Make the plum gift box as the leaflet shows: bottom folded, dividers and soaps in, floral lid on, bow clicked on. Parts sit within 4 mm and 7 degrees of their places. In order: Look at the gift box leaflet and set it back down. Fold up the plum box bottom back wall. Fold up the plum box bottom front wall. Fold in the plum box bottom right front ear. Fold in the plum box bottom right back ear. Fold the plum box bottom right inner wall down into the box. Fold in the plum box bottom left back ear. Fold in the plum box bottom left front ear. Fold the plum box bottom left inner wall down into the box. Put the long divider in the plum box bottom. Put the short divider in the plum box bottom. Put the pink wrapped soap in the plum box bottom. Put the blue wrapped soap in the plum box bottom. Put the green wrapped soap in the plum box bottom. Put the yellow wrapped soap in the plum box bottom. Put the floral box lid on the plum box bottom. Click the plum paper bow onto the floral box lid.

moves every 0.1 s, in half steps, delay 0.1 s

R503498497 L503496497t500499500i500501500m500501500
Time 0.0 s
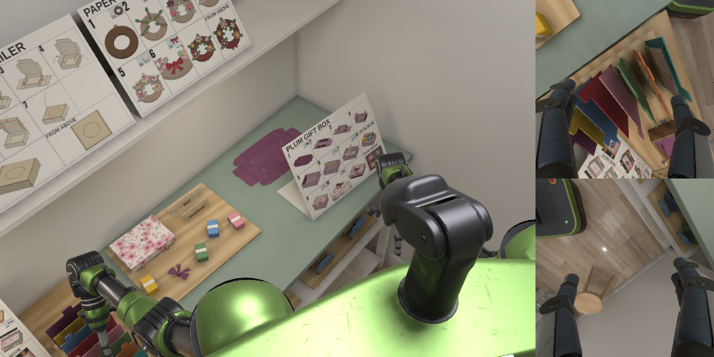C549 R574827481500600500481500598126t500425646i512574647m488574647e581741417 L371829403500600500519500402126t500575645i512426647m488426647e431749366

R504496508508500501500 L504494508505498506500t500491500i500509500m500509500
R505496525520500502500 L505490525514494515500t500488500i500512500m500512500
R507486538534500505500 L510482549526484525500t500489500i500511500m500511500
R513472544542500505500 L516470570538474533500t500489500i500511500m500511500
R521452540549500505500 L531462575543462530500t500489500i500511500m500511500
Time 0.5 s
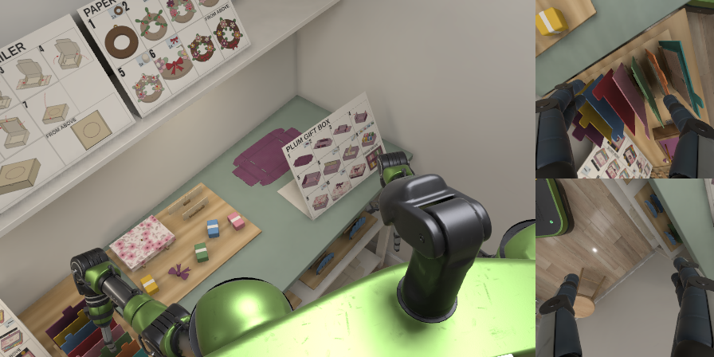C549 R574826486498599513481487597126t500425646i512574647m488574647e582746413 L371827410490599509524511404108t500563646i512438647m488438647e435753365

R527432534551500504500 L552460567544450520500t500489500i500511500m500511500
R535412522553500504500 L568464557542442507500t500489500i500511500m500511500
R541394511553502504500 L574468551541438496500t500489500i500511500m500511500
R548380494553502504500 L575472547538438487500t500489500i500511500m500511500
R552370481553504504500 L580474540536438478500t500491500i500507500m500507500
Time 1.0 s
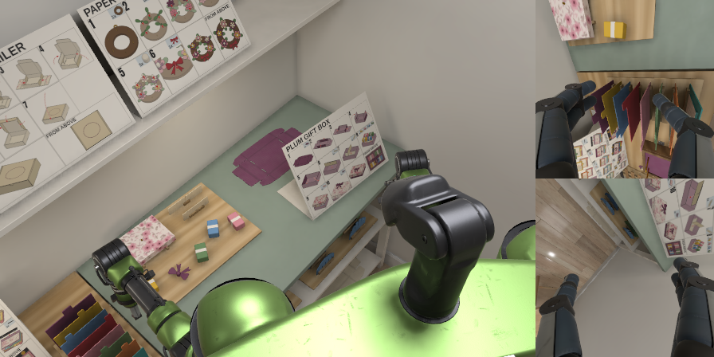C549 R581809493494587550483450585126t500425646i512574647m488574647e586761396 L382819425470591530556542429076t500547646i512454647m488454647e448763358

R556368468551504504500 L586476534532440470500t500498500i500503500m500503500
R558368455547504502500 L593478525527440462500t500493499i500506499m500506499
R562372444543506503500 L601478519522444457500t500500499i500501500m500501500
R561376433541506504500 L610476512516446450500
R563382428541506504500 L617474501511450447500t500502500
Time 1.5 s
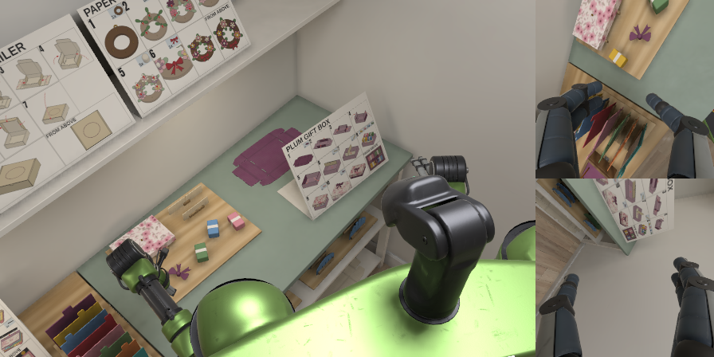C549 R594779486494563578488422562126t500425646i512574647m488574647e591770378 L402814432476590537589535472061t500539645i512461646m488461646e455768353

R565386426542506505500 L624472491504452442500
R565384439551506504500 L630472480499458443500
R566378458560506502500 L632472468493464443500
R565372474567506500500 L632474456489472448500
R565368481571506500500 L626478446484478451500
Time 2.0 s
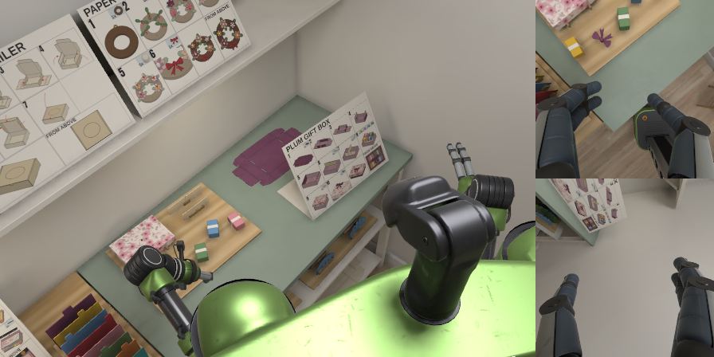C549 R608752474496530595493405529126t500425646i512574647m488574647e594775363 L430808430502594534600496506064t500541645i512460647m488460647e464772345

R564368485572506498500 L623484436482484459500
R566368485575506496500 L620488427480488464500
R561380486568504496500 L614494419478492470500
R554398488560504496500 L612500412478494476500
R538428491540504498500 L596504415478500483500
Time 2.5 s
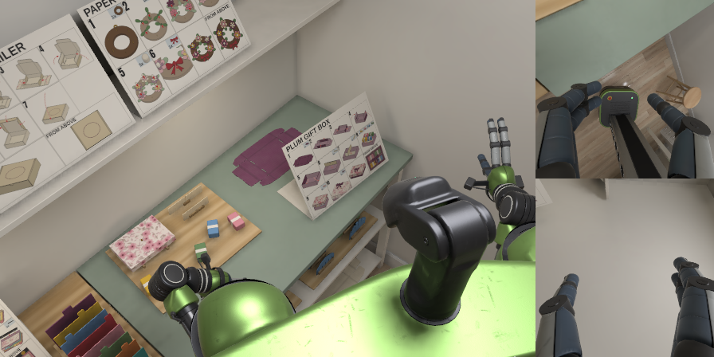C549 R622723471499478597493403478126t500425646i512574647m488574647e595776355 L458805415526594522593470520064t500541645i512460647m488460647e475776332

R521462494523504499500 L577506424481504488500
L549506446486506491500
R500498500 L524504470
hold
hold
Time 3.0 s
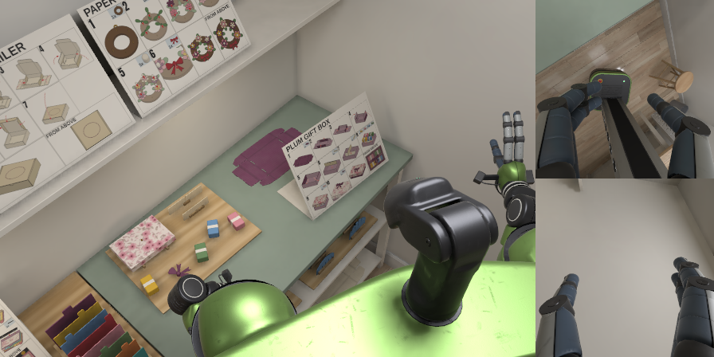C549 R626716471501464593492407464126t500425646i512574647m488574647e595776354 L472806403533594511591465521064t500541645i512460647m488460647e483776321

L499500497
hold
hold
hold
hold
R499498496
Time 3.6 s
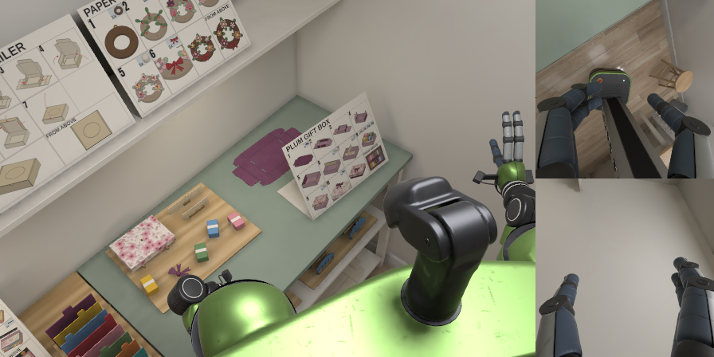C549 R625716471501464593492407464126t500425646i512574647m488574647e595776354 L472806403533594511591465521064t500541645i512460647m488460647e483776321

L499498496
hold
hold
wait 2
B503497503
B507491508
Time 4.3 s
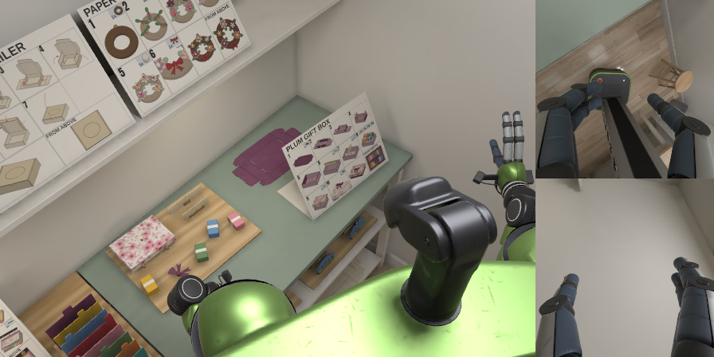C549 R625716471501464593492407464126t500425646i512574647m488574647e595776354 L472806403533594511591465521064t500541645i512460647m488460647e483776321

B513485513
L505500504 B518480517
B523474522
B527469527
B531465532
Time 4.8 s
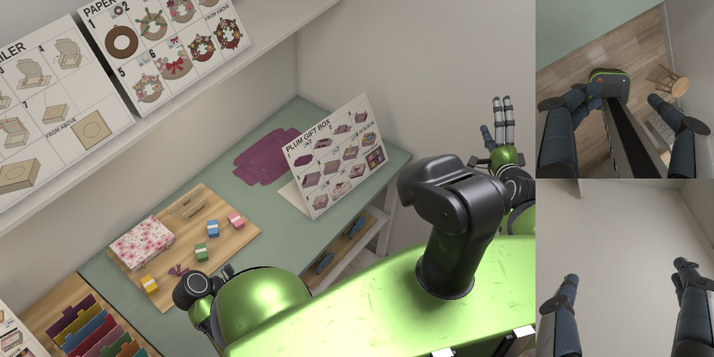C549 R623716486495464593494407464126t500425646i512574647m488574647e600776366 L474806409532594513590465527064t500541645i512460647m488460647e489776327

B535461535
B538457538
B541455541
R502500501 B544452544
B547449546
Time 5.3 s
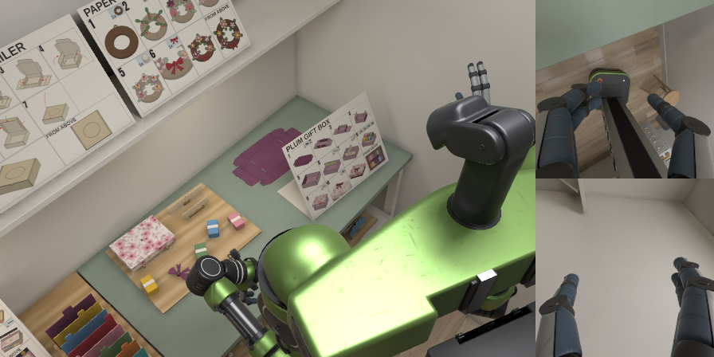C549 R617716517483464592499407463126t500425646i512574647m488574647e609776397 L479806422530594517586465538064t500541645i512460647m488460647e505776344

B548448547
B549447548
B549447548
B548447548
B547448547
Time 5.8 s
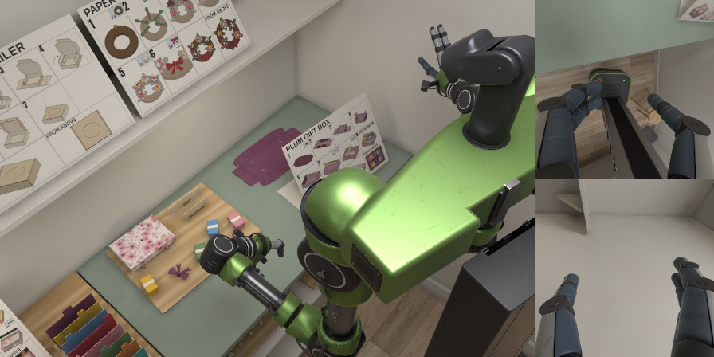C549 R599716564466464587506407464126t500425646i512574647m488574647e614776440 L482806444526594523577465554064t500541645i512460647m488460647e521776369

B546449546
B545452544
B542454541
B539457538
B535461535
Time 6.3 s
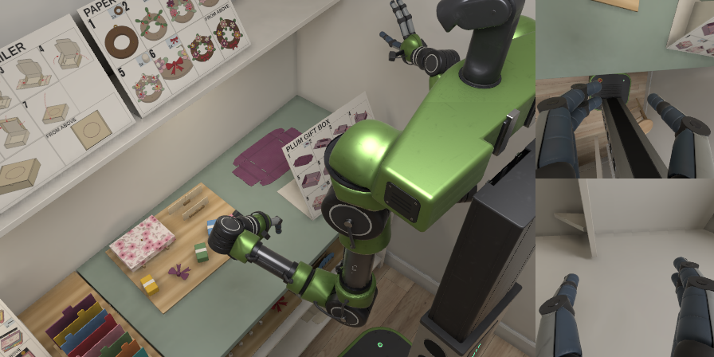C549 R577716600452464580512407465126t500425646i512574647m488574647e612776481 L481806462522594527567465566064t500541645i512460647m488460647e532776396

B531466532
B527470528
B522474523
B517479518
B513485513
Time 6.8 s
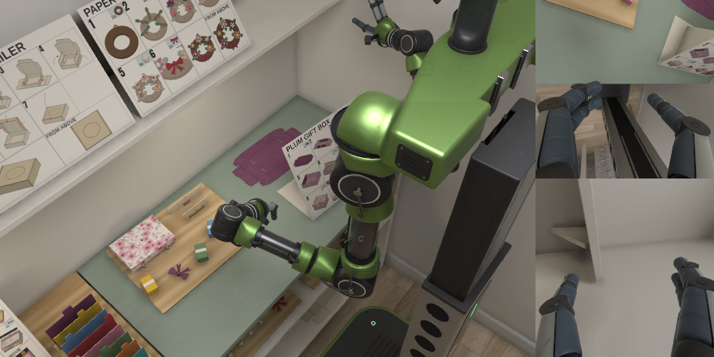C549 R560716621444464574515407467126t500425646i512574647m488574647e607776507 L479806473519594529559465573064t500541645i512460647m488460647e538776414

B508491508
hold
hold
hold
hold
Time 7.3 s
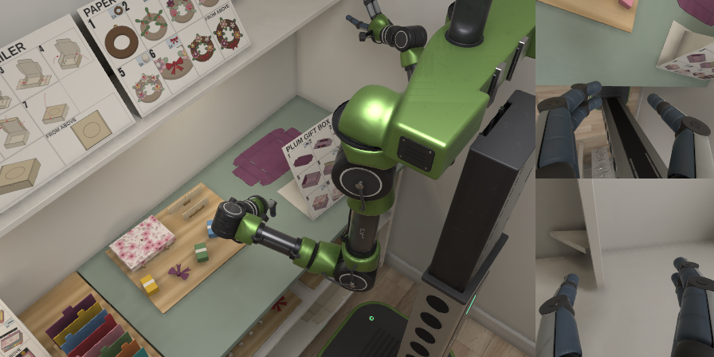C549 R556716624442464573516407467126t500425646i512574647m488574647e606776513 L479806475519594529558465574064t500541645i512460647m488460647e539776418

hold
hold
hold
hold
hold
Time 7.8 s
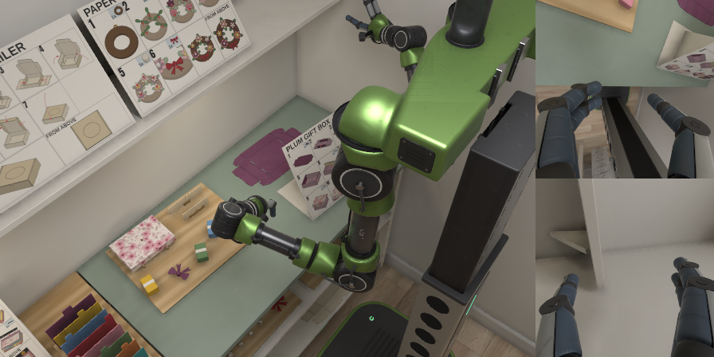C549 R556716624442464573516407467126t500425646i512574647m488574647e605776513 L479806475519594529558465574064t500541645i512460647m488460647e538776418

hold
hold
hold
hold
R502502499 L502502499
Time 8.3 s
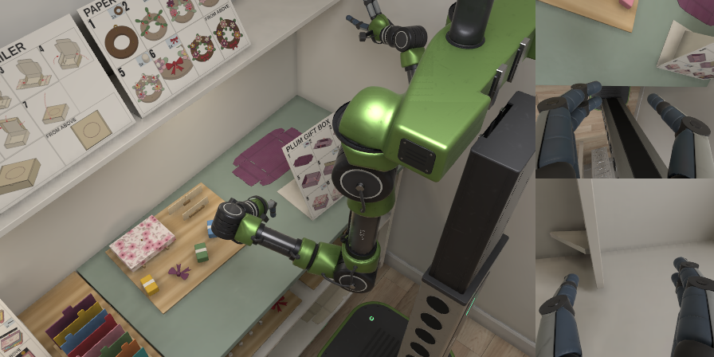C549 R556716624442464573516407467126t500425646i512574647m488574647e606776513 L479806475519594529558465574064t500541645i512460647m488460647e538776418

R503512498e500514500 L502514499e500514500
R502528496e500530500 L501528497e500530500
R502544496e500544500 L501544497e500544500
R501556497e501550494 L501556497e500550500
R502558499e501552494 L502558499e502550499
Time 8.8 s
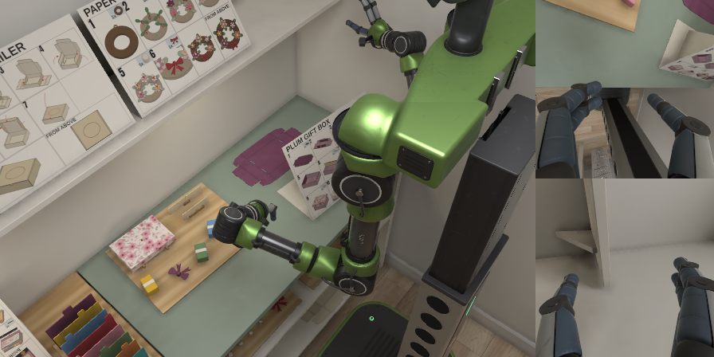C549 R556722624442464573516407467126t500425646i512574647m488574647e606780513 L479812475519594529558465574064t500541645i512460647m488460647e539781418

R502554499e501552497 L502554499e500550500
R502552499e501550497 L502552499e500550500
R501548497e500550500 L502548499e500550500
R501550497e500550500 L501550497e500550500
R502548496e500550500 L501548497e500550500
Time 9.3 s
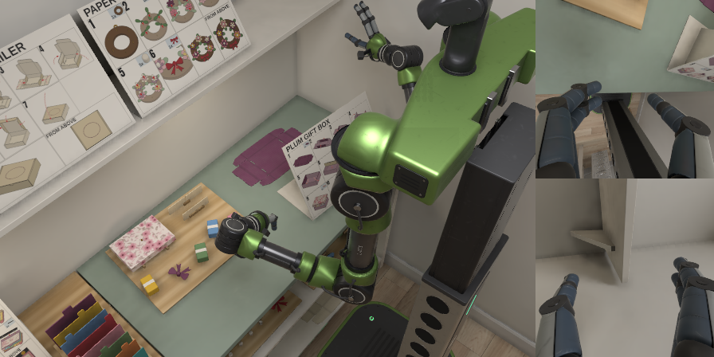C549 R556734624442464573516407467126t500425646i512574647m488574647e606791512 L479824475519594529558465574064t500541645i512460647m488460647e539792418

R503546498e499550503 L501548497e498550501
R502548499e499550503 L502548499e500550500
R502546499e499550503 L502548499e498550501
R501546497e499550503 L502546499e498550501
R501538497e498550508 L502538499e498550501
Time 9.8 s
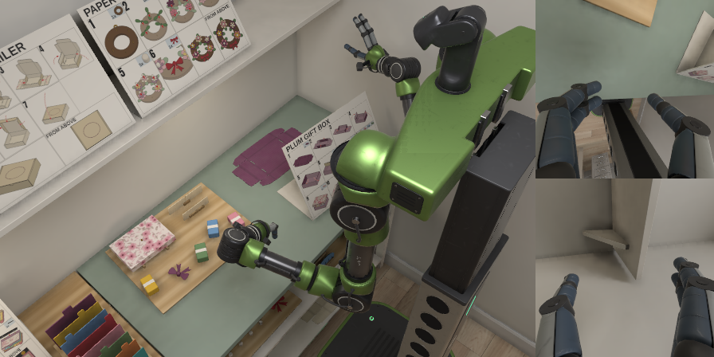C549 R556745624442464573516407467126t500425646i512574647m488574647e606802512 L479835475519594529558465574064t500541645i512460647m488460647e539803418

R501526497e498538508 L502526499e497540502
hold
hold
L501500497
hold
hold
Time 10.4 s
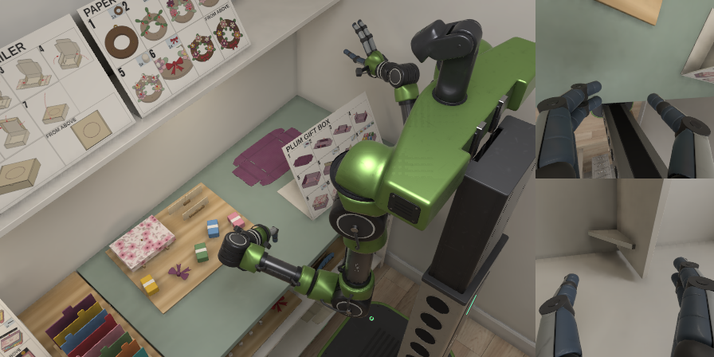C549 R556749624442464573516407467126t500425646i512574647m488574647e606809513 L479840475519594529558465574064t500541645i512460647m488460647e538810418

hold
L507494514504508514500
L517486532509518528500
L531478547512534543500
L543474553513544549500
L547472555515550555500
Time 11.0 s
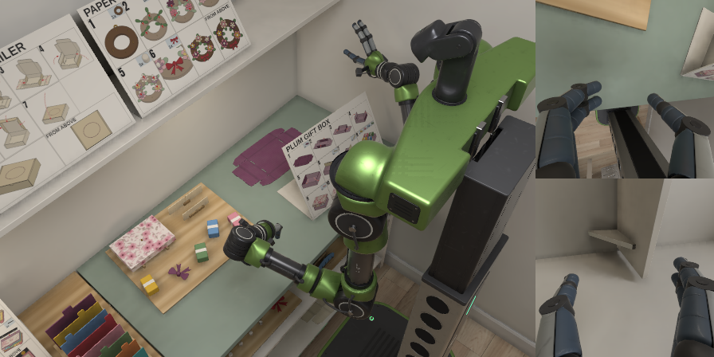C549 R556749624442464573516407467126t500425646i512574647m488574647e606809513 L481838479509595531569472567064t500541645i512460647m488460647e541810417

L546472558517552554500
L543472558517552554500
L543474558517554554500
L542474556518556553500
L543476553517558551500
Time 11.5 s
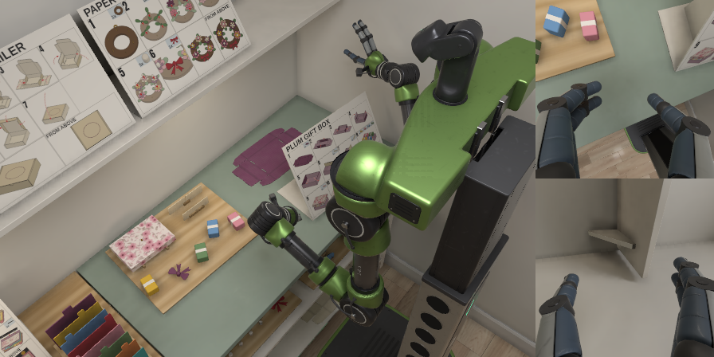C549 R556749624442464573516407467126t500425646i512574647m488574647e606809513 L489832493484589542595502532064t500541645i512460647m488460647e545809412

L542474552518558548500
L542476552517560547500
L541474550517560547500
L541476550514562546500
L539476548514562546500
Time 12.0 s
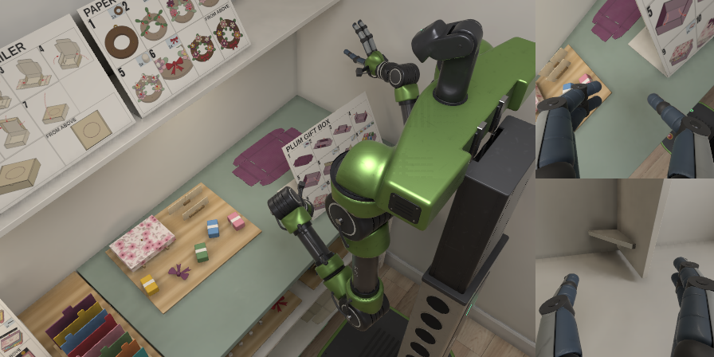C549 R556749624442464573516407467126t500425646i512574647m488574647e606809513 L498826506476575562592538491064t500541645i512460647m488460647e544809409

L537476548513562544500
L538476547513564542500
L537476545512564543500
L537476545511566541500
L537478545511566541500
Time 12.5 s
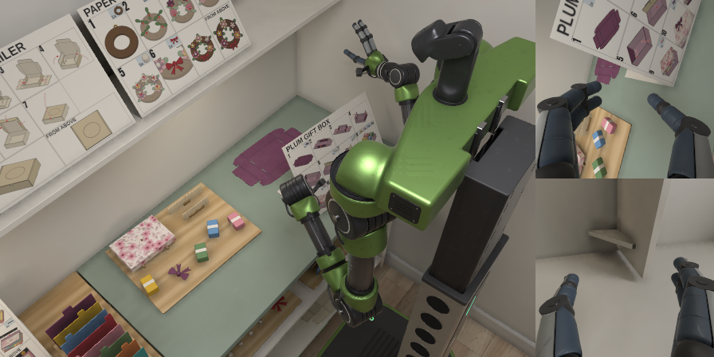C549 R556749624442464573516407467126t500425646i512574647m488574647e606809513 L505821516484562577565565460064t500541645i512460647m488460647e540810412

L537478545509566539500
L537476545508566540500
L536474543508566540500
L536474543508566540500
L537474545508566540500
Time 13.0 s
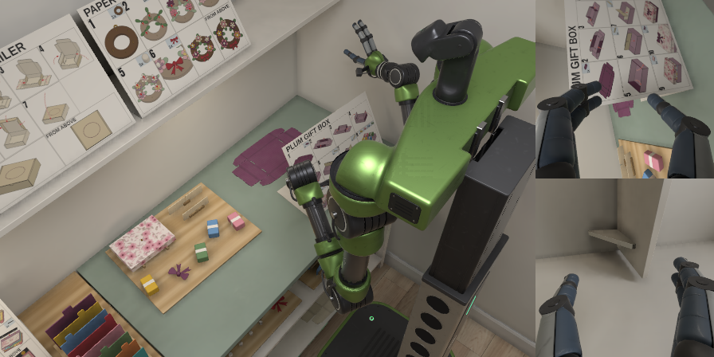C549 R556749624442464573516407467126t500425646i512574647m488574647e606809513 L515816528509556583510582444064t500541645i512460647m488460647e536810421

L537474545506566542500
L537474545505566540500
L537474545503566541500
L539474544501568540500
L541474540501568540500
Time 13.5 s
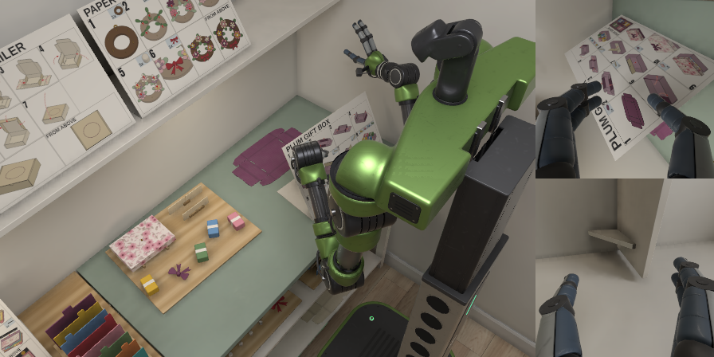C549 R556749624442464573516407467126t500425646i512574647m488574647e606809513 L523810539532559574458579455064t500541645i512460647m488460647e532808435

L542476537498566540500
L542478534496566541500
L543478532494566542500
L544478531492566542500
L544476531490564543500
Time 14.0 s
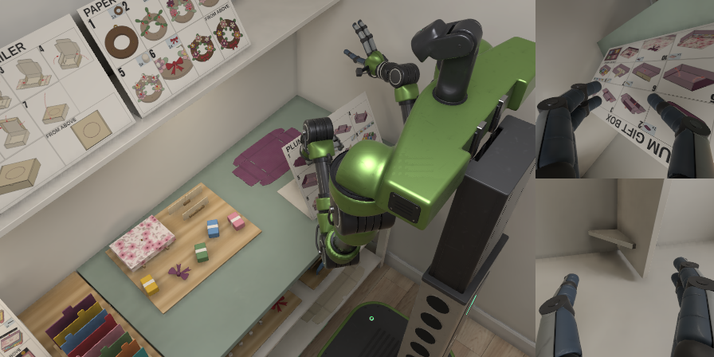C549 R556749624442464573516407467126t500425646i512574647m488574647e606809513 L532806548544574551420558486064t500541645i512460647m488460647e532804452

L545476532490564543500
L545476532491564544500
L545476532491564544500
L545476532491564544500
L548476533489562545500
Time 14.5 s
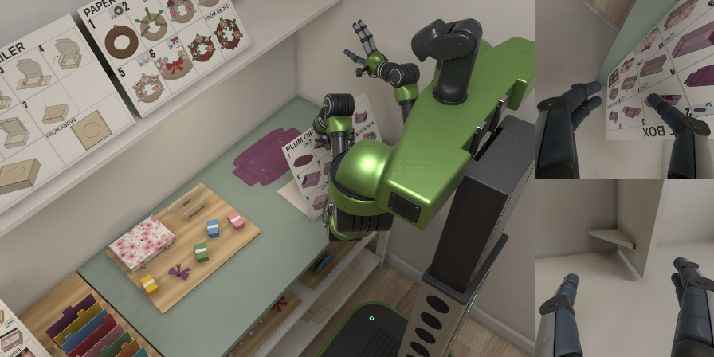C549 R556749624442464573516407467126t500425646i512574647m488574647e606809513 L541801555535591523408529526064t500541645i512460647m488460647e537796467

L550476532489562545500
L549476530489560545500
L543480524491552540500
L536484517491540533500
L520490508494524521500
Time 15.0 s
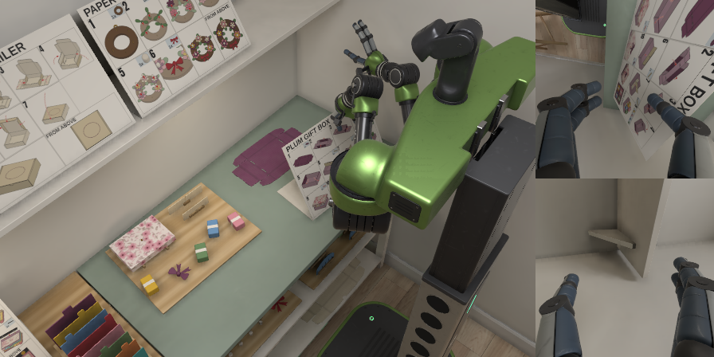C549 R556749624442464573516407467126t500425646i512574647m488574647e606809513 L551797562509600503424505565064t500541645i512460647m488460647e547788478

L508494502
hold
hold
hold
hold
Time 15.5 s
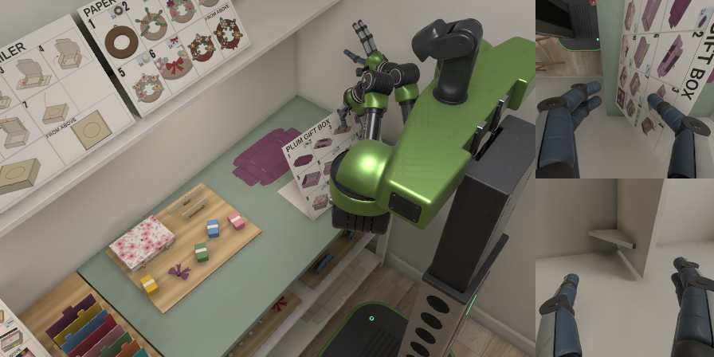C549 R556749624442464573516407467126t500425646i512574647m488574647e606809513 L553796564500600500431500572064t500541645i512460647m488460647e550786480

L482500519500502500500
L458502545
L437504568502502499500
L428504577502502499500
L427506575
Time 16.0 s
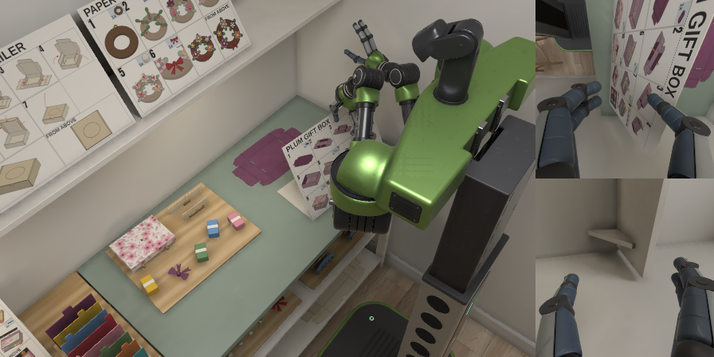C549 R556749624442464573516407467126t500425646i512574647m488574647e606809513 L546796572500600499432500573064t500541645i512460647m488460647e547783484

L435506568502502499500
L451518549
L471530532503502501500
L486544514
L495546503
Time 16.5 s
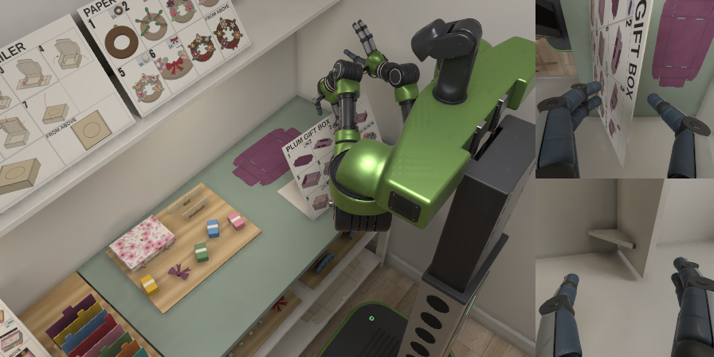C549 R556749624442464573516407467126t500425646i512574647m488574647e606809513 L534801584500600499433501574064t500541645i512460647m488460647e541776491

L499534498
hold
hold
hold
hold
L499498496
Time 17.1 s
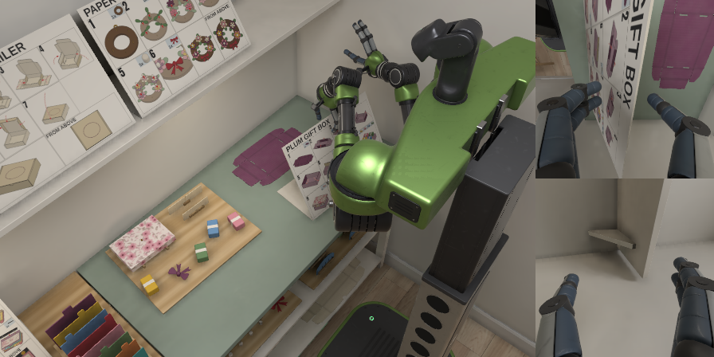C549 R556749624442464573516407467126t500425646i512574647m488574647e606809513 L534806585500600500433500574064t500541645i512460647m488460647e541778490

hold
Lt500495500i500505500m500505500
hold
Lt500495500i500505500m500505500
L501498497t500495500i500505500m500505500
Lt500495500i500505500m500505500
Lt500495500i500505500m500505500
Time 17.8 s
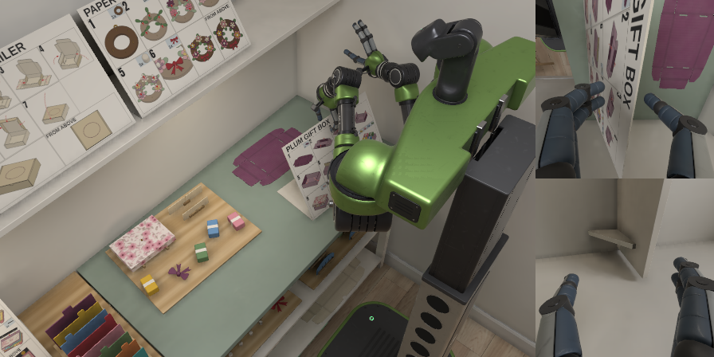C549 R556749624442464573516407467126t500425646i512574647m488574647e606809513 L533806585500600500433500574053t500535645i512465647m488465647e541778489

Lt500495500i500506500m500506500
Lt500495500i500506500m500506500
Lt500495500i500506500m500506500
Lt500495500i500506500m500506500
Lt500495500i500506500m500506500
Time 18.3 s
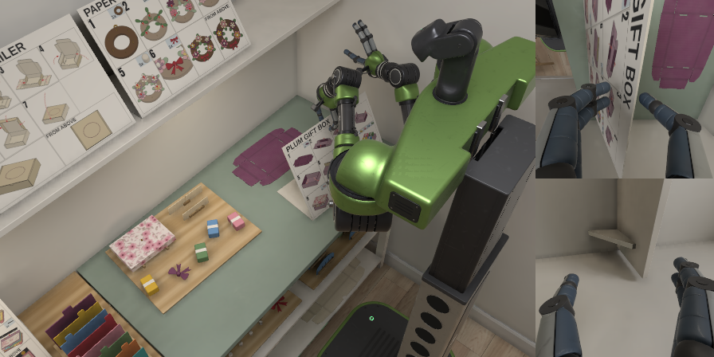C549 R556749624442464573516407467126t500425646i512574647m488574647e606809513 L533806585500600500433500574038t500528645i512473647m488473647e541778489

Lt500495500i500506500m500506500
Lt500495500i500506500m500506500
Lt500495500i500506500m500506500
Lt500495500i500506499m500506499
Lt500495500i500506499m500506499
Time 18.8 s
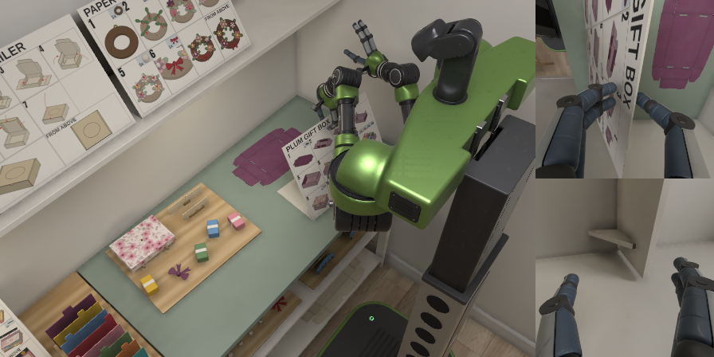C549 R556749624442464573516407467126t500425646i512574647m488574647e606809513 L533806585500600500433500574022t500521645i512481647m488481647e541778489

Lt500495500i500506500m500506500
Lt500495500
Lt500495500i500504500m500504500
Lt500495500i500505500m500505500
Lt500501500i500505500m500505500
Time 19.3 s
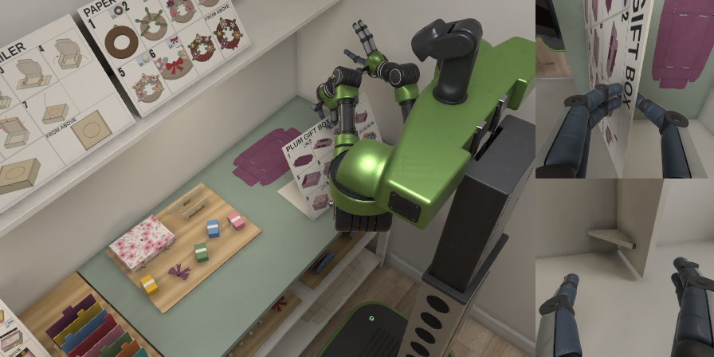C549 R556749624442464573516407467126t500425646i512574647m488574647e606809513 L533806585500600500433500574010t500515645i512488647m488488647e541778489

Li500505500m500505500
Lt500494497i500504498m500504498
Lt500480491i500512493m500512493
Lt500470483i500520488m500520488
Lt500469481i500523486m500523486
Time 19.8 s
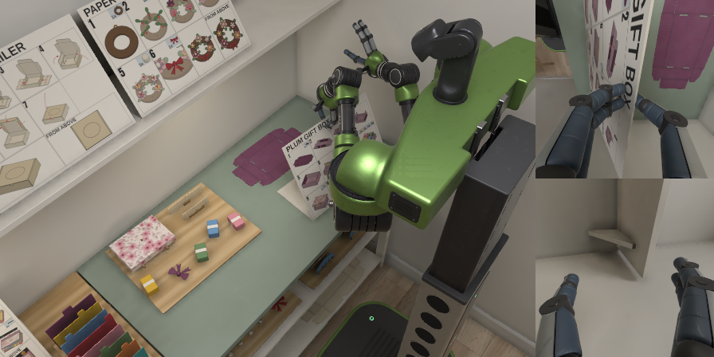C549 R556749624442464573516407467126t500425646i512574647m488574647e606809513 L534806585500600500433500574002t500512645i512493646m488493646e541778489

hold
Li500523487m500523487
Lt500471482
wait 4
L498496497
hold
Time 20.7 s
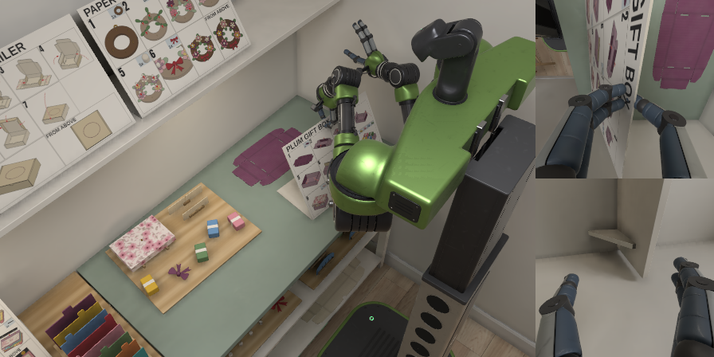C549 R556749624442464573516407467126t500425646i512574647m488574647e606809513 L533806585501600499433501574000t500511644i512494645m488494645e541777490

hold
hold
L511490483
L523480470
L533474459
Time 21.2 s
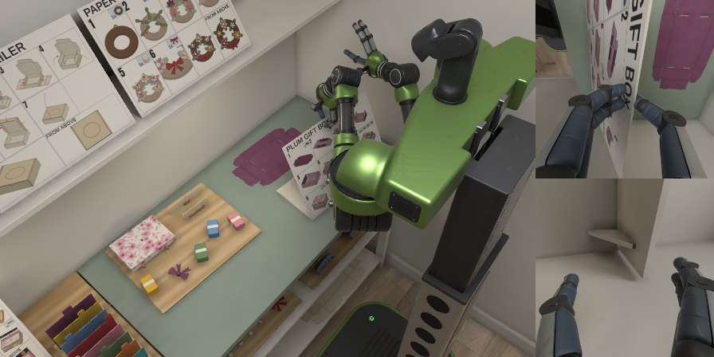C549 R556749624442464573516407467126t500425646i512574647m488574647e606809513 L534806584501600500433501574000t500511644i512494645m488494645e541778490

L537472454
L537472454
L537474454
L539476455
L538478453
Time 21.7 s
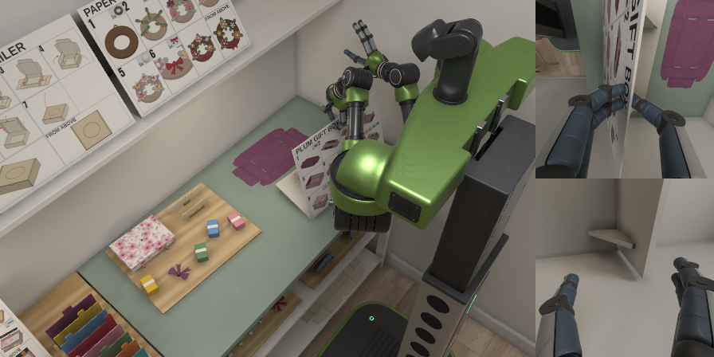C549 R556749624442464573516407467126t500425646i512574647m488574647e606809513 L541801577500600500433500574000t500509643i512494645m488494645e544782485

L540478452t500474485i500524487m500523487
L537480454
L531470463
L520458472t500476486i500525486m500524486
L511438483
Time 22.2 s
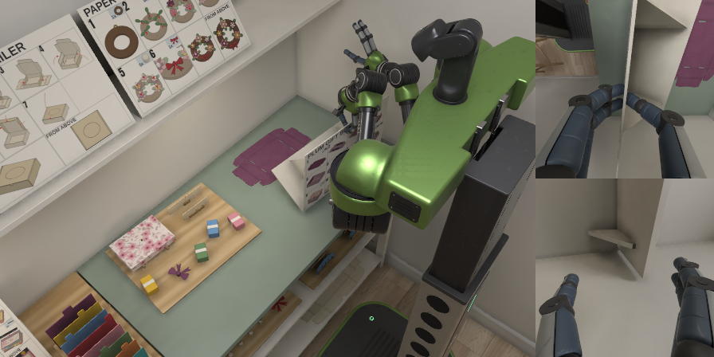C549 R556749624442464573516407467126t500425646i512574647m488574647e606809513 L550796567500600501433500574000t500507643i512493646m488493646e548786481

L503422491
L496422493
L483436489500498500500
L463460477500496500500
L442480464500492500500
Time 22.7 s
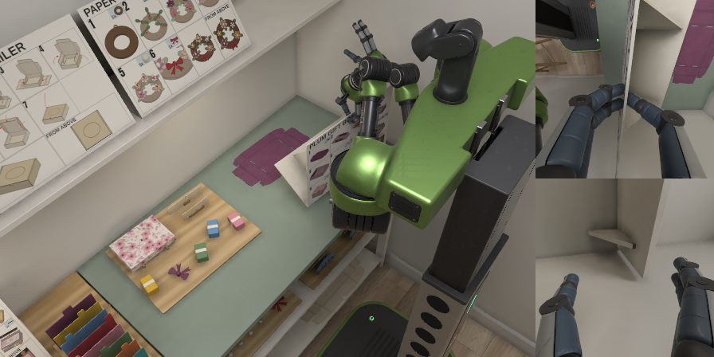C549 R556749624442464573516407467126t500425646i512574647m488574647e606809513 L550782564500600500433500574000t500507643i512494646m488493646e549781485

L427492455500492500500
L418496453500490500500
L416498453500490500500
L417498452500490500500
L417498452498490501500
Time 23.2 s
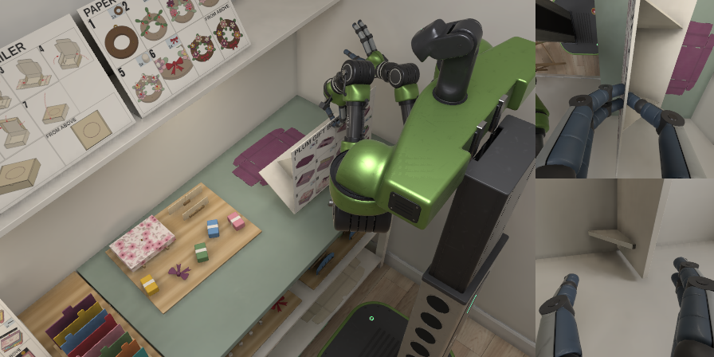C549 R556749624442464573516407467126t500425646i512574647m488574647e606809513 L535780556501600500428500569000t500507643i512494646m488493646e542785482

L417498452499490503500
L416496453501490502500
L414496454501490502500t500477486i500525484m500525485
L414496454501490502500
L415496456502492503500
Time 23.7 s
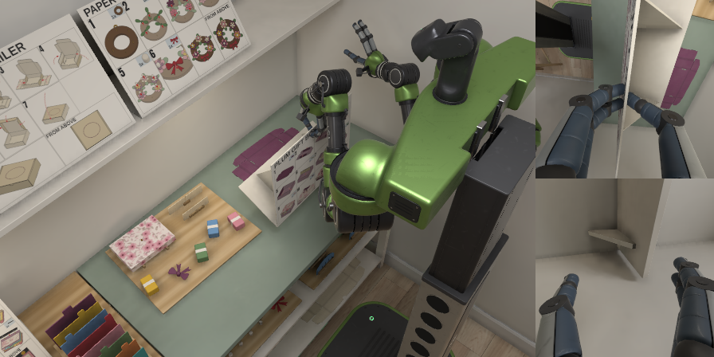C549 R556749624442464573516407467126t500425646i512574647m488574647e606809513 L517780546501600501423500564000t500507643i512494646m488493646e533789478

L415496456502492503500
L415496456502490503500
L416496453501490502500
R498500497499502498500 L416496453501490502500
R483516497488506496500 L417496452501490502500
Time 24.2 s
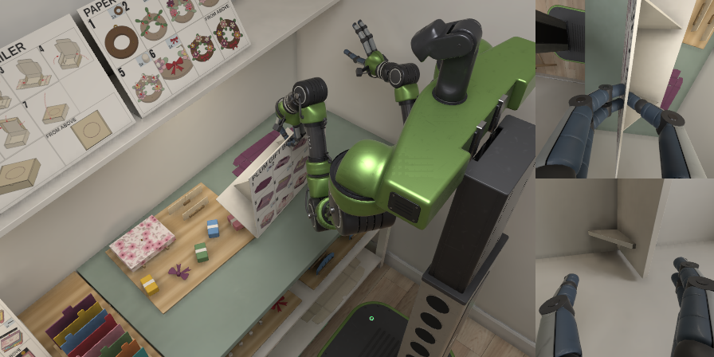C549 R556749624442464573516407467126t500425646i512574647m488574647e606809513 L498780536499600502419498558000t500507643i512494646m488494646e524792473

R466534499474514491500 L417498452500490500500
R441560501458522487500 L417498452500490500500
R425578502446530483500 L416498450500490500500
R414592504435534486500 L418498449500490500500
R412596506432536488500 L418500446498490501500
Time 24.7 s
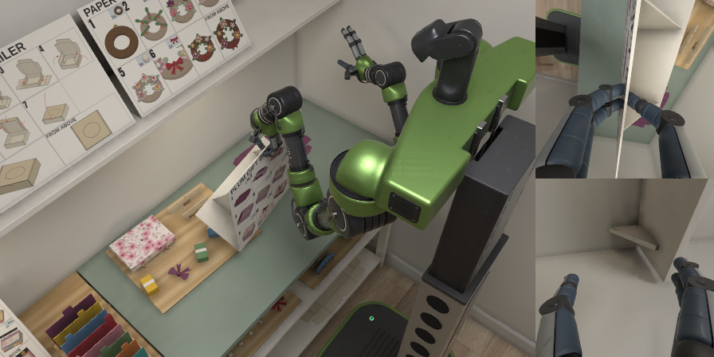C549 R548760625449486585506401487126t500425646i512574647m488574647e602809517 L480780525500600502414499552000t500507643i512494646m488493646e515793468

R411596507429536494500 L420500448497490499500t500477488
R410598505428536497500 L422500448497488499500
R411598507428536504500 L430498456500490500500
R411602507429536509500 L441498462500492500500
R412602508431536515500 L464496476
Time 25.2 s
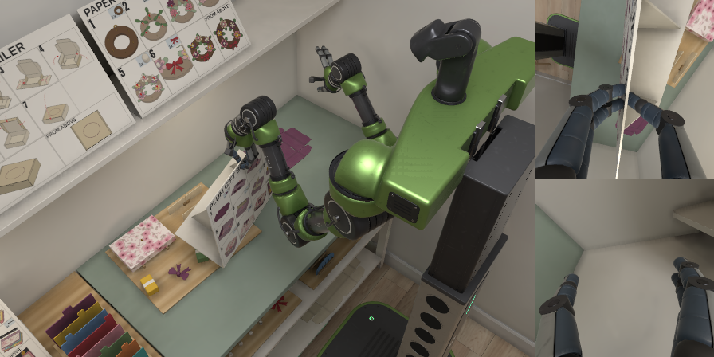C549 R528783627475536590504408538126t500425646i512574647m488574647e585802532 L462780514501600500410500545000t500508643i512494646m488494646e507793463

R413604510431536519500 L484496487
R414606512434534527500
R415608513437534532500
R418612514439534538500
R415612513441536542500
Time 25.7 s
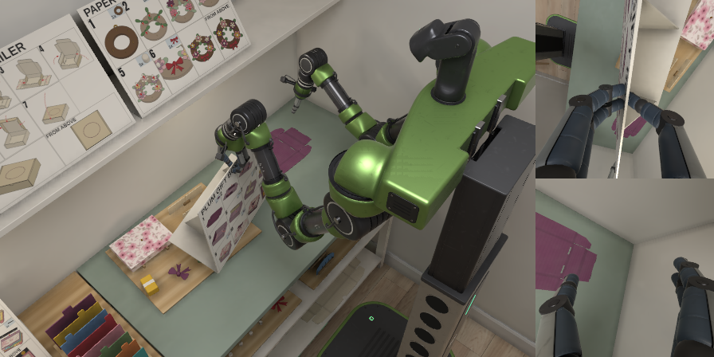C549 R508808628488575566531440574126t500425646i512574647m488574647e572792545 L457780511501600500410501543000t500508643i512494646m488494646e504793462

R417614512446536548500
R420612513451534549500
R433598511461530545500
R451574509471524539500
R473544506483516526500
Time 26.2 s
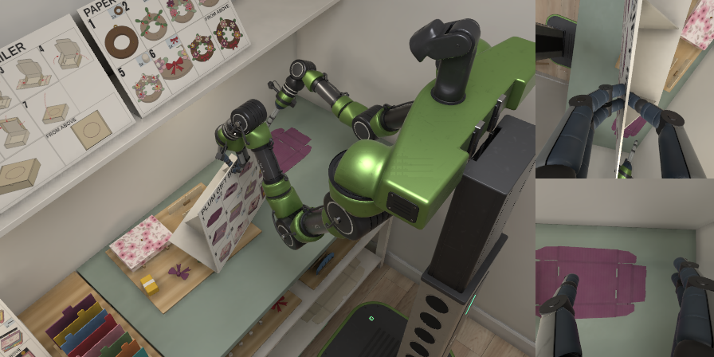C549 R489833630476591535563487577126t500425646i512574647m488574647e567783555 L457780511501600500410500543000t500508643i512494646m488494646e504793462

hold
hold
hold
hold
hold
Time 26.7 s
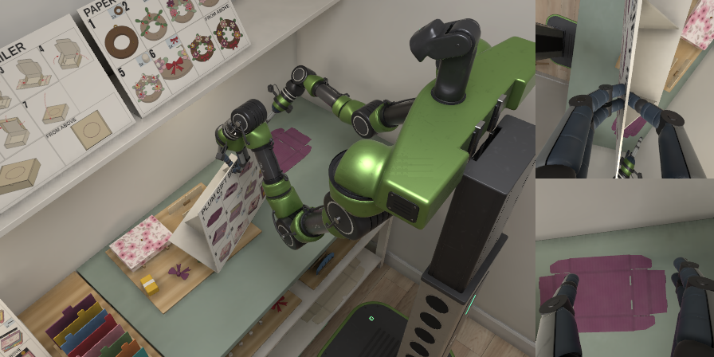C549 R485839631468590530569500573126t500425646i512574647m488574647e567781558 L457780511501600500410500543000t500508643i512494646m488494646e504793462

R517520486503500501500
R534546475503502498500
R552572463503504498500
R558578461505504497500
R552582466
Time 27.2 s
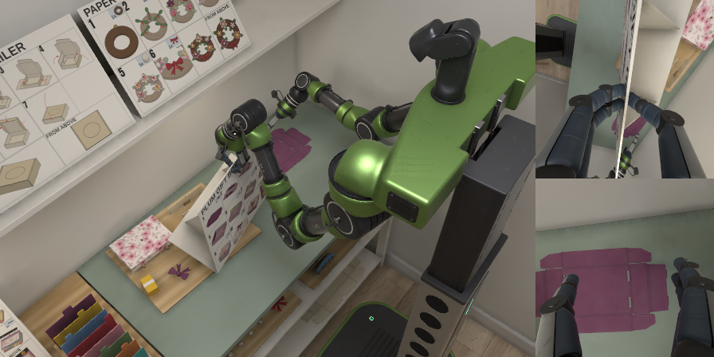C549 R490846628469590531569499572126t500425646i512574647m488574647e571786553 L457780511501600500410501543000t500508643i512494646m488494646e504793462

R540576473503502498500 Lt500477487i500526484m500526484
R523568484
R512560492
R503548498
R503536493
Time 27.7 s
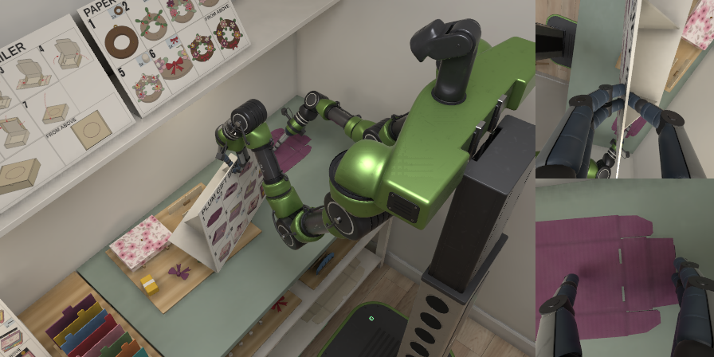C549 R498861623471590533570496571126t500425646i512574647m488574647e576792548 L457780511501600500410501543000t500508643i512494646m488494646e504793462

R511520476499500498500
R521514452495500496500
R530514430493500493500
R537512415492500491500m500497501
R540512408492498491500t500502501m500495502
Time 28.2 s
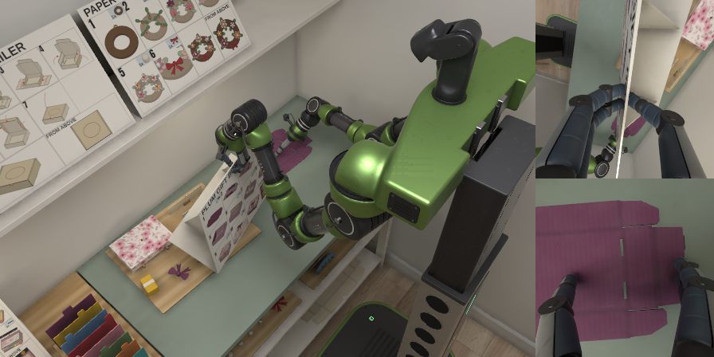C549 R500866620471590533571497571126t500423645i512574647m488577645e578795544 L457780511501600500410500543000t500508643i512494646m488494646e504793462

R543512406491498489500
R543512406491498489500t500503501m500494502
R543514406491498489500m500493503
R542514407491498489500t500504502
R542514405491498489500m500492503
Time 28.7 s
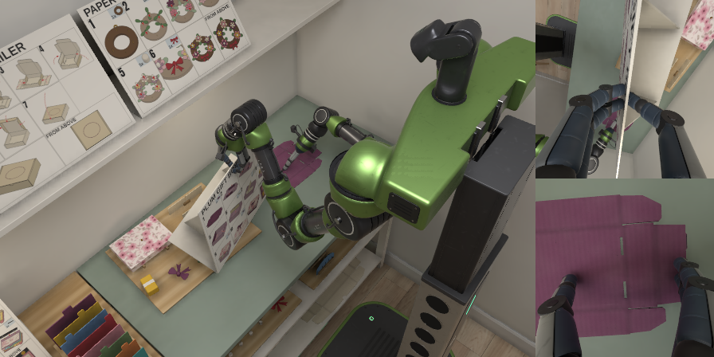C549 R509866600476593527570497571126t500423645i512574647m488577645e587804529 L457780511501600500410501543000t500508643i512494646m488494646e504793462

R542514405491500489500m500491504
R542514405491500489500t500505502
R543514406491498489500m500490504
R543514406489498488500 Lt500478488
R545514405489498488500t500505502m500489504
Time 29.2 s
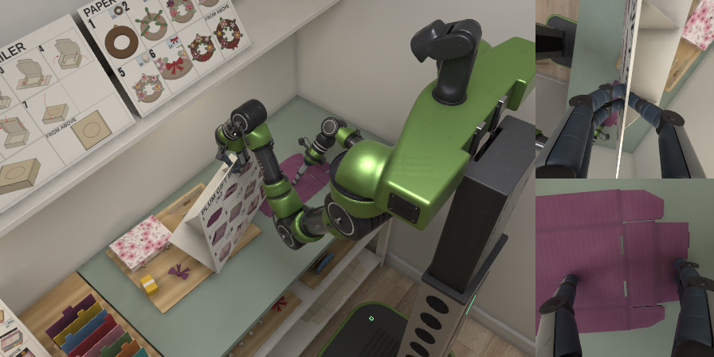C549 R518866581481596521570498571126t500424645i512574647m488577645e597808516 L457780511501600500410501543000t500508643i512494646m488494646e504793462

R545516405491498489500m500488504
R545516405491498489500
R544516403489498491500t500506502m500487504
R545516405489498491500
R545516405491498489500m500486505
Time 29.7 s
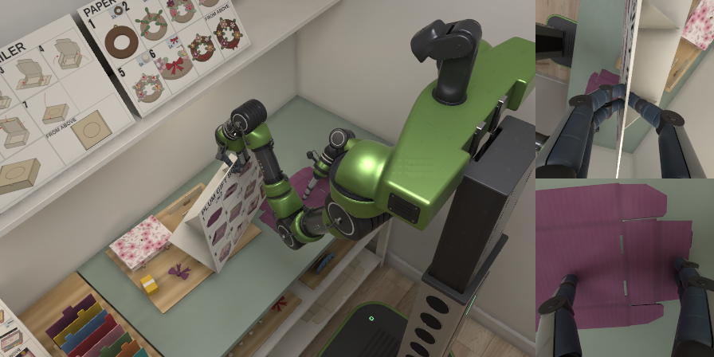C549 R526866562487598515569499572126t500424645i512574647m488577645e606810505 L457780511501600500410501543000t500508643i512494646m488494646e504793462

R545516405491500489500t500506503m500485506
R545516405489500488500m500484506
R545516405488498489500
R545516405489498491500t500507503m500483505
R547516404489498491500
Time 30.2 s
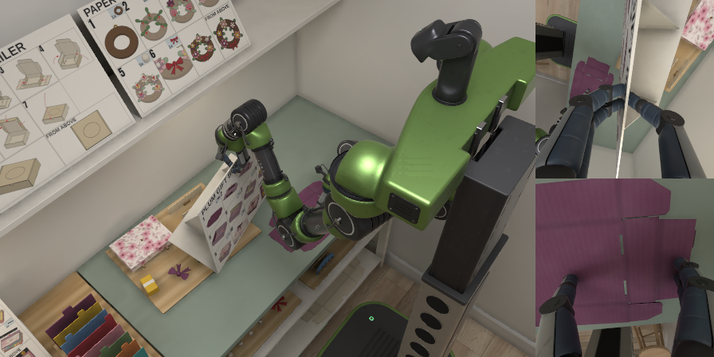C549 R535867543493599508569499573126t500424645i512574647m488577646e617809495 L457780511501600500410501543000t500508643i512494646m488494646e504793462

R546518407491498489500
R543518416492498491500m500483506
R537518430493500493500m500483506
R527518451494500494500t500507503m500483506
Rm500482505
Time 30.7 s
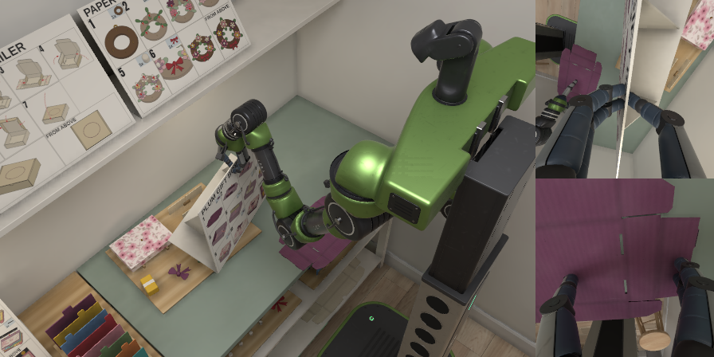C549 R543867526498600503568500573126t500424645i512574646m488575646e628807489 L457780511501600500410501543000t500508643i512494646m488494646e504793462

hold
Rt500507502
Rm500481506
Ri500499501
Rt500507503
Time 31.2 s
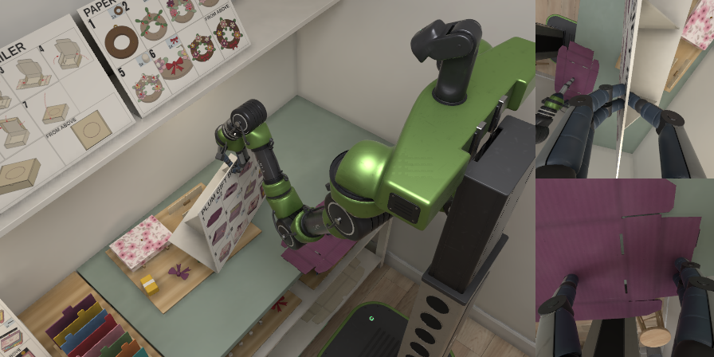C549 R544867524499600502568500573126t500425645i512575646m488575646e630806489 L457780511501600500410501543000t500508643i512494646m488494646e504793462

Ri500498501
Rt500507503m500480506
R509514492
R509492492i500498501
R509468492m500480506 L506496501
R508442494i500498501 L517496515501502502500
R504424502t500499500i500500499m500499500 L531496532501504502500
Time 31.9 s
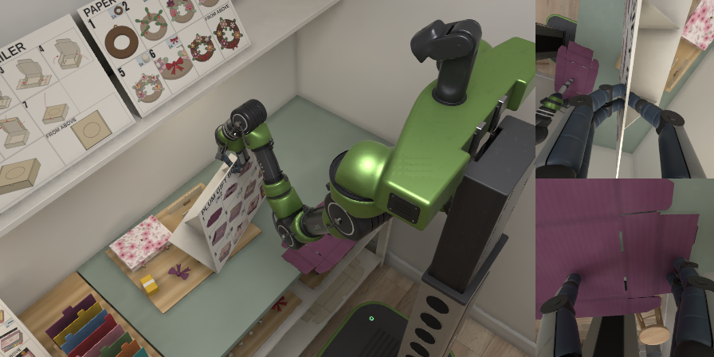C549 R545866523500600501568499573126t500428647i512574647m488567649e630806489 L457780511501600500410501543000t500508643i512494646m488494646e504793462

R504424524500506500500t500495498i500501499m500513496 L546498551501506502500t500479489i500526483m500526483
R503432548500512500500t500494498m500516495 L557498563500508500500
R511436577499520498500m500514496 L561498570500508500500
R523434595499526498500 L562498572500508500500
R545432600500532500500 L561498570503508501500
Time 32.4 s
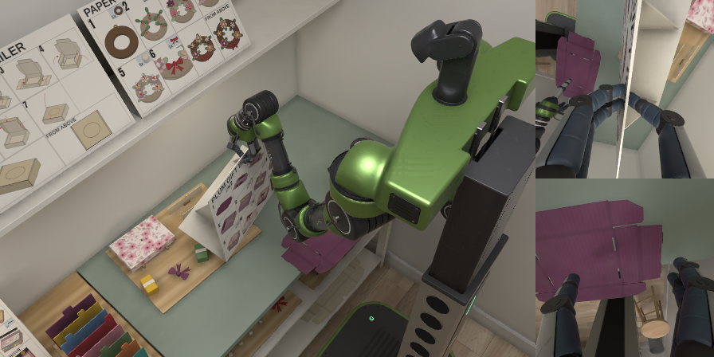C549 R546849530499600501572500569126t500426646i512574647m488571648e626807489 L466780522500600500412500547000t500508644i512494646m488494645e509791467

R567432593500532500500 L563498569503510501500
R590438577502532499500 L563496569503510501500
R603444561502532499500 L563498569500510500500
R600458542502528499500 L562498567500508500500
R583470524502522499500 L562498567500508500500
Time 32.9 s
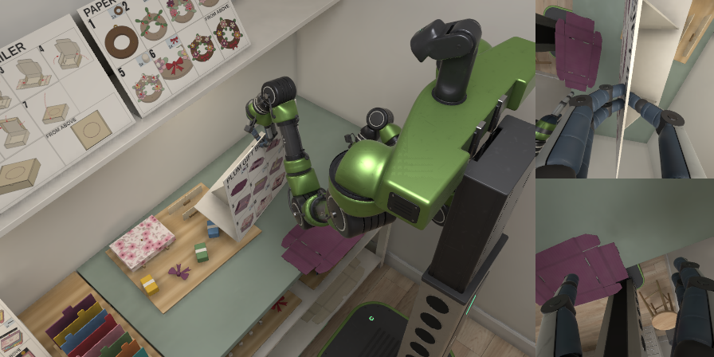C549 R560835550499600500587501550126t500425646i512574646m488574647e616808488 L479780539500600500415500553000t500508644i512494645m488494645e515788475

R553484511 L560498568503508501500
L560498568503510501500
L560498568503510501500
L560496568502508499500
L562496567500508500500
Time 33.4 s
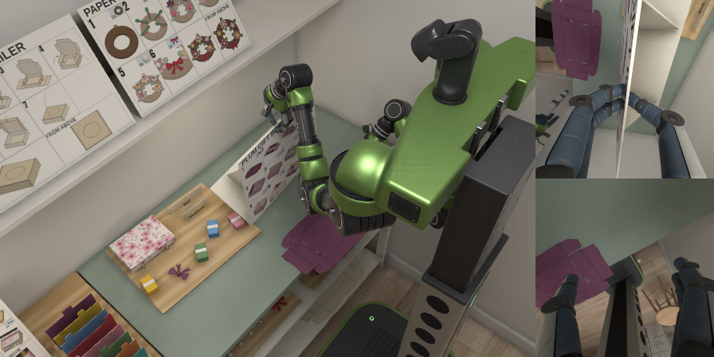C549 R571832554499600501591500541126t500425646i512574646m488574647e614808485 L492780555500600500419500559000t500508644i512494645m488494645e521783483

L562496567501508502500
L562498567503508501500
R501498497 L558498565503508501500
L548506554502508499500
L536514543
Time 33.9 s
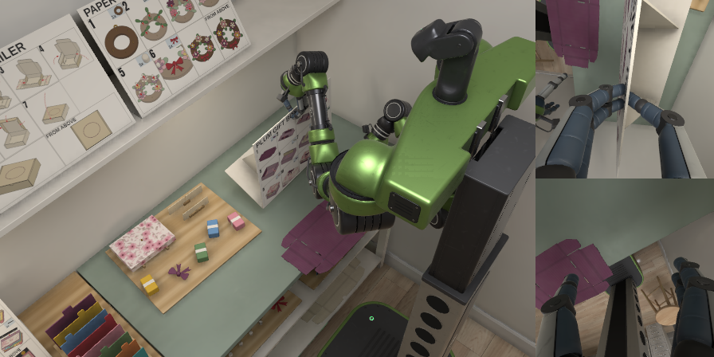C549 R571832554499600501591500541126t500425646i512574646m488574647e614808485 L505781571500600500423500563000t500508644i512494645m488494645e528776491

L519534526502504499500
L508548512
L499556503
L496554501
L492546503
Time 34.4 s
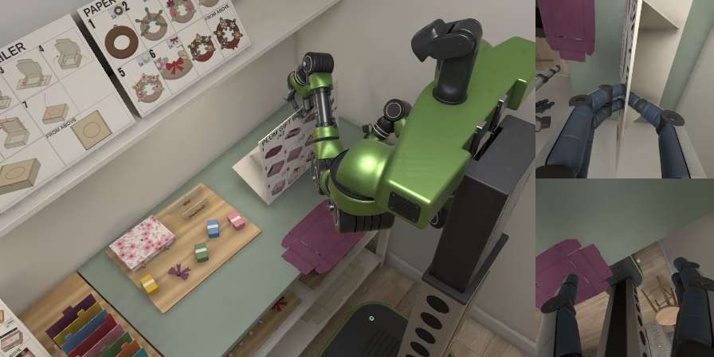C549 R571832554499600501591500541126t500425646i512574646m488574647e614808485 L510789578501600500425501566000t500508644i512494645m488494645e530775491

L490534507
L481520515
L474512519
L468506524
L468504524
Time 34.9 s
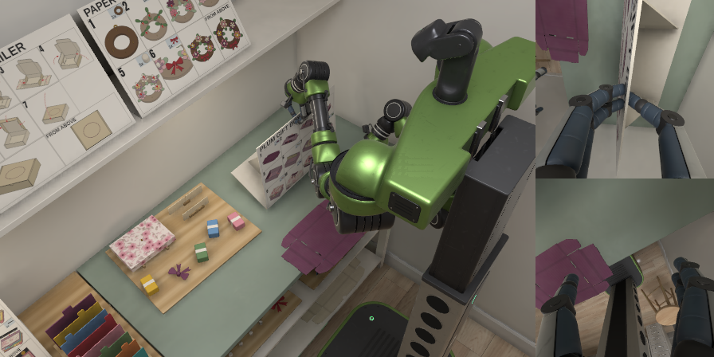C549 R571832554499600501591500541126t500425646i512574646m488574647e614808485 L506797581501600500425501566000t500508644i512494645m488494645e528776491

L469504526
L469504526
L469508526
L471510524
L471514524501500502500
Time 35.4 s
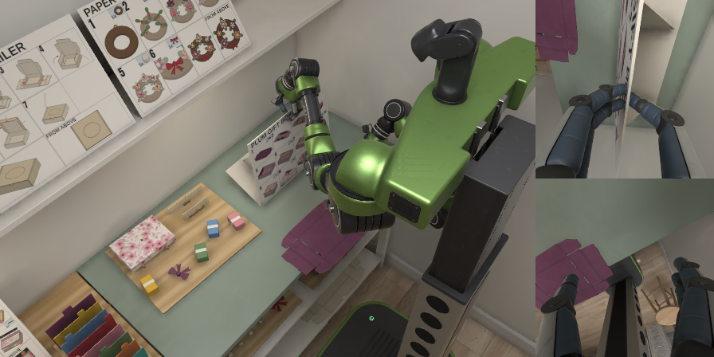C549 R571832554499600501591500541126t500425646i512574646m488574647e614808485 L499798587501600500425501566000t500508644i512494645m488494645e525770495

L471516524
L469520523
L471522522
L473526521
L473528521t500476487i500524485m500523485
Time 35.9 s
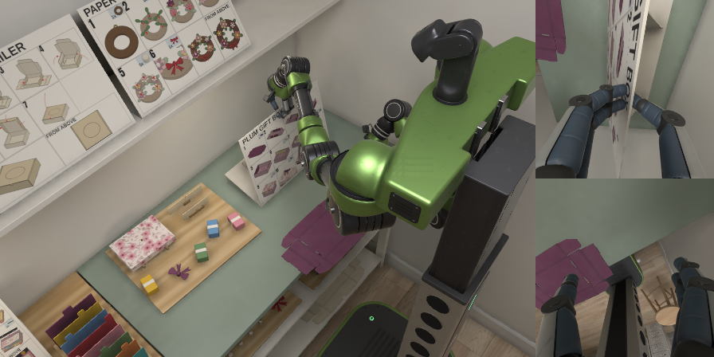C549 R571832554499600501591500541126t500425646i512574646m488574647e614808485 L492801594500600500425500566000t500510644i512496644m488496644e521763499

L474528519
L475528517t500473485i500521487m500521487
L484524508
Lt500472485i500520488m500520489
L501516494
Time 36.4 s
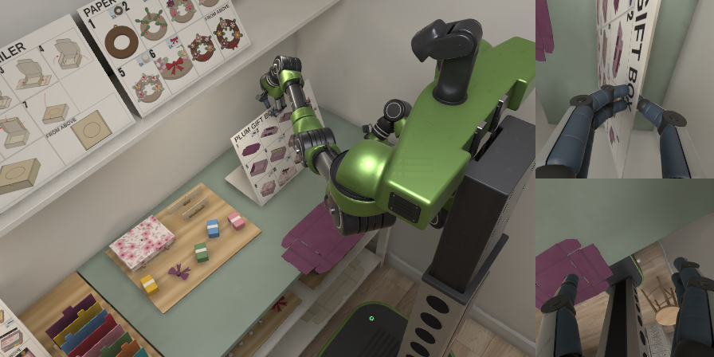C549 R571832554499600501591500541126t500425646i512574646m488574647e614808485 L486804599500600501425500566000t500512645i512498643m488497643e518754503

hold
hold
Lt500471484m500519489
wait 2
Lt500484493i500510495m500510495
Lt500501500i500501500m500501500
L504512492t500502500i500499500m500499500
Lt500502500i500497501m500497501
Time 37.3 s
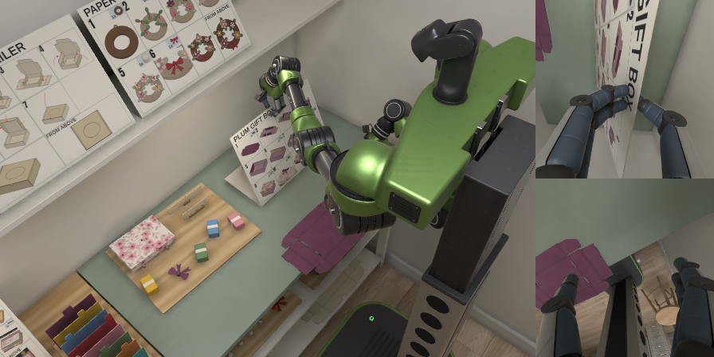C549 R571832554499600501591500541126t500425646i512574646m488574647e614808485 L486804599500600501425500566000t500513645i512498643m488498643e518754503

L503502493t500502500i500494501m500495501
L501492494t500506500i500488502m500488502
L501474494t500516499i500479502m500479502
L503456493t500527498i500472503m500471503
L510448486t500528497i500476502m500475502
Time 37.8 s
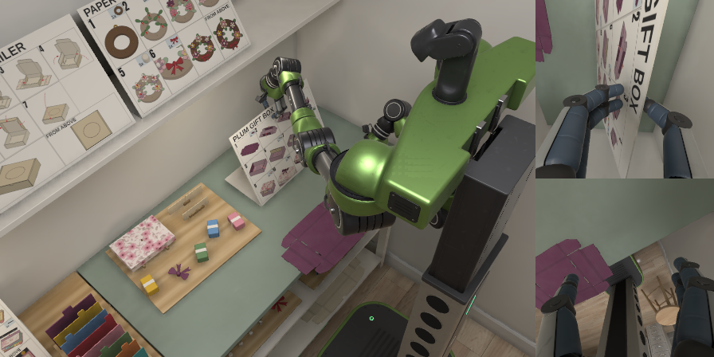C549 R571832554499600501591500541126t500425646i512574646m488574647e614808485 L486805599500600500425500566018t500522646i512487645m488487645e518755502

L521454477t500522497i500484501
L541470461t500513497i500492500
L557484445t500496501i500496500
L572494431t500489502
L580494422m500499500
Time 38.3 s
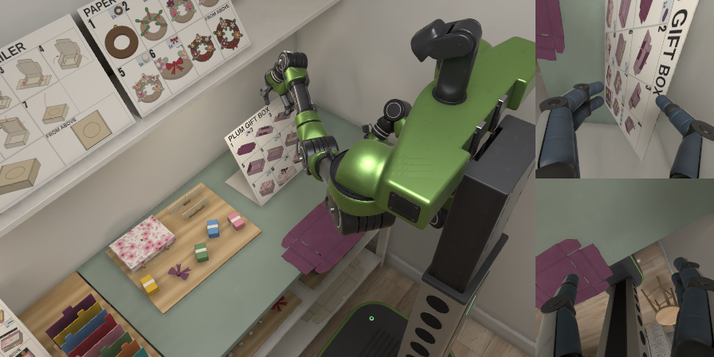C549 R571832554499600501591500541126t500425646i512574646m488574647e614808485 L492796594500600501425499566071t500551643i512463647m488463647e521763499

L584494417t500493501
L584496417
L575496426
L564498438
L541498461
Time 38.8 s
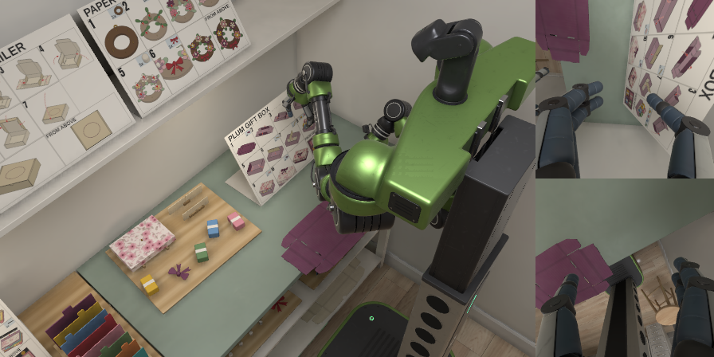C549 R571831554499600501591500541126t500425646i512574646m488574647e614808485 L510795577500600501425499566060t500540645i512462647m488462647e530779488

hold
hold
L501498497
hold
hold
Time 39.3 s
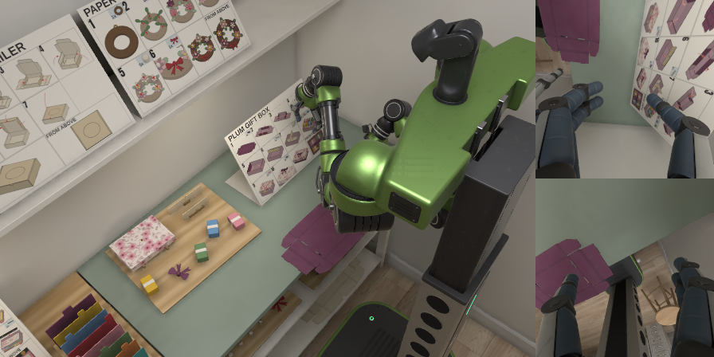C549 R571832554499600501591500541126t500425646i512574646m488574647e614808485 L515795573500600500425500566060t500540645i512462647m488462647e533782486

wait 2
R501498497
R501492497e499492503 L499492496e498492501
R501478497e499480503 L499478496e498478501
R501460497e499464503 L499460496e499462503
R501444497e499454506 L501444497e499450506
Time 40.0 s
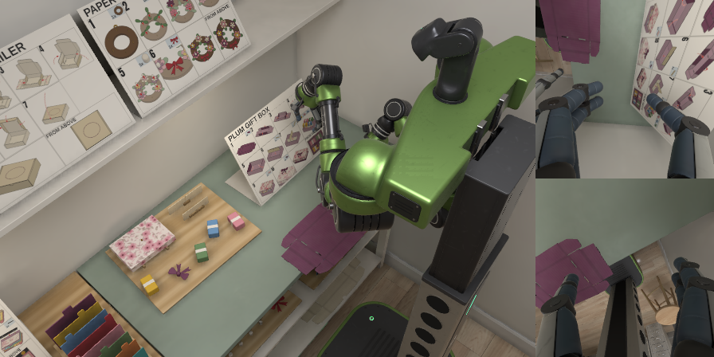C549 R571831554499600501591500541126t500425646i512574646m488574647e614807485 L516795573500600500425500566060t500540645i512462647m488462647e533781486

R501438497e499450506 L501438497e499444506
R501440497e499450506 L501438497e499444506
R501444497e499450503 L501444497e499446503
R501448497e499450503 L501448497e498448501
R499448496e499450503 L501448497e498448501
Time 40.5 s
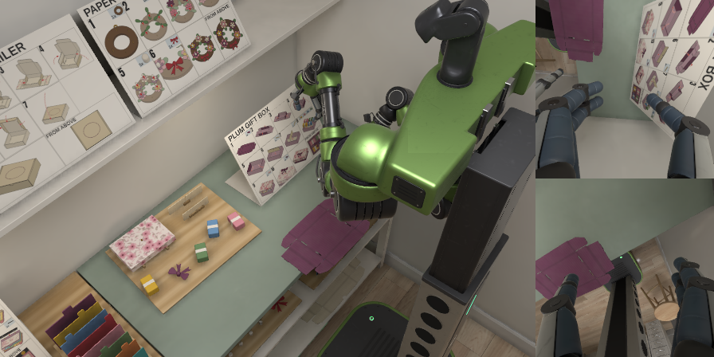C549 R571818554499600501591500541126t500425646i512574646m488574647e614796486 L516782573500600500425500566060t500540645i512462647m488462647e533769486

R499450496e500450500 L499450496e500450500
R499450496e500450500 L499448496e498448501
R501450497e498450501 L499450496e500448500
R501454497e500450500 L501454497e500450500
R501464497e501452497 L501464497e499456496
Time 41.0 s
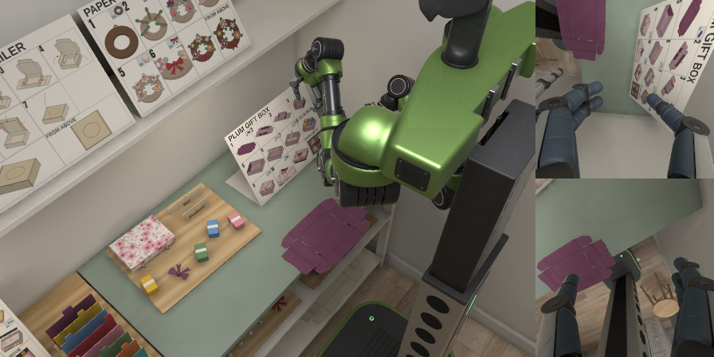C549 R571808554499600501591500541126t500425646i512574646m488574647e614785486 L515772573500600500425500566060t500540645i512462647m488462647e533758486

Re501468497
hold
hold
hold
hold
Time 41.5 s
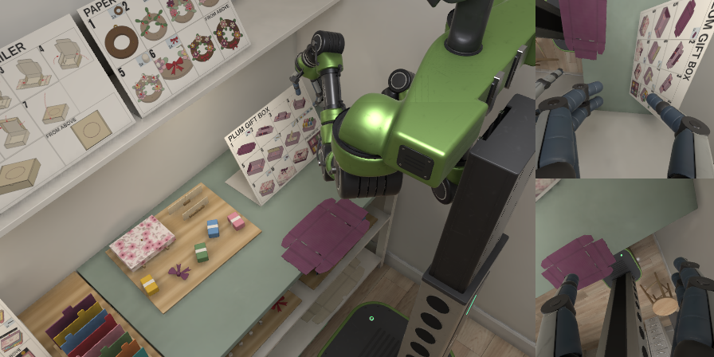C549 R571803554499600501591500541126t500425646i512574646m488574647e614779485 L515766573500600500425500566060t500540645i512462647m488462647e533753486

B499500500
B491499499
B478498497
R506496494 B469497496
B472497496
B485498498
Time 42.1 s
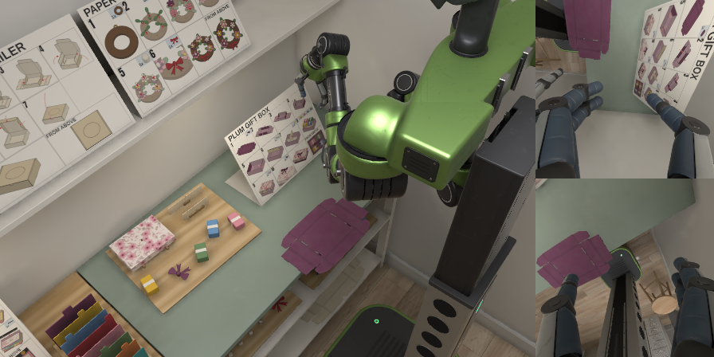C549 R577803551500600501591500540126t500425646i512574646m488574647e621779480 L522767570501600500425500566060t500540645i512462647m488462647e540753481

hold
hold
hold
hold
hold
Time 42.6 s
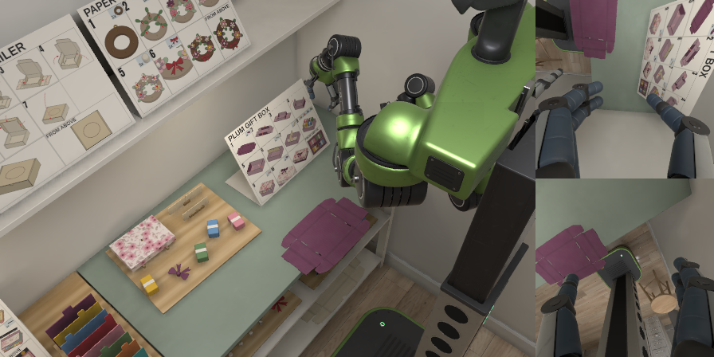C549 R581803548500600501592500540126t500425646i512574646m488574647e624779479 L525767568500600500425500567060t500540645i512462647m488462647e543753480

hold
hold
hold
hold
hold
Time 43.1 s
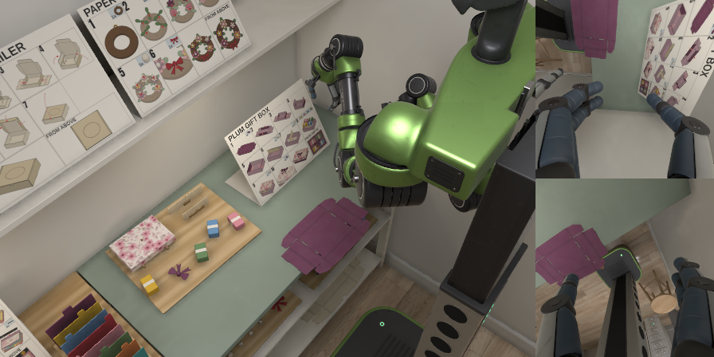C549 R583802547499600501592500540126t500425646i512574646m488574647e624779478 L528766566500600501425499567060t500540645i512462647m488462647e543753480

hold
hold
R479522495t500508500i500492500m500492500 L499500498507486503500t500507500i500492500m500492500
R452548497500502500500t500512500i500488500m500488500 L491508504515468504500t500516500i500484500m500484500
R422582500500504500500i500488500 L479516512523450506500t500523500i500476500m500476500
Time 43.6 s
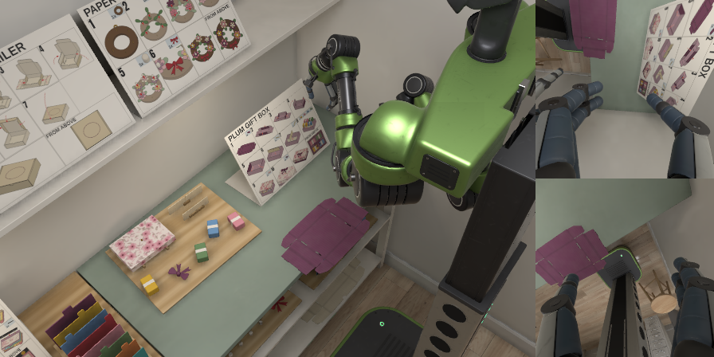C549 R580803548499600501592500540126t500426646i512572647m488573647e624779478 L526766568500600501424499565062t500540645i512461647m488461647e543753480

R405600502500504500500t500510499i500489500m500490499 L471524515528438505500t500526500i500475500m500473500
R400616503500504500500t500510499i500489500m500490499 L470532509527432501500t500522500i500482500m500477499
R402618502500504500500t500511500i500488500m500489500 L471538496522428497500i500486499m500486499
R418608500501504502500t500511500i500489500m500488500 L471542486519426492500
R436588498501504502500t500512500i500488500m500488500 L473544482519424489500t500502500
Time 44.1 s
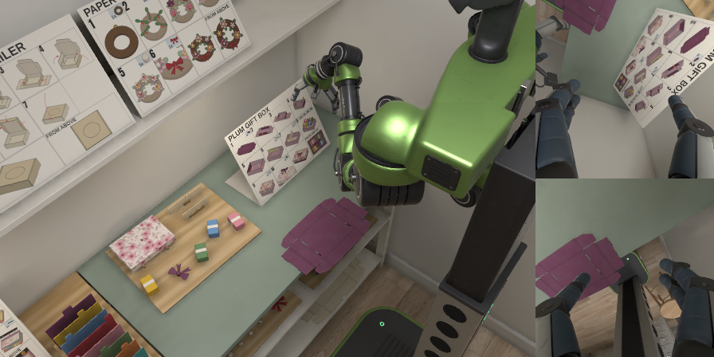C549 R561825548501600500593499537093t500444645i512553647m488555647e626780484 L520772570493598518403489524126t500573645i512431647m488428647e544755477

R462554497t500511500i500488500m500488500 L472546483520426486500i500498500
R481524496t500511500i500488500m500488500 L473548485520428484500
Rt500512500i500488500m500488500 L473550485521428481500
Rt500512500i500488500m500488500 L474550486523428480500
Rt500512500i500488500m500488500 L476548490525430476500
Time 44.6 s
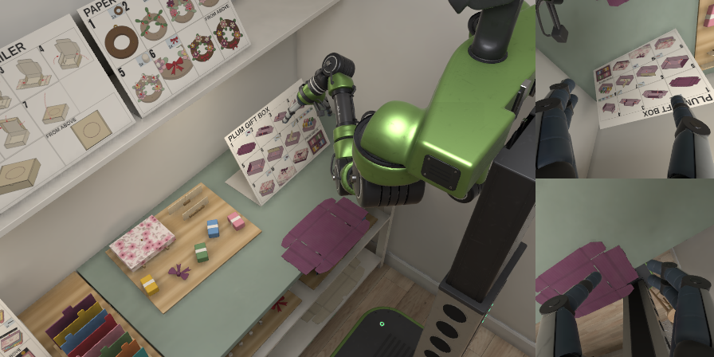C549 R553837548501600500593499536060t500460646i512537647m488537647e625780488 L514783567491596528406500467126t500575645i512426646m488426646e542757475

Rt500509500i500493500m500493500 L480546492526432475500
Rt500509498i500493499m500493499 L484544494527434472500
Rt500503500i500497500m500497500 L485542496527434469500
Rt500507498i500494499m500494499 L488538496528434466500
Rt500517494i500486496m500487496 L491536497528434466500
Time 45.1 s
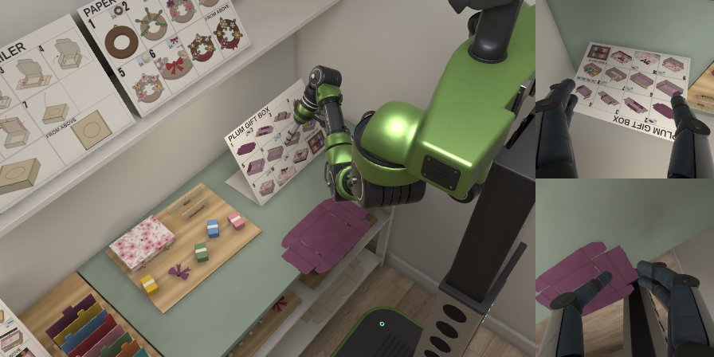C549 R552837548500600500593500536033t500475645i512525646m488525646e625780488 L510794567490590542437527427126t500575645i512426646m488426646e538759472

Rt500503500i500497500m500497500 L494532495525436466500
Rt500496502i500503501m500502501 L494530492522436465500
Ri500507502 L495528486518434463500
Rm500503501 L498528482516434463500
L499528474510434462500
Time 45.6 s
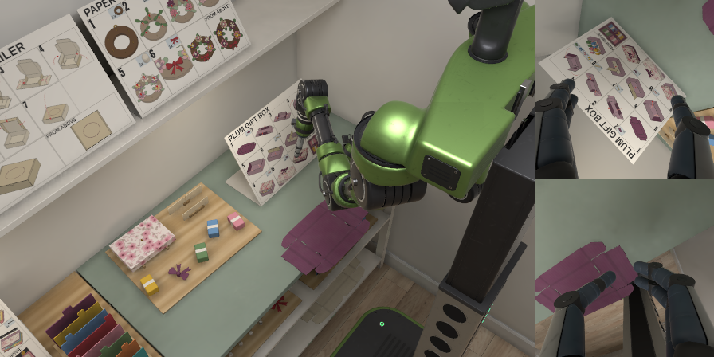C549 R552837548500600500593500536027t500478645i512521646m488522646e625780488 L508801566488583554489553416126t500575645i512426646m488426646e534762468

L500528468507434461500
L500528461503432462500
L501530456498432462500
L499530450496434462500
L499530442493434461500
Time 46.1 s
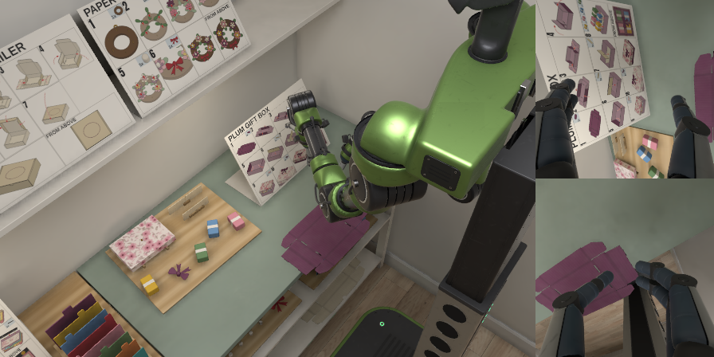C549 R552837548500600500593500536030t500476646i512523646m488523646e625780488 L508808560484584551546552428126t500575645i512426646m488426646e532766461

L496530437491432462500
L497532435490432463500
L495534426486432466500
L495536419485432467500
L494538412484432470500
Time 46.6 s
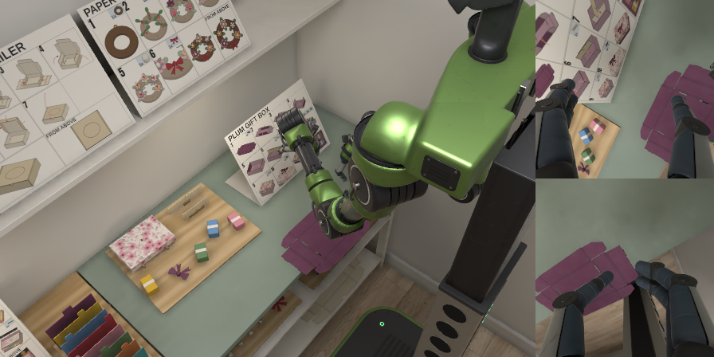C549 R552837548500600500593500536030t500476646i512523646m488523646e625780488 L508815546486592538588529462126t500575645i512426646m488426646e531771452

L492542411484430472500
L492544406483430475500
L492546404483428475500
L494548402483428478500
L497550400485426481500
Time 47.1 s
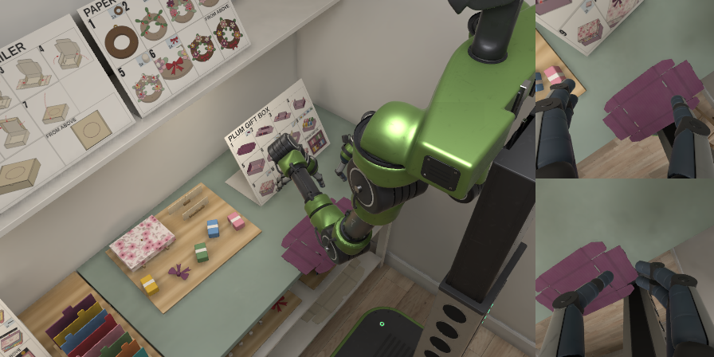C549 R552837548500600500593500536030t500476646i512523646m488523646e625780488 L507825526491598519599507511126t500575645i512426646m488426646e534777436

L502554400483426485500
L506554402483428485500
L507548415485438489500
L508538434487450492500
L506524459492468496500
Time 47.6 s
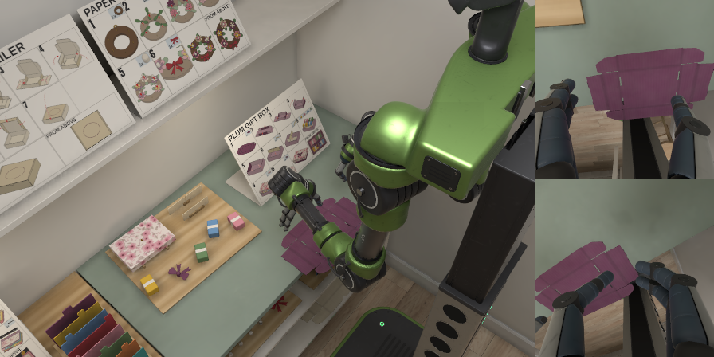C549 R552837548500600500593500536030t500476646i512523646m488523646e625780488 L508836504498600504579499562126t500575645i512426646m488426646e542780419

hold
hold
hold
hold
hold
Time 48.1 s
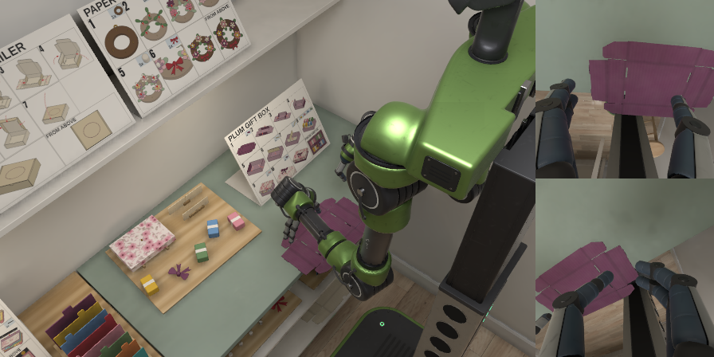C549 R552837548500600500593500536030t500476646i512523646m488523646e625780488 L509840499500600500569500572126t500575645i512426646m488426646e544781415

hold
L503500498
hold
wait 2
L509524492
L516552484
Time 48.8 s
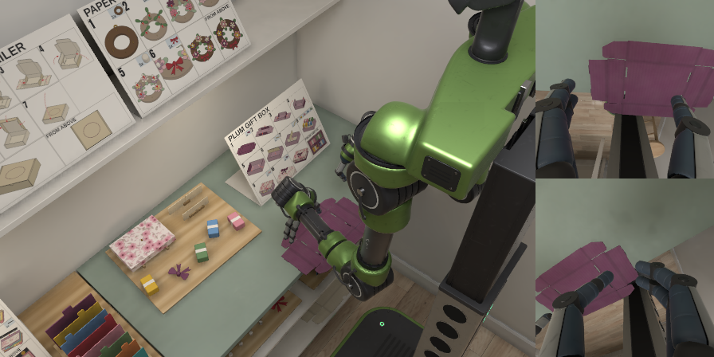C549 R552837548500600500593500536030t500476646i512523646m488523646e625780488 L509840499500600500569500572126t500575645i512426646m488426646e545781415

L523578477
L525586473500498500500
L521586478
R499500498 L514578485
R482502495503504493500 L507566493
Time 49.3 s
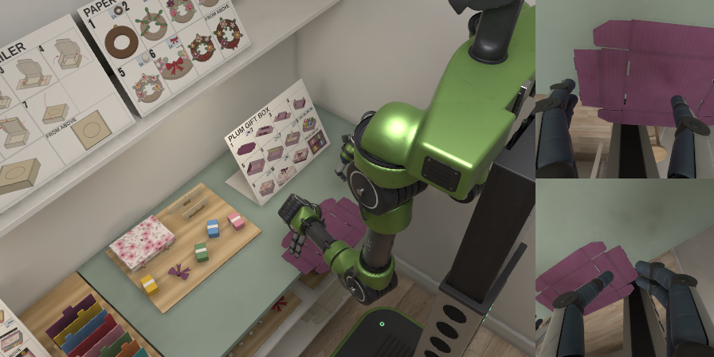C549 R552837548500600500593500536030t500476646i512523646m488523646e625780488 L513857495500600500569500572126t500575645i512426646m488426646e546781412

R460506491504510485500 L504554495501500502500
R431514484508518476500 L501542497
R410520479509522470500 L499532496
R394528476510526464500 L488520486500498500500
R387534476507526461500 L476514473500496500500
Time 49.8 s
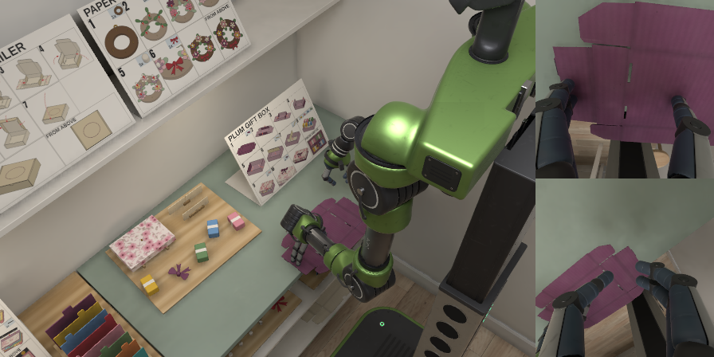C549 R540840545516599504595483525030t500476646i512523646m488523646e619781495 L514867495500600500569500573126t500576645i512425646m488426646e545781414

R389540476506526462500 L468514464500494500500i500501500
R398540478504524466500 L469514461t500497501
R419534480504520473500 L479514469
R441524485502514482500 Lt500496502i500499500
R469512490 Lt500495502m500498500
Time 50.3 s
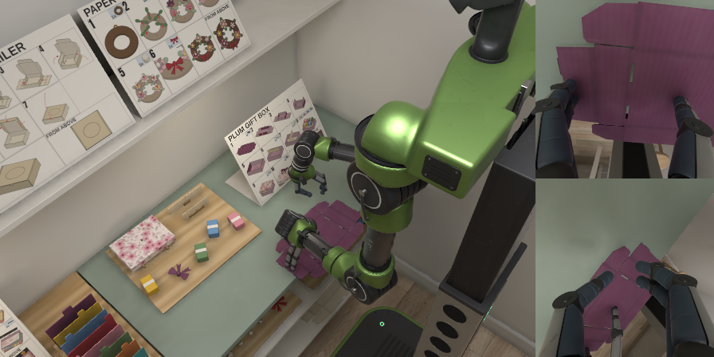C549 R519849541543590503590457507030t500476646i512523646m488523646e592776507 L508867490499600499567501574126t500578644i512427647m488427647e546781412

Li500498500
Lt500494503
R502500499500500500500 Lt500494503m500498500
L500514490t500494503
R499500498 Lt500493503
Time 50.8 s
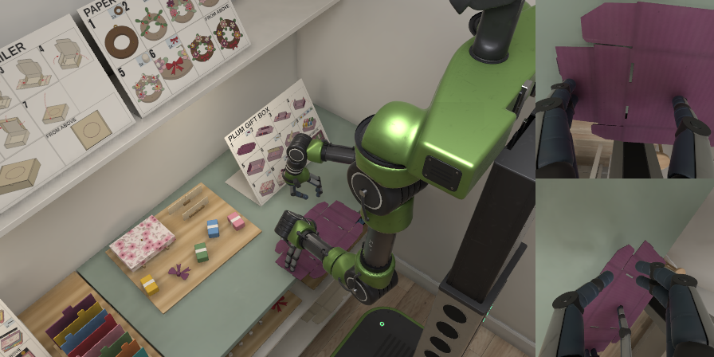C549 R517850540545589502589455505030t500476646i512523646m488523646e586774509 L508867490499600500567501574126t500577645i512426647m488426647e546781412

hold
R499498498 Lm500498499
Lt500493503
R499500498502502499500t500496500i500504500m500505500 L500512490
R495510493501506487500t500495500i500505500 L502494489t500492503i500498499m500498499
R490522490501510477500 L507476486
R489528488500512471500 L524472474498500501500m500499499
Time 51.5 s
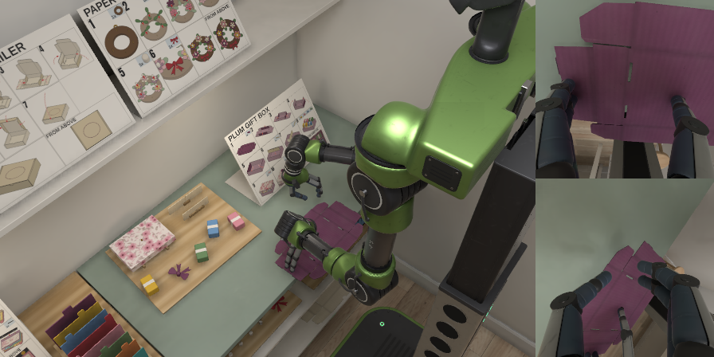C549 R517851539549587501587451503037t500472646i512526646m488526647e585774509 L509866489499600500567501574126t500574646i512425646m488425646e547781412

R492532491501512473500m500501500 L542474462495500503500t500499500i500501500m500501500
R497532492500508483500 L562484448493500505500t500504498
R501532494502504492500 L571490444495500506500t500506498
R503532498 L561500451495500506500
R504532499 L544510465
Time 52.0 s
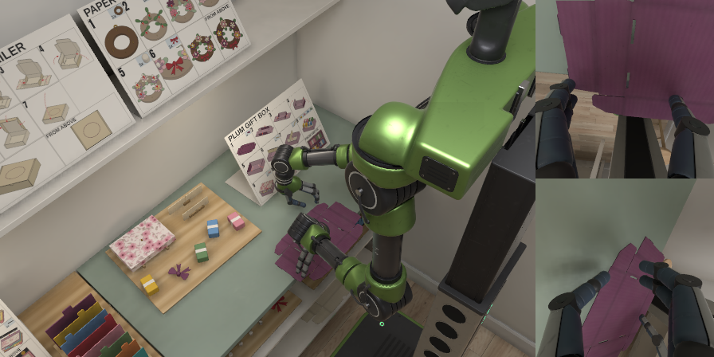C549 R515858537562579498579438497040t500471646i512528646m488528647e569766513 L519862480496600496567505574126t500574646i512426646m488425646e554780401

R502522499 L524524481
L510532493
L503526498
R503500498
R514500488
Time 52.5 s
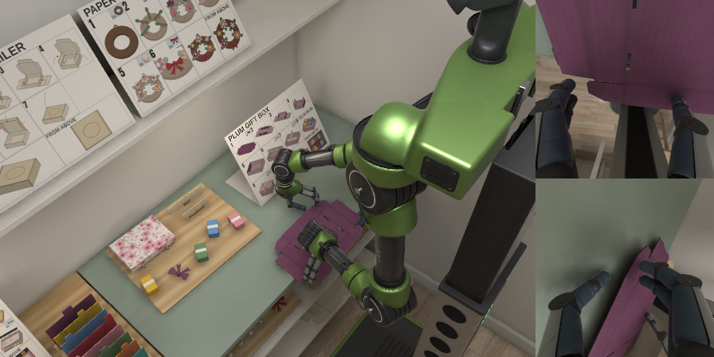C549 R515862538562579499579438497040t500471646i512528646m488528647e565763514 L523867477495600495567507574126t500575646i512426646m488425646e555779397

R524498479
R532498473
R534498472 L502498499
R524500479 L502490499
L500482500
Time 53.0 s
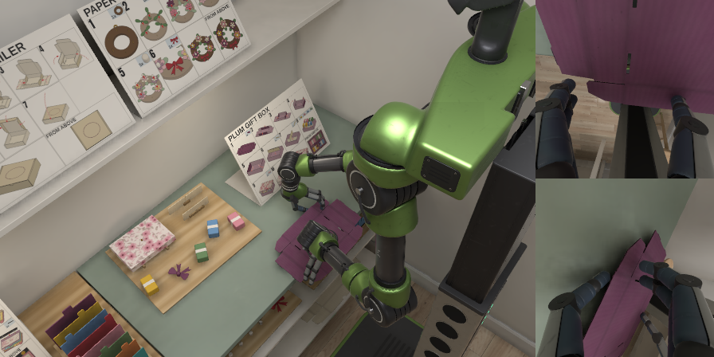C549 R520862533561579499579439497040t500471646i512528646m488528647e574768510 L523867476495600495567507574126t500575646i512426646m488425646e555779397

L496472505
L487468513
L467474533503500498500
L446488552505500494500
L434498562507500493500
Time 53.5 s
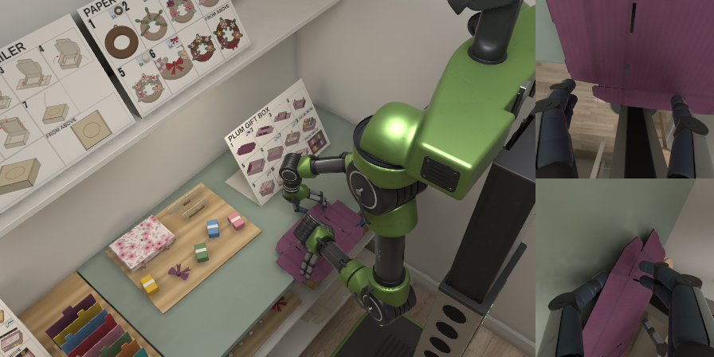C549 R521862532561579499579439497040t500471646i512528646m488528647e575770509 L519861480496600496567505574126t500575646i512426646m488425646e555779398

L436504558505500494500
L455514540
L477522523500500500500
L493532507499500503500
R503496498 L499532503498500504500
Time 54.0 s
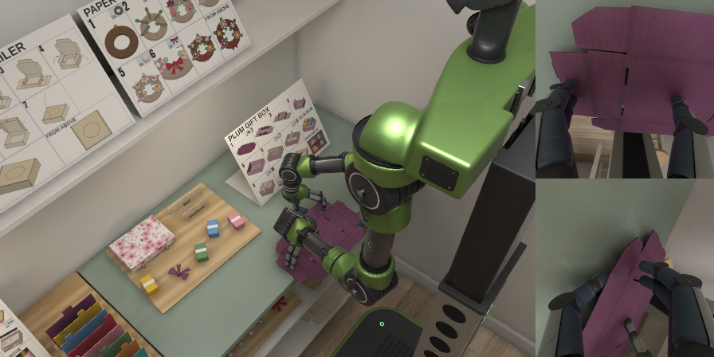C549 R521862532561579499579439497040t500471646i512528646m488528647e575770509 L508864490500600499567501574126t500575646i512426646m488425646e547781411

R507484495499496503500 L502524499
R512472492501490504500 L502518499
R520468486500482507500 L502512499497498502500
R527472479500478510500t500503499 L502512499t500498501i500501501m500501501
R535480474500474510500t500504499 L502512499498496504500
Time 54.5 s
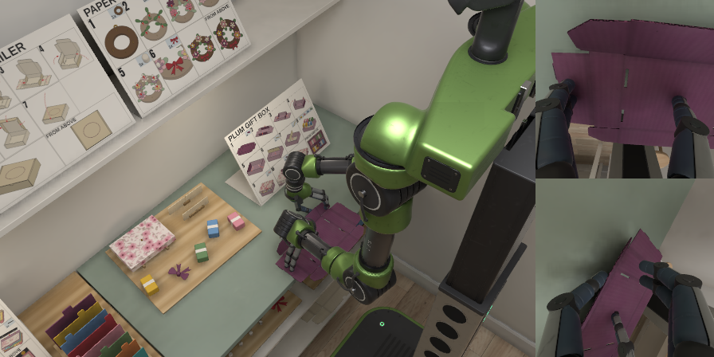C549 R523858531559581503581441503043t500468646i512528646m488528647e581772507 L508867490500600499567501575126t500576645i512426646m488425646e546781413

R539492471498474511500t500505499 L500512500t500497500m500502501
R539504471497474509500t500506499 L500512500497494502500
R534514475497476509500 L498512501497494502500
R525514483t500506499 L498512501497494502500t500497501
R514506493499490503500t500505499 Lm500503501
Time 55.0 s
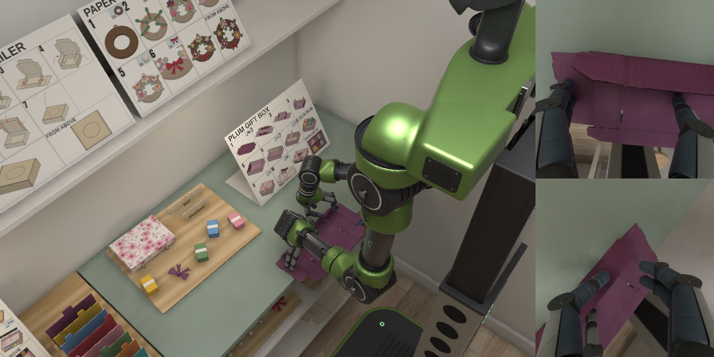C549 R530858526550586512584448519040t500471645i512528646m488528647e597778502 L508867490499600499566501575126t500576644i512425646m488425646e546781413

R499484506498492504500 L501512497498498504500t500497502i500502501
R493464514496486505500 L502512496499502503500m500504501
R501456516496476508500t500501500
R523460509496466508500 L502512496497500502500t500496503i500502501
R554474497496452508500t500499500 Li500503501m500504502
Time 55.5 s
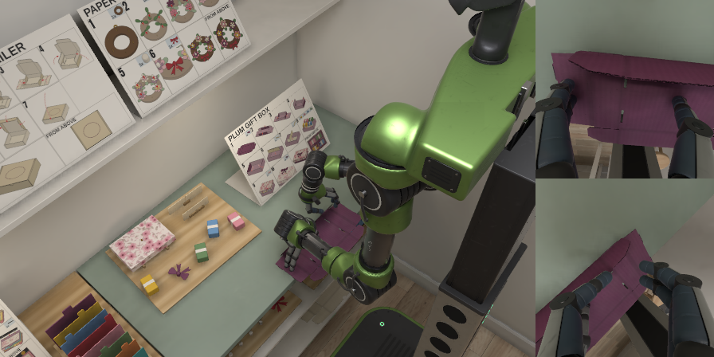C549 R531852527544588516583453530037t500474645i512528646m488528647e601779501 L508867490499600500567501575126t500576645i512425647m488425646e546781413

R573484486497440507500t500497501
R584496474498434504500 L503512498497500502500t500495502
R582502464501430502500
R572512446503430498500 Lt500495502
R560520432508430494500t500499500 Lt500495502
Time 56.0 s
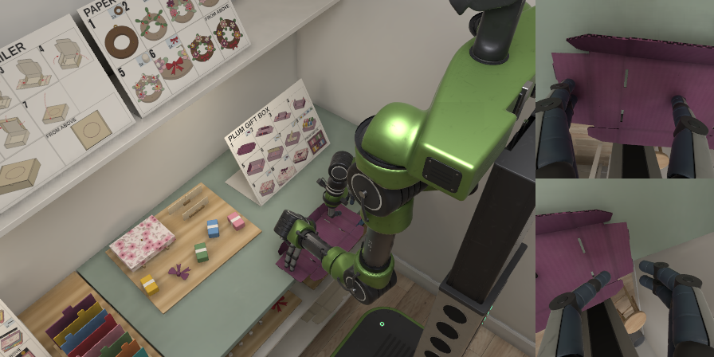C549 R546850523529590533562456565039t500472646i512528646m488528647e621781495 L508867490499600500566501575126t500576645i512426647m488425646e546781413

R548530414513432491500
R538536406519436489500 Lt500495502m500504502
R530536412518444490500
R524530428514454493500 Lt500494502m500505502
R514518457508472494500 Li500503501
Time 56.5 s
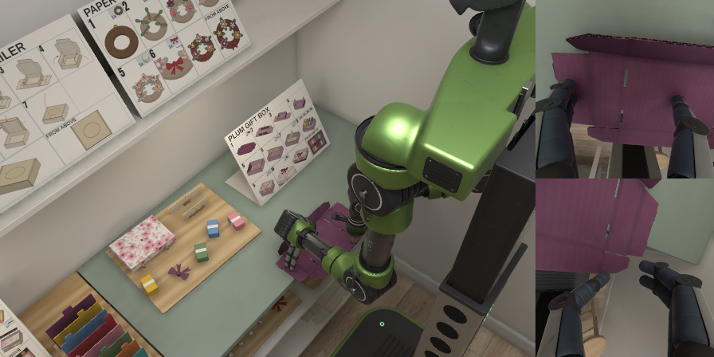C549 R556856505513583554522444580040t500471646i512528646m488528647e635779497 L508866490499600500566501575126t500576646i512426646m488425647e546781413

hold
Lt500494502
hold
R500500500 Li500504501
Lm500506501
hold
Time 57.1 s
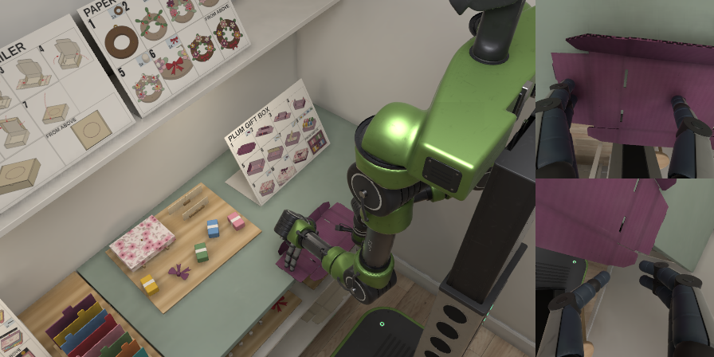C549 R557858502510581557514442580040t500471646i512528646m488528647e635779500 L508867490499600499566501575126t500575645i512426646m488425647e546781413

hold
L502512496
hold
R498502501 Lm500504502
hold
Lt500493503i500503502
Lm500504502
Li500504502
Lm500504502
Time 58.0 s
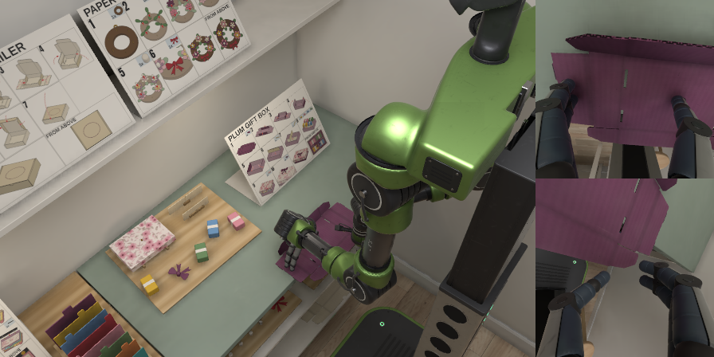C549 R557858502510581557514442580040t500471646i512528646m488528647e635779500 L508867490499600500567501575126t500575645i512426647m488426646e546781413

R502504499t500505500i500496500m500496500
R501522494t500505499i500497500m500497500
R502544489498500501500t500515495i500489497m500489497 Lt500493503
R499554491t500504499i500498499m500497499
R493550497t500512497i500491498m500490498
R481528511t500495503i500502502m500503502 L504514495497502502500
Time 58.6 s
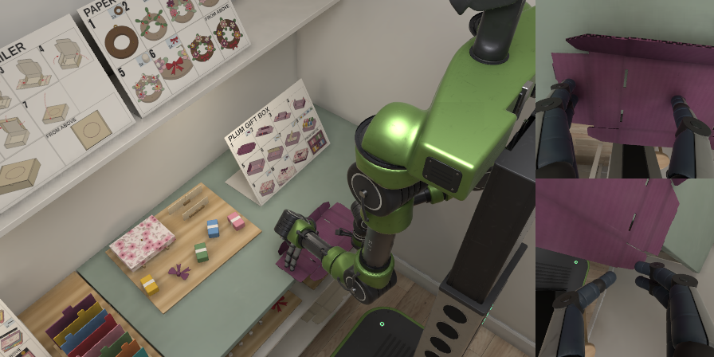C549 R557864500510582557514442580022t500481643i512521645m488520645e633779499 L508866490499600500567501575126t500575645i512426647m488426647e546781413

R475506520 Lt500493503
R476480521t500492503 L504514495497504502500
R481464515t500495501 L505514494
R483454514i500501500 L505514494497506502500
R480452516 L506514491
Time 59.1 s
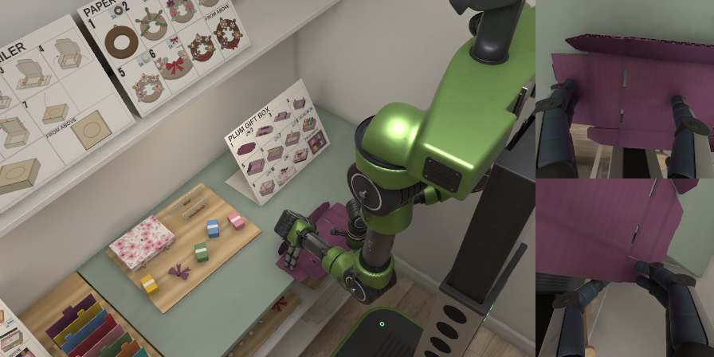C549 R553865503510582556514443581031t500474646i512522647m488523647e630780498 L508866490499600500567501574126t500575646i512426647m488426647e546781413

R473458524t500502499 L506514491496508501500
R468466527 Lm500503501
R464478532t500503499
R460488534t500504499
R460500534t500505499
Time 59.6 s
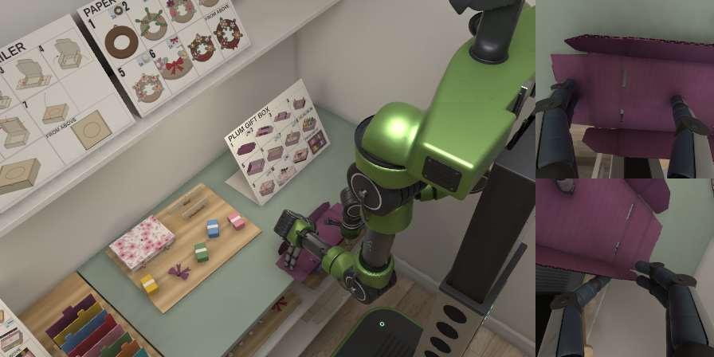C549 R548858508510582556514443581034t500472646i512523647m488523647e628780497 L508866490499600500568501573126t500575646i512426647m488426647e546781413

R463510530t500506499
R476512521t500505499
R491504511498502501500 Li500503501
R510482500489508505500 L505514494497502502500
R528462495475516510500 L502514496496496501500
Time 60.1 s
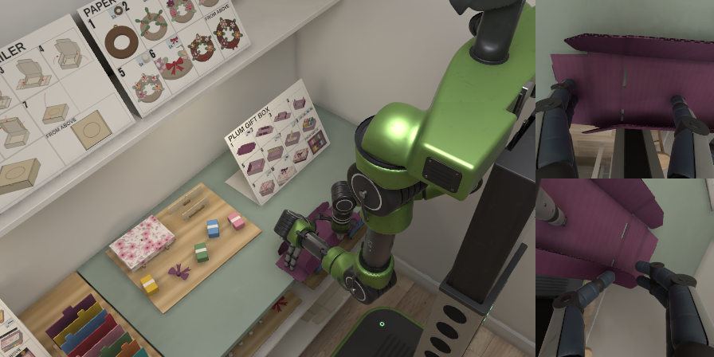C549 R542858513510582556514443581028t500478645i512523647m488523647e622781496 L508866490499600500568501573126t500575646i512426647m488427647e546781413

R547456495461528514500t500500501
R558464499453534520500t500499501
R561478504449538525500t500498501 Lt500494502
R559492508449540528500
R558500511450542529500
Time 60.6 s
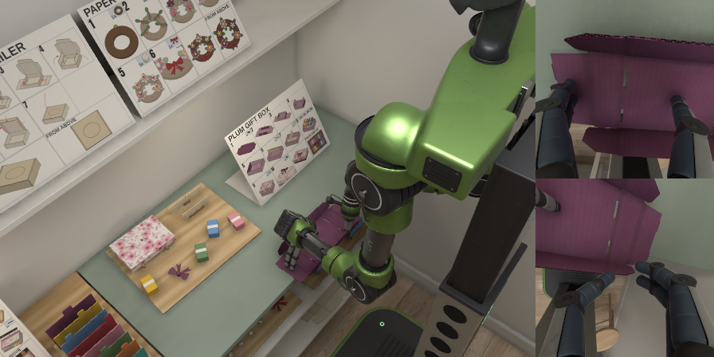C549 R550852512509594532532467589028t500478645i512523647m488523647e635779492 L508866490499600500567501574126t500575646i512426647m488426647e546781413

R558502514450544529500t500499500
R551502511455540526500
R540502509464532522500 Lm500502501
R525502505479520515500
hold
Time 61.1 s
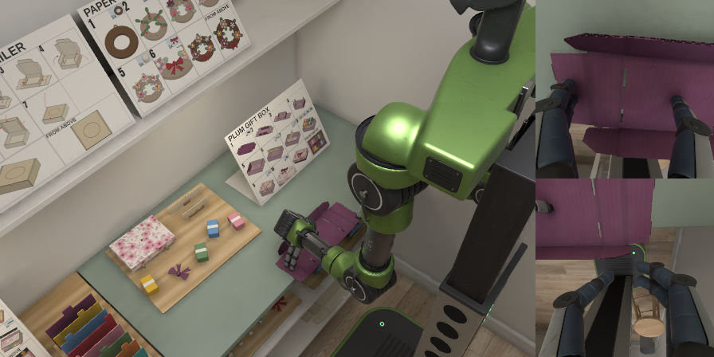C549 R562851514491599491563513577030t500476646i512523647m488523647e639776476 L508867490499600500567501574126t500575645i512426647m488426647e546781413

hold
hold
hold
R502520503501498497500
R505540507 Lt500495502
R501556512
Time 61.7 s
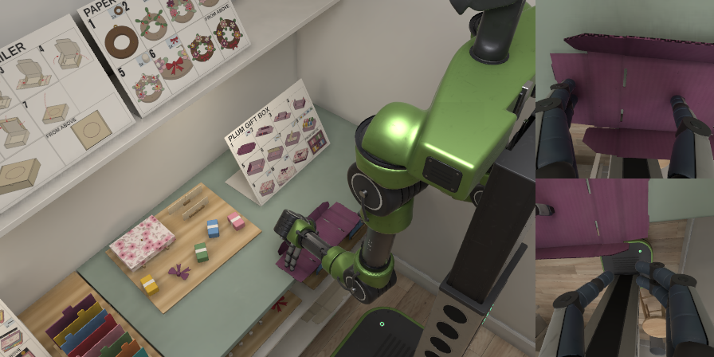C549 R564852515488598487566518573030t500476646i512523647m488523647e638776474 L508867490499600500567501574126t500575645i512426647m488426647e546781413

R490556517
R474540525
R458520534
R445506533 Lm500503501
R439502525
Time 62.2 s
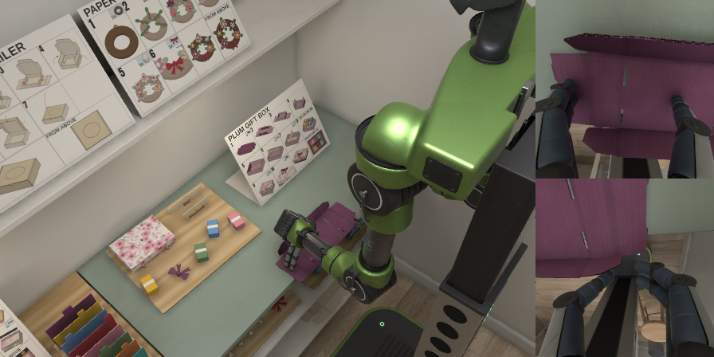C549 R561862519489599487565517574030t500476646i512523647m488523647e633778481 L508867490499600500567501574126t500575645i512426647m488426647e546781413

R437500504
R438500487
R447498466
R462500451t500499500
R481500443
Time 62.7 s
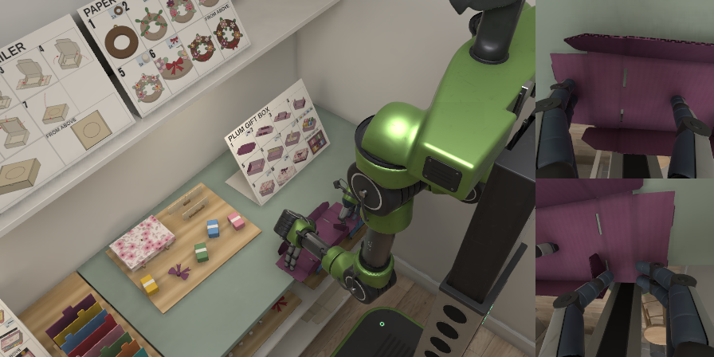C549 R547863519489599487565517574029t500476646i512523647m488523647e628780489 L508867490499600500567501574126t500575645i512426647m488426647e546781413

R495500443
R502500460
R504496481 Lt500496503m500502501
R499472498
R493450512 L502512496497498502500
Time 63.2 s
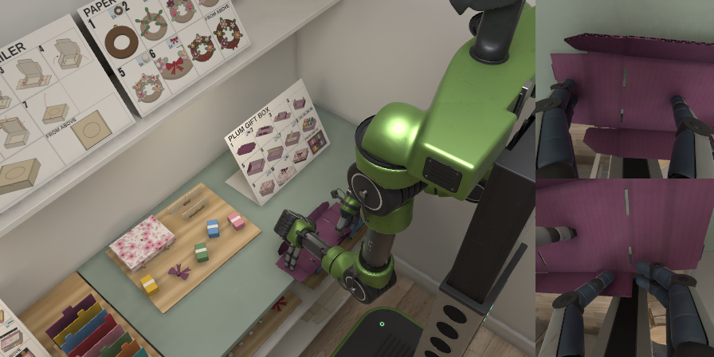C549 R545862509489599488565517574030t500476645i512523647m488523647e632779488 L508867490499600500567501574126t500575646i512426647m488426647e546781413

R485448535 Lt500495502
R477462559
R464480590499500498500 Lt500495501i500502501
R453492612 L502514496
R448498625
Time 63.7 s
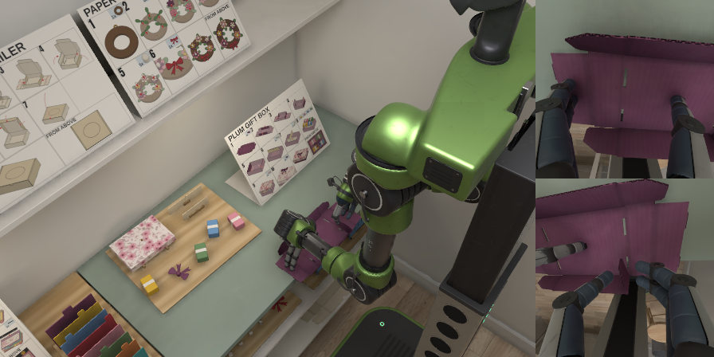C549 R542854518489599487565517574030t500476646i512523647m488523647e627780490 L508866490499600500567501574126t500575646i512426647m488426647e546781413

R446500626
R452506615 Lt500495501
R462514594
R481534557
R500550522 Lt500496502m500502501
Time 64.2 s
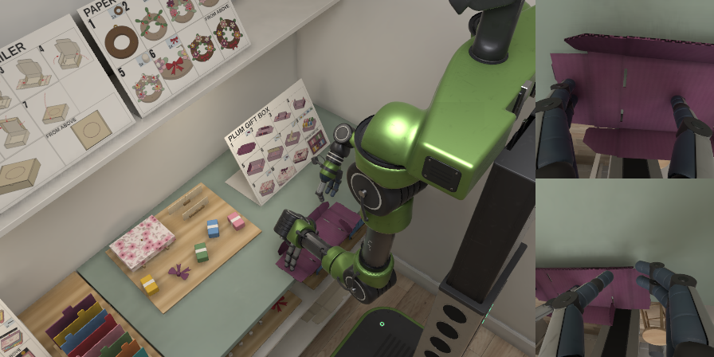C549 R530855543489598486565517574030t500476646i512523647m488523647e607780507 L508867490499600499567501574126t500575645i512426647m488426647e546781413

R521546488
R535528466
R540510449
R536504439
R517502433
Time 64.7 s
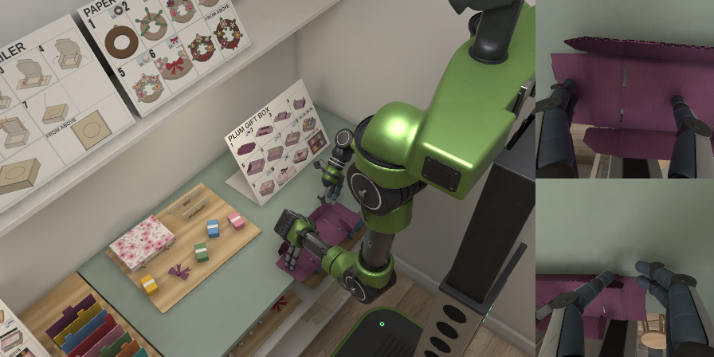C549 R534862542489599487565517574030t500476645i512523647m488523647e608780506 L508867490499600499567501574126t500575645i512426647m488426647e546781413

R498500433
R474500440
R456500453
R442500472 Lt500496503
R441500487
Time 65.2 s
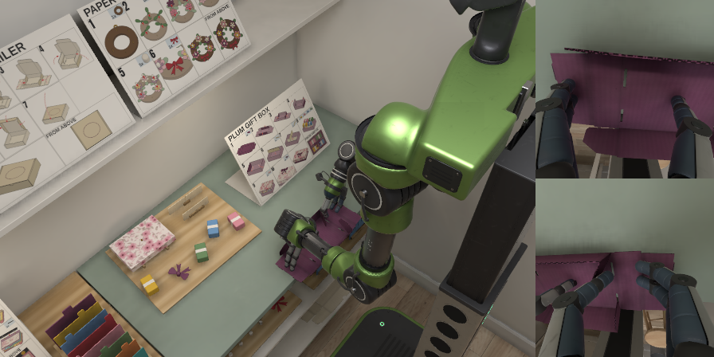C549 R533863529490599487565516574030t500476645i512523647m488523647e614781500 L508867490499600499567501574126t500575645i512426647m488426647e546781413

R457500498t500501500 Lm500502500
R478496500
R497482499 Lt500495501i500502500
R506464498
R509454499t500499500 Lm500501501
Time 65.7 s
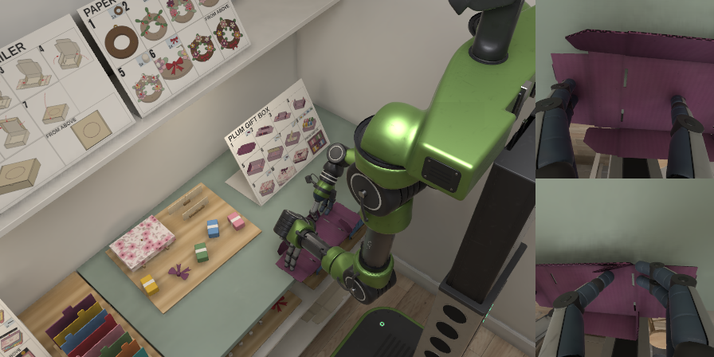C549 R525862527490599487565517574029t500477645i512523647m488523647e609780502 L508866490500600500567500574126t500575646i512426647m488427646e546781413

R511454498
R506468498
hold
hold
R500498500 Li500502502
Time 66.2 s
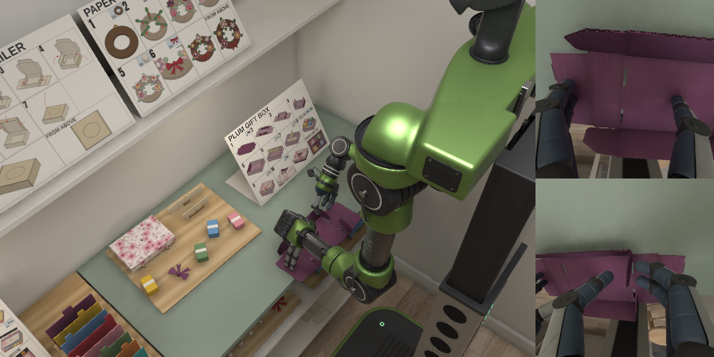C549 R526854527489599487565517574030t500476645i512523647m488523647e613781500 L508867490499600500567501574126t500575645i512426646m488426647e546781413

hold
hold
Li500503501
hold
hold
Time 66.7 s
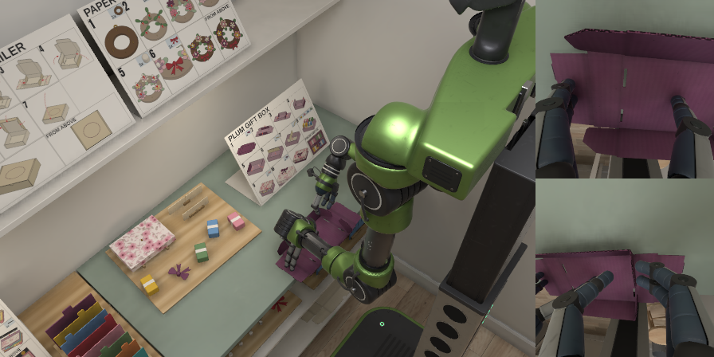C549 R526854527489599487565517574030t500476645i512523647m488523647e612781500 L508867490499600499567501574126t500575645i512426647m488426647e546781413

R530502499495502506500
R566502501487504513500
R603506502482506520500
R622504504478508525500 Lm500502501
R630506503476510526500
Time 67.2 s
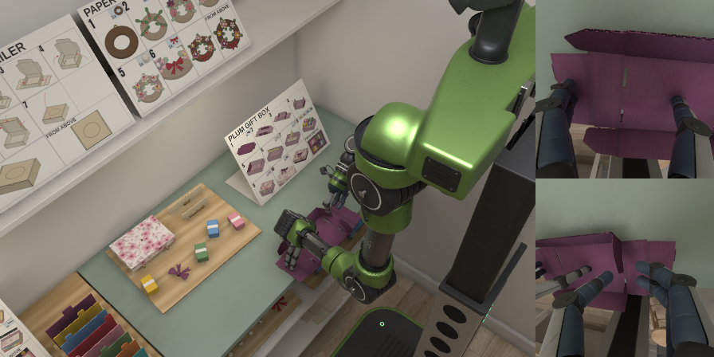C549 R538854527481596479565528570030t500476645i512523647m488523647e619781496 L508867490499600499567501574126t500575645i512426647m488426647e546781413

R628508503476510526500
R608520499480508521500
R584536499484504516500
R549556498
R521570498
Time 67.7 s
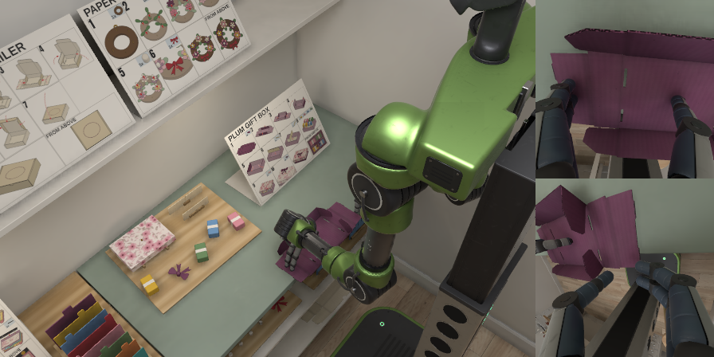C549 R560857528464587467563548561030t500476645i512523647m488523647e623780486 L508867490499600500567501574126t500575645i512426647m488426647e546781413

R496562491499500498500
R482542481
R474518472
R471496469
R478468474
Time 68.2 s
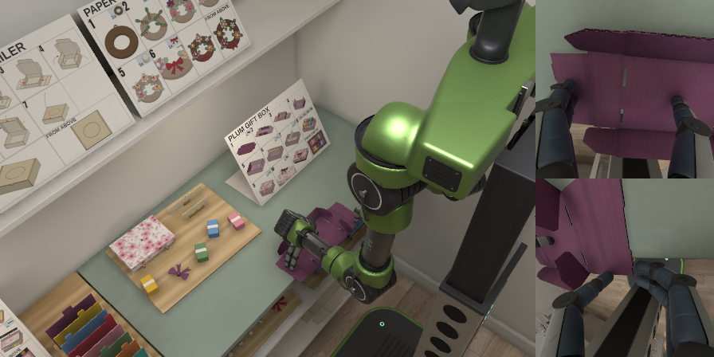C549 R560868525464587465563550560030t500476645i512523647m488523647e621780490 L508867490499600499567501574126t500575645i512426647m488426647e546781413

R485444481
R486430483
R481428479
R474434472
R466440465 Lm500502500
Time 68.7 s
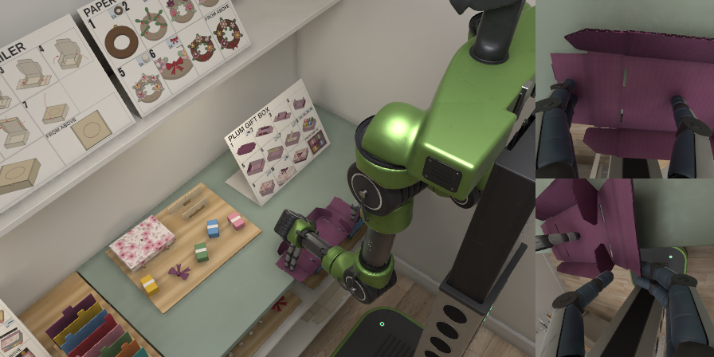C549 R556856520464587466563550560031t500476645i512524647m488523647e626779483 L508867490499600499567501574126t500575645i512426647m488426647e546781413

R460450455
R455460451 Lt500495503
R452474448i500498499 Lm500502501
R458484456
R480494492499498503500 Lt500495502
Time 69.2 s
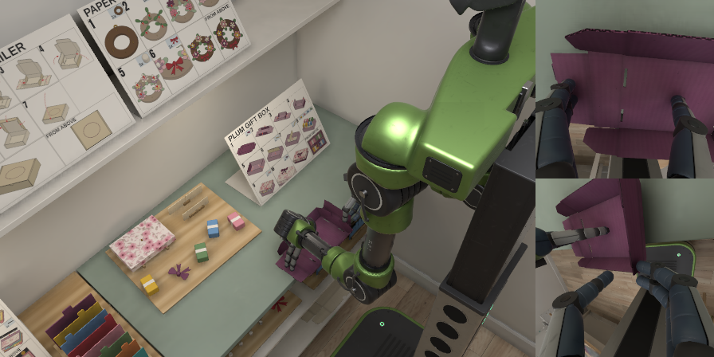C549 R547846510464587466563549560031t500476645i512524647m488523647e633778480 L508866490499600500567501574126t500575646i512426647m488426646e546781413

R504500534499496503500
R522504572498494501500i500498500
R530506591500492500500 L502508496
R536506599500490500500i500499500 L502484492
R537508601500490500500i500501500 L502456489498500501500
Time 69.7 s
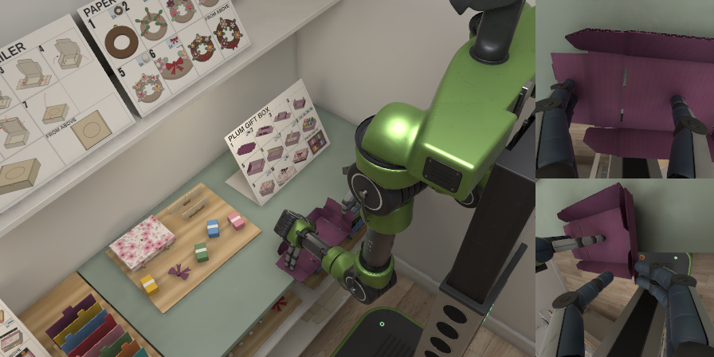C549 R549847520464586464560551562030t500476645i512522646m488523647e628779483 L508866490499600500567501574126t500575646i512426647m488426647e546781413

R531514602 L504432488503508501500t500496501i500501500m500501500
R522522599501494497500 L506422491506520501500t500502499i500499500m500499500
R510526590 L509442496509538503500t500504498i500498499
R502526574 L511466502513554505500
R498518547 L512488507516566506500
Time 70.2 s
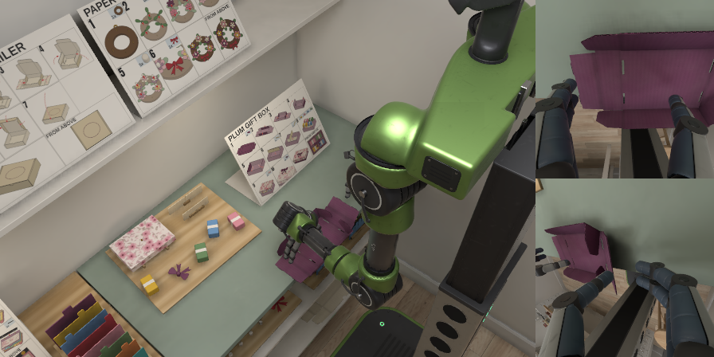C549 R553851541466586462557551564030t500476645i512523646m488523647e617781499 L509854489498600504577499564126t500573646i512427647m488426647e549781409

L512496507517572508500
L512498507517574508500
L512500507517574508500
L513500508517574508500
L511500509517574508500
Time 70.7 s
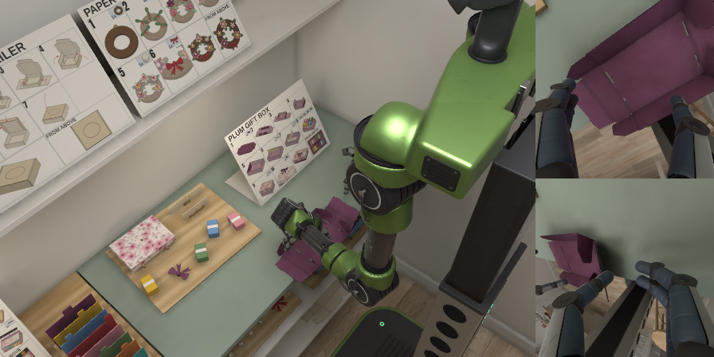C549 R552853546467586462557550565030t500476645i512523646m488523647e614780505 L511853491498598518599500514126t500575646i512426647m488426647e547781411

L511500509516574506500
L510500510516574506500
L511500509517574508500
L513500508517572508500
L510498508516564506500
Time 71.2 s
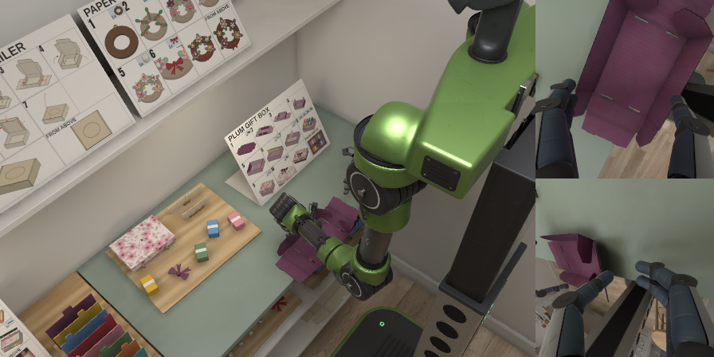C549 R552853546467587462557550565030t500476645i512523646m488523647e614780505 L514853494506595530591508458126t500575646i512426647m488426647e544781415

L509498506512552504500
L504500502507532503500
L503500501504516502500
hold
hold
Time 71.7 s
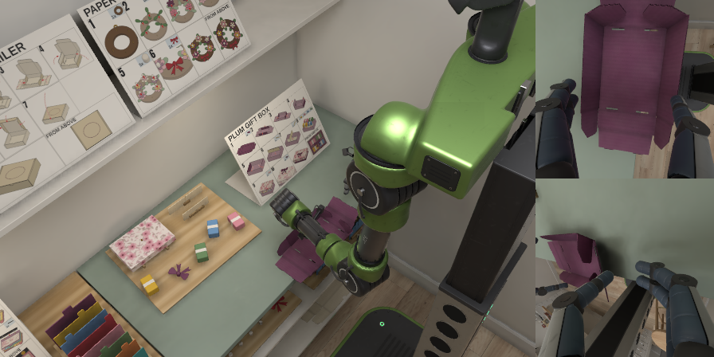C549 R552853546467587462557550565030t500476645i512523646m488523647e614780505 L515853495513593534574514434126t500575646i512426647m488426647e542781418

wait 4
R502498496
hold
hold
hold
Lt500501500
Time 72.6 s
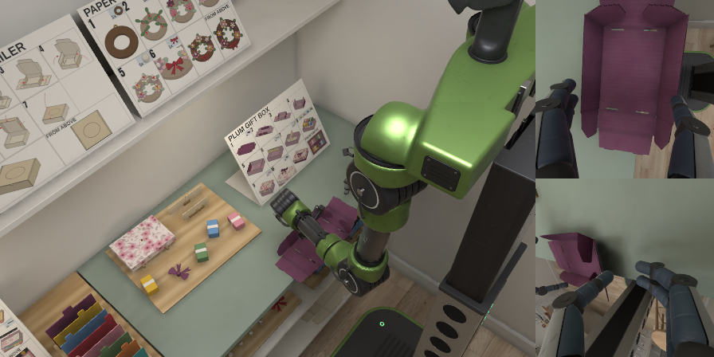C549 R553852546467587462557550565030t500476645i512523646m488523647e614780505 L515853495513593534574514434126t500575646i512426647m488426647e543781417

Lt500505498i500495498m500495498
Lt500514492i500485493m500486492
Lt500522486i500477487m500477486
Lt500523483i500476484m500476484
Lt500517487m500482487
hold
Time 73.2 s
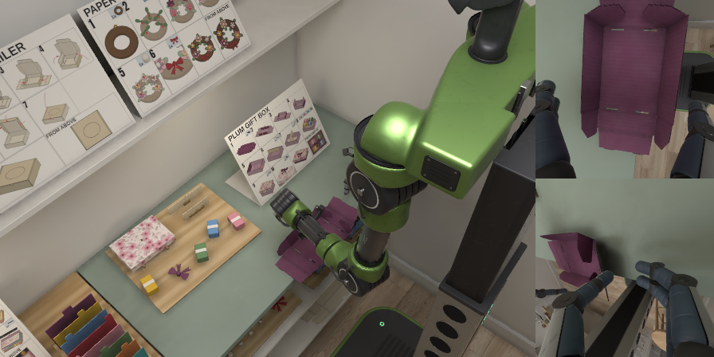C549 R553852546467587462557550565030t500476645i512523646m488523647e614780505 L515853495513593534574514434126t500597631i512404634m488404634e543781417

hold
Lt500501499m500499499
R499502498 L501502497
R495518496 L501516497
R489536495 L499534496
R487546492 L499550496
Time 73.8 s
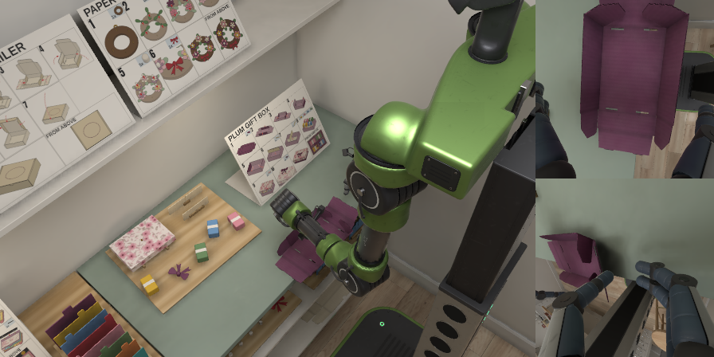C549 R552853546467587462557550565030t500476645i512523646m488523647e614780505 L515854495513593534574514434126t500603627i512398629m488398629e542781418

R486546490 L498556494
R485536486 L501556494
R486522483 L501550494
R491510487 L501532494
hold
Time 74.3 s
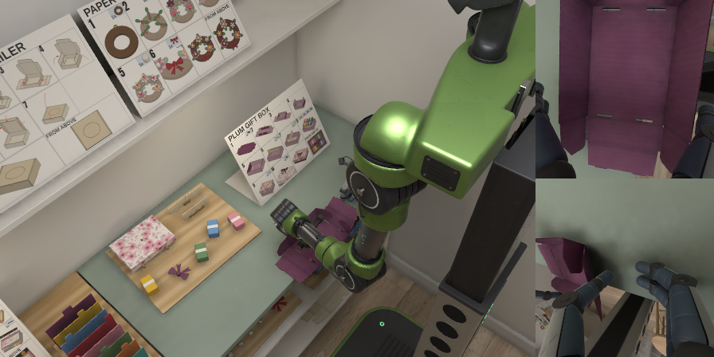C549 R549862543467586462557550565030t500476645i512523646m488523647e612780509 L515865494513593534574514434126t500603626i512398629m488398629e541780420

R499500496 L501504497
hold
hold
hold
Lt500499501
R499498498
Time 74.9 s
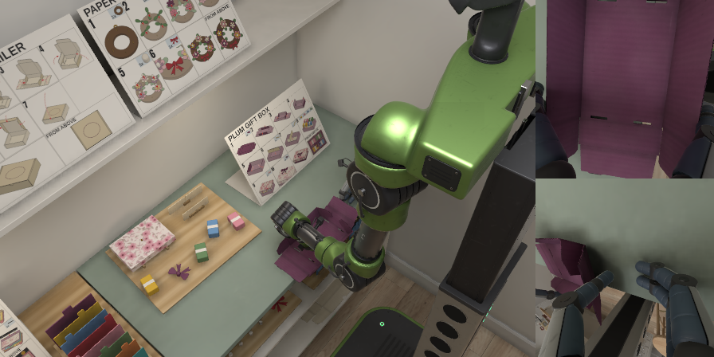C549 R549863542467586462557550565030t500476645i512523646m488523647e611780509 L515867494513593534574514434126t500604626i512398629m488397628e540780421

hold
hold
R499498498 L501500497t500499501i500509506
R499496498 L501498497i500513508
hold
R499496498 L501496497t500495505i500499499m500504503
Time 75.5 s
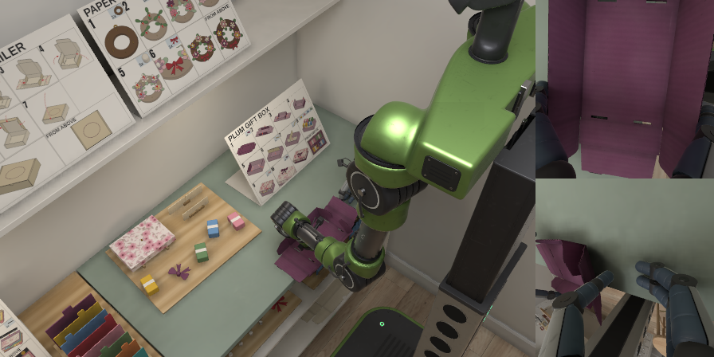C549 R548863542467587462557550565030t500476645i512523646m488523647e611780509 L515867494513593534574514434126t500604626i512406634m488397628e540780421

R499496496 L501496497t500494505i500494496
R499496496 L502496499t500493506i500495497m500504504
R499496496 L502496499t500496503i500501501m500503502
L502496499t500499501m500503502
R501496497 L501496497
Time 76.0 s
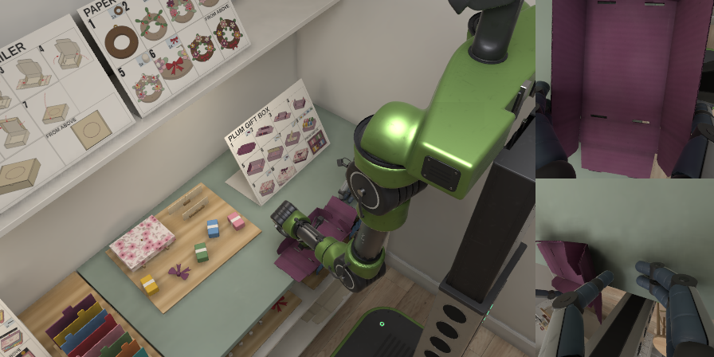C549 R548862542467587462557550565030t500476645i512523646m488523647e612780508 L515866494513593534574514434126t500598631i512403632m488401631e541780420

R501496497 L501494497
R499496496 L502494499
L502494499t500498501
R498496497 L500494500t500497502i500501501m500501501
Lt500501498i500501500m500503501
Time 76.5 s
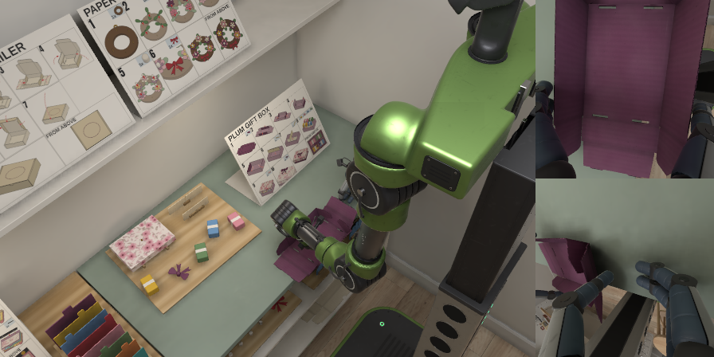C549 R547862542467587462557550565030t500476645i512523646m488523647e612780508 L515865494513593534574514434126t500598631i512405634m488403632e541780420

L499496498t500493504i500510506m500511507
Lt500491506m500511507
Lt500489508i500510506m500511507
Lt500498501i500505503m500506504
L503502498t500489505i500513506m500514507
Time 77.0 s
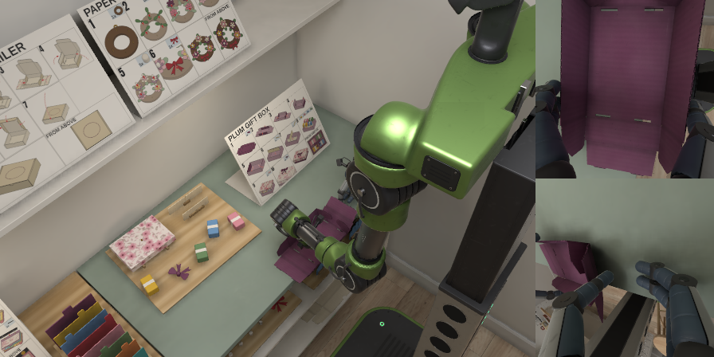C549 R547861542467587462557550565030t500476645i512523646m488523647e612780507 L515864494513593535574514434126t500589637i512414639m488412638e541780420

Lt500477509i500522509m500523509
Lt500468510i500528509m500528509
Lt500474507
Lt500467506i500531503m500531504
Lt500476505i500526502m500525503
Lt500484505i500519502m500518503
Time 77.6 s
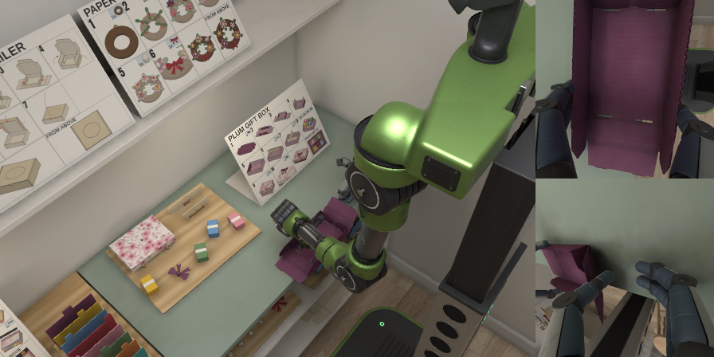C549 R547861542467587462557550565030t500476645i512523646m488523647e612780508 L515864494513593535574514434119t500569645i512432646m488433646e541780420

Lt500490503i500513502m500511502
Lt500493503i500511502m500508502
Lt500494503i500510502m500507502
Lt500496502i500509502m500506502
R496492491 Lt500496502i500508502m500505502
R486478480 Lt500496502i500507502
R477468470 Lm500505502
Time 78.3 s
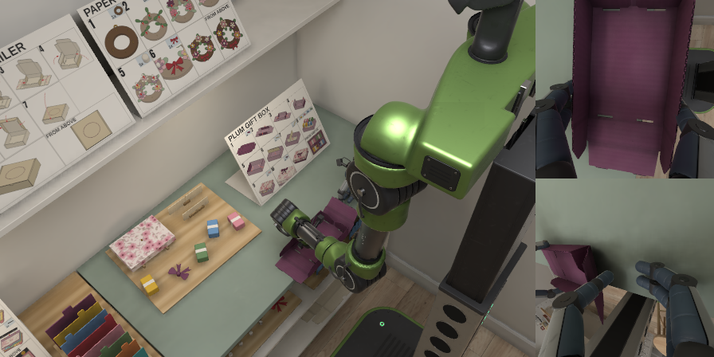C549 R547861541467587462557550565030t500476645i512523646m488523647e612780507 L515864494513593534574514434123t500573644i512432645m488432645e541780420

R471466464 Lt500496501m500505501
R467470462 Li500506501
R465476459
R463482460 Lm500504501
R467488462 Lt500497502
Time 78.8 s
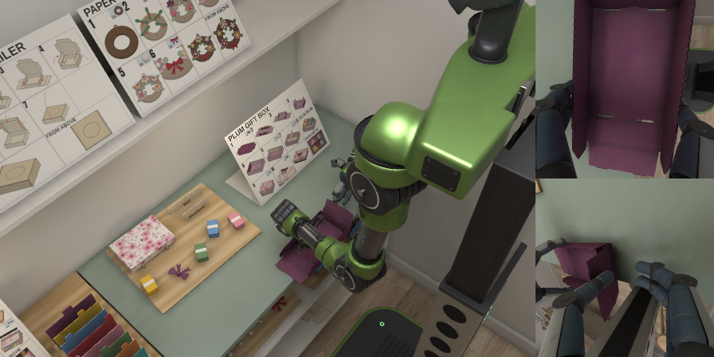C549 R542855535467587463558550565030t500476645i512523646m488523647e614781501 L515864494513593534574514434124t500573644i512432645m488433645e541780420

R470492467501500502500
R474494469503500501500
R475496471503500498500
R475498471505502497500
R475504471507500495500
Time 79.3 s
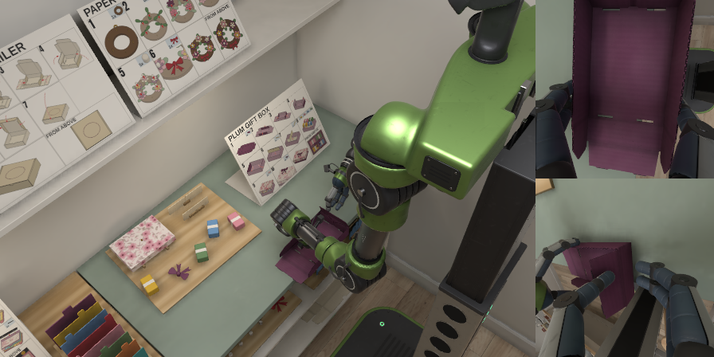C549 R534853527468587464558549566028t500478645i512523646m488523647e616781499 L515864494513593534574514434125t500574644i512432645m488432645e541780420

R478512471507500493500t500497501
R481522476514500488500
R486528483523500480500t500497501
R489526488530500473500t500497501
R494520492535500469500
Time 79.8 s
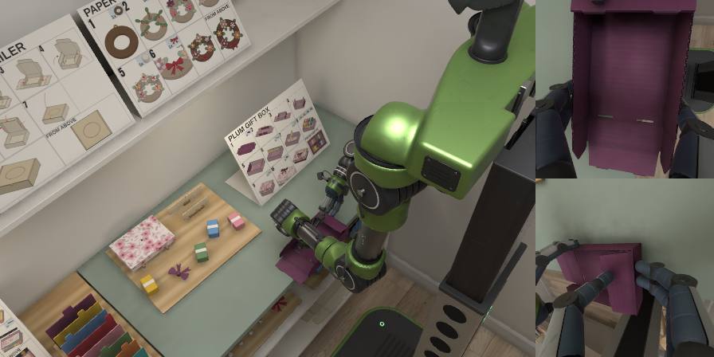C549 R530857522475592472561538569030t500476645i512523646m488523647e616781498 L515864494513593534574514434125t500574644i512432645m488432645e541780420

R497514495536502468500
R498510497536502468500
R498510497536500468500
R500516500536500468500t500501500
R503516501530500473500
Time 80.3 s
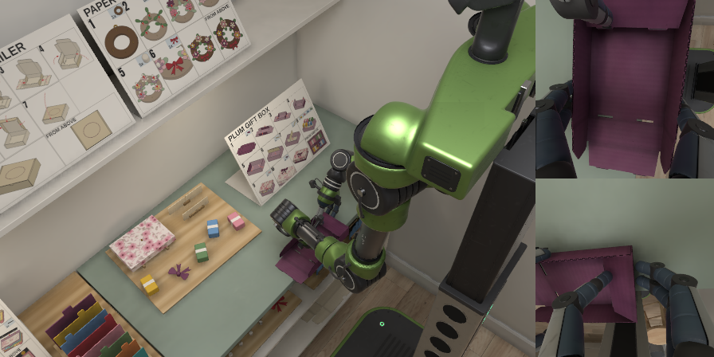C549 R529860521498600498567503575032t500474646i512523646m488523647e616781497 L515864494513593534574514434125t500574644i512432645m488432645e541780420

R503510501
R502504499507500493500
hold
hold
hold
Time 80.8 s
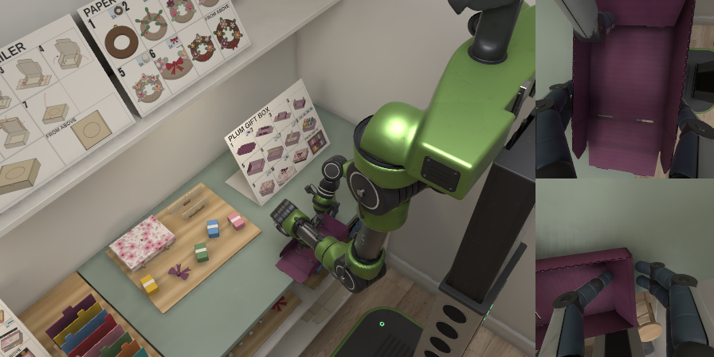C549 R530862522510599512566484574031t500475646i512523646m488523647e613781498 L515864494513593534574514434125t500574644i512432645m488432645e541780420

R503502501498500501500t500501500i500496501m500494500 Lt500498501i500503501m500502501
R504502502497500502500 Lt500501500i500500501m500500501
R507504503496500505500i500495500m500494500 Lt500502500i500498500m500498500
R507504503496500505500i500494500m500494500 Lt500503500i500497500m500498500
R505504504i500494500m500494500 Lt500503500i500497500m500497500
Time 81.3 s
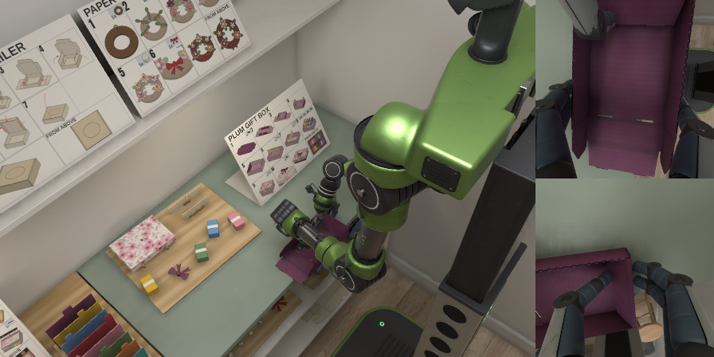C549 R530863522509599510566487574026t500476646i512519647m488518647e613781498 L515864494513593534574514434126t500577644i512430645m488430645e541780420

R504504502497500502500i500494500m500494500 Lt500503499i500494500m500494500
R504504502495500503500i500494500m500494500 Lt500501500i500497501m500495501
R504504502496500505500i500494500m500494500 Lt500499500i500499501
R505504504496500505500i500494499m500499499 Lt500498501m500502502
R507504503496500505500t500502499i500498499m500497499 Lt500492503i500507503m500503501
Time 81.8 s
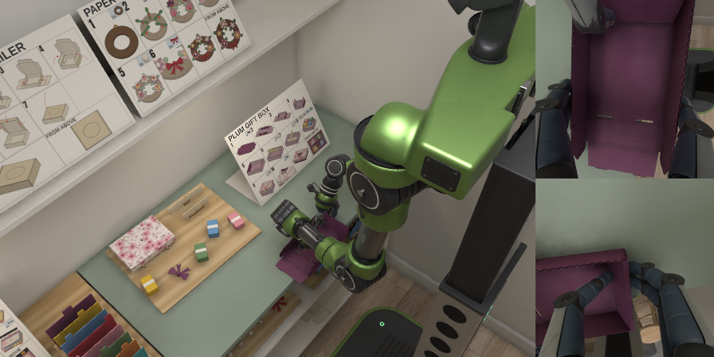C549 R530864523506600507566491574018t500476646i512511647m488511648e614781498 L515865494513593534574514434126t500580643i512425646m488422645e541780420

R506506501t500515495i500491496m500489495 Lt500485506i500513505m500510503
R506506501497500502500t500527488i500483491m500480490 Lt500479506i500518505m500514504
Rt500533483i500477487m500475486 Lt500486505i500513504m500510503
R503500501498500501500t500528485 Lt500493502i500509502m500505501
Rt500524487i500479489m500477488 Lt500499501i500506502m500502501
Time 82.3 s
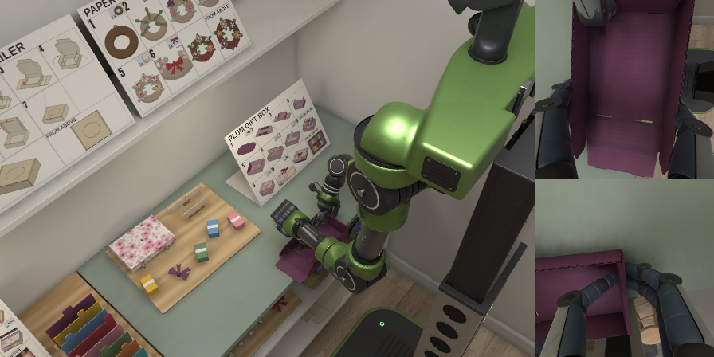C549 R531865523504600505566494575000t500488641i512505644m488505644e615781498 L515864494513593534574514434126t500572646i512428647m488426646e541780420

Rt500520490i500480490 Lt500501500i500504502m500500501
Rm500478488 Lt500502500i500503502m500499500
Ri500479489 Lt500502500i500502501m500499500
Lt500501500m500501500
Rt500517492i500484492m500482491 Lt500499500
Rt500512495i500488494m500486493 L502498499i500501500m500501500
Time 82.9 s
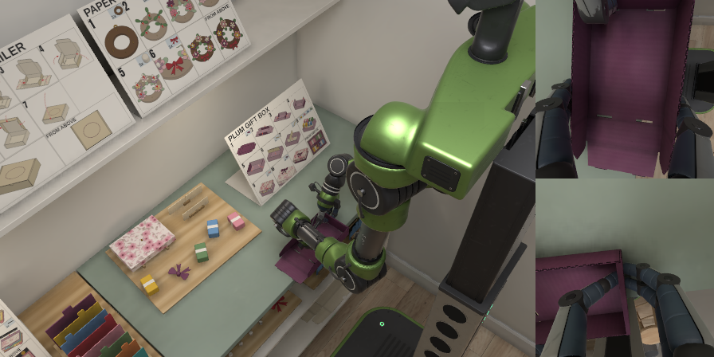C549 R531865524503600504566494575000t500487642i512504644m488505645e615781498 L515864494513593534574514434126t500578644i512427647m488424645e541780420

Rt500508497i500491496m500489495 L502488499t500499500i500499499m500499499
Rt500506498i500493497m500491496 L501464497t500502500i500497499m500497499
Rt500504499 L501442497500496500500t500503499i500496498m500495498
Rt500504499i500494497m500492496 L503430498499488498500t500506497i500494497m500494497
R502500499t500503499i500495498m500493497 L509436496498474497500t500504497i500495497m500498499
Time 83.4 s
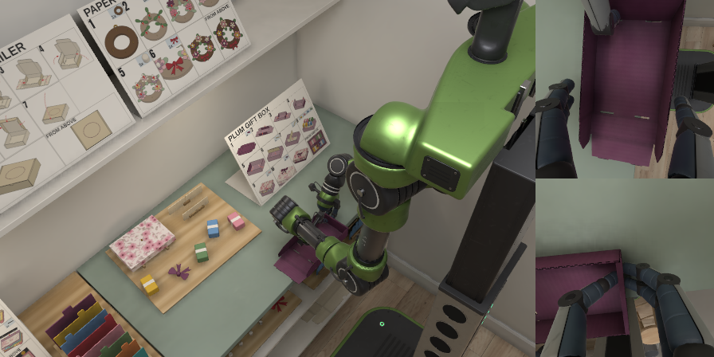C549 R531864523503600504566495575002t500485643i512505645m488504645e615781498 L515858494513593535575514435126t500580643i512424646m488421644e542781418

Rt500504499 L516456499495456493500t500502498
L522476500494442492500
Ri500496499m500494498 L524488503493432490500i500498499
Rt500504499 L526492502495428489500
L526494502495426489500
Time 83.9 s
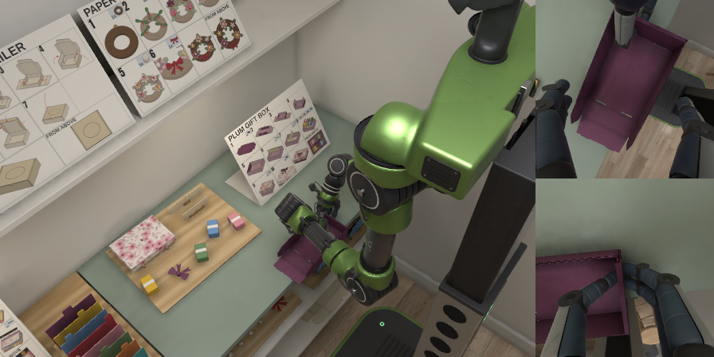C549 R531864523503600504566495575003t500485643i512505645m488504645e615781498 L518850494504594534594508468126t500582641i512420643m488419643e547781411

L527496504495426489500
L525498505496426491500
L523502506497426492500
L522504507497426495500
L520508508497428495500
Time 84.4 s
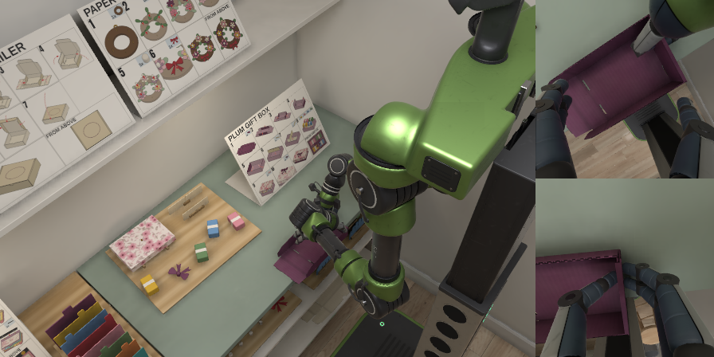C549 R531864523503600504566495575003t500485644i512504645m488504645e615781498 L523850495492595529597501524126t500582641i512419643m488420643e552780402

L520510511498428497500
L517512510498432497500
L516516509498440497500
L512520507499452498500
L507526503500472500500
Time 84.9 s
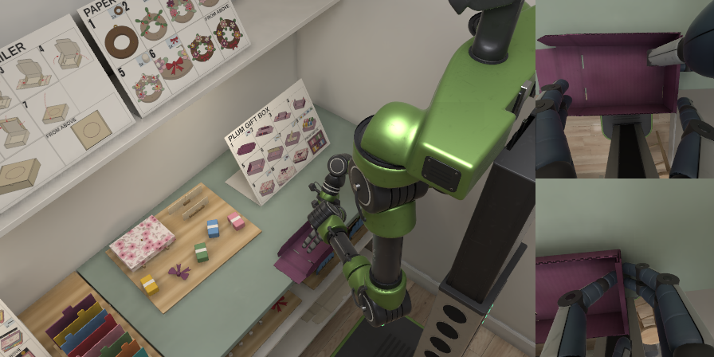C549 R531864523503600504566495575003t500485644i512504645m488504645e615781498 L526853498482597519573500569126t500582641i512419643m488420643e552779396

L502528499500488500500
L495526493
L495518493
L497512492t500499501
hold
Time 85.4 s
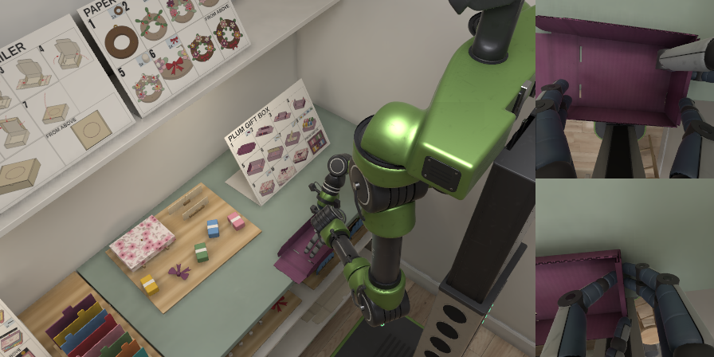C549 R531864523503600504566495575003t500484644i512504645m488504645e615781498 L526858498481597518566499575126t500585640i512419643m488420643e551779396

hold
Lt500495503
Rm500493497
Lt500494503
Lt500493504
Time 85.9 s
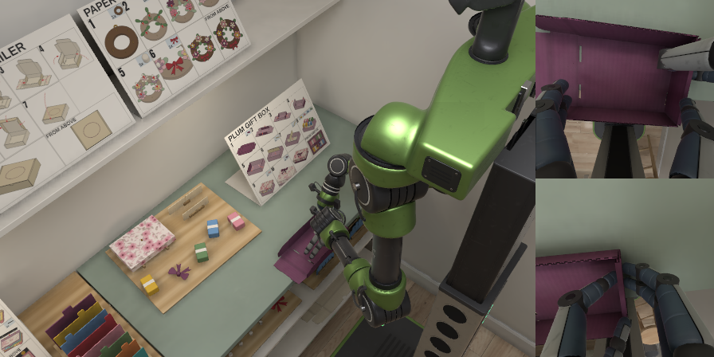C549 R531864523503600504566495575003t500484644i512504645m488504645e615781498 L526858497482596519566498575126t500585640i512419643m488420643e552779396

hold
Rt500504499i500497499m500494497 Lt500492504i500503502m500503502
Rt500502500i500499500m500498499 L501496497t500487505i500511504m500511504
Rt500499500i500501500m500501500 L501484497t500485505i500512504m500512504
R502498499t500498500i500502500m500502500 L499474496t500487504i500511503m500512502
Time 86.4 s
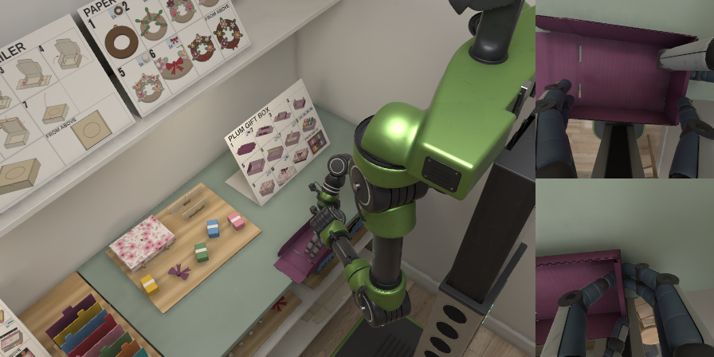C549 R531864523503600504566495575003t500484644i512505646m488503645e615781498 L526857497482597519566498575126t500580643i512424645m488425645e552779396

Rt500497500i500503500m500504500 L498466497t500491502i500511501m500512501
R501496497t500496500i500504500m500505500 L494466495498500501500t500488500i500512500m500511500
Rt500489501i500517501m500518501 L487474487499500498500t500488500i500511500m500511500
R502496499t500480501i500525501m500525501 L474482476498500494500t500489500i500511500m500511500
Rt500474501i500529501m500530501 L461484468498500489500t500489500i500512500m500511500
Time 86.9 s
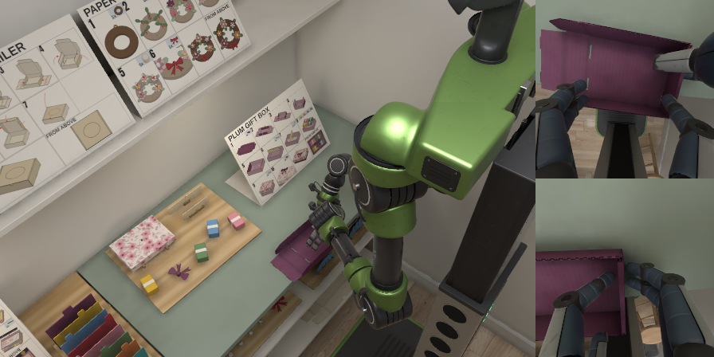C549 R531864523503600504566495575021t500476645i512514646m488514646e615781498 L524851496482597517566499575101t500560646i512442647m488443647e552779394

R502496499t500471500i500531500m500531500 L449486460498500487500t500489500i500512500m500511500
Rt500471500i500531500m500531500 L440486458498500487500t500489500i500511500m500511500
R509496492t500471500i500531500m500528500 L434490460497500485500t500489500i500512500m500511500
R519498485t500478500i500527500m500528500 L430492468497502485500t500489500i500512500m500512500
R527498479i500518499 L426498480496502483500t500488500i500512500m500512500
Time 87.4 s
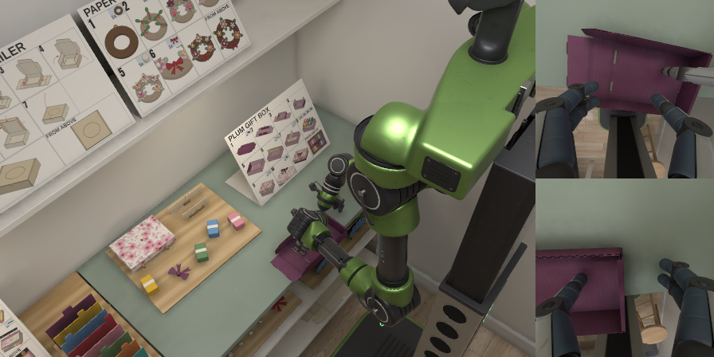C549 R532864523503600504566495575109t500433646i512560648m488558647e615781498 L512848487492598516566493575069t500544646i512459647m488459647e557779397

R529498478 L422500493497502485500t500488500i500512500m500512500
R527502479 L422506502495502486500t500488500i500512500m500512500
R520508484 L422508510495502486500t500488500i500505500m500506500
R515518490i500501500 L425510515497500488500t500494500i500506500m500506500
R508524494 L428510515497500488500t500498499i500502499m500502499
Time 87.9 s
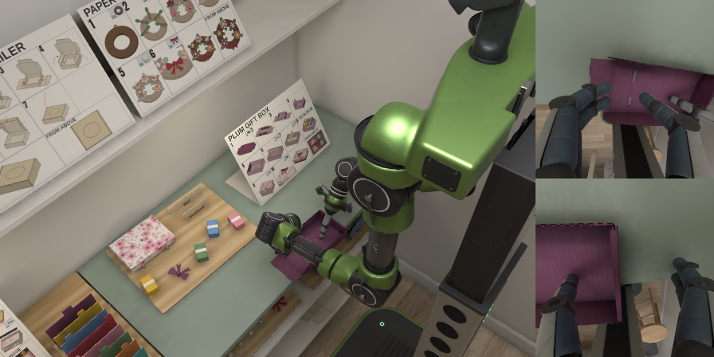C549 R537864519503600504566495575126t500425646i512573647m488573647e621781495 L495850486504599515566486574037t500527646i512473647m488473647e549781410

R503520498 L439510513498500489500t500493497i500508498m500508498
Rt500501500 L450508512497502492500t500497499i500502499m500502499
L468504507t500492498i500505499m500505499
Rt500502500 L485502503499500498500t500490497i500507498m500507498
Lt500502501i500499501m500499501
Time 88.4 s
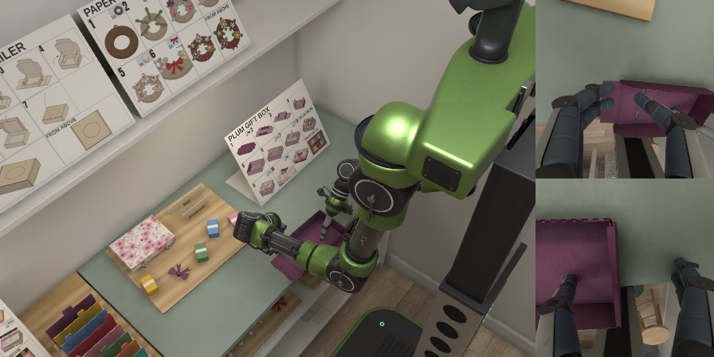C549 R538866519501600503566497575126t500424645i512574647m488573647e621781495 L484851489511599513566483574024t500520644i512479645m488479646e535780420

Rt500502501
L502498499t500508503m500495502
hold
Rt500502501
Rt500503501
hold
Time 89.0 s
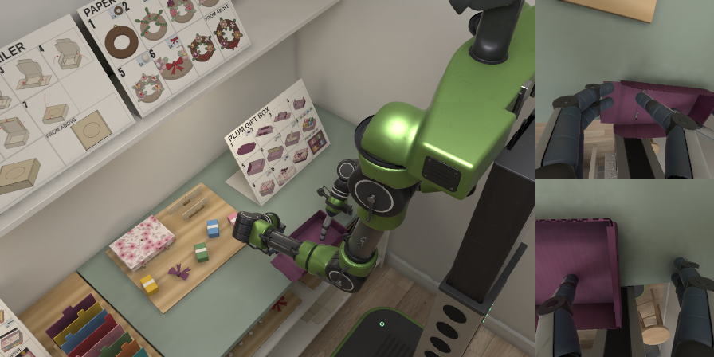C549 R537866519501600502566498575126t500424645i512574647m488573647e621781495 L484851489511599513565483574029t500524645i512478646m488478647e535780420

Rt500503502
R509508492
R515508487
R523510480
R526510478t500503501
R524510481
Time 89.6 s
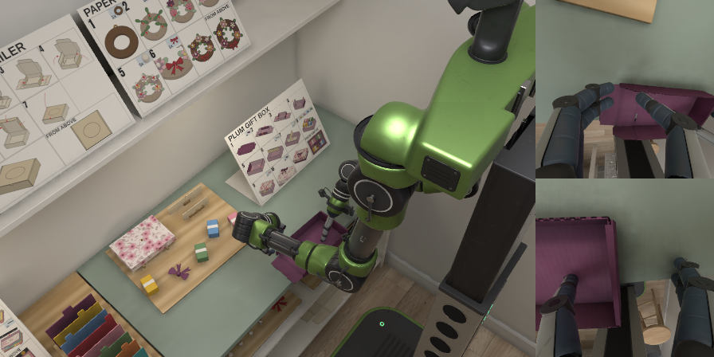C549 R539866517501600503567498574126t500424645i512574647m488573647e623781494 L483852489511599513565483574029t500524645i512478646m488478647e535780420

hold
Rt500505502
Rt500506502
hold
Rt500507503
hold
Rt500508503 L502500499
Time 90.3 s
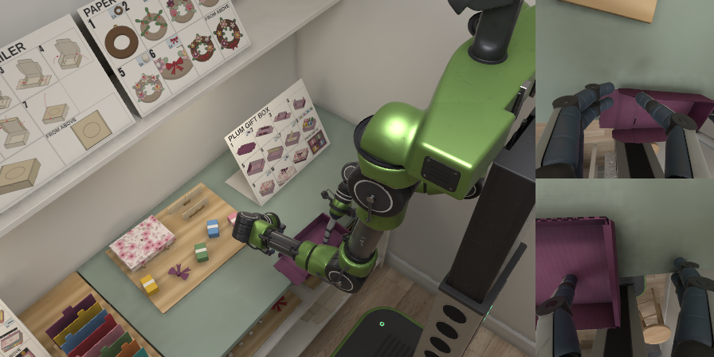C549 R540866515501600503567497574126t500423645i512574647m488573647e625780493 L483852489511599513565483574029t500524645i512478646m488478647e535780420

Rt500508503 L497510499500506500500
L491526501502514499500
Rt500508503 L493544497502514499500
L502556492
Rt500509504 L520548479
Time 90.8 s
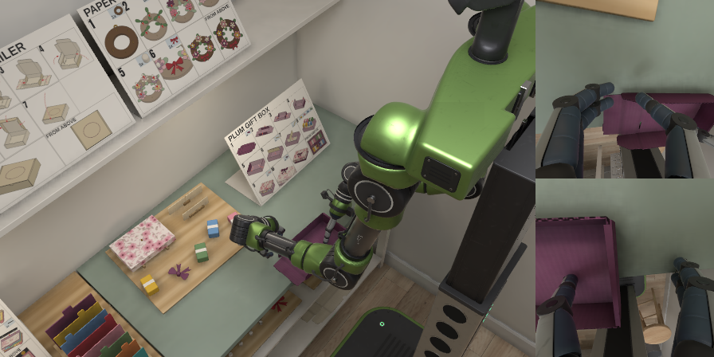C549 R540866515501600503567497574126t500424645i512574647m488573647e625780493 L482857489513598513570482569029t500524645i512478646m488478647e532779423

L533530467
L548512465
L557502471
L563500486
Rt500509503 L564500505
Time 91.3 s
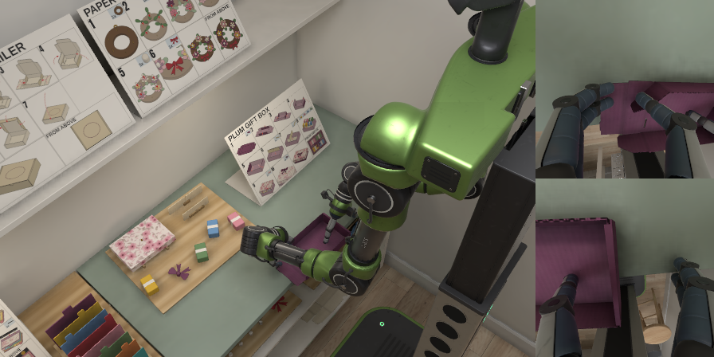C549 R540866515501600503567498574126t500425645i512574647m488573647e625780493 L491862483513598513570482569029t500524645i512478646m488478647e537780418

L557500527
L547500543
Rt500509503 L529498553
L515498558
L505498543500500500500
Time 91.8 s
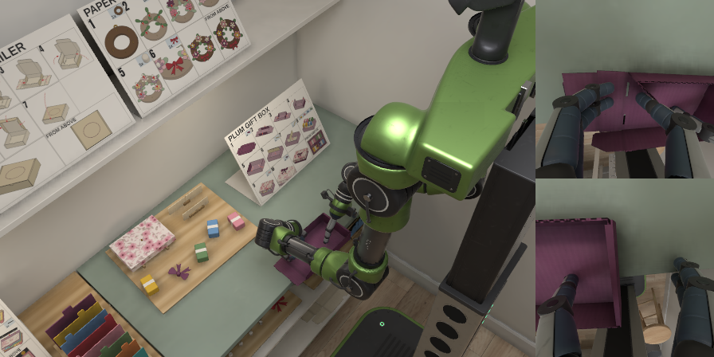C549 R540866515501600502567498574126t500425645i512574647m488573647e625780493 L501862490512598512570482569029t500524645i512478646m488478647e542781416

Rt500510504 L501496523
L504476502
L505452489
L511446466
L517458440
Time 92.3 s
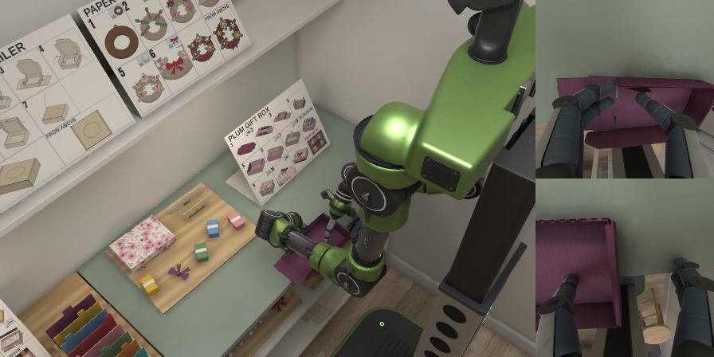C549 R540866515501600502567498574126t500425645i512574647m488573647e625780493 L501857494512598512570483569029t500524645i512478646m488478647e541780418

L525478408
L531490382
L535498370
L535502370
L527518397
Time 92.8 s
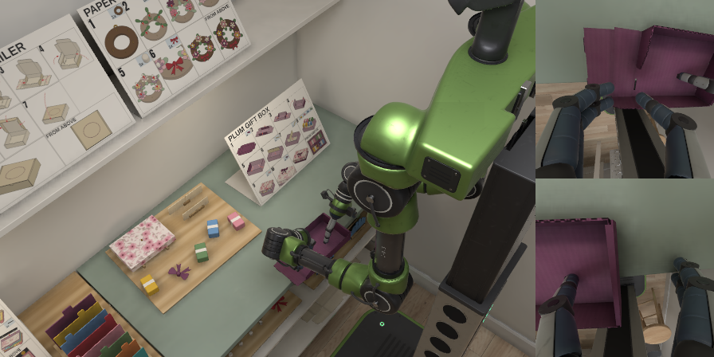C549 R540866515501600502567498574126t500425645i512574647m488573647e625780493 L508853471512598513570482569029t500524645i512478646m488478647e555780406

L517540433
L499548477
L482546510
L472528536
L468514553
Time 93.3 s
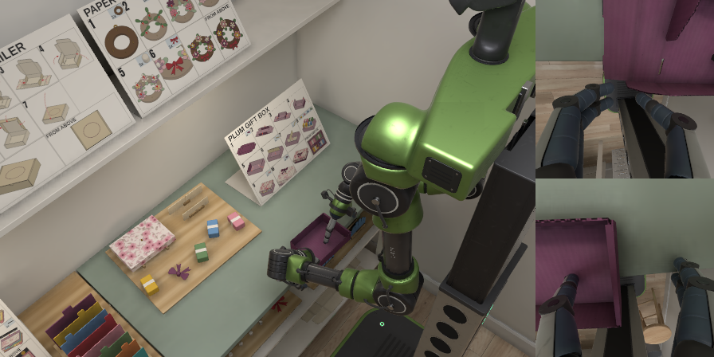C549 R540866515501600502567498574126t500425646i512574647m488573647e625780493 L509861462513598513570482569029t500524645i512478646m488477647e562779404

L482504563
L500500568
L524498561
L545498552
L560498532
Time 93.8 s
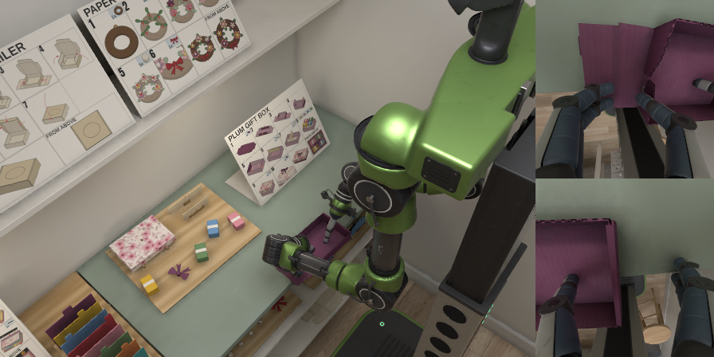C549 R540866515501600502567498574126t500425646i512574647m488573647e625780493 L507862475512599512570483569029t500524645i512478646m488477647e553780408

L564498512
L549498501
hold
L507478500
L496456501
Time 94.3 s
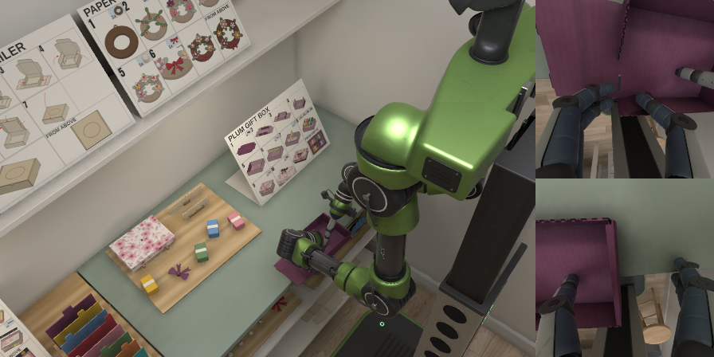C549 R540866515501600502567498574126t500425646i512574647m488573647e625780493 L517862478512599512570483569029t500524645i512478646m488477647e556780403

L481448486505498494500
L466460468511496488500
L448480441520494479500
L434496421528492474500
L431512414530490473500
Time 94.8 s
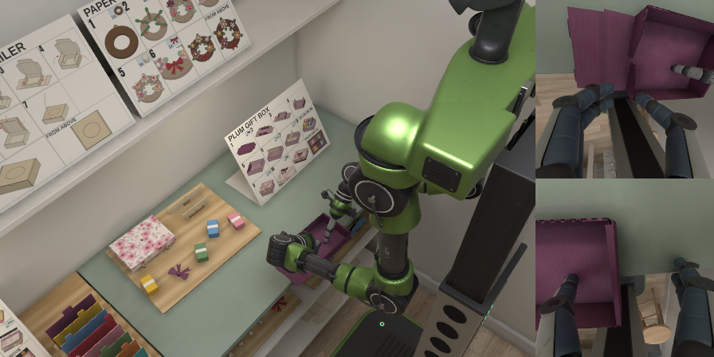C549 R540866515501600502567498574126t500425646i512574647m488573647e625780493 L511854472520596521566471569029t500524645i512478646m488477647e558780404

Rt500510503 L435522419528490474500
L454544439518494480500
L474564465509496489500
L496570491
L512558507
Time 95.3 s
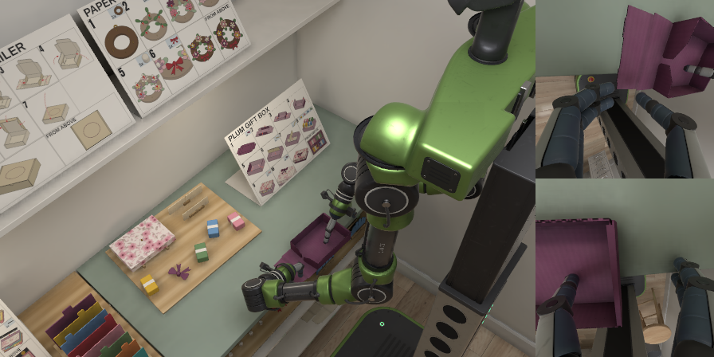C549 R540866515501600502567498574126t500426645i512574647m488573647e625780493 L500862458533586539556450566029t500524645i512478646m488477647e548781412

L526534521
Rt500509503 L535510530
L534480528500500500500
Rt500509504 L522454519
L517434515
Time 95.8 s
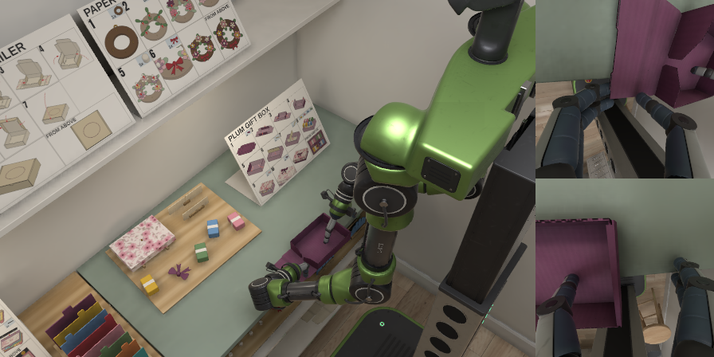C549 R540866515501600502567498574126t500426645i512574647m488573647e625780493 L505866463533587538556450566030t500524645i512477647m488477647e547781412

Rt500509504 L520426515
L529428524
L536434531
L544444540
L550454546
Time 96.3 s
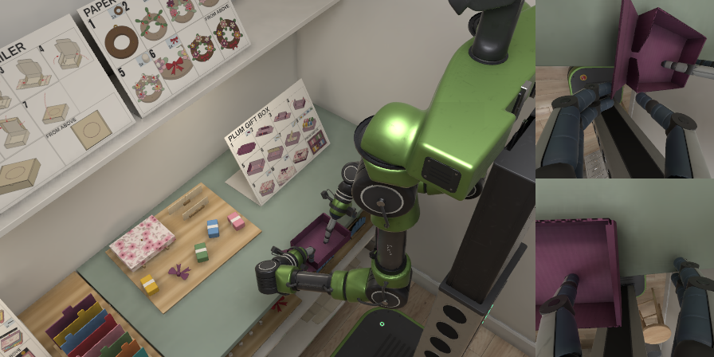C549 R540866515501600502567498574126t500425646i512574647m488573647e625780493 L511851468532587538556450566030t500524645i512476647m488477647e557780409

L554468548
L552480547i500502500
Rt500509503 L521492527502502499500
L477498501502504499500
L435504479502506499500i500502499
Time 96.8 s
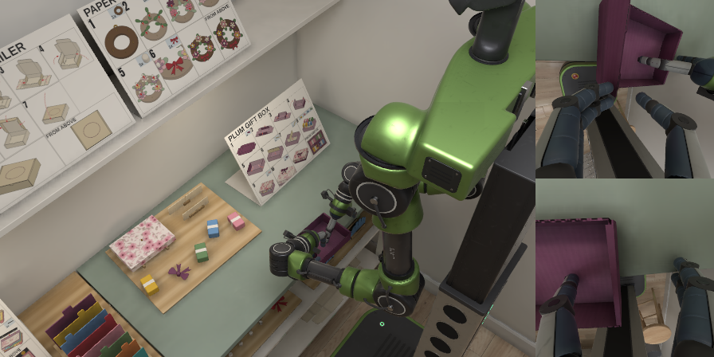C549 R541866515501600502567498574126t500426646i512574647m488573647e625780493 L519846477533587537557450566030t500524645i512476647m488477647e562779403

L413506468500508500500i500502499
L403506464500508500500i500501500
L400506464500510500500i500499500
L399512469498508501500
L399520479498506501500
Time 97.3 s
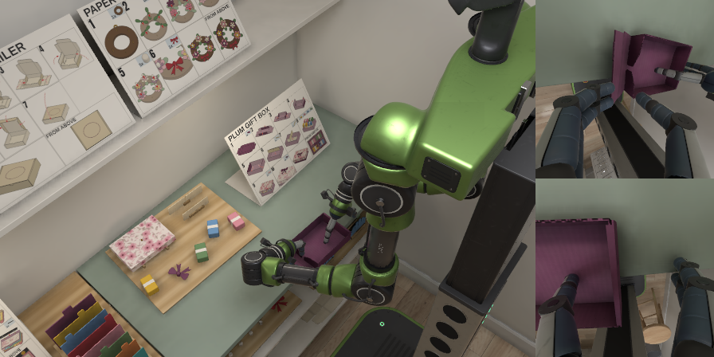C549 R540866515501600502567498574126t500426646i512574647m488573647e625780493 L500847470536586537560449562030t500524645i512478646m488477647e549781412

Rt500508503 L408526490
L422526500
L451518502
L477508501
L494502499
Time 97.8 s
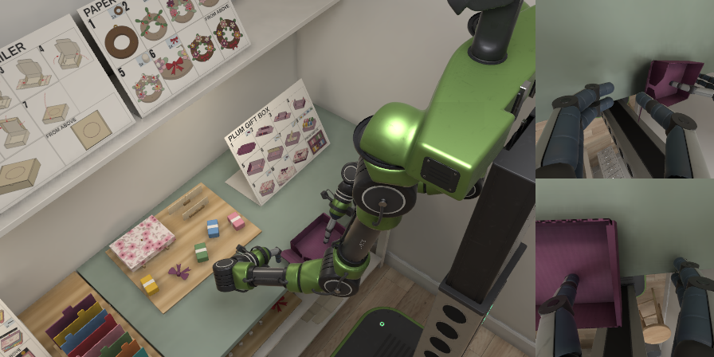C549 R540866515501600502567498574126t500426646i512574647m488573647e625780493 L482852468536586535561449561030t500524645i512477646m488477647e529779417

hold
hold
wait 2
L503500501
L502500503
hold
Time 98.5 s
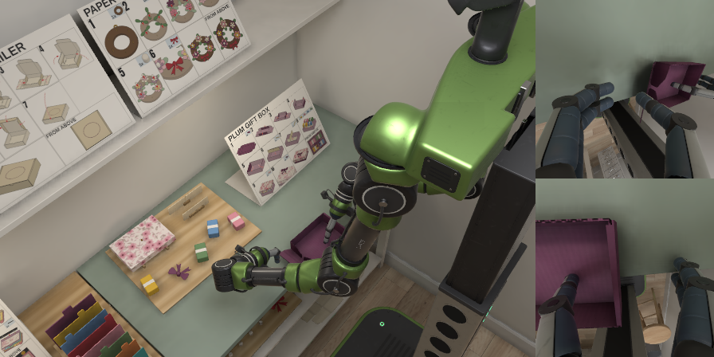C549 R540866515501600502567498574126t500426646i512574647m488573647e625780493 L482853467536586535561450561030t500524645i512477646m488477647e528779417

hold
hold
L505518507
L508536512
L510548515
L510544515
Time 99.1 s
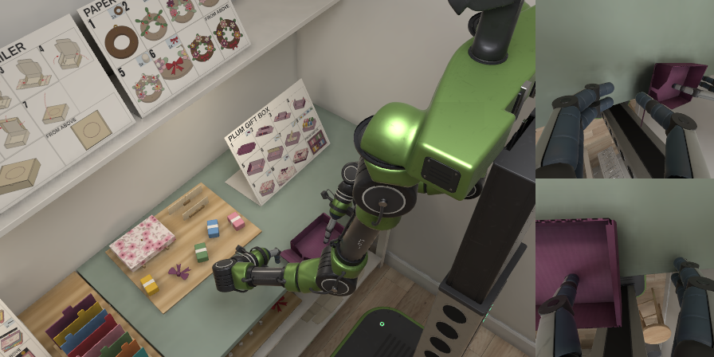C549 R540866515501600502567498574126t500426646i512574647m488573647e625780493 L482855469536586535561450561030t500524645i512477646m488477647e527779418

L515532514
Rt500507503 L520518515
L524492520
L529472524
L532462529
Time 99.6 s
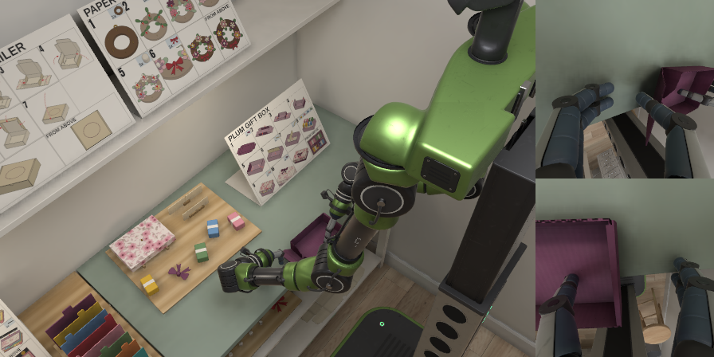C549 R540866515501600502567498574126t500425646i512574647m488573647e625780493 L485862472536586535561450561030t500524645i512477646m488477647e525778419

L536462531
Rt500508503 L541470535
L542476537
L541484535
L537490533
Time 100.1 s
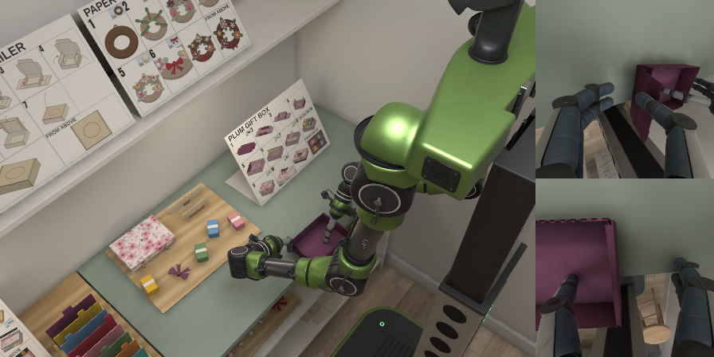C549 R540866515501600502567498574126t500425646i512574647m488573647e625780493 L493855480536587535562450561030t500524645i512477646m488477647e534780418

L534494528501500502500
L531494527
L532496526498500504500
L531498527496500505500
L530506526493500507500
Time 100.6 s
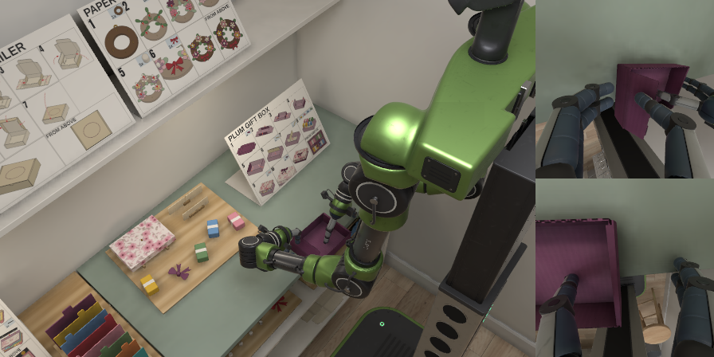C549 R540866515501600502567498574126t500425646i512574647m488573647e625780493 L499853486535587535562451561028t500523645i512477646m488477647e539780417

Rt500508502 L527516522490500510500t500503501
L523526516485500517500
L518530512476500526500t500503501
Rt500508503 L511526509471500532500t500503500
L507518507469500536500t500502500
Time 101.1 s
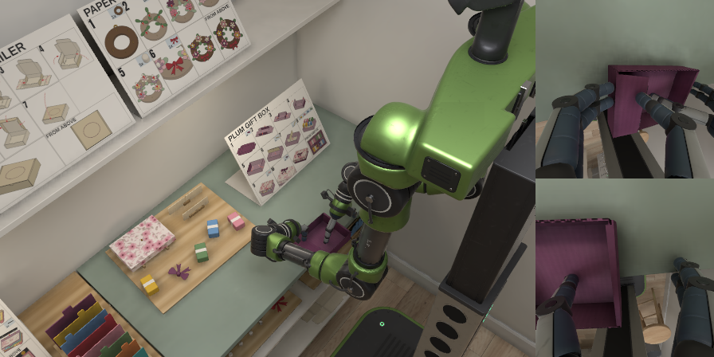C549 R540866515501600502567498574126t500425645i512574647m488573647e625780493 L505857491526593525567464565030t500524646i512477646m488477647e542781416

L505512504467500537500
L504510502467500537500
L503512501467500537500
L500516500469500536500
L499514498478500525500t500499500
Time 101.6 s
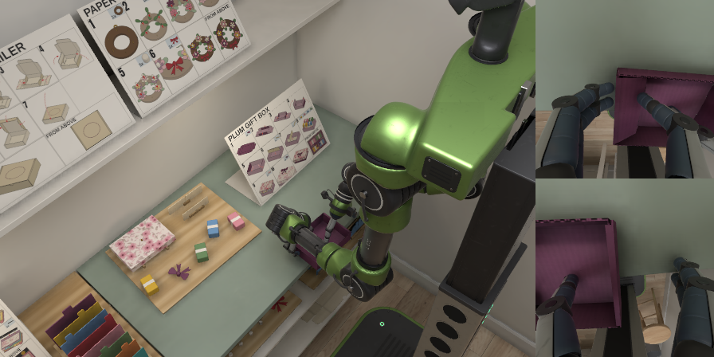C549 R541866515501600502567498574126t500425645i512574647m488573647e625780493 L505861492500600499572501570032t500526646i512477646m488477647e544781415

Rt500509504
hold
hold
L502500499t500499500
hold
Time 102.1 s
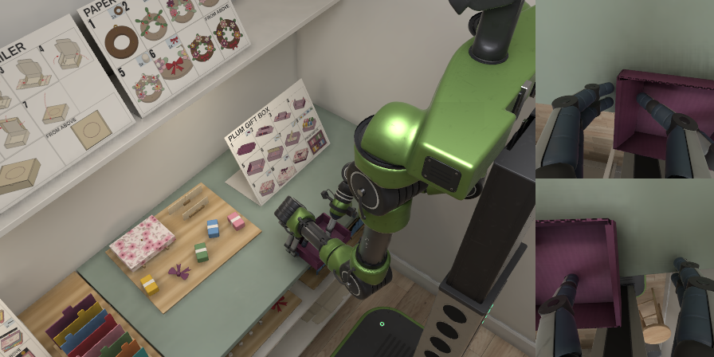C549 R541866515501600502567498574126t500425645i512574647m488573647e625780493 L504862491489599489571515569031t500525645i512477646m488477647e544781416

hold
L501502497t500501500i500504500m500505500
L499504496502500499500
L497504495503500498500i500504500m500505500
L497504495505500497500i500504500m500506500
L498504497504500495500i500504500m500505500
L498504497504500495500i500504500m500505500
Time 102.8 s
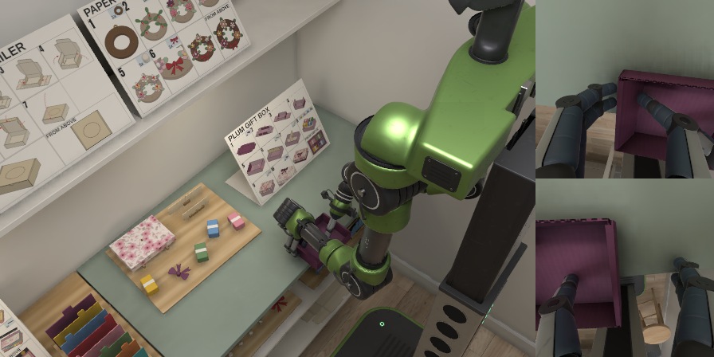C549 R541866515501600502567498574126t500425646i512574647m488573647e625780493 L504863491490599491571513569027t500526645i512481646m488482647e544781415

L498504497i500505500m500506500
L497504495505500497500i500504500m500506500
L497504495505500497500i500505500m500506500
L497504495504500495500i500505500m500500499
L499504496502500496500i500505500
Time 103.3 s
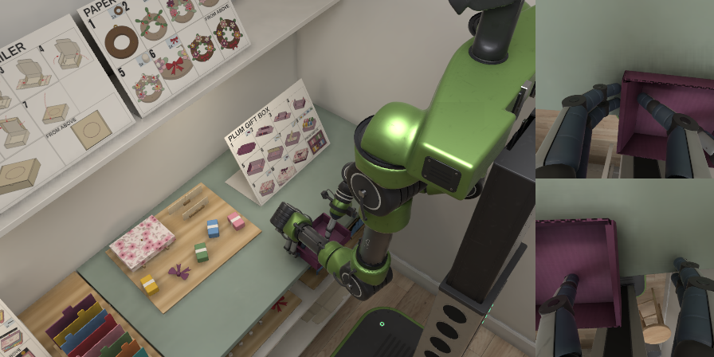C549 R541866515501600502567498574126t500425646i512574647m488573647e625780493 L503864490494600495571508570021t500526645i512487646m488490647e544781415

L498504497502500496500i500505500
Li500505500m500499500
Lt500494498i500504498m500504498
L502502499t500481493i500512494m500514494
Lt500470486i500520488m500522489
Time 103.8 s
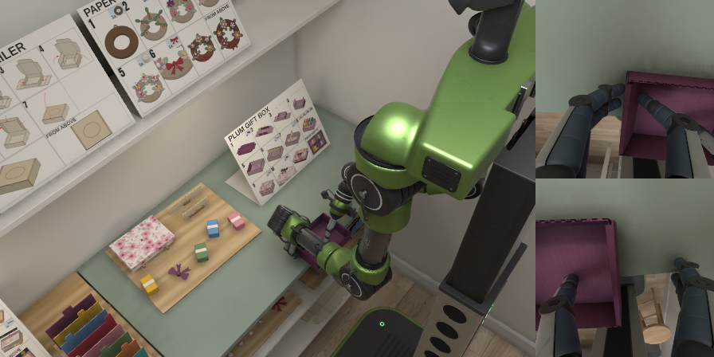C549 R540866515501600502567498574126t500425646i512574647m488573647e625780493 L503864490496600496571505570018t500526645i512492647m488489646e544781416

Lt500470485i500522487m500521489
Lt500473487i500523487m500521489
Rt500508503 Lt500481491i500522488m500520490
hold
hold
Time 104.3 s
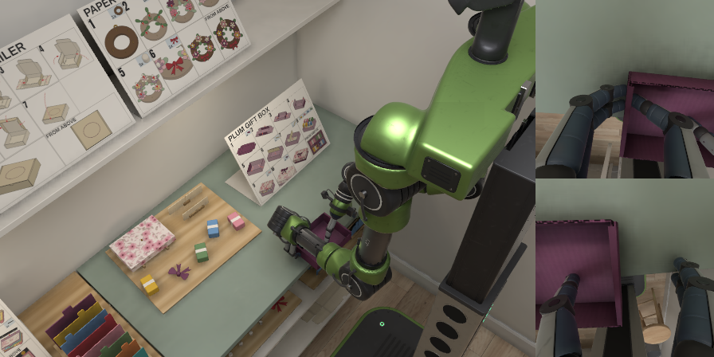C549 R541866515501600502567498575126t500427646i512574647m488573647e625780493 L503865489496600496571506570000t500513641i512496644m488496643e543781416

Rt500507502
hold
Rt500506502
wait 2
R505484497502502496500t500505502 Lt500485494i500516491m500515492
R504456495502506499500 Lt500491497i500512494m500511494
R497430488499510503500 Lt500493499i500509496m500509496
R487420477502510506500t500497499 Lt500495499m500508496
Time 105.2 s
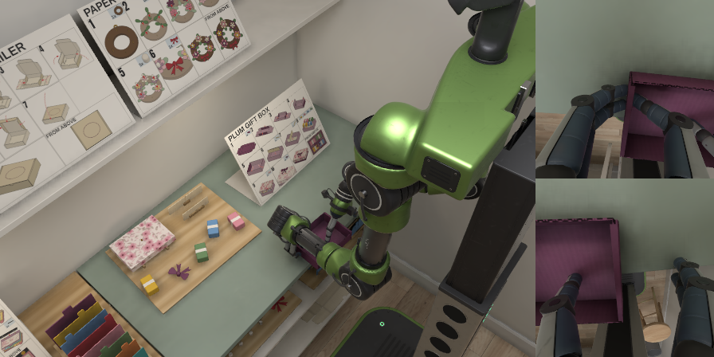C549 R541864515501600502568498574126t500430647i512574647m488573647e627780492 L503865490496600496572506570001t500515642i512497644m488497644e543781416

R472440456508506512500t500495498 Lt500496499i500507496m500506497
R455466434515504519500t500495498 Lt500497500i500506497m500505498
R442486419520502523500 Lt500496499i500507497m500506497
R440494415523500523500t500498499 Lm500506498
R449502428518500519500 Lt500496499i500506498
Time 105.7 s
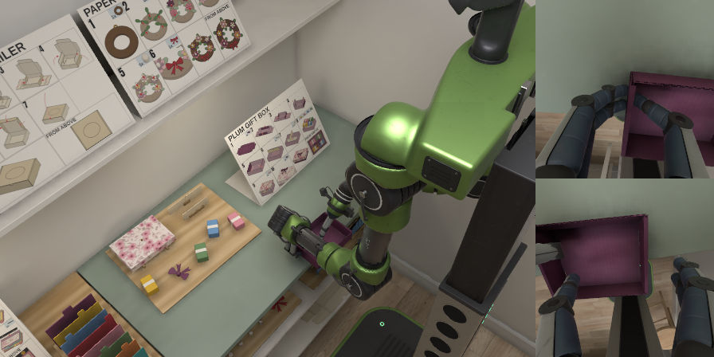C549 R534852505492599509571500570126t500427646i512574647m488573647e634779493 L503865490496600496571505570003t500517644i512497645m488497644e544781415

R464510447513500515500t500499500 Lm500505498
R481520472
R495526489
R503526501501500502500
R507522503
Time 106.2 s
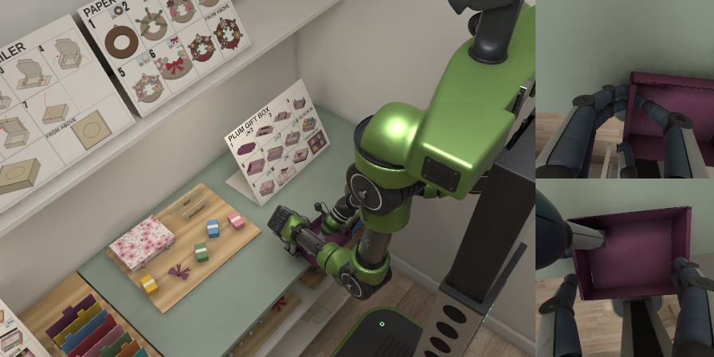C549 R526855494482597519572500570126t500425646i512574647m488573647e633780496 L503865490496600496571505570003t500517644i512498645m488498644e544781416

R507514503
hold
Rt500503501
Rt500504502
Rt500505502
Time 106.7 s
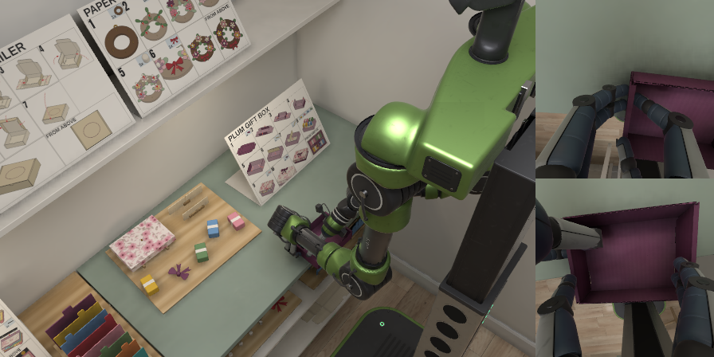C549 R526857495480596518572502570126t500422644i512574647m488573647e633779496 L503865490496600496571505570003t500517644i512498645m488498644e543781416

Rt500506502
hold
Rt500506502
hold
Rt500506503
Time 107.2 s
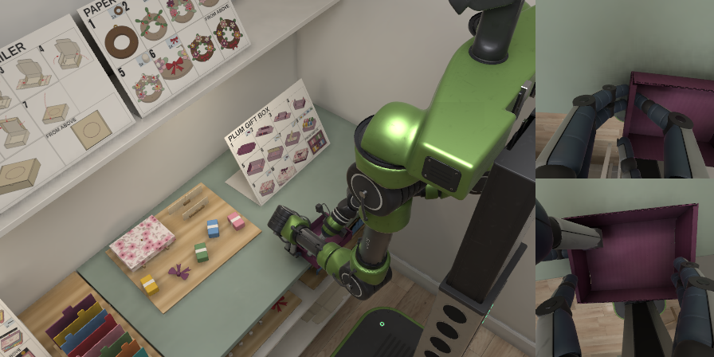C549 R526857495480596517572502570126t500424644i512574647m488573647e633779496 L503865490496600496571505570003t500517644i512498645m488498644e543781416

Rt500506503 L501500497
hold
Rt500507503
hold
Rt500507503
hold
R504502502t500507503 Lt500488496i500511495m500511494
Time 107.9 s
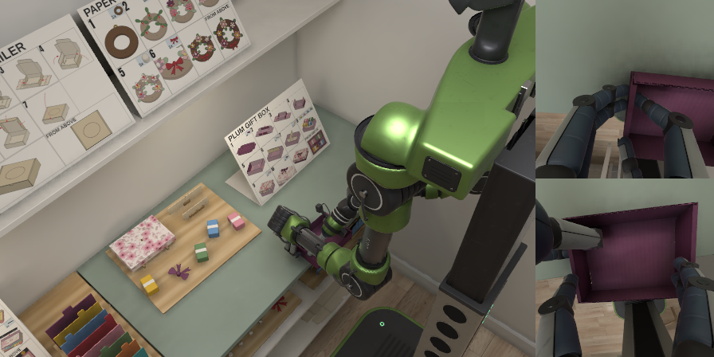C549 R526857495480596517572503570126t500425645i512574647m488573647e633779496 L503865489496600496571505570003t500518644i512498645m488498644e544781415

R504490502 Lt500478490i500518490m500519489
R504478502 Lt500473487i500521487m500522487
R504470502 Li500521487m500521487
R503458501t500500499 Lt500474487
R502442499t500496498
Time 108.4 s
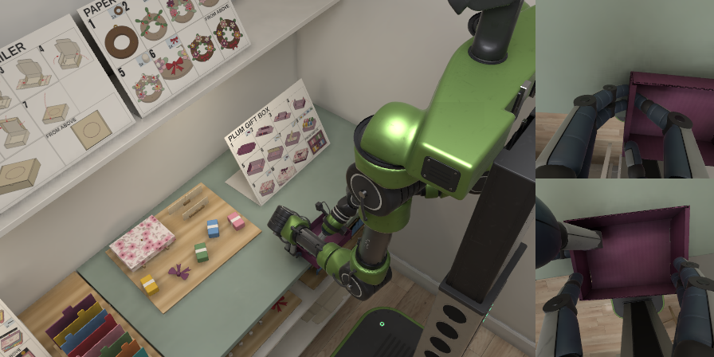C549 R527855495481596518571501570126t500430648i512574647m488573647e634779496 L503865489496600496571505570000t500516644i512499645m488499644e544781415

R504428502499500498500t500495498 L499492498
R504418509496502501500 L499482498
R507408524491506501500t500497499 L491480494501498502500
R509394538485512503500 L480484489500496500500
R509382549483514504500 L462492480500494500500
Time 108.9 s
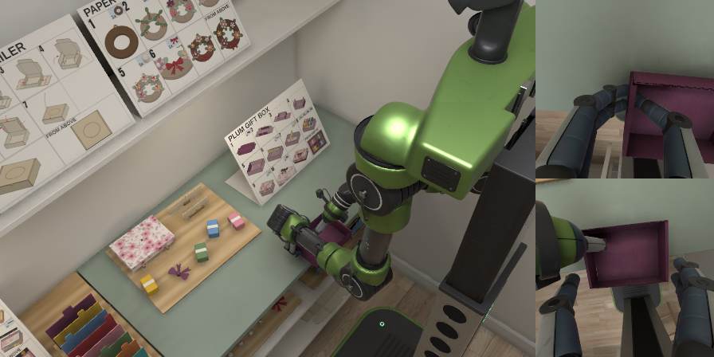C549 R527838497481597516572502569126t500426646i512573647m488573647e637779495 L502863489496600496571505570000t500516644i512499645m488499644e544781415

R511376555480516506500 L442496472500490500500
R513372559480518506500 L426498463500488500500
R515370560478518507500 L415498457500486500500
R515370560478518507500 L408498454500484500500
R513370561478518507500 L405500453500484500500
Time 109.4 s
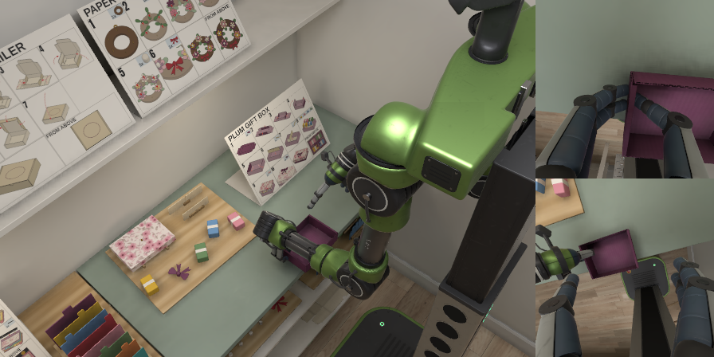C549 R529811509478598504580516558126t500425646i512573647m488573647e635779491 L489862483497600496566505575000t500516644i512499645m488499644e542781416

R514372563478518507500 L405500453498484501500
R515372565480518509500 L408498454498486501500
R515384560480518509500 L417498457498486501500
R513402551484516508500 L432498464499488503500
R509430535487510506500 L450500473
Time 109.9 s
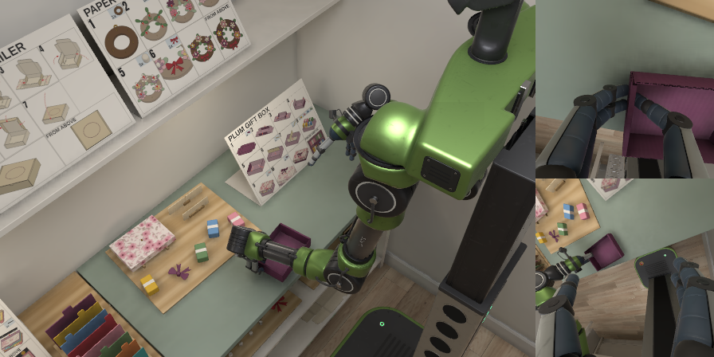C549 R531785521472596492585529545126t500425646i512573647m488573647e623781493 L471862473498600496558505582000t500516643i512499645m488499644e533780420

R505462518 L470504481498496501500
L484508491500498500500m500522486
L495516496500498500500
L499514498
hold
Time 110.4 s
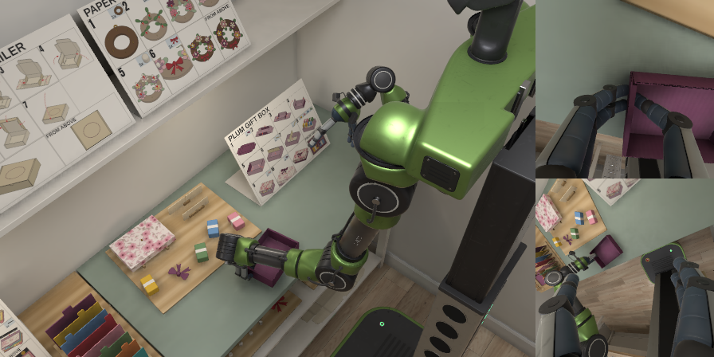C549 R532774527468594487586534537126t500425646i512573647m488573647e617781497 L462863468498600496553505584000t500516644i512499645m488499644e528779421

hold
L502500499
hold
hold
hold
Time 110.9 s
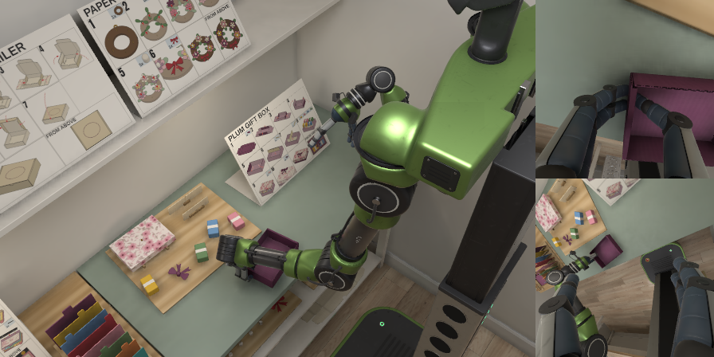C549 R532774527468594487586534538126t500425646i512573647m488573647e617781497 L462865468497600496553505585000t500516644i512499645m488499644e528779421

hold
R504498499
hold
hold
R503500498
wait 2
Lt500481491i500516491m500517490
L502496499t500493497i500506497m500506497
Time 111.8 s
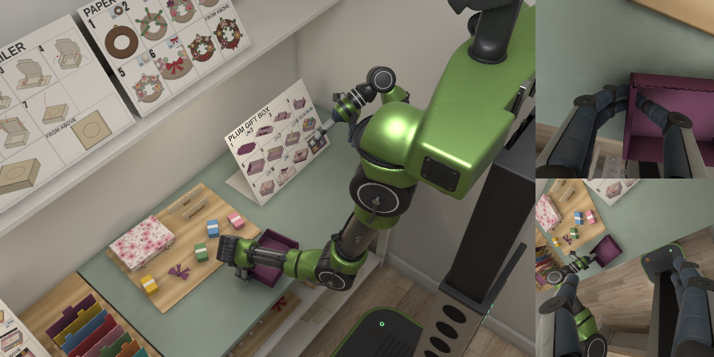C549 R533774527468594487586534537126t500425646i512573647m488573647e617781497 L462865468497600496553505585000t500516644i512499645m488499644e528779421

Lt500501500i500499500m500499500
L502496499t500502500i500498500m500498500
L502496499t500503500i500497500m500497500
L500490500t500503500i500496500m500496500
L500468500t500514501i500479501m500479502
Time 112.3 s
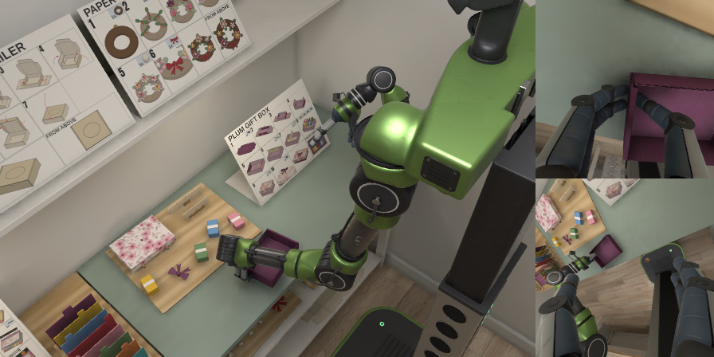C549 R533774527468594487586534537126t500425646i512573647m488573647e617781497 L462864468497600496553505585006t500520644i512496645m488497644e528779421

L498442501501500502500t500514501i500477501m500477502
L490426510502504506500t500510501
L479422519505512511500t500502501m500489501
L471428532506530515500t500497500
L470438542504548517500t500497500i500498500
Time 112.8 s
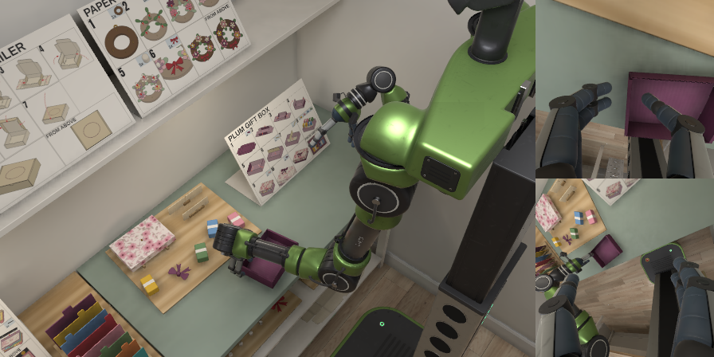C549 R533774527468594487586534538126t500425646i512573647m488573647e617781497 L459851470493600498557506582041t500532645i512474646m488474646e530779420

L473448550502564518500
L478454553500572517500
L480456555501576519500
L481456554499576520500
L481458554497576521500
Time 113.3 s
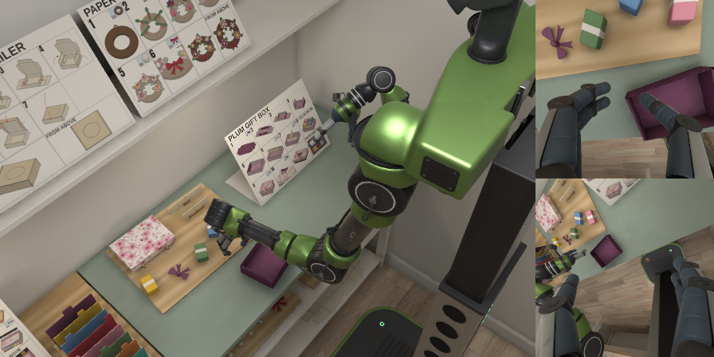C549 R532774527468594487586534537126t500425646i512573647m488573647e617781497 L452840481479598506588516545040t500530645i512472646m488473647e523777426

L483458553499574523500
L483460553497574524500
L482460551497574524500
L482462548494574526500
L484462547494574526500
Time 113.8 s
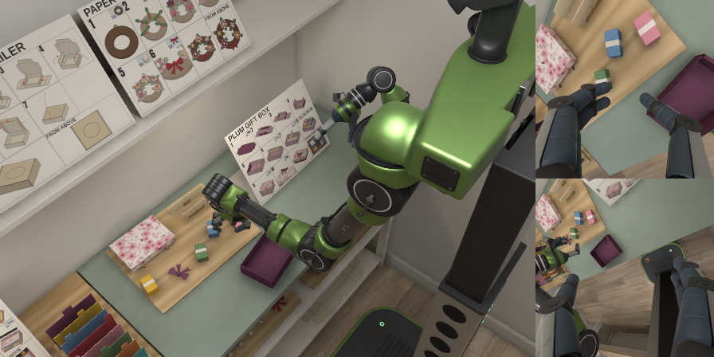C549 R533774527468594487586534537126t500425646i512573647m488573647e617781497 L447831493469593519594533490040t500530645i512472646m488472647e518774433

L486464546492574527500
L485462542492574527500
L489462537489572527500
L493464532485572525500
L498464528481572522500
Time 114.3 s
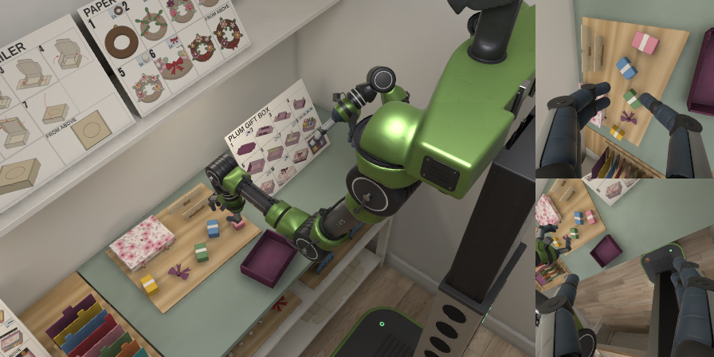C549 R533774527468594487586534537126t500425646i512573647m488573647e617781497 L443823503465588531565547441040t500530645i512472646m488472647e516772439

L501464523479574522500
L507464517476572519500
L511464512474572515500
L514462507472572512500
L519460504468572510500
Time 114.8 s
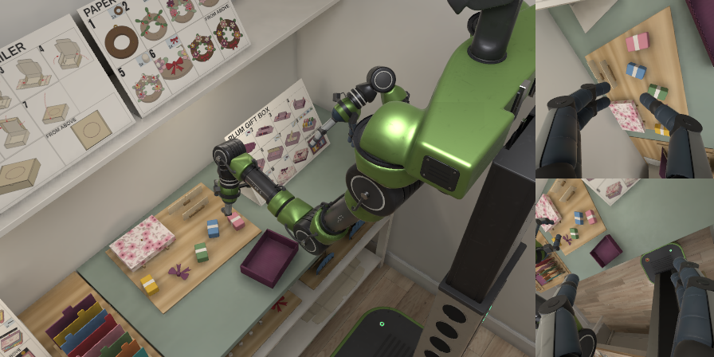C549 R533774527468594487586534537126t500425646i512573647m488573647e617781497 L444816508472590534516539409040t500530645i512472646m488472647e516771443

L523458501467572508500
L526458502468572507500
L527456504470572506500
L528456505472572505500
L529454507473574504500
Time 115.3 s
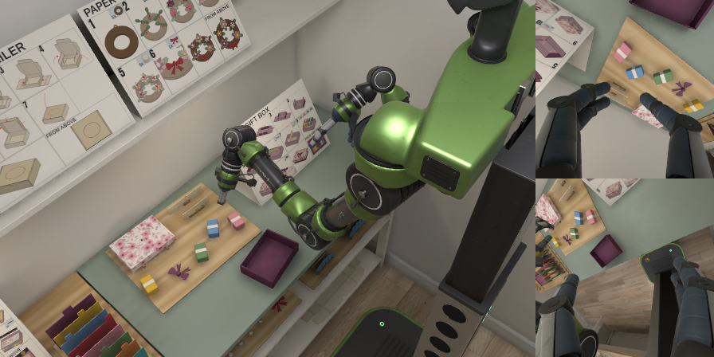C549 R533774527468594487586534537126t500425646i512573647m488573647e617781497 L449807509484596524462516409040t500530645i512472646m488472647e518770446

L530454509474574501500
L528454510477576499500
L528454510479576497500
L528456510483576497500
L530458511484576494500
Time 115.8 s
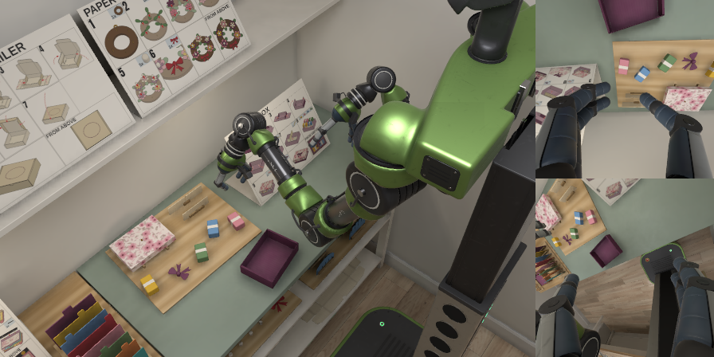C549 R533774527468594487586534537126t500425646i512573647m488573647e617781497 L455797511495599512418503443040t500530645i512472646m488472647e520770448

L530460511486578493500
L528460510487578492500
L526462509490578492500
L522464511490576492500
L514464517494578495500
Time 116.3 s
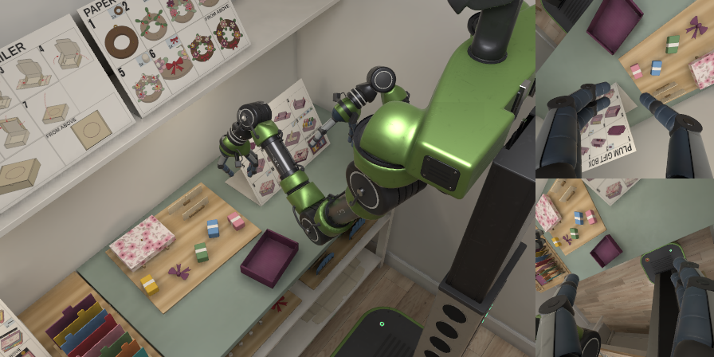C549 R533774527468594487586534537126t500425646i512573647m488573647e617781497 L461788514505600502400505498040t500530645i512472646m488472647e520770449

L509462523498578497500
L504462527500578500500
L504462527500576500500
L503468522500568500500
L504474519502554499500
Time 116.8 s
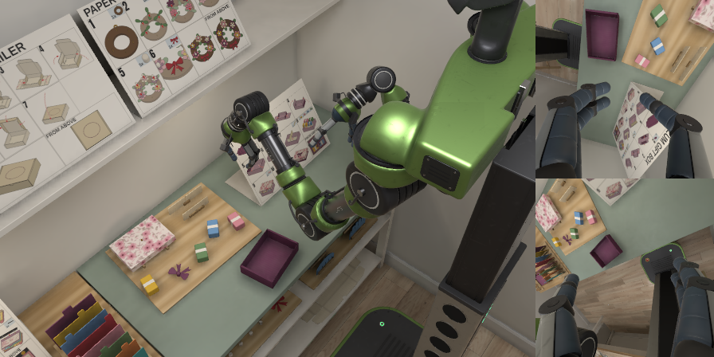C549 R533774527468594487586534537126t500425646i512573647m488573647e617781497 L463780519506600495416508554040t500530645i512472646m488472647e518768452

L503484512502532499500
hold
hold
hold
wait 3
L499498496
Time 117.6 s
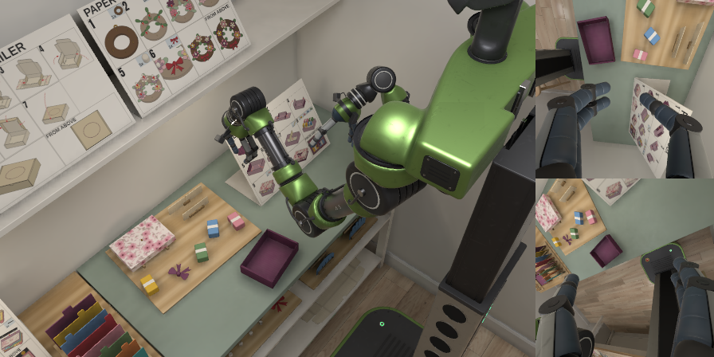C549 R533774527468594487586534537126t500425646i512573647m488573647e617781497 L463778522506600495428508569040t500530645i512472646m488472647e516766453

hold
hold
hold
Rt500501500
Rt500518507i500492504m500492504
Rt500550511i500474509m500474509
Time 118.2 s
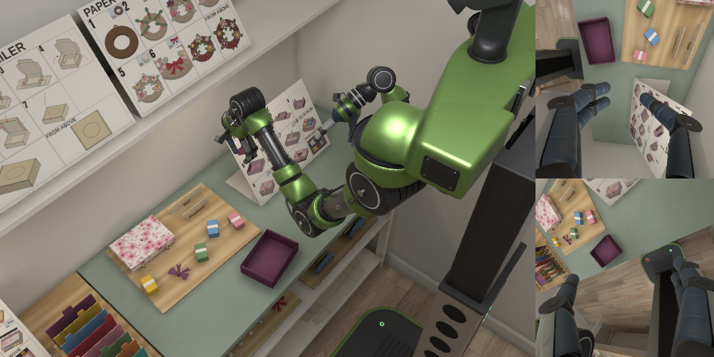C549 R533774527468594487586534537126t500426646i512573647m488573647e617781497 L463778521506600495428508569040t500530645i512472646m488472647e516766453

Rt500580503i500452510m500453510
Rt500596480i500443506m500444506
Rt500570476i500458502m500458502
Rt500539480m500476499
Rt500517488i500489499m500489499
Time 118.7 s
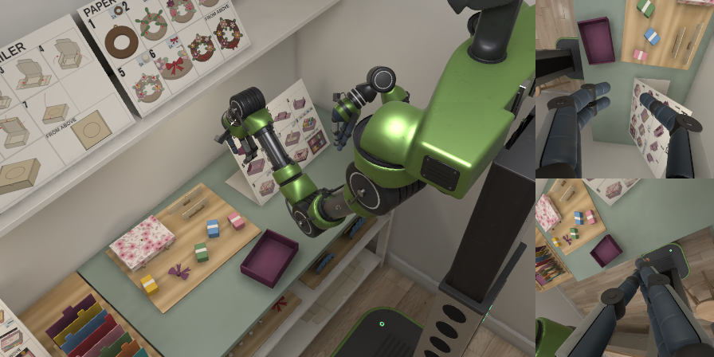C549 R533774527468594487586534537000t500520644i512524658m488524658e617781497 L463778521506600495428508569040t500530645i512472646m488472647e516766453

Rt500517489
Rt500516489 B500501500
Rt500515488i500488499 B504508500
Rt500514489 B512521500
B520534499
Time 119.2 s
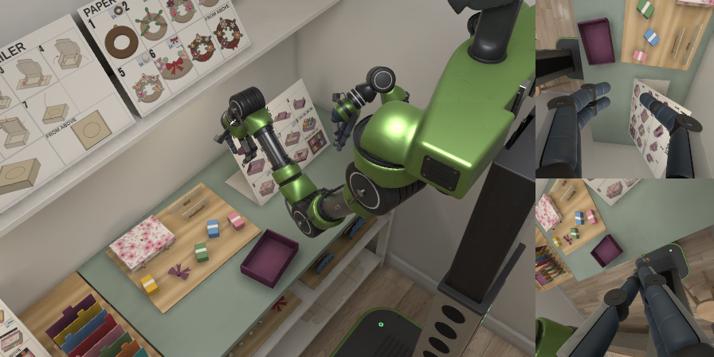C549 R532774527468594486586535537000t500520644i512524658m488524658e616781496 L462777521505600495428507569040t500530645i512472646m488472647e515766453

Rt500516487 B524541499
Ri500489499 B524542500
Rt500516487 B520535500
Rt500519484 B513522500
Rt500518485
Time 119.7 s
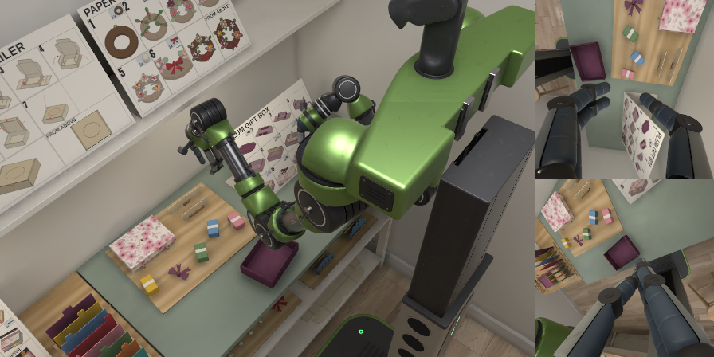C549 R506775518469594487586533537000t500520643i512523658m488524658e595781489 L436779512507600495428508569040t500530645i512472646m488472647e493766445

Rt500519483
Rt500516486m500490499
Rt500517485
Rt500516486i500490499
Rt500516485
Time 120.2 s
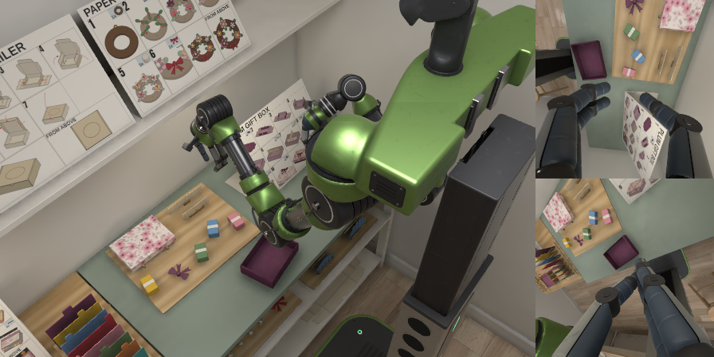C549 R510774519468594486586535537000t500519643i512523658m488523658e593781488 L440777514505600495428507569040t500530645i512472646m488472647e492766445

Ri500491499
hold
Rt500517485i500492499
hold
Rt500516485m500492499
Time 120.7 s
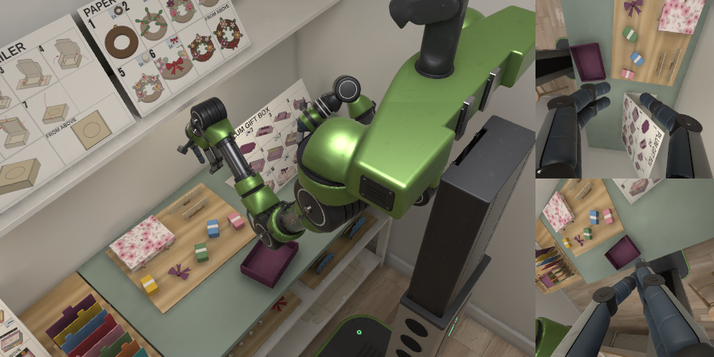C549 R508774518468594487586534537000t500518642i512522658m488522658e593781488 L438778513506600495428508569040t500530645i512472646m488472647e491766445

Rt500516484i500493499
hold
R498502497 L498504497
R501510497m500494499e498512501 L502510496e500512500
R505522497e498524501 L505520497e498524501
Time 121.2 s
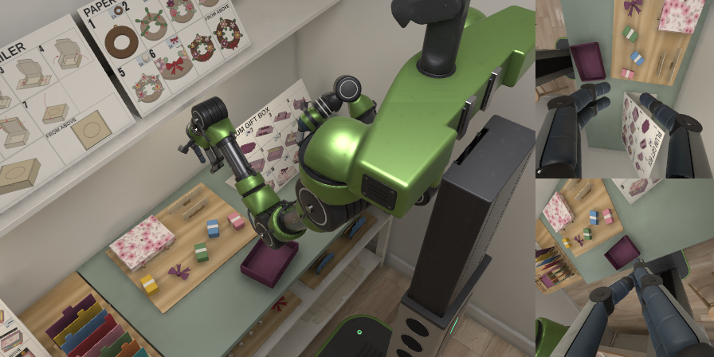C549 R508774519468594487586534537000t500516641i512520657m488520658e593781488 L438778513506600495428508569040t500530645i512472646m488472647e491766445

R505534497e497538502 L503532498e498536501
R503544498e498546501 L502544499e498544501
R500554500e500550500 L500554500e500550500
R499564498e505552497 L501564497e502554496
R501560497t500518484e503552498 L501560497e501554497
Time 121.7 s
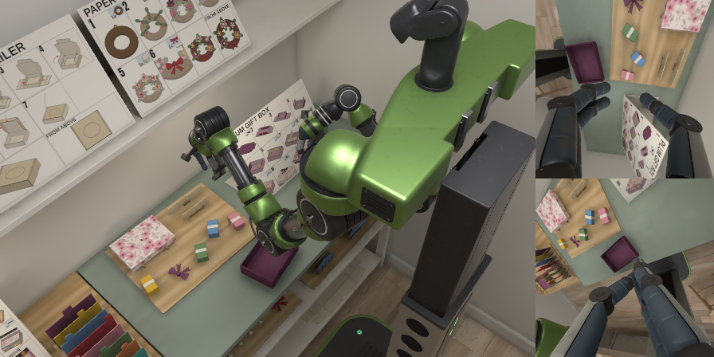C549 R508784519468594487586534537000t500516642i512520657m488520657e593789488 L438787513506600495428508569040t500530645i512472646m488472647e491774444

R501554497e500552500 L502554496e500552500
R502548499e497552502 L502548499e498550501
R502548499e497550502 L502548499e498550501
R502550499e498550501 L502550499e498550501
R502548499e498550501 L502548499e498550501
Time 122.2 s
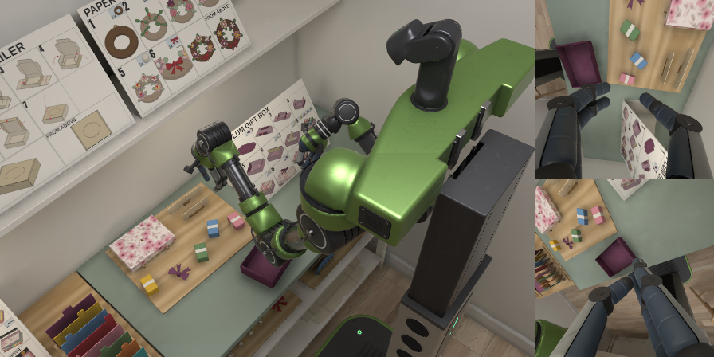C549 R508795519468594487586534537000t500516641i512520657m488520657e594800487 L438799513506600495428508569040t500530645i512472646m488472647e492786444

R502550499t500518483e498550501 L501550497e500550500
R501548497e498550501 L501548497e498550501
R501550497e498550501 L501550497e500550500
R501548497e498550501 L502548499e498550501
R502550499e498550501 L502548499e498550501
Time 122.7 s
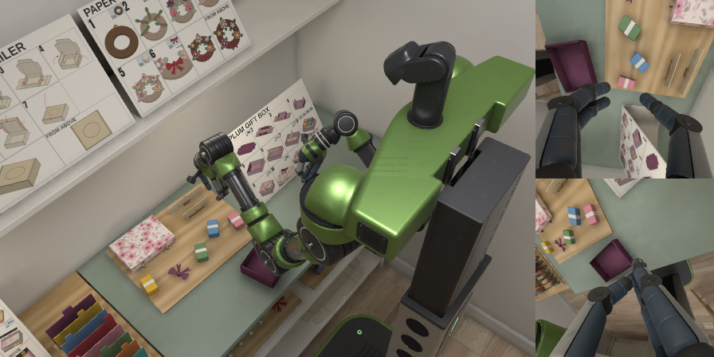C549 R508806519468594487586534537000t500515641i512519657m488519657e594811487 L438810513506600495428508569040t500530645i512472646m488472647e492797444

R502546499e497550502 L502546499e499548503
R502546499e497550502 L502546499e498548501
R502546499e497550502 L502546499e498548501
R502550499e498550501 L501550497e500550500
R501550497e500550500 L501550497e500550500
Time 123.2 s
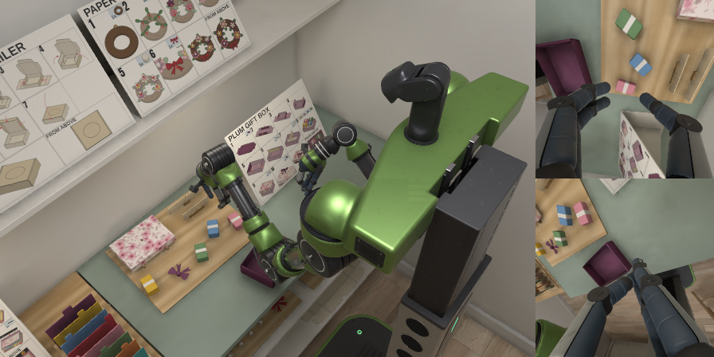C549 R508818519468594487586534537000t500515641i512519657m488519657e594822487 L438822513506600495428508569040t500530645i512472646m488472647e492808444

R501548497e498550501 L501548497e498550501
R501546497e497550502 L502546499e498550501
R502548499e497550502 L502546499e498550501
R502544499e495550503 L502544499e498548504
R502538499e493550507 L502536499e496546505
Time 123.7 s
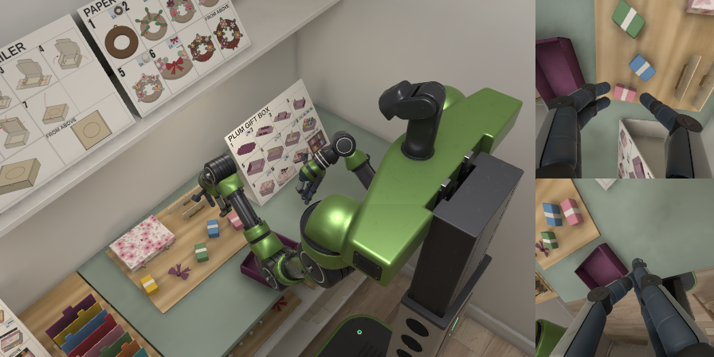C549 R508829519468594487586534537000t500515641i512519657m488519657e594833487 L438833513506600495428508569040t500530645i512472646m488472647e492819444

R502524499e493538507 L502524499e496534505
R502514499e495522503 L502512499
L501504497
R502502496
hold
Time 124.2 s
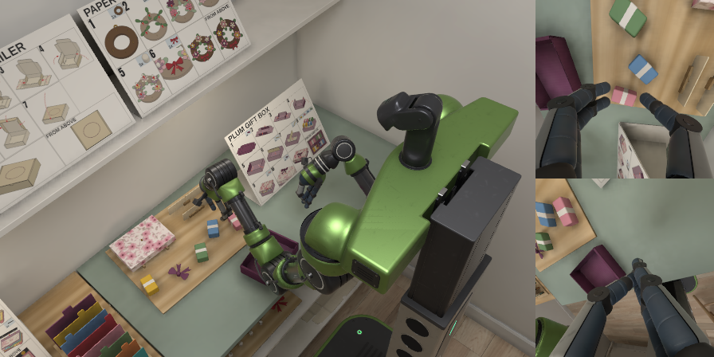C549 R508834519468594487586534537000t500515641i512519657m488519657e593840488 L438837513506600495428508569040t500530645i512472646m488472647e491826445

hold
L502500499
L500500500
L484500516
L463498538
Rt500519484 L435498564
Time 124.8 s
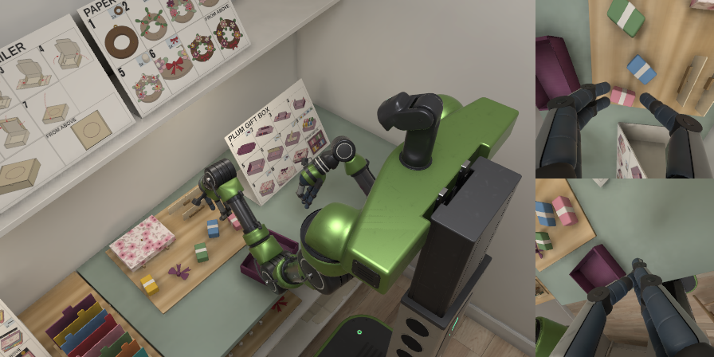C549 R508834519468594487586534537000t500515641i512519657m488519657e593840488 L437837515506600495428508569040t500530645i512472646m488472647e491825445

L415502585500498500500
L403506593
L402510594
L409512587
L418514575
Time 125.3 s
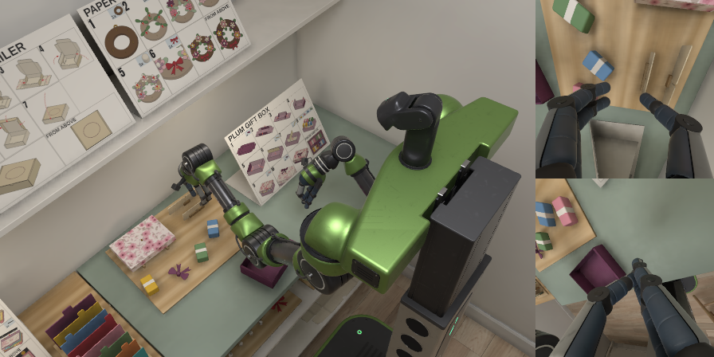C549 R508834519468594487586534537000t500515641i512519657m488519657e593840488 L417839533507600494428509569040t500530645i512472646m488472647e479811458

L430514565
L441514555
L455512540502502503500
L468508527
L483504514
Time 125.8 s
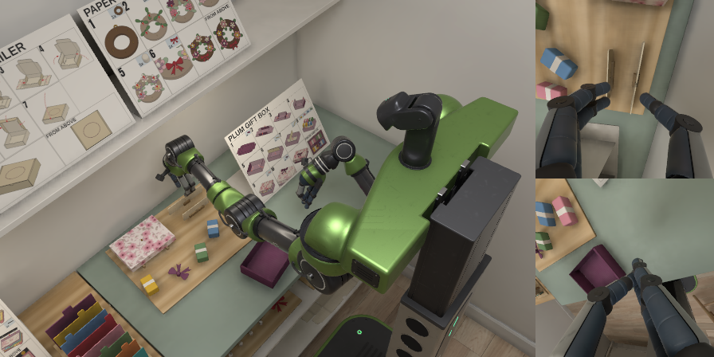C549 R508834519468594487586534537000t500515641i512519657m488519657e593840488 L402842546506600494428509569040t500530645i512472646m488472647e468788469

hold
hold
hold
L500498500
L498498501503500501500
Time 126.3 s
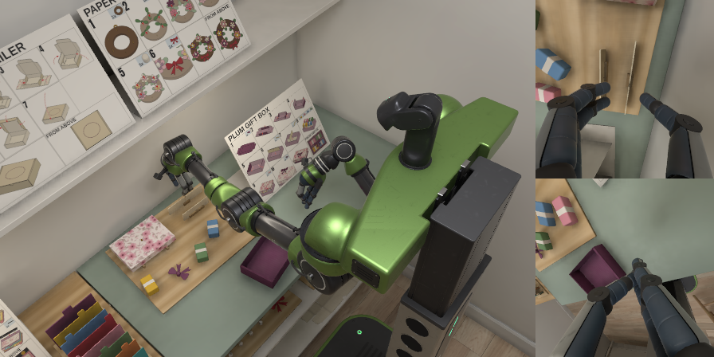C549 R508834519468594487586534537000t500515641i512519657m488519657e593840488 L401843547505600494428508569040t500530645i512472646m488472647e466783471

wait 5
L503498498
hold
hold
R502498499 L503496498
Re493506507 Le498498504
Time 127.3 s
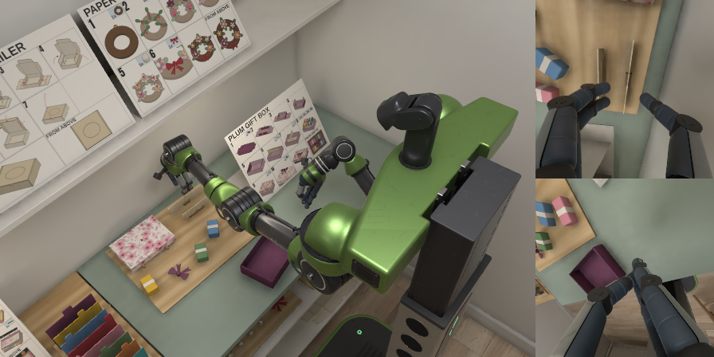C549 R508834519468594487586534537000t500515641i512519657m488519657e593840488 L400843548505600495428507569040t500530645i512472646m488472647e466782471

Re486514512 Le499508503
Re482524517 Le497518502
R501496497e476530521 Le499524503
Re472536526 Le498530504
Re467540530 L503496498500498500500e498532504
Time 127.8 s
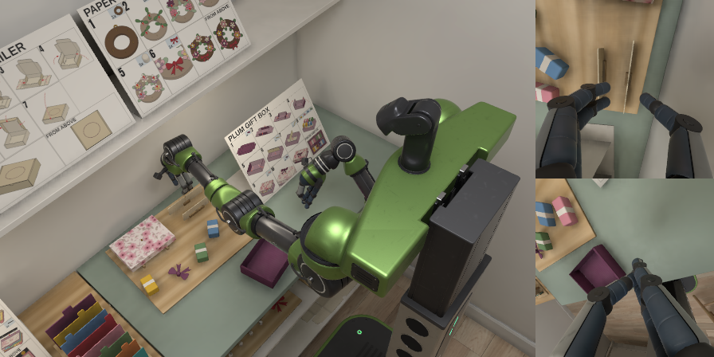C549 R508834519468594487586534537000t500515641i512519657m488519657e591844490 L400843548505600495428507569040t500530645i512472646m488472647e466786471

Re464544532 Le497534507
R502498499e462544536 Le496532505
Re460544537 Le496532505
Re460540537 Le495528506
Re462538536 Le495526506
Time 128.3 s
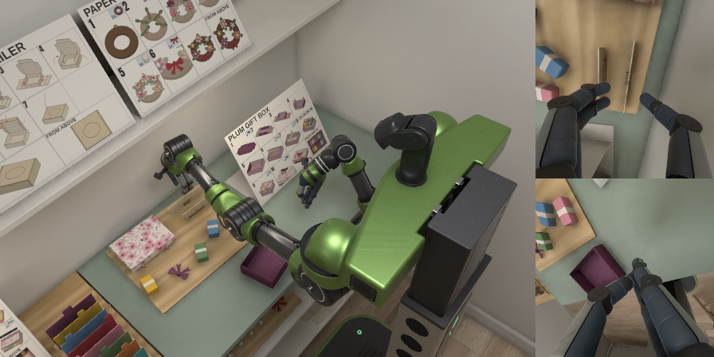C549 R508834519468594487586534537000t500515641i512519657m488519657e583853496 L401842548505600495428507569040t500530645i512472646m488472647e465795472

Rt500519485e464532532 L502498499e495520506
R502500499e470526528 Le496516505
Re476520521 Le496510505
R501502497 L502500496
hold
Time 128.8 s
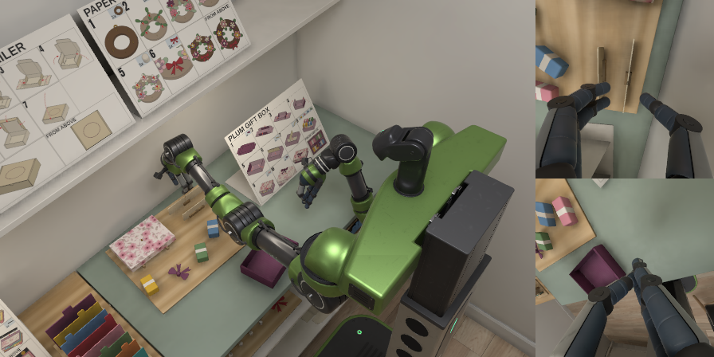C549 R508834519468594487586534537000t500515641i512519657m488519657e576860502 L401842548505600495428507569040t500530645i512472646m488472647e465801473

R501500497 L502500496500498500500
hold
hold
L502498499
hold
L502500499t500497500i500503500m500503500
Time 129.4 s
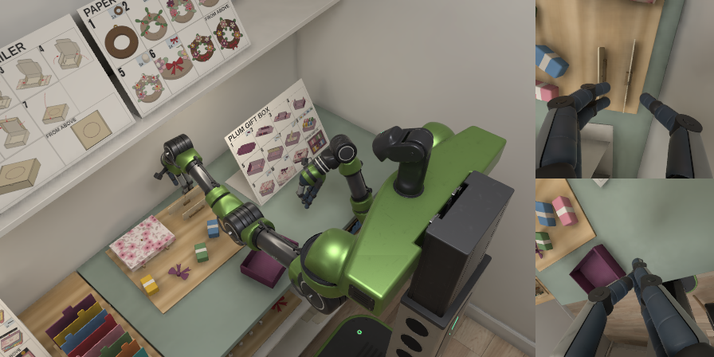C549 R508834519468594487586534537000t500515641i512519657m488519657e576861503 L401843548505600495427507568040t500530645i512472646m488472647e465801473

L502520499500502500500t500496500i500505500m500505500
L501546502t500496500
L501568502t500496500i500504500m500505500
L501576502500502500500t500496500i500504500m500505500
L503566501t500496500i500504500m500505500
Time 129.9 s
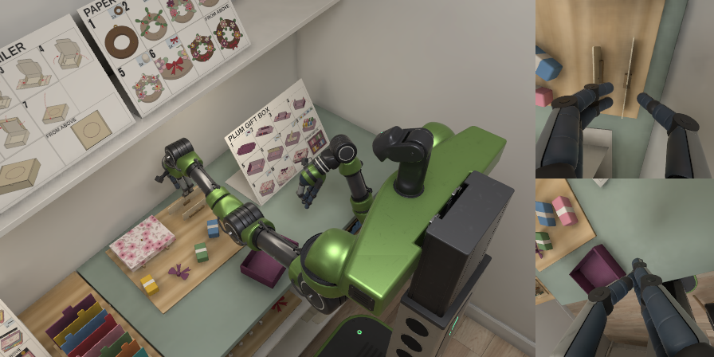C549 R508834519468594487586534537000t500515641i512519657m488519657e576861503 L401849549506600495428507569031t500525645i512477646m488477647e465802473

L502550499t500496500i500504500m500505500
L503528498500500500500t500496500i500504500m500505500
L502512496t500496500i500504500m500505500
Lt500496500i500504500m500505500
Lt500496500i500504500m500505500
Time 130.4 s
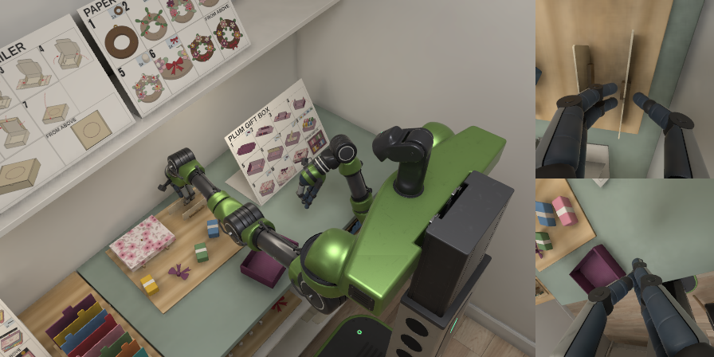C549 R508834519468594487586534537000t500515641i512519657m488519657e576861503 L401860549506600494428508569019t500520645i512482646m488484647e465802473

Lt500496500i500504500m500505500
Lt500496500i500504500m500505500
Lt500496500i500504500m500505500
Lt500496500i500504500m500505500
Lt500496500i500504500m500505500
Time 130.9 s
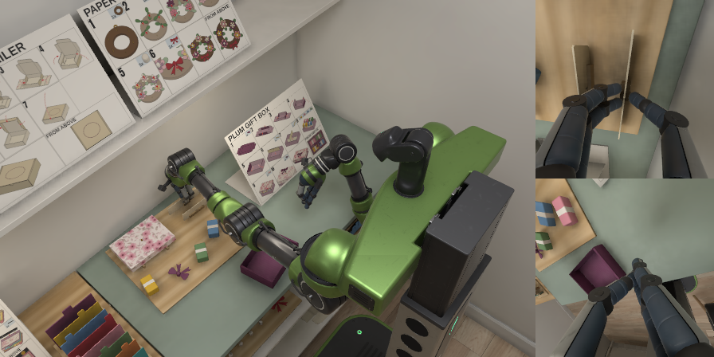C549 R508834519468594487586534537000t500515641i512519657m488519657e576861503 L401860549506600495428508569009t500514645i512487646m488490647e465802473

Lt500496500i500504500m500501499
Lt500496500i500505500m500500499
Lt500496500i500505500
Lt500497498i500503498m500505498
Lt500485492i500512494m500516494
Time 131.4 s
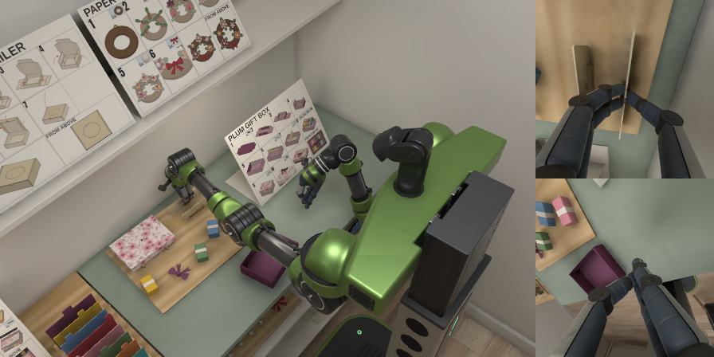C549 R508834519468594487586534537000t500515641i512519657m488519657e576861503 L401860549506600495428508569000t500509645i512493647m488492647e465802473

Lt500475484i500520488m500524488
Lt500472481i500523487m500526486
hold
Lt500474483
hold
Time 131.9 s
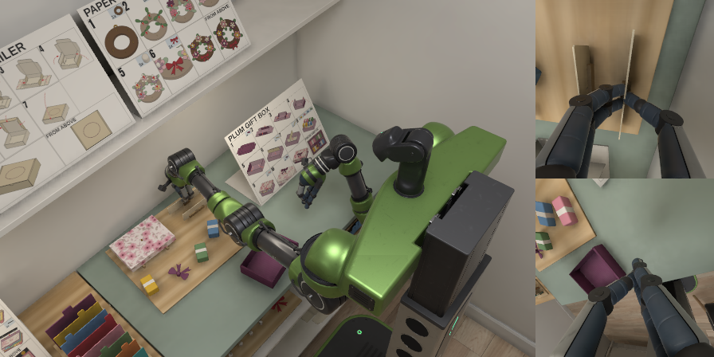C549 R508834519468594487586534537000t500516641i512519657m488519657e576861503 L401860549506600495428508569000t500507643i512494645m488494646e465802473

hold
R502492499 L501490497
R502478499e496482505 L501476497e498476501
R502460499e495464506 L501458497e498458501
R502444499e493448507 L502442499e499446503
R501438497e490446510 L503436498e499442503
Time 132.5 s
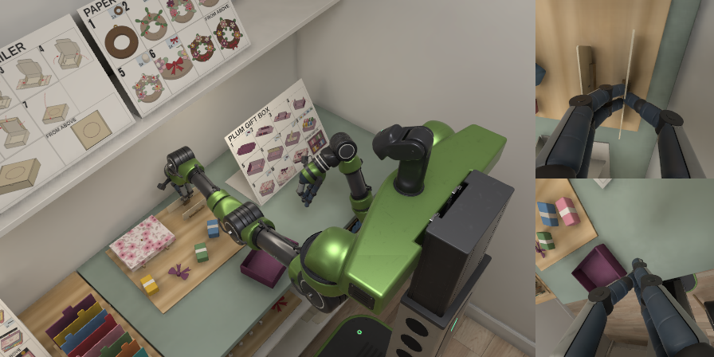C549 R508830519468594487586534537000t500516641i512519657m488519657e575858504 L400857549506600494428508569000t500507643i512494645m488494646e465800473

R501442497e492448506 L505442497e498444501
R501446497e495448503 L502446496e498444501
R502450499e498450501 L502450496e498444501
R502450499e500450500 L502450496e498444501
R502450499e502450499 L502450496e498444501
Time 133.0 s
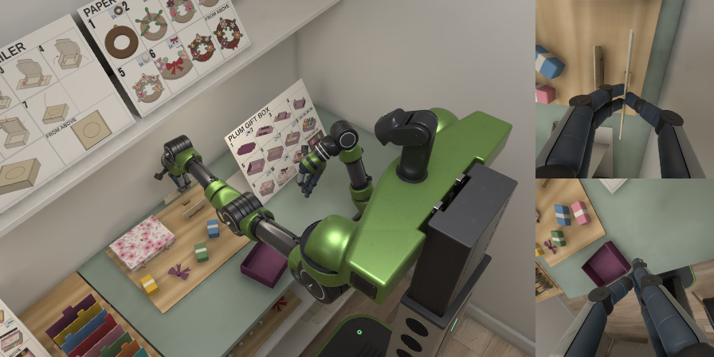C549 R508818519468594487586534537000t500516641i512519657m488519657e573846505 L400844549506600495428508569000t500507643i512494645m488494646e465789473

R501454497e505450497 L502454496e498442501
R501464497e510456490 L502464496e498444501
hold
hold
hold
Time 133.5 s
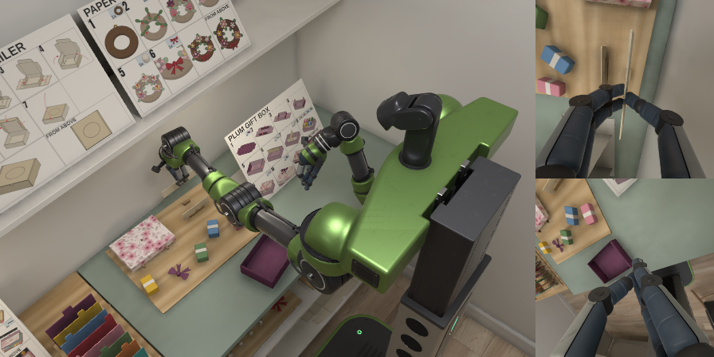C549 R508809519468594487586534537000t500516641i512519657m488519657e575837503 L400835549506600495428508569000t500507643i512494645m488494646e465778473

L502496499
hold
hold
L510496490
L519498482500498500500
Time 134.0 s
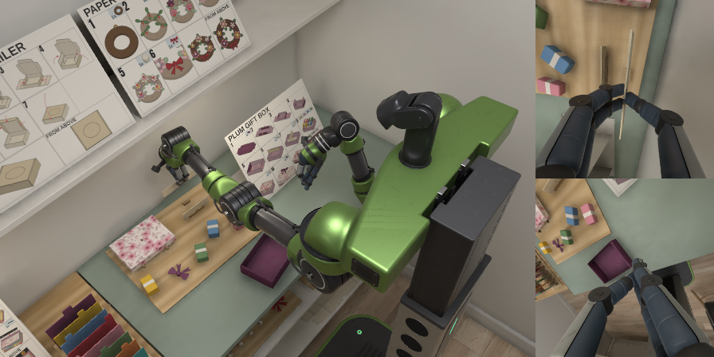C549 R508809519468594487586534537000t500516641i512519657m488519657e575837503 L400835549506600495428508569000t500507643i512494645m488494646e465778473

L536500468t500475484i500523487m500526485
L549500454500496500500
L564502442499496498500
L577504432499494498500
L589506422499494498500
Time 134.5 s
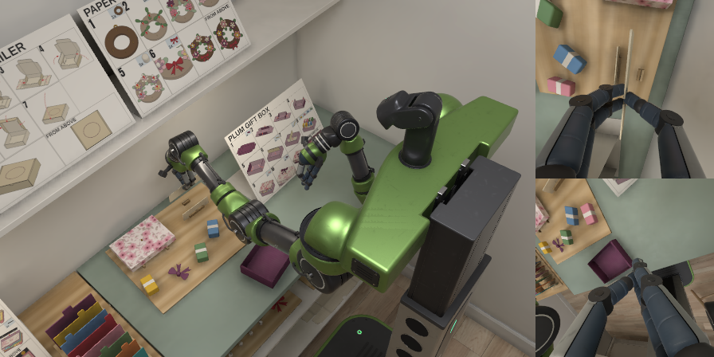C549 R508809519468594487586534537000t500516641i512519657m488519657e575837503 L408836543506600495427507568000t500507643i512494645m488495646e471795467

L600508412497492499500
L605510406496492498500
L611512404498492497500
L610512403498492497500
L612514402498490497500
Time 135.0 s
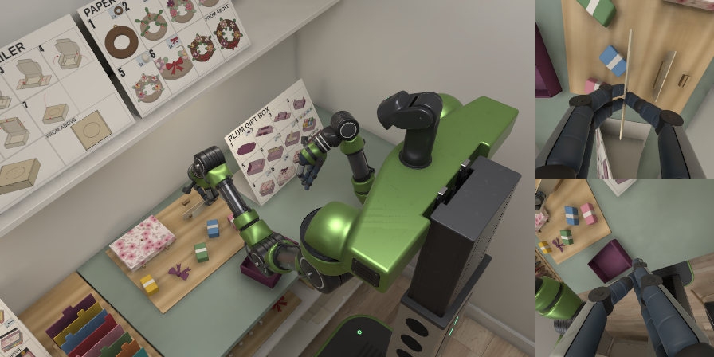C549 R508809519468594487586534537000t500516641i512519657m488519657e575837503 L430837525506600495423508564000t500507643i512494645m488495646e486818453

L610516403495490496500
L610518403495492496500
L610518403495492496500
L610520403498492497500
L611522404498492497500
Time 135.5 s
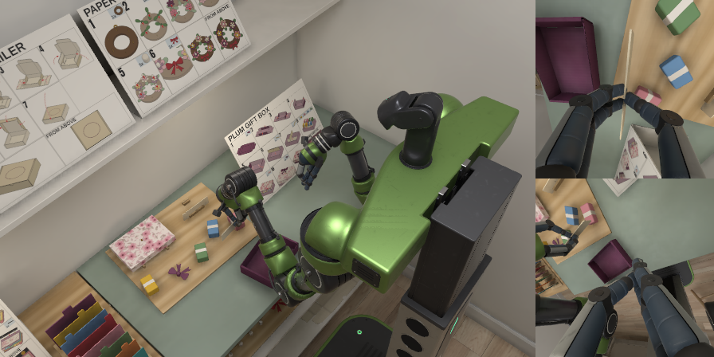C549 R508809519468594487586534537000t500516641i512519657m488519657e575837503 L455841504508600494419510558000t500507643i512494645m488495646e502832436

L606524408498492497500
L593520417498492497500
L574516435
L545510460
L522506483499498498500
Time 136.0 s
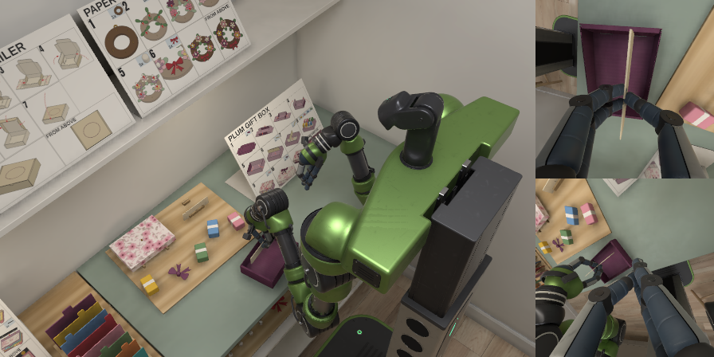C549 R508809518468594487586534537000t500516641i512519657m488519657e575837503 L477845486509599494416511553000t500507643i512494645m488495646e516839416

hold
L502500499
hold
hold
hold
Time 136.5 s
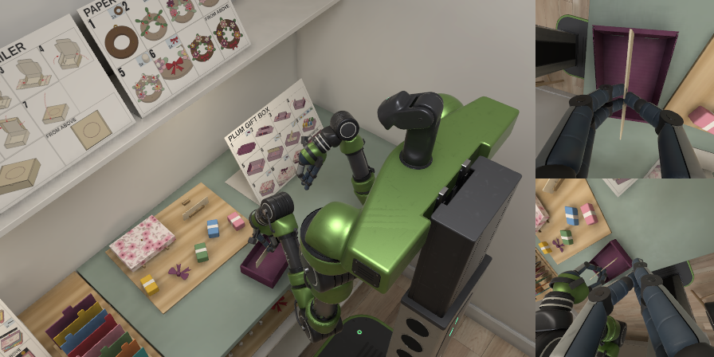C549 R508809519468594487586534537000t500516641i512519657m488519657e575836503 L480846484510599494416512552000t500507643i512494645m488495646e517839414

hold
hold
L500500500
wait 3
L499510498505502497500
L499518498510502493500
L498524497510502493500
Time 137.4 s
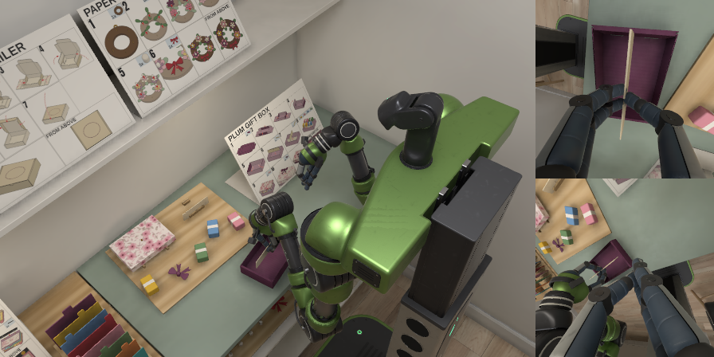C549 R508809519468594487586534537000t500516641i512519657m488519657e575837503 L479847484511599495416512553000t500507643i512494645m488495646e517839413

R499504496 L499520496
R488524489497492507500 L497512492
R474552479493484512500 L497506492
R459584468491478518500 L498504494497500502500
R450608459489472522500 L501504497493500505500
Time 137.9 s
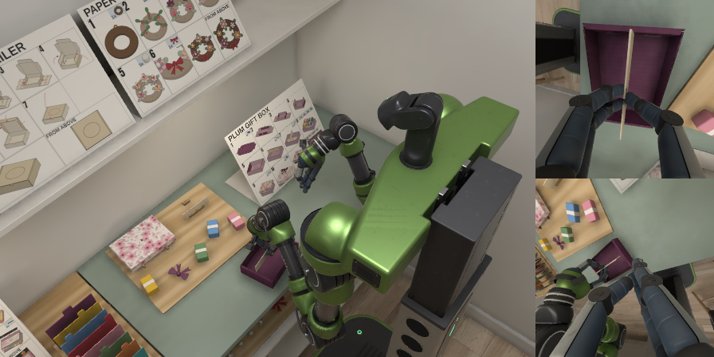C549 R506813517466593484584537540000t500516641i512519657m488519657e578838500 L479851483514599499417512554000t500507643i512494645m488495646e519840409

R446622457487472523500 L503506501492500506500t500475485i500523486m500526484
R447624458487472523500 L504508502492500506500
R456612464489476520500 L504516502
R463592467491482516500 L503522501
R465562459494490509500 L502530499
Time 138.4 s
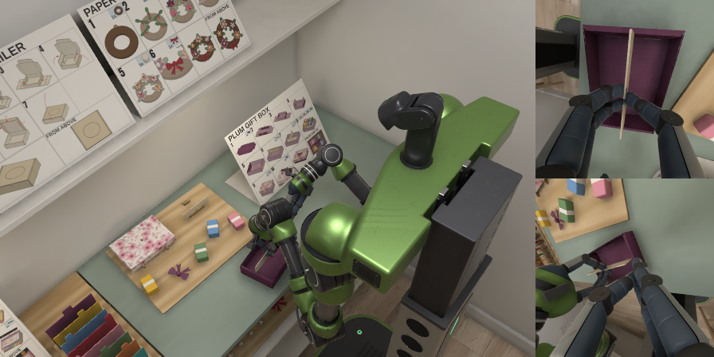C549 R495838508458585467567553552000t500516641i512519657m488519657e591840489 L479853483510599494416512553000t500507643i512494645m488495646e518839410

R461536447 L502532499
R461524439 L502532499
R464520440 L502530499
R474526455 L502524499
R485530471 L500518500
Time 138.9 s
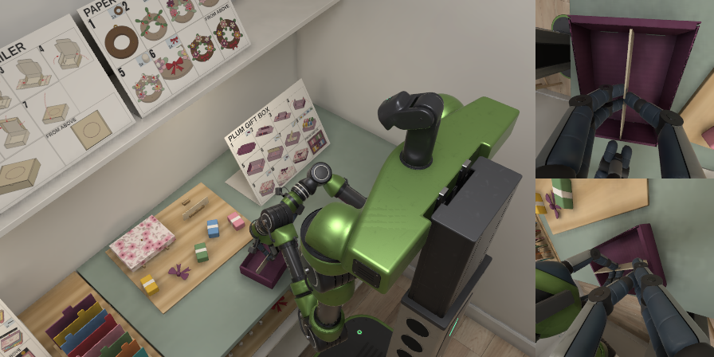C549 R486848497456582463563557553000t500516641i512519657m488519657e594840488 L479860483510599493416513553000t500507643i512494645m488495646e520840407

R494530487 L502510499
R498524494
R501514497
hold
hold
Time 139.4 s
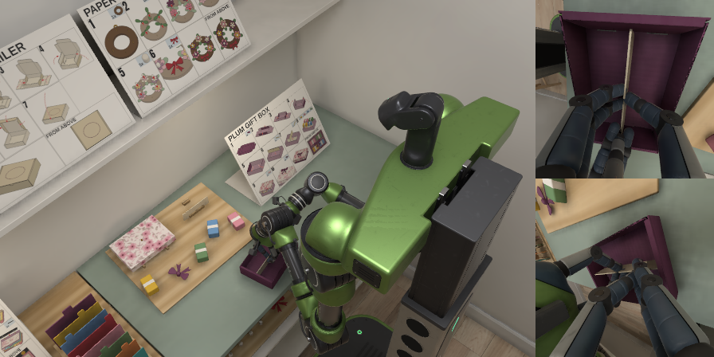C549 R484854493456582463563557553000t500516641i512519657m488519657e595840487 L479862483510599494416512553000t500507643i512494645m488495646e520840406

hold
L502502499t500481490i500518490m500520489
L502500499t500493497i500506497m500507497
Lt500501500i500499500m500499500
L502498499t500502500i500498500m500498500
Lt500503500i500497500m500497500
L502492499t500504500i500496500m500497500
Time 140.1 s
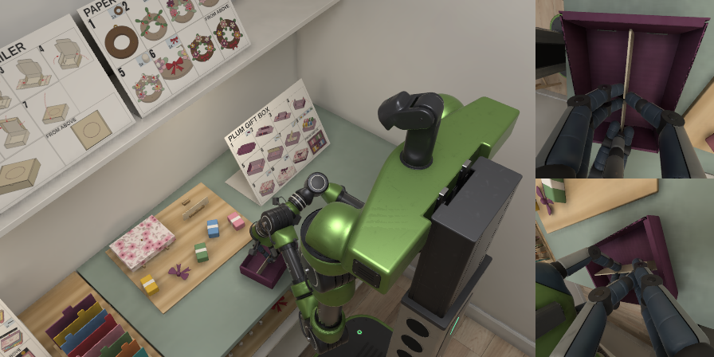C549 R484854493456582463563557553000t500516641i512519657m488519657e595840487 L479862483510599493416512553000t500509644i512492646m488492646e520840406

L502470499t500515501i500487500m500485500
L500442500t500519501i500482501m500481500
L493426507499502503500t500515501
L482426520t500508501
L458442545495504503500
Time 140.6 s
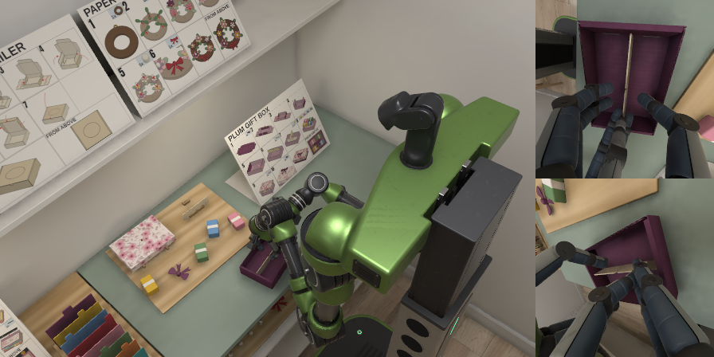C549 R484854493456582463563557553000t500516641i512519657m488519657e595840487 L478852484509599493416512554035t500527645i512475647m488475646e519839410

R500500500 L432460571493508505500i500498500
L412474591493510507500t500501500
L400480602494512509500
L396484607494512509500
L395484608492512510500
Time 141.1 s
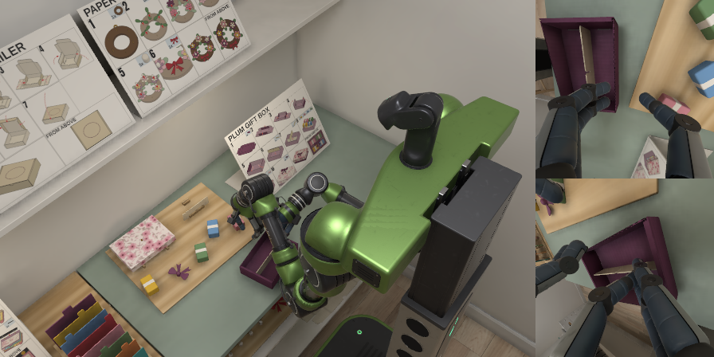C549 R484854493456582463563557553000t500516641i512519657m488519657e595840487 L461845501505599488420511558040t500529645i512472647m488472646e507835431

L396486610493512512500
L396488610495514511500
L395492608495514511500
L395494608495514511500
L398498606496512512500
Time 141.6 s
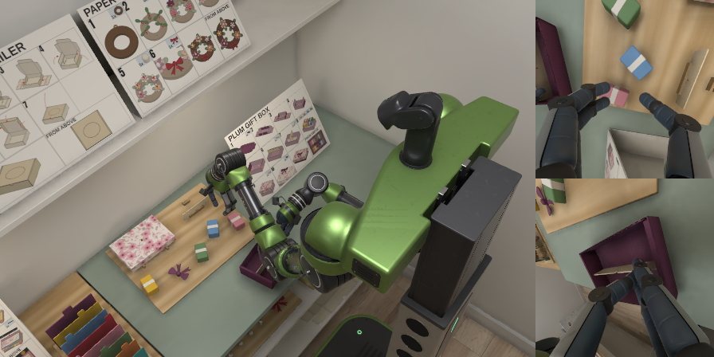C549 R484854493456582463563557553000t500516641i512519657m488519657e595840487 L436842525497598481425511565040t500529645i512472647m488472646e493821453

L405498599498512511500
L422500580500510510500
L441500560500508507500
L468500534
L486500515
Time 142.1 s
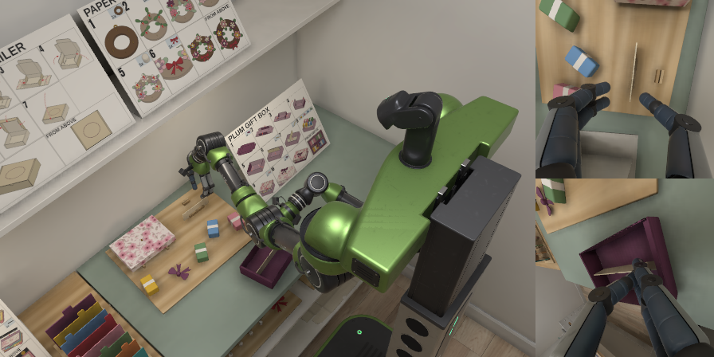C549 R484854493456582463563557553000t500516641i512519657m488519657e595840487 L419842542491597478429509570040t500529645i512472647m488472646e481801469

hold
L500500500501500502500
hold
hold
hold
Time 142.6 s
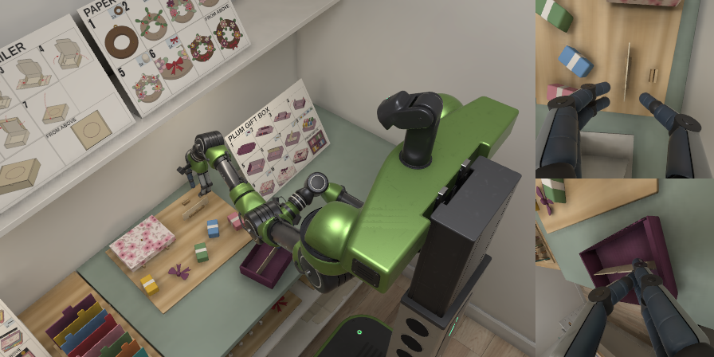C549 R484854493456582463563557553000t500516641i512519657m488519657e595840487 L416842544489597478430508571040t500529645i512472647m488472646e480798471

L502524496t500496500i500504500m500504500
L503550493t500495500i500505500m500505500
L503572493t500495500i500505500
L501574494503502501500t500495500i500505500m500505500
L501566497t500495500i500505500m500505500
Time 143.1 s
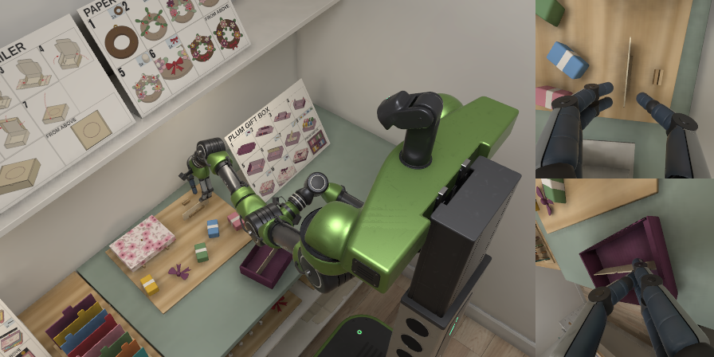C549 R484854493456582463563557553000t500516641i512519657m488519657e595840487 L417851544489597478430508571031t500525645i512477647m488476646e481800470

L502550496t500495500i500505500
L502528499t500495500i500505500m500505500
Lt500495500i500505500m500505500
Lt500495500i500505500
Lt500495500i500505500m500505500
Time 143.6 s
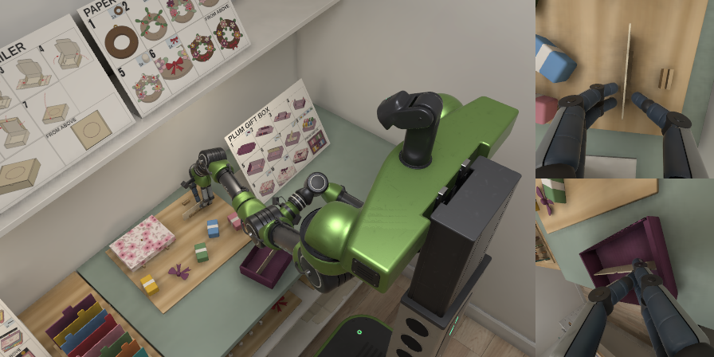C549 R484854493456582463563557553000t500516641i512519657m488519657e595840487 L417860544489597479430507571017t500517645i512484647m488483646e481801469

Lt500495500i500505500m500505500
Lt500495500i500505500
Lt500495500i500505500m500505500
Lt500495500i500505500m500505500
Lt500495500i500505500m500505500
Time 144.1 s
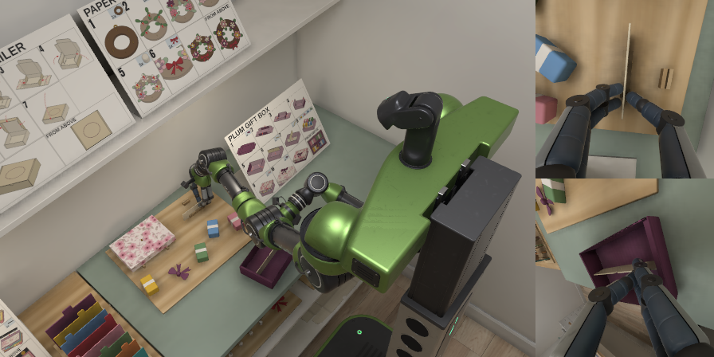C549 R484854493456582463563557553000t500516641i512519657m488519657e595840487 L417860544489597479430507571003t500510645i512490647m488489647e481801469

Lt500496500i500505500m500505500
Lt500495498i500505498m500504499
L501494497t500483490i500514492m500513493
L501478497t500472482i500523487m500521488
L501456497t500470479i500525485m500523486
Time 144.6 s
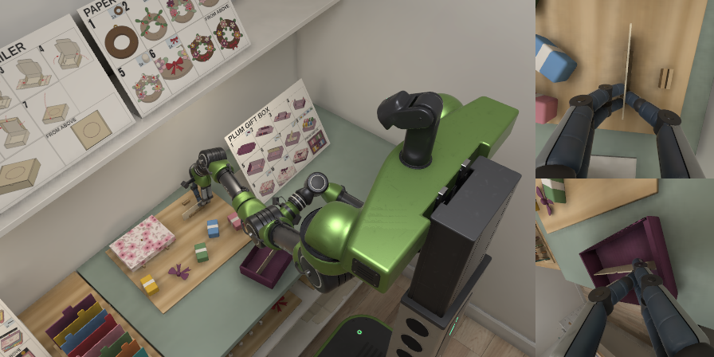C549 R484854493456582463563557553000t500516641i512519657m488519657e595840487 L417860544489597479430507571000t500507645i512493647m488493647e481801469

L502438496m500523487
L504432495502496499500t500472481i500526486
L509434489509486492500
L515438483517474486500
L519450475527464479500
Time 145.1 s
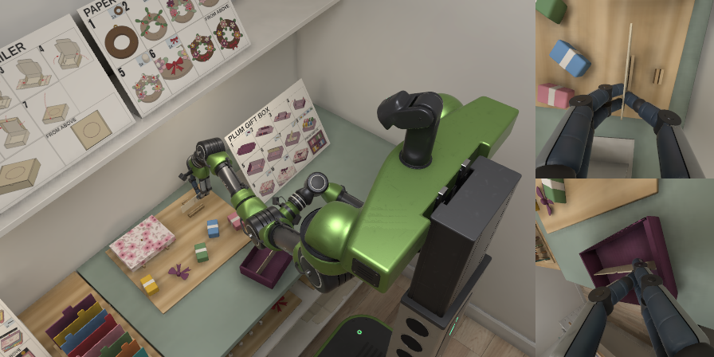C549 R484854493456582463563557553000t500516641i512519657m488519657e595840487 L418847543492598482427507568000t500506644i512493646m488493646e481801469

L522460468531456474500
L525470466536450471500
L528472464536446468500
L530476462538444467500
L532476461537442465500
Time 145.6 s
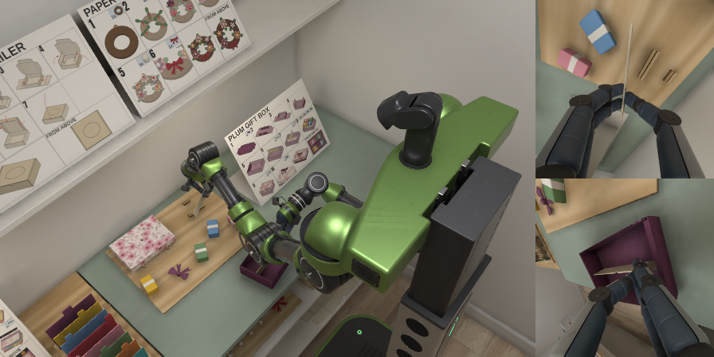C549 R484854493456582463563557553000t500516641i512519657m488519657e595840487 L423839537513599510409508540000t500506644i512493646m488493646e481810460

L533478460537442462500
L532480459536442461500
L533482460534442462500
L533484460533440460500
L536484461533440460500
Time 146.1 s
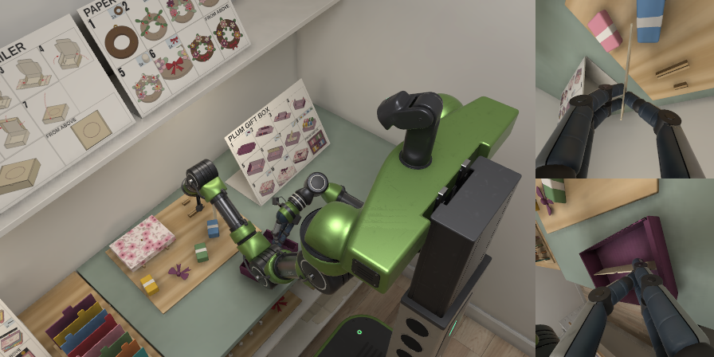C549 R484854493456582463563557553000t500516641i512519657m488519657e595840487 L431834530526585546404528502000t500506644i512493646m488493646e484821447

L536486461533440460500
L537488462531442460500
L537490462531442460500
L537490462529442458500
L539492461529440458500
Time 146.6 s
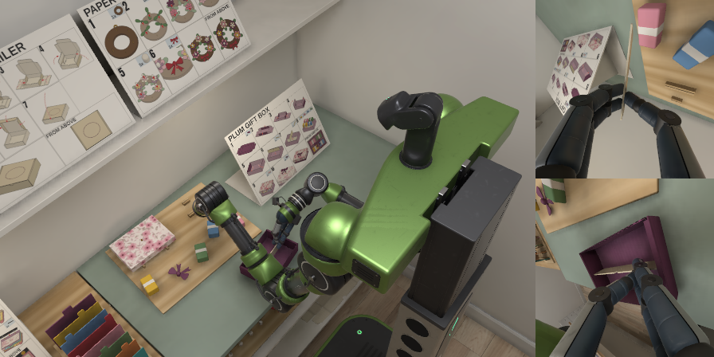C549 R484854493456582463563557553000t500516641i512519657m488519657e595840487 L439831522519562576423558472000t500505644i512493646m488493646e492830434

L539494461528440456500
L540496463526440456500
L538496464524440454500
L540498466523440455500
L540500466523440455500
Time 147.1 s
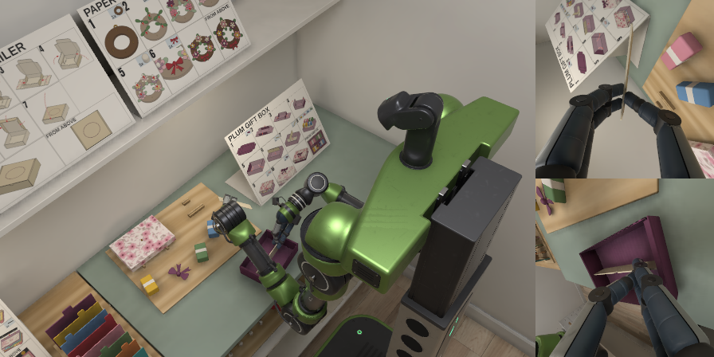C549 R484854493456582463563557553000t500516641i512519657m488519657e595840487 L446830516498543590459582461000t500505644i512493646m488493646e506837420

L540500466521442456500
L540500466520442455500t500473482i500526484m500524486
L540502466518442456500
L538504467516444455500
L537504470516444455500
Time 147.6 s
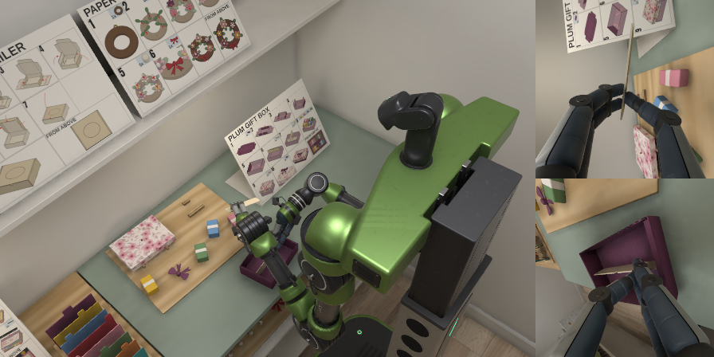C549 R484854493456582463563557553000t500516641i512519657m488519657e595840487 L455830508466533588511595469000t500506644i512493646m488493646e518840408

L537506470514446457500
L537508470514446457500
L536508468511446456500
L535508469511446456500
L536510471510446454500
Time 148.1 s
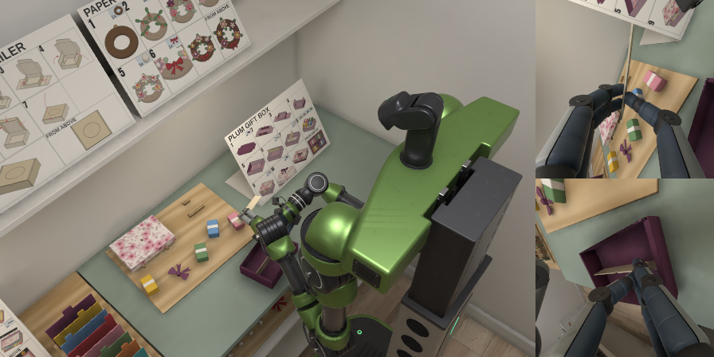C549 R484854493456582463563557553000t500516641i512519657m488519657e595840487 L462831501443539573550586492000t500506644i512493646m488493646e524840400

L536510471507446454500
L536512471506446452500
L536514468506446452500
L536516468505444451500
L536518468502442450500
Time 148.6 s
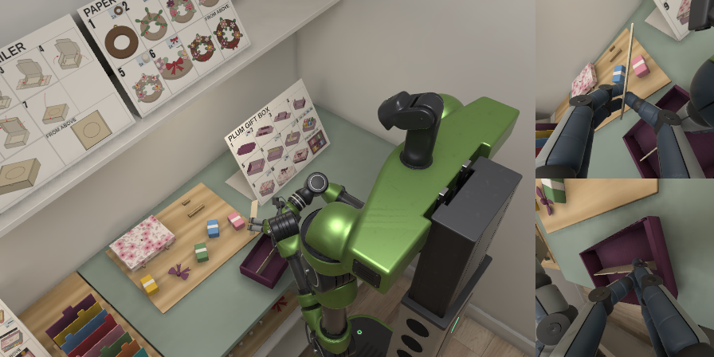C549 R484854493456582463563557553000t500516641i512519657m488520657e595840487 L470835494434557549573563524000t500506644i512493646m488493646e524839398

Rt500520483 L537520470501442448500
Rt500522481 L539522468499440450500
Rt500524479 L536524468498440448500
Rt500526477 L535526466497440449500
Rt500521482 L535528466495442447500
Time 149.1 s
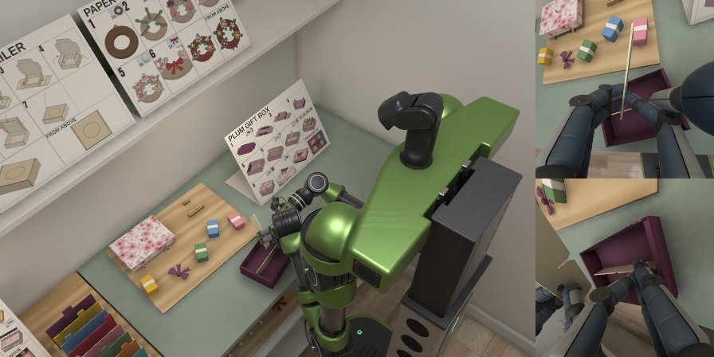C549 R484854493456582463562558553000t500517641i512520658m488520657e595840487 L477839487443579525575536555000t500506644i512493646m488493646e523840399

Rt500518484 L535528466494442448500
Rt500516485 L530526470493450454500
L524522474494460463500
L516514484496476476500
L509506492498488489500
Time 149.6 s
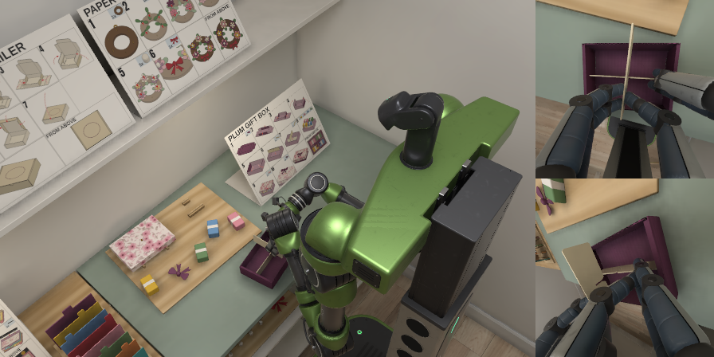C549 R484854493456582463563557553000t500517641i512521658m488521658e595840487 L485846480472596503554513583000t500506644i512493646m488493646e523840400

hold
hold
Lt500474483
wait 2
L499506498495498493500
L499516498492494488500
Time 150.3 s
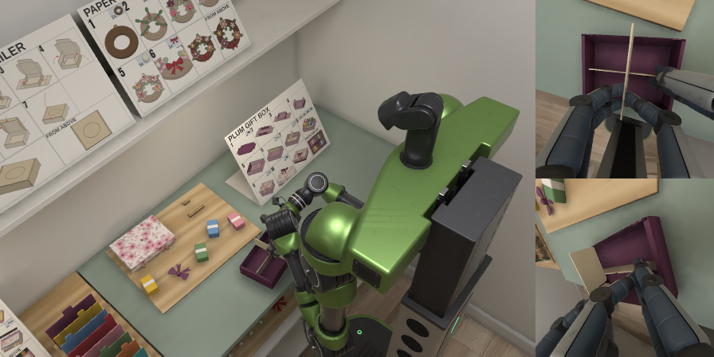C549 R484854493456582463563557553000t500517641i512521658m488521658e595840487 L486847480474597502552512584000t500506644i512494646m488493646e523840400

L497520499
L498518501497498492500
L497512502501500497500
L495506503
L496504501502500503500
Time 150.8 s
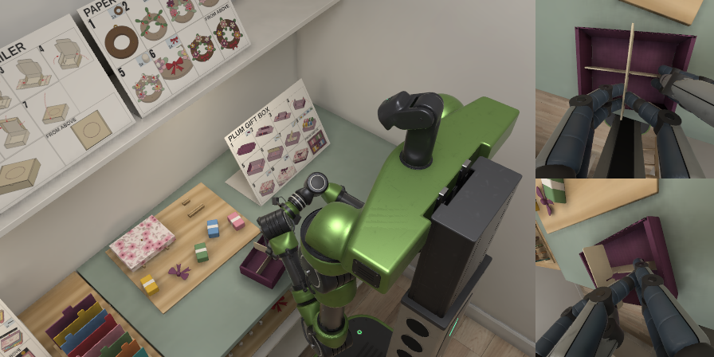C549 R484854493456582463563557553000t500517641i512521658m488521658e595840487 L485851480481598498551512585000t500506644i512494646m488493646e522840402

L500504500505500507500
L503508498504500509500
L505508497505500511500
L505510497
L505512497
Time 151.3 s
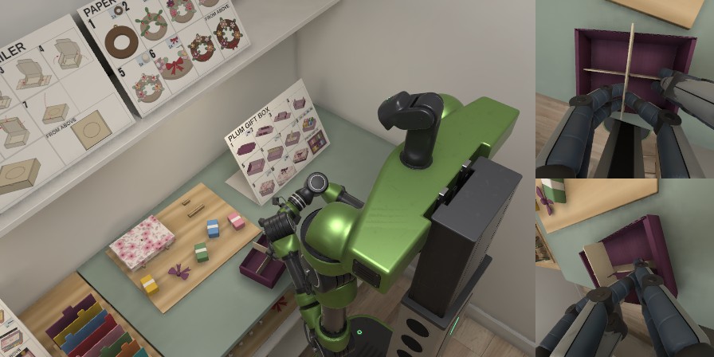C549 R484854493456582463563557553000t500517641i512521658m488521658e595840487 L485852480476597500550512586000t500506644i512494646m488493646e524839399

L503516498
L503520498
L503520498
L502520499
L502518499
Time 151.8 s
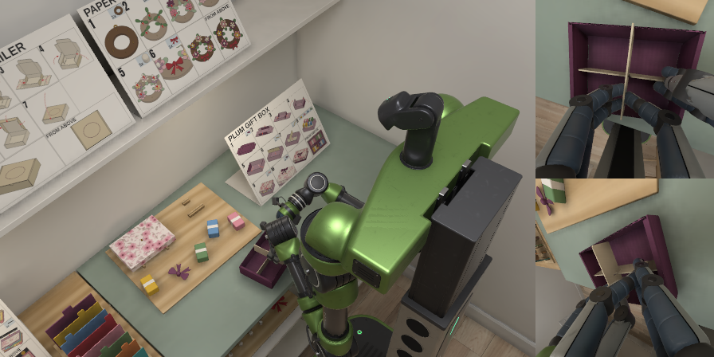C549 R484854493456582463563557553000t500517641i512521658m488521658e595840487 L485856480474597501550513586000t500506644i512494646m488493646e525839396

L502516499
L502516499
L502518499
L501520497
L501520497
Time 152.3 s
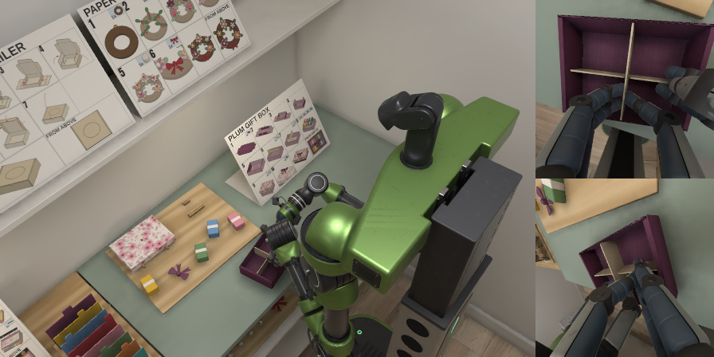C549 R484854493456582463563557553000t500517641i512521658m488521658e595840487 L485860480474597501550513586000t500506644i512494646m488493646e526839394

hold
L502506499
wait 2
Lt500480489i500520489m500519490
R502496499 L502502499t500493497i500507497m500507497
R502478499 L502500499t500501500i500499500m500499500
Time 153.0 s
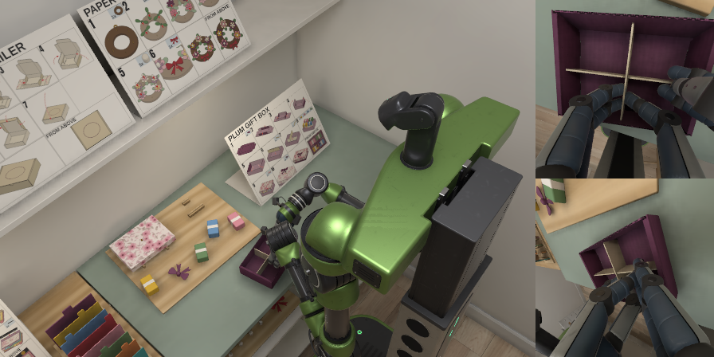C549 R484854493456582463563557553000t500517641i512521658m488520658e595840487 L485862480474597501550512586000t500506644i512493646m488493646e527839393

R502460499 Lt500502500i500498500m500498500
R502448499 L500500500t500503500i500497500m500497500
R502446499 L500494500t500504500i500496500m500496500
R502462499 L502470499t500513500i500488500m500488500
L502444499t500512501i500490500m500490500
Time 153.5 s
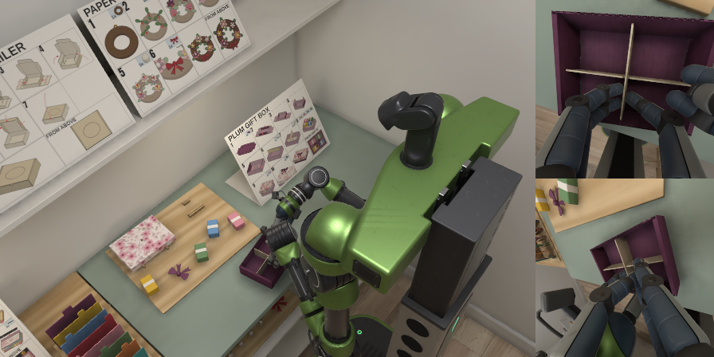C549 R484845493456582463563557553000t500517641i512521658m488520658e593840488 L485861480474597501550512586004t500510644i512489646m488489646e527839393

L502428499t500509501
L502428499
L502448499
hold
hold
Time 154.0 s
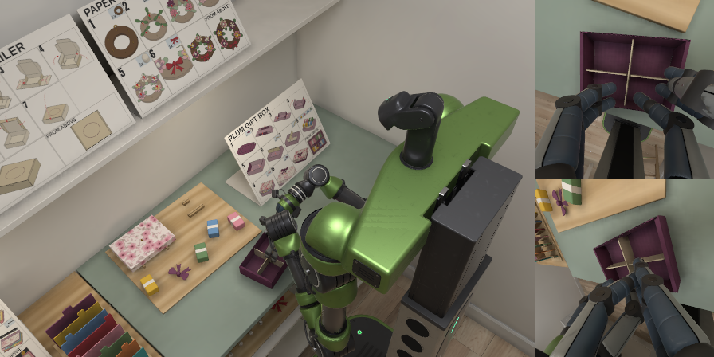C549 R484844493456582463563557553000t500517641i512521658m488520658e592840488 L485848480474597501550512586024t500521645i512480646m488480646e524839399

hold
hold
R508486504 L481492525499504496500t500509500i500491500m500491500
R519476516500502500500 L457484554499510491500t500517500i500483500m500483500
R541468542500506500500 L431478586498518487500t500524500i500476500m500476500
R564470565500510500500t500518484 L415476606499522484500t500523500i500480500m500480500
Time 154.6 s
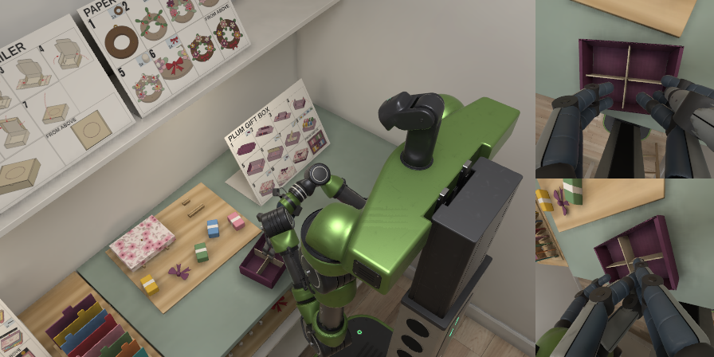C549 R485843493456582463563557553000t500517641i512521658m488520658e592840488 L484847482476597501551512585031t500525646i512477647m488477646e520840406

R595470575496512498500t500521482 L396476624496520483500t500520499
R503500498501500502500t500524480 L503500498499498498500t500514500
R503496498t500525478 Lt500513500i500498500m500498500
Rt500524477
Rt500523478m500490499 Lt500509499
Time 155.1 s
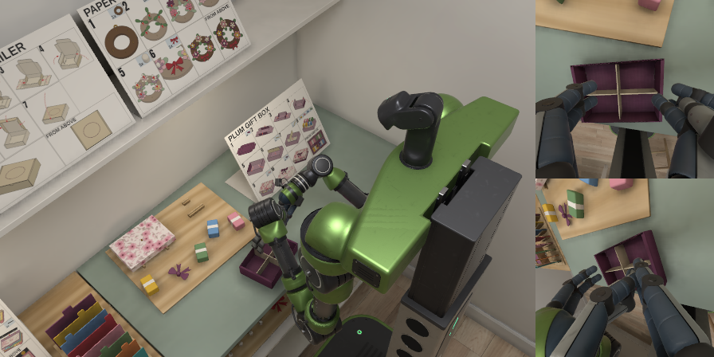C549 R487840501454582466564557552000t500518640i512521658m488523658e591840489 L479845489479598504564510576077t500548645i512454647m488454646e516839413

Rm500488499
R502500499t500522479m500486498 L501498502501496497500t500507499
R516498513m500484497 Lt500506499
R536494536t500521480i500493499 Lt500505500
R558490560500502500500m500485498 L503498501t500503500
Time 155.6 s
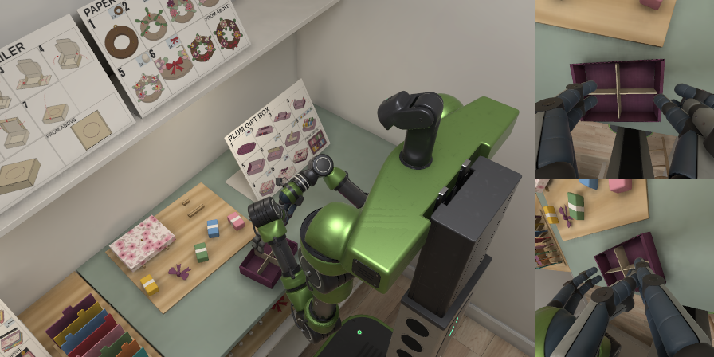C549 R487840503454582466564557552000t500520640i512522658m488523658e591840489 L479845489480598503563510577080t500551645i512454647m488454646e516839413

R571486575500504500500t500519482m500492499 L501500502t500498500
R585480582500510500500t500514487i500493499m500495500 L483494521499502496500t500494500
R598474586500514500500t500513488m500497500 L460486547497506492500t500493501
R608472591499520498500t500513488 L432482581497512488500
R613474595499522498500t500513488 L411482604494514485500
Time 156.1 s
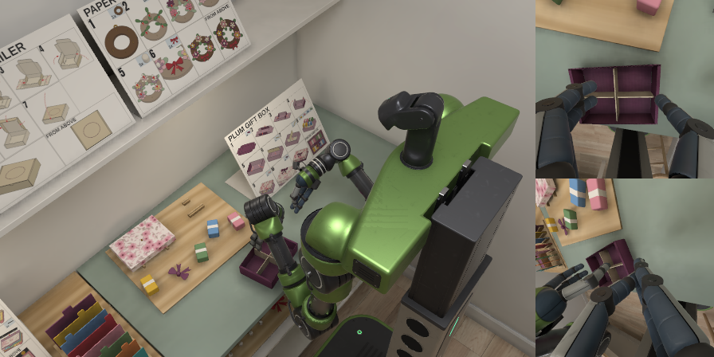C549 R502836519452581468566558548000t500518640i512521658m488521658e593840488 L476844493483598503563508577079t500550645i512454647m488454646e512838418

R617480597498522497500t500513489 L399486618495516482500t500499500
R618486594498522497500i500494498 L397490619495516482500
R606492585499520498500i500495498 L410496605496516483500
R591496569499516498500t500513490 L427500584497512488500
R559498544501510497500m500498499 L454502553498508494500
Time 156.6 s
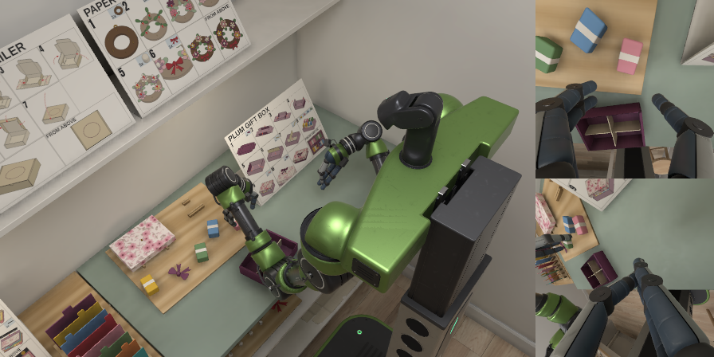C549 R524832539448581474573558536000t500518640i512521658m488521658e593840489 L457842514495600500572503570076t500547646i512454647m488454646e491826443

R532498522i500495498 L478500525501504497500
Ri500492498m500499499
Rt500511492i500495499m500493498
hold
R499498498500500500500m500492498
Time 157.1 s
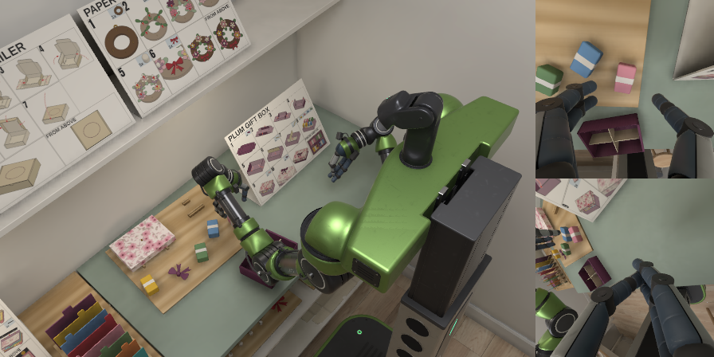C549 R534832547447582477575558532000t500521639i512520656m488521657e592840492 L449843523500600499575501566076t500547646i512454647m488454646e485820450

Ri500495500m500495499
Rm500490498
Rt500510491i500490498m500495499
Ri500494499m500495500
Ri500492499
Ri500495500
Ri500491498m500492499
Ri500493499m500493499
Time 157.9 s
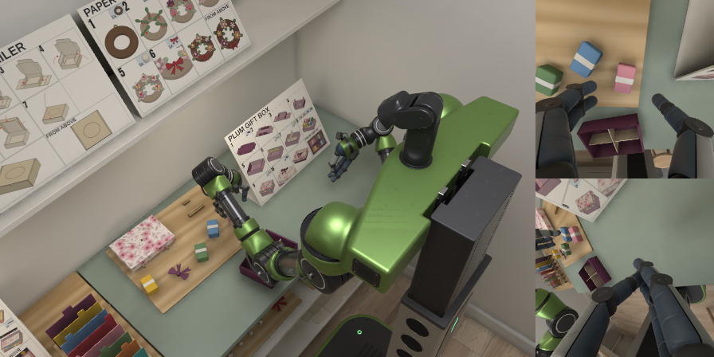C549 R534832547447582477575558532000t500521639i512521657m488520657e592840492 L449843523500600499575501566076t500547646i512454647m488454646e485820450

hold
Ri500495499m500494498
Rt500510492i500493498
Rm500493498
Rt500510492i500491498m500496499 L501508497500504500500t500495500i500505500m500505500
Ri500495500 L501532497499512503500
Rt500510491 L501556497499518503500m500505500
Rm500495500 L501572497499516503500t500495500i500505500m500505500
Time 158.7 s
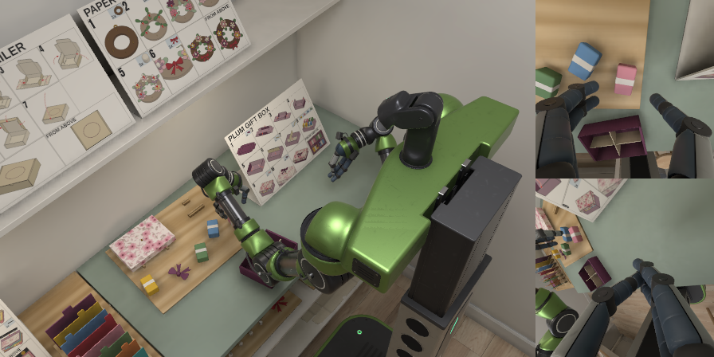C549 R534832547447582477575558532000t500521639i512521656m488520656e592840492 L449846523499600499578501563069t500543646i512458647m488458646e486820449

L501574497501512502500t500495500i500505500m500505500
Rt500510492i500492499 L501562497t500495500i500505500m500505500
Rm500491498 L502544496t500495500i500505500m500505500
Ri500493498m500495499 L501522497t500495500i500505500m500505500
Rt500510492m500495499 Lt500495500i500505500m500505500
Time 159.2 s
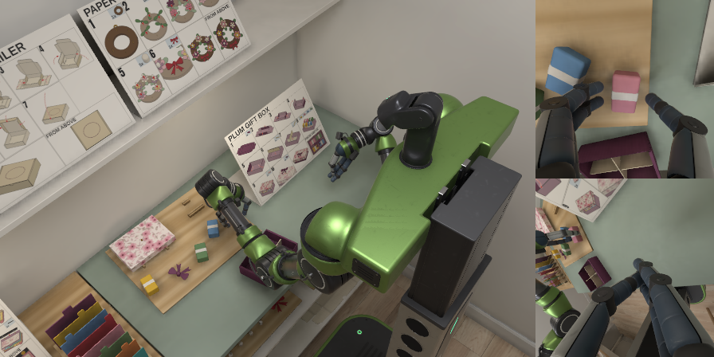C549 R534832547447582477575558532000t500521639i512521657m488519656e592840492 L449860523498600499582502557056t500537646i512464647m488464647e487822447

Rm500492498 Lt500495500i500505500m500505500
Rt500510492i500495499m500495499 Lt500495500i500505500m500505500
Rm500491498 Lt500495500i500505500m500505500
Ri500495500m500496500 Lt500495500i500505500m500505500
Lt500494500i500506500m500505500
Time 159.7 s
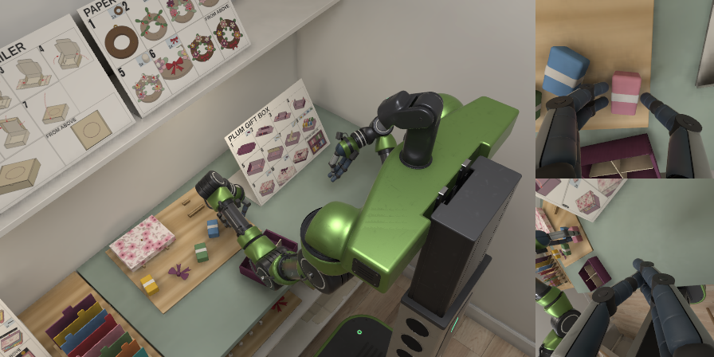C549 R534832547447582477575558532000t500521638i512520656m488520656e592840492 L449860523498600499582502557042t500530646i512471647m488471647e488823447

Rm500495499 Lt500494500i500506500m500505500
Rt500510493i500494499 Lt500499500i500506500m500505500
Ri500492498m500492497 Lt500498499i500502499m500501499
Rm500495499 Lt500493498i500505499m500504499
Ri500491497 L502488499t500487496i500508497m500507498
Ri500494499m500495500 L502462499t500485495i500510497m500510497
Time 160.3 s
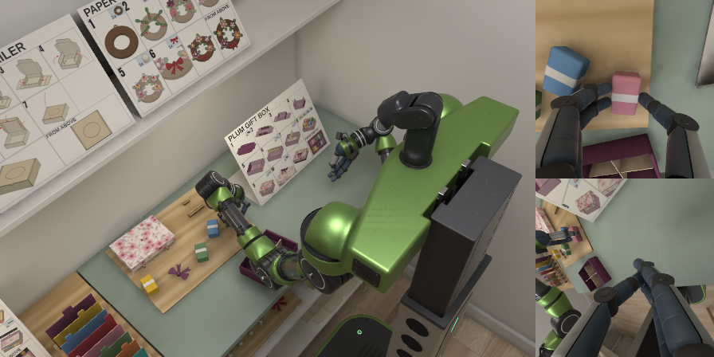C549 R534832547447582477575558532000t500522639i512521656m488520656e592840492 L449860523498600499582502557035t500526646i512475647m488474646e488823447

Rt500509492m500494500 L502436499501502502500i500511497
R501498497i500495500m500494500 L501418497507506507500t500487496
Ri500494500 L502420496515514514500
Rm500491498 L504438492525526526500
Rt500509493i500490498m500492498 L508462487532536536500
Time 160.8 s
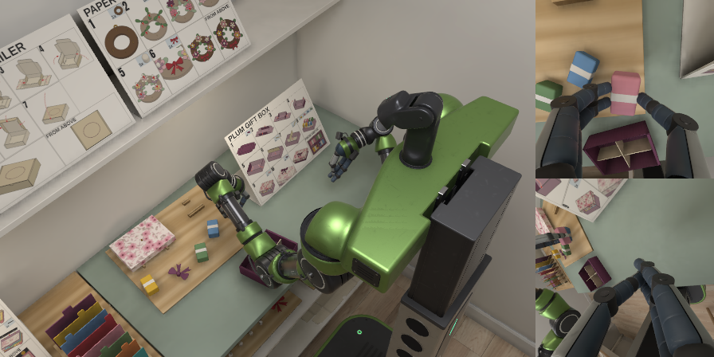C549 R534832547447582477575558532000t500522639i512522657m488522657e592840492 L449846523493600505585504553033t500525645i512475647m488475646e487822448

Ri500493499 L509476482537544543500
Ri500492498m500495499 L509484477534548547500
Ri500495499 L508486473533552548500
Ri500491497 L509490470528554548500
Ri500494499m500495500 L511490466524554549500
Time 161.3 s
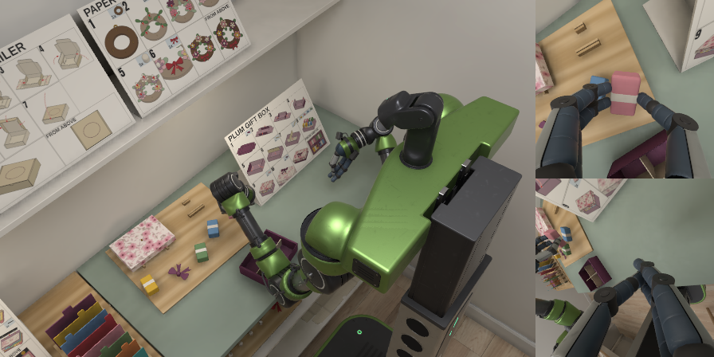C549 R534832547447582477575558532000t500523639i512521656m488521656e592840492 L450841520467587537594525524033t500525645i512475647m488475646e496830437

L511494463521556549500
Rm500494499 L513496462518556548500
L513498462514558546500
Rm500491498 L515502461512558545500
Ri500494500m500494498 L515504461508558543500
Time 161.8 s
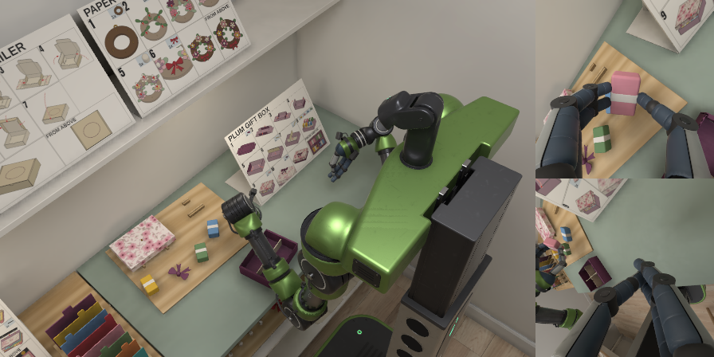C549 R534832547447582477575558532000t500523639i512521656m488521656e592840492 L452840514460568562584554494033t500525645i512475647m488475646e506837423

Rt500509494 L516506460505558543500
L516504463504558541500
Ri500491498m500495499 L513504467507556542500
Ri500491498 L510500472507556542500
Rt500508494m500494500 L508500473508556543500
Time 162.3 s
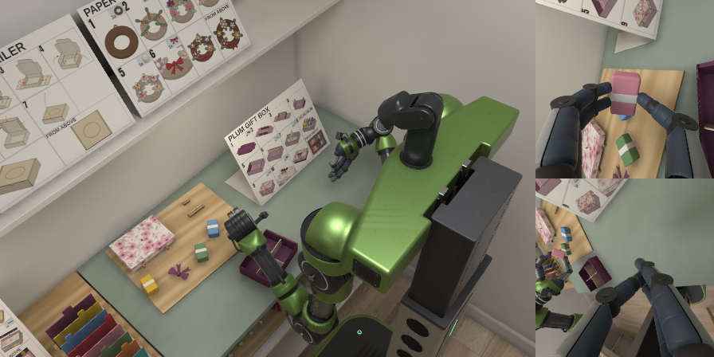C549 R534832547447582477575558532000t500524639i512522657m488521655e592840492 L456841506474552581549579464033t500525645i512475647m488475646e513839413

Ri500493499 L508498473505558543500
L506500474503558544500
Ri500493498m500493500 L508498473502558545500
Rt500508495 L506500474500560546500
Ri500489497m500490498 L508500473498560547500
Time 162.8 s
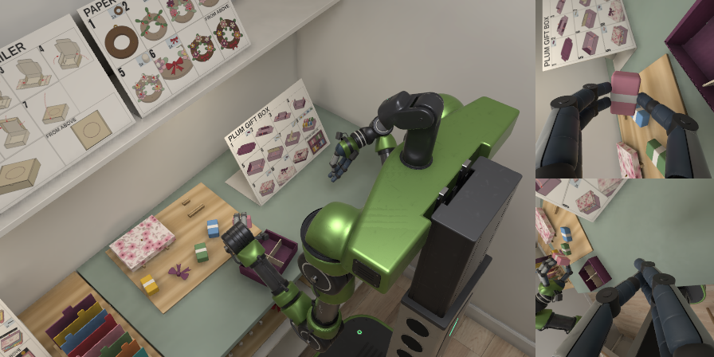C549 R534832547447582477575558532000t500524639i512522656m488523657e592840492 L458841500497545589502589455033t500525645i512475647m488475646e517840408

Ri500494499m500492498 L506500474496562547500
Ri500494500 L509500474491562547500
Rm500490498 L509498474489562548500
Rt500507494m500488498 L509500474489562548500
Ri500492500m500493500 L509500474487562548500
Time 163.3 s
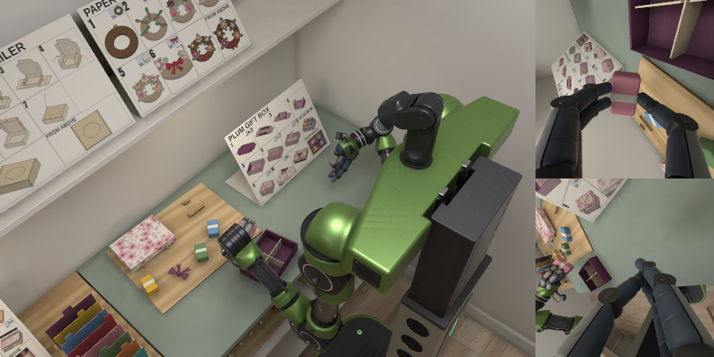C549 R534832547447582477575558532000t500525639i512523656m488522656e592840492 L460841495520554582450578462033t500525645i512475647m488475646e516839408

Ri500489499 L509500474486562546500
Rt500507493i500492499m500489499 L509500474483560546500
Rm500491499 L509502474480560545500
Rt500508493m500492499 L510502476478560546500
Ri500492498 L511502478476560546500t500488497i500512496m500511497
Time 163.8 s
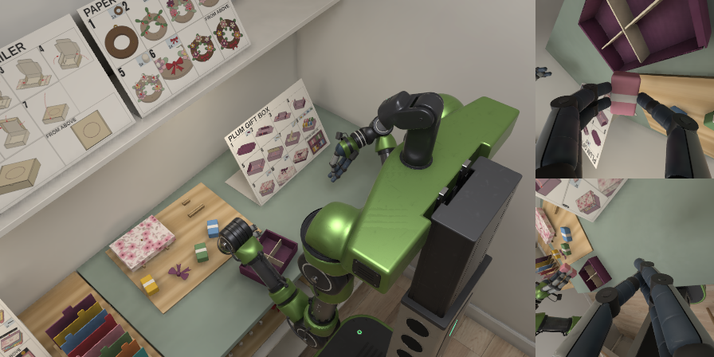C549 R534832547447582477575558532000t500523639i512522657m488522657e592840492 L463842489532573560414550486033t500525645i512475647m488475646e514839410

Ri500492498m500493498 L513502477473558545500
Rt500509494i500491498 L513504477471558546500
Ri500494500 L513506477470558545500
Rm500490498 L513506477469556543500
Rt500508493m500494499 L515506475466556543500
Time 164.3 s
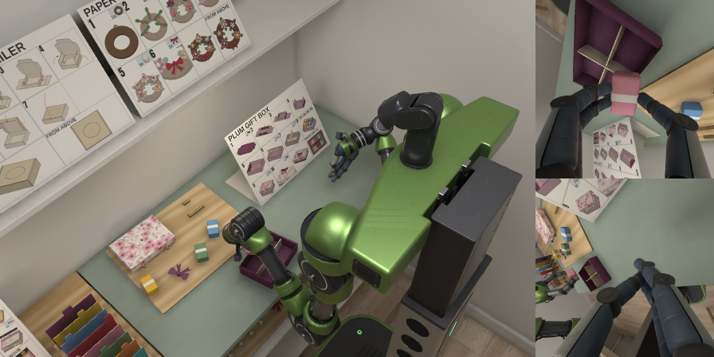C549 R534832547447582477575558532000t500524639i512523657m488522656e592840492 L465844483523593528404518520033t500525645i512475646m488475646e514839412

Rt500508494i500491499m500494500 L514506478467552540500
Ri500492499 L513506479470544535500
Rm500493500 L509504484476532526500
Rt500508494i500493498m500491499 L506502491487518516500
Rm500492499 L504500495495508506500
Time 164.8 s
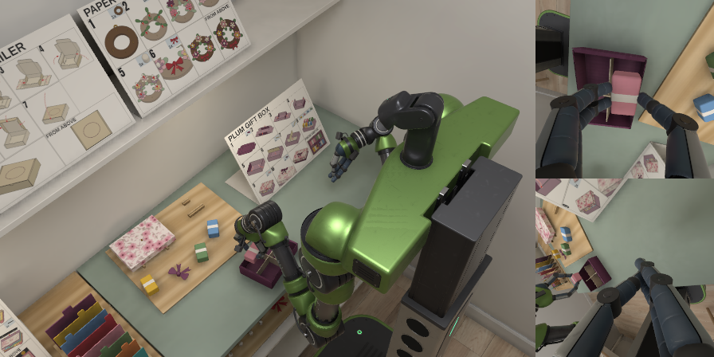C549 R534832547447582477575558532000t500524640i512523657m488523657e592840492 L467845479503600500413502550033t500525645i512475646m488475646e517839410

Ri500492498
Ri500490498 L501500497
Ri500493500
Rt500508495m500493498
hold
Rt500508494i500491499m500492498
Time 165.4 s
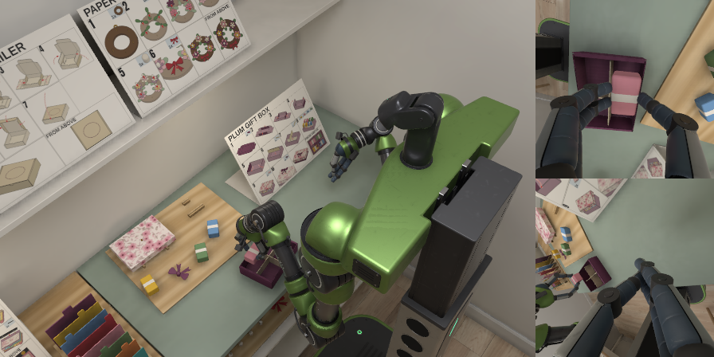C549 R534832547447582477575558532000t500524640i512523657m488522657e592840492 L467845478501600499414502551033t500525645i512475646m488475646e518839410

Ri500492500m500493499
Rt500507494
Ri500491499m500493500
Ri500490498 L502504499
Rt500508495i500493498m500489499 L502518499
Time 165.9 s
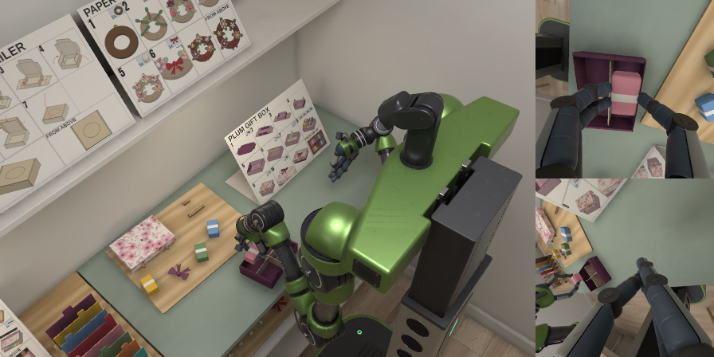C549 R534832547447582477575558532000t500524640i512525658m488523657e592840492 L467845478501600499414502551033t500525645i512475646m488475646e518839410

Ri500497499m500491500 L501532497
Rt500508494i500497499m500492500 L501538497
Rt500507494i500495499 L501536497
Rt500507495i500494500m500495500 L501532497
Ri500494500 L502524499
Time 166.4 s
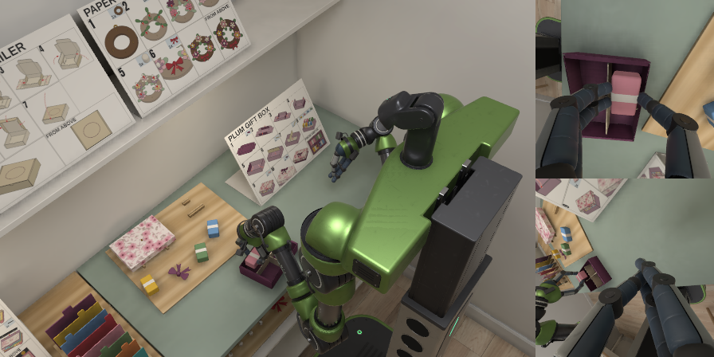C549 R534832547447582477575558532000t500524640i512523657m488526658e592840492 L467852478502600499414502551033t500525645i512475646m488475646e520840406

Rt500508495i500495500m500496499
Ri500496500m500495499
Rm500495498
Rt500508495m500493498
hold
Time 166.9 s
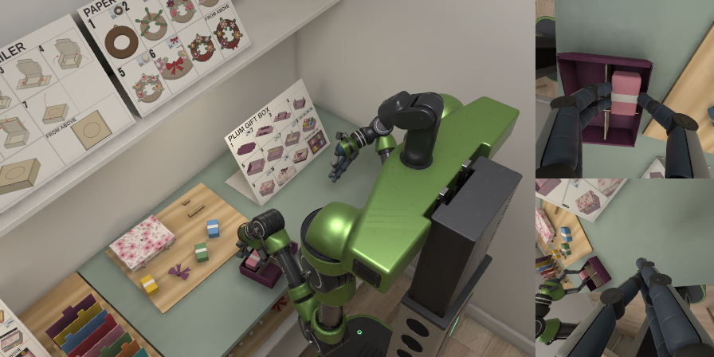C549 R534832547447582477575558532000t500524641i512525658m488527658e592840492 L467855478501600499414502551033t500525645i512475646m488475646e521840405

Rm500491498
Rt500508494i500494500m500491498
Rt500508495i500494500m500491499 Lt500509500i500493500m500493500
Rt500509493
Rt500507495i500493499 Lt500509500
Rt500508495m500488499 Lt500510500i500493500m500493500
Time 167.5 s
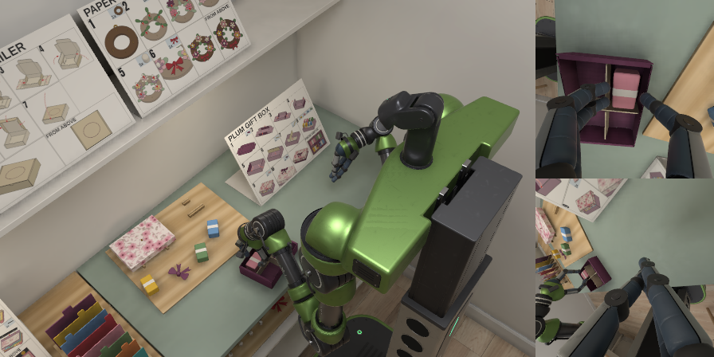C549 R534832547447582477575558532000t500526640i512529658m488525657e592840492 L467855478501600499414502551044t500532645i512471646m488470646e521840405

Ri500491498 Lt500504500
Ri500492498m500492500 L501500497t500501500m500497500
Rt500507495i500492498m500491500
Rt500506496m500492500
Ri500491497m500491500
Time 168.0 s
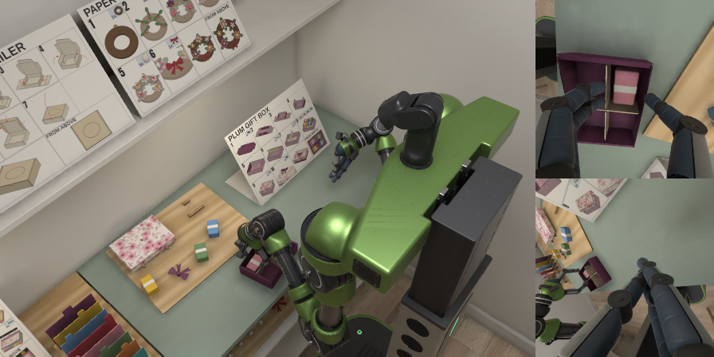C549 R534832547447582477575558532000t500526641i512526657m488527658e592840492 L467855478501600499414502551054t500536645i512466646m488466646e521840405

Rt500507495i500489498m500494500
Rt500506496i500492499m500493499
Rm500493499
Rt500507496
Ri500492500m500491499
Rt500506496m500490499 L500490500t500507500i500493500m500493500
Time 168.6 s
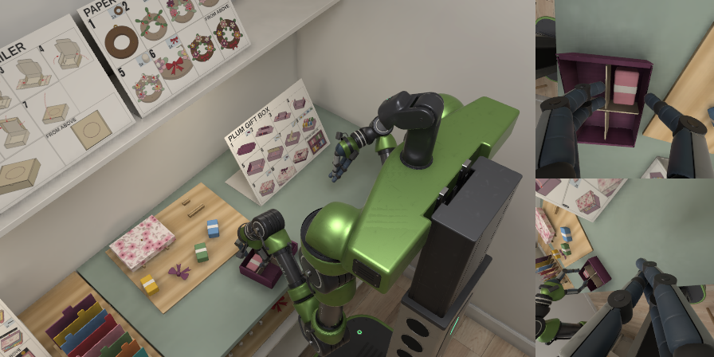C549 R534832547447582477575558532000t500526641i512525656m488526658e592840492 L467855478501600499414502551053t500536645i512465646m488466646e521840405

Ri500491500 L498470501t500511500i500489500m500488500
Rt500505496 L490454510500496500500
Ri500491500 L470452530500486500500m500493500
Rt500506495 L448460555500474500500
Rt500507493i500492500 L426468580500462500500
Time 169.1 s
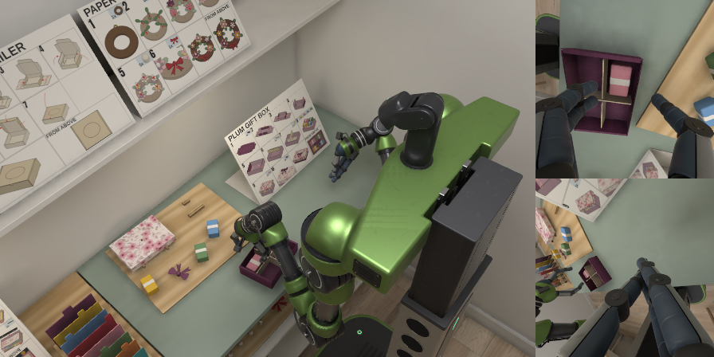C549 R534832547447582477575558532000t500525641i512526658m488525657e592840492 L464848482502600499412502547075t500546645i512455646m488455646e517839410

Rt500508492i500494500 L413474593500456500500
Rt500509492i500493500 L406476600500452500500
Ri500494500 L405480602501450502500
L402486601501450502500
Rt500509493i500493499 L407490595501452502500
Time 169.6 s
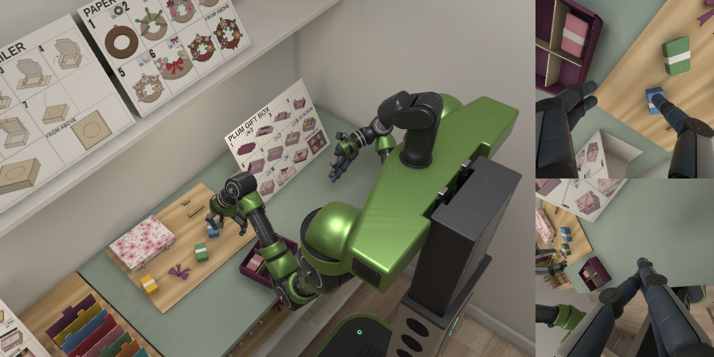C549 R534832547447582477575558532000t500523641i512526658m488524657e592840492 L444843502503600499401503514075t500547645i512455646m488454646e501832435

Ri500494499 L422494580501460502500
Ri500494499 L441498560501470502500
Ri500492499 L469500533
Rt500509493i500491499
Rt500509492 L500498500501498502500
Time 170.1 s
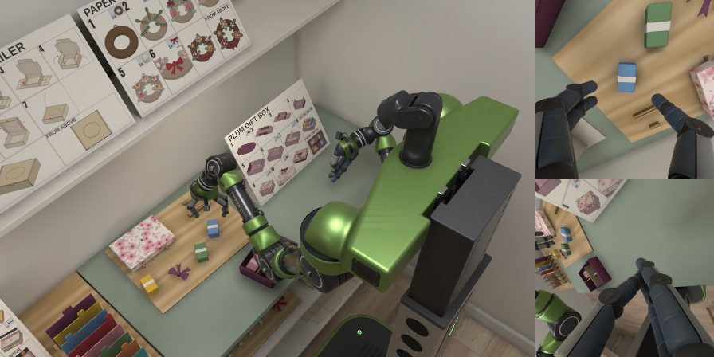C549 R534832547447582477575558532000t500524640i512524657m488524657e592840492 L429843517503600500401502490075t500547645i512455646m488454646e490820452

hold
Ri500492500
Rt500509492
Rt500509491
Ri500494500
Rt500510492i500495500
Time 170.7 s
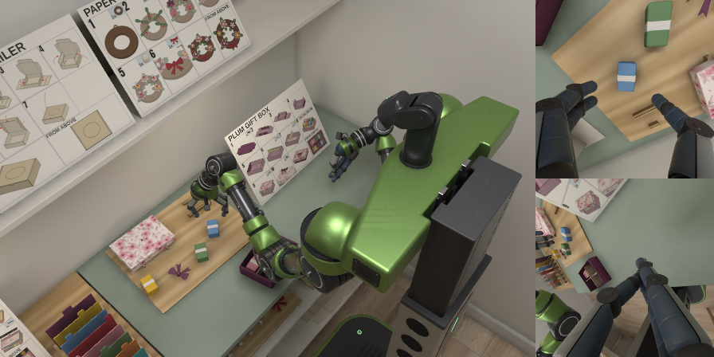C549 R534832547447582477575558532000t500522640i512524658m488523657e592840492 L429842517502600500401502489075t500547645i512455646m488454646e490820452

Ri500496500 L499508496t500495500i500506500m500506500
Ri500495499 L498532494501496502500
L496556491501492502500t500495500
Ri500494499 L497574492500492500500t500495500i500505500m500505500
Rt500511493i500493498 L499576491500494500500t500495500i500505500m500505500
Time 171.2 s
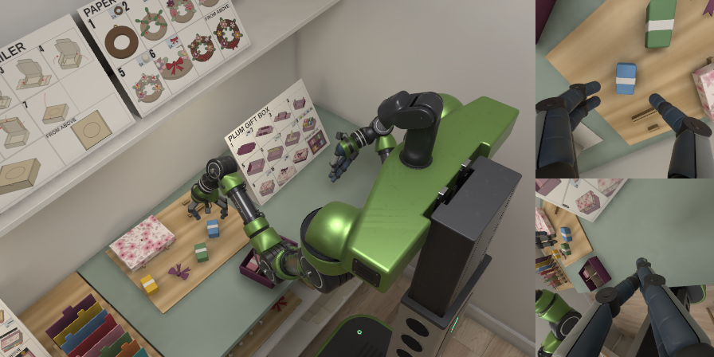C549 R534832547447582477575558532000t500522640i512525658m488522657e592840492 L429847516501600500401501487066t500542645i512460646m488459646e491822451

Ri500493498 L499564496t500495500i500505500m500505500
Ri500493497 L501544497t500495500i500505500m500505500
L501522497t500495500i500505500m500505500
Rt500510493i500494497m500493500 Lt500495500i500505500m500505500
Rt500509493i500491497 Lt500495500i500505500m500505500
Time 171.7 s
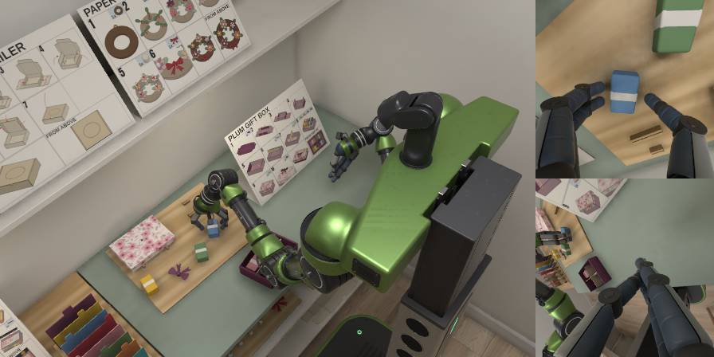C549 R534832547447582477575558532000t500523640i512523657m488523657e592840492 L429860515501600500401501485053t500536645i512466646m488465646e492824448

Ri500492498m500492499 Lt500495500i500504500m500505500
Ri500493499m500492499 Lt500495500i500504500m500505500
Rm500491499 Lt500495500i500504500m500505500
Rt500509494i500493500m500493500 Lt500495500i500504500m500504500
Ri500493500m500492500 Lt500495500i500504500m500505500
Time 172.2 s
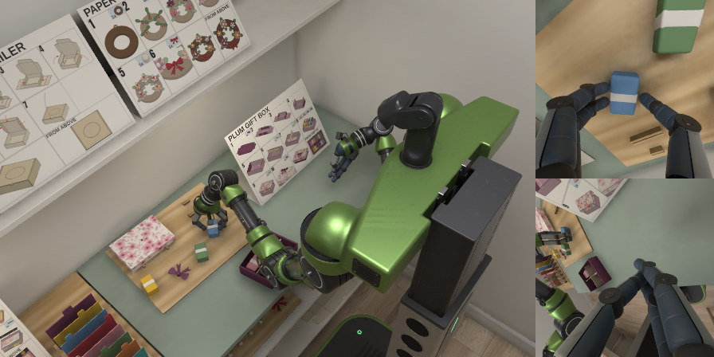C549 R534832547447582477575558532000t500524640i512522656m488525658e592840492 L429860515501600500401501485039t500528645i512472646m488472646e492824448

Rm500493500 Lt500495500i500504500
Ri500489499m500494500 Lt500497499i500502500m500502500
Rt500509494i500492500m500495500 Lt500492497i500506498m500506498
Ri500490499m500494500 L502490499t500488495i500509497m500510497
Ri500492500 L502464499t500488496i500510497
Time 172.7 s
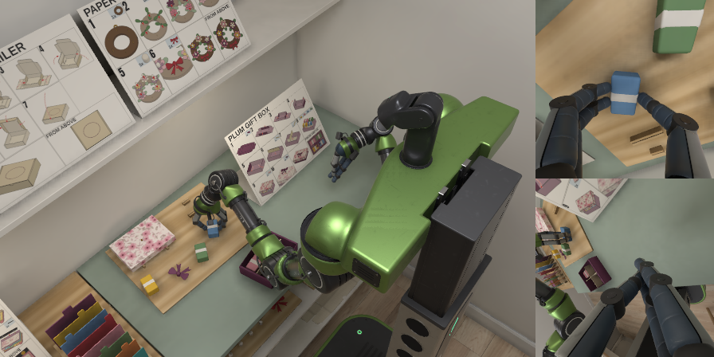C549 R534832547447582477575558532000t500524641i512523657m488527658e592840492 L429860515501600500401501485034t500525645i512474646m488474647e492824448

Rt500509493 L502438499t500488496m500510497
Ri500492499m500494499 L503420498t500488497i500510498
Ri500496500 L515424490500504500500
Rt500509493i500494500m500494498 L539442478500512500500
Rt500509493i500493499m500493498 L568464465500522500500
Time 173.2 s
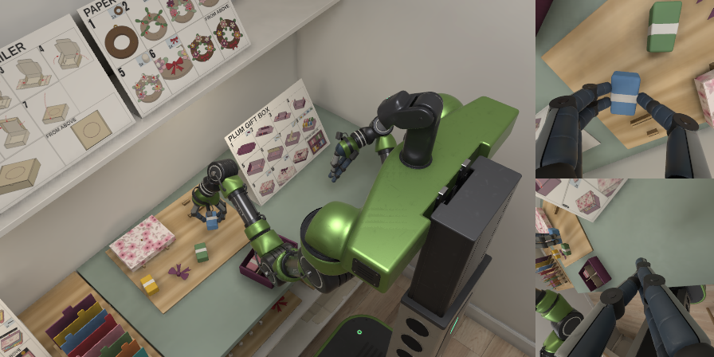C549 R534832547447582477575558532000t500523642i512525658m488526658e592840492 L430847515501600500401501486033t500525645i512474646m488475646e491822450

Rt500507494i500494500m500495498 L599480449500534500500
Rm500495499 L619488440499540498500
Rt500507495i500493499m500494499 L630494435499542498500
Ri500493499m500494500 L632498434499544498500
L632502434499544498500
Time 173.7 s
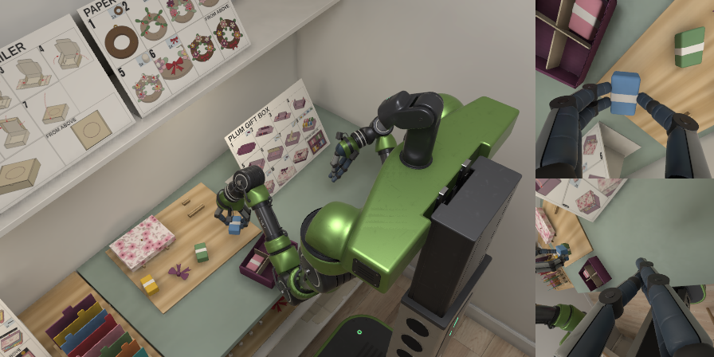C549 R534832547447582477575558532000t500524641i512524658m488523657e592840492 L454843504501600500401501512033t500525645i512474646m488475646e503831438

Ri500492499m500495500 L630506435499544498500
Rm500495500 L630508435499544498500
Rt500507494i500492499 L624510437499542498500
L608510445499536498500
Rt500506494 L580510457499526498500
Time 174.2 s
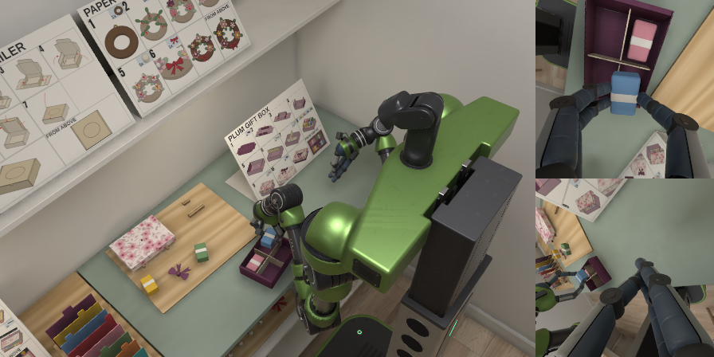C549 R534832547447582477575558532000t500524641i512524657m488525658e592840492 L480844493501600500409501541033t500525645i512474646m488475646e517838419

Rt500507493m500495500 L545506477
hold
Rt500508492i500493500
Rm500493499 L502500499
Rm500492499
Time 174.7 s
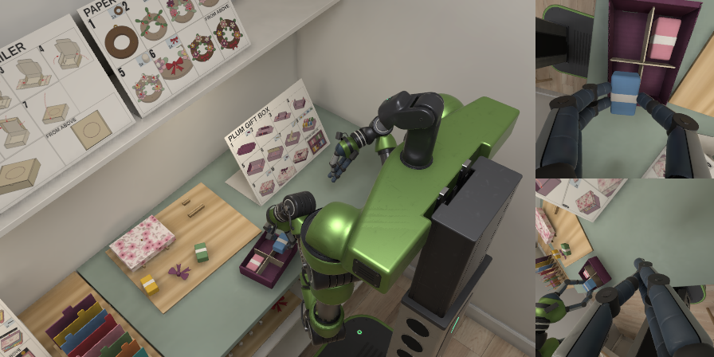C549 R533832547447582477575558532000t500522640i512522658m488525658e592840492 L490845488501600499414501551033t500525645i512474646m488475646e520839411

Ri500492499
Rt500510493i500494499m500497500
Rm500497500
Ri500496500
Ri500494500m500493499
Rm500492499
Ri500494499 L501504497
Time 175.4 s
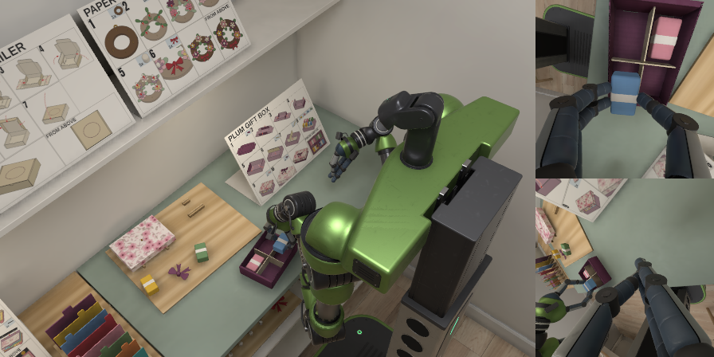C549 R534832547447582477575558532000t500522640i512523658m488523658e592840492 L490845488501600499414502551033t500525645i512474646m488475646e520839411

Rt500510493i500491499m500496499 L501518497502502499500
Ri500491498m500497500 L501532497
Rt500510494i500491498 L501540497
Ri500491497 L501540497
Rm500494499 L501534497
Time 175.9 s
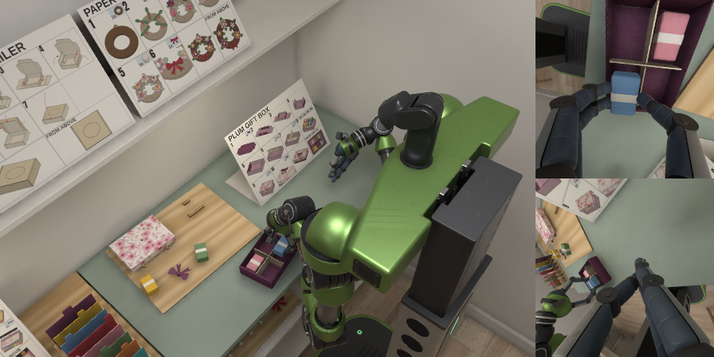C549 R534832547447582477575558532000t500521641i512523658m488524658e592840492 L490851488502600499415502552033t500525645i512474646m488475646e520840407

Ri500492497m500492499 L501524497
Rm500493499
Rt500508494i500489497m500496500
Ri500494500
Rt500508493i500494500
Rm500493499
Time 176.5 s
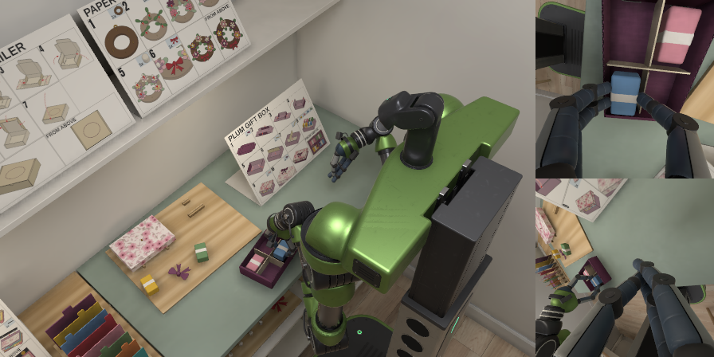C549 R534832547447582477575558532000t500524640i512520656m488526658e592840492 L490855487502600499415502552033t500525645i512474646m488475646e521840404

Ri500491499m500492499
Ri500492500
Rt500508492m500496500 Lt500509500i500493500m500493500
Ri500493500m500496500
Rt500509492i500494499m500497500 Lt500509500i500493500m500493500
Ri500492499m500494499 Lt500510500i500492500m500493500
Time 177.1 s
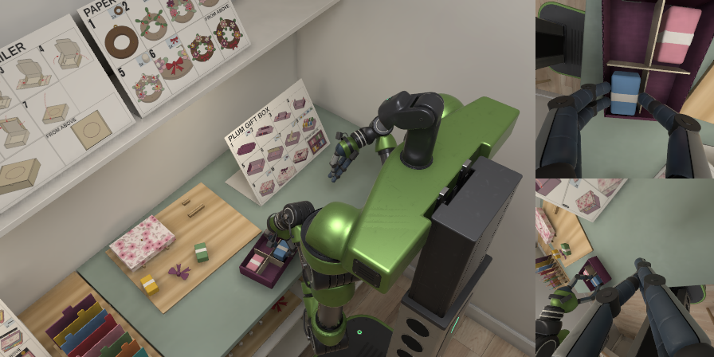C549 R534832547447582477575558532000t500522640i512522658m488525658e592840492 L490855487502600500415502552041t500529645i512471646m488471646e521840404

Ri500492498m500492499 Lt500504500m500496500
Rt500511493i500492498m500492498 Li500496500
Ri500493498m500492498 Li500499500
Ri500493497m500492498
Rt500512492 Lt500499500
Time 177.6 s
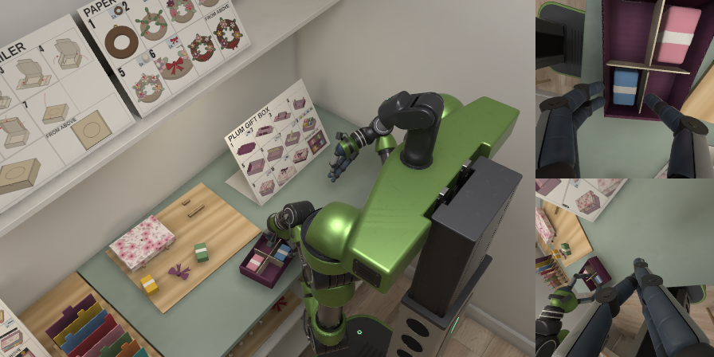C549 R534832547447582477575558532000t500520642i512521658m488523658e592840492 L490855487502600500415502552055t500536645i512464646m488465646e521840404

hold
Ri500494498m500497500
Rt500509493i500494499
Rt500508493i500494500
Rt500508492m500495500
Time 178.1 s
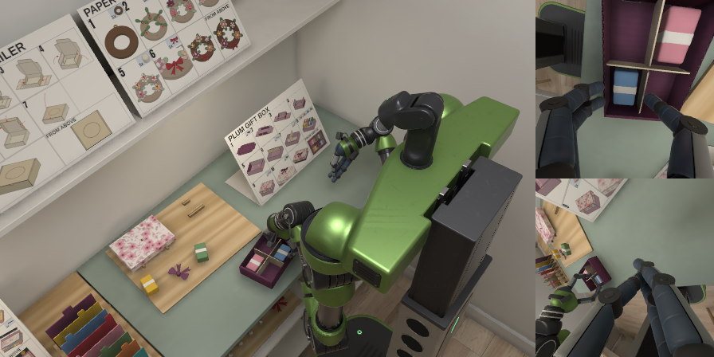C549 R534832547447582477575558532000t500524640i512521656m488526658e592840492 L490855487502600500415502552054t500536645i512464646m488465646e521840404

Ri500488499m500495499 L499490498t500508500i500494500m500492500
Rt500509493i500493500m500494499 L497468499t500511500i500490500m500489500
Rt500509493i500493500m500494499 L483452500500494500500
Ri500494500m500493498 L453454503500484500500m500494500
Rt500510493i500496500m500493498 L420464507500470500500
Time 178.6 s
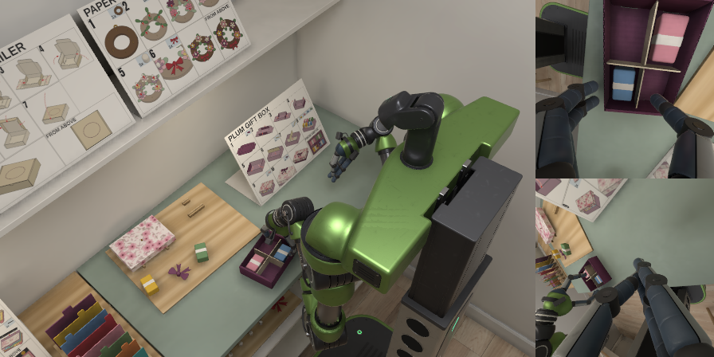C549 R534832547447582477575558532000t500521641i512521658m488524658e592840492 L488850488502600500414502550073t500546645i512455646m488456646e520840407

Rm500494498 L389472508500460500500
Rt500510493m500494497 L369476510500452500500
L357480511498448501500
Ri500495500m500497498 L354482510498448501500
Ri500496499m500495498 L354484510499448503500
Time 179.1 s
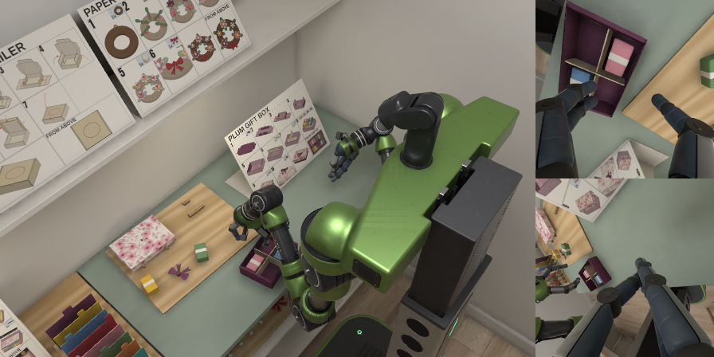C549 R534832547447582477575558532000t500523640i512524658m488521656e592840492 L462844489503600500402503520075t500547645i512454646m488455646e513838421

Rt500508494i500495499m500496499 L354488510499446503500
Rt500509495i500494499m500496500 L354492513499446503500
Ri500493498 L361496510499450503500
Ri500493498 L380498509501456502500
Rt500508495i500493497m500496500 L411498505501468502500
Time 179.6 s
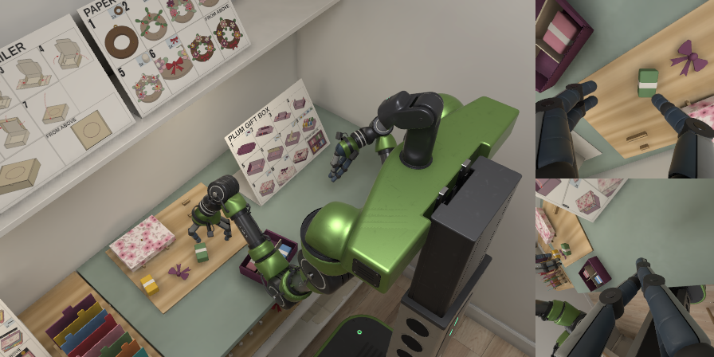C549 R534832547447582477575558532000t500523641i512525658m488522656e592840492 L430843491503600500402503481075t500547645i512454646m488455646e496830436

Rt500508495m500496500 L451498502501482502500
Ri500494497
Ri500495498m500494500
Ri500495499m500494501
Rt500506495
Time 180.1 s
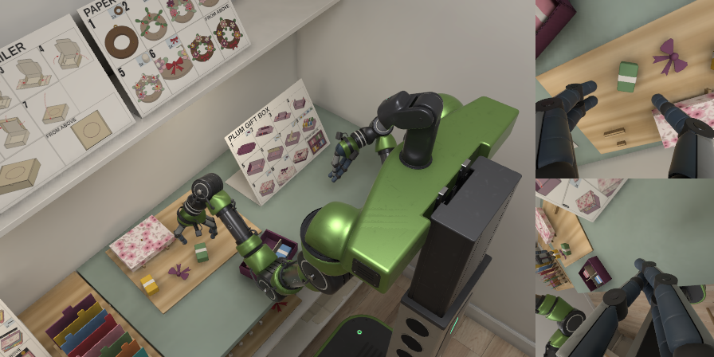C549 R534832547447582477575558532000t500526640i512522656m488525657e592840492 L422842492502600501405502470075t500547645i512454646m488455646e489826440

Rt500506494m500494500
Rt500506495i500495500m500494500
Rt500506495
Ri500495501
Rm500492499 L501508497t500494500i500505500m500505500
Rt500507495m500492498 L498532494498504501500
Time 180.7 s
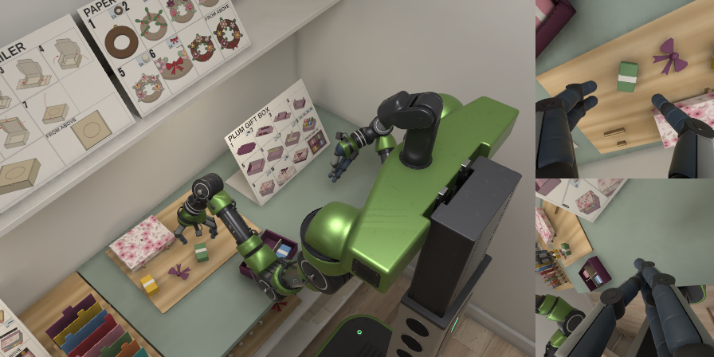C549 R534832547447582477575558532000t500524640i512522657m488527658e592840492 L422842492502600501405502470075t500547645i512454646m488455646e489827440

Rt500507495i500497500m500492498 L497556492498508501500i500505500m500505500
Rt500508495m500490497 L497572492t500495500i500505500m500505500
Rt500508495m500490497 L498574494500506500500t500495500i500505500m500505500
Rm500492497 L499562496t500495500i500505500m500505500
Rt500507495m500496498 L501544497t500495500i500505500m500505500
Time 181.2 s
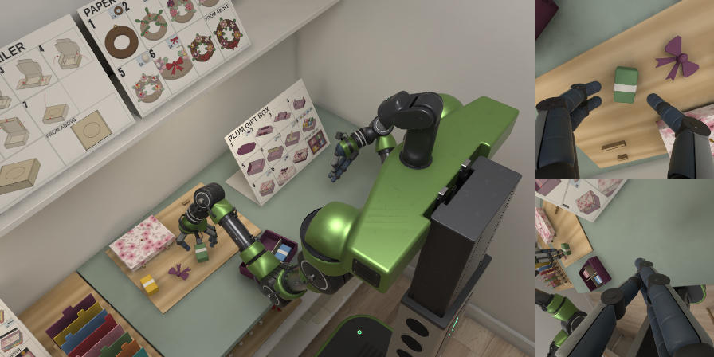C549 R534832547447582477575558532000t500524641i512524658m488523657e592840492 L421854491502600500403502474061t500539645i512461646m488461646e492829436

Rt500506496i500496500m500493498 L501524497501500502500t500495500i500505500m500505500
Rm500494500 Li500505500m500505500
Ri500496500 Lt500496500i500505500m500505500
Ri500493499 Lt500496500i500505500m500505500
Ri500492499m500495500 Lt500496500i500505500m500505500
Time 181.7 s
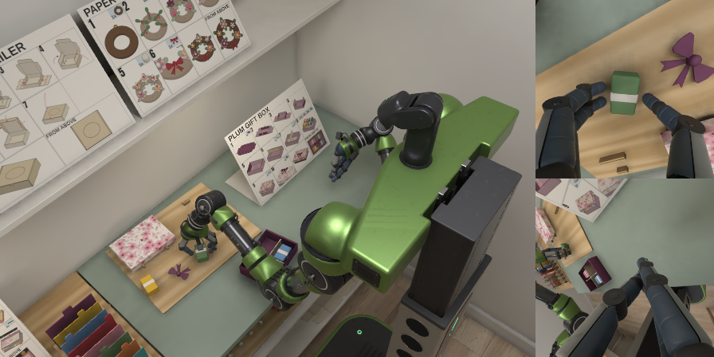C549 R534832547447582477575558532000t500525641i512526658m488523657e592840492 L421860491501600500403501475048t500533645i512468646m488468646e493830435

Rt500507496m500494500 Lt500496500i500505500m500505500
Rt500506496i500495499m500494500 Lt500496500i500505500m500505500
Rm500495500 Lt500496500i500505500m500505500
Rt500504496 Lt500496500i500505500m500505500
Ri500495500m500494500 Lt500500501i500501500m500501500
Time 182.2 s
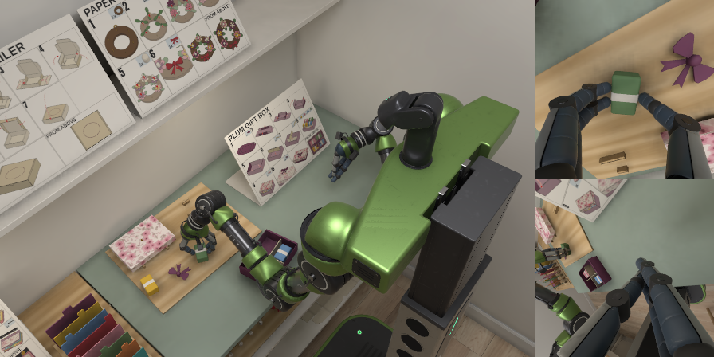C549 R534832547447582477575558532000t500525641i512524657m488525657e592840492 L421860491501600500403501474037t500528645i512474647m488474647e493830434

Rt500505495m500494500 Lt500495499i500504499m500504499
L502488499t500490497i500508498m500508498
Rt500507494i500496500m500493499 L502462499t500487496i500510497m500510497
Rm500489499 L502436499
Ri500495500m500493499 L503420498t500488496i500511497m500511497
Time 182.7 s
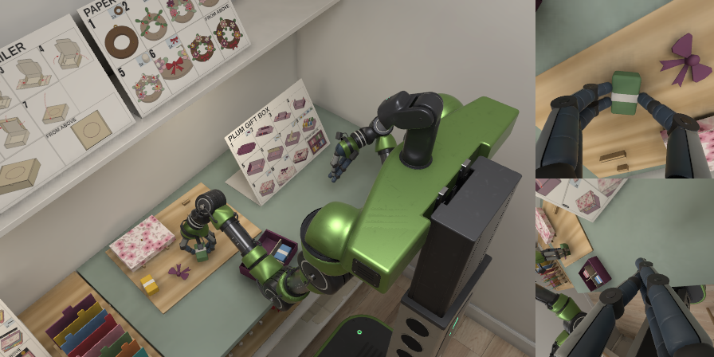C549 R534832547447582477575558532000t500523641i512524658m488525658e592840492 L421858491501600500403501474034t500526645i512475647m488475647e493830435

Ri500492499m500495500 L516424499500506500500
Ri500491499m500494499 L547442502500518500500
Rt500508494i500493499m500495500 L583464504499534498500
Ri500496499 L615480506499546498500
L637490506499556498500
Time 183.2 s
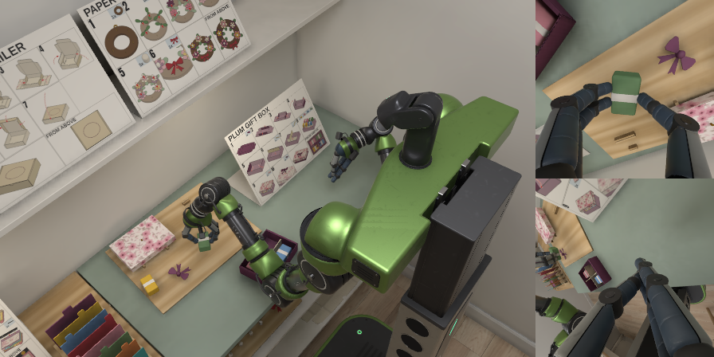C549 R533832547447582477575558532000t500523641i512523658m488524658e592840492 L425845491501600500402501481033t500525645i512475646m488475646e494830436

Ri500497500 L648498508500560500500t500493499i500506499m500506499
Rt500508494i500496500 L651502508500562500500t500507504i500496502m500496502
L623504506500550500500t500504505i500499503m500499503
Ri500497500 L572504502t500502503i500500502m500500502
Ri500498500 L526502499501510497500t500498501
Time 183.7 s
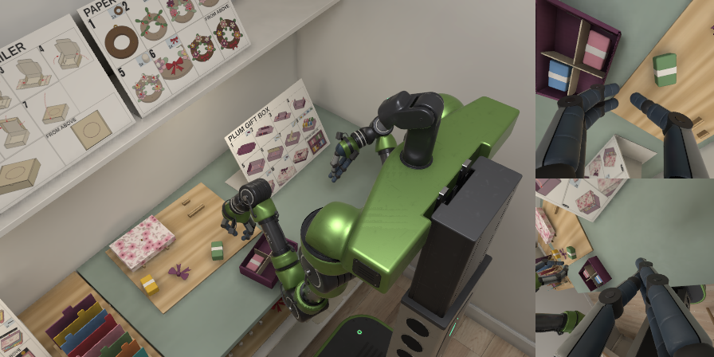C549 R534832547447582477575558532000t500523641i512524658m488525658e592840492 L458843494500600499404500527017t500518644i512483646m488484646e509836427

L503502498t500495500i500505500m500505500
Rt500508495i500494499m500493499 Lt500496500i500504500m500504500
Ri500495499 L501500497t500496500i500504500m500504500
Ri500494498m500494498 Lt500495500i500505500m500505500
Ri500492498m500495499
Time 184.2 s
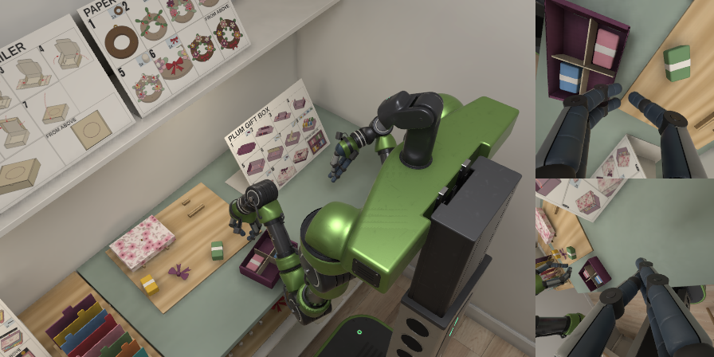C549 R533832547447582477575558532000t500524641i512524658m488524658e592840492 L461844494501600499405501531008t500513645i512488646m488488646e510836426

Ri500491499 Lt500495500i500504500m500504500
Rt500506494i500490499m500494500 L489496498500496500500t500508500i500492500m500492500
Ri500490499 L463488496500484500500t500518500i500482500m500482500
Ri500492500m500494500 L428484494500470500500t500526500i500474500m500474500
Rt500508493 L395486492500456500500t500528500i500471500m500471500
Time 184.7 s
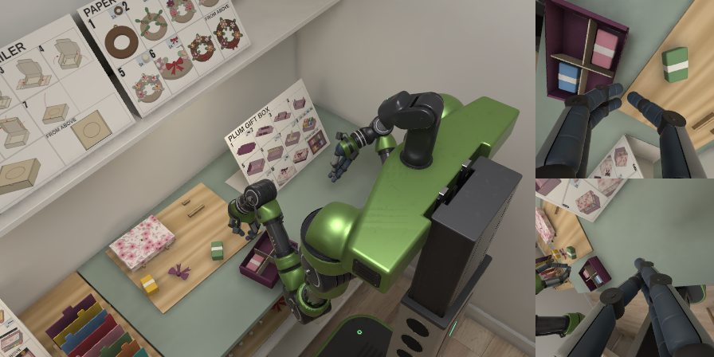C549 R534832547447582477575558532000t500524640i512522657m488524657e592840492 L459843494501600499404502528013t500516646i512486646m488486646e509836427

Rt500508492m500496500 L380492490500448500500t500523500i500476500m500476500
Ri500495500 L388500492500452500500
Rt500509493m500495500 L415504493501464502500
Rt500510493i500494499m500493499 L453504496501480502500
Rm500492499
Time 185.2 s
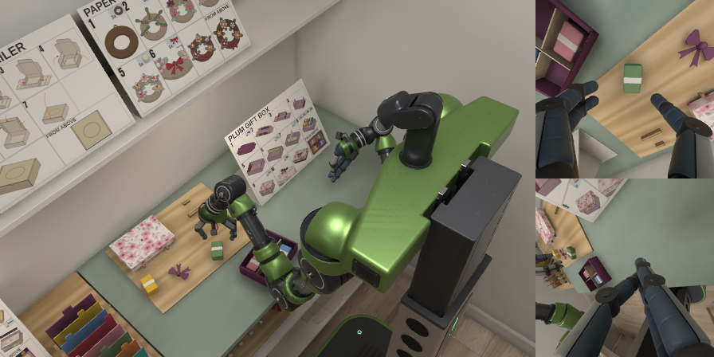C549 R533832547447582477575558532000t500522640i512523658m488524658e592840492 L436842492502600500400502495074t500546646i512455647m488455647e497831435

Ri500494498m500494499
Rt500511493i500494498m500497500
Ri500494498 L501500497
Rt500511494i500494497
Rt500510494m500493499
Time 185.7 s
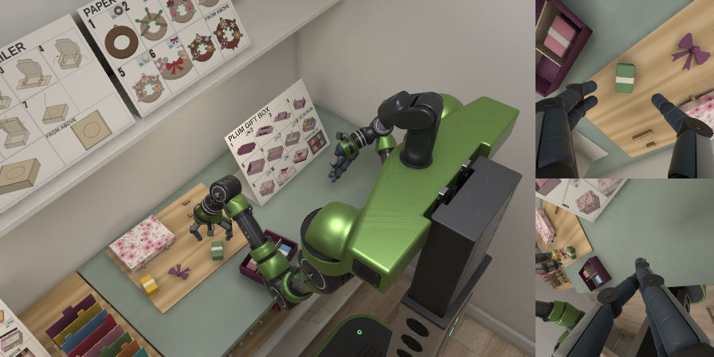C549 R534832547447582477575558532000t500522641i512523658m488524658e592840492 L434842492502600500400502491075t500547646i512454647m488454647e497831435

Rm500492499
Ri500491497m500492499 L502498499
Rt500507495i500493498m500495500 L502508499t500495500i500505500m500505500
Ri500493499 L502532499
L502556499500498500500i500505500m500505500
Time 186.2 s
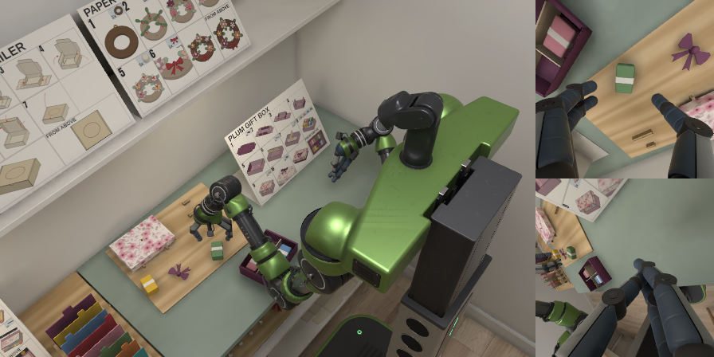C549 R534832547447582477575558532000t500525641i512521655m488526658e592840492 L434843492502600500400502491075t500546646i512455647m488455647e497831435

Rt500506495i500493500m500494499 L501572497t500495500i500505500m500505500
Rt500507494i500493500m500493499 L502574496t500495500i500505500m500505500
Rt500506494i500493500m500494498 L502562496t500495500i500505500m500505500
Rt500507493i500489499m500495499 L503544498t500495500i500505500m500505500
Ri500493500m500495499 L502524499t500495500i500505500m500505500
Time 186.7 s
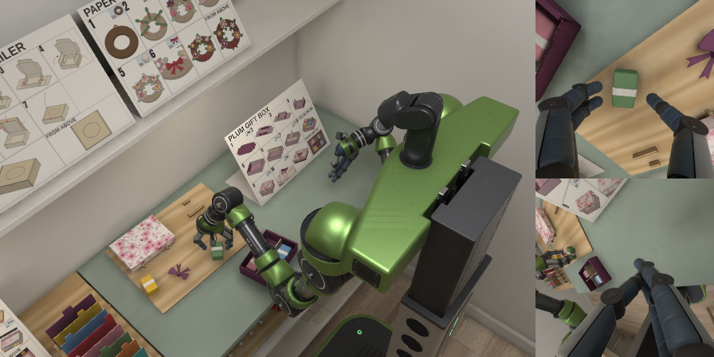C549 R534832547447582477575558532000t500524640i512522657m488525657e592840492 L434857492502600500400502490059t500538646i512462647m488462647e500833431

Rt500508492i500492500m500495500 Lt500495500i500505500m500505500
Ri500493500m500495500 Lt500495500i500505500m500505500
Rt500509493i500494499 Lt500495500i500505500m500505500
Ri500492498m500497500 Lt500495500i500505500m500505500
Ri500491498 Lt500494500i500505500m500505500
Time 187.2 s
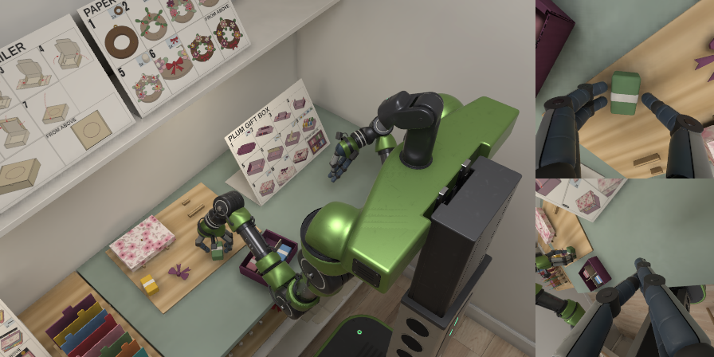C549 R534832547447582477575558532000t500522640i512523658m488522657e592840492 L434860492502600500400502490046t500532646i512469647m488469647e501834430

Rt500510493i500491497 Lt500494500i500505500m500505500
Rm500497500 Lt500494500i500505500m500505500
Lt500499500i500505500m500505500
Lt500496498i500503499m500503499
Rt500509493i500489497m500496500 Lt500491497i500506498m500506498
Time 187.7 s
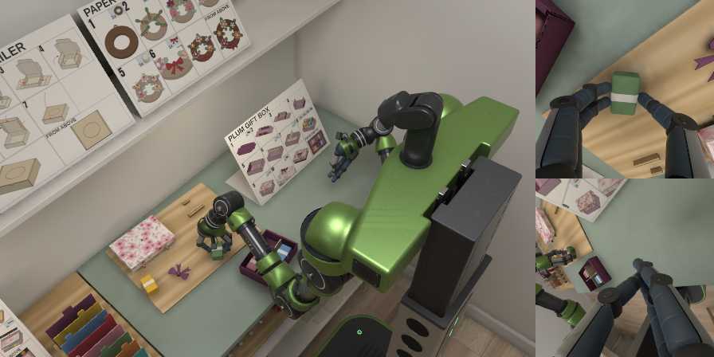C549 R534832547447582477575558532000t500523640i512520656m488525658e592840492 L434860492502600500400502490035t500526646i512474647m488474647e501834430

Ri500494499 L499488498t500485495i500509497m500509497
Ri500494500m500495500 L501462497i500510497m500510497
Rt500509492m500492499 L502434499
Rt500509493i500494500 L503418498500502500500
Rt500509492i500493500m500494499 L514422500500506500500
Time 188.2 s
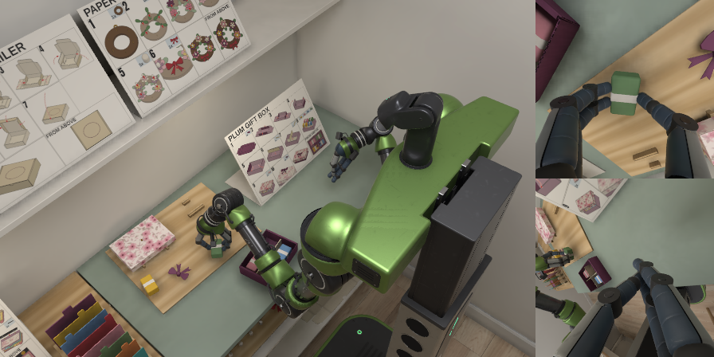C549 R534832547447582477575558532000t500524640i512520657m488525658e592840492 L434855492502600500400502490033t500525645i512475647m488475647e500833431

Ri500492500m500496499 L542444501500518500500
Ri500493499 L575466504500532500500
Rm500496498 L613482505500548500500
Rt500510493i500494499m500497499 L637490506500558500500
Ri500498499m500496499 L650500507500562500500
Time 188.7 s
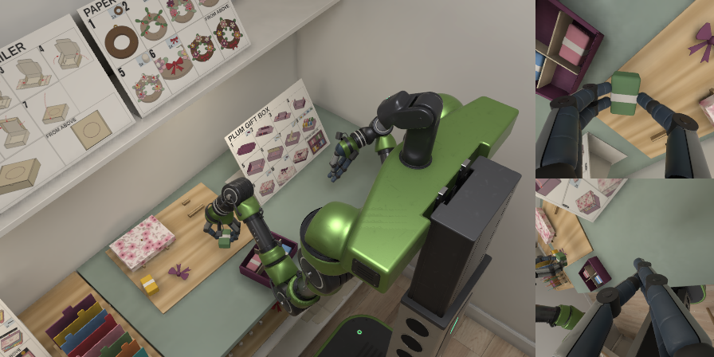C549 R533832547447582477575558532000t500523640i512521657m488523657e592840492 L443844493501600500400501503033t500525645i512475647m488475647e503834431

Ri500497499m500496500 L645506507499560498500
Rt500509494i500497498m500494500 L627512505499552498500
Ri500496498 L594512503501540497500
Ri500495498m500495500 L553510500501524497500
Ri500496499m500495500 L522504500
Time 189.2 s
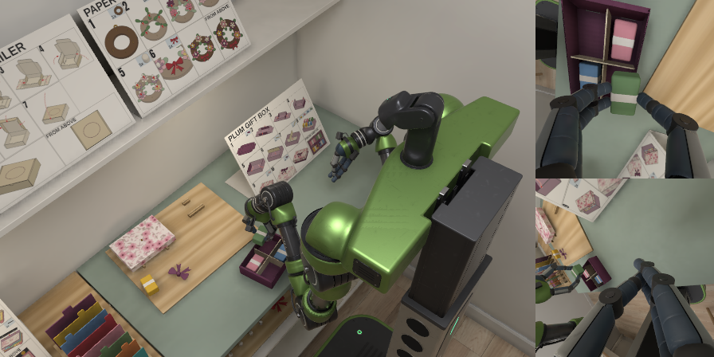C549 R534832547447582477575558532000t500525640i512521656m488524657e592840492 L475845495501600499412501547033t500525645i512475647m488475647e515838421

hold
Rt500507493i500496500m500494499
Rm500494499
Ri500496501m500494498
Rt500508492
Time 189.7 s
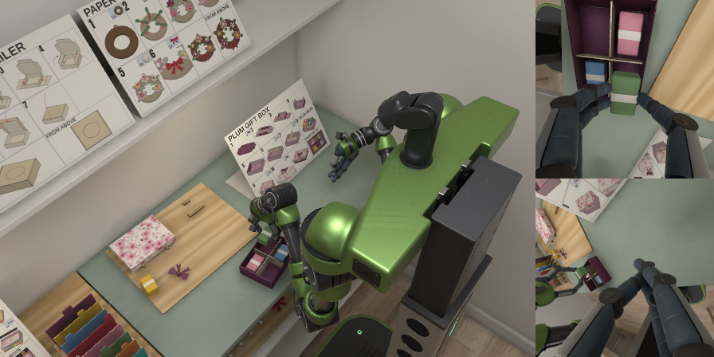C549 R534832547447582477575558532000t500525639i512521656m488525657e592840492 L477845496502600499414502552033t500525645i512475647m488475647e515838420

Rm500495498
Rt500509493i500496499m500494498
Ri500497499m500495499
hold
Rt500509494i500497499m500496500 L501504497
Rm500495500 L501518494501500502500
Rt500508494i500495498m500495501 L501532494
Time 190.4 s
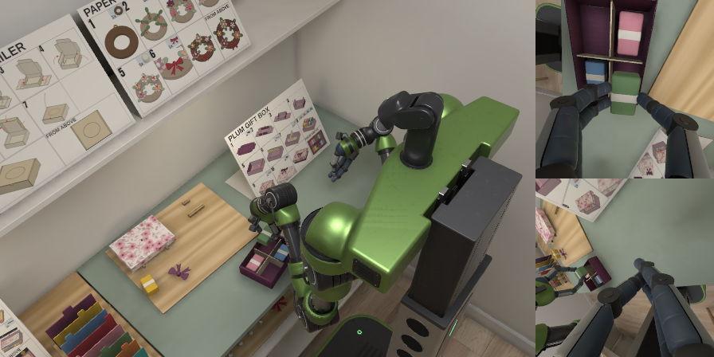C549 R534832547447582477575558532000t500525639i512522656m488523656e592840492 L477845496502600499414502551033t500525645i512475647m488475647e515838420

Ri500496498 L501540494
Ri500496499 L499538496
Ri500496500m500495500 L501532497
L501524497
Rt500507494m500494499 L501514497
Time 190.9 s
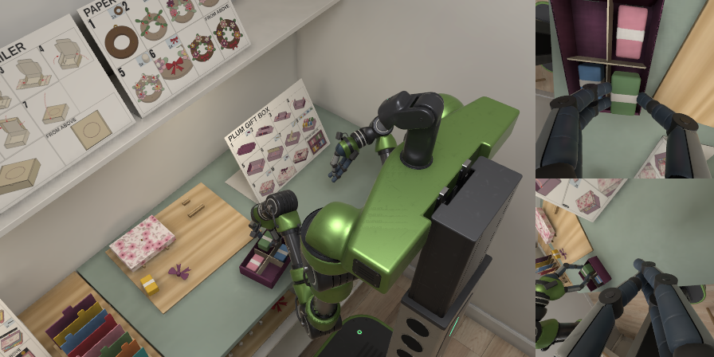C549 R534832547447582477575558532000t500525639i512521655m488525658e592840492 L477853495501600499414501551033t500525645i512475647m488475647e517839415

Ri500496500m500495499
Rt500507494
Ri500496501m500495498
Ri500496500
Rm500495498
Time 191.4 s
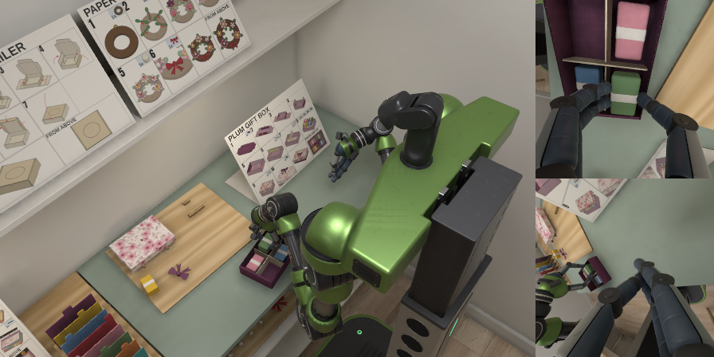C549 R534832547447582477575558532000t500525639i512522657m488524657e592840492 L477855495501600499414501551033t500525645i512475647m488475647e517839414

Ri500497499m500495499
Rt500508495 Lt500509500i500493500m500493500
Ri500496499m500495500
Ri500496498 Lt500509500i500493500m500492500
Rt500507495 Lt500510500i500493500m500492500
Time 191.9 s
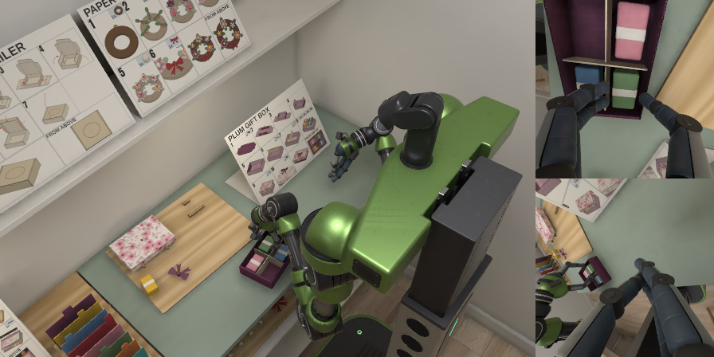C549 R534832547447582477575558532000t500525639i512523657m488524656e592840492 L477855495501600499414501551044t500531645i512470647m488470647e517839414

Rt500506495i500494498m500494500 Lt500505500i500496500
Ri500495500 Lt500502500m500497500
Rt500506494m500492500
Rm500494500
Rt500507493i500496500
Ri500496501m500496499
hold
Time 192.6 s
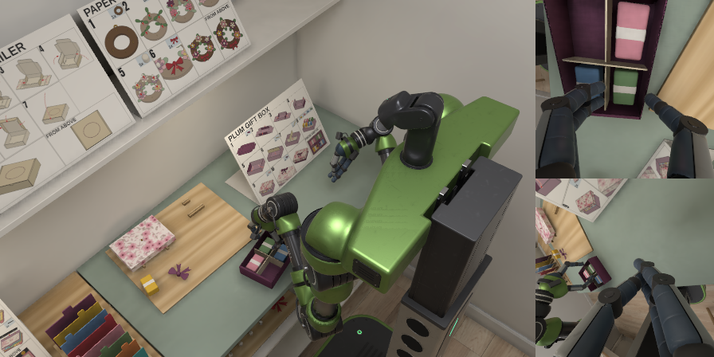C549 R534832547447582477575558532000t500524639i512521656m488524657e592840492 L477855495501600499414501551055t500536645i512465646m488464646e517839414

Ri500497500m500496499
Ri500497499m500495499
hold
Ri500497499 L499490498t500507500i500492500m500494500
Ri500497499m500495499 L498470497t500511500i500489500m500490500
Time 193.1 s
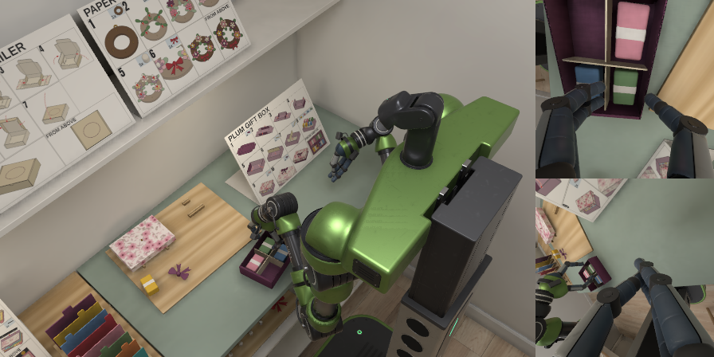C549 R534832547447582477575558532000t500524639i512522657m488523657e592840492 L477855495501600499414501551055t500536645i512465646m488464646e517839414

Rt500508494i500496499m500496499 L482454491500494500500
Ri500497498m500495499 L449456482500482500500i500494500
Ri500497498m500496499 L412466471500470500500
Rt500508495i500497498 L381476460500458500500
Rt500508495i500496499 L365480452500452500500
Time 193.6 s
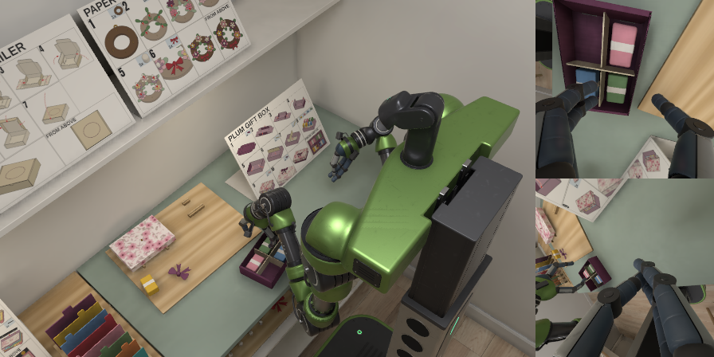C549 R534832547447582477575558532000t500525639i512521655m488523656e592840492 L470848493501600500410501544075t500547645i512455647m488455647e515838419

Rt500507494i500496500m500495500 L356482448500450500500
L353484448500450500500
Ri500495501 L353486448498448501500
Rt500507493 L354488450499448503500
Ri500496500m500495499 L354490450499448503500
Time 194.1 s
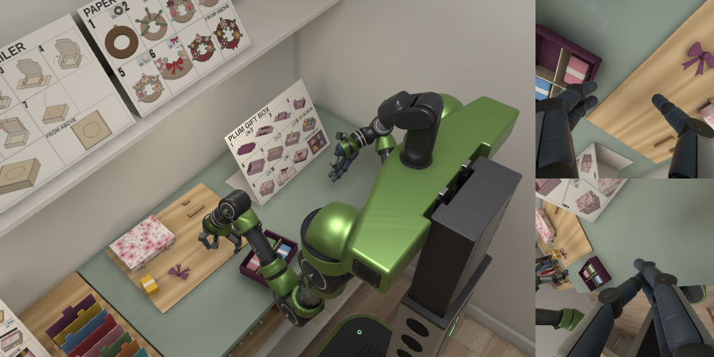C549 R534832547447582477575558532000t500525639i512521656m488524657e592840492 L439844481503600501400503508076t500547645i512455647m488454646e502835426

Rt500508493i500496499m500494499 L354490450499448503500
Rt500508494m500496499 L353492448499448503500
Rm500496499 L352494451499448503500
Ri500497499 L352496451499448503500
L361496452501450502500
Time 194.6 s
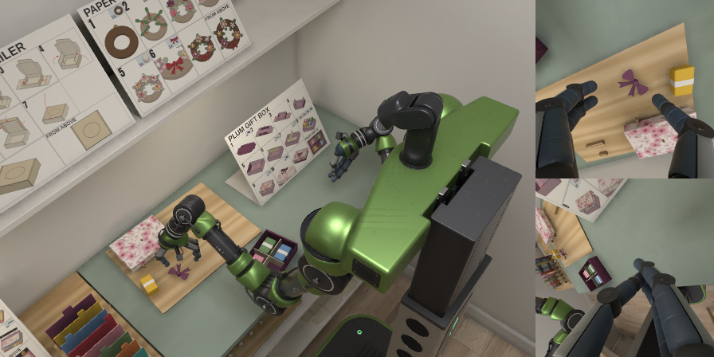C549 R534832547447582477575558532000t500524639i512521656m488523656e592840492 L410843471502600501404502472076t500547645i512455647m488454646e484828431

Ri500496498 L379498457499458503500
Rt500508495 L410498467499468503500
Rt500508494i500496499m500495500 L449498482499482503500
hold
Rt500507494i500496500
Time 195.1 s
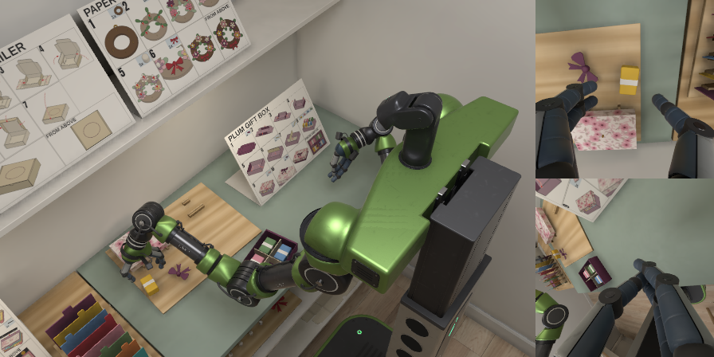C549 R533832547447582477575558532000t500526639i512521655m488524656e592840492 L382842461501600501419502442076t500547645i512455647m488454646e467817433

Ri500495500m500492498
Rt500507493i500496501m500493498 L503498501500500500500
Rm500495498
Rm500495499
Ri500496499m500495500
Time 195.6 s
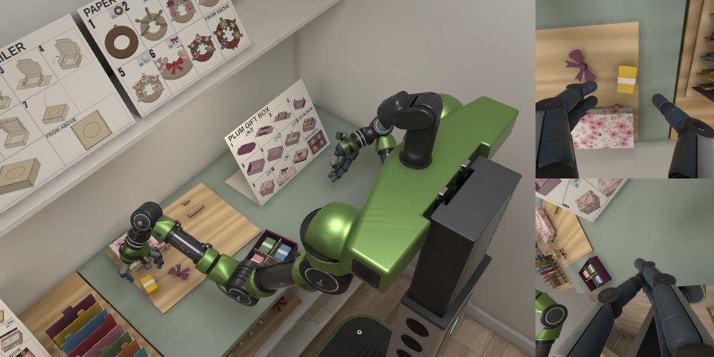C549 R533832547447582477575558532000t500525638i512522656m488522655e592840492 L382842461501600501419502441076t500547645i512455647m488454646e467817433

Ri500495499
Rt500508494i500496499 L502508499t500494501i500505500m500505500
Ri500496499m500495500 L499532498500502500500
L496558498i500505500m500505500
Rt500508494i500496499m500495499 L496574498t500495500i500505500m500505500
Ri500496498m500495499 L499576498500502500500t500495500i500505500m500505500
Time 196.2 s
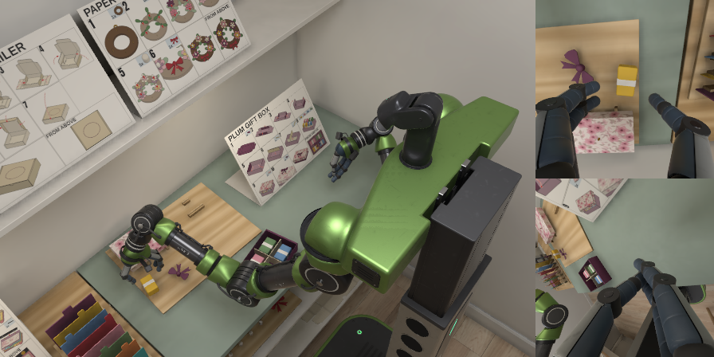C549 R534832547447582477575558532000t500525639i512521656m488523656e592840492 L381847461501600501419502442066t500542646i512459647m488459646e468818432

L501562497t500495500i500505500m500505500
Ri500496499m500495499 L502544499t500495500i500505500m500505500
L502522499t500495500i500505500m500505500
Rt500507494i500496500m500495498 L502508499t500495500i500505500m500505500
Rt500507493i500496500 Lt500495500i500505500m500505500
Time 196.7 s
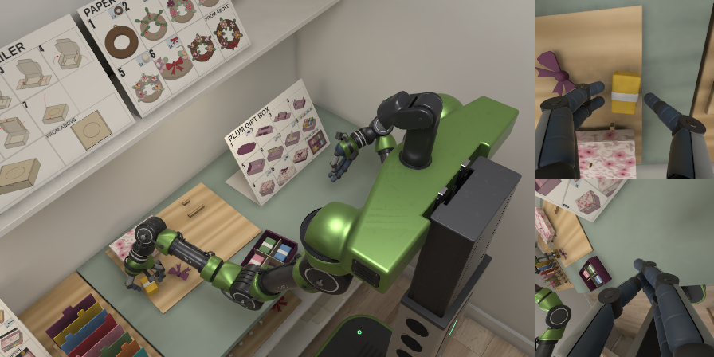C549 R533832547447582477575558532000t500526638i512521655m488523656e592840492 L381859460502600501418502443055t500536646i512464647m488464647e470820431

Ri500496501m500495498 Lt500495500i500505500m500505500
Ri500496500m500495499 Lt500494500i500505500m500505500
Lt500494500i500505500m500505500
Rt500509493i500496499m500495500 Lt500494500i500505500m500505500
Ri500496499 Lt500494500i500505500m500505500
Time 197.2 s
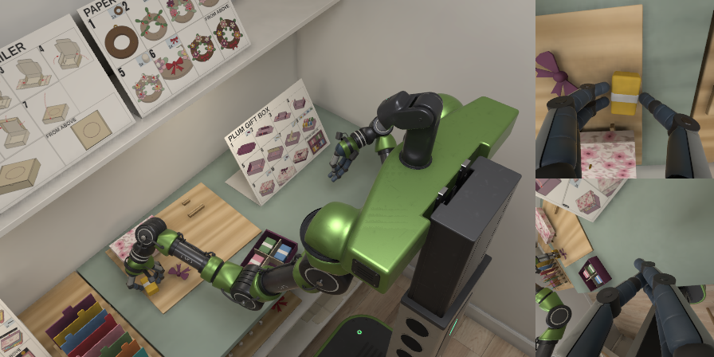C549 R533832547447582477575558532000t500525638i512522656m488522655e592840492 L381860460501600501418502443040t500528646i512471647m488471647e470820431

Rm500495500 Lt500499500i500501500m500501500
Rt500509493i500496499m500495500 Lt500495498i500504499m500503499
Lt500490496i500507498m500507498
Rt500509494i500496498 L502488499t500485495i500511497m500510497
Rm500495499 L502462499m500510497
L504436499i500511497m500511497
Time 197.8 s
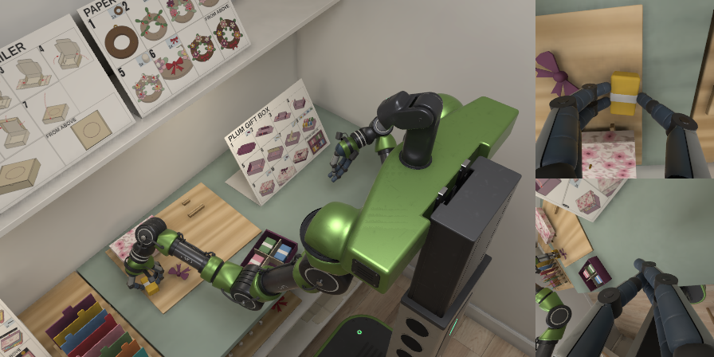C549 R533832547447582477575558532000t500526638i512522655m488523656e592840492 L381860460501600501418502443034t500524645i512474647m488474647e470820431

Ri500495499 L510420500500502500500
Rt500508493i500495500 L527424501500508500500
L558444504500520500500
Rm500494499 L594466506500532500500
Ri500495500m500494498 L625482509499540498500
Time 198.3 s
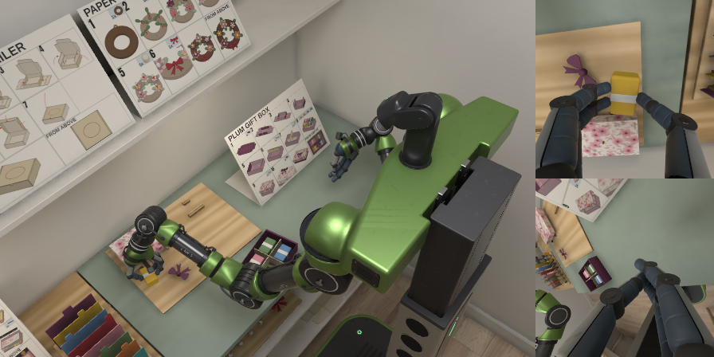C549 R533832547447582477575558532000t500527638i512523655m488524656e592840492 L385846461501600501415502447033t500524645i512474647m488474646e471820431

L642488509499546498500
Ri500495499 L651494508499550498500
Rm500494499 L652496510500552500500
L652498510500552500500
Rm500494500 L652500510499550498500
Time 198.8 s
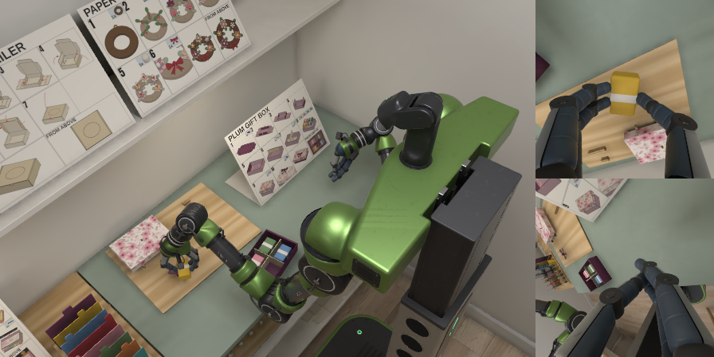C549 R534832547447582477575558532000t500527638i512523655m488524655e592840492 L415843464501600500402501479033t500524645i512474647m488474646e491832425

Rt500507494i500495499 L652502510499550498500
Rm500494500 L652504510501550497500
Ri500495498 L652504510501552497500
Rt500508494 L652506510501552497500
Ri500495499 L652508510501552497500
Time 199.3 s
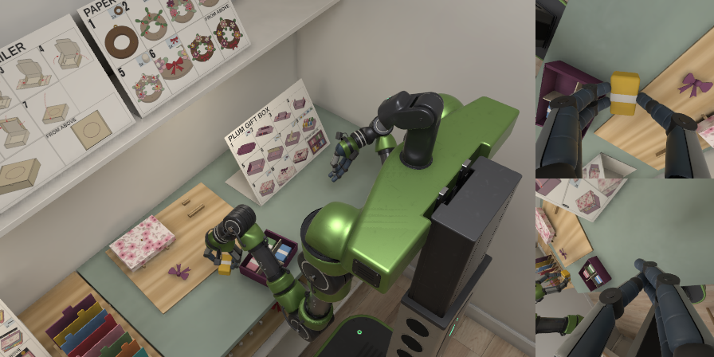C549 R534832547447582477575558532000t500527638i512522655m488524656e592840492 L448843467501600499401501517033t500524645i512474647m488474646e512839414

L644510508501548497500
Rt500507493i500495500 L624508507501542497500
Ri500495500 L593508504501532497500
Ri500495501m500494498 L553506503
Rt500508493i500495500m500494498 L523502501
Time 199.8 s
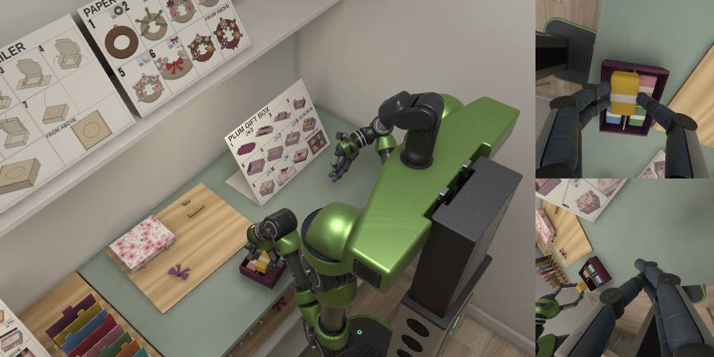C549 R534832547447582477575558532000t500527638i512522655m488524656e592840492 L475845470501600499412501547033t500524645i512474647m488474646e523840400

hold
Ri500495499m500494499
hold
Rt500508494i500495499m500494500
hold
Ri500495498m500494500
Rm500494500
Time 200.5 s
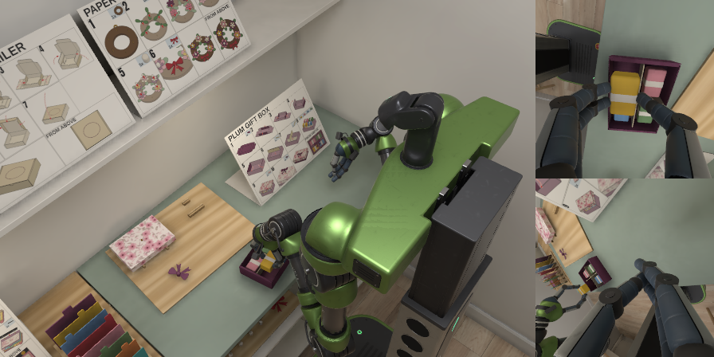C549 R534832547447582477575558532000t500527638i512522655m488524655e592840492 L480845470502600499414502552033t500524645i512474647m488474646e524839398

Rt500508494m500494500
hold
Rt500508493i500495500m500494499 L501506497
L499520498
L499534498
Ri500495500 L499540498
Rm500494499 L501540497
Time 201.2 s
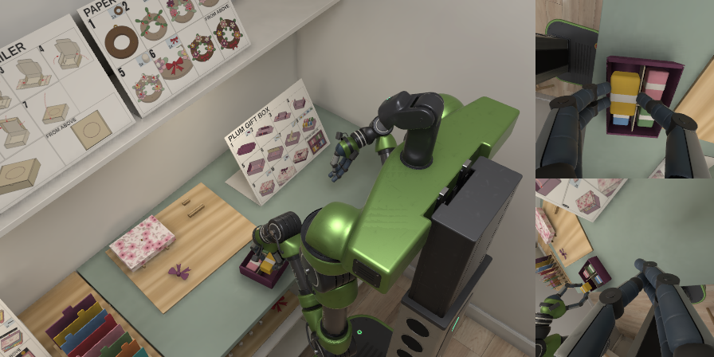C549 R534832547447582477575558532000t500527638i512522655m488524656e592840492 L480849471502600499414502552033t500524645i512474647m488474646e525839397

Ri500495499m500494498 L501534497t500488497i500512497
L502524499
Rt500508494 L502514499
Rm500494499
Ri500495499
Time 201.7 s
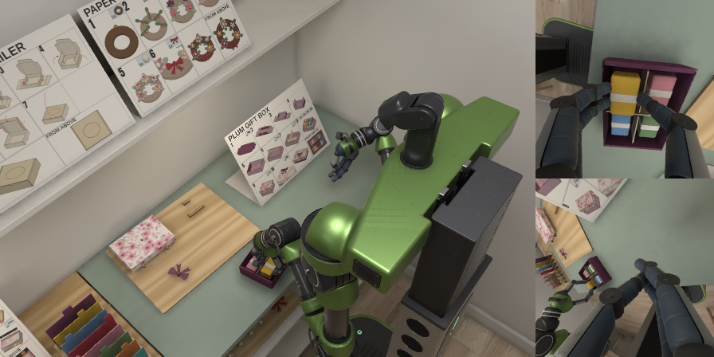C549 R534832547447582477575558532000t500527638i512523655m488524655e592840492 L480855471502600499414502552033t500524645i512474647m488474646e526839393

Rm500494500
hold
Ri500495498
hold
Ri500495499 Lt500508500i500493500m500493500
Ri500495500
Li500493500m500493500
Rt500507493 Lt500508499i500493500m500492500
Ri500494500 Lt500505500i500494500
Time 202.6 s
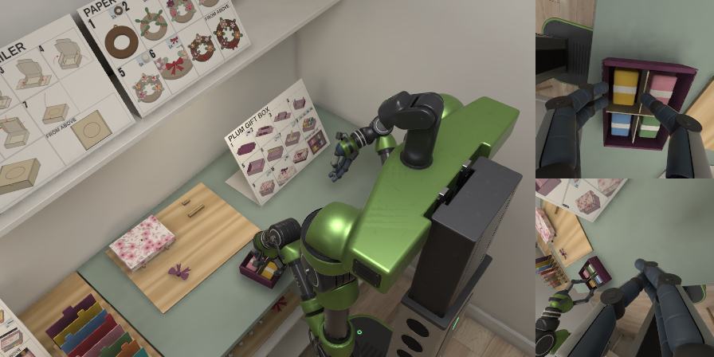C549 R534832547447582477575558532000t500527638i512523655m488525655e592840492 L480855471502600499414502552045t500531645i512469647m488469646e527839393

Rm500493499 Lt500502500i500496500m500496500
Ri500495500 Lm500499500
Ri500495499m500494498
Lt500499500
Rt500508494
Rm500494499
Ri500495499
Rm500494500
Ri500495498
Rm500494500 L501490497t500509500i500495500m500495500
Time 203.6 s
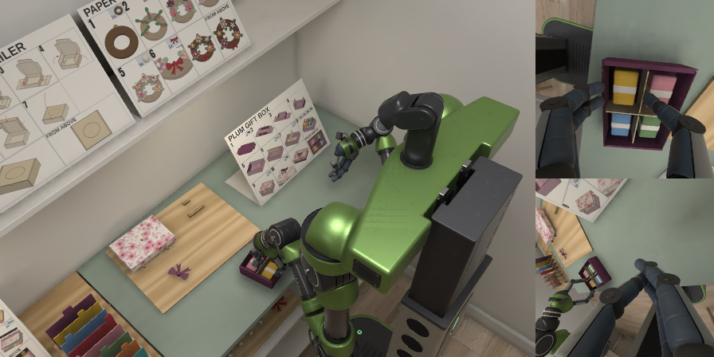C549 R534832547447582477575558532000t500527638i512522655m488524655e592840492 L480855471502600499414502552053t500534645i512464647m488464646e527839393

L500470500t500517500i500486500m500486500
Ri500495499 L497450507t500524500i500479500m500478500
Ri500495500 L494440523t500523500i500478500m500477500
L492442537
Rt500507493 L488448547
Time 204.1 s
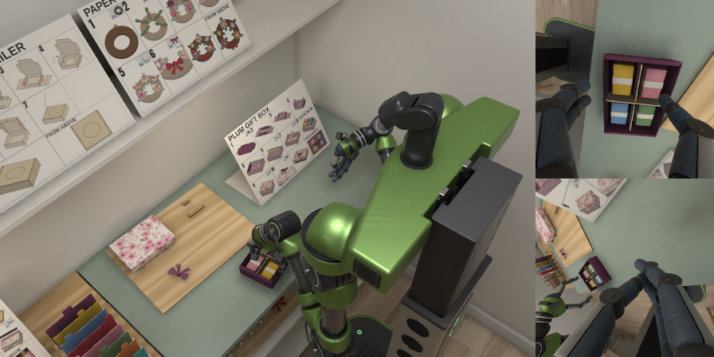C549 R534832547447582477575558532000t500527638i512522654m488524655e592840492 L479847473502600499414502552100t500559646i512442647m488442647e524839398

Ri500495500 L491460543
Rm500494498 L494474526
hold
L500496500
Rt500508494m500494499
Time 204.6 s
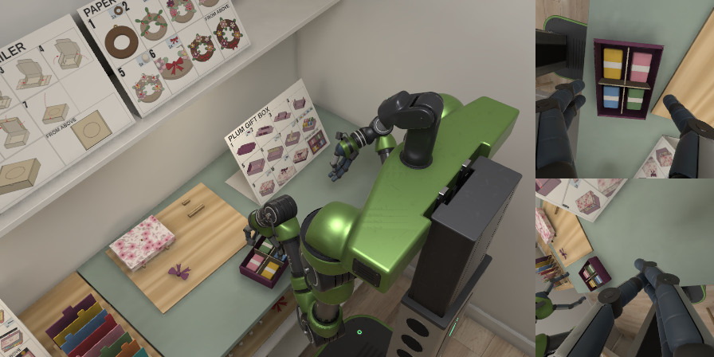C549 R534832547447582477575558532000t500526637i512522655m488523654e592840492 L477841480502600499414502552109t500564646i512438647m488437647e518839410

Ri500495499m500494500 Li500499500
hold
Rm500494500
Rt500508494
Ri500495499m500494499
Ri500495498
hold
Ri500495499 L493498507500502500500t500507500i500493500m500493500
L471496532501504502500t500516498i500485498m500485498
Ri500495500 L447494561501506502500t500523492i500478492m500478492
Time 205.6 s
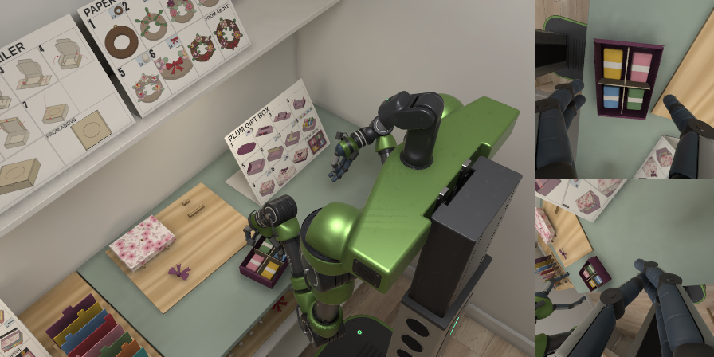C549 R534832547447582477575558532000t500527638i512522654m488524655e592840492 L476841480502600499415502552112t500565646i512436647m488436647e518839411

Rt500507493i500495500 L423494589501508502500i500483492m500483492
Ri500495501m500494498 L408494607501510502500
Ri500495500 L401494614501510502500
Rm500494498 L399494618502510503500
Rm500494499 L398496616502510503500
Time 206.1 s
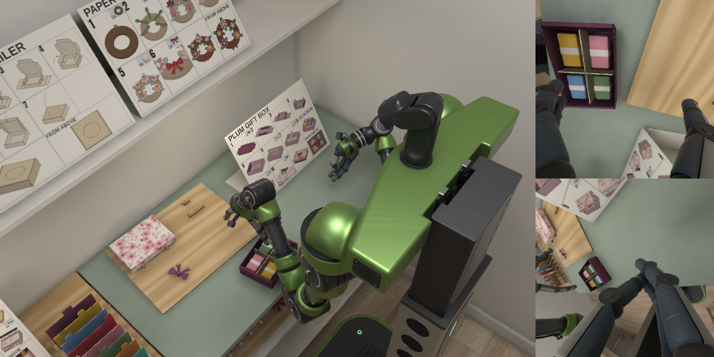C549 R533832547447582477575558532000t500527638i512523656m488523654e592840492 L460840499501600499418502557126t500588638i512414639m488414639e507835429

Rt500508494i500495499 L400498617504510502500
Rm500494500 L399500615504510502500
L398502616505510504500
Ri500495498m500494500 L398504616505510504500
Rm500494500 L401506614505510504500
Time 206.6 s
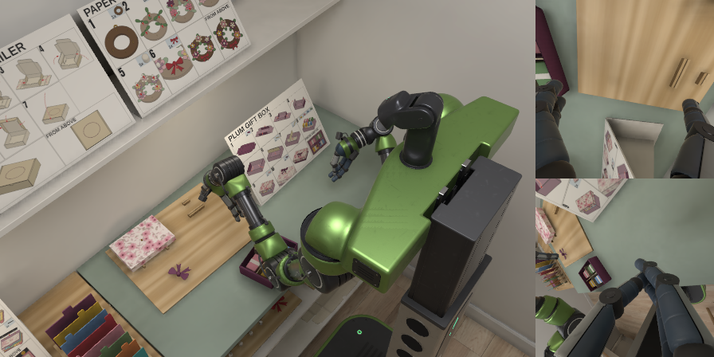C549 R534832547447582477575558532000t500527638i512523655m488524655e592840492 L439840522500600499422501563126t500588638i512413639m488413638e492823449

Rt500507494m500494500 L406508610504510502500
Ri500495499 L414508598504508502500
Rt500507494 L432506578504506502500
Ri500495500 L454504553504504502500
L476502529
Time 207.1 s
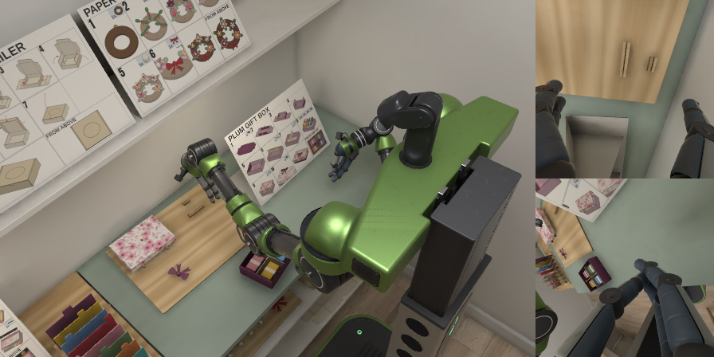C549 R534832547447582477575558532000t500527638i512522654m488525656e592840492 L416842547500600500427500568126t500588638i512413639m488413638e478803465

Rt500507493i500495500 L491500508502502503500
Rm500494499
hold
Rt500508494m500494498
hold
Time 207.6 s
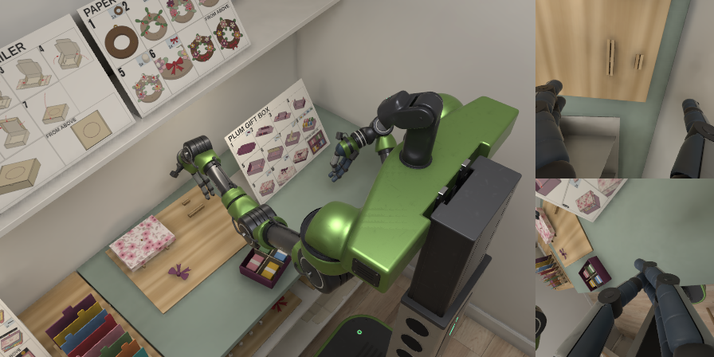C549 R534832547447582477575558532000t500526638i512522655m488524656e592840492 L412842551498600501428498569126t500588638i512413639m488413638e476798468

hold
Ri500495499m500494499 B499502500
B493510500
Rm500494500 B485522499
Ri500495498 B477534498
Rt500507495m500494500 L498492487 B472542498
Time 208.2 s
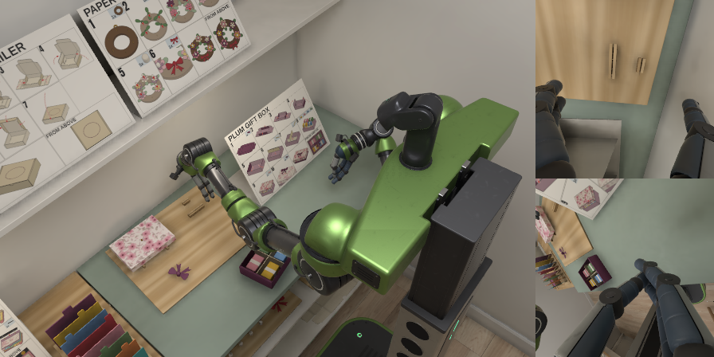C549 R533832543447581477575558531000t500527638i512522655m488524655e592840487 L412843547498600500428498570126t500588638i512413639m488413638e475799462

B468547499
Rt500507494i500495499 B468548499
Ri500495500 B471544498
B476537498
Rt500507493m500493499 B482526499
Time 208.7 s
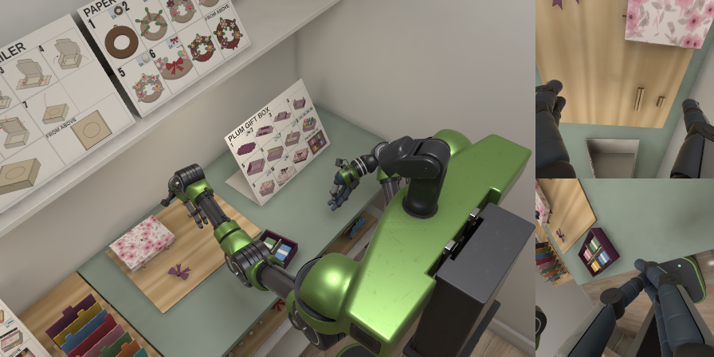C549 R530831512447582478575558532000t500527638i512522654m488525656e589840458 L409842517498600501429498570126t500588638i512413639m488413638e472798435

Ri500495500 B490514500
B500507500
Rm500494498 B510513499
Rt500508494 B519525499
B525537499
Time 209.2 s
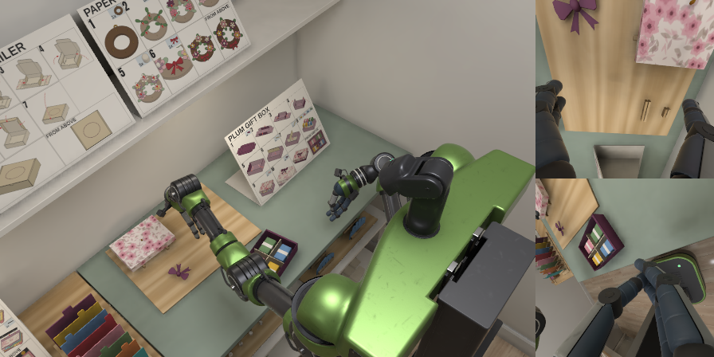C549 R528832504446581478575558531000t500526638i512522655m488524655e585840449 L407842510498600501429498570126t500588638i512413639m488413638e468798426

Ri500495499m500494499 B530544499
B532548499
Rm500494500 B532547499
B528541498
Ri500495499m500494500 B522531498
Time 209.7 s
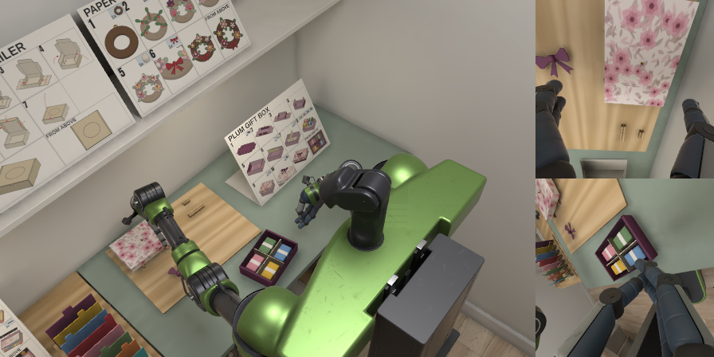C549 R502832498447582478576557531000t500527638i512523655m488524655e558840442 L381843503499600501429498570126t500588638i512413639m488413638e441798419

Rt500507495i500495498 B514520499
hold
hold
Rt500507494i500495499
Ri500495500
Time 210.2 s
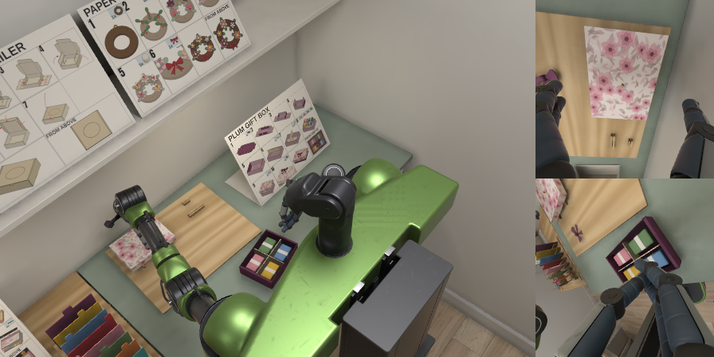C549 R489832495447582478576557531000t500527638i512522654m488525655e547840439 L368843501498600501429498571126t500588638i512413639m488413638e431799417

Rm500493499
Rt500507493
Ri500495500m500493498
hold
hold
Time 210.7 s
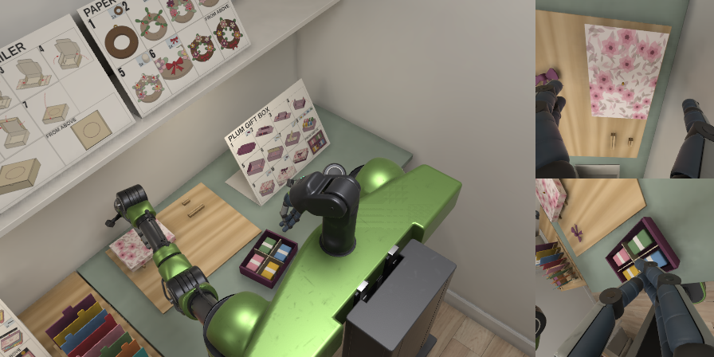C549 R489832495447582478576558531000t500527638i512523655m488524655e547840439 L368843501498600501429498571126t500588638i512413639m488413638e430798417

hold
Rt500507494
hold
Ri500495499
R514496512500502500500m500494500
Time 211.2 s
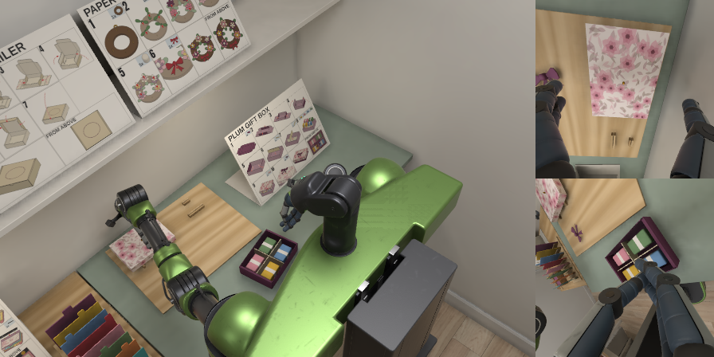C549 R490832495447582478576558531000t500527637i512523655m488523654e547840439 L368842501498600501429498571126t500588638i512413639m488413638e430798417

R534492534500506500500
R558488564500512500500t500508495i500495499
R580488588500516500500
R590488603500518500500i500495498
R593490610501520502500t500507494i500495499m500494499
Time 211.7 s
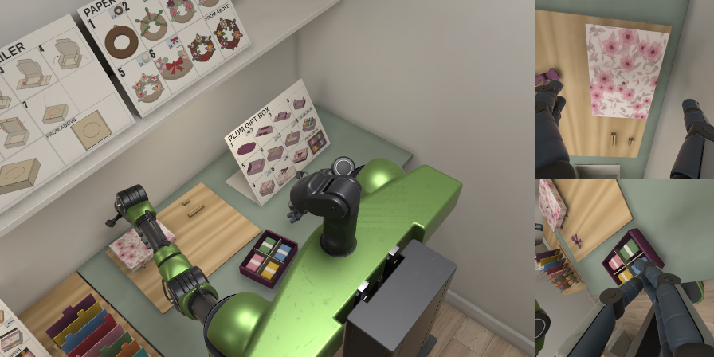C549 R498830505445581481577558526000t500527638i512523655m488524655e548839446 L368842501498600501429498571126t500588638i512413639m488413638e430798417

R593494613503522500500
R593498613503522500500t500506493
R585504599502518499500i500494500
R576510579500514497500
R553510551t500507494m500494498
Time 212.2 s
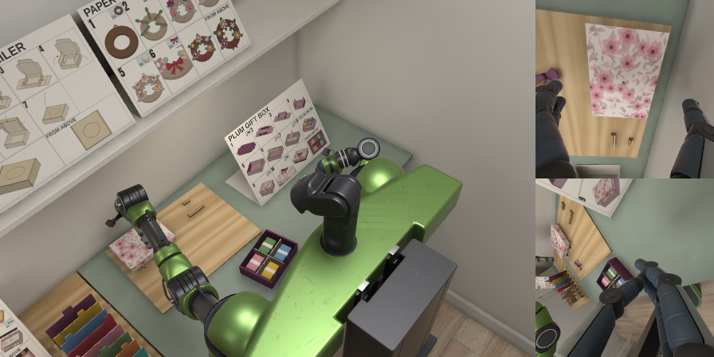C549 R517830531442581490579559514000t500527637i512522654m488524655e553835463 L368842501498600501429498571126t500588638i512413639m488413638e431798417

Rt500508494i500495499
R509500506
Rm500494499
Rm500494500
Rt500507495
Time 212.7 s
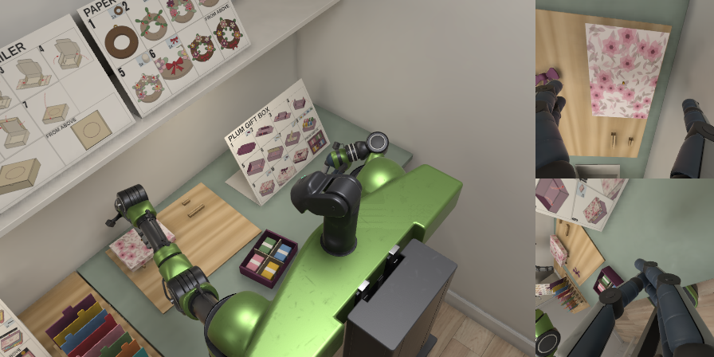C549 R524831538442581492581558511000t500527637i512523655m488523654e555833468 L368842501498600501429498571126t500588638i512413639m488413638e430798417

Ri500495499m500494500
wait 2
Ri500495498
hold
Ri500495499 L500514497
Rt500507494i500495500m500493499 L497540500
L497564500502502499500
Ri500494500m500493498 L497576500
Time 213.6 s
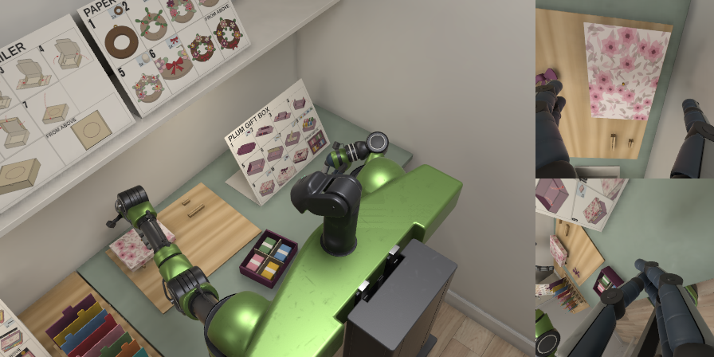C549 R524831538443581492581558511000t500528638i512523654m488525655e555833468 L368845501498600501429498571126t500588638i512413639m488413638e431798417

Ri500494500 L499572498
L499558498
Ri500494499 L500536497
hold
Rm500494500 L500504497500500500500
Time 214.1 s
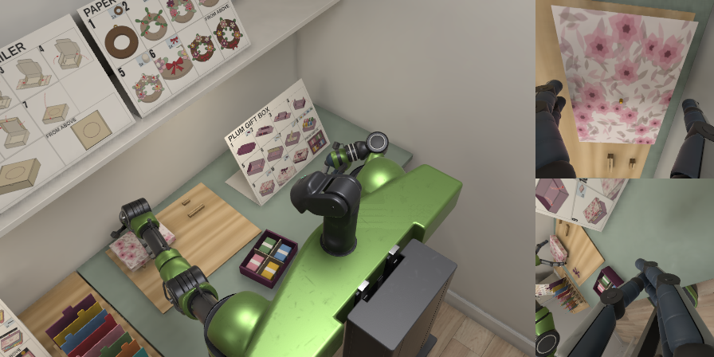C549 R524831538443581492581558511000t500528638i512523655m488524654e555833468 L368859502499600501430498571126t500588638i512413639m488413638e430798417

hold
Rt500507495
Ri500494498m500493500 Lt500496502i500500501m500501501
Lt500477508i500514508m500514508
Rm500493499 Lt500465512i500519508m500520508
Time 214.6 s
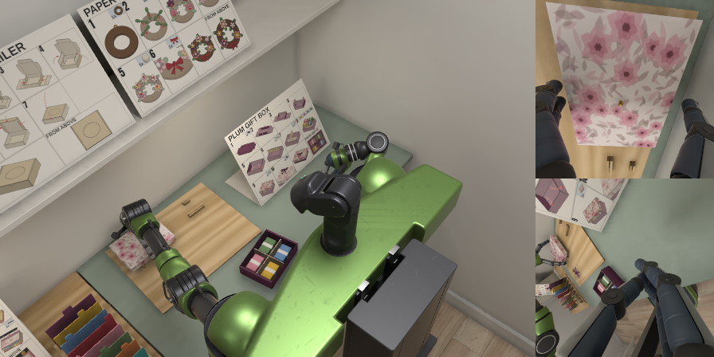C549 R524831538443581492581558511000t500528638i512523654m488525655e555833468 L368860502499600501430498571126t500586639i512413639m488414639e430797417

Lt500465510i500515506
Rt500506494i500495500 Lt500464505i500512503m500514504
Lt500464504i500517505m500520506
Rt500506493 Lt500464503i500520506m500524507
Rm500493498 Lt500464502
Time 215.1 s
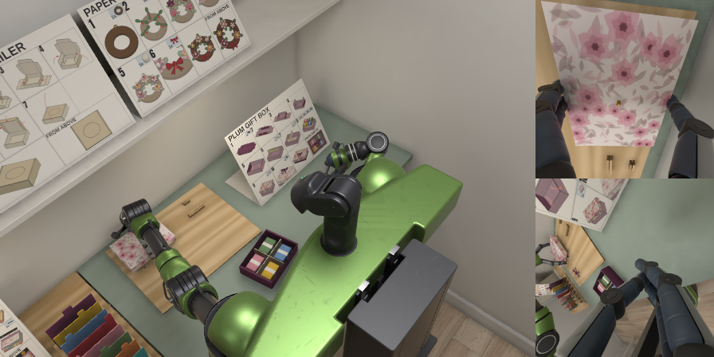C549 R524831538443581492581558511000t500527638i512523654m488524655e555833468 L368860502498600502430498571126t500566646i512419641m488419641e430798417

Rt500507494
Lm500526508
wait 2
L501474494
Rt500507495i500495499m500494500 L505450494
L517430493
L537434491500498500500
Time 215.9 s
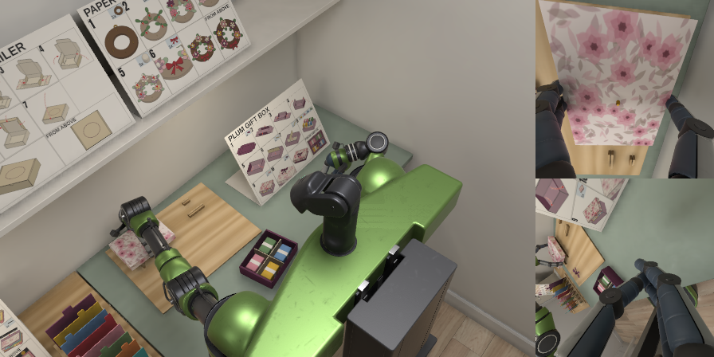C549 R524831538443581492581558511000t500527638i512523654m488524655e555833468 L368855502499600502430498571126t500565646i512418641m488418641e430798417

L568452486500496500500
L598472479500494500500
Rt500507494 L621486473500492500500
Ri500495500 L634492471500490500500
Rt500507493 L638494470500490500500
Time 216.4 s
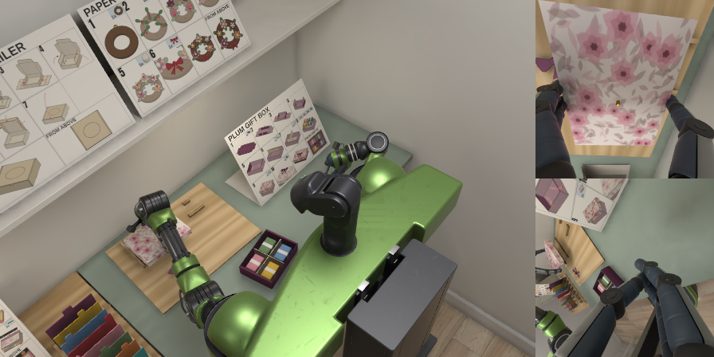C549 R524831538443581492581558511000t500527638i512523654m488524655e555833468 L387847499498600502427497569126t500565646i512418641m488418641e440810412

L641496471500490500500
Rt500507494 L641498471500490500500
L641500471500490500500
Ri500495499m500494498 L641500471499492498500
L641500471499492498500
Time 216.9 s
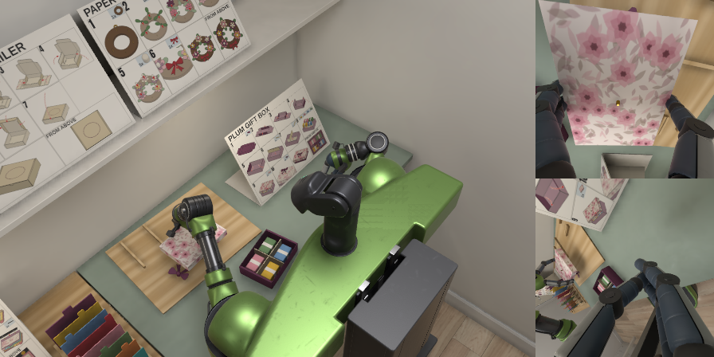C549 R524831538443581492581558511000t500527638i512523655m488524655e555833468 L418846494497600503422496563126t500565646i512418641m488418641e456822405

L641502471499490498500
Rm500494499 L641502471500490500500
Rt500507495i500495498 L641504471500490500500
Rm500494500 L641506471498492501500
L641506471498492501500
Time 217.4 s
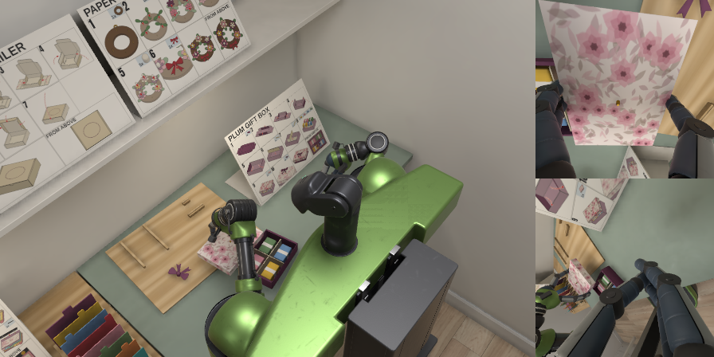C549 R524831538443581492581558511000t500528638i512523654m488524654e555833468 L449847488497600503418496557126t500565646i512418641m488418641e470828399

Ri500494499m500493500 L637506472500492500500
Rt500506494i500494500m500493500 L617506475500492500500
L594506480499494498500
Ri500494500m500493499 L557504487499496498500
Ri500495500 L527500493
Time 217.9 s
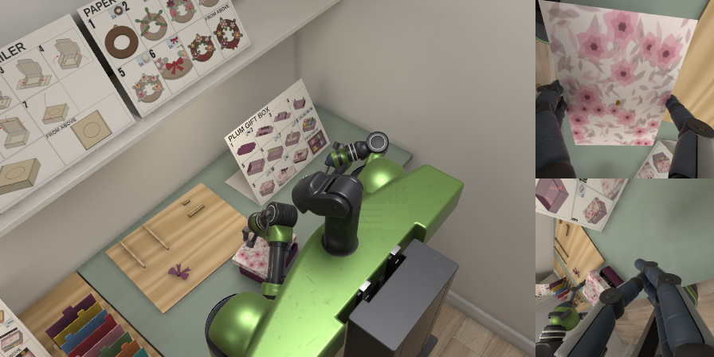C549 R524831538443581492581558511000t500527638i512522654m488524656e555833468 L475849484496600502415495552126t500565646i512418641m488418641e480829395

hold
Ri500495499 L500498497
hold
Rm500494498
hold
Ri500495499
Rt500507495m500494499
hold
Rm500494500
Rt500507495i500495498 L501504494506500501500
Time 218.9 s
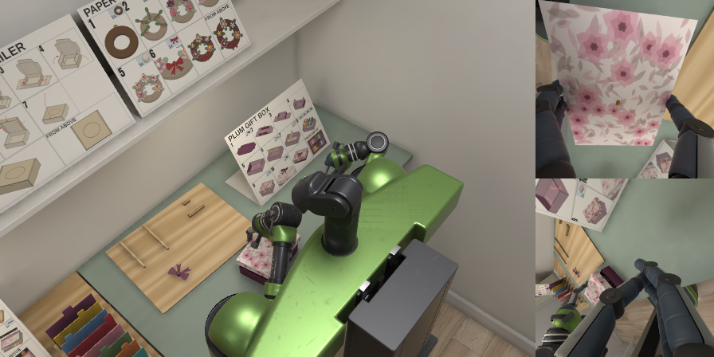C549 R524831538443581492581558511000t500527638i512522654m488524654e555833468 L477849484496600502415496552126t500565646i512418641m488418641e482829395

Rm500494500 L502514486514500502500
Ri500495499 L501520484518500504500
Rt500507494 L500520490514500502500
L498514501
Ri500494500 L498508511
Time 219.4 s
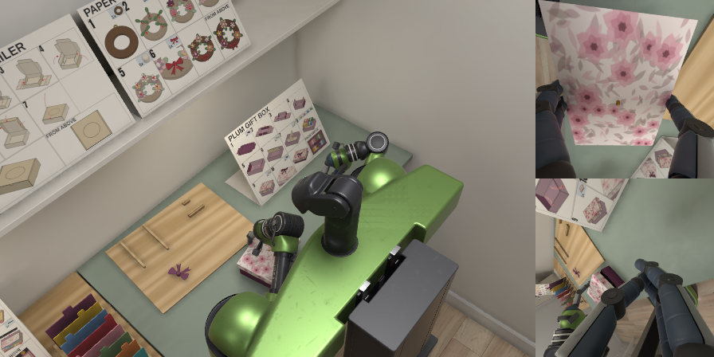C549 R524831537443581492581558511000t500528638i512523654m488525655e555833468 L477852482494599511415490551126t500565646i512418641m488418641e481832389

Rt500506493i500494501m500493499 L496504512497500500500
Ri500494500 L497506510494500499500
Rt500507494 L498510504492500499500
Ri500495499m500494499 L498512501490498497500
L500508500490498497500
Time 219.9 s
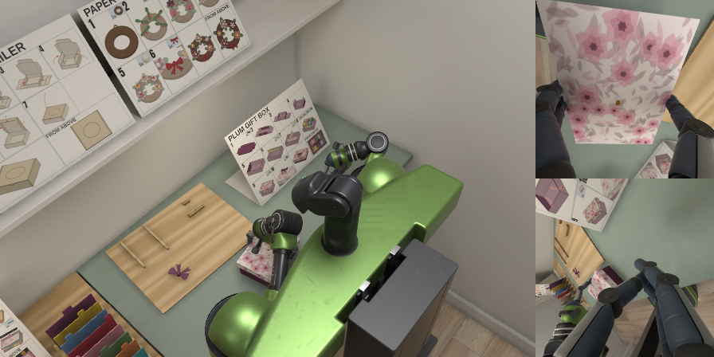C549 R524831538443581492581558511000t500526638i512522655m488524655e555833468 L477855485495600507415492551126t500565646i512418641m488418641e481831391

Ri500495499m500494498
L500502497
L500500497
Ri500495498m500494499
Rt500507495
Rm500494500 L500502497
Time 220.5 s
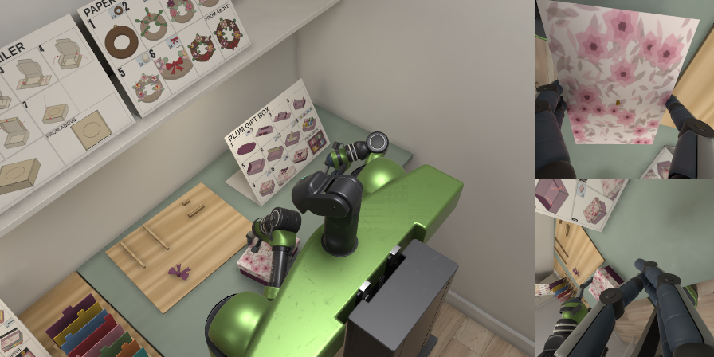C549 R524831538443581492581558511000t500527637i512523654m488523654e555833468 L477856485496600503414495551126t500565646i512418641m488418641e481830393

Ri500495499 L501510492
Rm500493500 L503518490
Rt500506494m500493500 L501522492
Ri500494500 L501518494
Rm500493499
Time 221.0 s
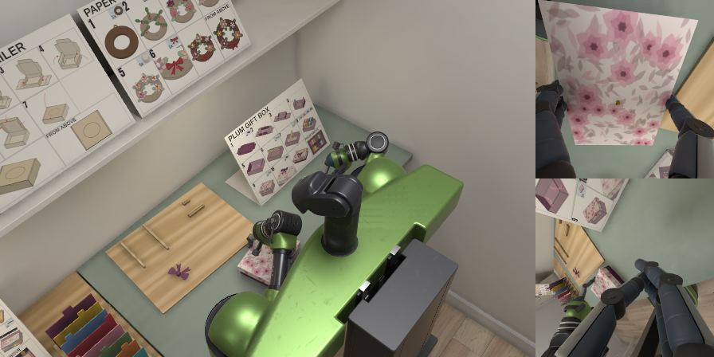C549 R524831538443581492581558511000t500528638i512523654m488525656e555833468 L477859484496600504414495551126t500565646i512418641m488418641e481831392

Ri500495501
Ri500495500
hold
Ri500495499
Rm500494498 Lt500483503i500511505m500513506
Lt500501500i500500501m500500501
Ri500495499 L499498498t500502500i500498499m500499499
Rt500507495 Lt500503500i500498498m500498498
Rm500494500 L499496498t500503500i500497497m500497497
Ri500495498 L500494497t500509499i500494496m500493496
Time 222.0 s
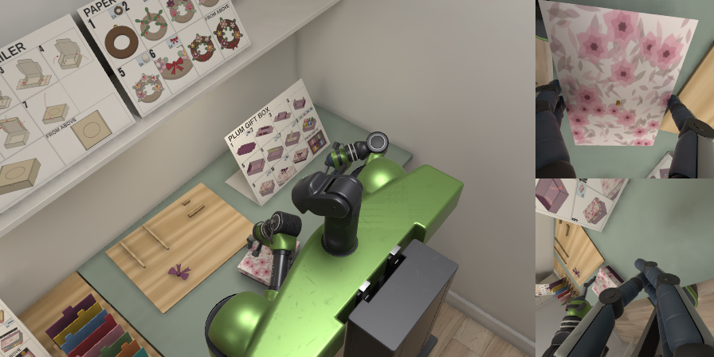C549 R524831538443581492581558511000t500527638i512523655m488523654e555833468 L477860484497600503414495551126t500568646i512415640m488416640e481831392

Rt500507495 L500478497t500516495i500493496m500493496
Rm500494500 L500452497t500513495i500497498m500496498
Ri500495499 L500430497i500501501m500501501
Rt500507494i500495500 L500420497i500504503m500504503
Rm500493499 L500434497t500501499i500506504m500506504
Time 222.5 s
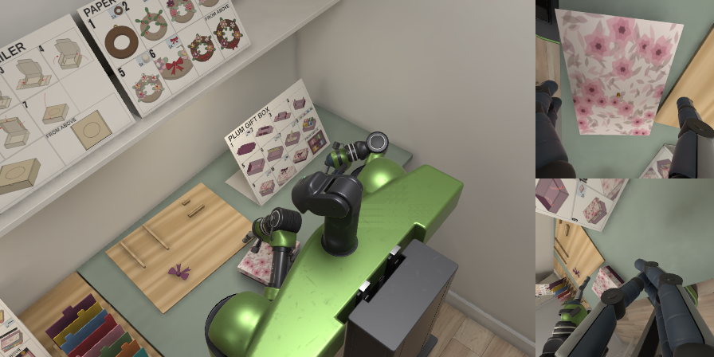C549 R524831538443581492581558511000t500528638i512522654m488525656e555833468 L477853484496600504414495551126t500583641i512410636m488410636e481830393

L500460497i500506504m500506504
Ri500494500 L499484496
Lm500503502
Rt500507494m500493498 Li500501501
Ri500494499
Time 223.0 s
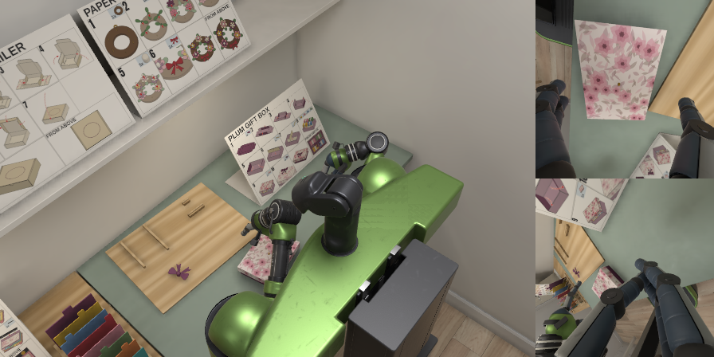C549 R524831538443581492581558511000t500527638i512523655m488525655e555833468 L477844484496600504414495551126t500584641i512416640m488416641e482829396

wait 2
Ri500494498
Rt500507495m500494500 L500494497
R500500497e499490496 L500486497e501486502
Re497482492 L500478497e501478502
Re497474490 L500472497e500470500
Rt500506494i500494500e496470488 L500468497e500466500
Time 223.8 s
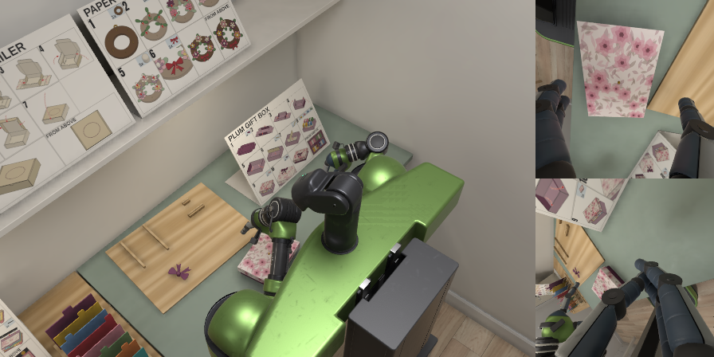C549 R524831538443581492581558511000t500528638i512523654m488525655e555832467 L477842484496600504414495551126t500584640i512417641m488417641e482827397

Re496466488 L499462498e500460500
Rt500506493i500494500e497462485 L499456498e501456502
Re497458485 L500452497e501452502
Rt500507494i500495499e497456485 L500448497e501450502
Rm500494499e495454486 L500446497e501448502
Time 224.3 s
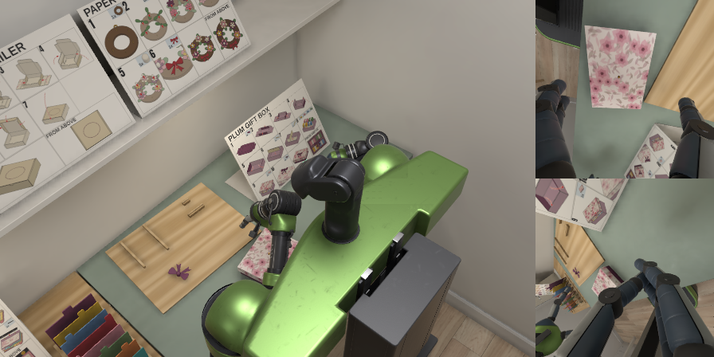C549 R524831538442581492581558511000t500527637i512522655m488524655e554825464 L477833484496600504414495551126t500584640i512417641m488417641e482818397

Re496454488 L500446497e501448502
Rm500494498e497452490 L500448497e501448502
Ri500495499e497452490 L500450497e500448500
Re499452491 L500452497e500450500
Rm500494499e497456492 L500454497e500454500
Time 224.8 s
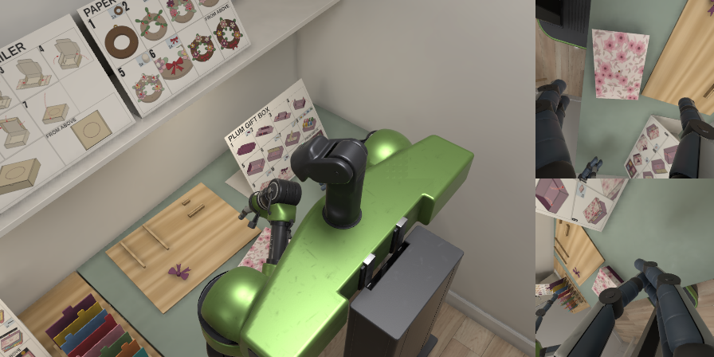C549 R524831538442581492581558511000t500527637i512522654m488523654e554814461 L477821484496600504414495551126t500584640i512417641m488417641e482807397

Rt500507495e498460494 L500458497e500458500
R500496497m500494500e499466496 L500464497e500464500
Ri500495498e499472498 L499472498e500472500
Rt500507495m500494500 L499478496e500480500
Ri500495499 L499486496e501486502
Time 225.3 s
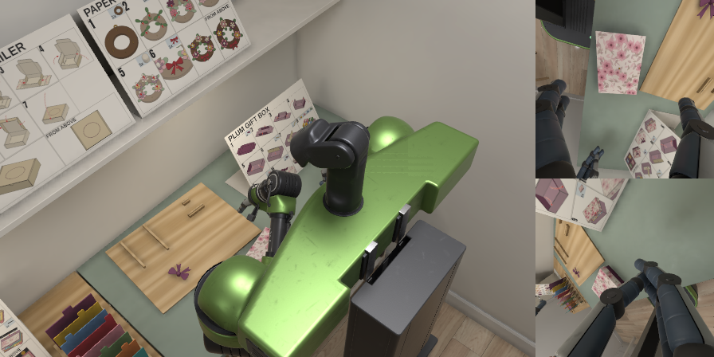C549 R524831538442581492581558511000t500527638i512522654m488524655e553806460 L477814484496600504414495551126t500584640i512417641m488417641e482798397

Rt500507494
Ri500495500 L500496497
Ri500494500
Rt500507493i500494501m500493499
Ri500494500
Rt500507494
Ri500495499m500494498 L492500496500496500500t500493504i500506503m500505503
Ri500495499 L471508494499482498500t500487505i500512505m500511505
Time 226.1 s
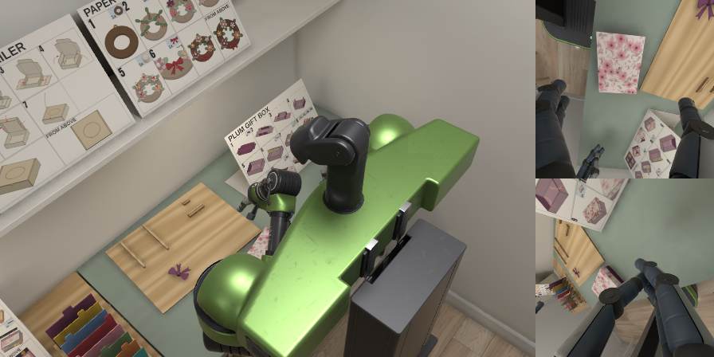C549 R524831538443581492581558511000t500527638i512523655m488524655e553804459 L477813484496600504414495551126t500584640i512417641m488417641e482796396

L441518490498464497500t500487504m500511505
Ri500495499m500494499 L415530487498444494500t500489502i500509503m500510503
Ri500495498m500494500 L395538484498430494500t500488501i500511502m500511502
L387542482497424492500t500487500i500514501m500514501
Rt500507495m500494500 L384544482499424491500t500488500i500513500m500512500
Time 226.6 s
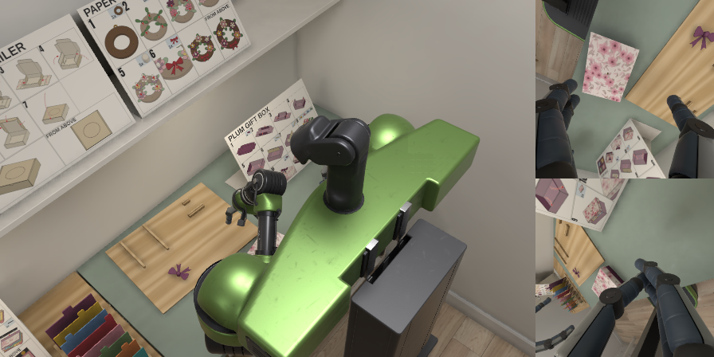C549 R524831538443581492581558511000t500527638i512523655m488524654e553804459 L464817482499600502403499524120t500568645i512430646m488431646e477796397

Ri500495499 L382546483501424492500t500489500i500512500m500511500
L379550485503424493500t500488500i500512500m500511500
Rt500507494i500495500 L375552490505424494500t500488500i500512500m500512500
L372554495510424493500t500489500i500512500m500511500
Rt500507493m500493499 L371558494511424495500t500488500i500512500m500511500
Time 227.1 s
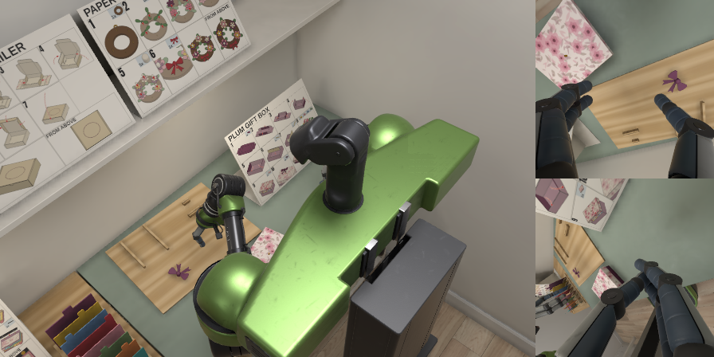C549 R524831538443581492581558511000t500528638i512523654m488525655e553804459 L438828479504600504406505466082t500549646i512450647m488449647e466794400

L374558489511424495500t500495500i500511500m500512500
Rt500507494m500493498 L382558483510424493500t500495500i500505500m500505500
L393554478507426493500t500497500i500504500m500505500
L417546473501436492500t500496500
Rm500494499 L444532473498452494500t500499500i500501500m500501500
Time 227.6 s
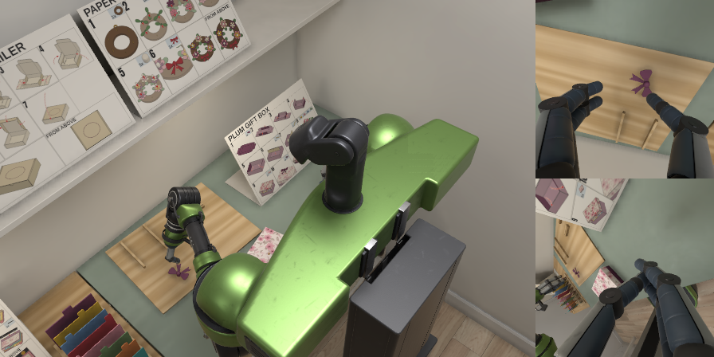C549 R524831538443581492581558511000t500527638i512523655m488523655e553804459 L411842476505599514441514420060t500539646i512462647m488461647e453790403

L472516481498472497500i500501500m500502500
Rm500494500
Rt500507495i500495499
Rm500494500
Ri500495498 L500500497
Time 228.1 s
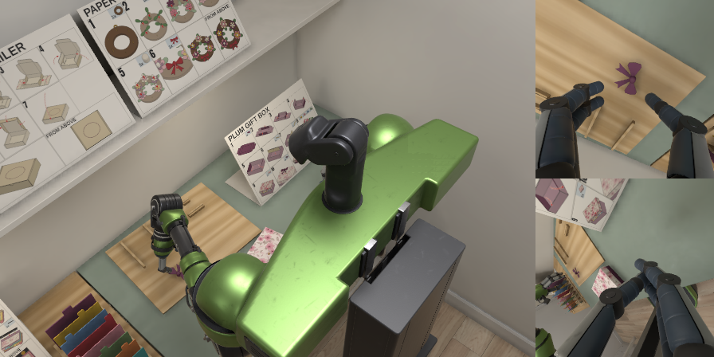C549 R524831538443581492581558511000t500527638i512523655m488524655e553804459 L403846473504599514461514409057t500537646i512463647m488464647e448788404

hold
Ri500495499
Rt500507494i500495500
Rm500493499
Rt500506493i500494500
Ri500494500
Rt500507494m500493498 L499506496t500495500i500505500m500505500
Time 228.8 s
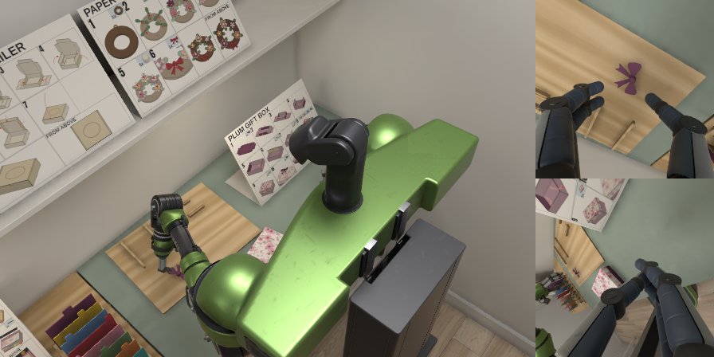C549 R524831538443581492581558511000t500528638i512523654m488525655e553804459 L403846473504599514461514409057t500537646i512464647m488464647e448788404

Ri500495499 L499528491499504498500
L499552488499506498500t500495500i500505500m500505500
L499570488499506498500t500495500i500505500m500505500
Rm500494500 L499574491t500495500i500505500m500506500
Rt500507495 L498564494t500495500i500505500m500506500
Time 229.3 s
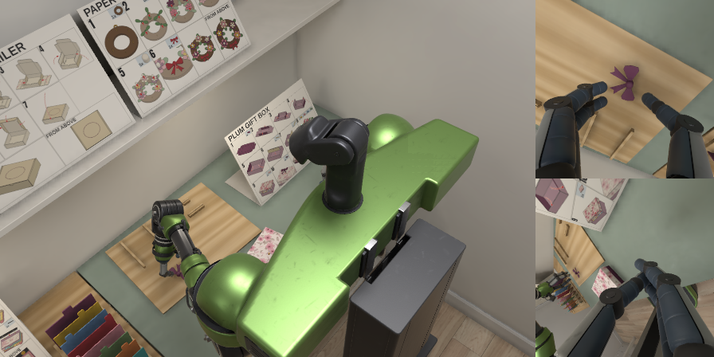C549 R524831538443581492581558511000t500527638i512523655m488523654e553804459 L403854472506599513458514410046t500532646i512469647m488469647e448788404

Ri500495499 L499548496t500494500i500505500m500506500
L500526497t500494500i500505500m500506500
Ri500495498m500494499 Lt500494500i500505500m500506500
Ri500495499 L502502499502500499500t500495500i500505500m500506500
Rt500507494 Lt500494500i500505500m500506500
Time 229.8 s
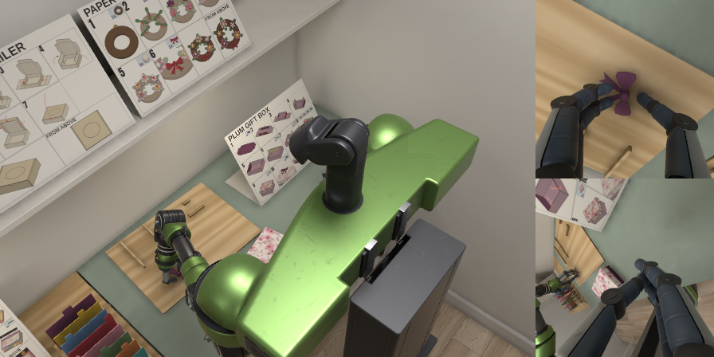C549 R524831538443581492581558511000t500528638i512523654m488524655e553804459 L403863471506599512458514410033t500526646i512475647m488477647e447786405

R499498498i500495500 Lt500494500i500505500m500506500
Rt500506493i500494500 Lt500494500i500505500m500506500
Rt500506494i500494500 L502504499t500494500i500505500m500506500
Rm500493498 Lt500493499i500505500m500506500
Lt500493499i500505500m500506500
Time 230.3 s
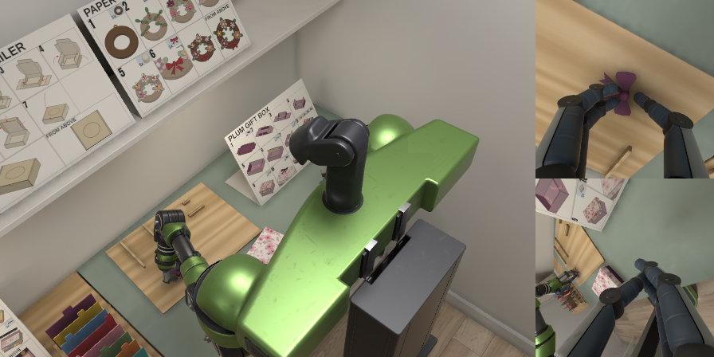C549 R524831537443581492581558511000t500527637i512523655m488524655e553804460 L403863471506599512458514410020t500521646i512483647m488486647e447786405

Ri500495499 Lt500493499i500505500m500506500
Rm500494499 Lt500494500i500505500m500506500
Rm500494500 Lt500495500i500505500m500501500
Lt500500499i500506500m500500499
Rt500507495i500495499m500494500 Lt500496498i500502499m500504498
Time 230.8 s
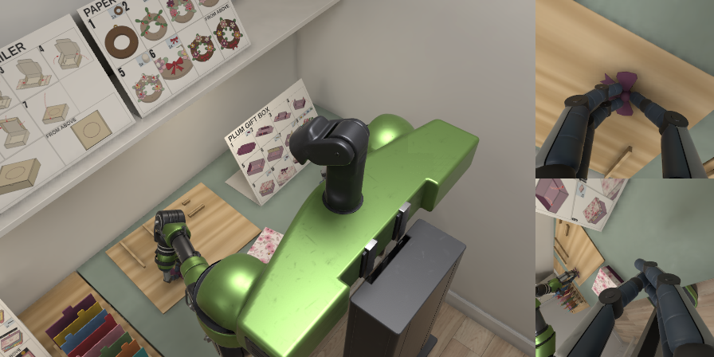C549 R524831538443581492581558511000t500527637i512522655m488523654e553804459 L403863471506599513458514410008t500515646i512489647m488492648e447786405

Lt500493497i500503498m500508497
Ri500495498m500494499 Li500502498
L500500497m500506498
Ri500495499
Rt500507494
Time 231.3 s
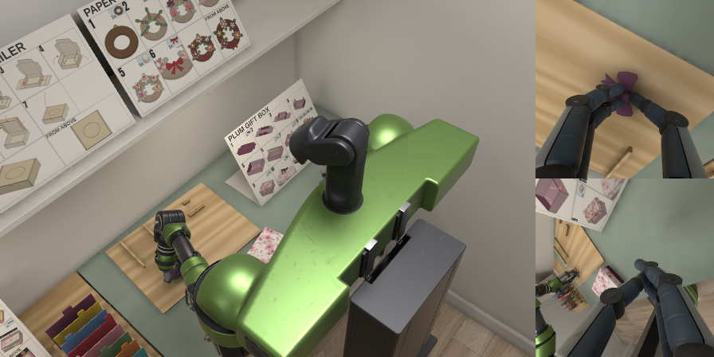C549 R524831538443581492581558511000t500528638i512522654m488524655e553804459 L403864471506599513458514410006t500514645i512490646m488492647e447786405

Ri500495500
Ri500495500 L500492497
Rt500507494 L500468497
Rm500494498 L500444497
L503424498500502500500i500503499m500507497
Rm500494498 L513424498500508500500t500494498m500508497
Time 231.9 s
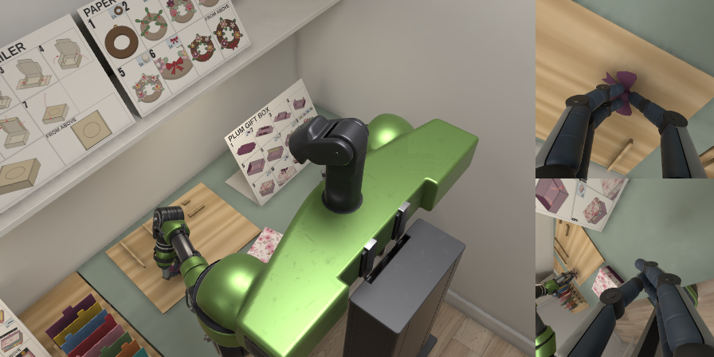C549 R524831538443581492581558511000t500528637i512523655m488524654e553804459 L403858471506599513458514410005t500513645i512491646m488492647e447787404

Rm500494499 L536438502500524500500t500493497i500504498m500509496
Rt500507495i500494499 L562458505502540499500
Rm500494500 L589474508502556499500
L606480511502566499500t500494498
Ri500494498m500494500 L614486512502572499500t500496499i500503499m500507497
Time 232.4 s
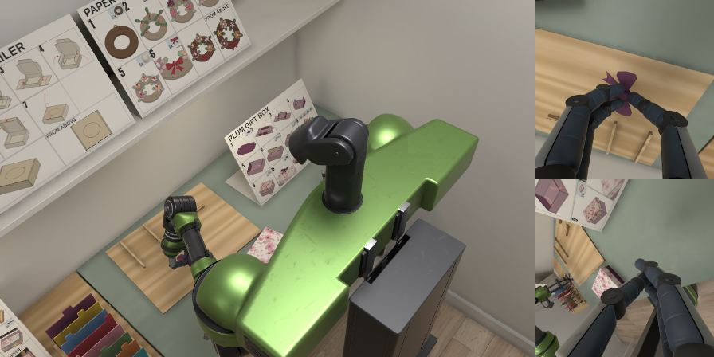C549 R524831538443581492581558511000t500528638i512523655m488524654e553804459 L412847473509599512440515421004t500513645i512491646m488492647e453792401

Rm500493500 L616488511502574496500
Rm500493501 L616490511502574496500
Rm500493500 L614490512502574496500
Ri500495500 L617494513502574496500
Rt500506494i500495500m500493499 L615494514502574496500
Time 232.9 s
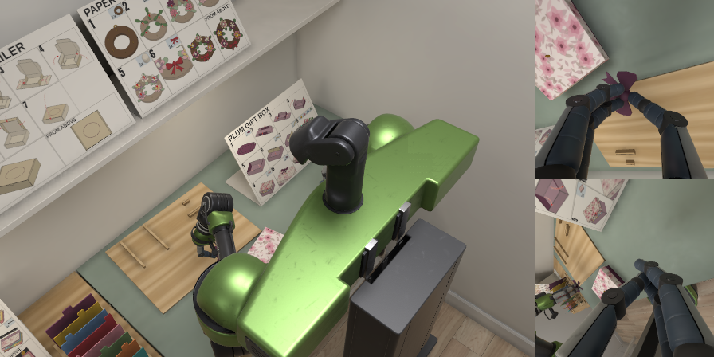C549 R524831538443581492581558511000t500528638i512522654m488526656e553804459 L438844477516599506408517465005t500513645i512491646m488492647e465797395

L617496513500574497500
Rt500506495i500494500m500493498 L617496513500574497500
Ri500495501 L617500513499574496500
Ri500495500 L611502512499570496500
L596502510499560496500
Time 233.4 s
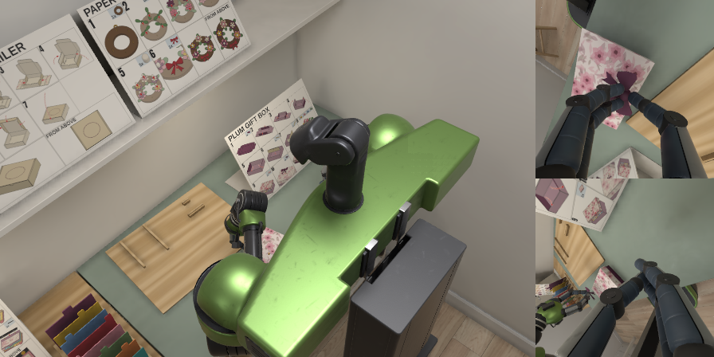C549 R524831538443581492581558511000t500527638i512523655m488524655e553804459 L464844481519598495404519521005t500513645i512491646m488492647e473798394

Rm500494499 L573500507500546497500
L541500503500526497500
Rm500494500 L517500500502512499500
Rt500507495i500495499
L500498497502500499500
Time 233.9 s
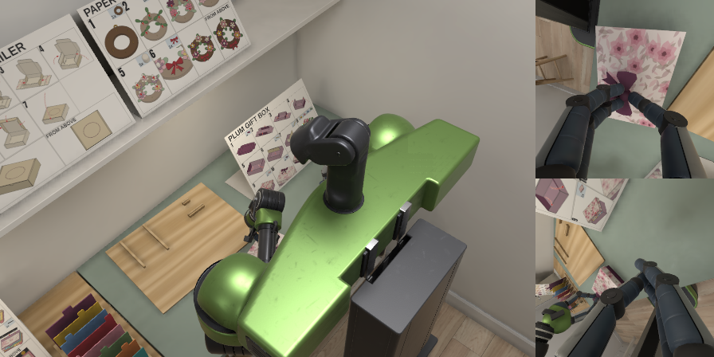C549 R524831538443581492581558511000t500527638i512523655m488524655e553804459 L478844483518598489416521550005t500513645i512491646m488492647e477798394

Ri500495498
Rt500507495
hold
Rt500506495i500495499
Rm500493499
Ri500494500
Rm500493498
Ri500494501
hold
Ri500494500 L499498496
Ri500494499
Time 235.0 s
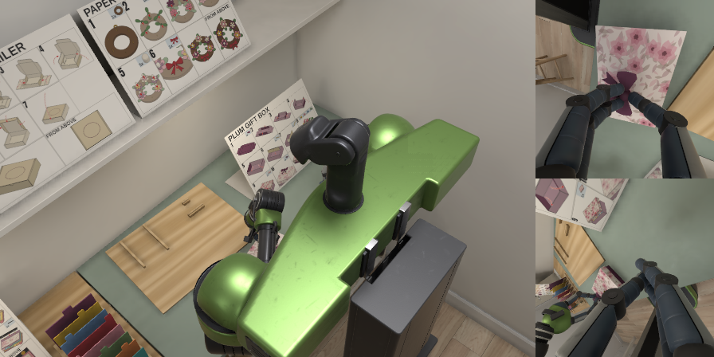C549 R524831538443581492581558511000t500527638i512524656m488524655e553804459 L478844483518598490416521550005t500513645i512491646m488492647e477798394

Rm500494500
Ri500494498
Rt500506496 Li500502500m500508497
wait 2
Rt500506495 L500514500
L501534502
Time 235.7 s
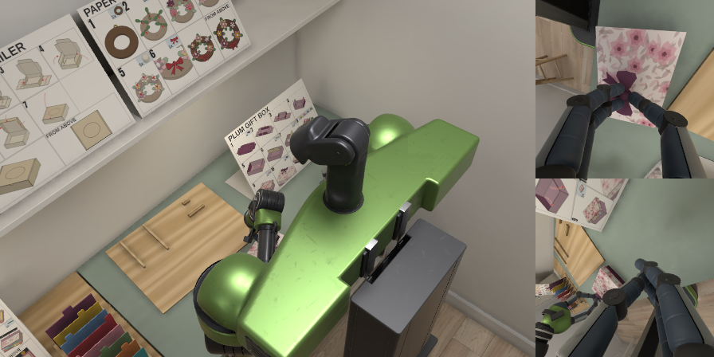C549 R524831538443581492581558511000t500528638i512523655m488525656e553804459 L478844483518598490416521550004t500513645i512491647m488493647e477798394

Rt500506494i500494500 L501542502
Rm500493499 L501534502
L500524500
Ri500494499m500493498 L500518497
L500516497
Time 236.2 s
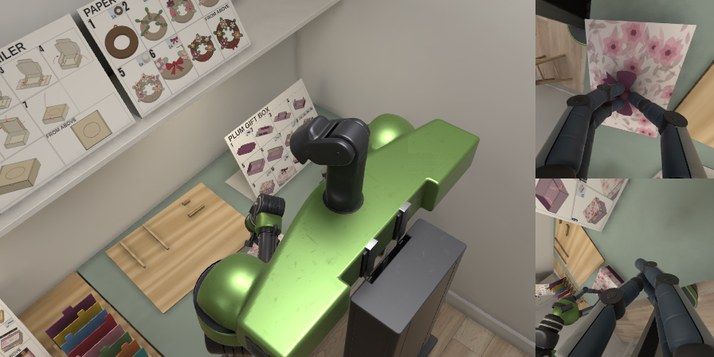C549 R524831538443581492581558511000t500527638i512523655m488524655e553804459 L478851483518598489416521550004t500513645i512491647m488493647e477798394

L500516497
Rt500507495 L500512497
Lt500494498i500503499
Ri500495498m500494500 Lt500493497i500503498
Lt500492497i500504498m500508496
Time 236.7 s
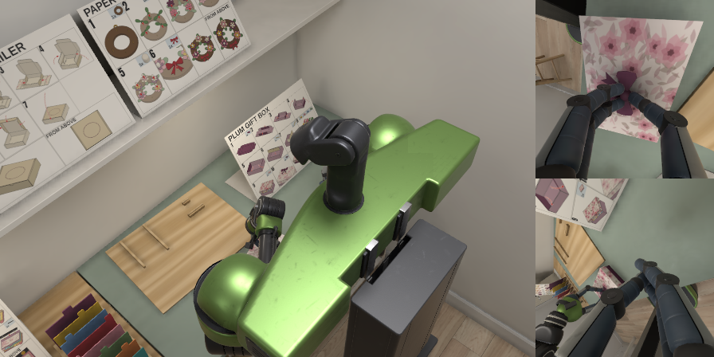C549 R524831537443581492581558511000t500527638i512523655m488523655e553804459 L479854483518598490416521550005t500514645i512491647m488493647e477798394

hold
Ri500494499
Ri500494500
Rt500506494m500493499
Ri500494500 L500498497
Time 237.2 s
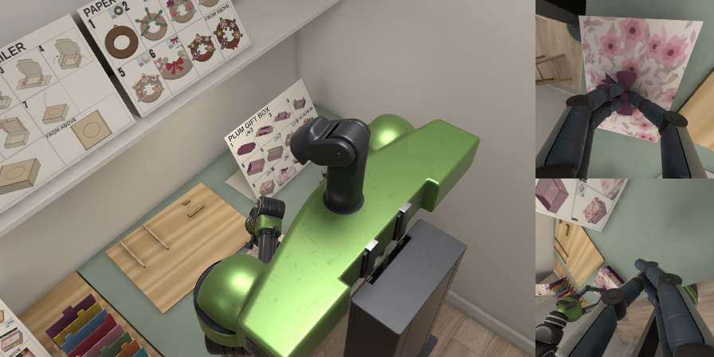C549 R524831537443581492581558511000t500528638i512523655m488524655e553804459 L478854483519598490416521550005t500513645i512491646m488493646e477798394

Ri500494500 L499490496
L500486497
Ri500495499
Rm500494499
Rm500494498
hold
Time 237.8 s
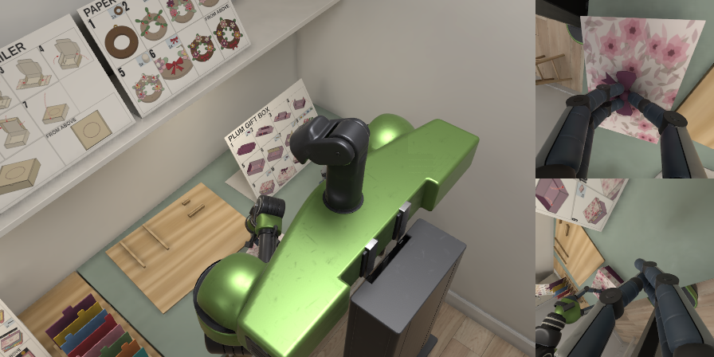C549 R524831538443581492581558511000t500527638i512522655m488524655e553804459 L479852483518598490416521550004t500513645i512490646m488493647e477798394

Rt500507495i500495499
hold
Rt500507495i500495498m500494500
L499504496
L499510496
L499510496
Ri500495500m500493499 L499506498
Rt500507494
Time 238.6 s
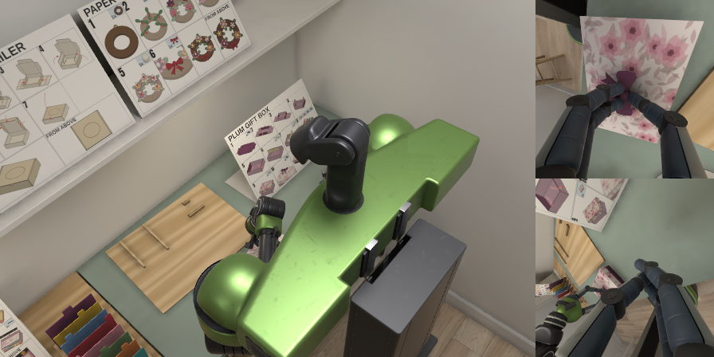C549 R524831538443581492581558511000t500528638i512522654m488524655e553804459 L478854483518598490416521550004t500513645i512490646m488493647e477798394

hold
Rt500507493i500494500 L500500497
hold
Rt500507494
Ri500495499m500494498 Lt500494498i500505498m500508497
Ri500495499 Lt500497499i500502499m500504499
L500498497t500501500i500499500m500499500
Rm500494499 Lt500502500i500498500m500498500
L500496497t500503500i500496500m500496500
Rt500507495i500495499m500494500 Lt500504500i500495500m500495500
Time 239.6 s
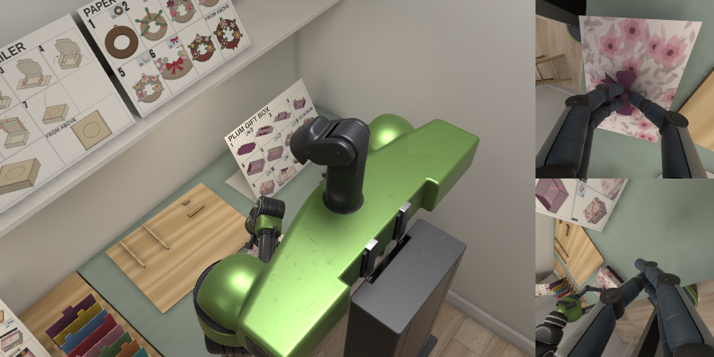C549 R524831538443581492581558511000t500527638i512523655m488523654e553804459 L478854483518598490416521550007t500515645i512489646m488492647e477798394

L500494497t500509500i500489500m500487500
Ri500495498m500494500 L500476497t500517500i500482500m500480500
Rm500494500 L499450498501500502500t500523500i500476500m500474500
L497426495505506507500i500480500m500479500
Ri500495499 L490416490509514513500
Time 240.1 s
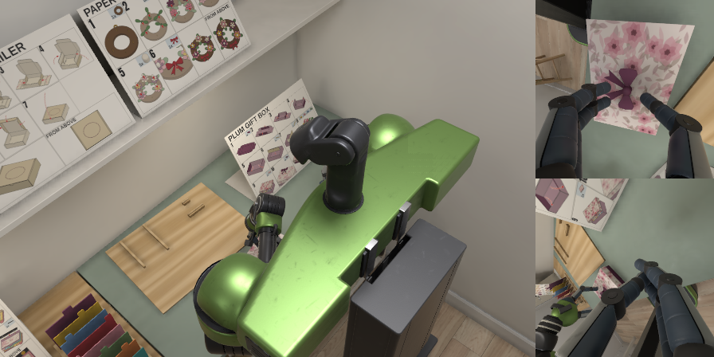C549 R524831538443581492581558511000t500528638i512522654m488525655e553804459 L478848483518598490416520550048t500534646i512469647m488469647e477798394

Ri500495500 L484414482515522521500
Rt500506494 L478418479520530528500
Rm500493499 L482438481516526523500
Ri500494500 L489466488
L495488493503506505500
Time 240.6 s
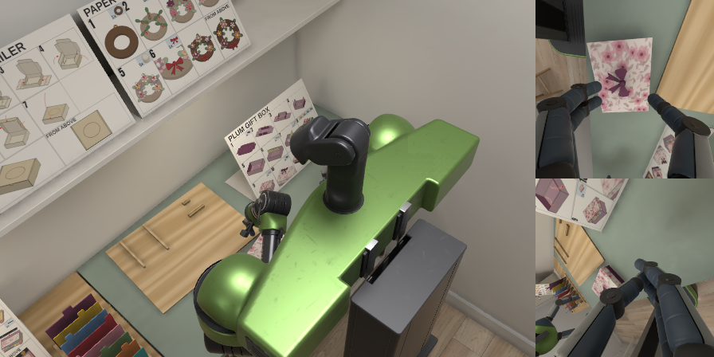C549 R524831537443581492581558511000t500527638i512522654m488524656e553804459 L475832481502600499423502564063t500541645i512461646m488461647e478801388

Ri500495500m500494498
Rt500507495
Ri500495499
Rm500494499
Rt500507495
Rm500494500
Ri500495498
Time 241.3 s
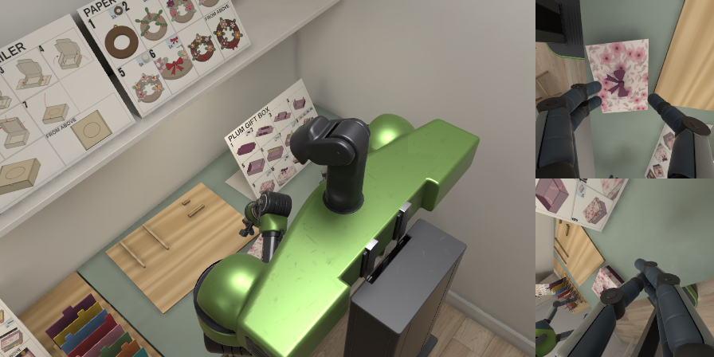C549 R524831537443581492581558511000t500528638i512523655m488524655e553804459 L474831480500600500425500566063t500541645i512461646m488461647e478801386

Rm500494500
hold
Rt500498502i500499500m500499500
Rt500470515i500518501m500516500
Rt500438518i500541498m500539496
Rt500407511i500554493m500550492
Rt500414495i500543490m500541490
Rt500445489i500522492
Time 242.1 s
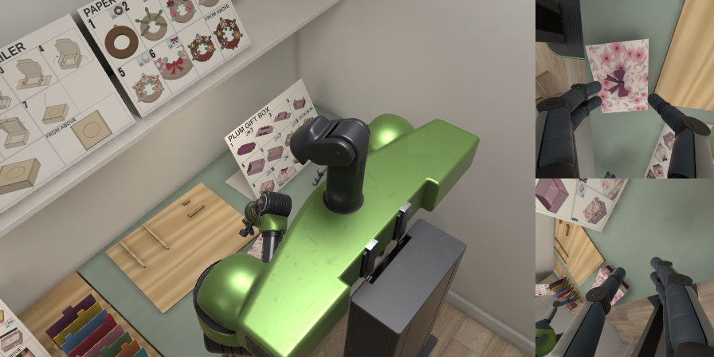C549 R524831538443581492581558511036t500493654i512545655m488546655e553804459 L474831480500600500425500566063t500541645i512461646m488461647e478801386

Ri500508496m500509496
Rt500492497i500506497m500503499
Rt500500499i500501498m500498500
R496480512501510492500t500511501i500492498m500488500 L493490476
R492454533502524482500t500513500i500489498m500487500 L483478446
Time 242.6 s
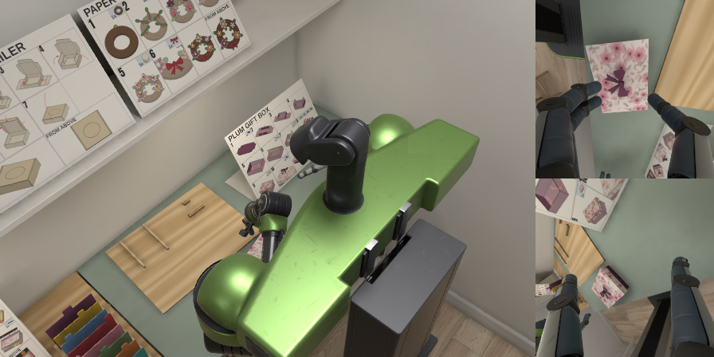C549 R524831538443581492581558511126t500423646i512574648m488577647e553804459 L474831480500600500425500566063t500541645i512461646m488461647e478801386

R485426558500542468500m500490499 L468470407
R479406574497556461500t500508499i500497497m500491499 L459466377
R475396586493564456500t500509500i500492499m500490500 L458474372
R474396592490566455500t500510500i500490500m500489500 L463484386
R476402598486566456500t500511500i500489500m500488500 L474494423
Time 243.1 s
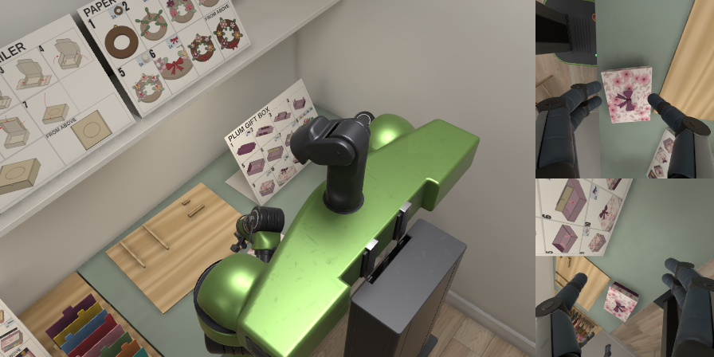C549 R521817551463593505591537484104t500439646i512561647m488559647e551803465 L468826461500600501425500566064t500541645i512460646m488461647e476806371

R476408601483566458500t500510500i500489500m500488500 L488498459
R478420589482560464500t500511500i500489500m500488500
R480432576484552470500t500510500i500489500m500495500
R486454546488534479500t500504500i500495500m500495500
R492474520495518489500t500504500i500496500
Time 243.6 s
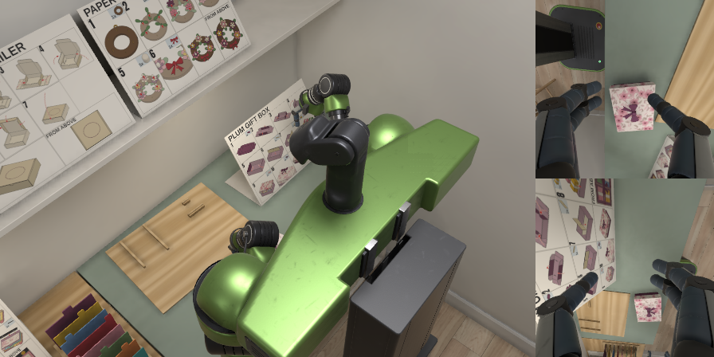C549 R516798572495600502580505440072t500455646i512544647m488543647e542791488 L465825452500600500425500566064t500541645i512460646m488461647e475807362

Rt500503500i500497500m500495500
Rt500500499i500499500m500499500
Rt500503500i500497500m500497500
Rt500501500i500500499m500501500
Rt500501500i500500499
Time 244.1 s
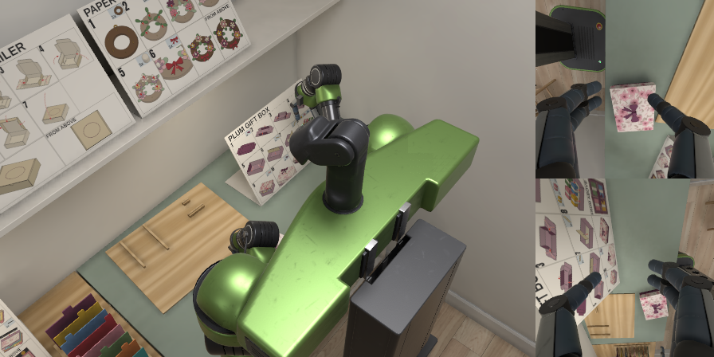C549 R515795574500600500575500433065t500458645i512540647m488539647e539788492 L466825451500600500425500566064t500541645i512460646m488461647e475807362

R500498497i500501500 L499500498
hold
hold
hold
hold
R478500518
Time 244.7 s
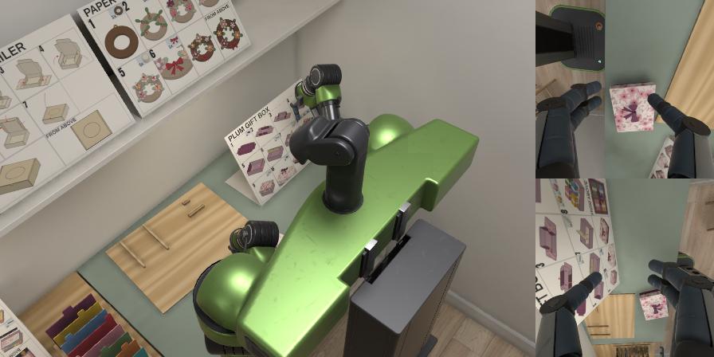C549 R515795574500600500575500434064t500459646i512540647m488540647e539788492 L465825452500600500425500566064t500541645i512460646m488461647e475807362

R455502537
R435504556
R423504564
R419504570
R418504568
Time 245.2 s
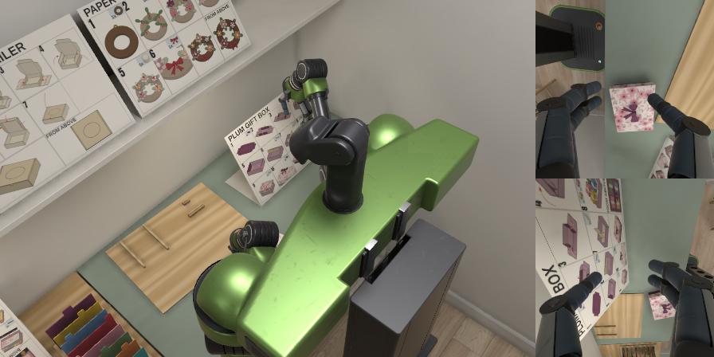C549 R504796585500600500575499433064t500459646i512540647m488540647e535782498 L465825452500600500425500566064t500541645i512460646m488461647e475807362

R419504570
R421504568
R421502566501498502500
R428504561
R444514545
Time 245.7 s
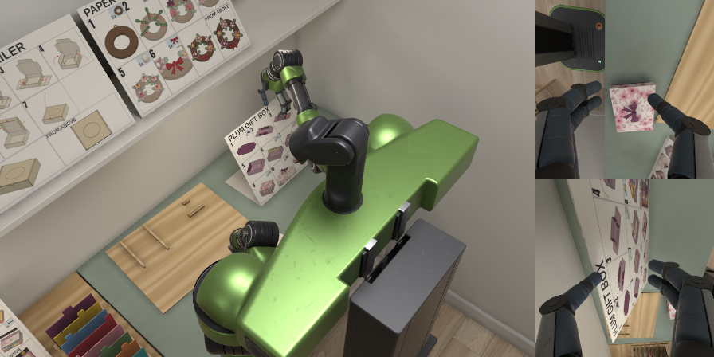C549 R486798600500600499575499434064t500459646i512540647m488540647e525768508 L465825452500600500425500566064t500541645i512460646m488461647e475807362

R464526528503500500500
R482538513
R492540503
R499530498
hold
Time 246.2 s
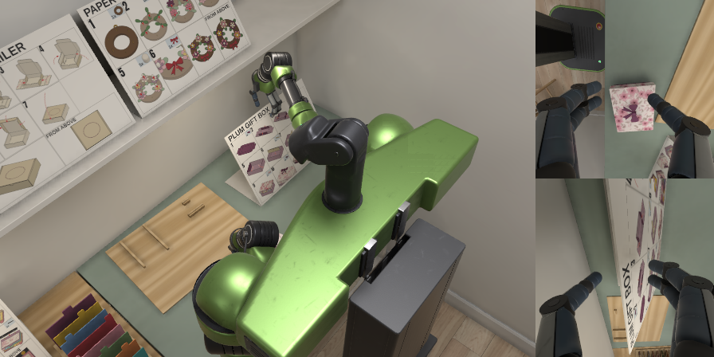C549 R479805605500600499575499434064t500459646i512540647m488540647e521759513 L465825452500600500425500566064t500541645i512460646m488461647e475807362

hold
R501498494
hold
hold
hold
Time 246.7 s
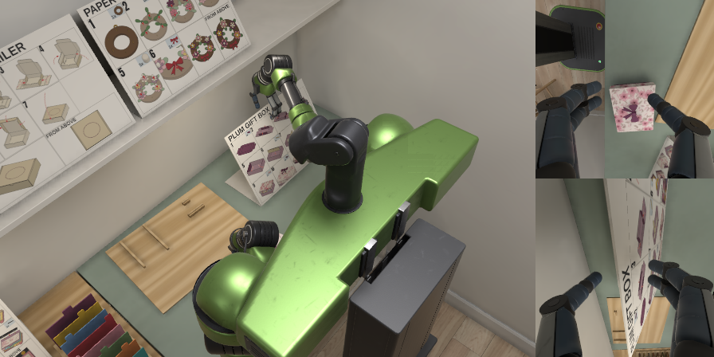C549 R479806605500600500575500434064t500459646i512540647m488540647e521760512 L465825452500600500425500566064t500541645i512460646m488461647e475807362

hold
hold
hold
R499496496
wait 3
Rt500505500i500495500m500495500
hold
Rt500505500i500495500m500495500
Rt500505500i500495500m500495500
Rt500505500i500495500m500495500
Rt500505500i500495500m500495500
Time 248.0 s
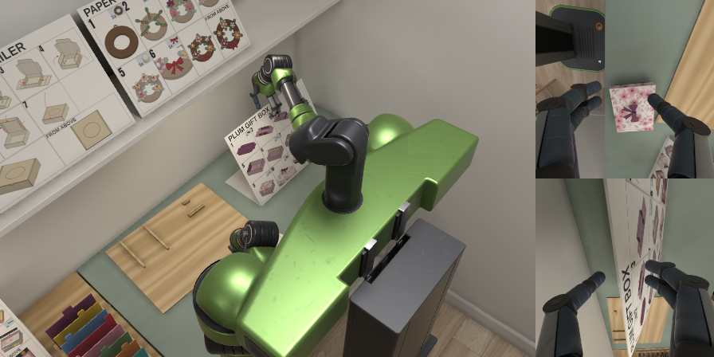C549 R479806605500600500575500434054t500464646i512535647m488535647e521760512 L465825452500600500425500566064t500541645i512460646m488461647e475807362

Rt500505500i500495500m500495500
Rt500505500i500495500m500495500
Rt500505500i500495500m500495500
Rt500505500i500495500m500495500
Rt500505500i500495500m500495500
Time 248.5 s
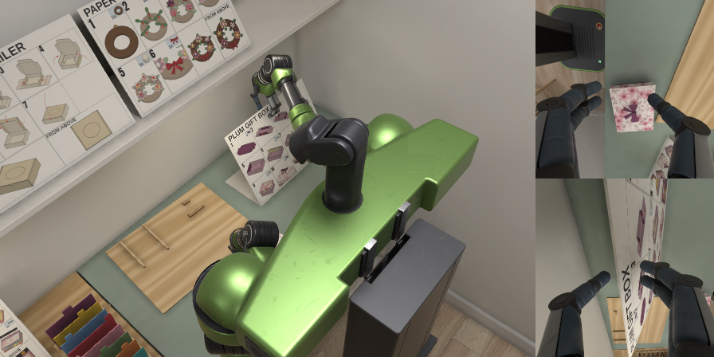C549 R479806605500600500575500434039t500472646i512528647m488528647e521760512 L465825452500600500425500566064t500541645i512460646m488461647e475807362

Rt500505500i500495500m500495500
Rt500505500i500495500m500495500
Rt500505500i500495500m500495500
Rt500505500i500495500m500495500
Rt500505500i500495500m500495500
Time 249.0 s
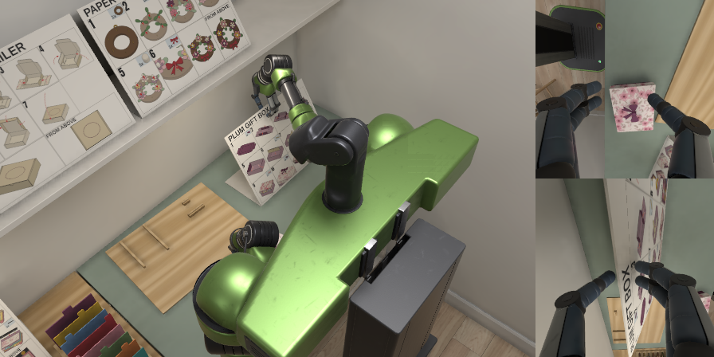C549 R479806605500600500575500434025t500479646i512521647m488521647e521760512 L465825452500600500425500566064t500541645i512460646m488461647e475807362

Rt500505500i500495500m500495500
Rt500505500i500495500m500495500
Rt500505500i500495500m500495500
Rt500505500i500495500m500495500
Rt500505500i500495500m500495500
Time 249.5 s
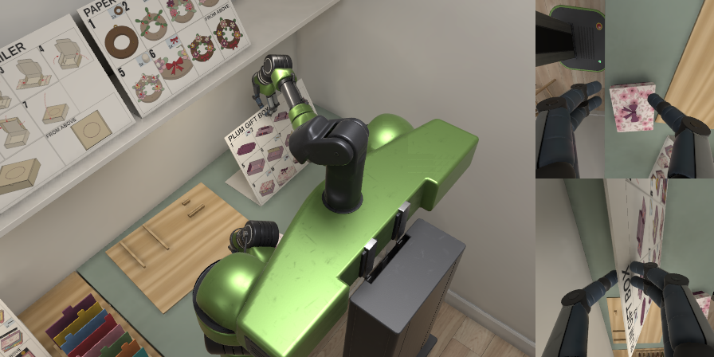C549 R479806605500600500575500434011t500486646i512514647m488514647e521760512 L465825452500600500425500566064t500541645i512460646m488461647e475807362

Rt500505500i500494500m500494500
Rt500505500i500499500m500500499
Rt500506497i500494497m500494497
Rt500518490i500485493m500485493
Rt500527481i500476487m500476488
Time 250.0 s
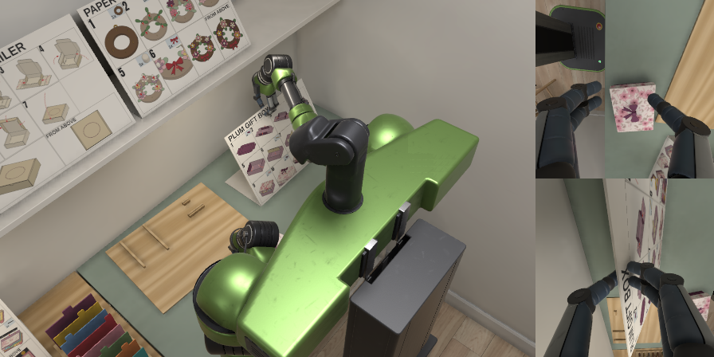C549 R479806605500600500575500434003t500491646i512512647m488511647e521760512 L465825452500600500425500566064t500541645i512460646m488461647e475807362

Rt500529480i500474486m500475487
Rm500475487
hold
hold
R512486486
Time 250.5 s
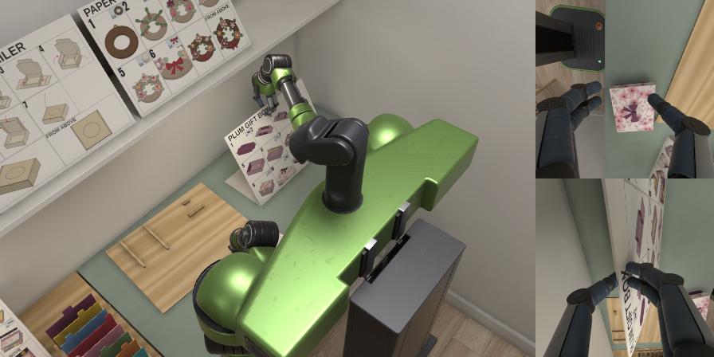C549 R479806605501600499575499434000t500493645i512510646m488510646e521759512 L465825452500600500425500566064t500541645i512460646m488461647e475807362

R525478473
R538472463
R540472459
R541472458
R541474458
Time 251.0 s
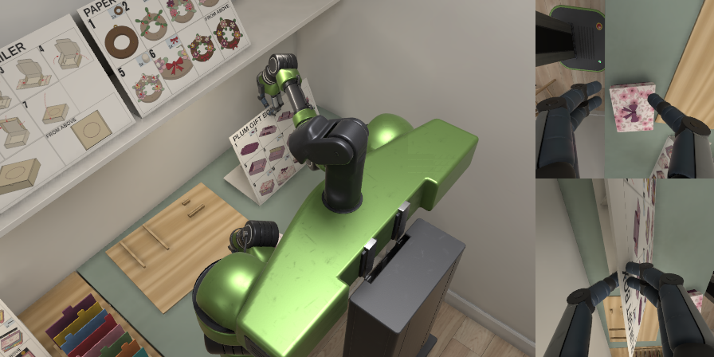C549 R484803600501600500575499434000t500494644i512509646m488509646e524766509 L465825452500600500425500566064t500541645i512460646m488461647e475807362

R541476458
R541476458
R543478457t500526483
R543478457
R538474463
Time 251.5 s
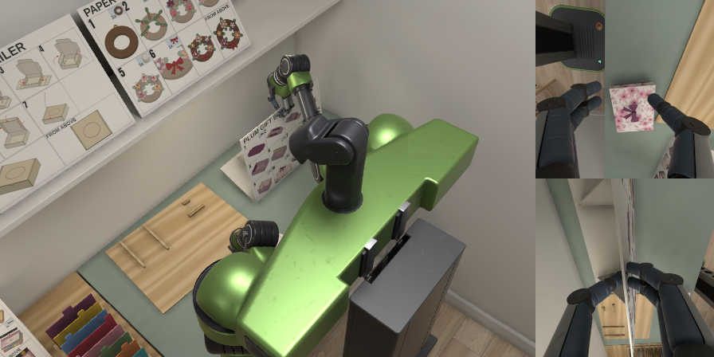C549 R494798592500600500575500434000t500495643i512509646m488509646e529775503 L465825452500600500425500566064t500541645i512460646m488461647e475807362

R531468471t500524485i500475486
R530470476
R534474476500502500500
R550484470500504500500
R565490464500504500500
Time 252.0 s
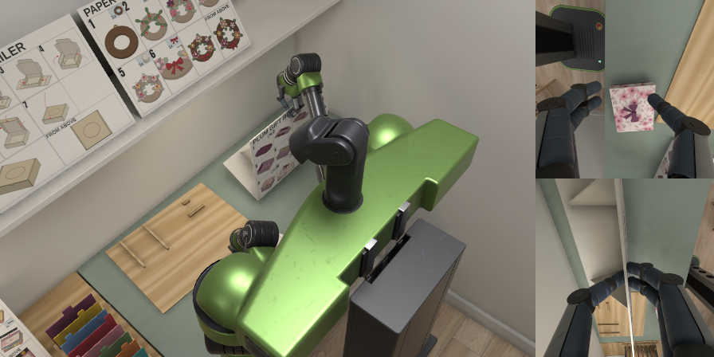C549 R502793586500600500575500434000t500495642i512509646m488509646e533779501 L465825452500600500425500566064t500541645i512460646m488461647e475807362

R579494459500504500500
R584494455500504500500t500523486m500475486
R585496454500506500500
R584496455
R584496455500504500500
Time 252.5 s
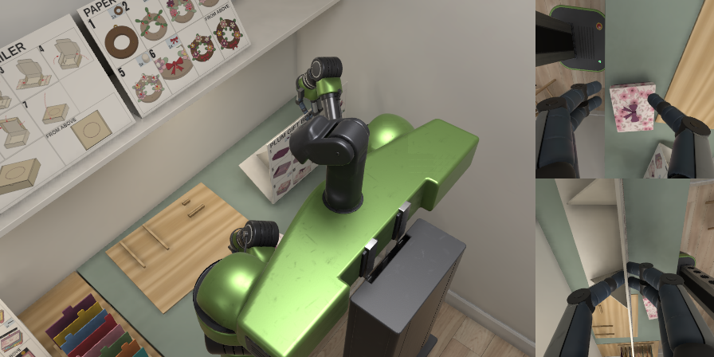C549 R518792578500600500573500431000t500495642i512509646m488509646e540785495 L465825452500600500425500566064t500541645i512460646m488461647e475807362

R582496454500504500500
R582496454500506500500
R584496455499506498500
R584496455
R584496455500504500500
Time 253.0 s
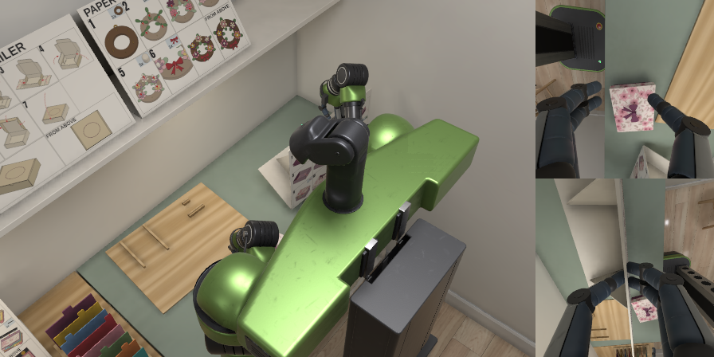C549 R535792571500600500570500429000t500495642i512509646m488509646e549790489 L465825452500600500425500566064t500541645i512460646m488461647e475807362

R581496455500506500500
R578498457
R566502458
R549508462500502500500
R527514476
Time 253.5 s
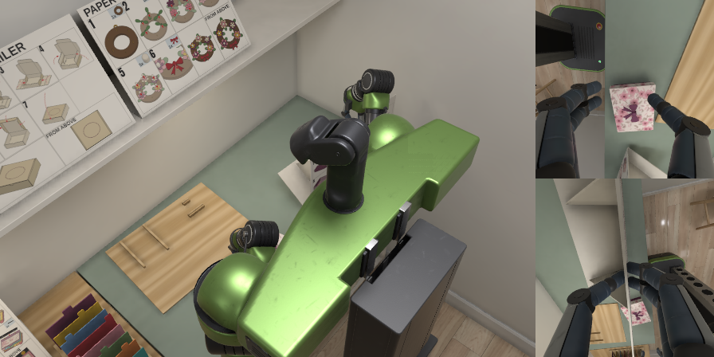C549 R555792561500600500568500426000t500495642i512509646m488509646e556793484 L465825452500600500425500566064t500541645i512460646m488461647e475807362

R505518494t500523487i500474485m500474486
R488516511
R476510522
R471506528
R472504530
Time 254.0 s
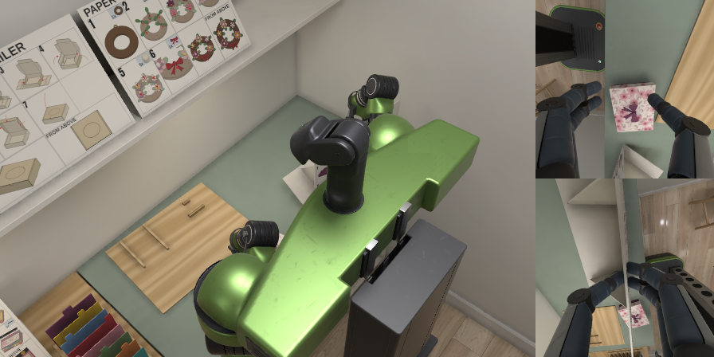C549 R556796561500600500567500426000t500495643i512509646m488508646e556795482 L465825452500600500425500566064t500541645i512460646m488461647e475807362

R472506530
R472506530
R471506528
R473510527
R473514527
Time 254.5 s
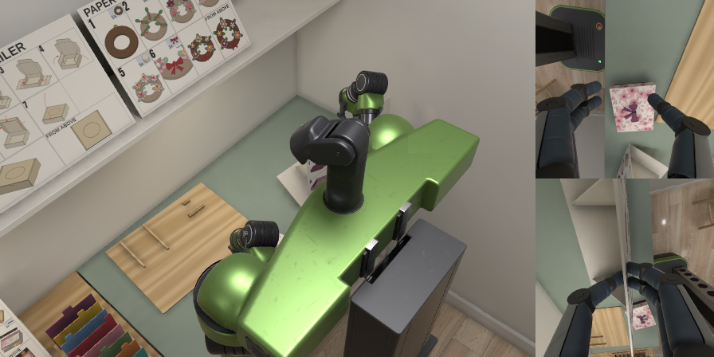C549 R550798568500600500567500426000t500495643i512509646m488508646e554793485 L465825452500600500425500566064t500541645i512460646m488461647e475807362

R473518527
R473522527
R474526526
R476530525
R476534525t500527482i500477488m500477488
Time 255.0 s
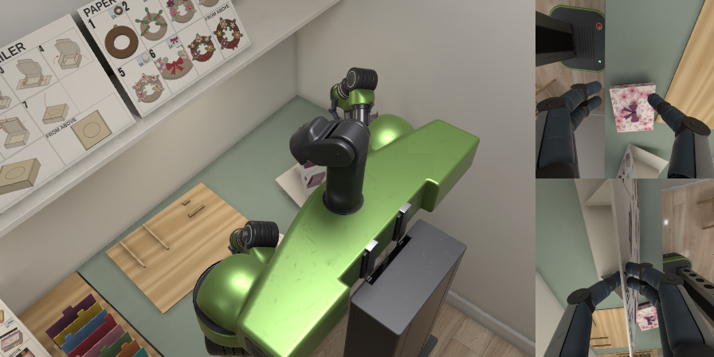C549 R543800575501600500567500426000t500494644i512508645m488508645e551790489 L465825451500600500425500566064t500541645i512460646m488461647e475807362

R476536522
R478538521
R487534509
hold
R501524492
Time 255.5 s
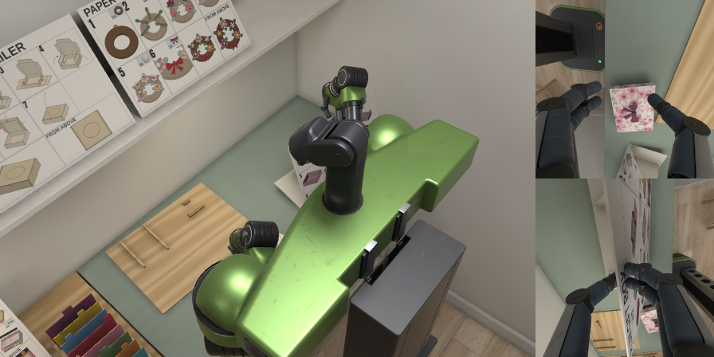C549 R538803581501600501567500426000t500492644i512507644m488506644e549788492 L465825451500600500425500566064t500541645i512460646m488461647e475807362

hold
hold
Rt500516492i500489495m500489495
Rt500499500i500499500m500499500
R503520490t500499500i500502500m500502500
Rt500499499i500505501m500505501
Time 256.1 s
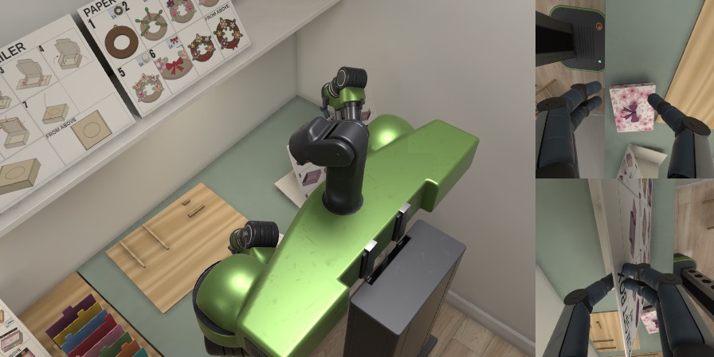C549 R538804581501600500567500426000t500488645i512505643m488505643e549788492 L465825452500600500425500566064t500541645i512460646m488461647e475807362

R503502493t500499499i500506501m500506501
R503492493t500493499i500510501m500510501
R501474494t500481501i500518502m500518502
R501456494t500470500i500525502m500525502
R507448490t500469498i500522501m500522501
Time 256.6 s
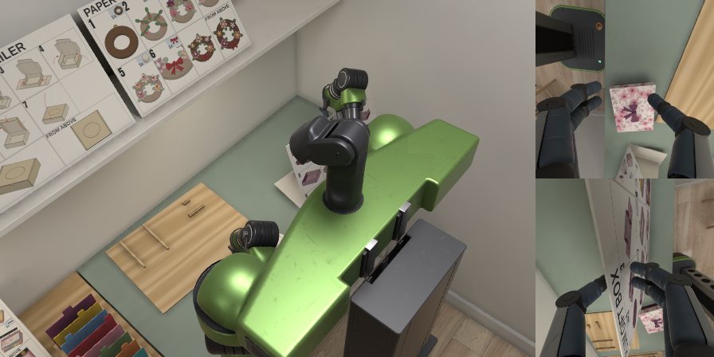C549 R538803581500600500567500426026t500476645i512519646m488519645e549789491 L465825452500600500425500566064t500541645i512460646m488461647e475807362

R519454479t500476497
R540470457t500486498i500507500m500507500
R558482437t500499500
R573490423t500509502
R577492418t500512502
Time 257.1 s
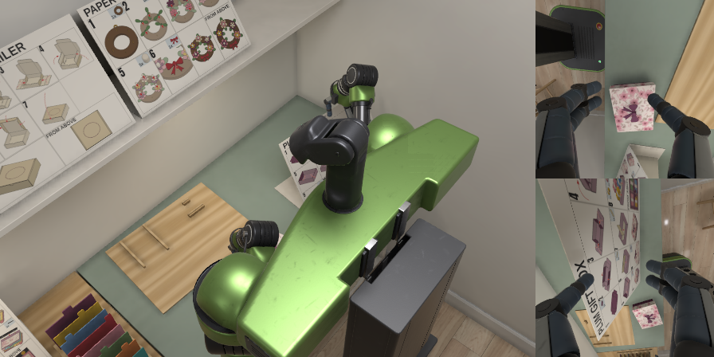C549 R546796573500600501567500426071t500449643i512537647m488537646e552789490 L465825452500600500425500566064t500541645i512460646m488461647e475807362

R570494426
R558496437t500505501m500501500
R537496459
hold
R504498492
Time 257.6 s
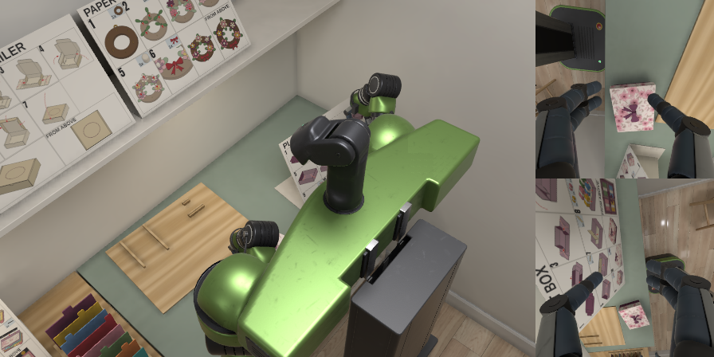C549 R559795561500600501567500426060t500460645i512537647m488538646e558794482 L465825452500600500425500566064t500541645i512460646m488461647e475807362

hold
hold
hold
hold
hold
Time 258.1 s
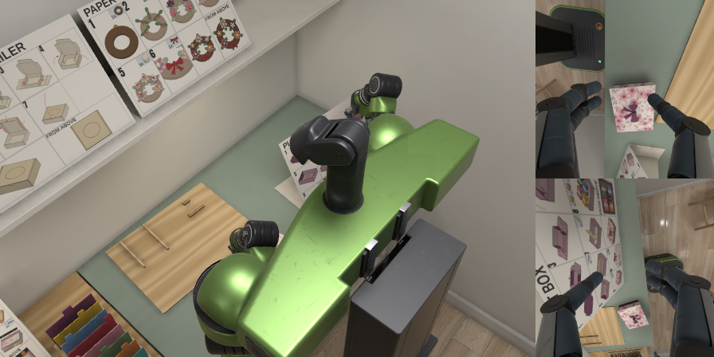C549 R559795560500600500567500426060t500461645i512537647m488538646e558794482 L465825452500600500425500566064t500541645i512460646m488461647e475807362

hold
hold
hold
hold
hold
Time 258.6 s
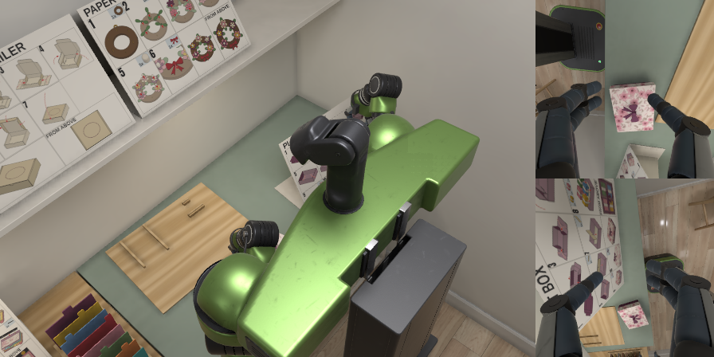C549 R559795560500600500567500426060t500461645i512537647m488538646e558794482 L465825452500600500425500566064t500541645i512460646m488461647e475807362

done
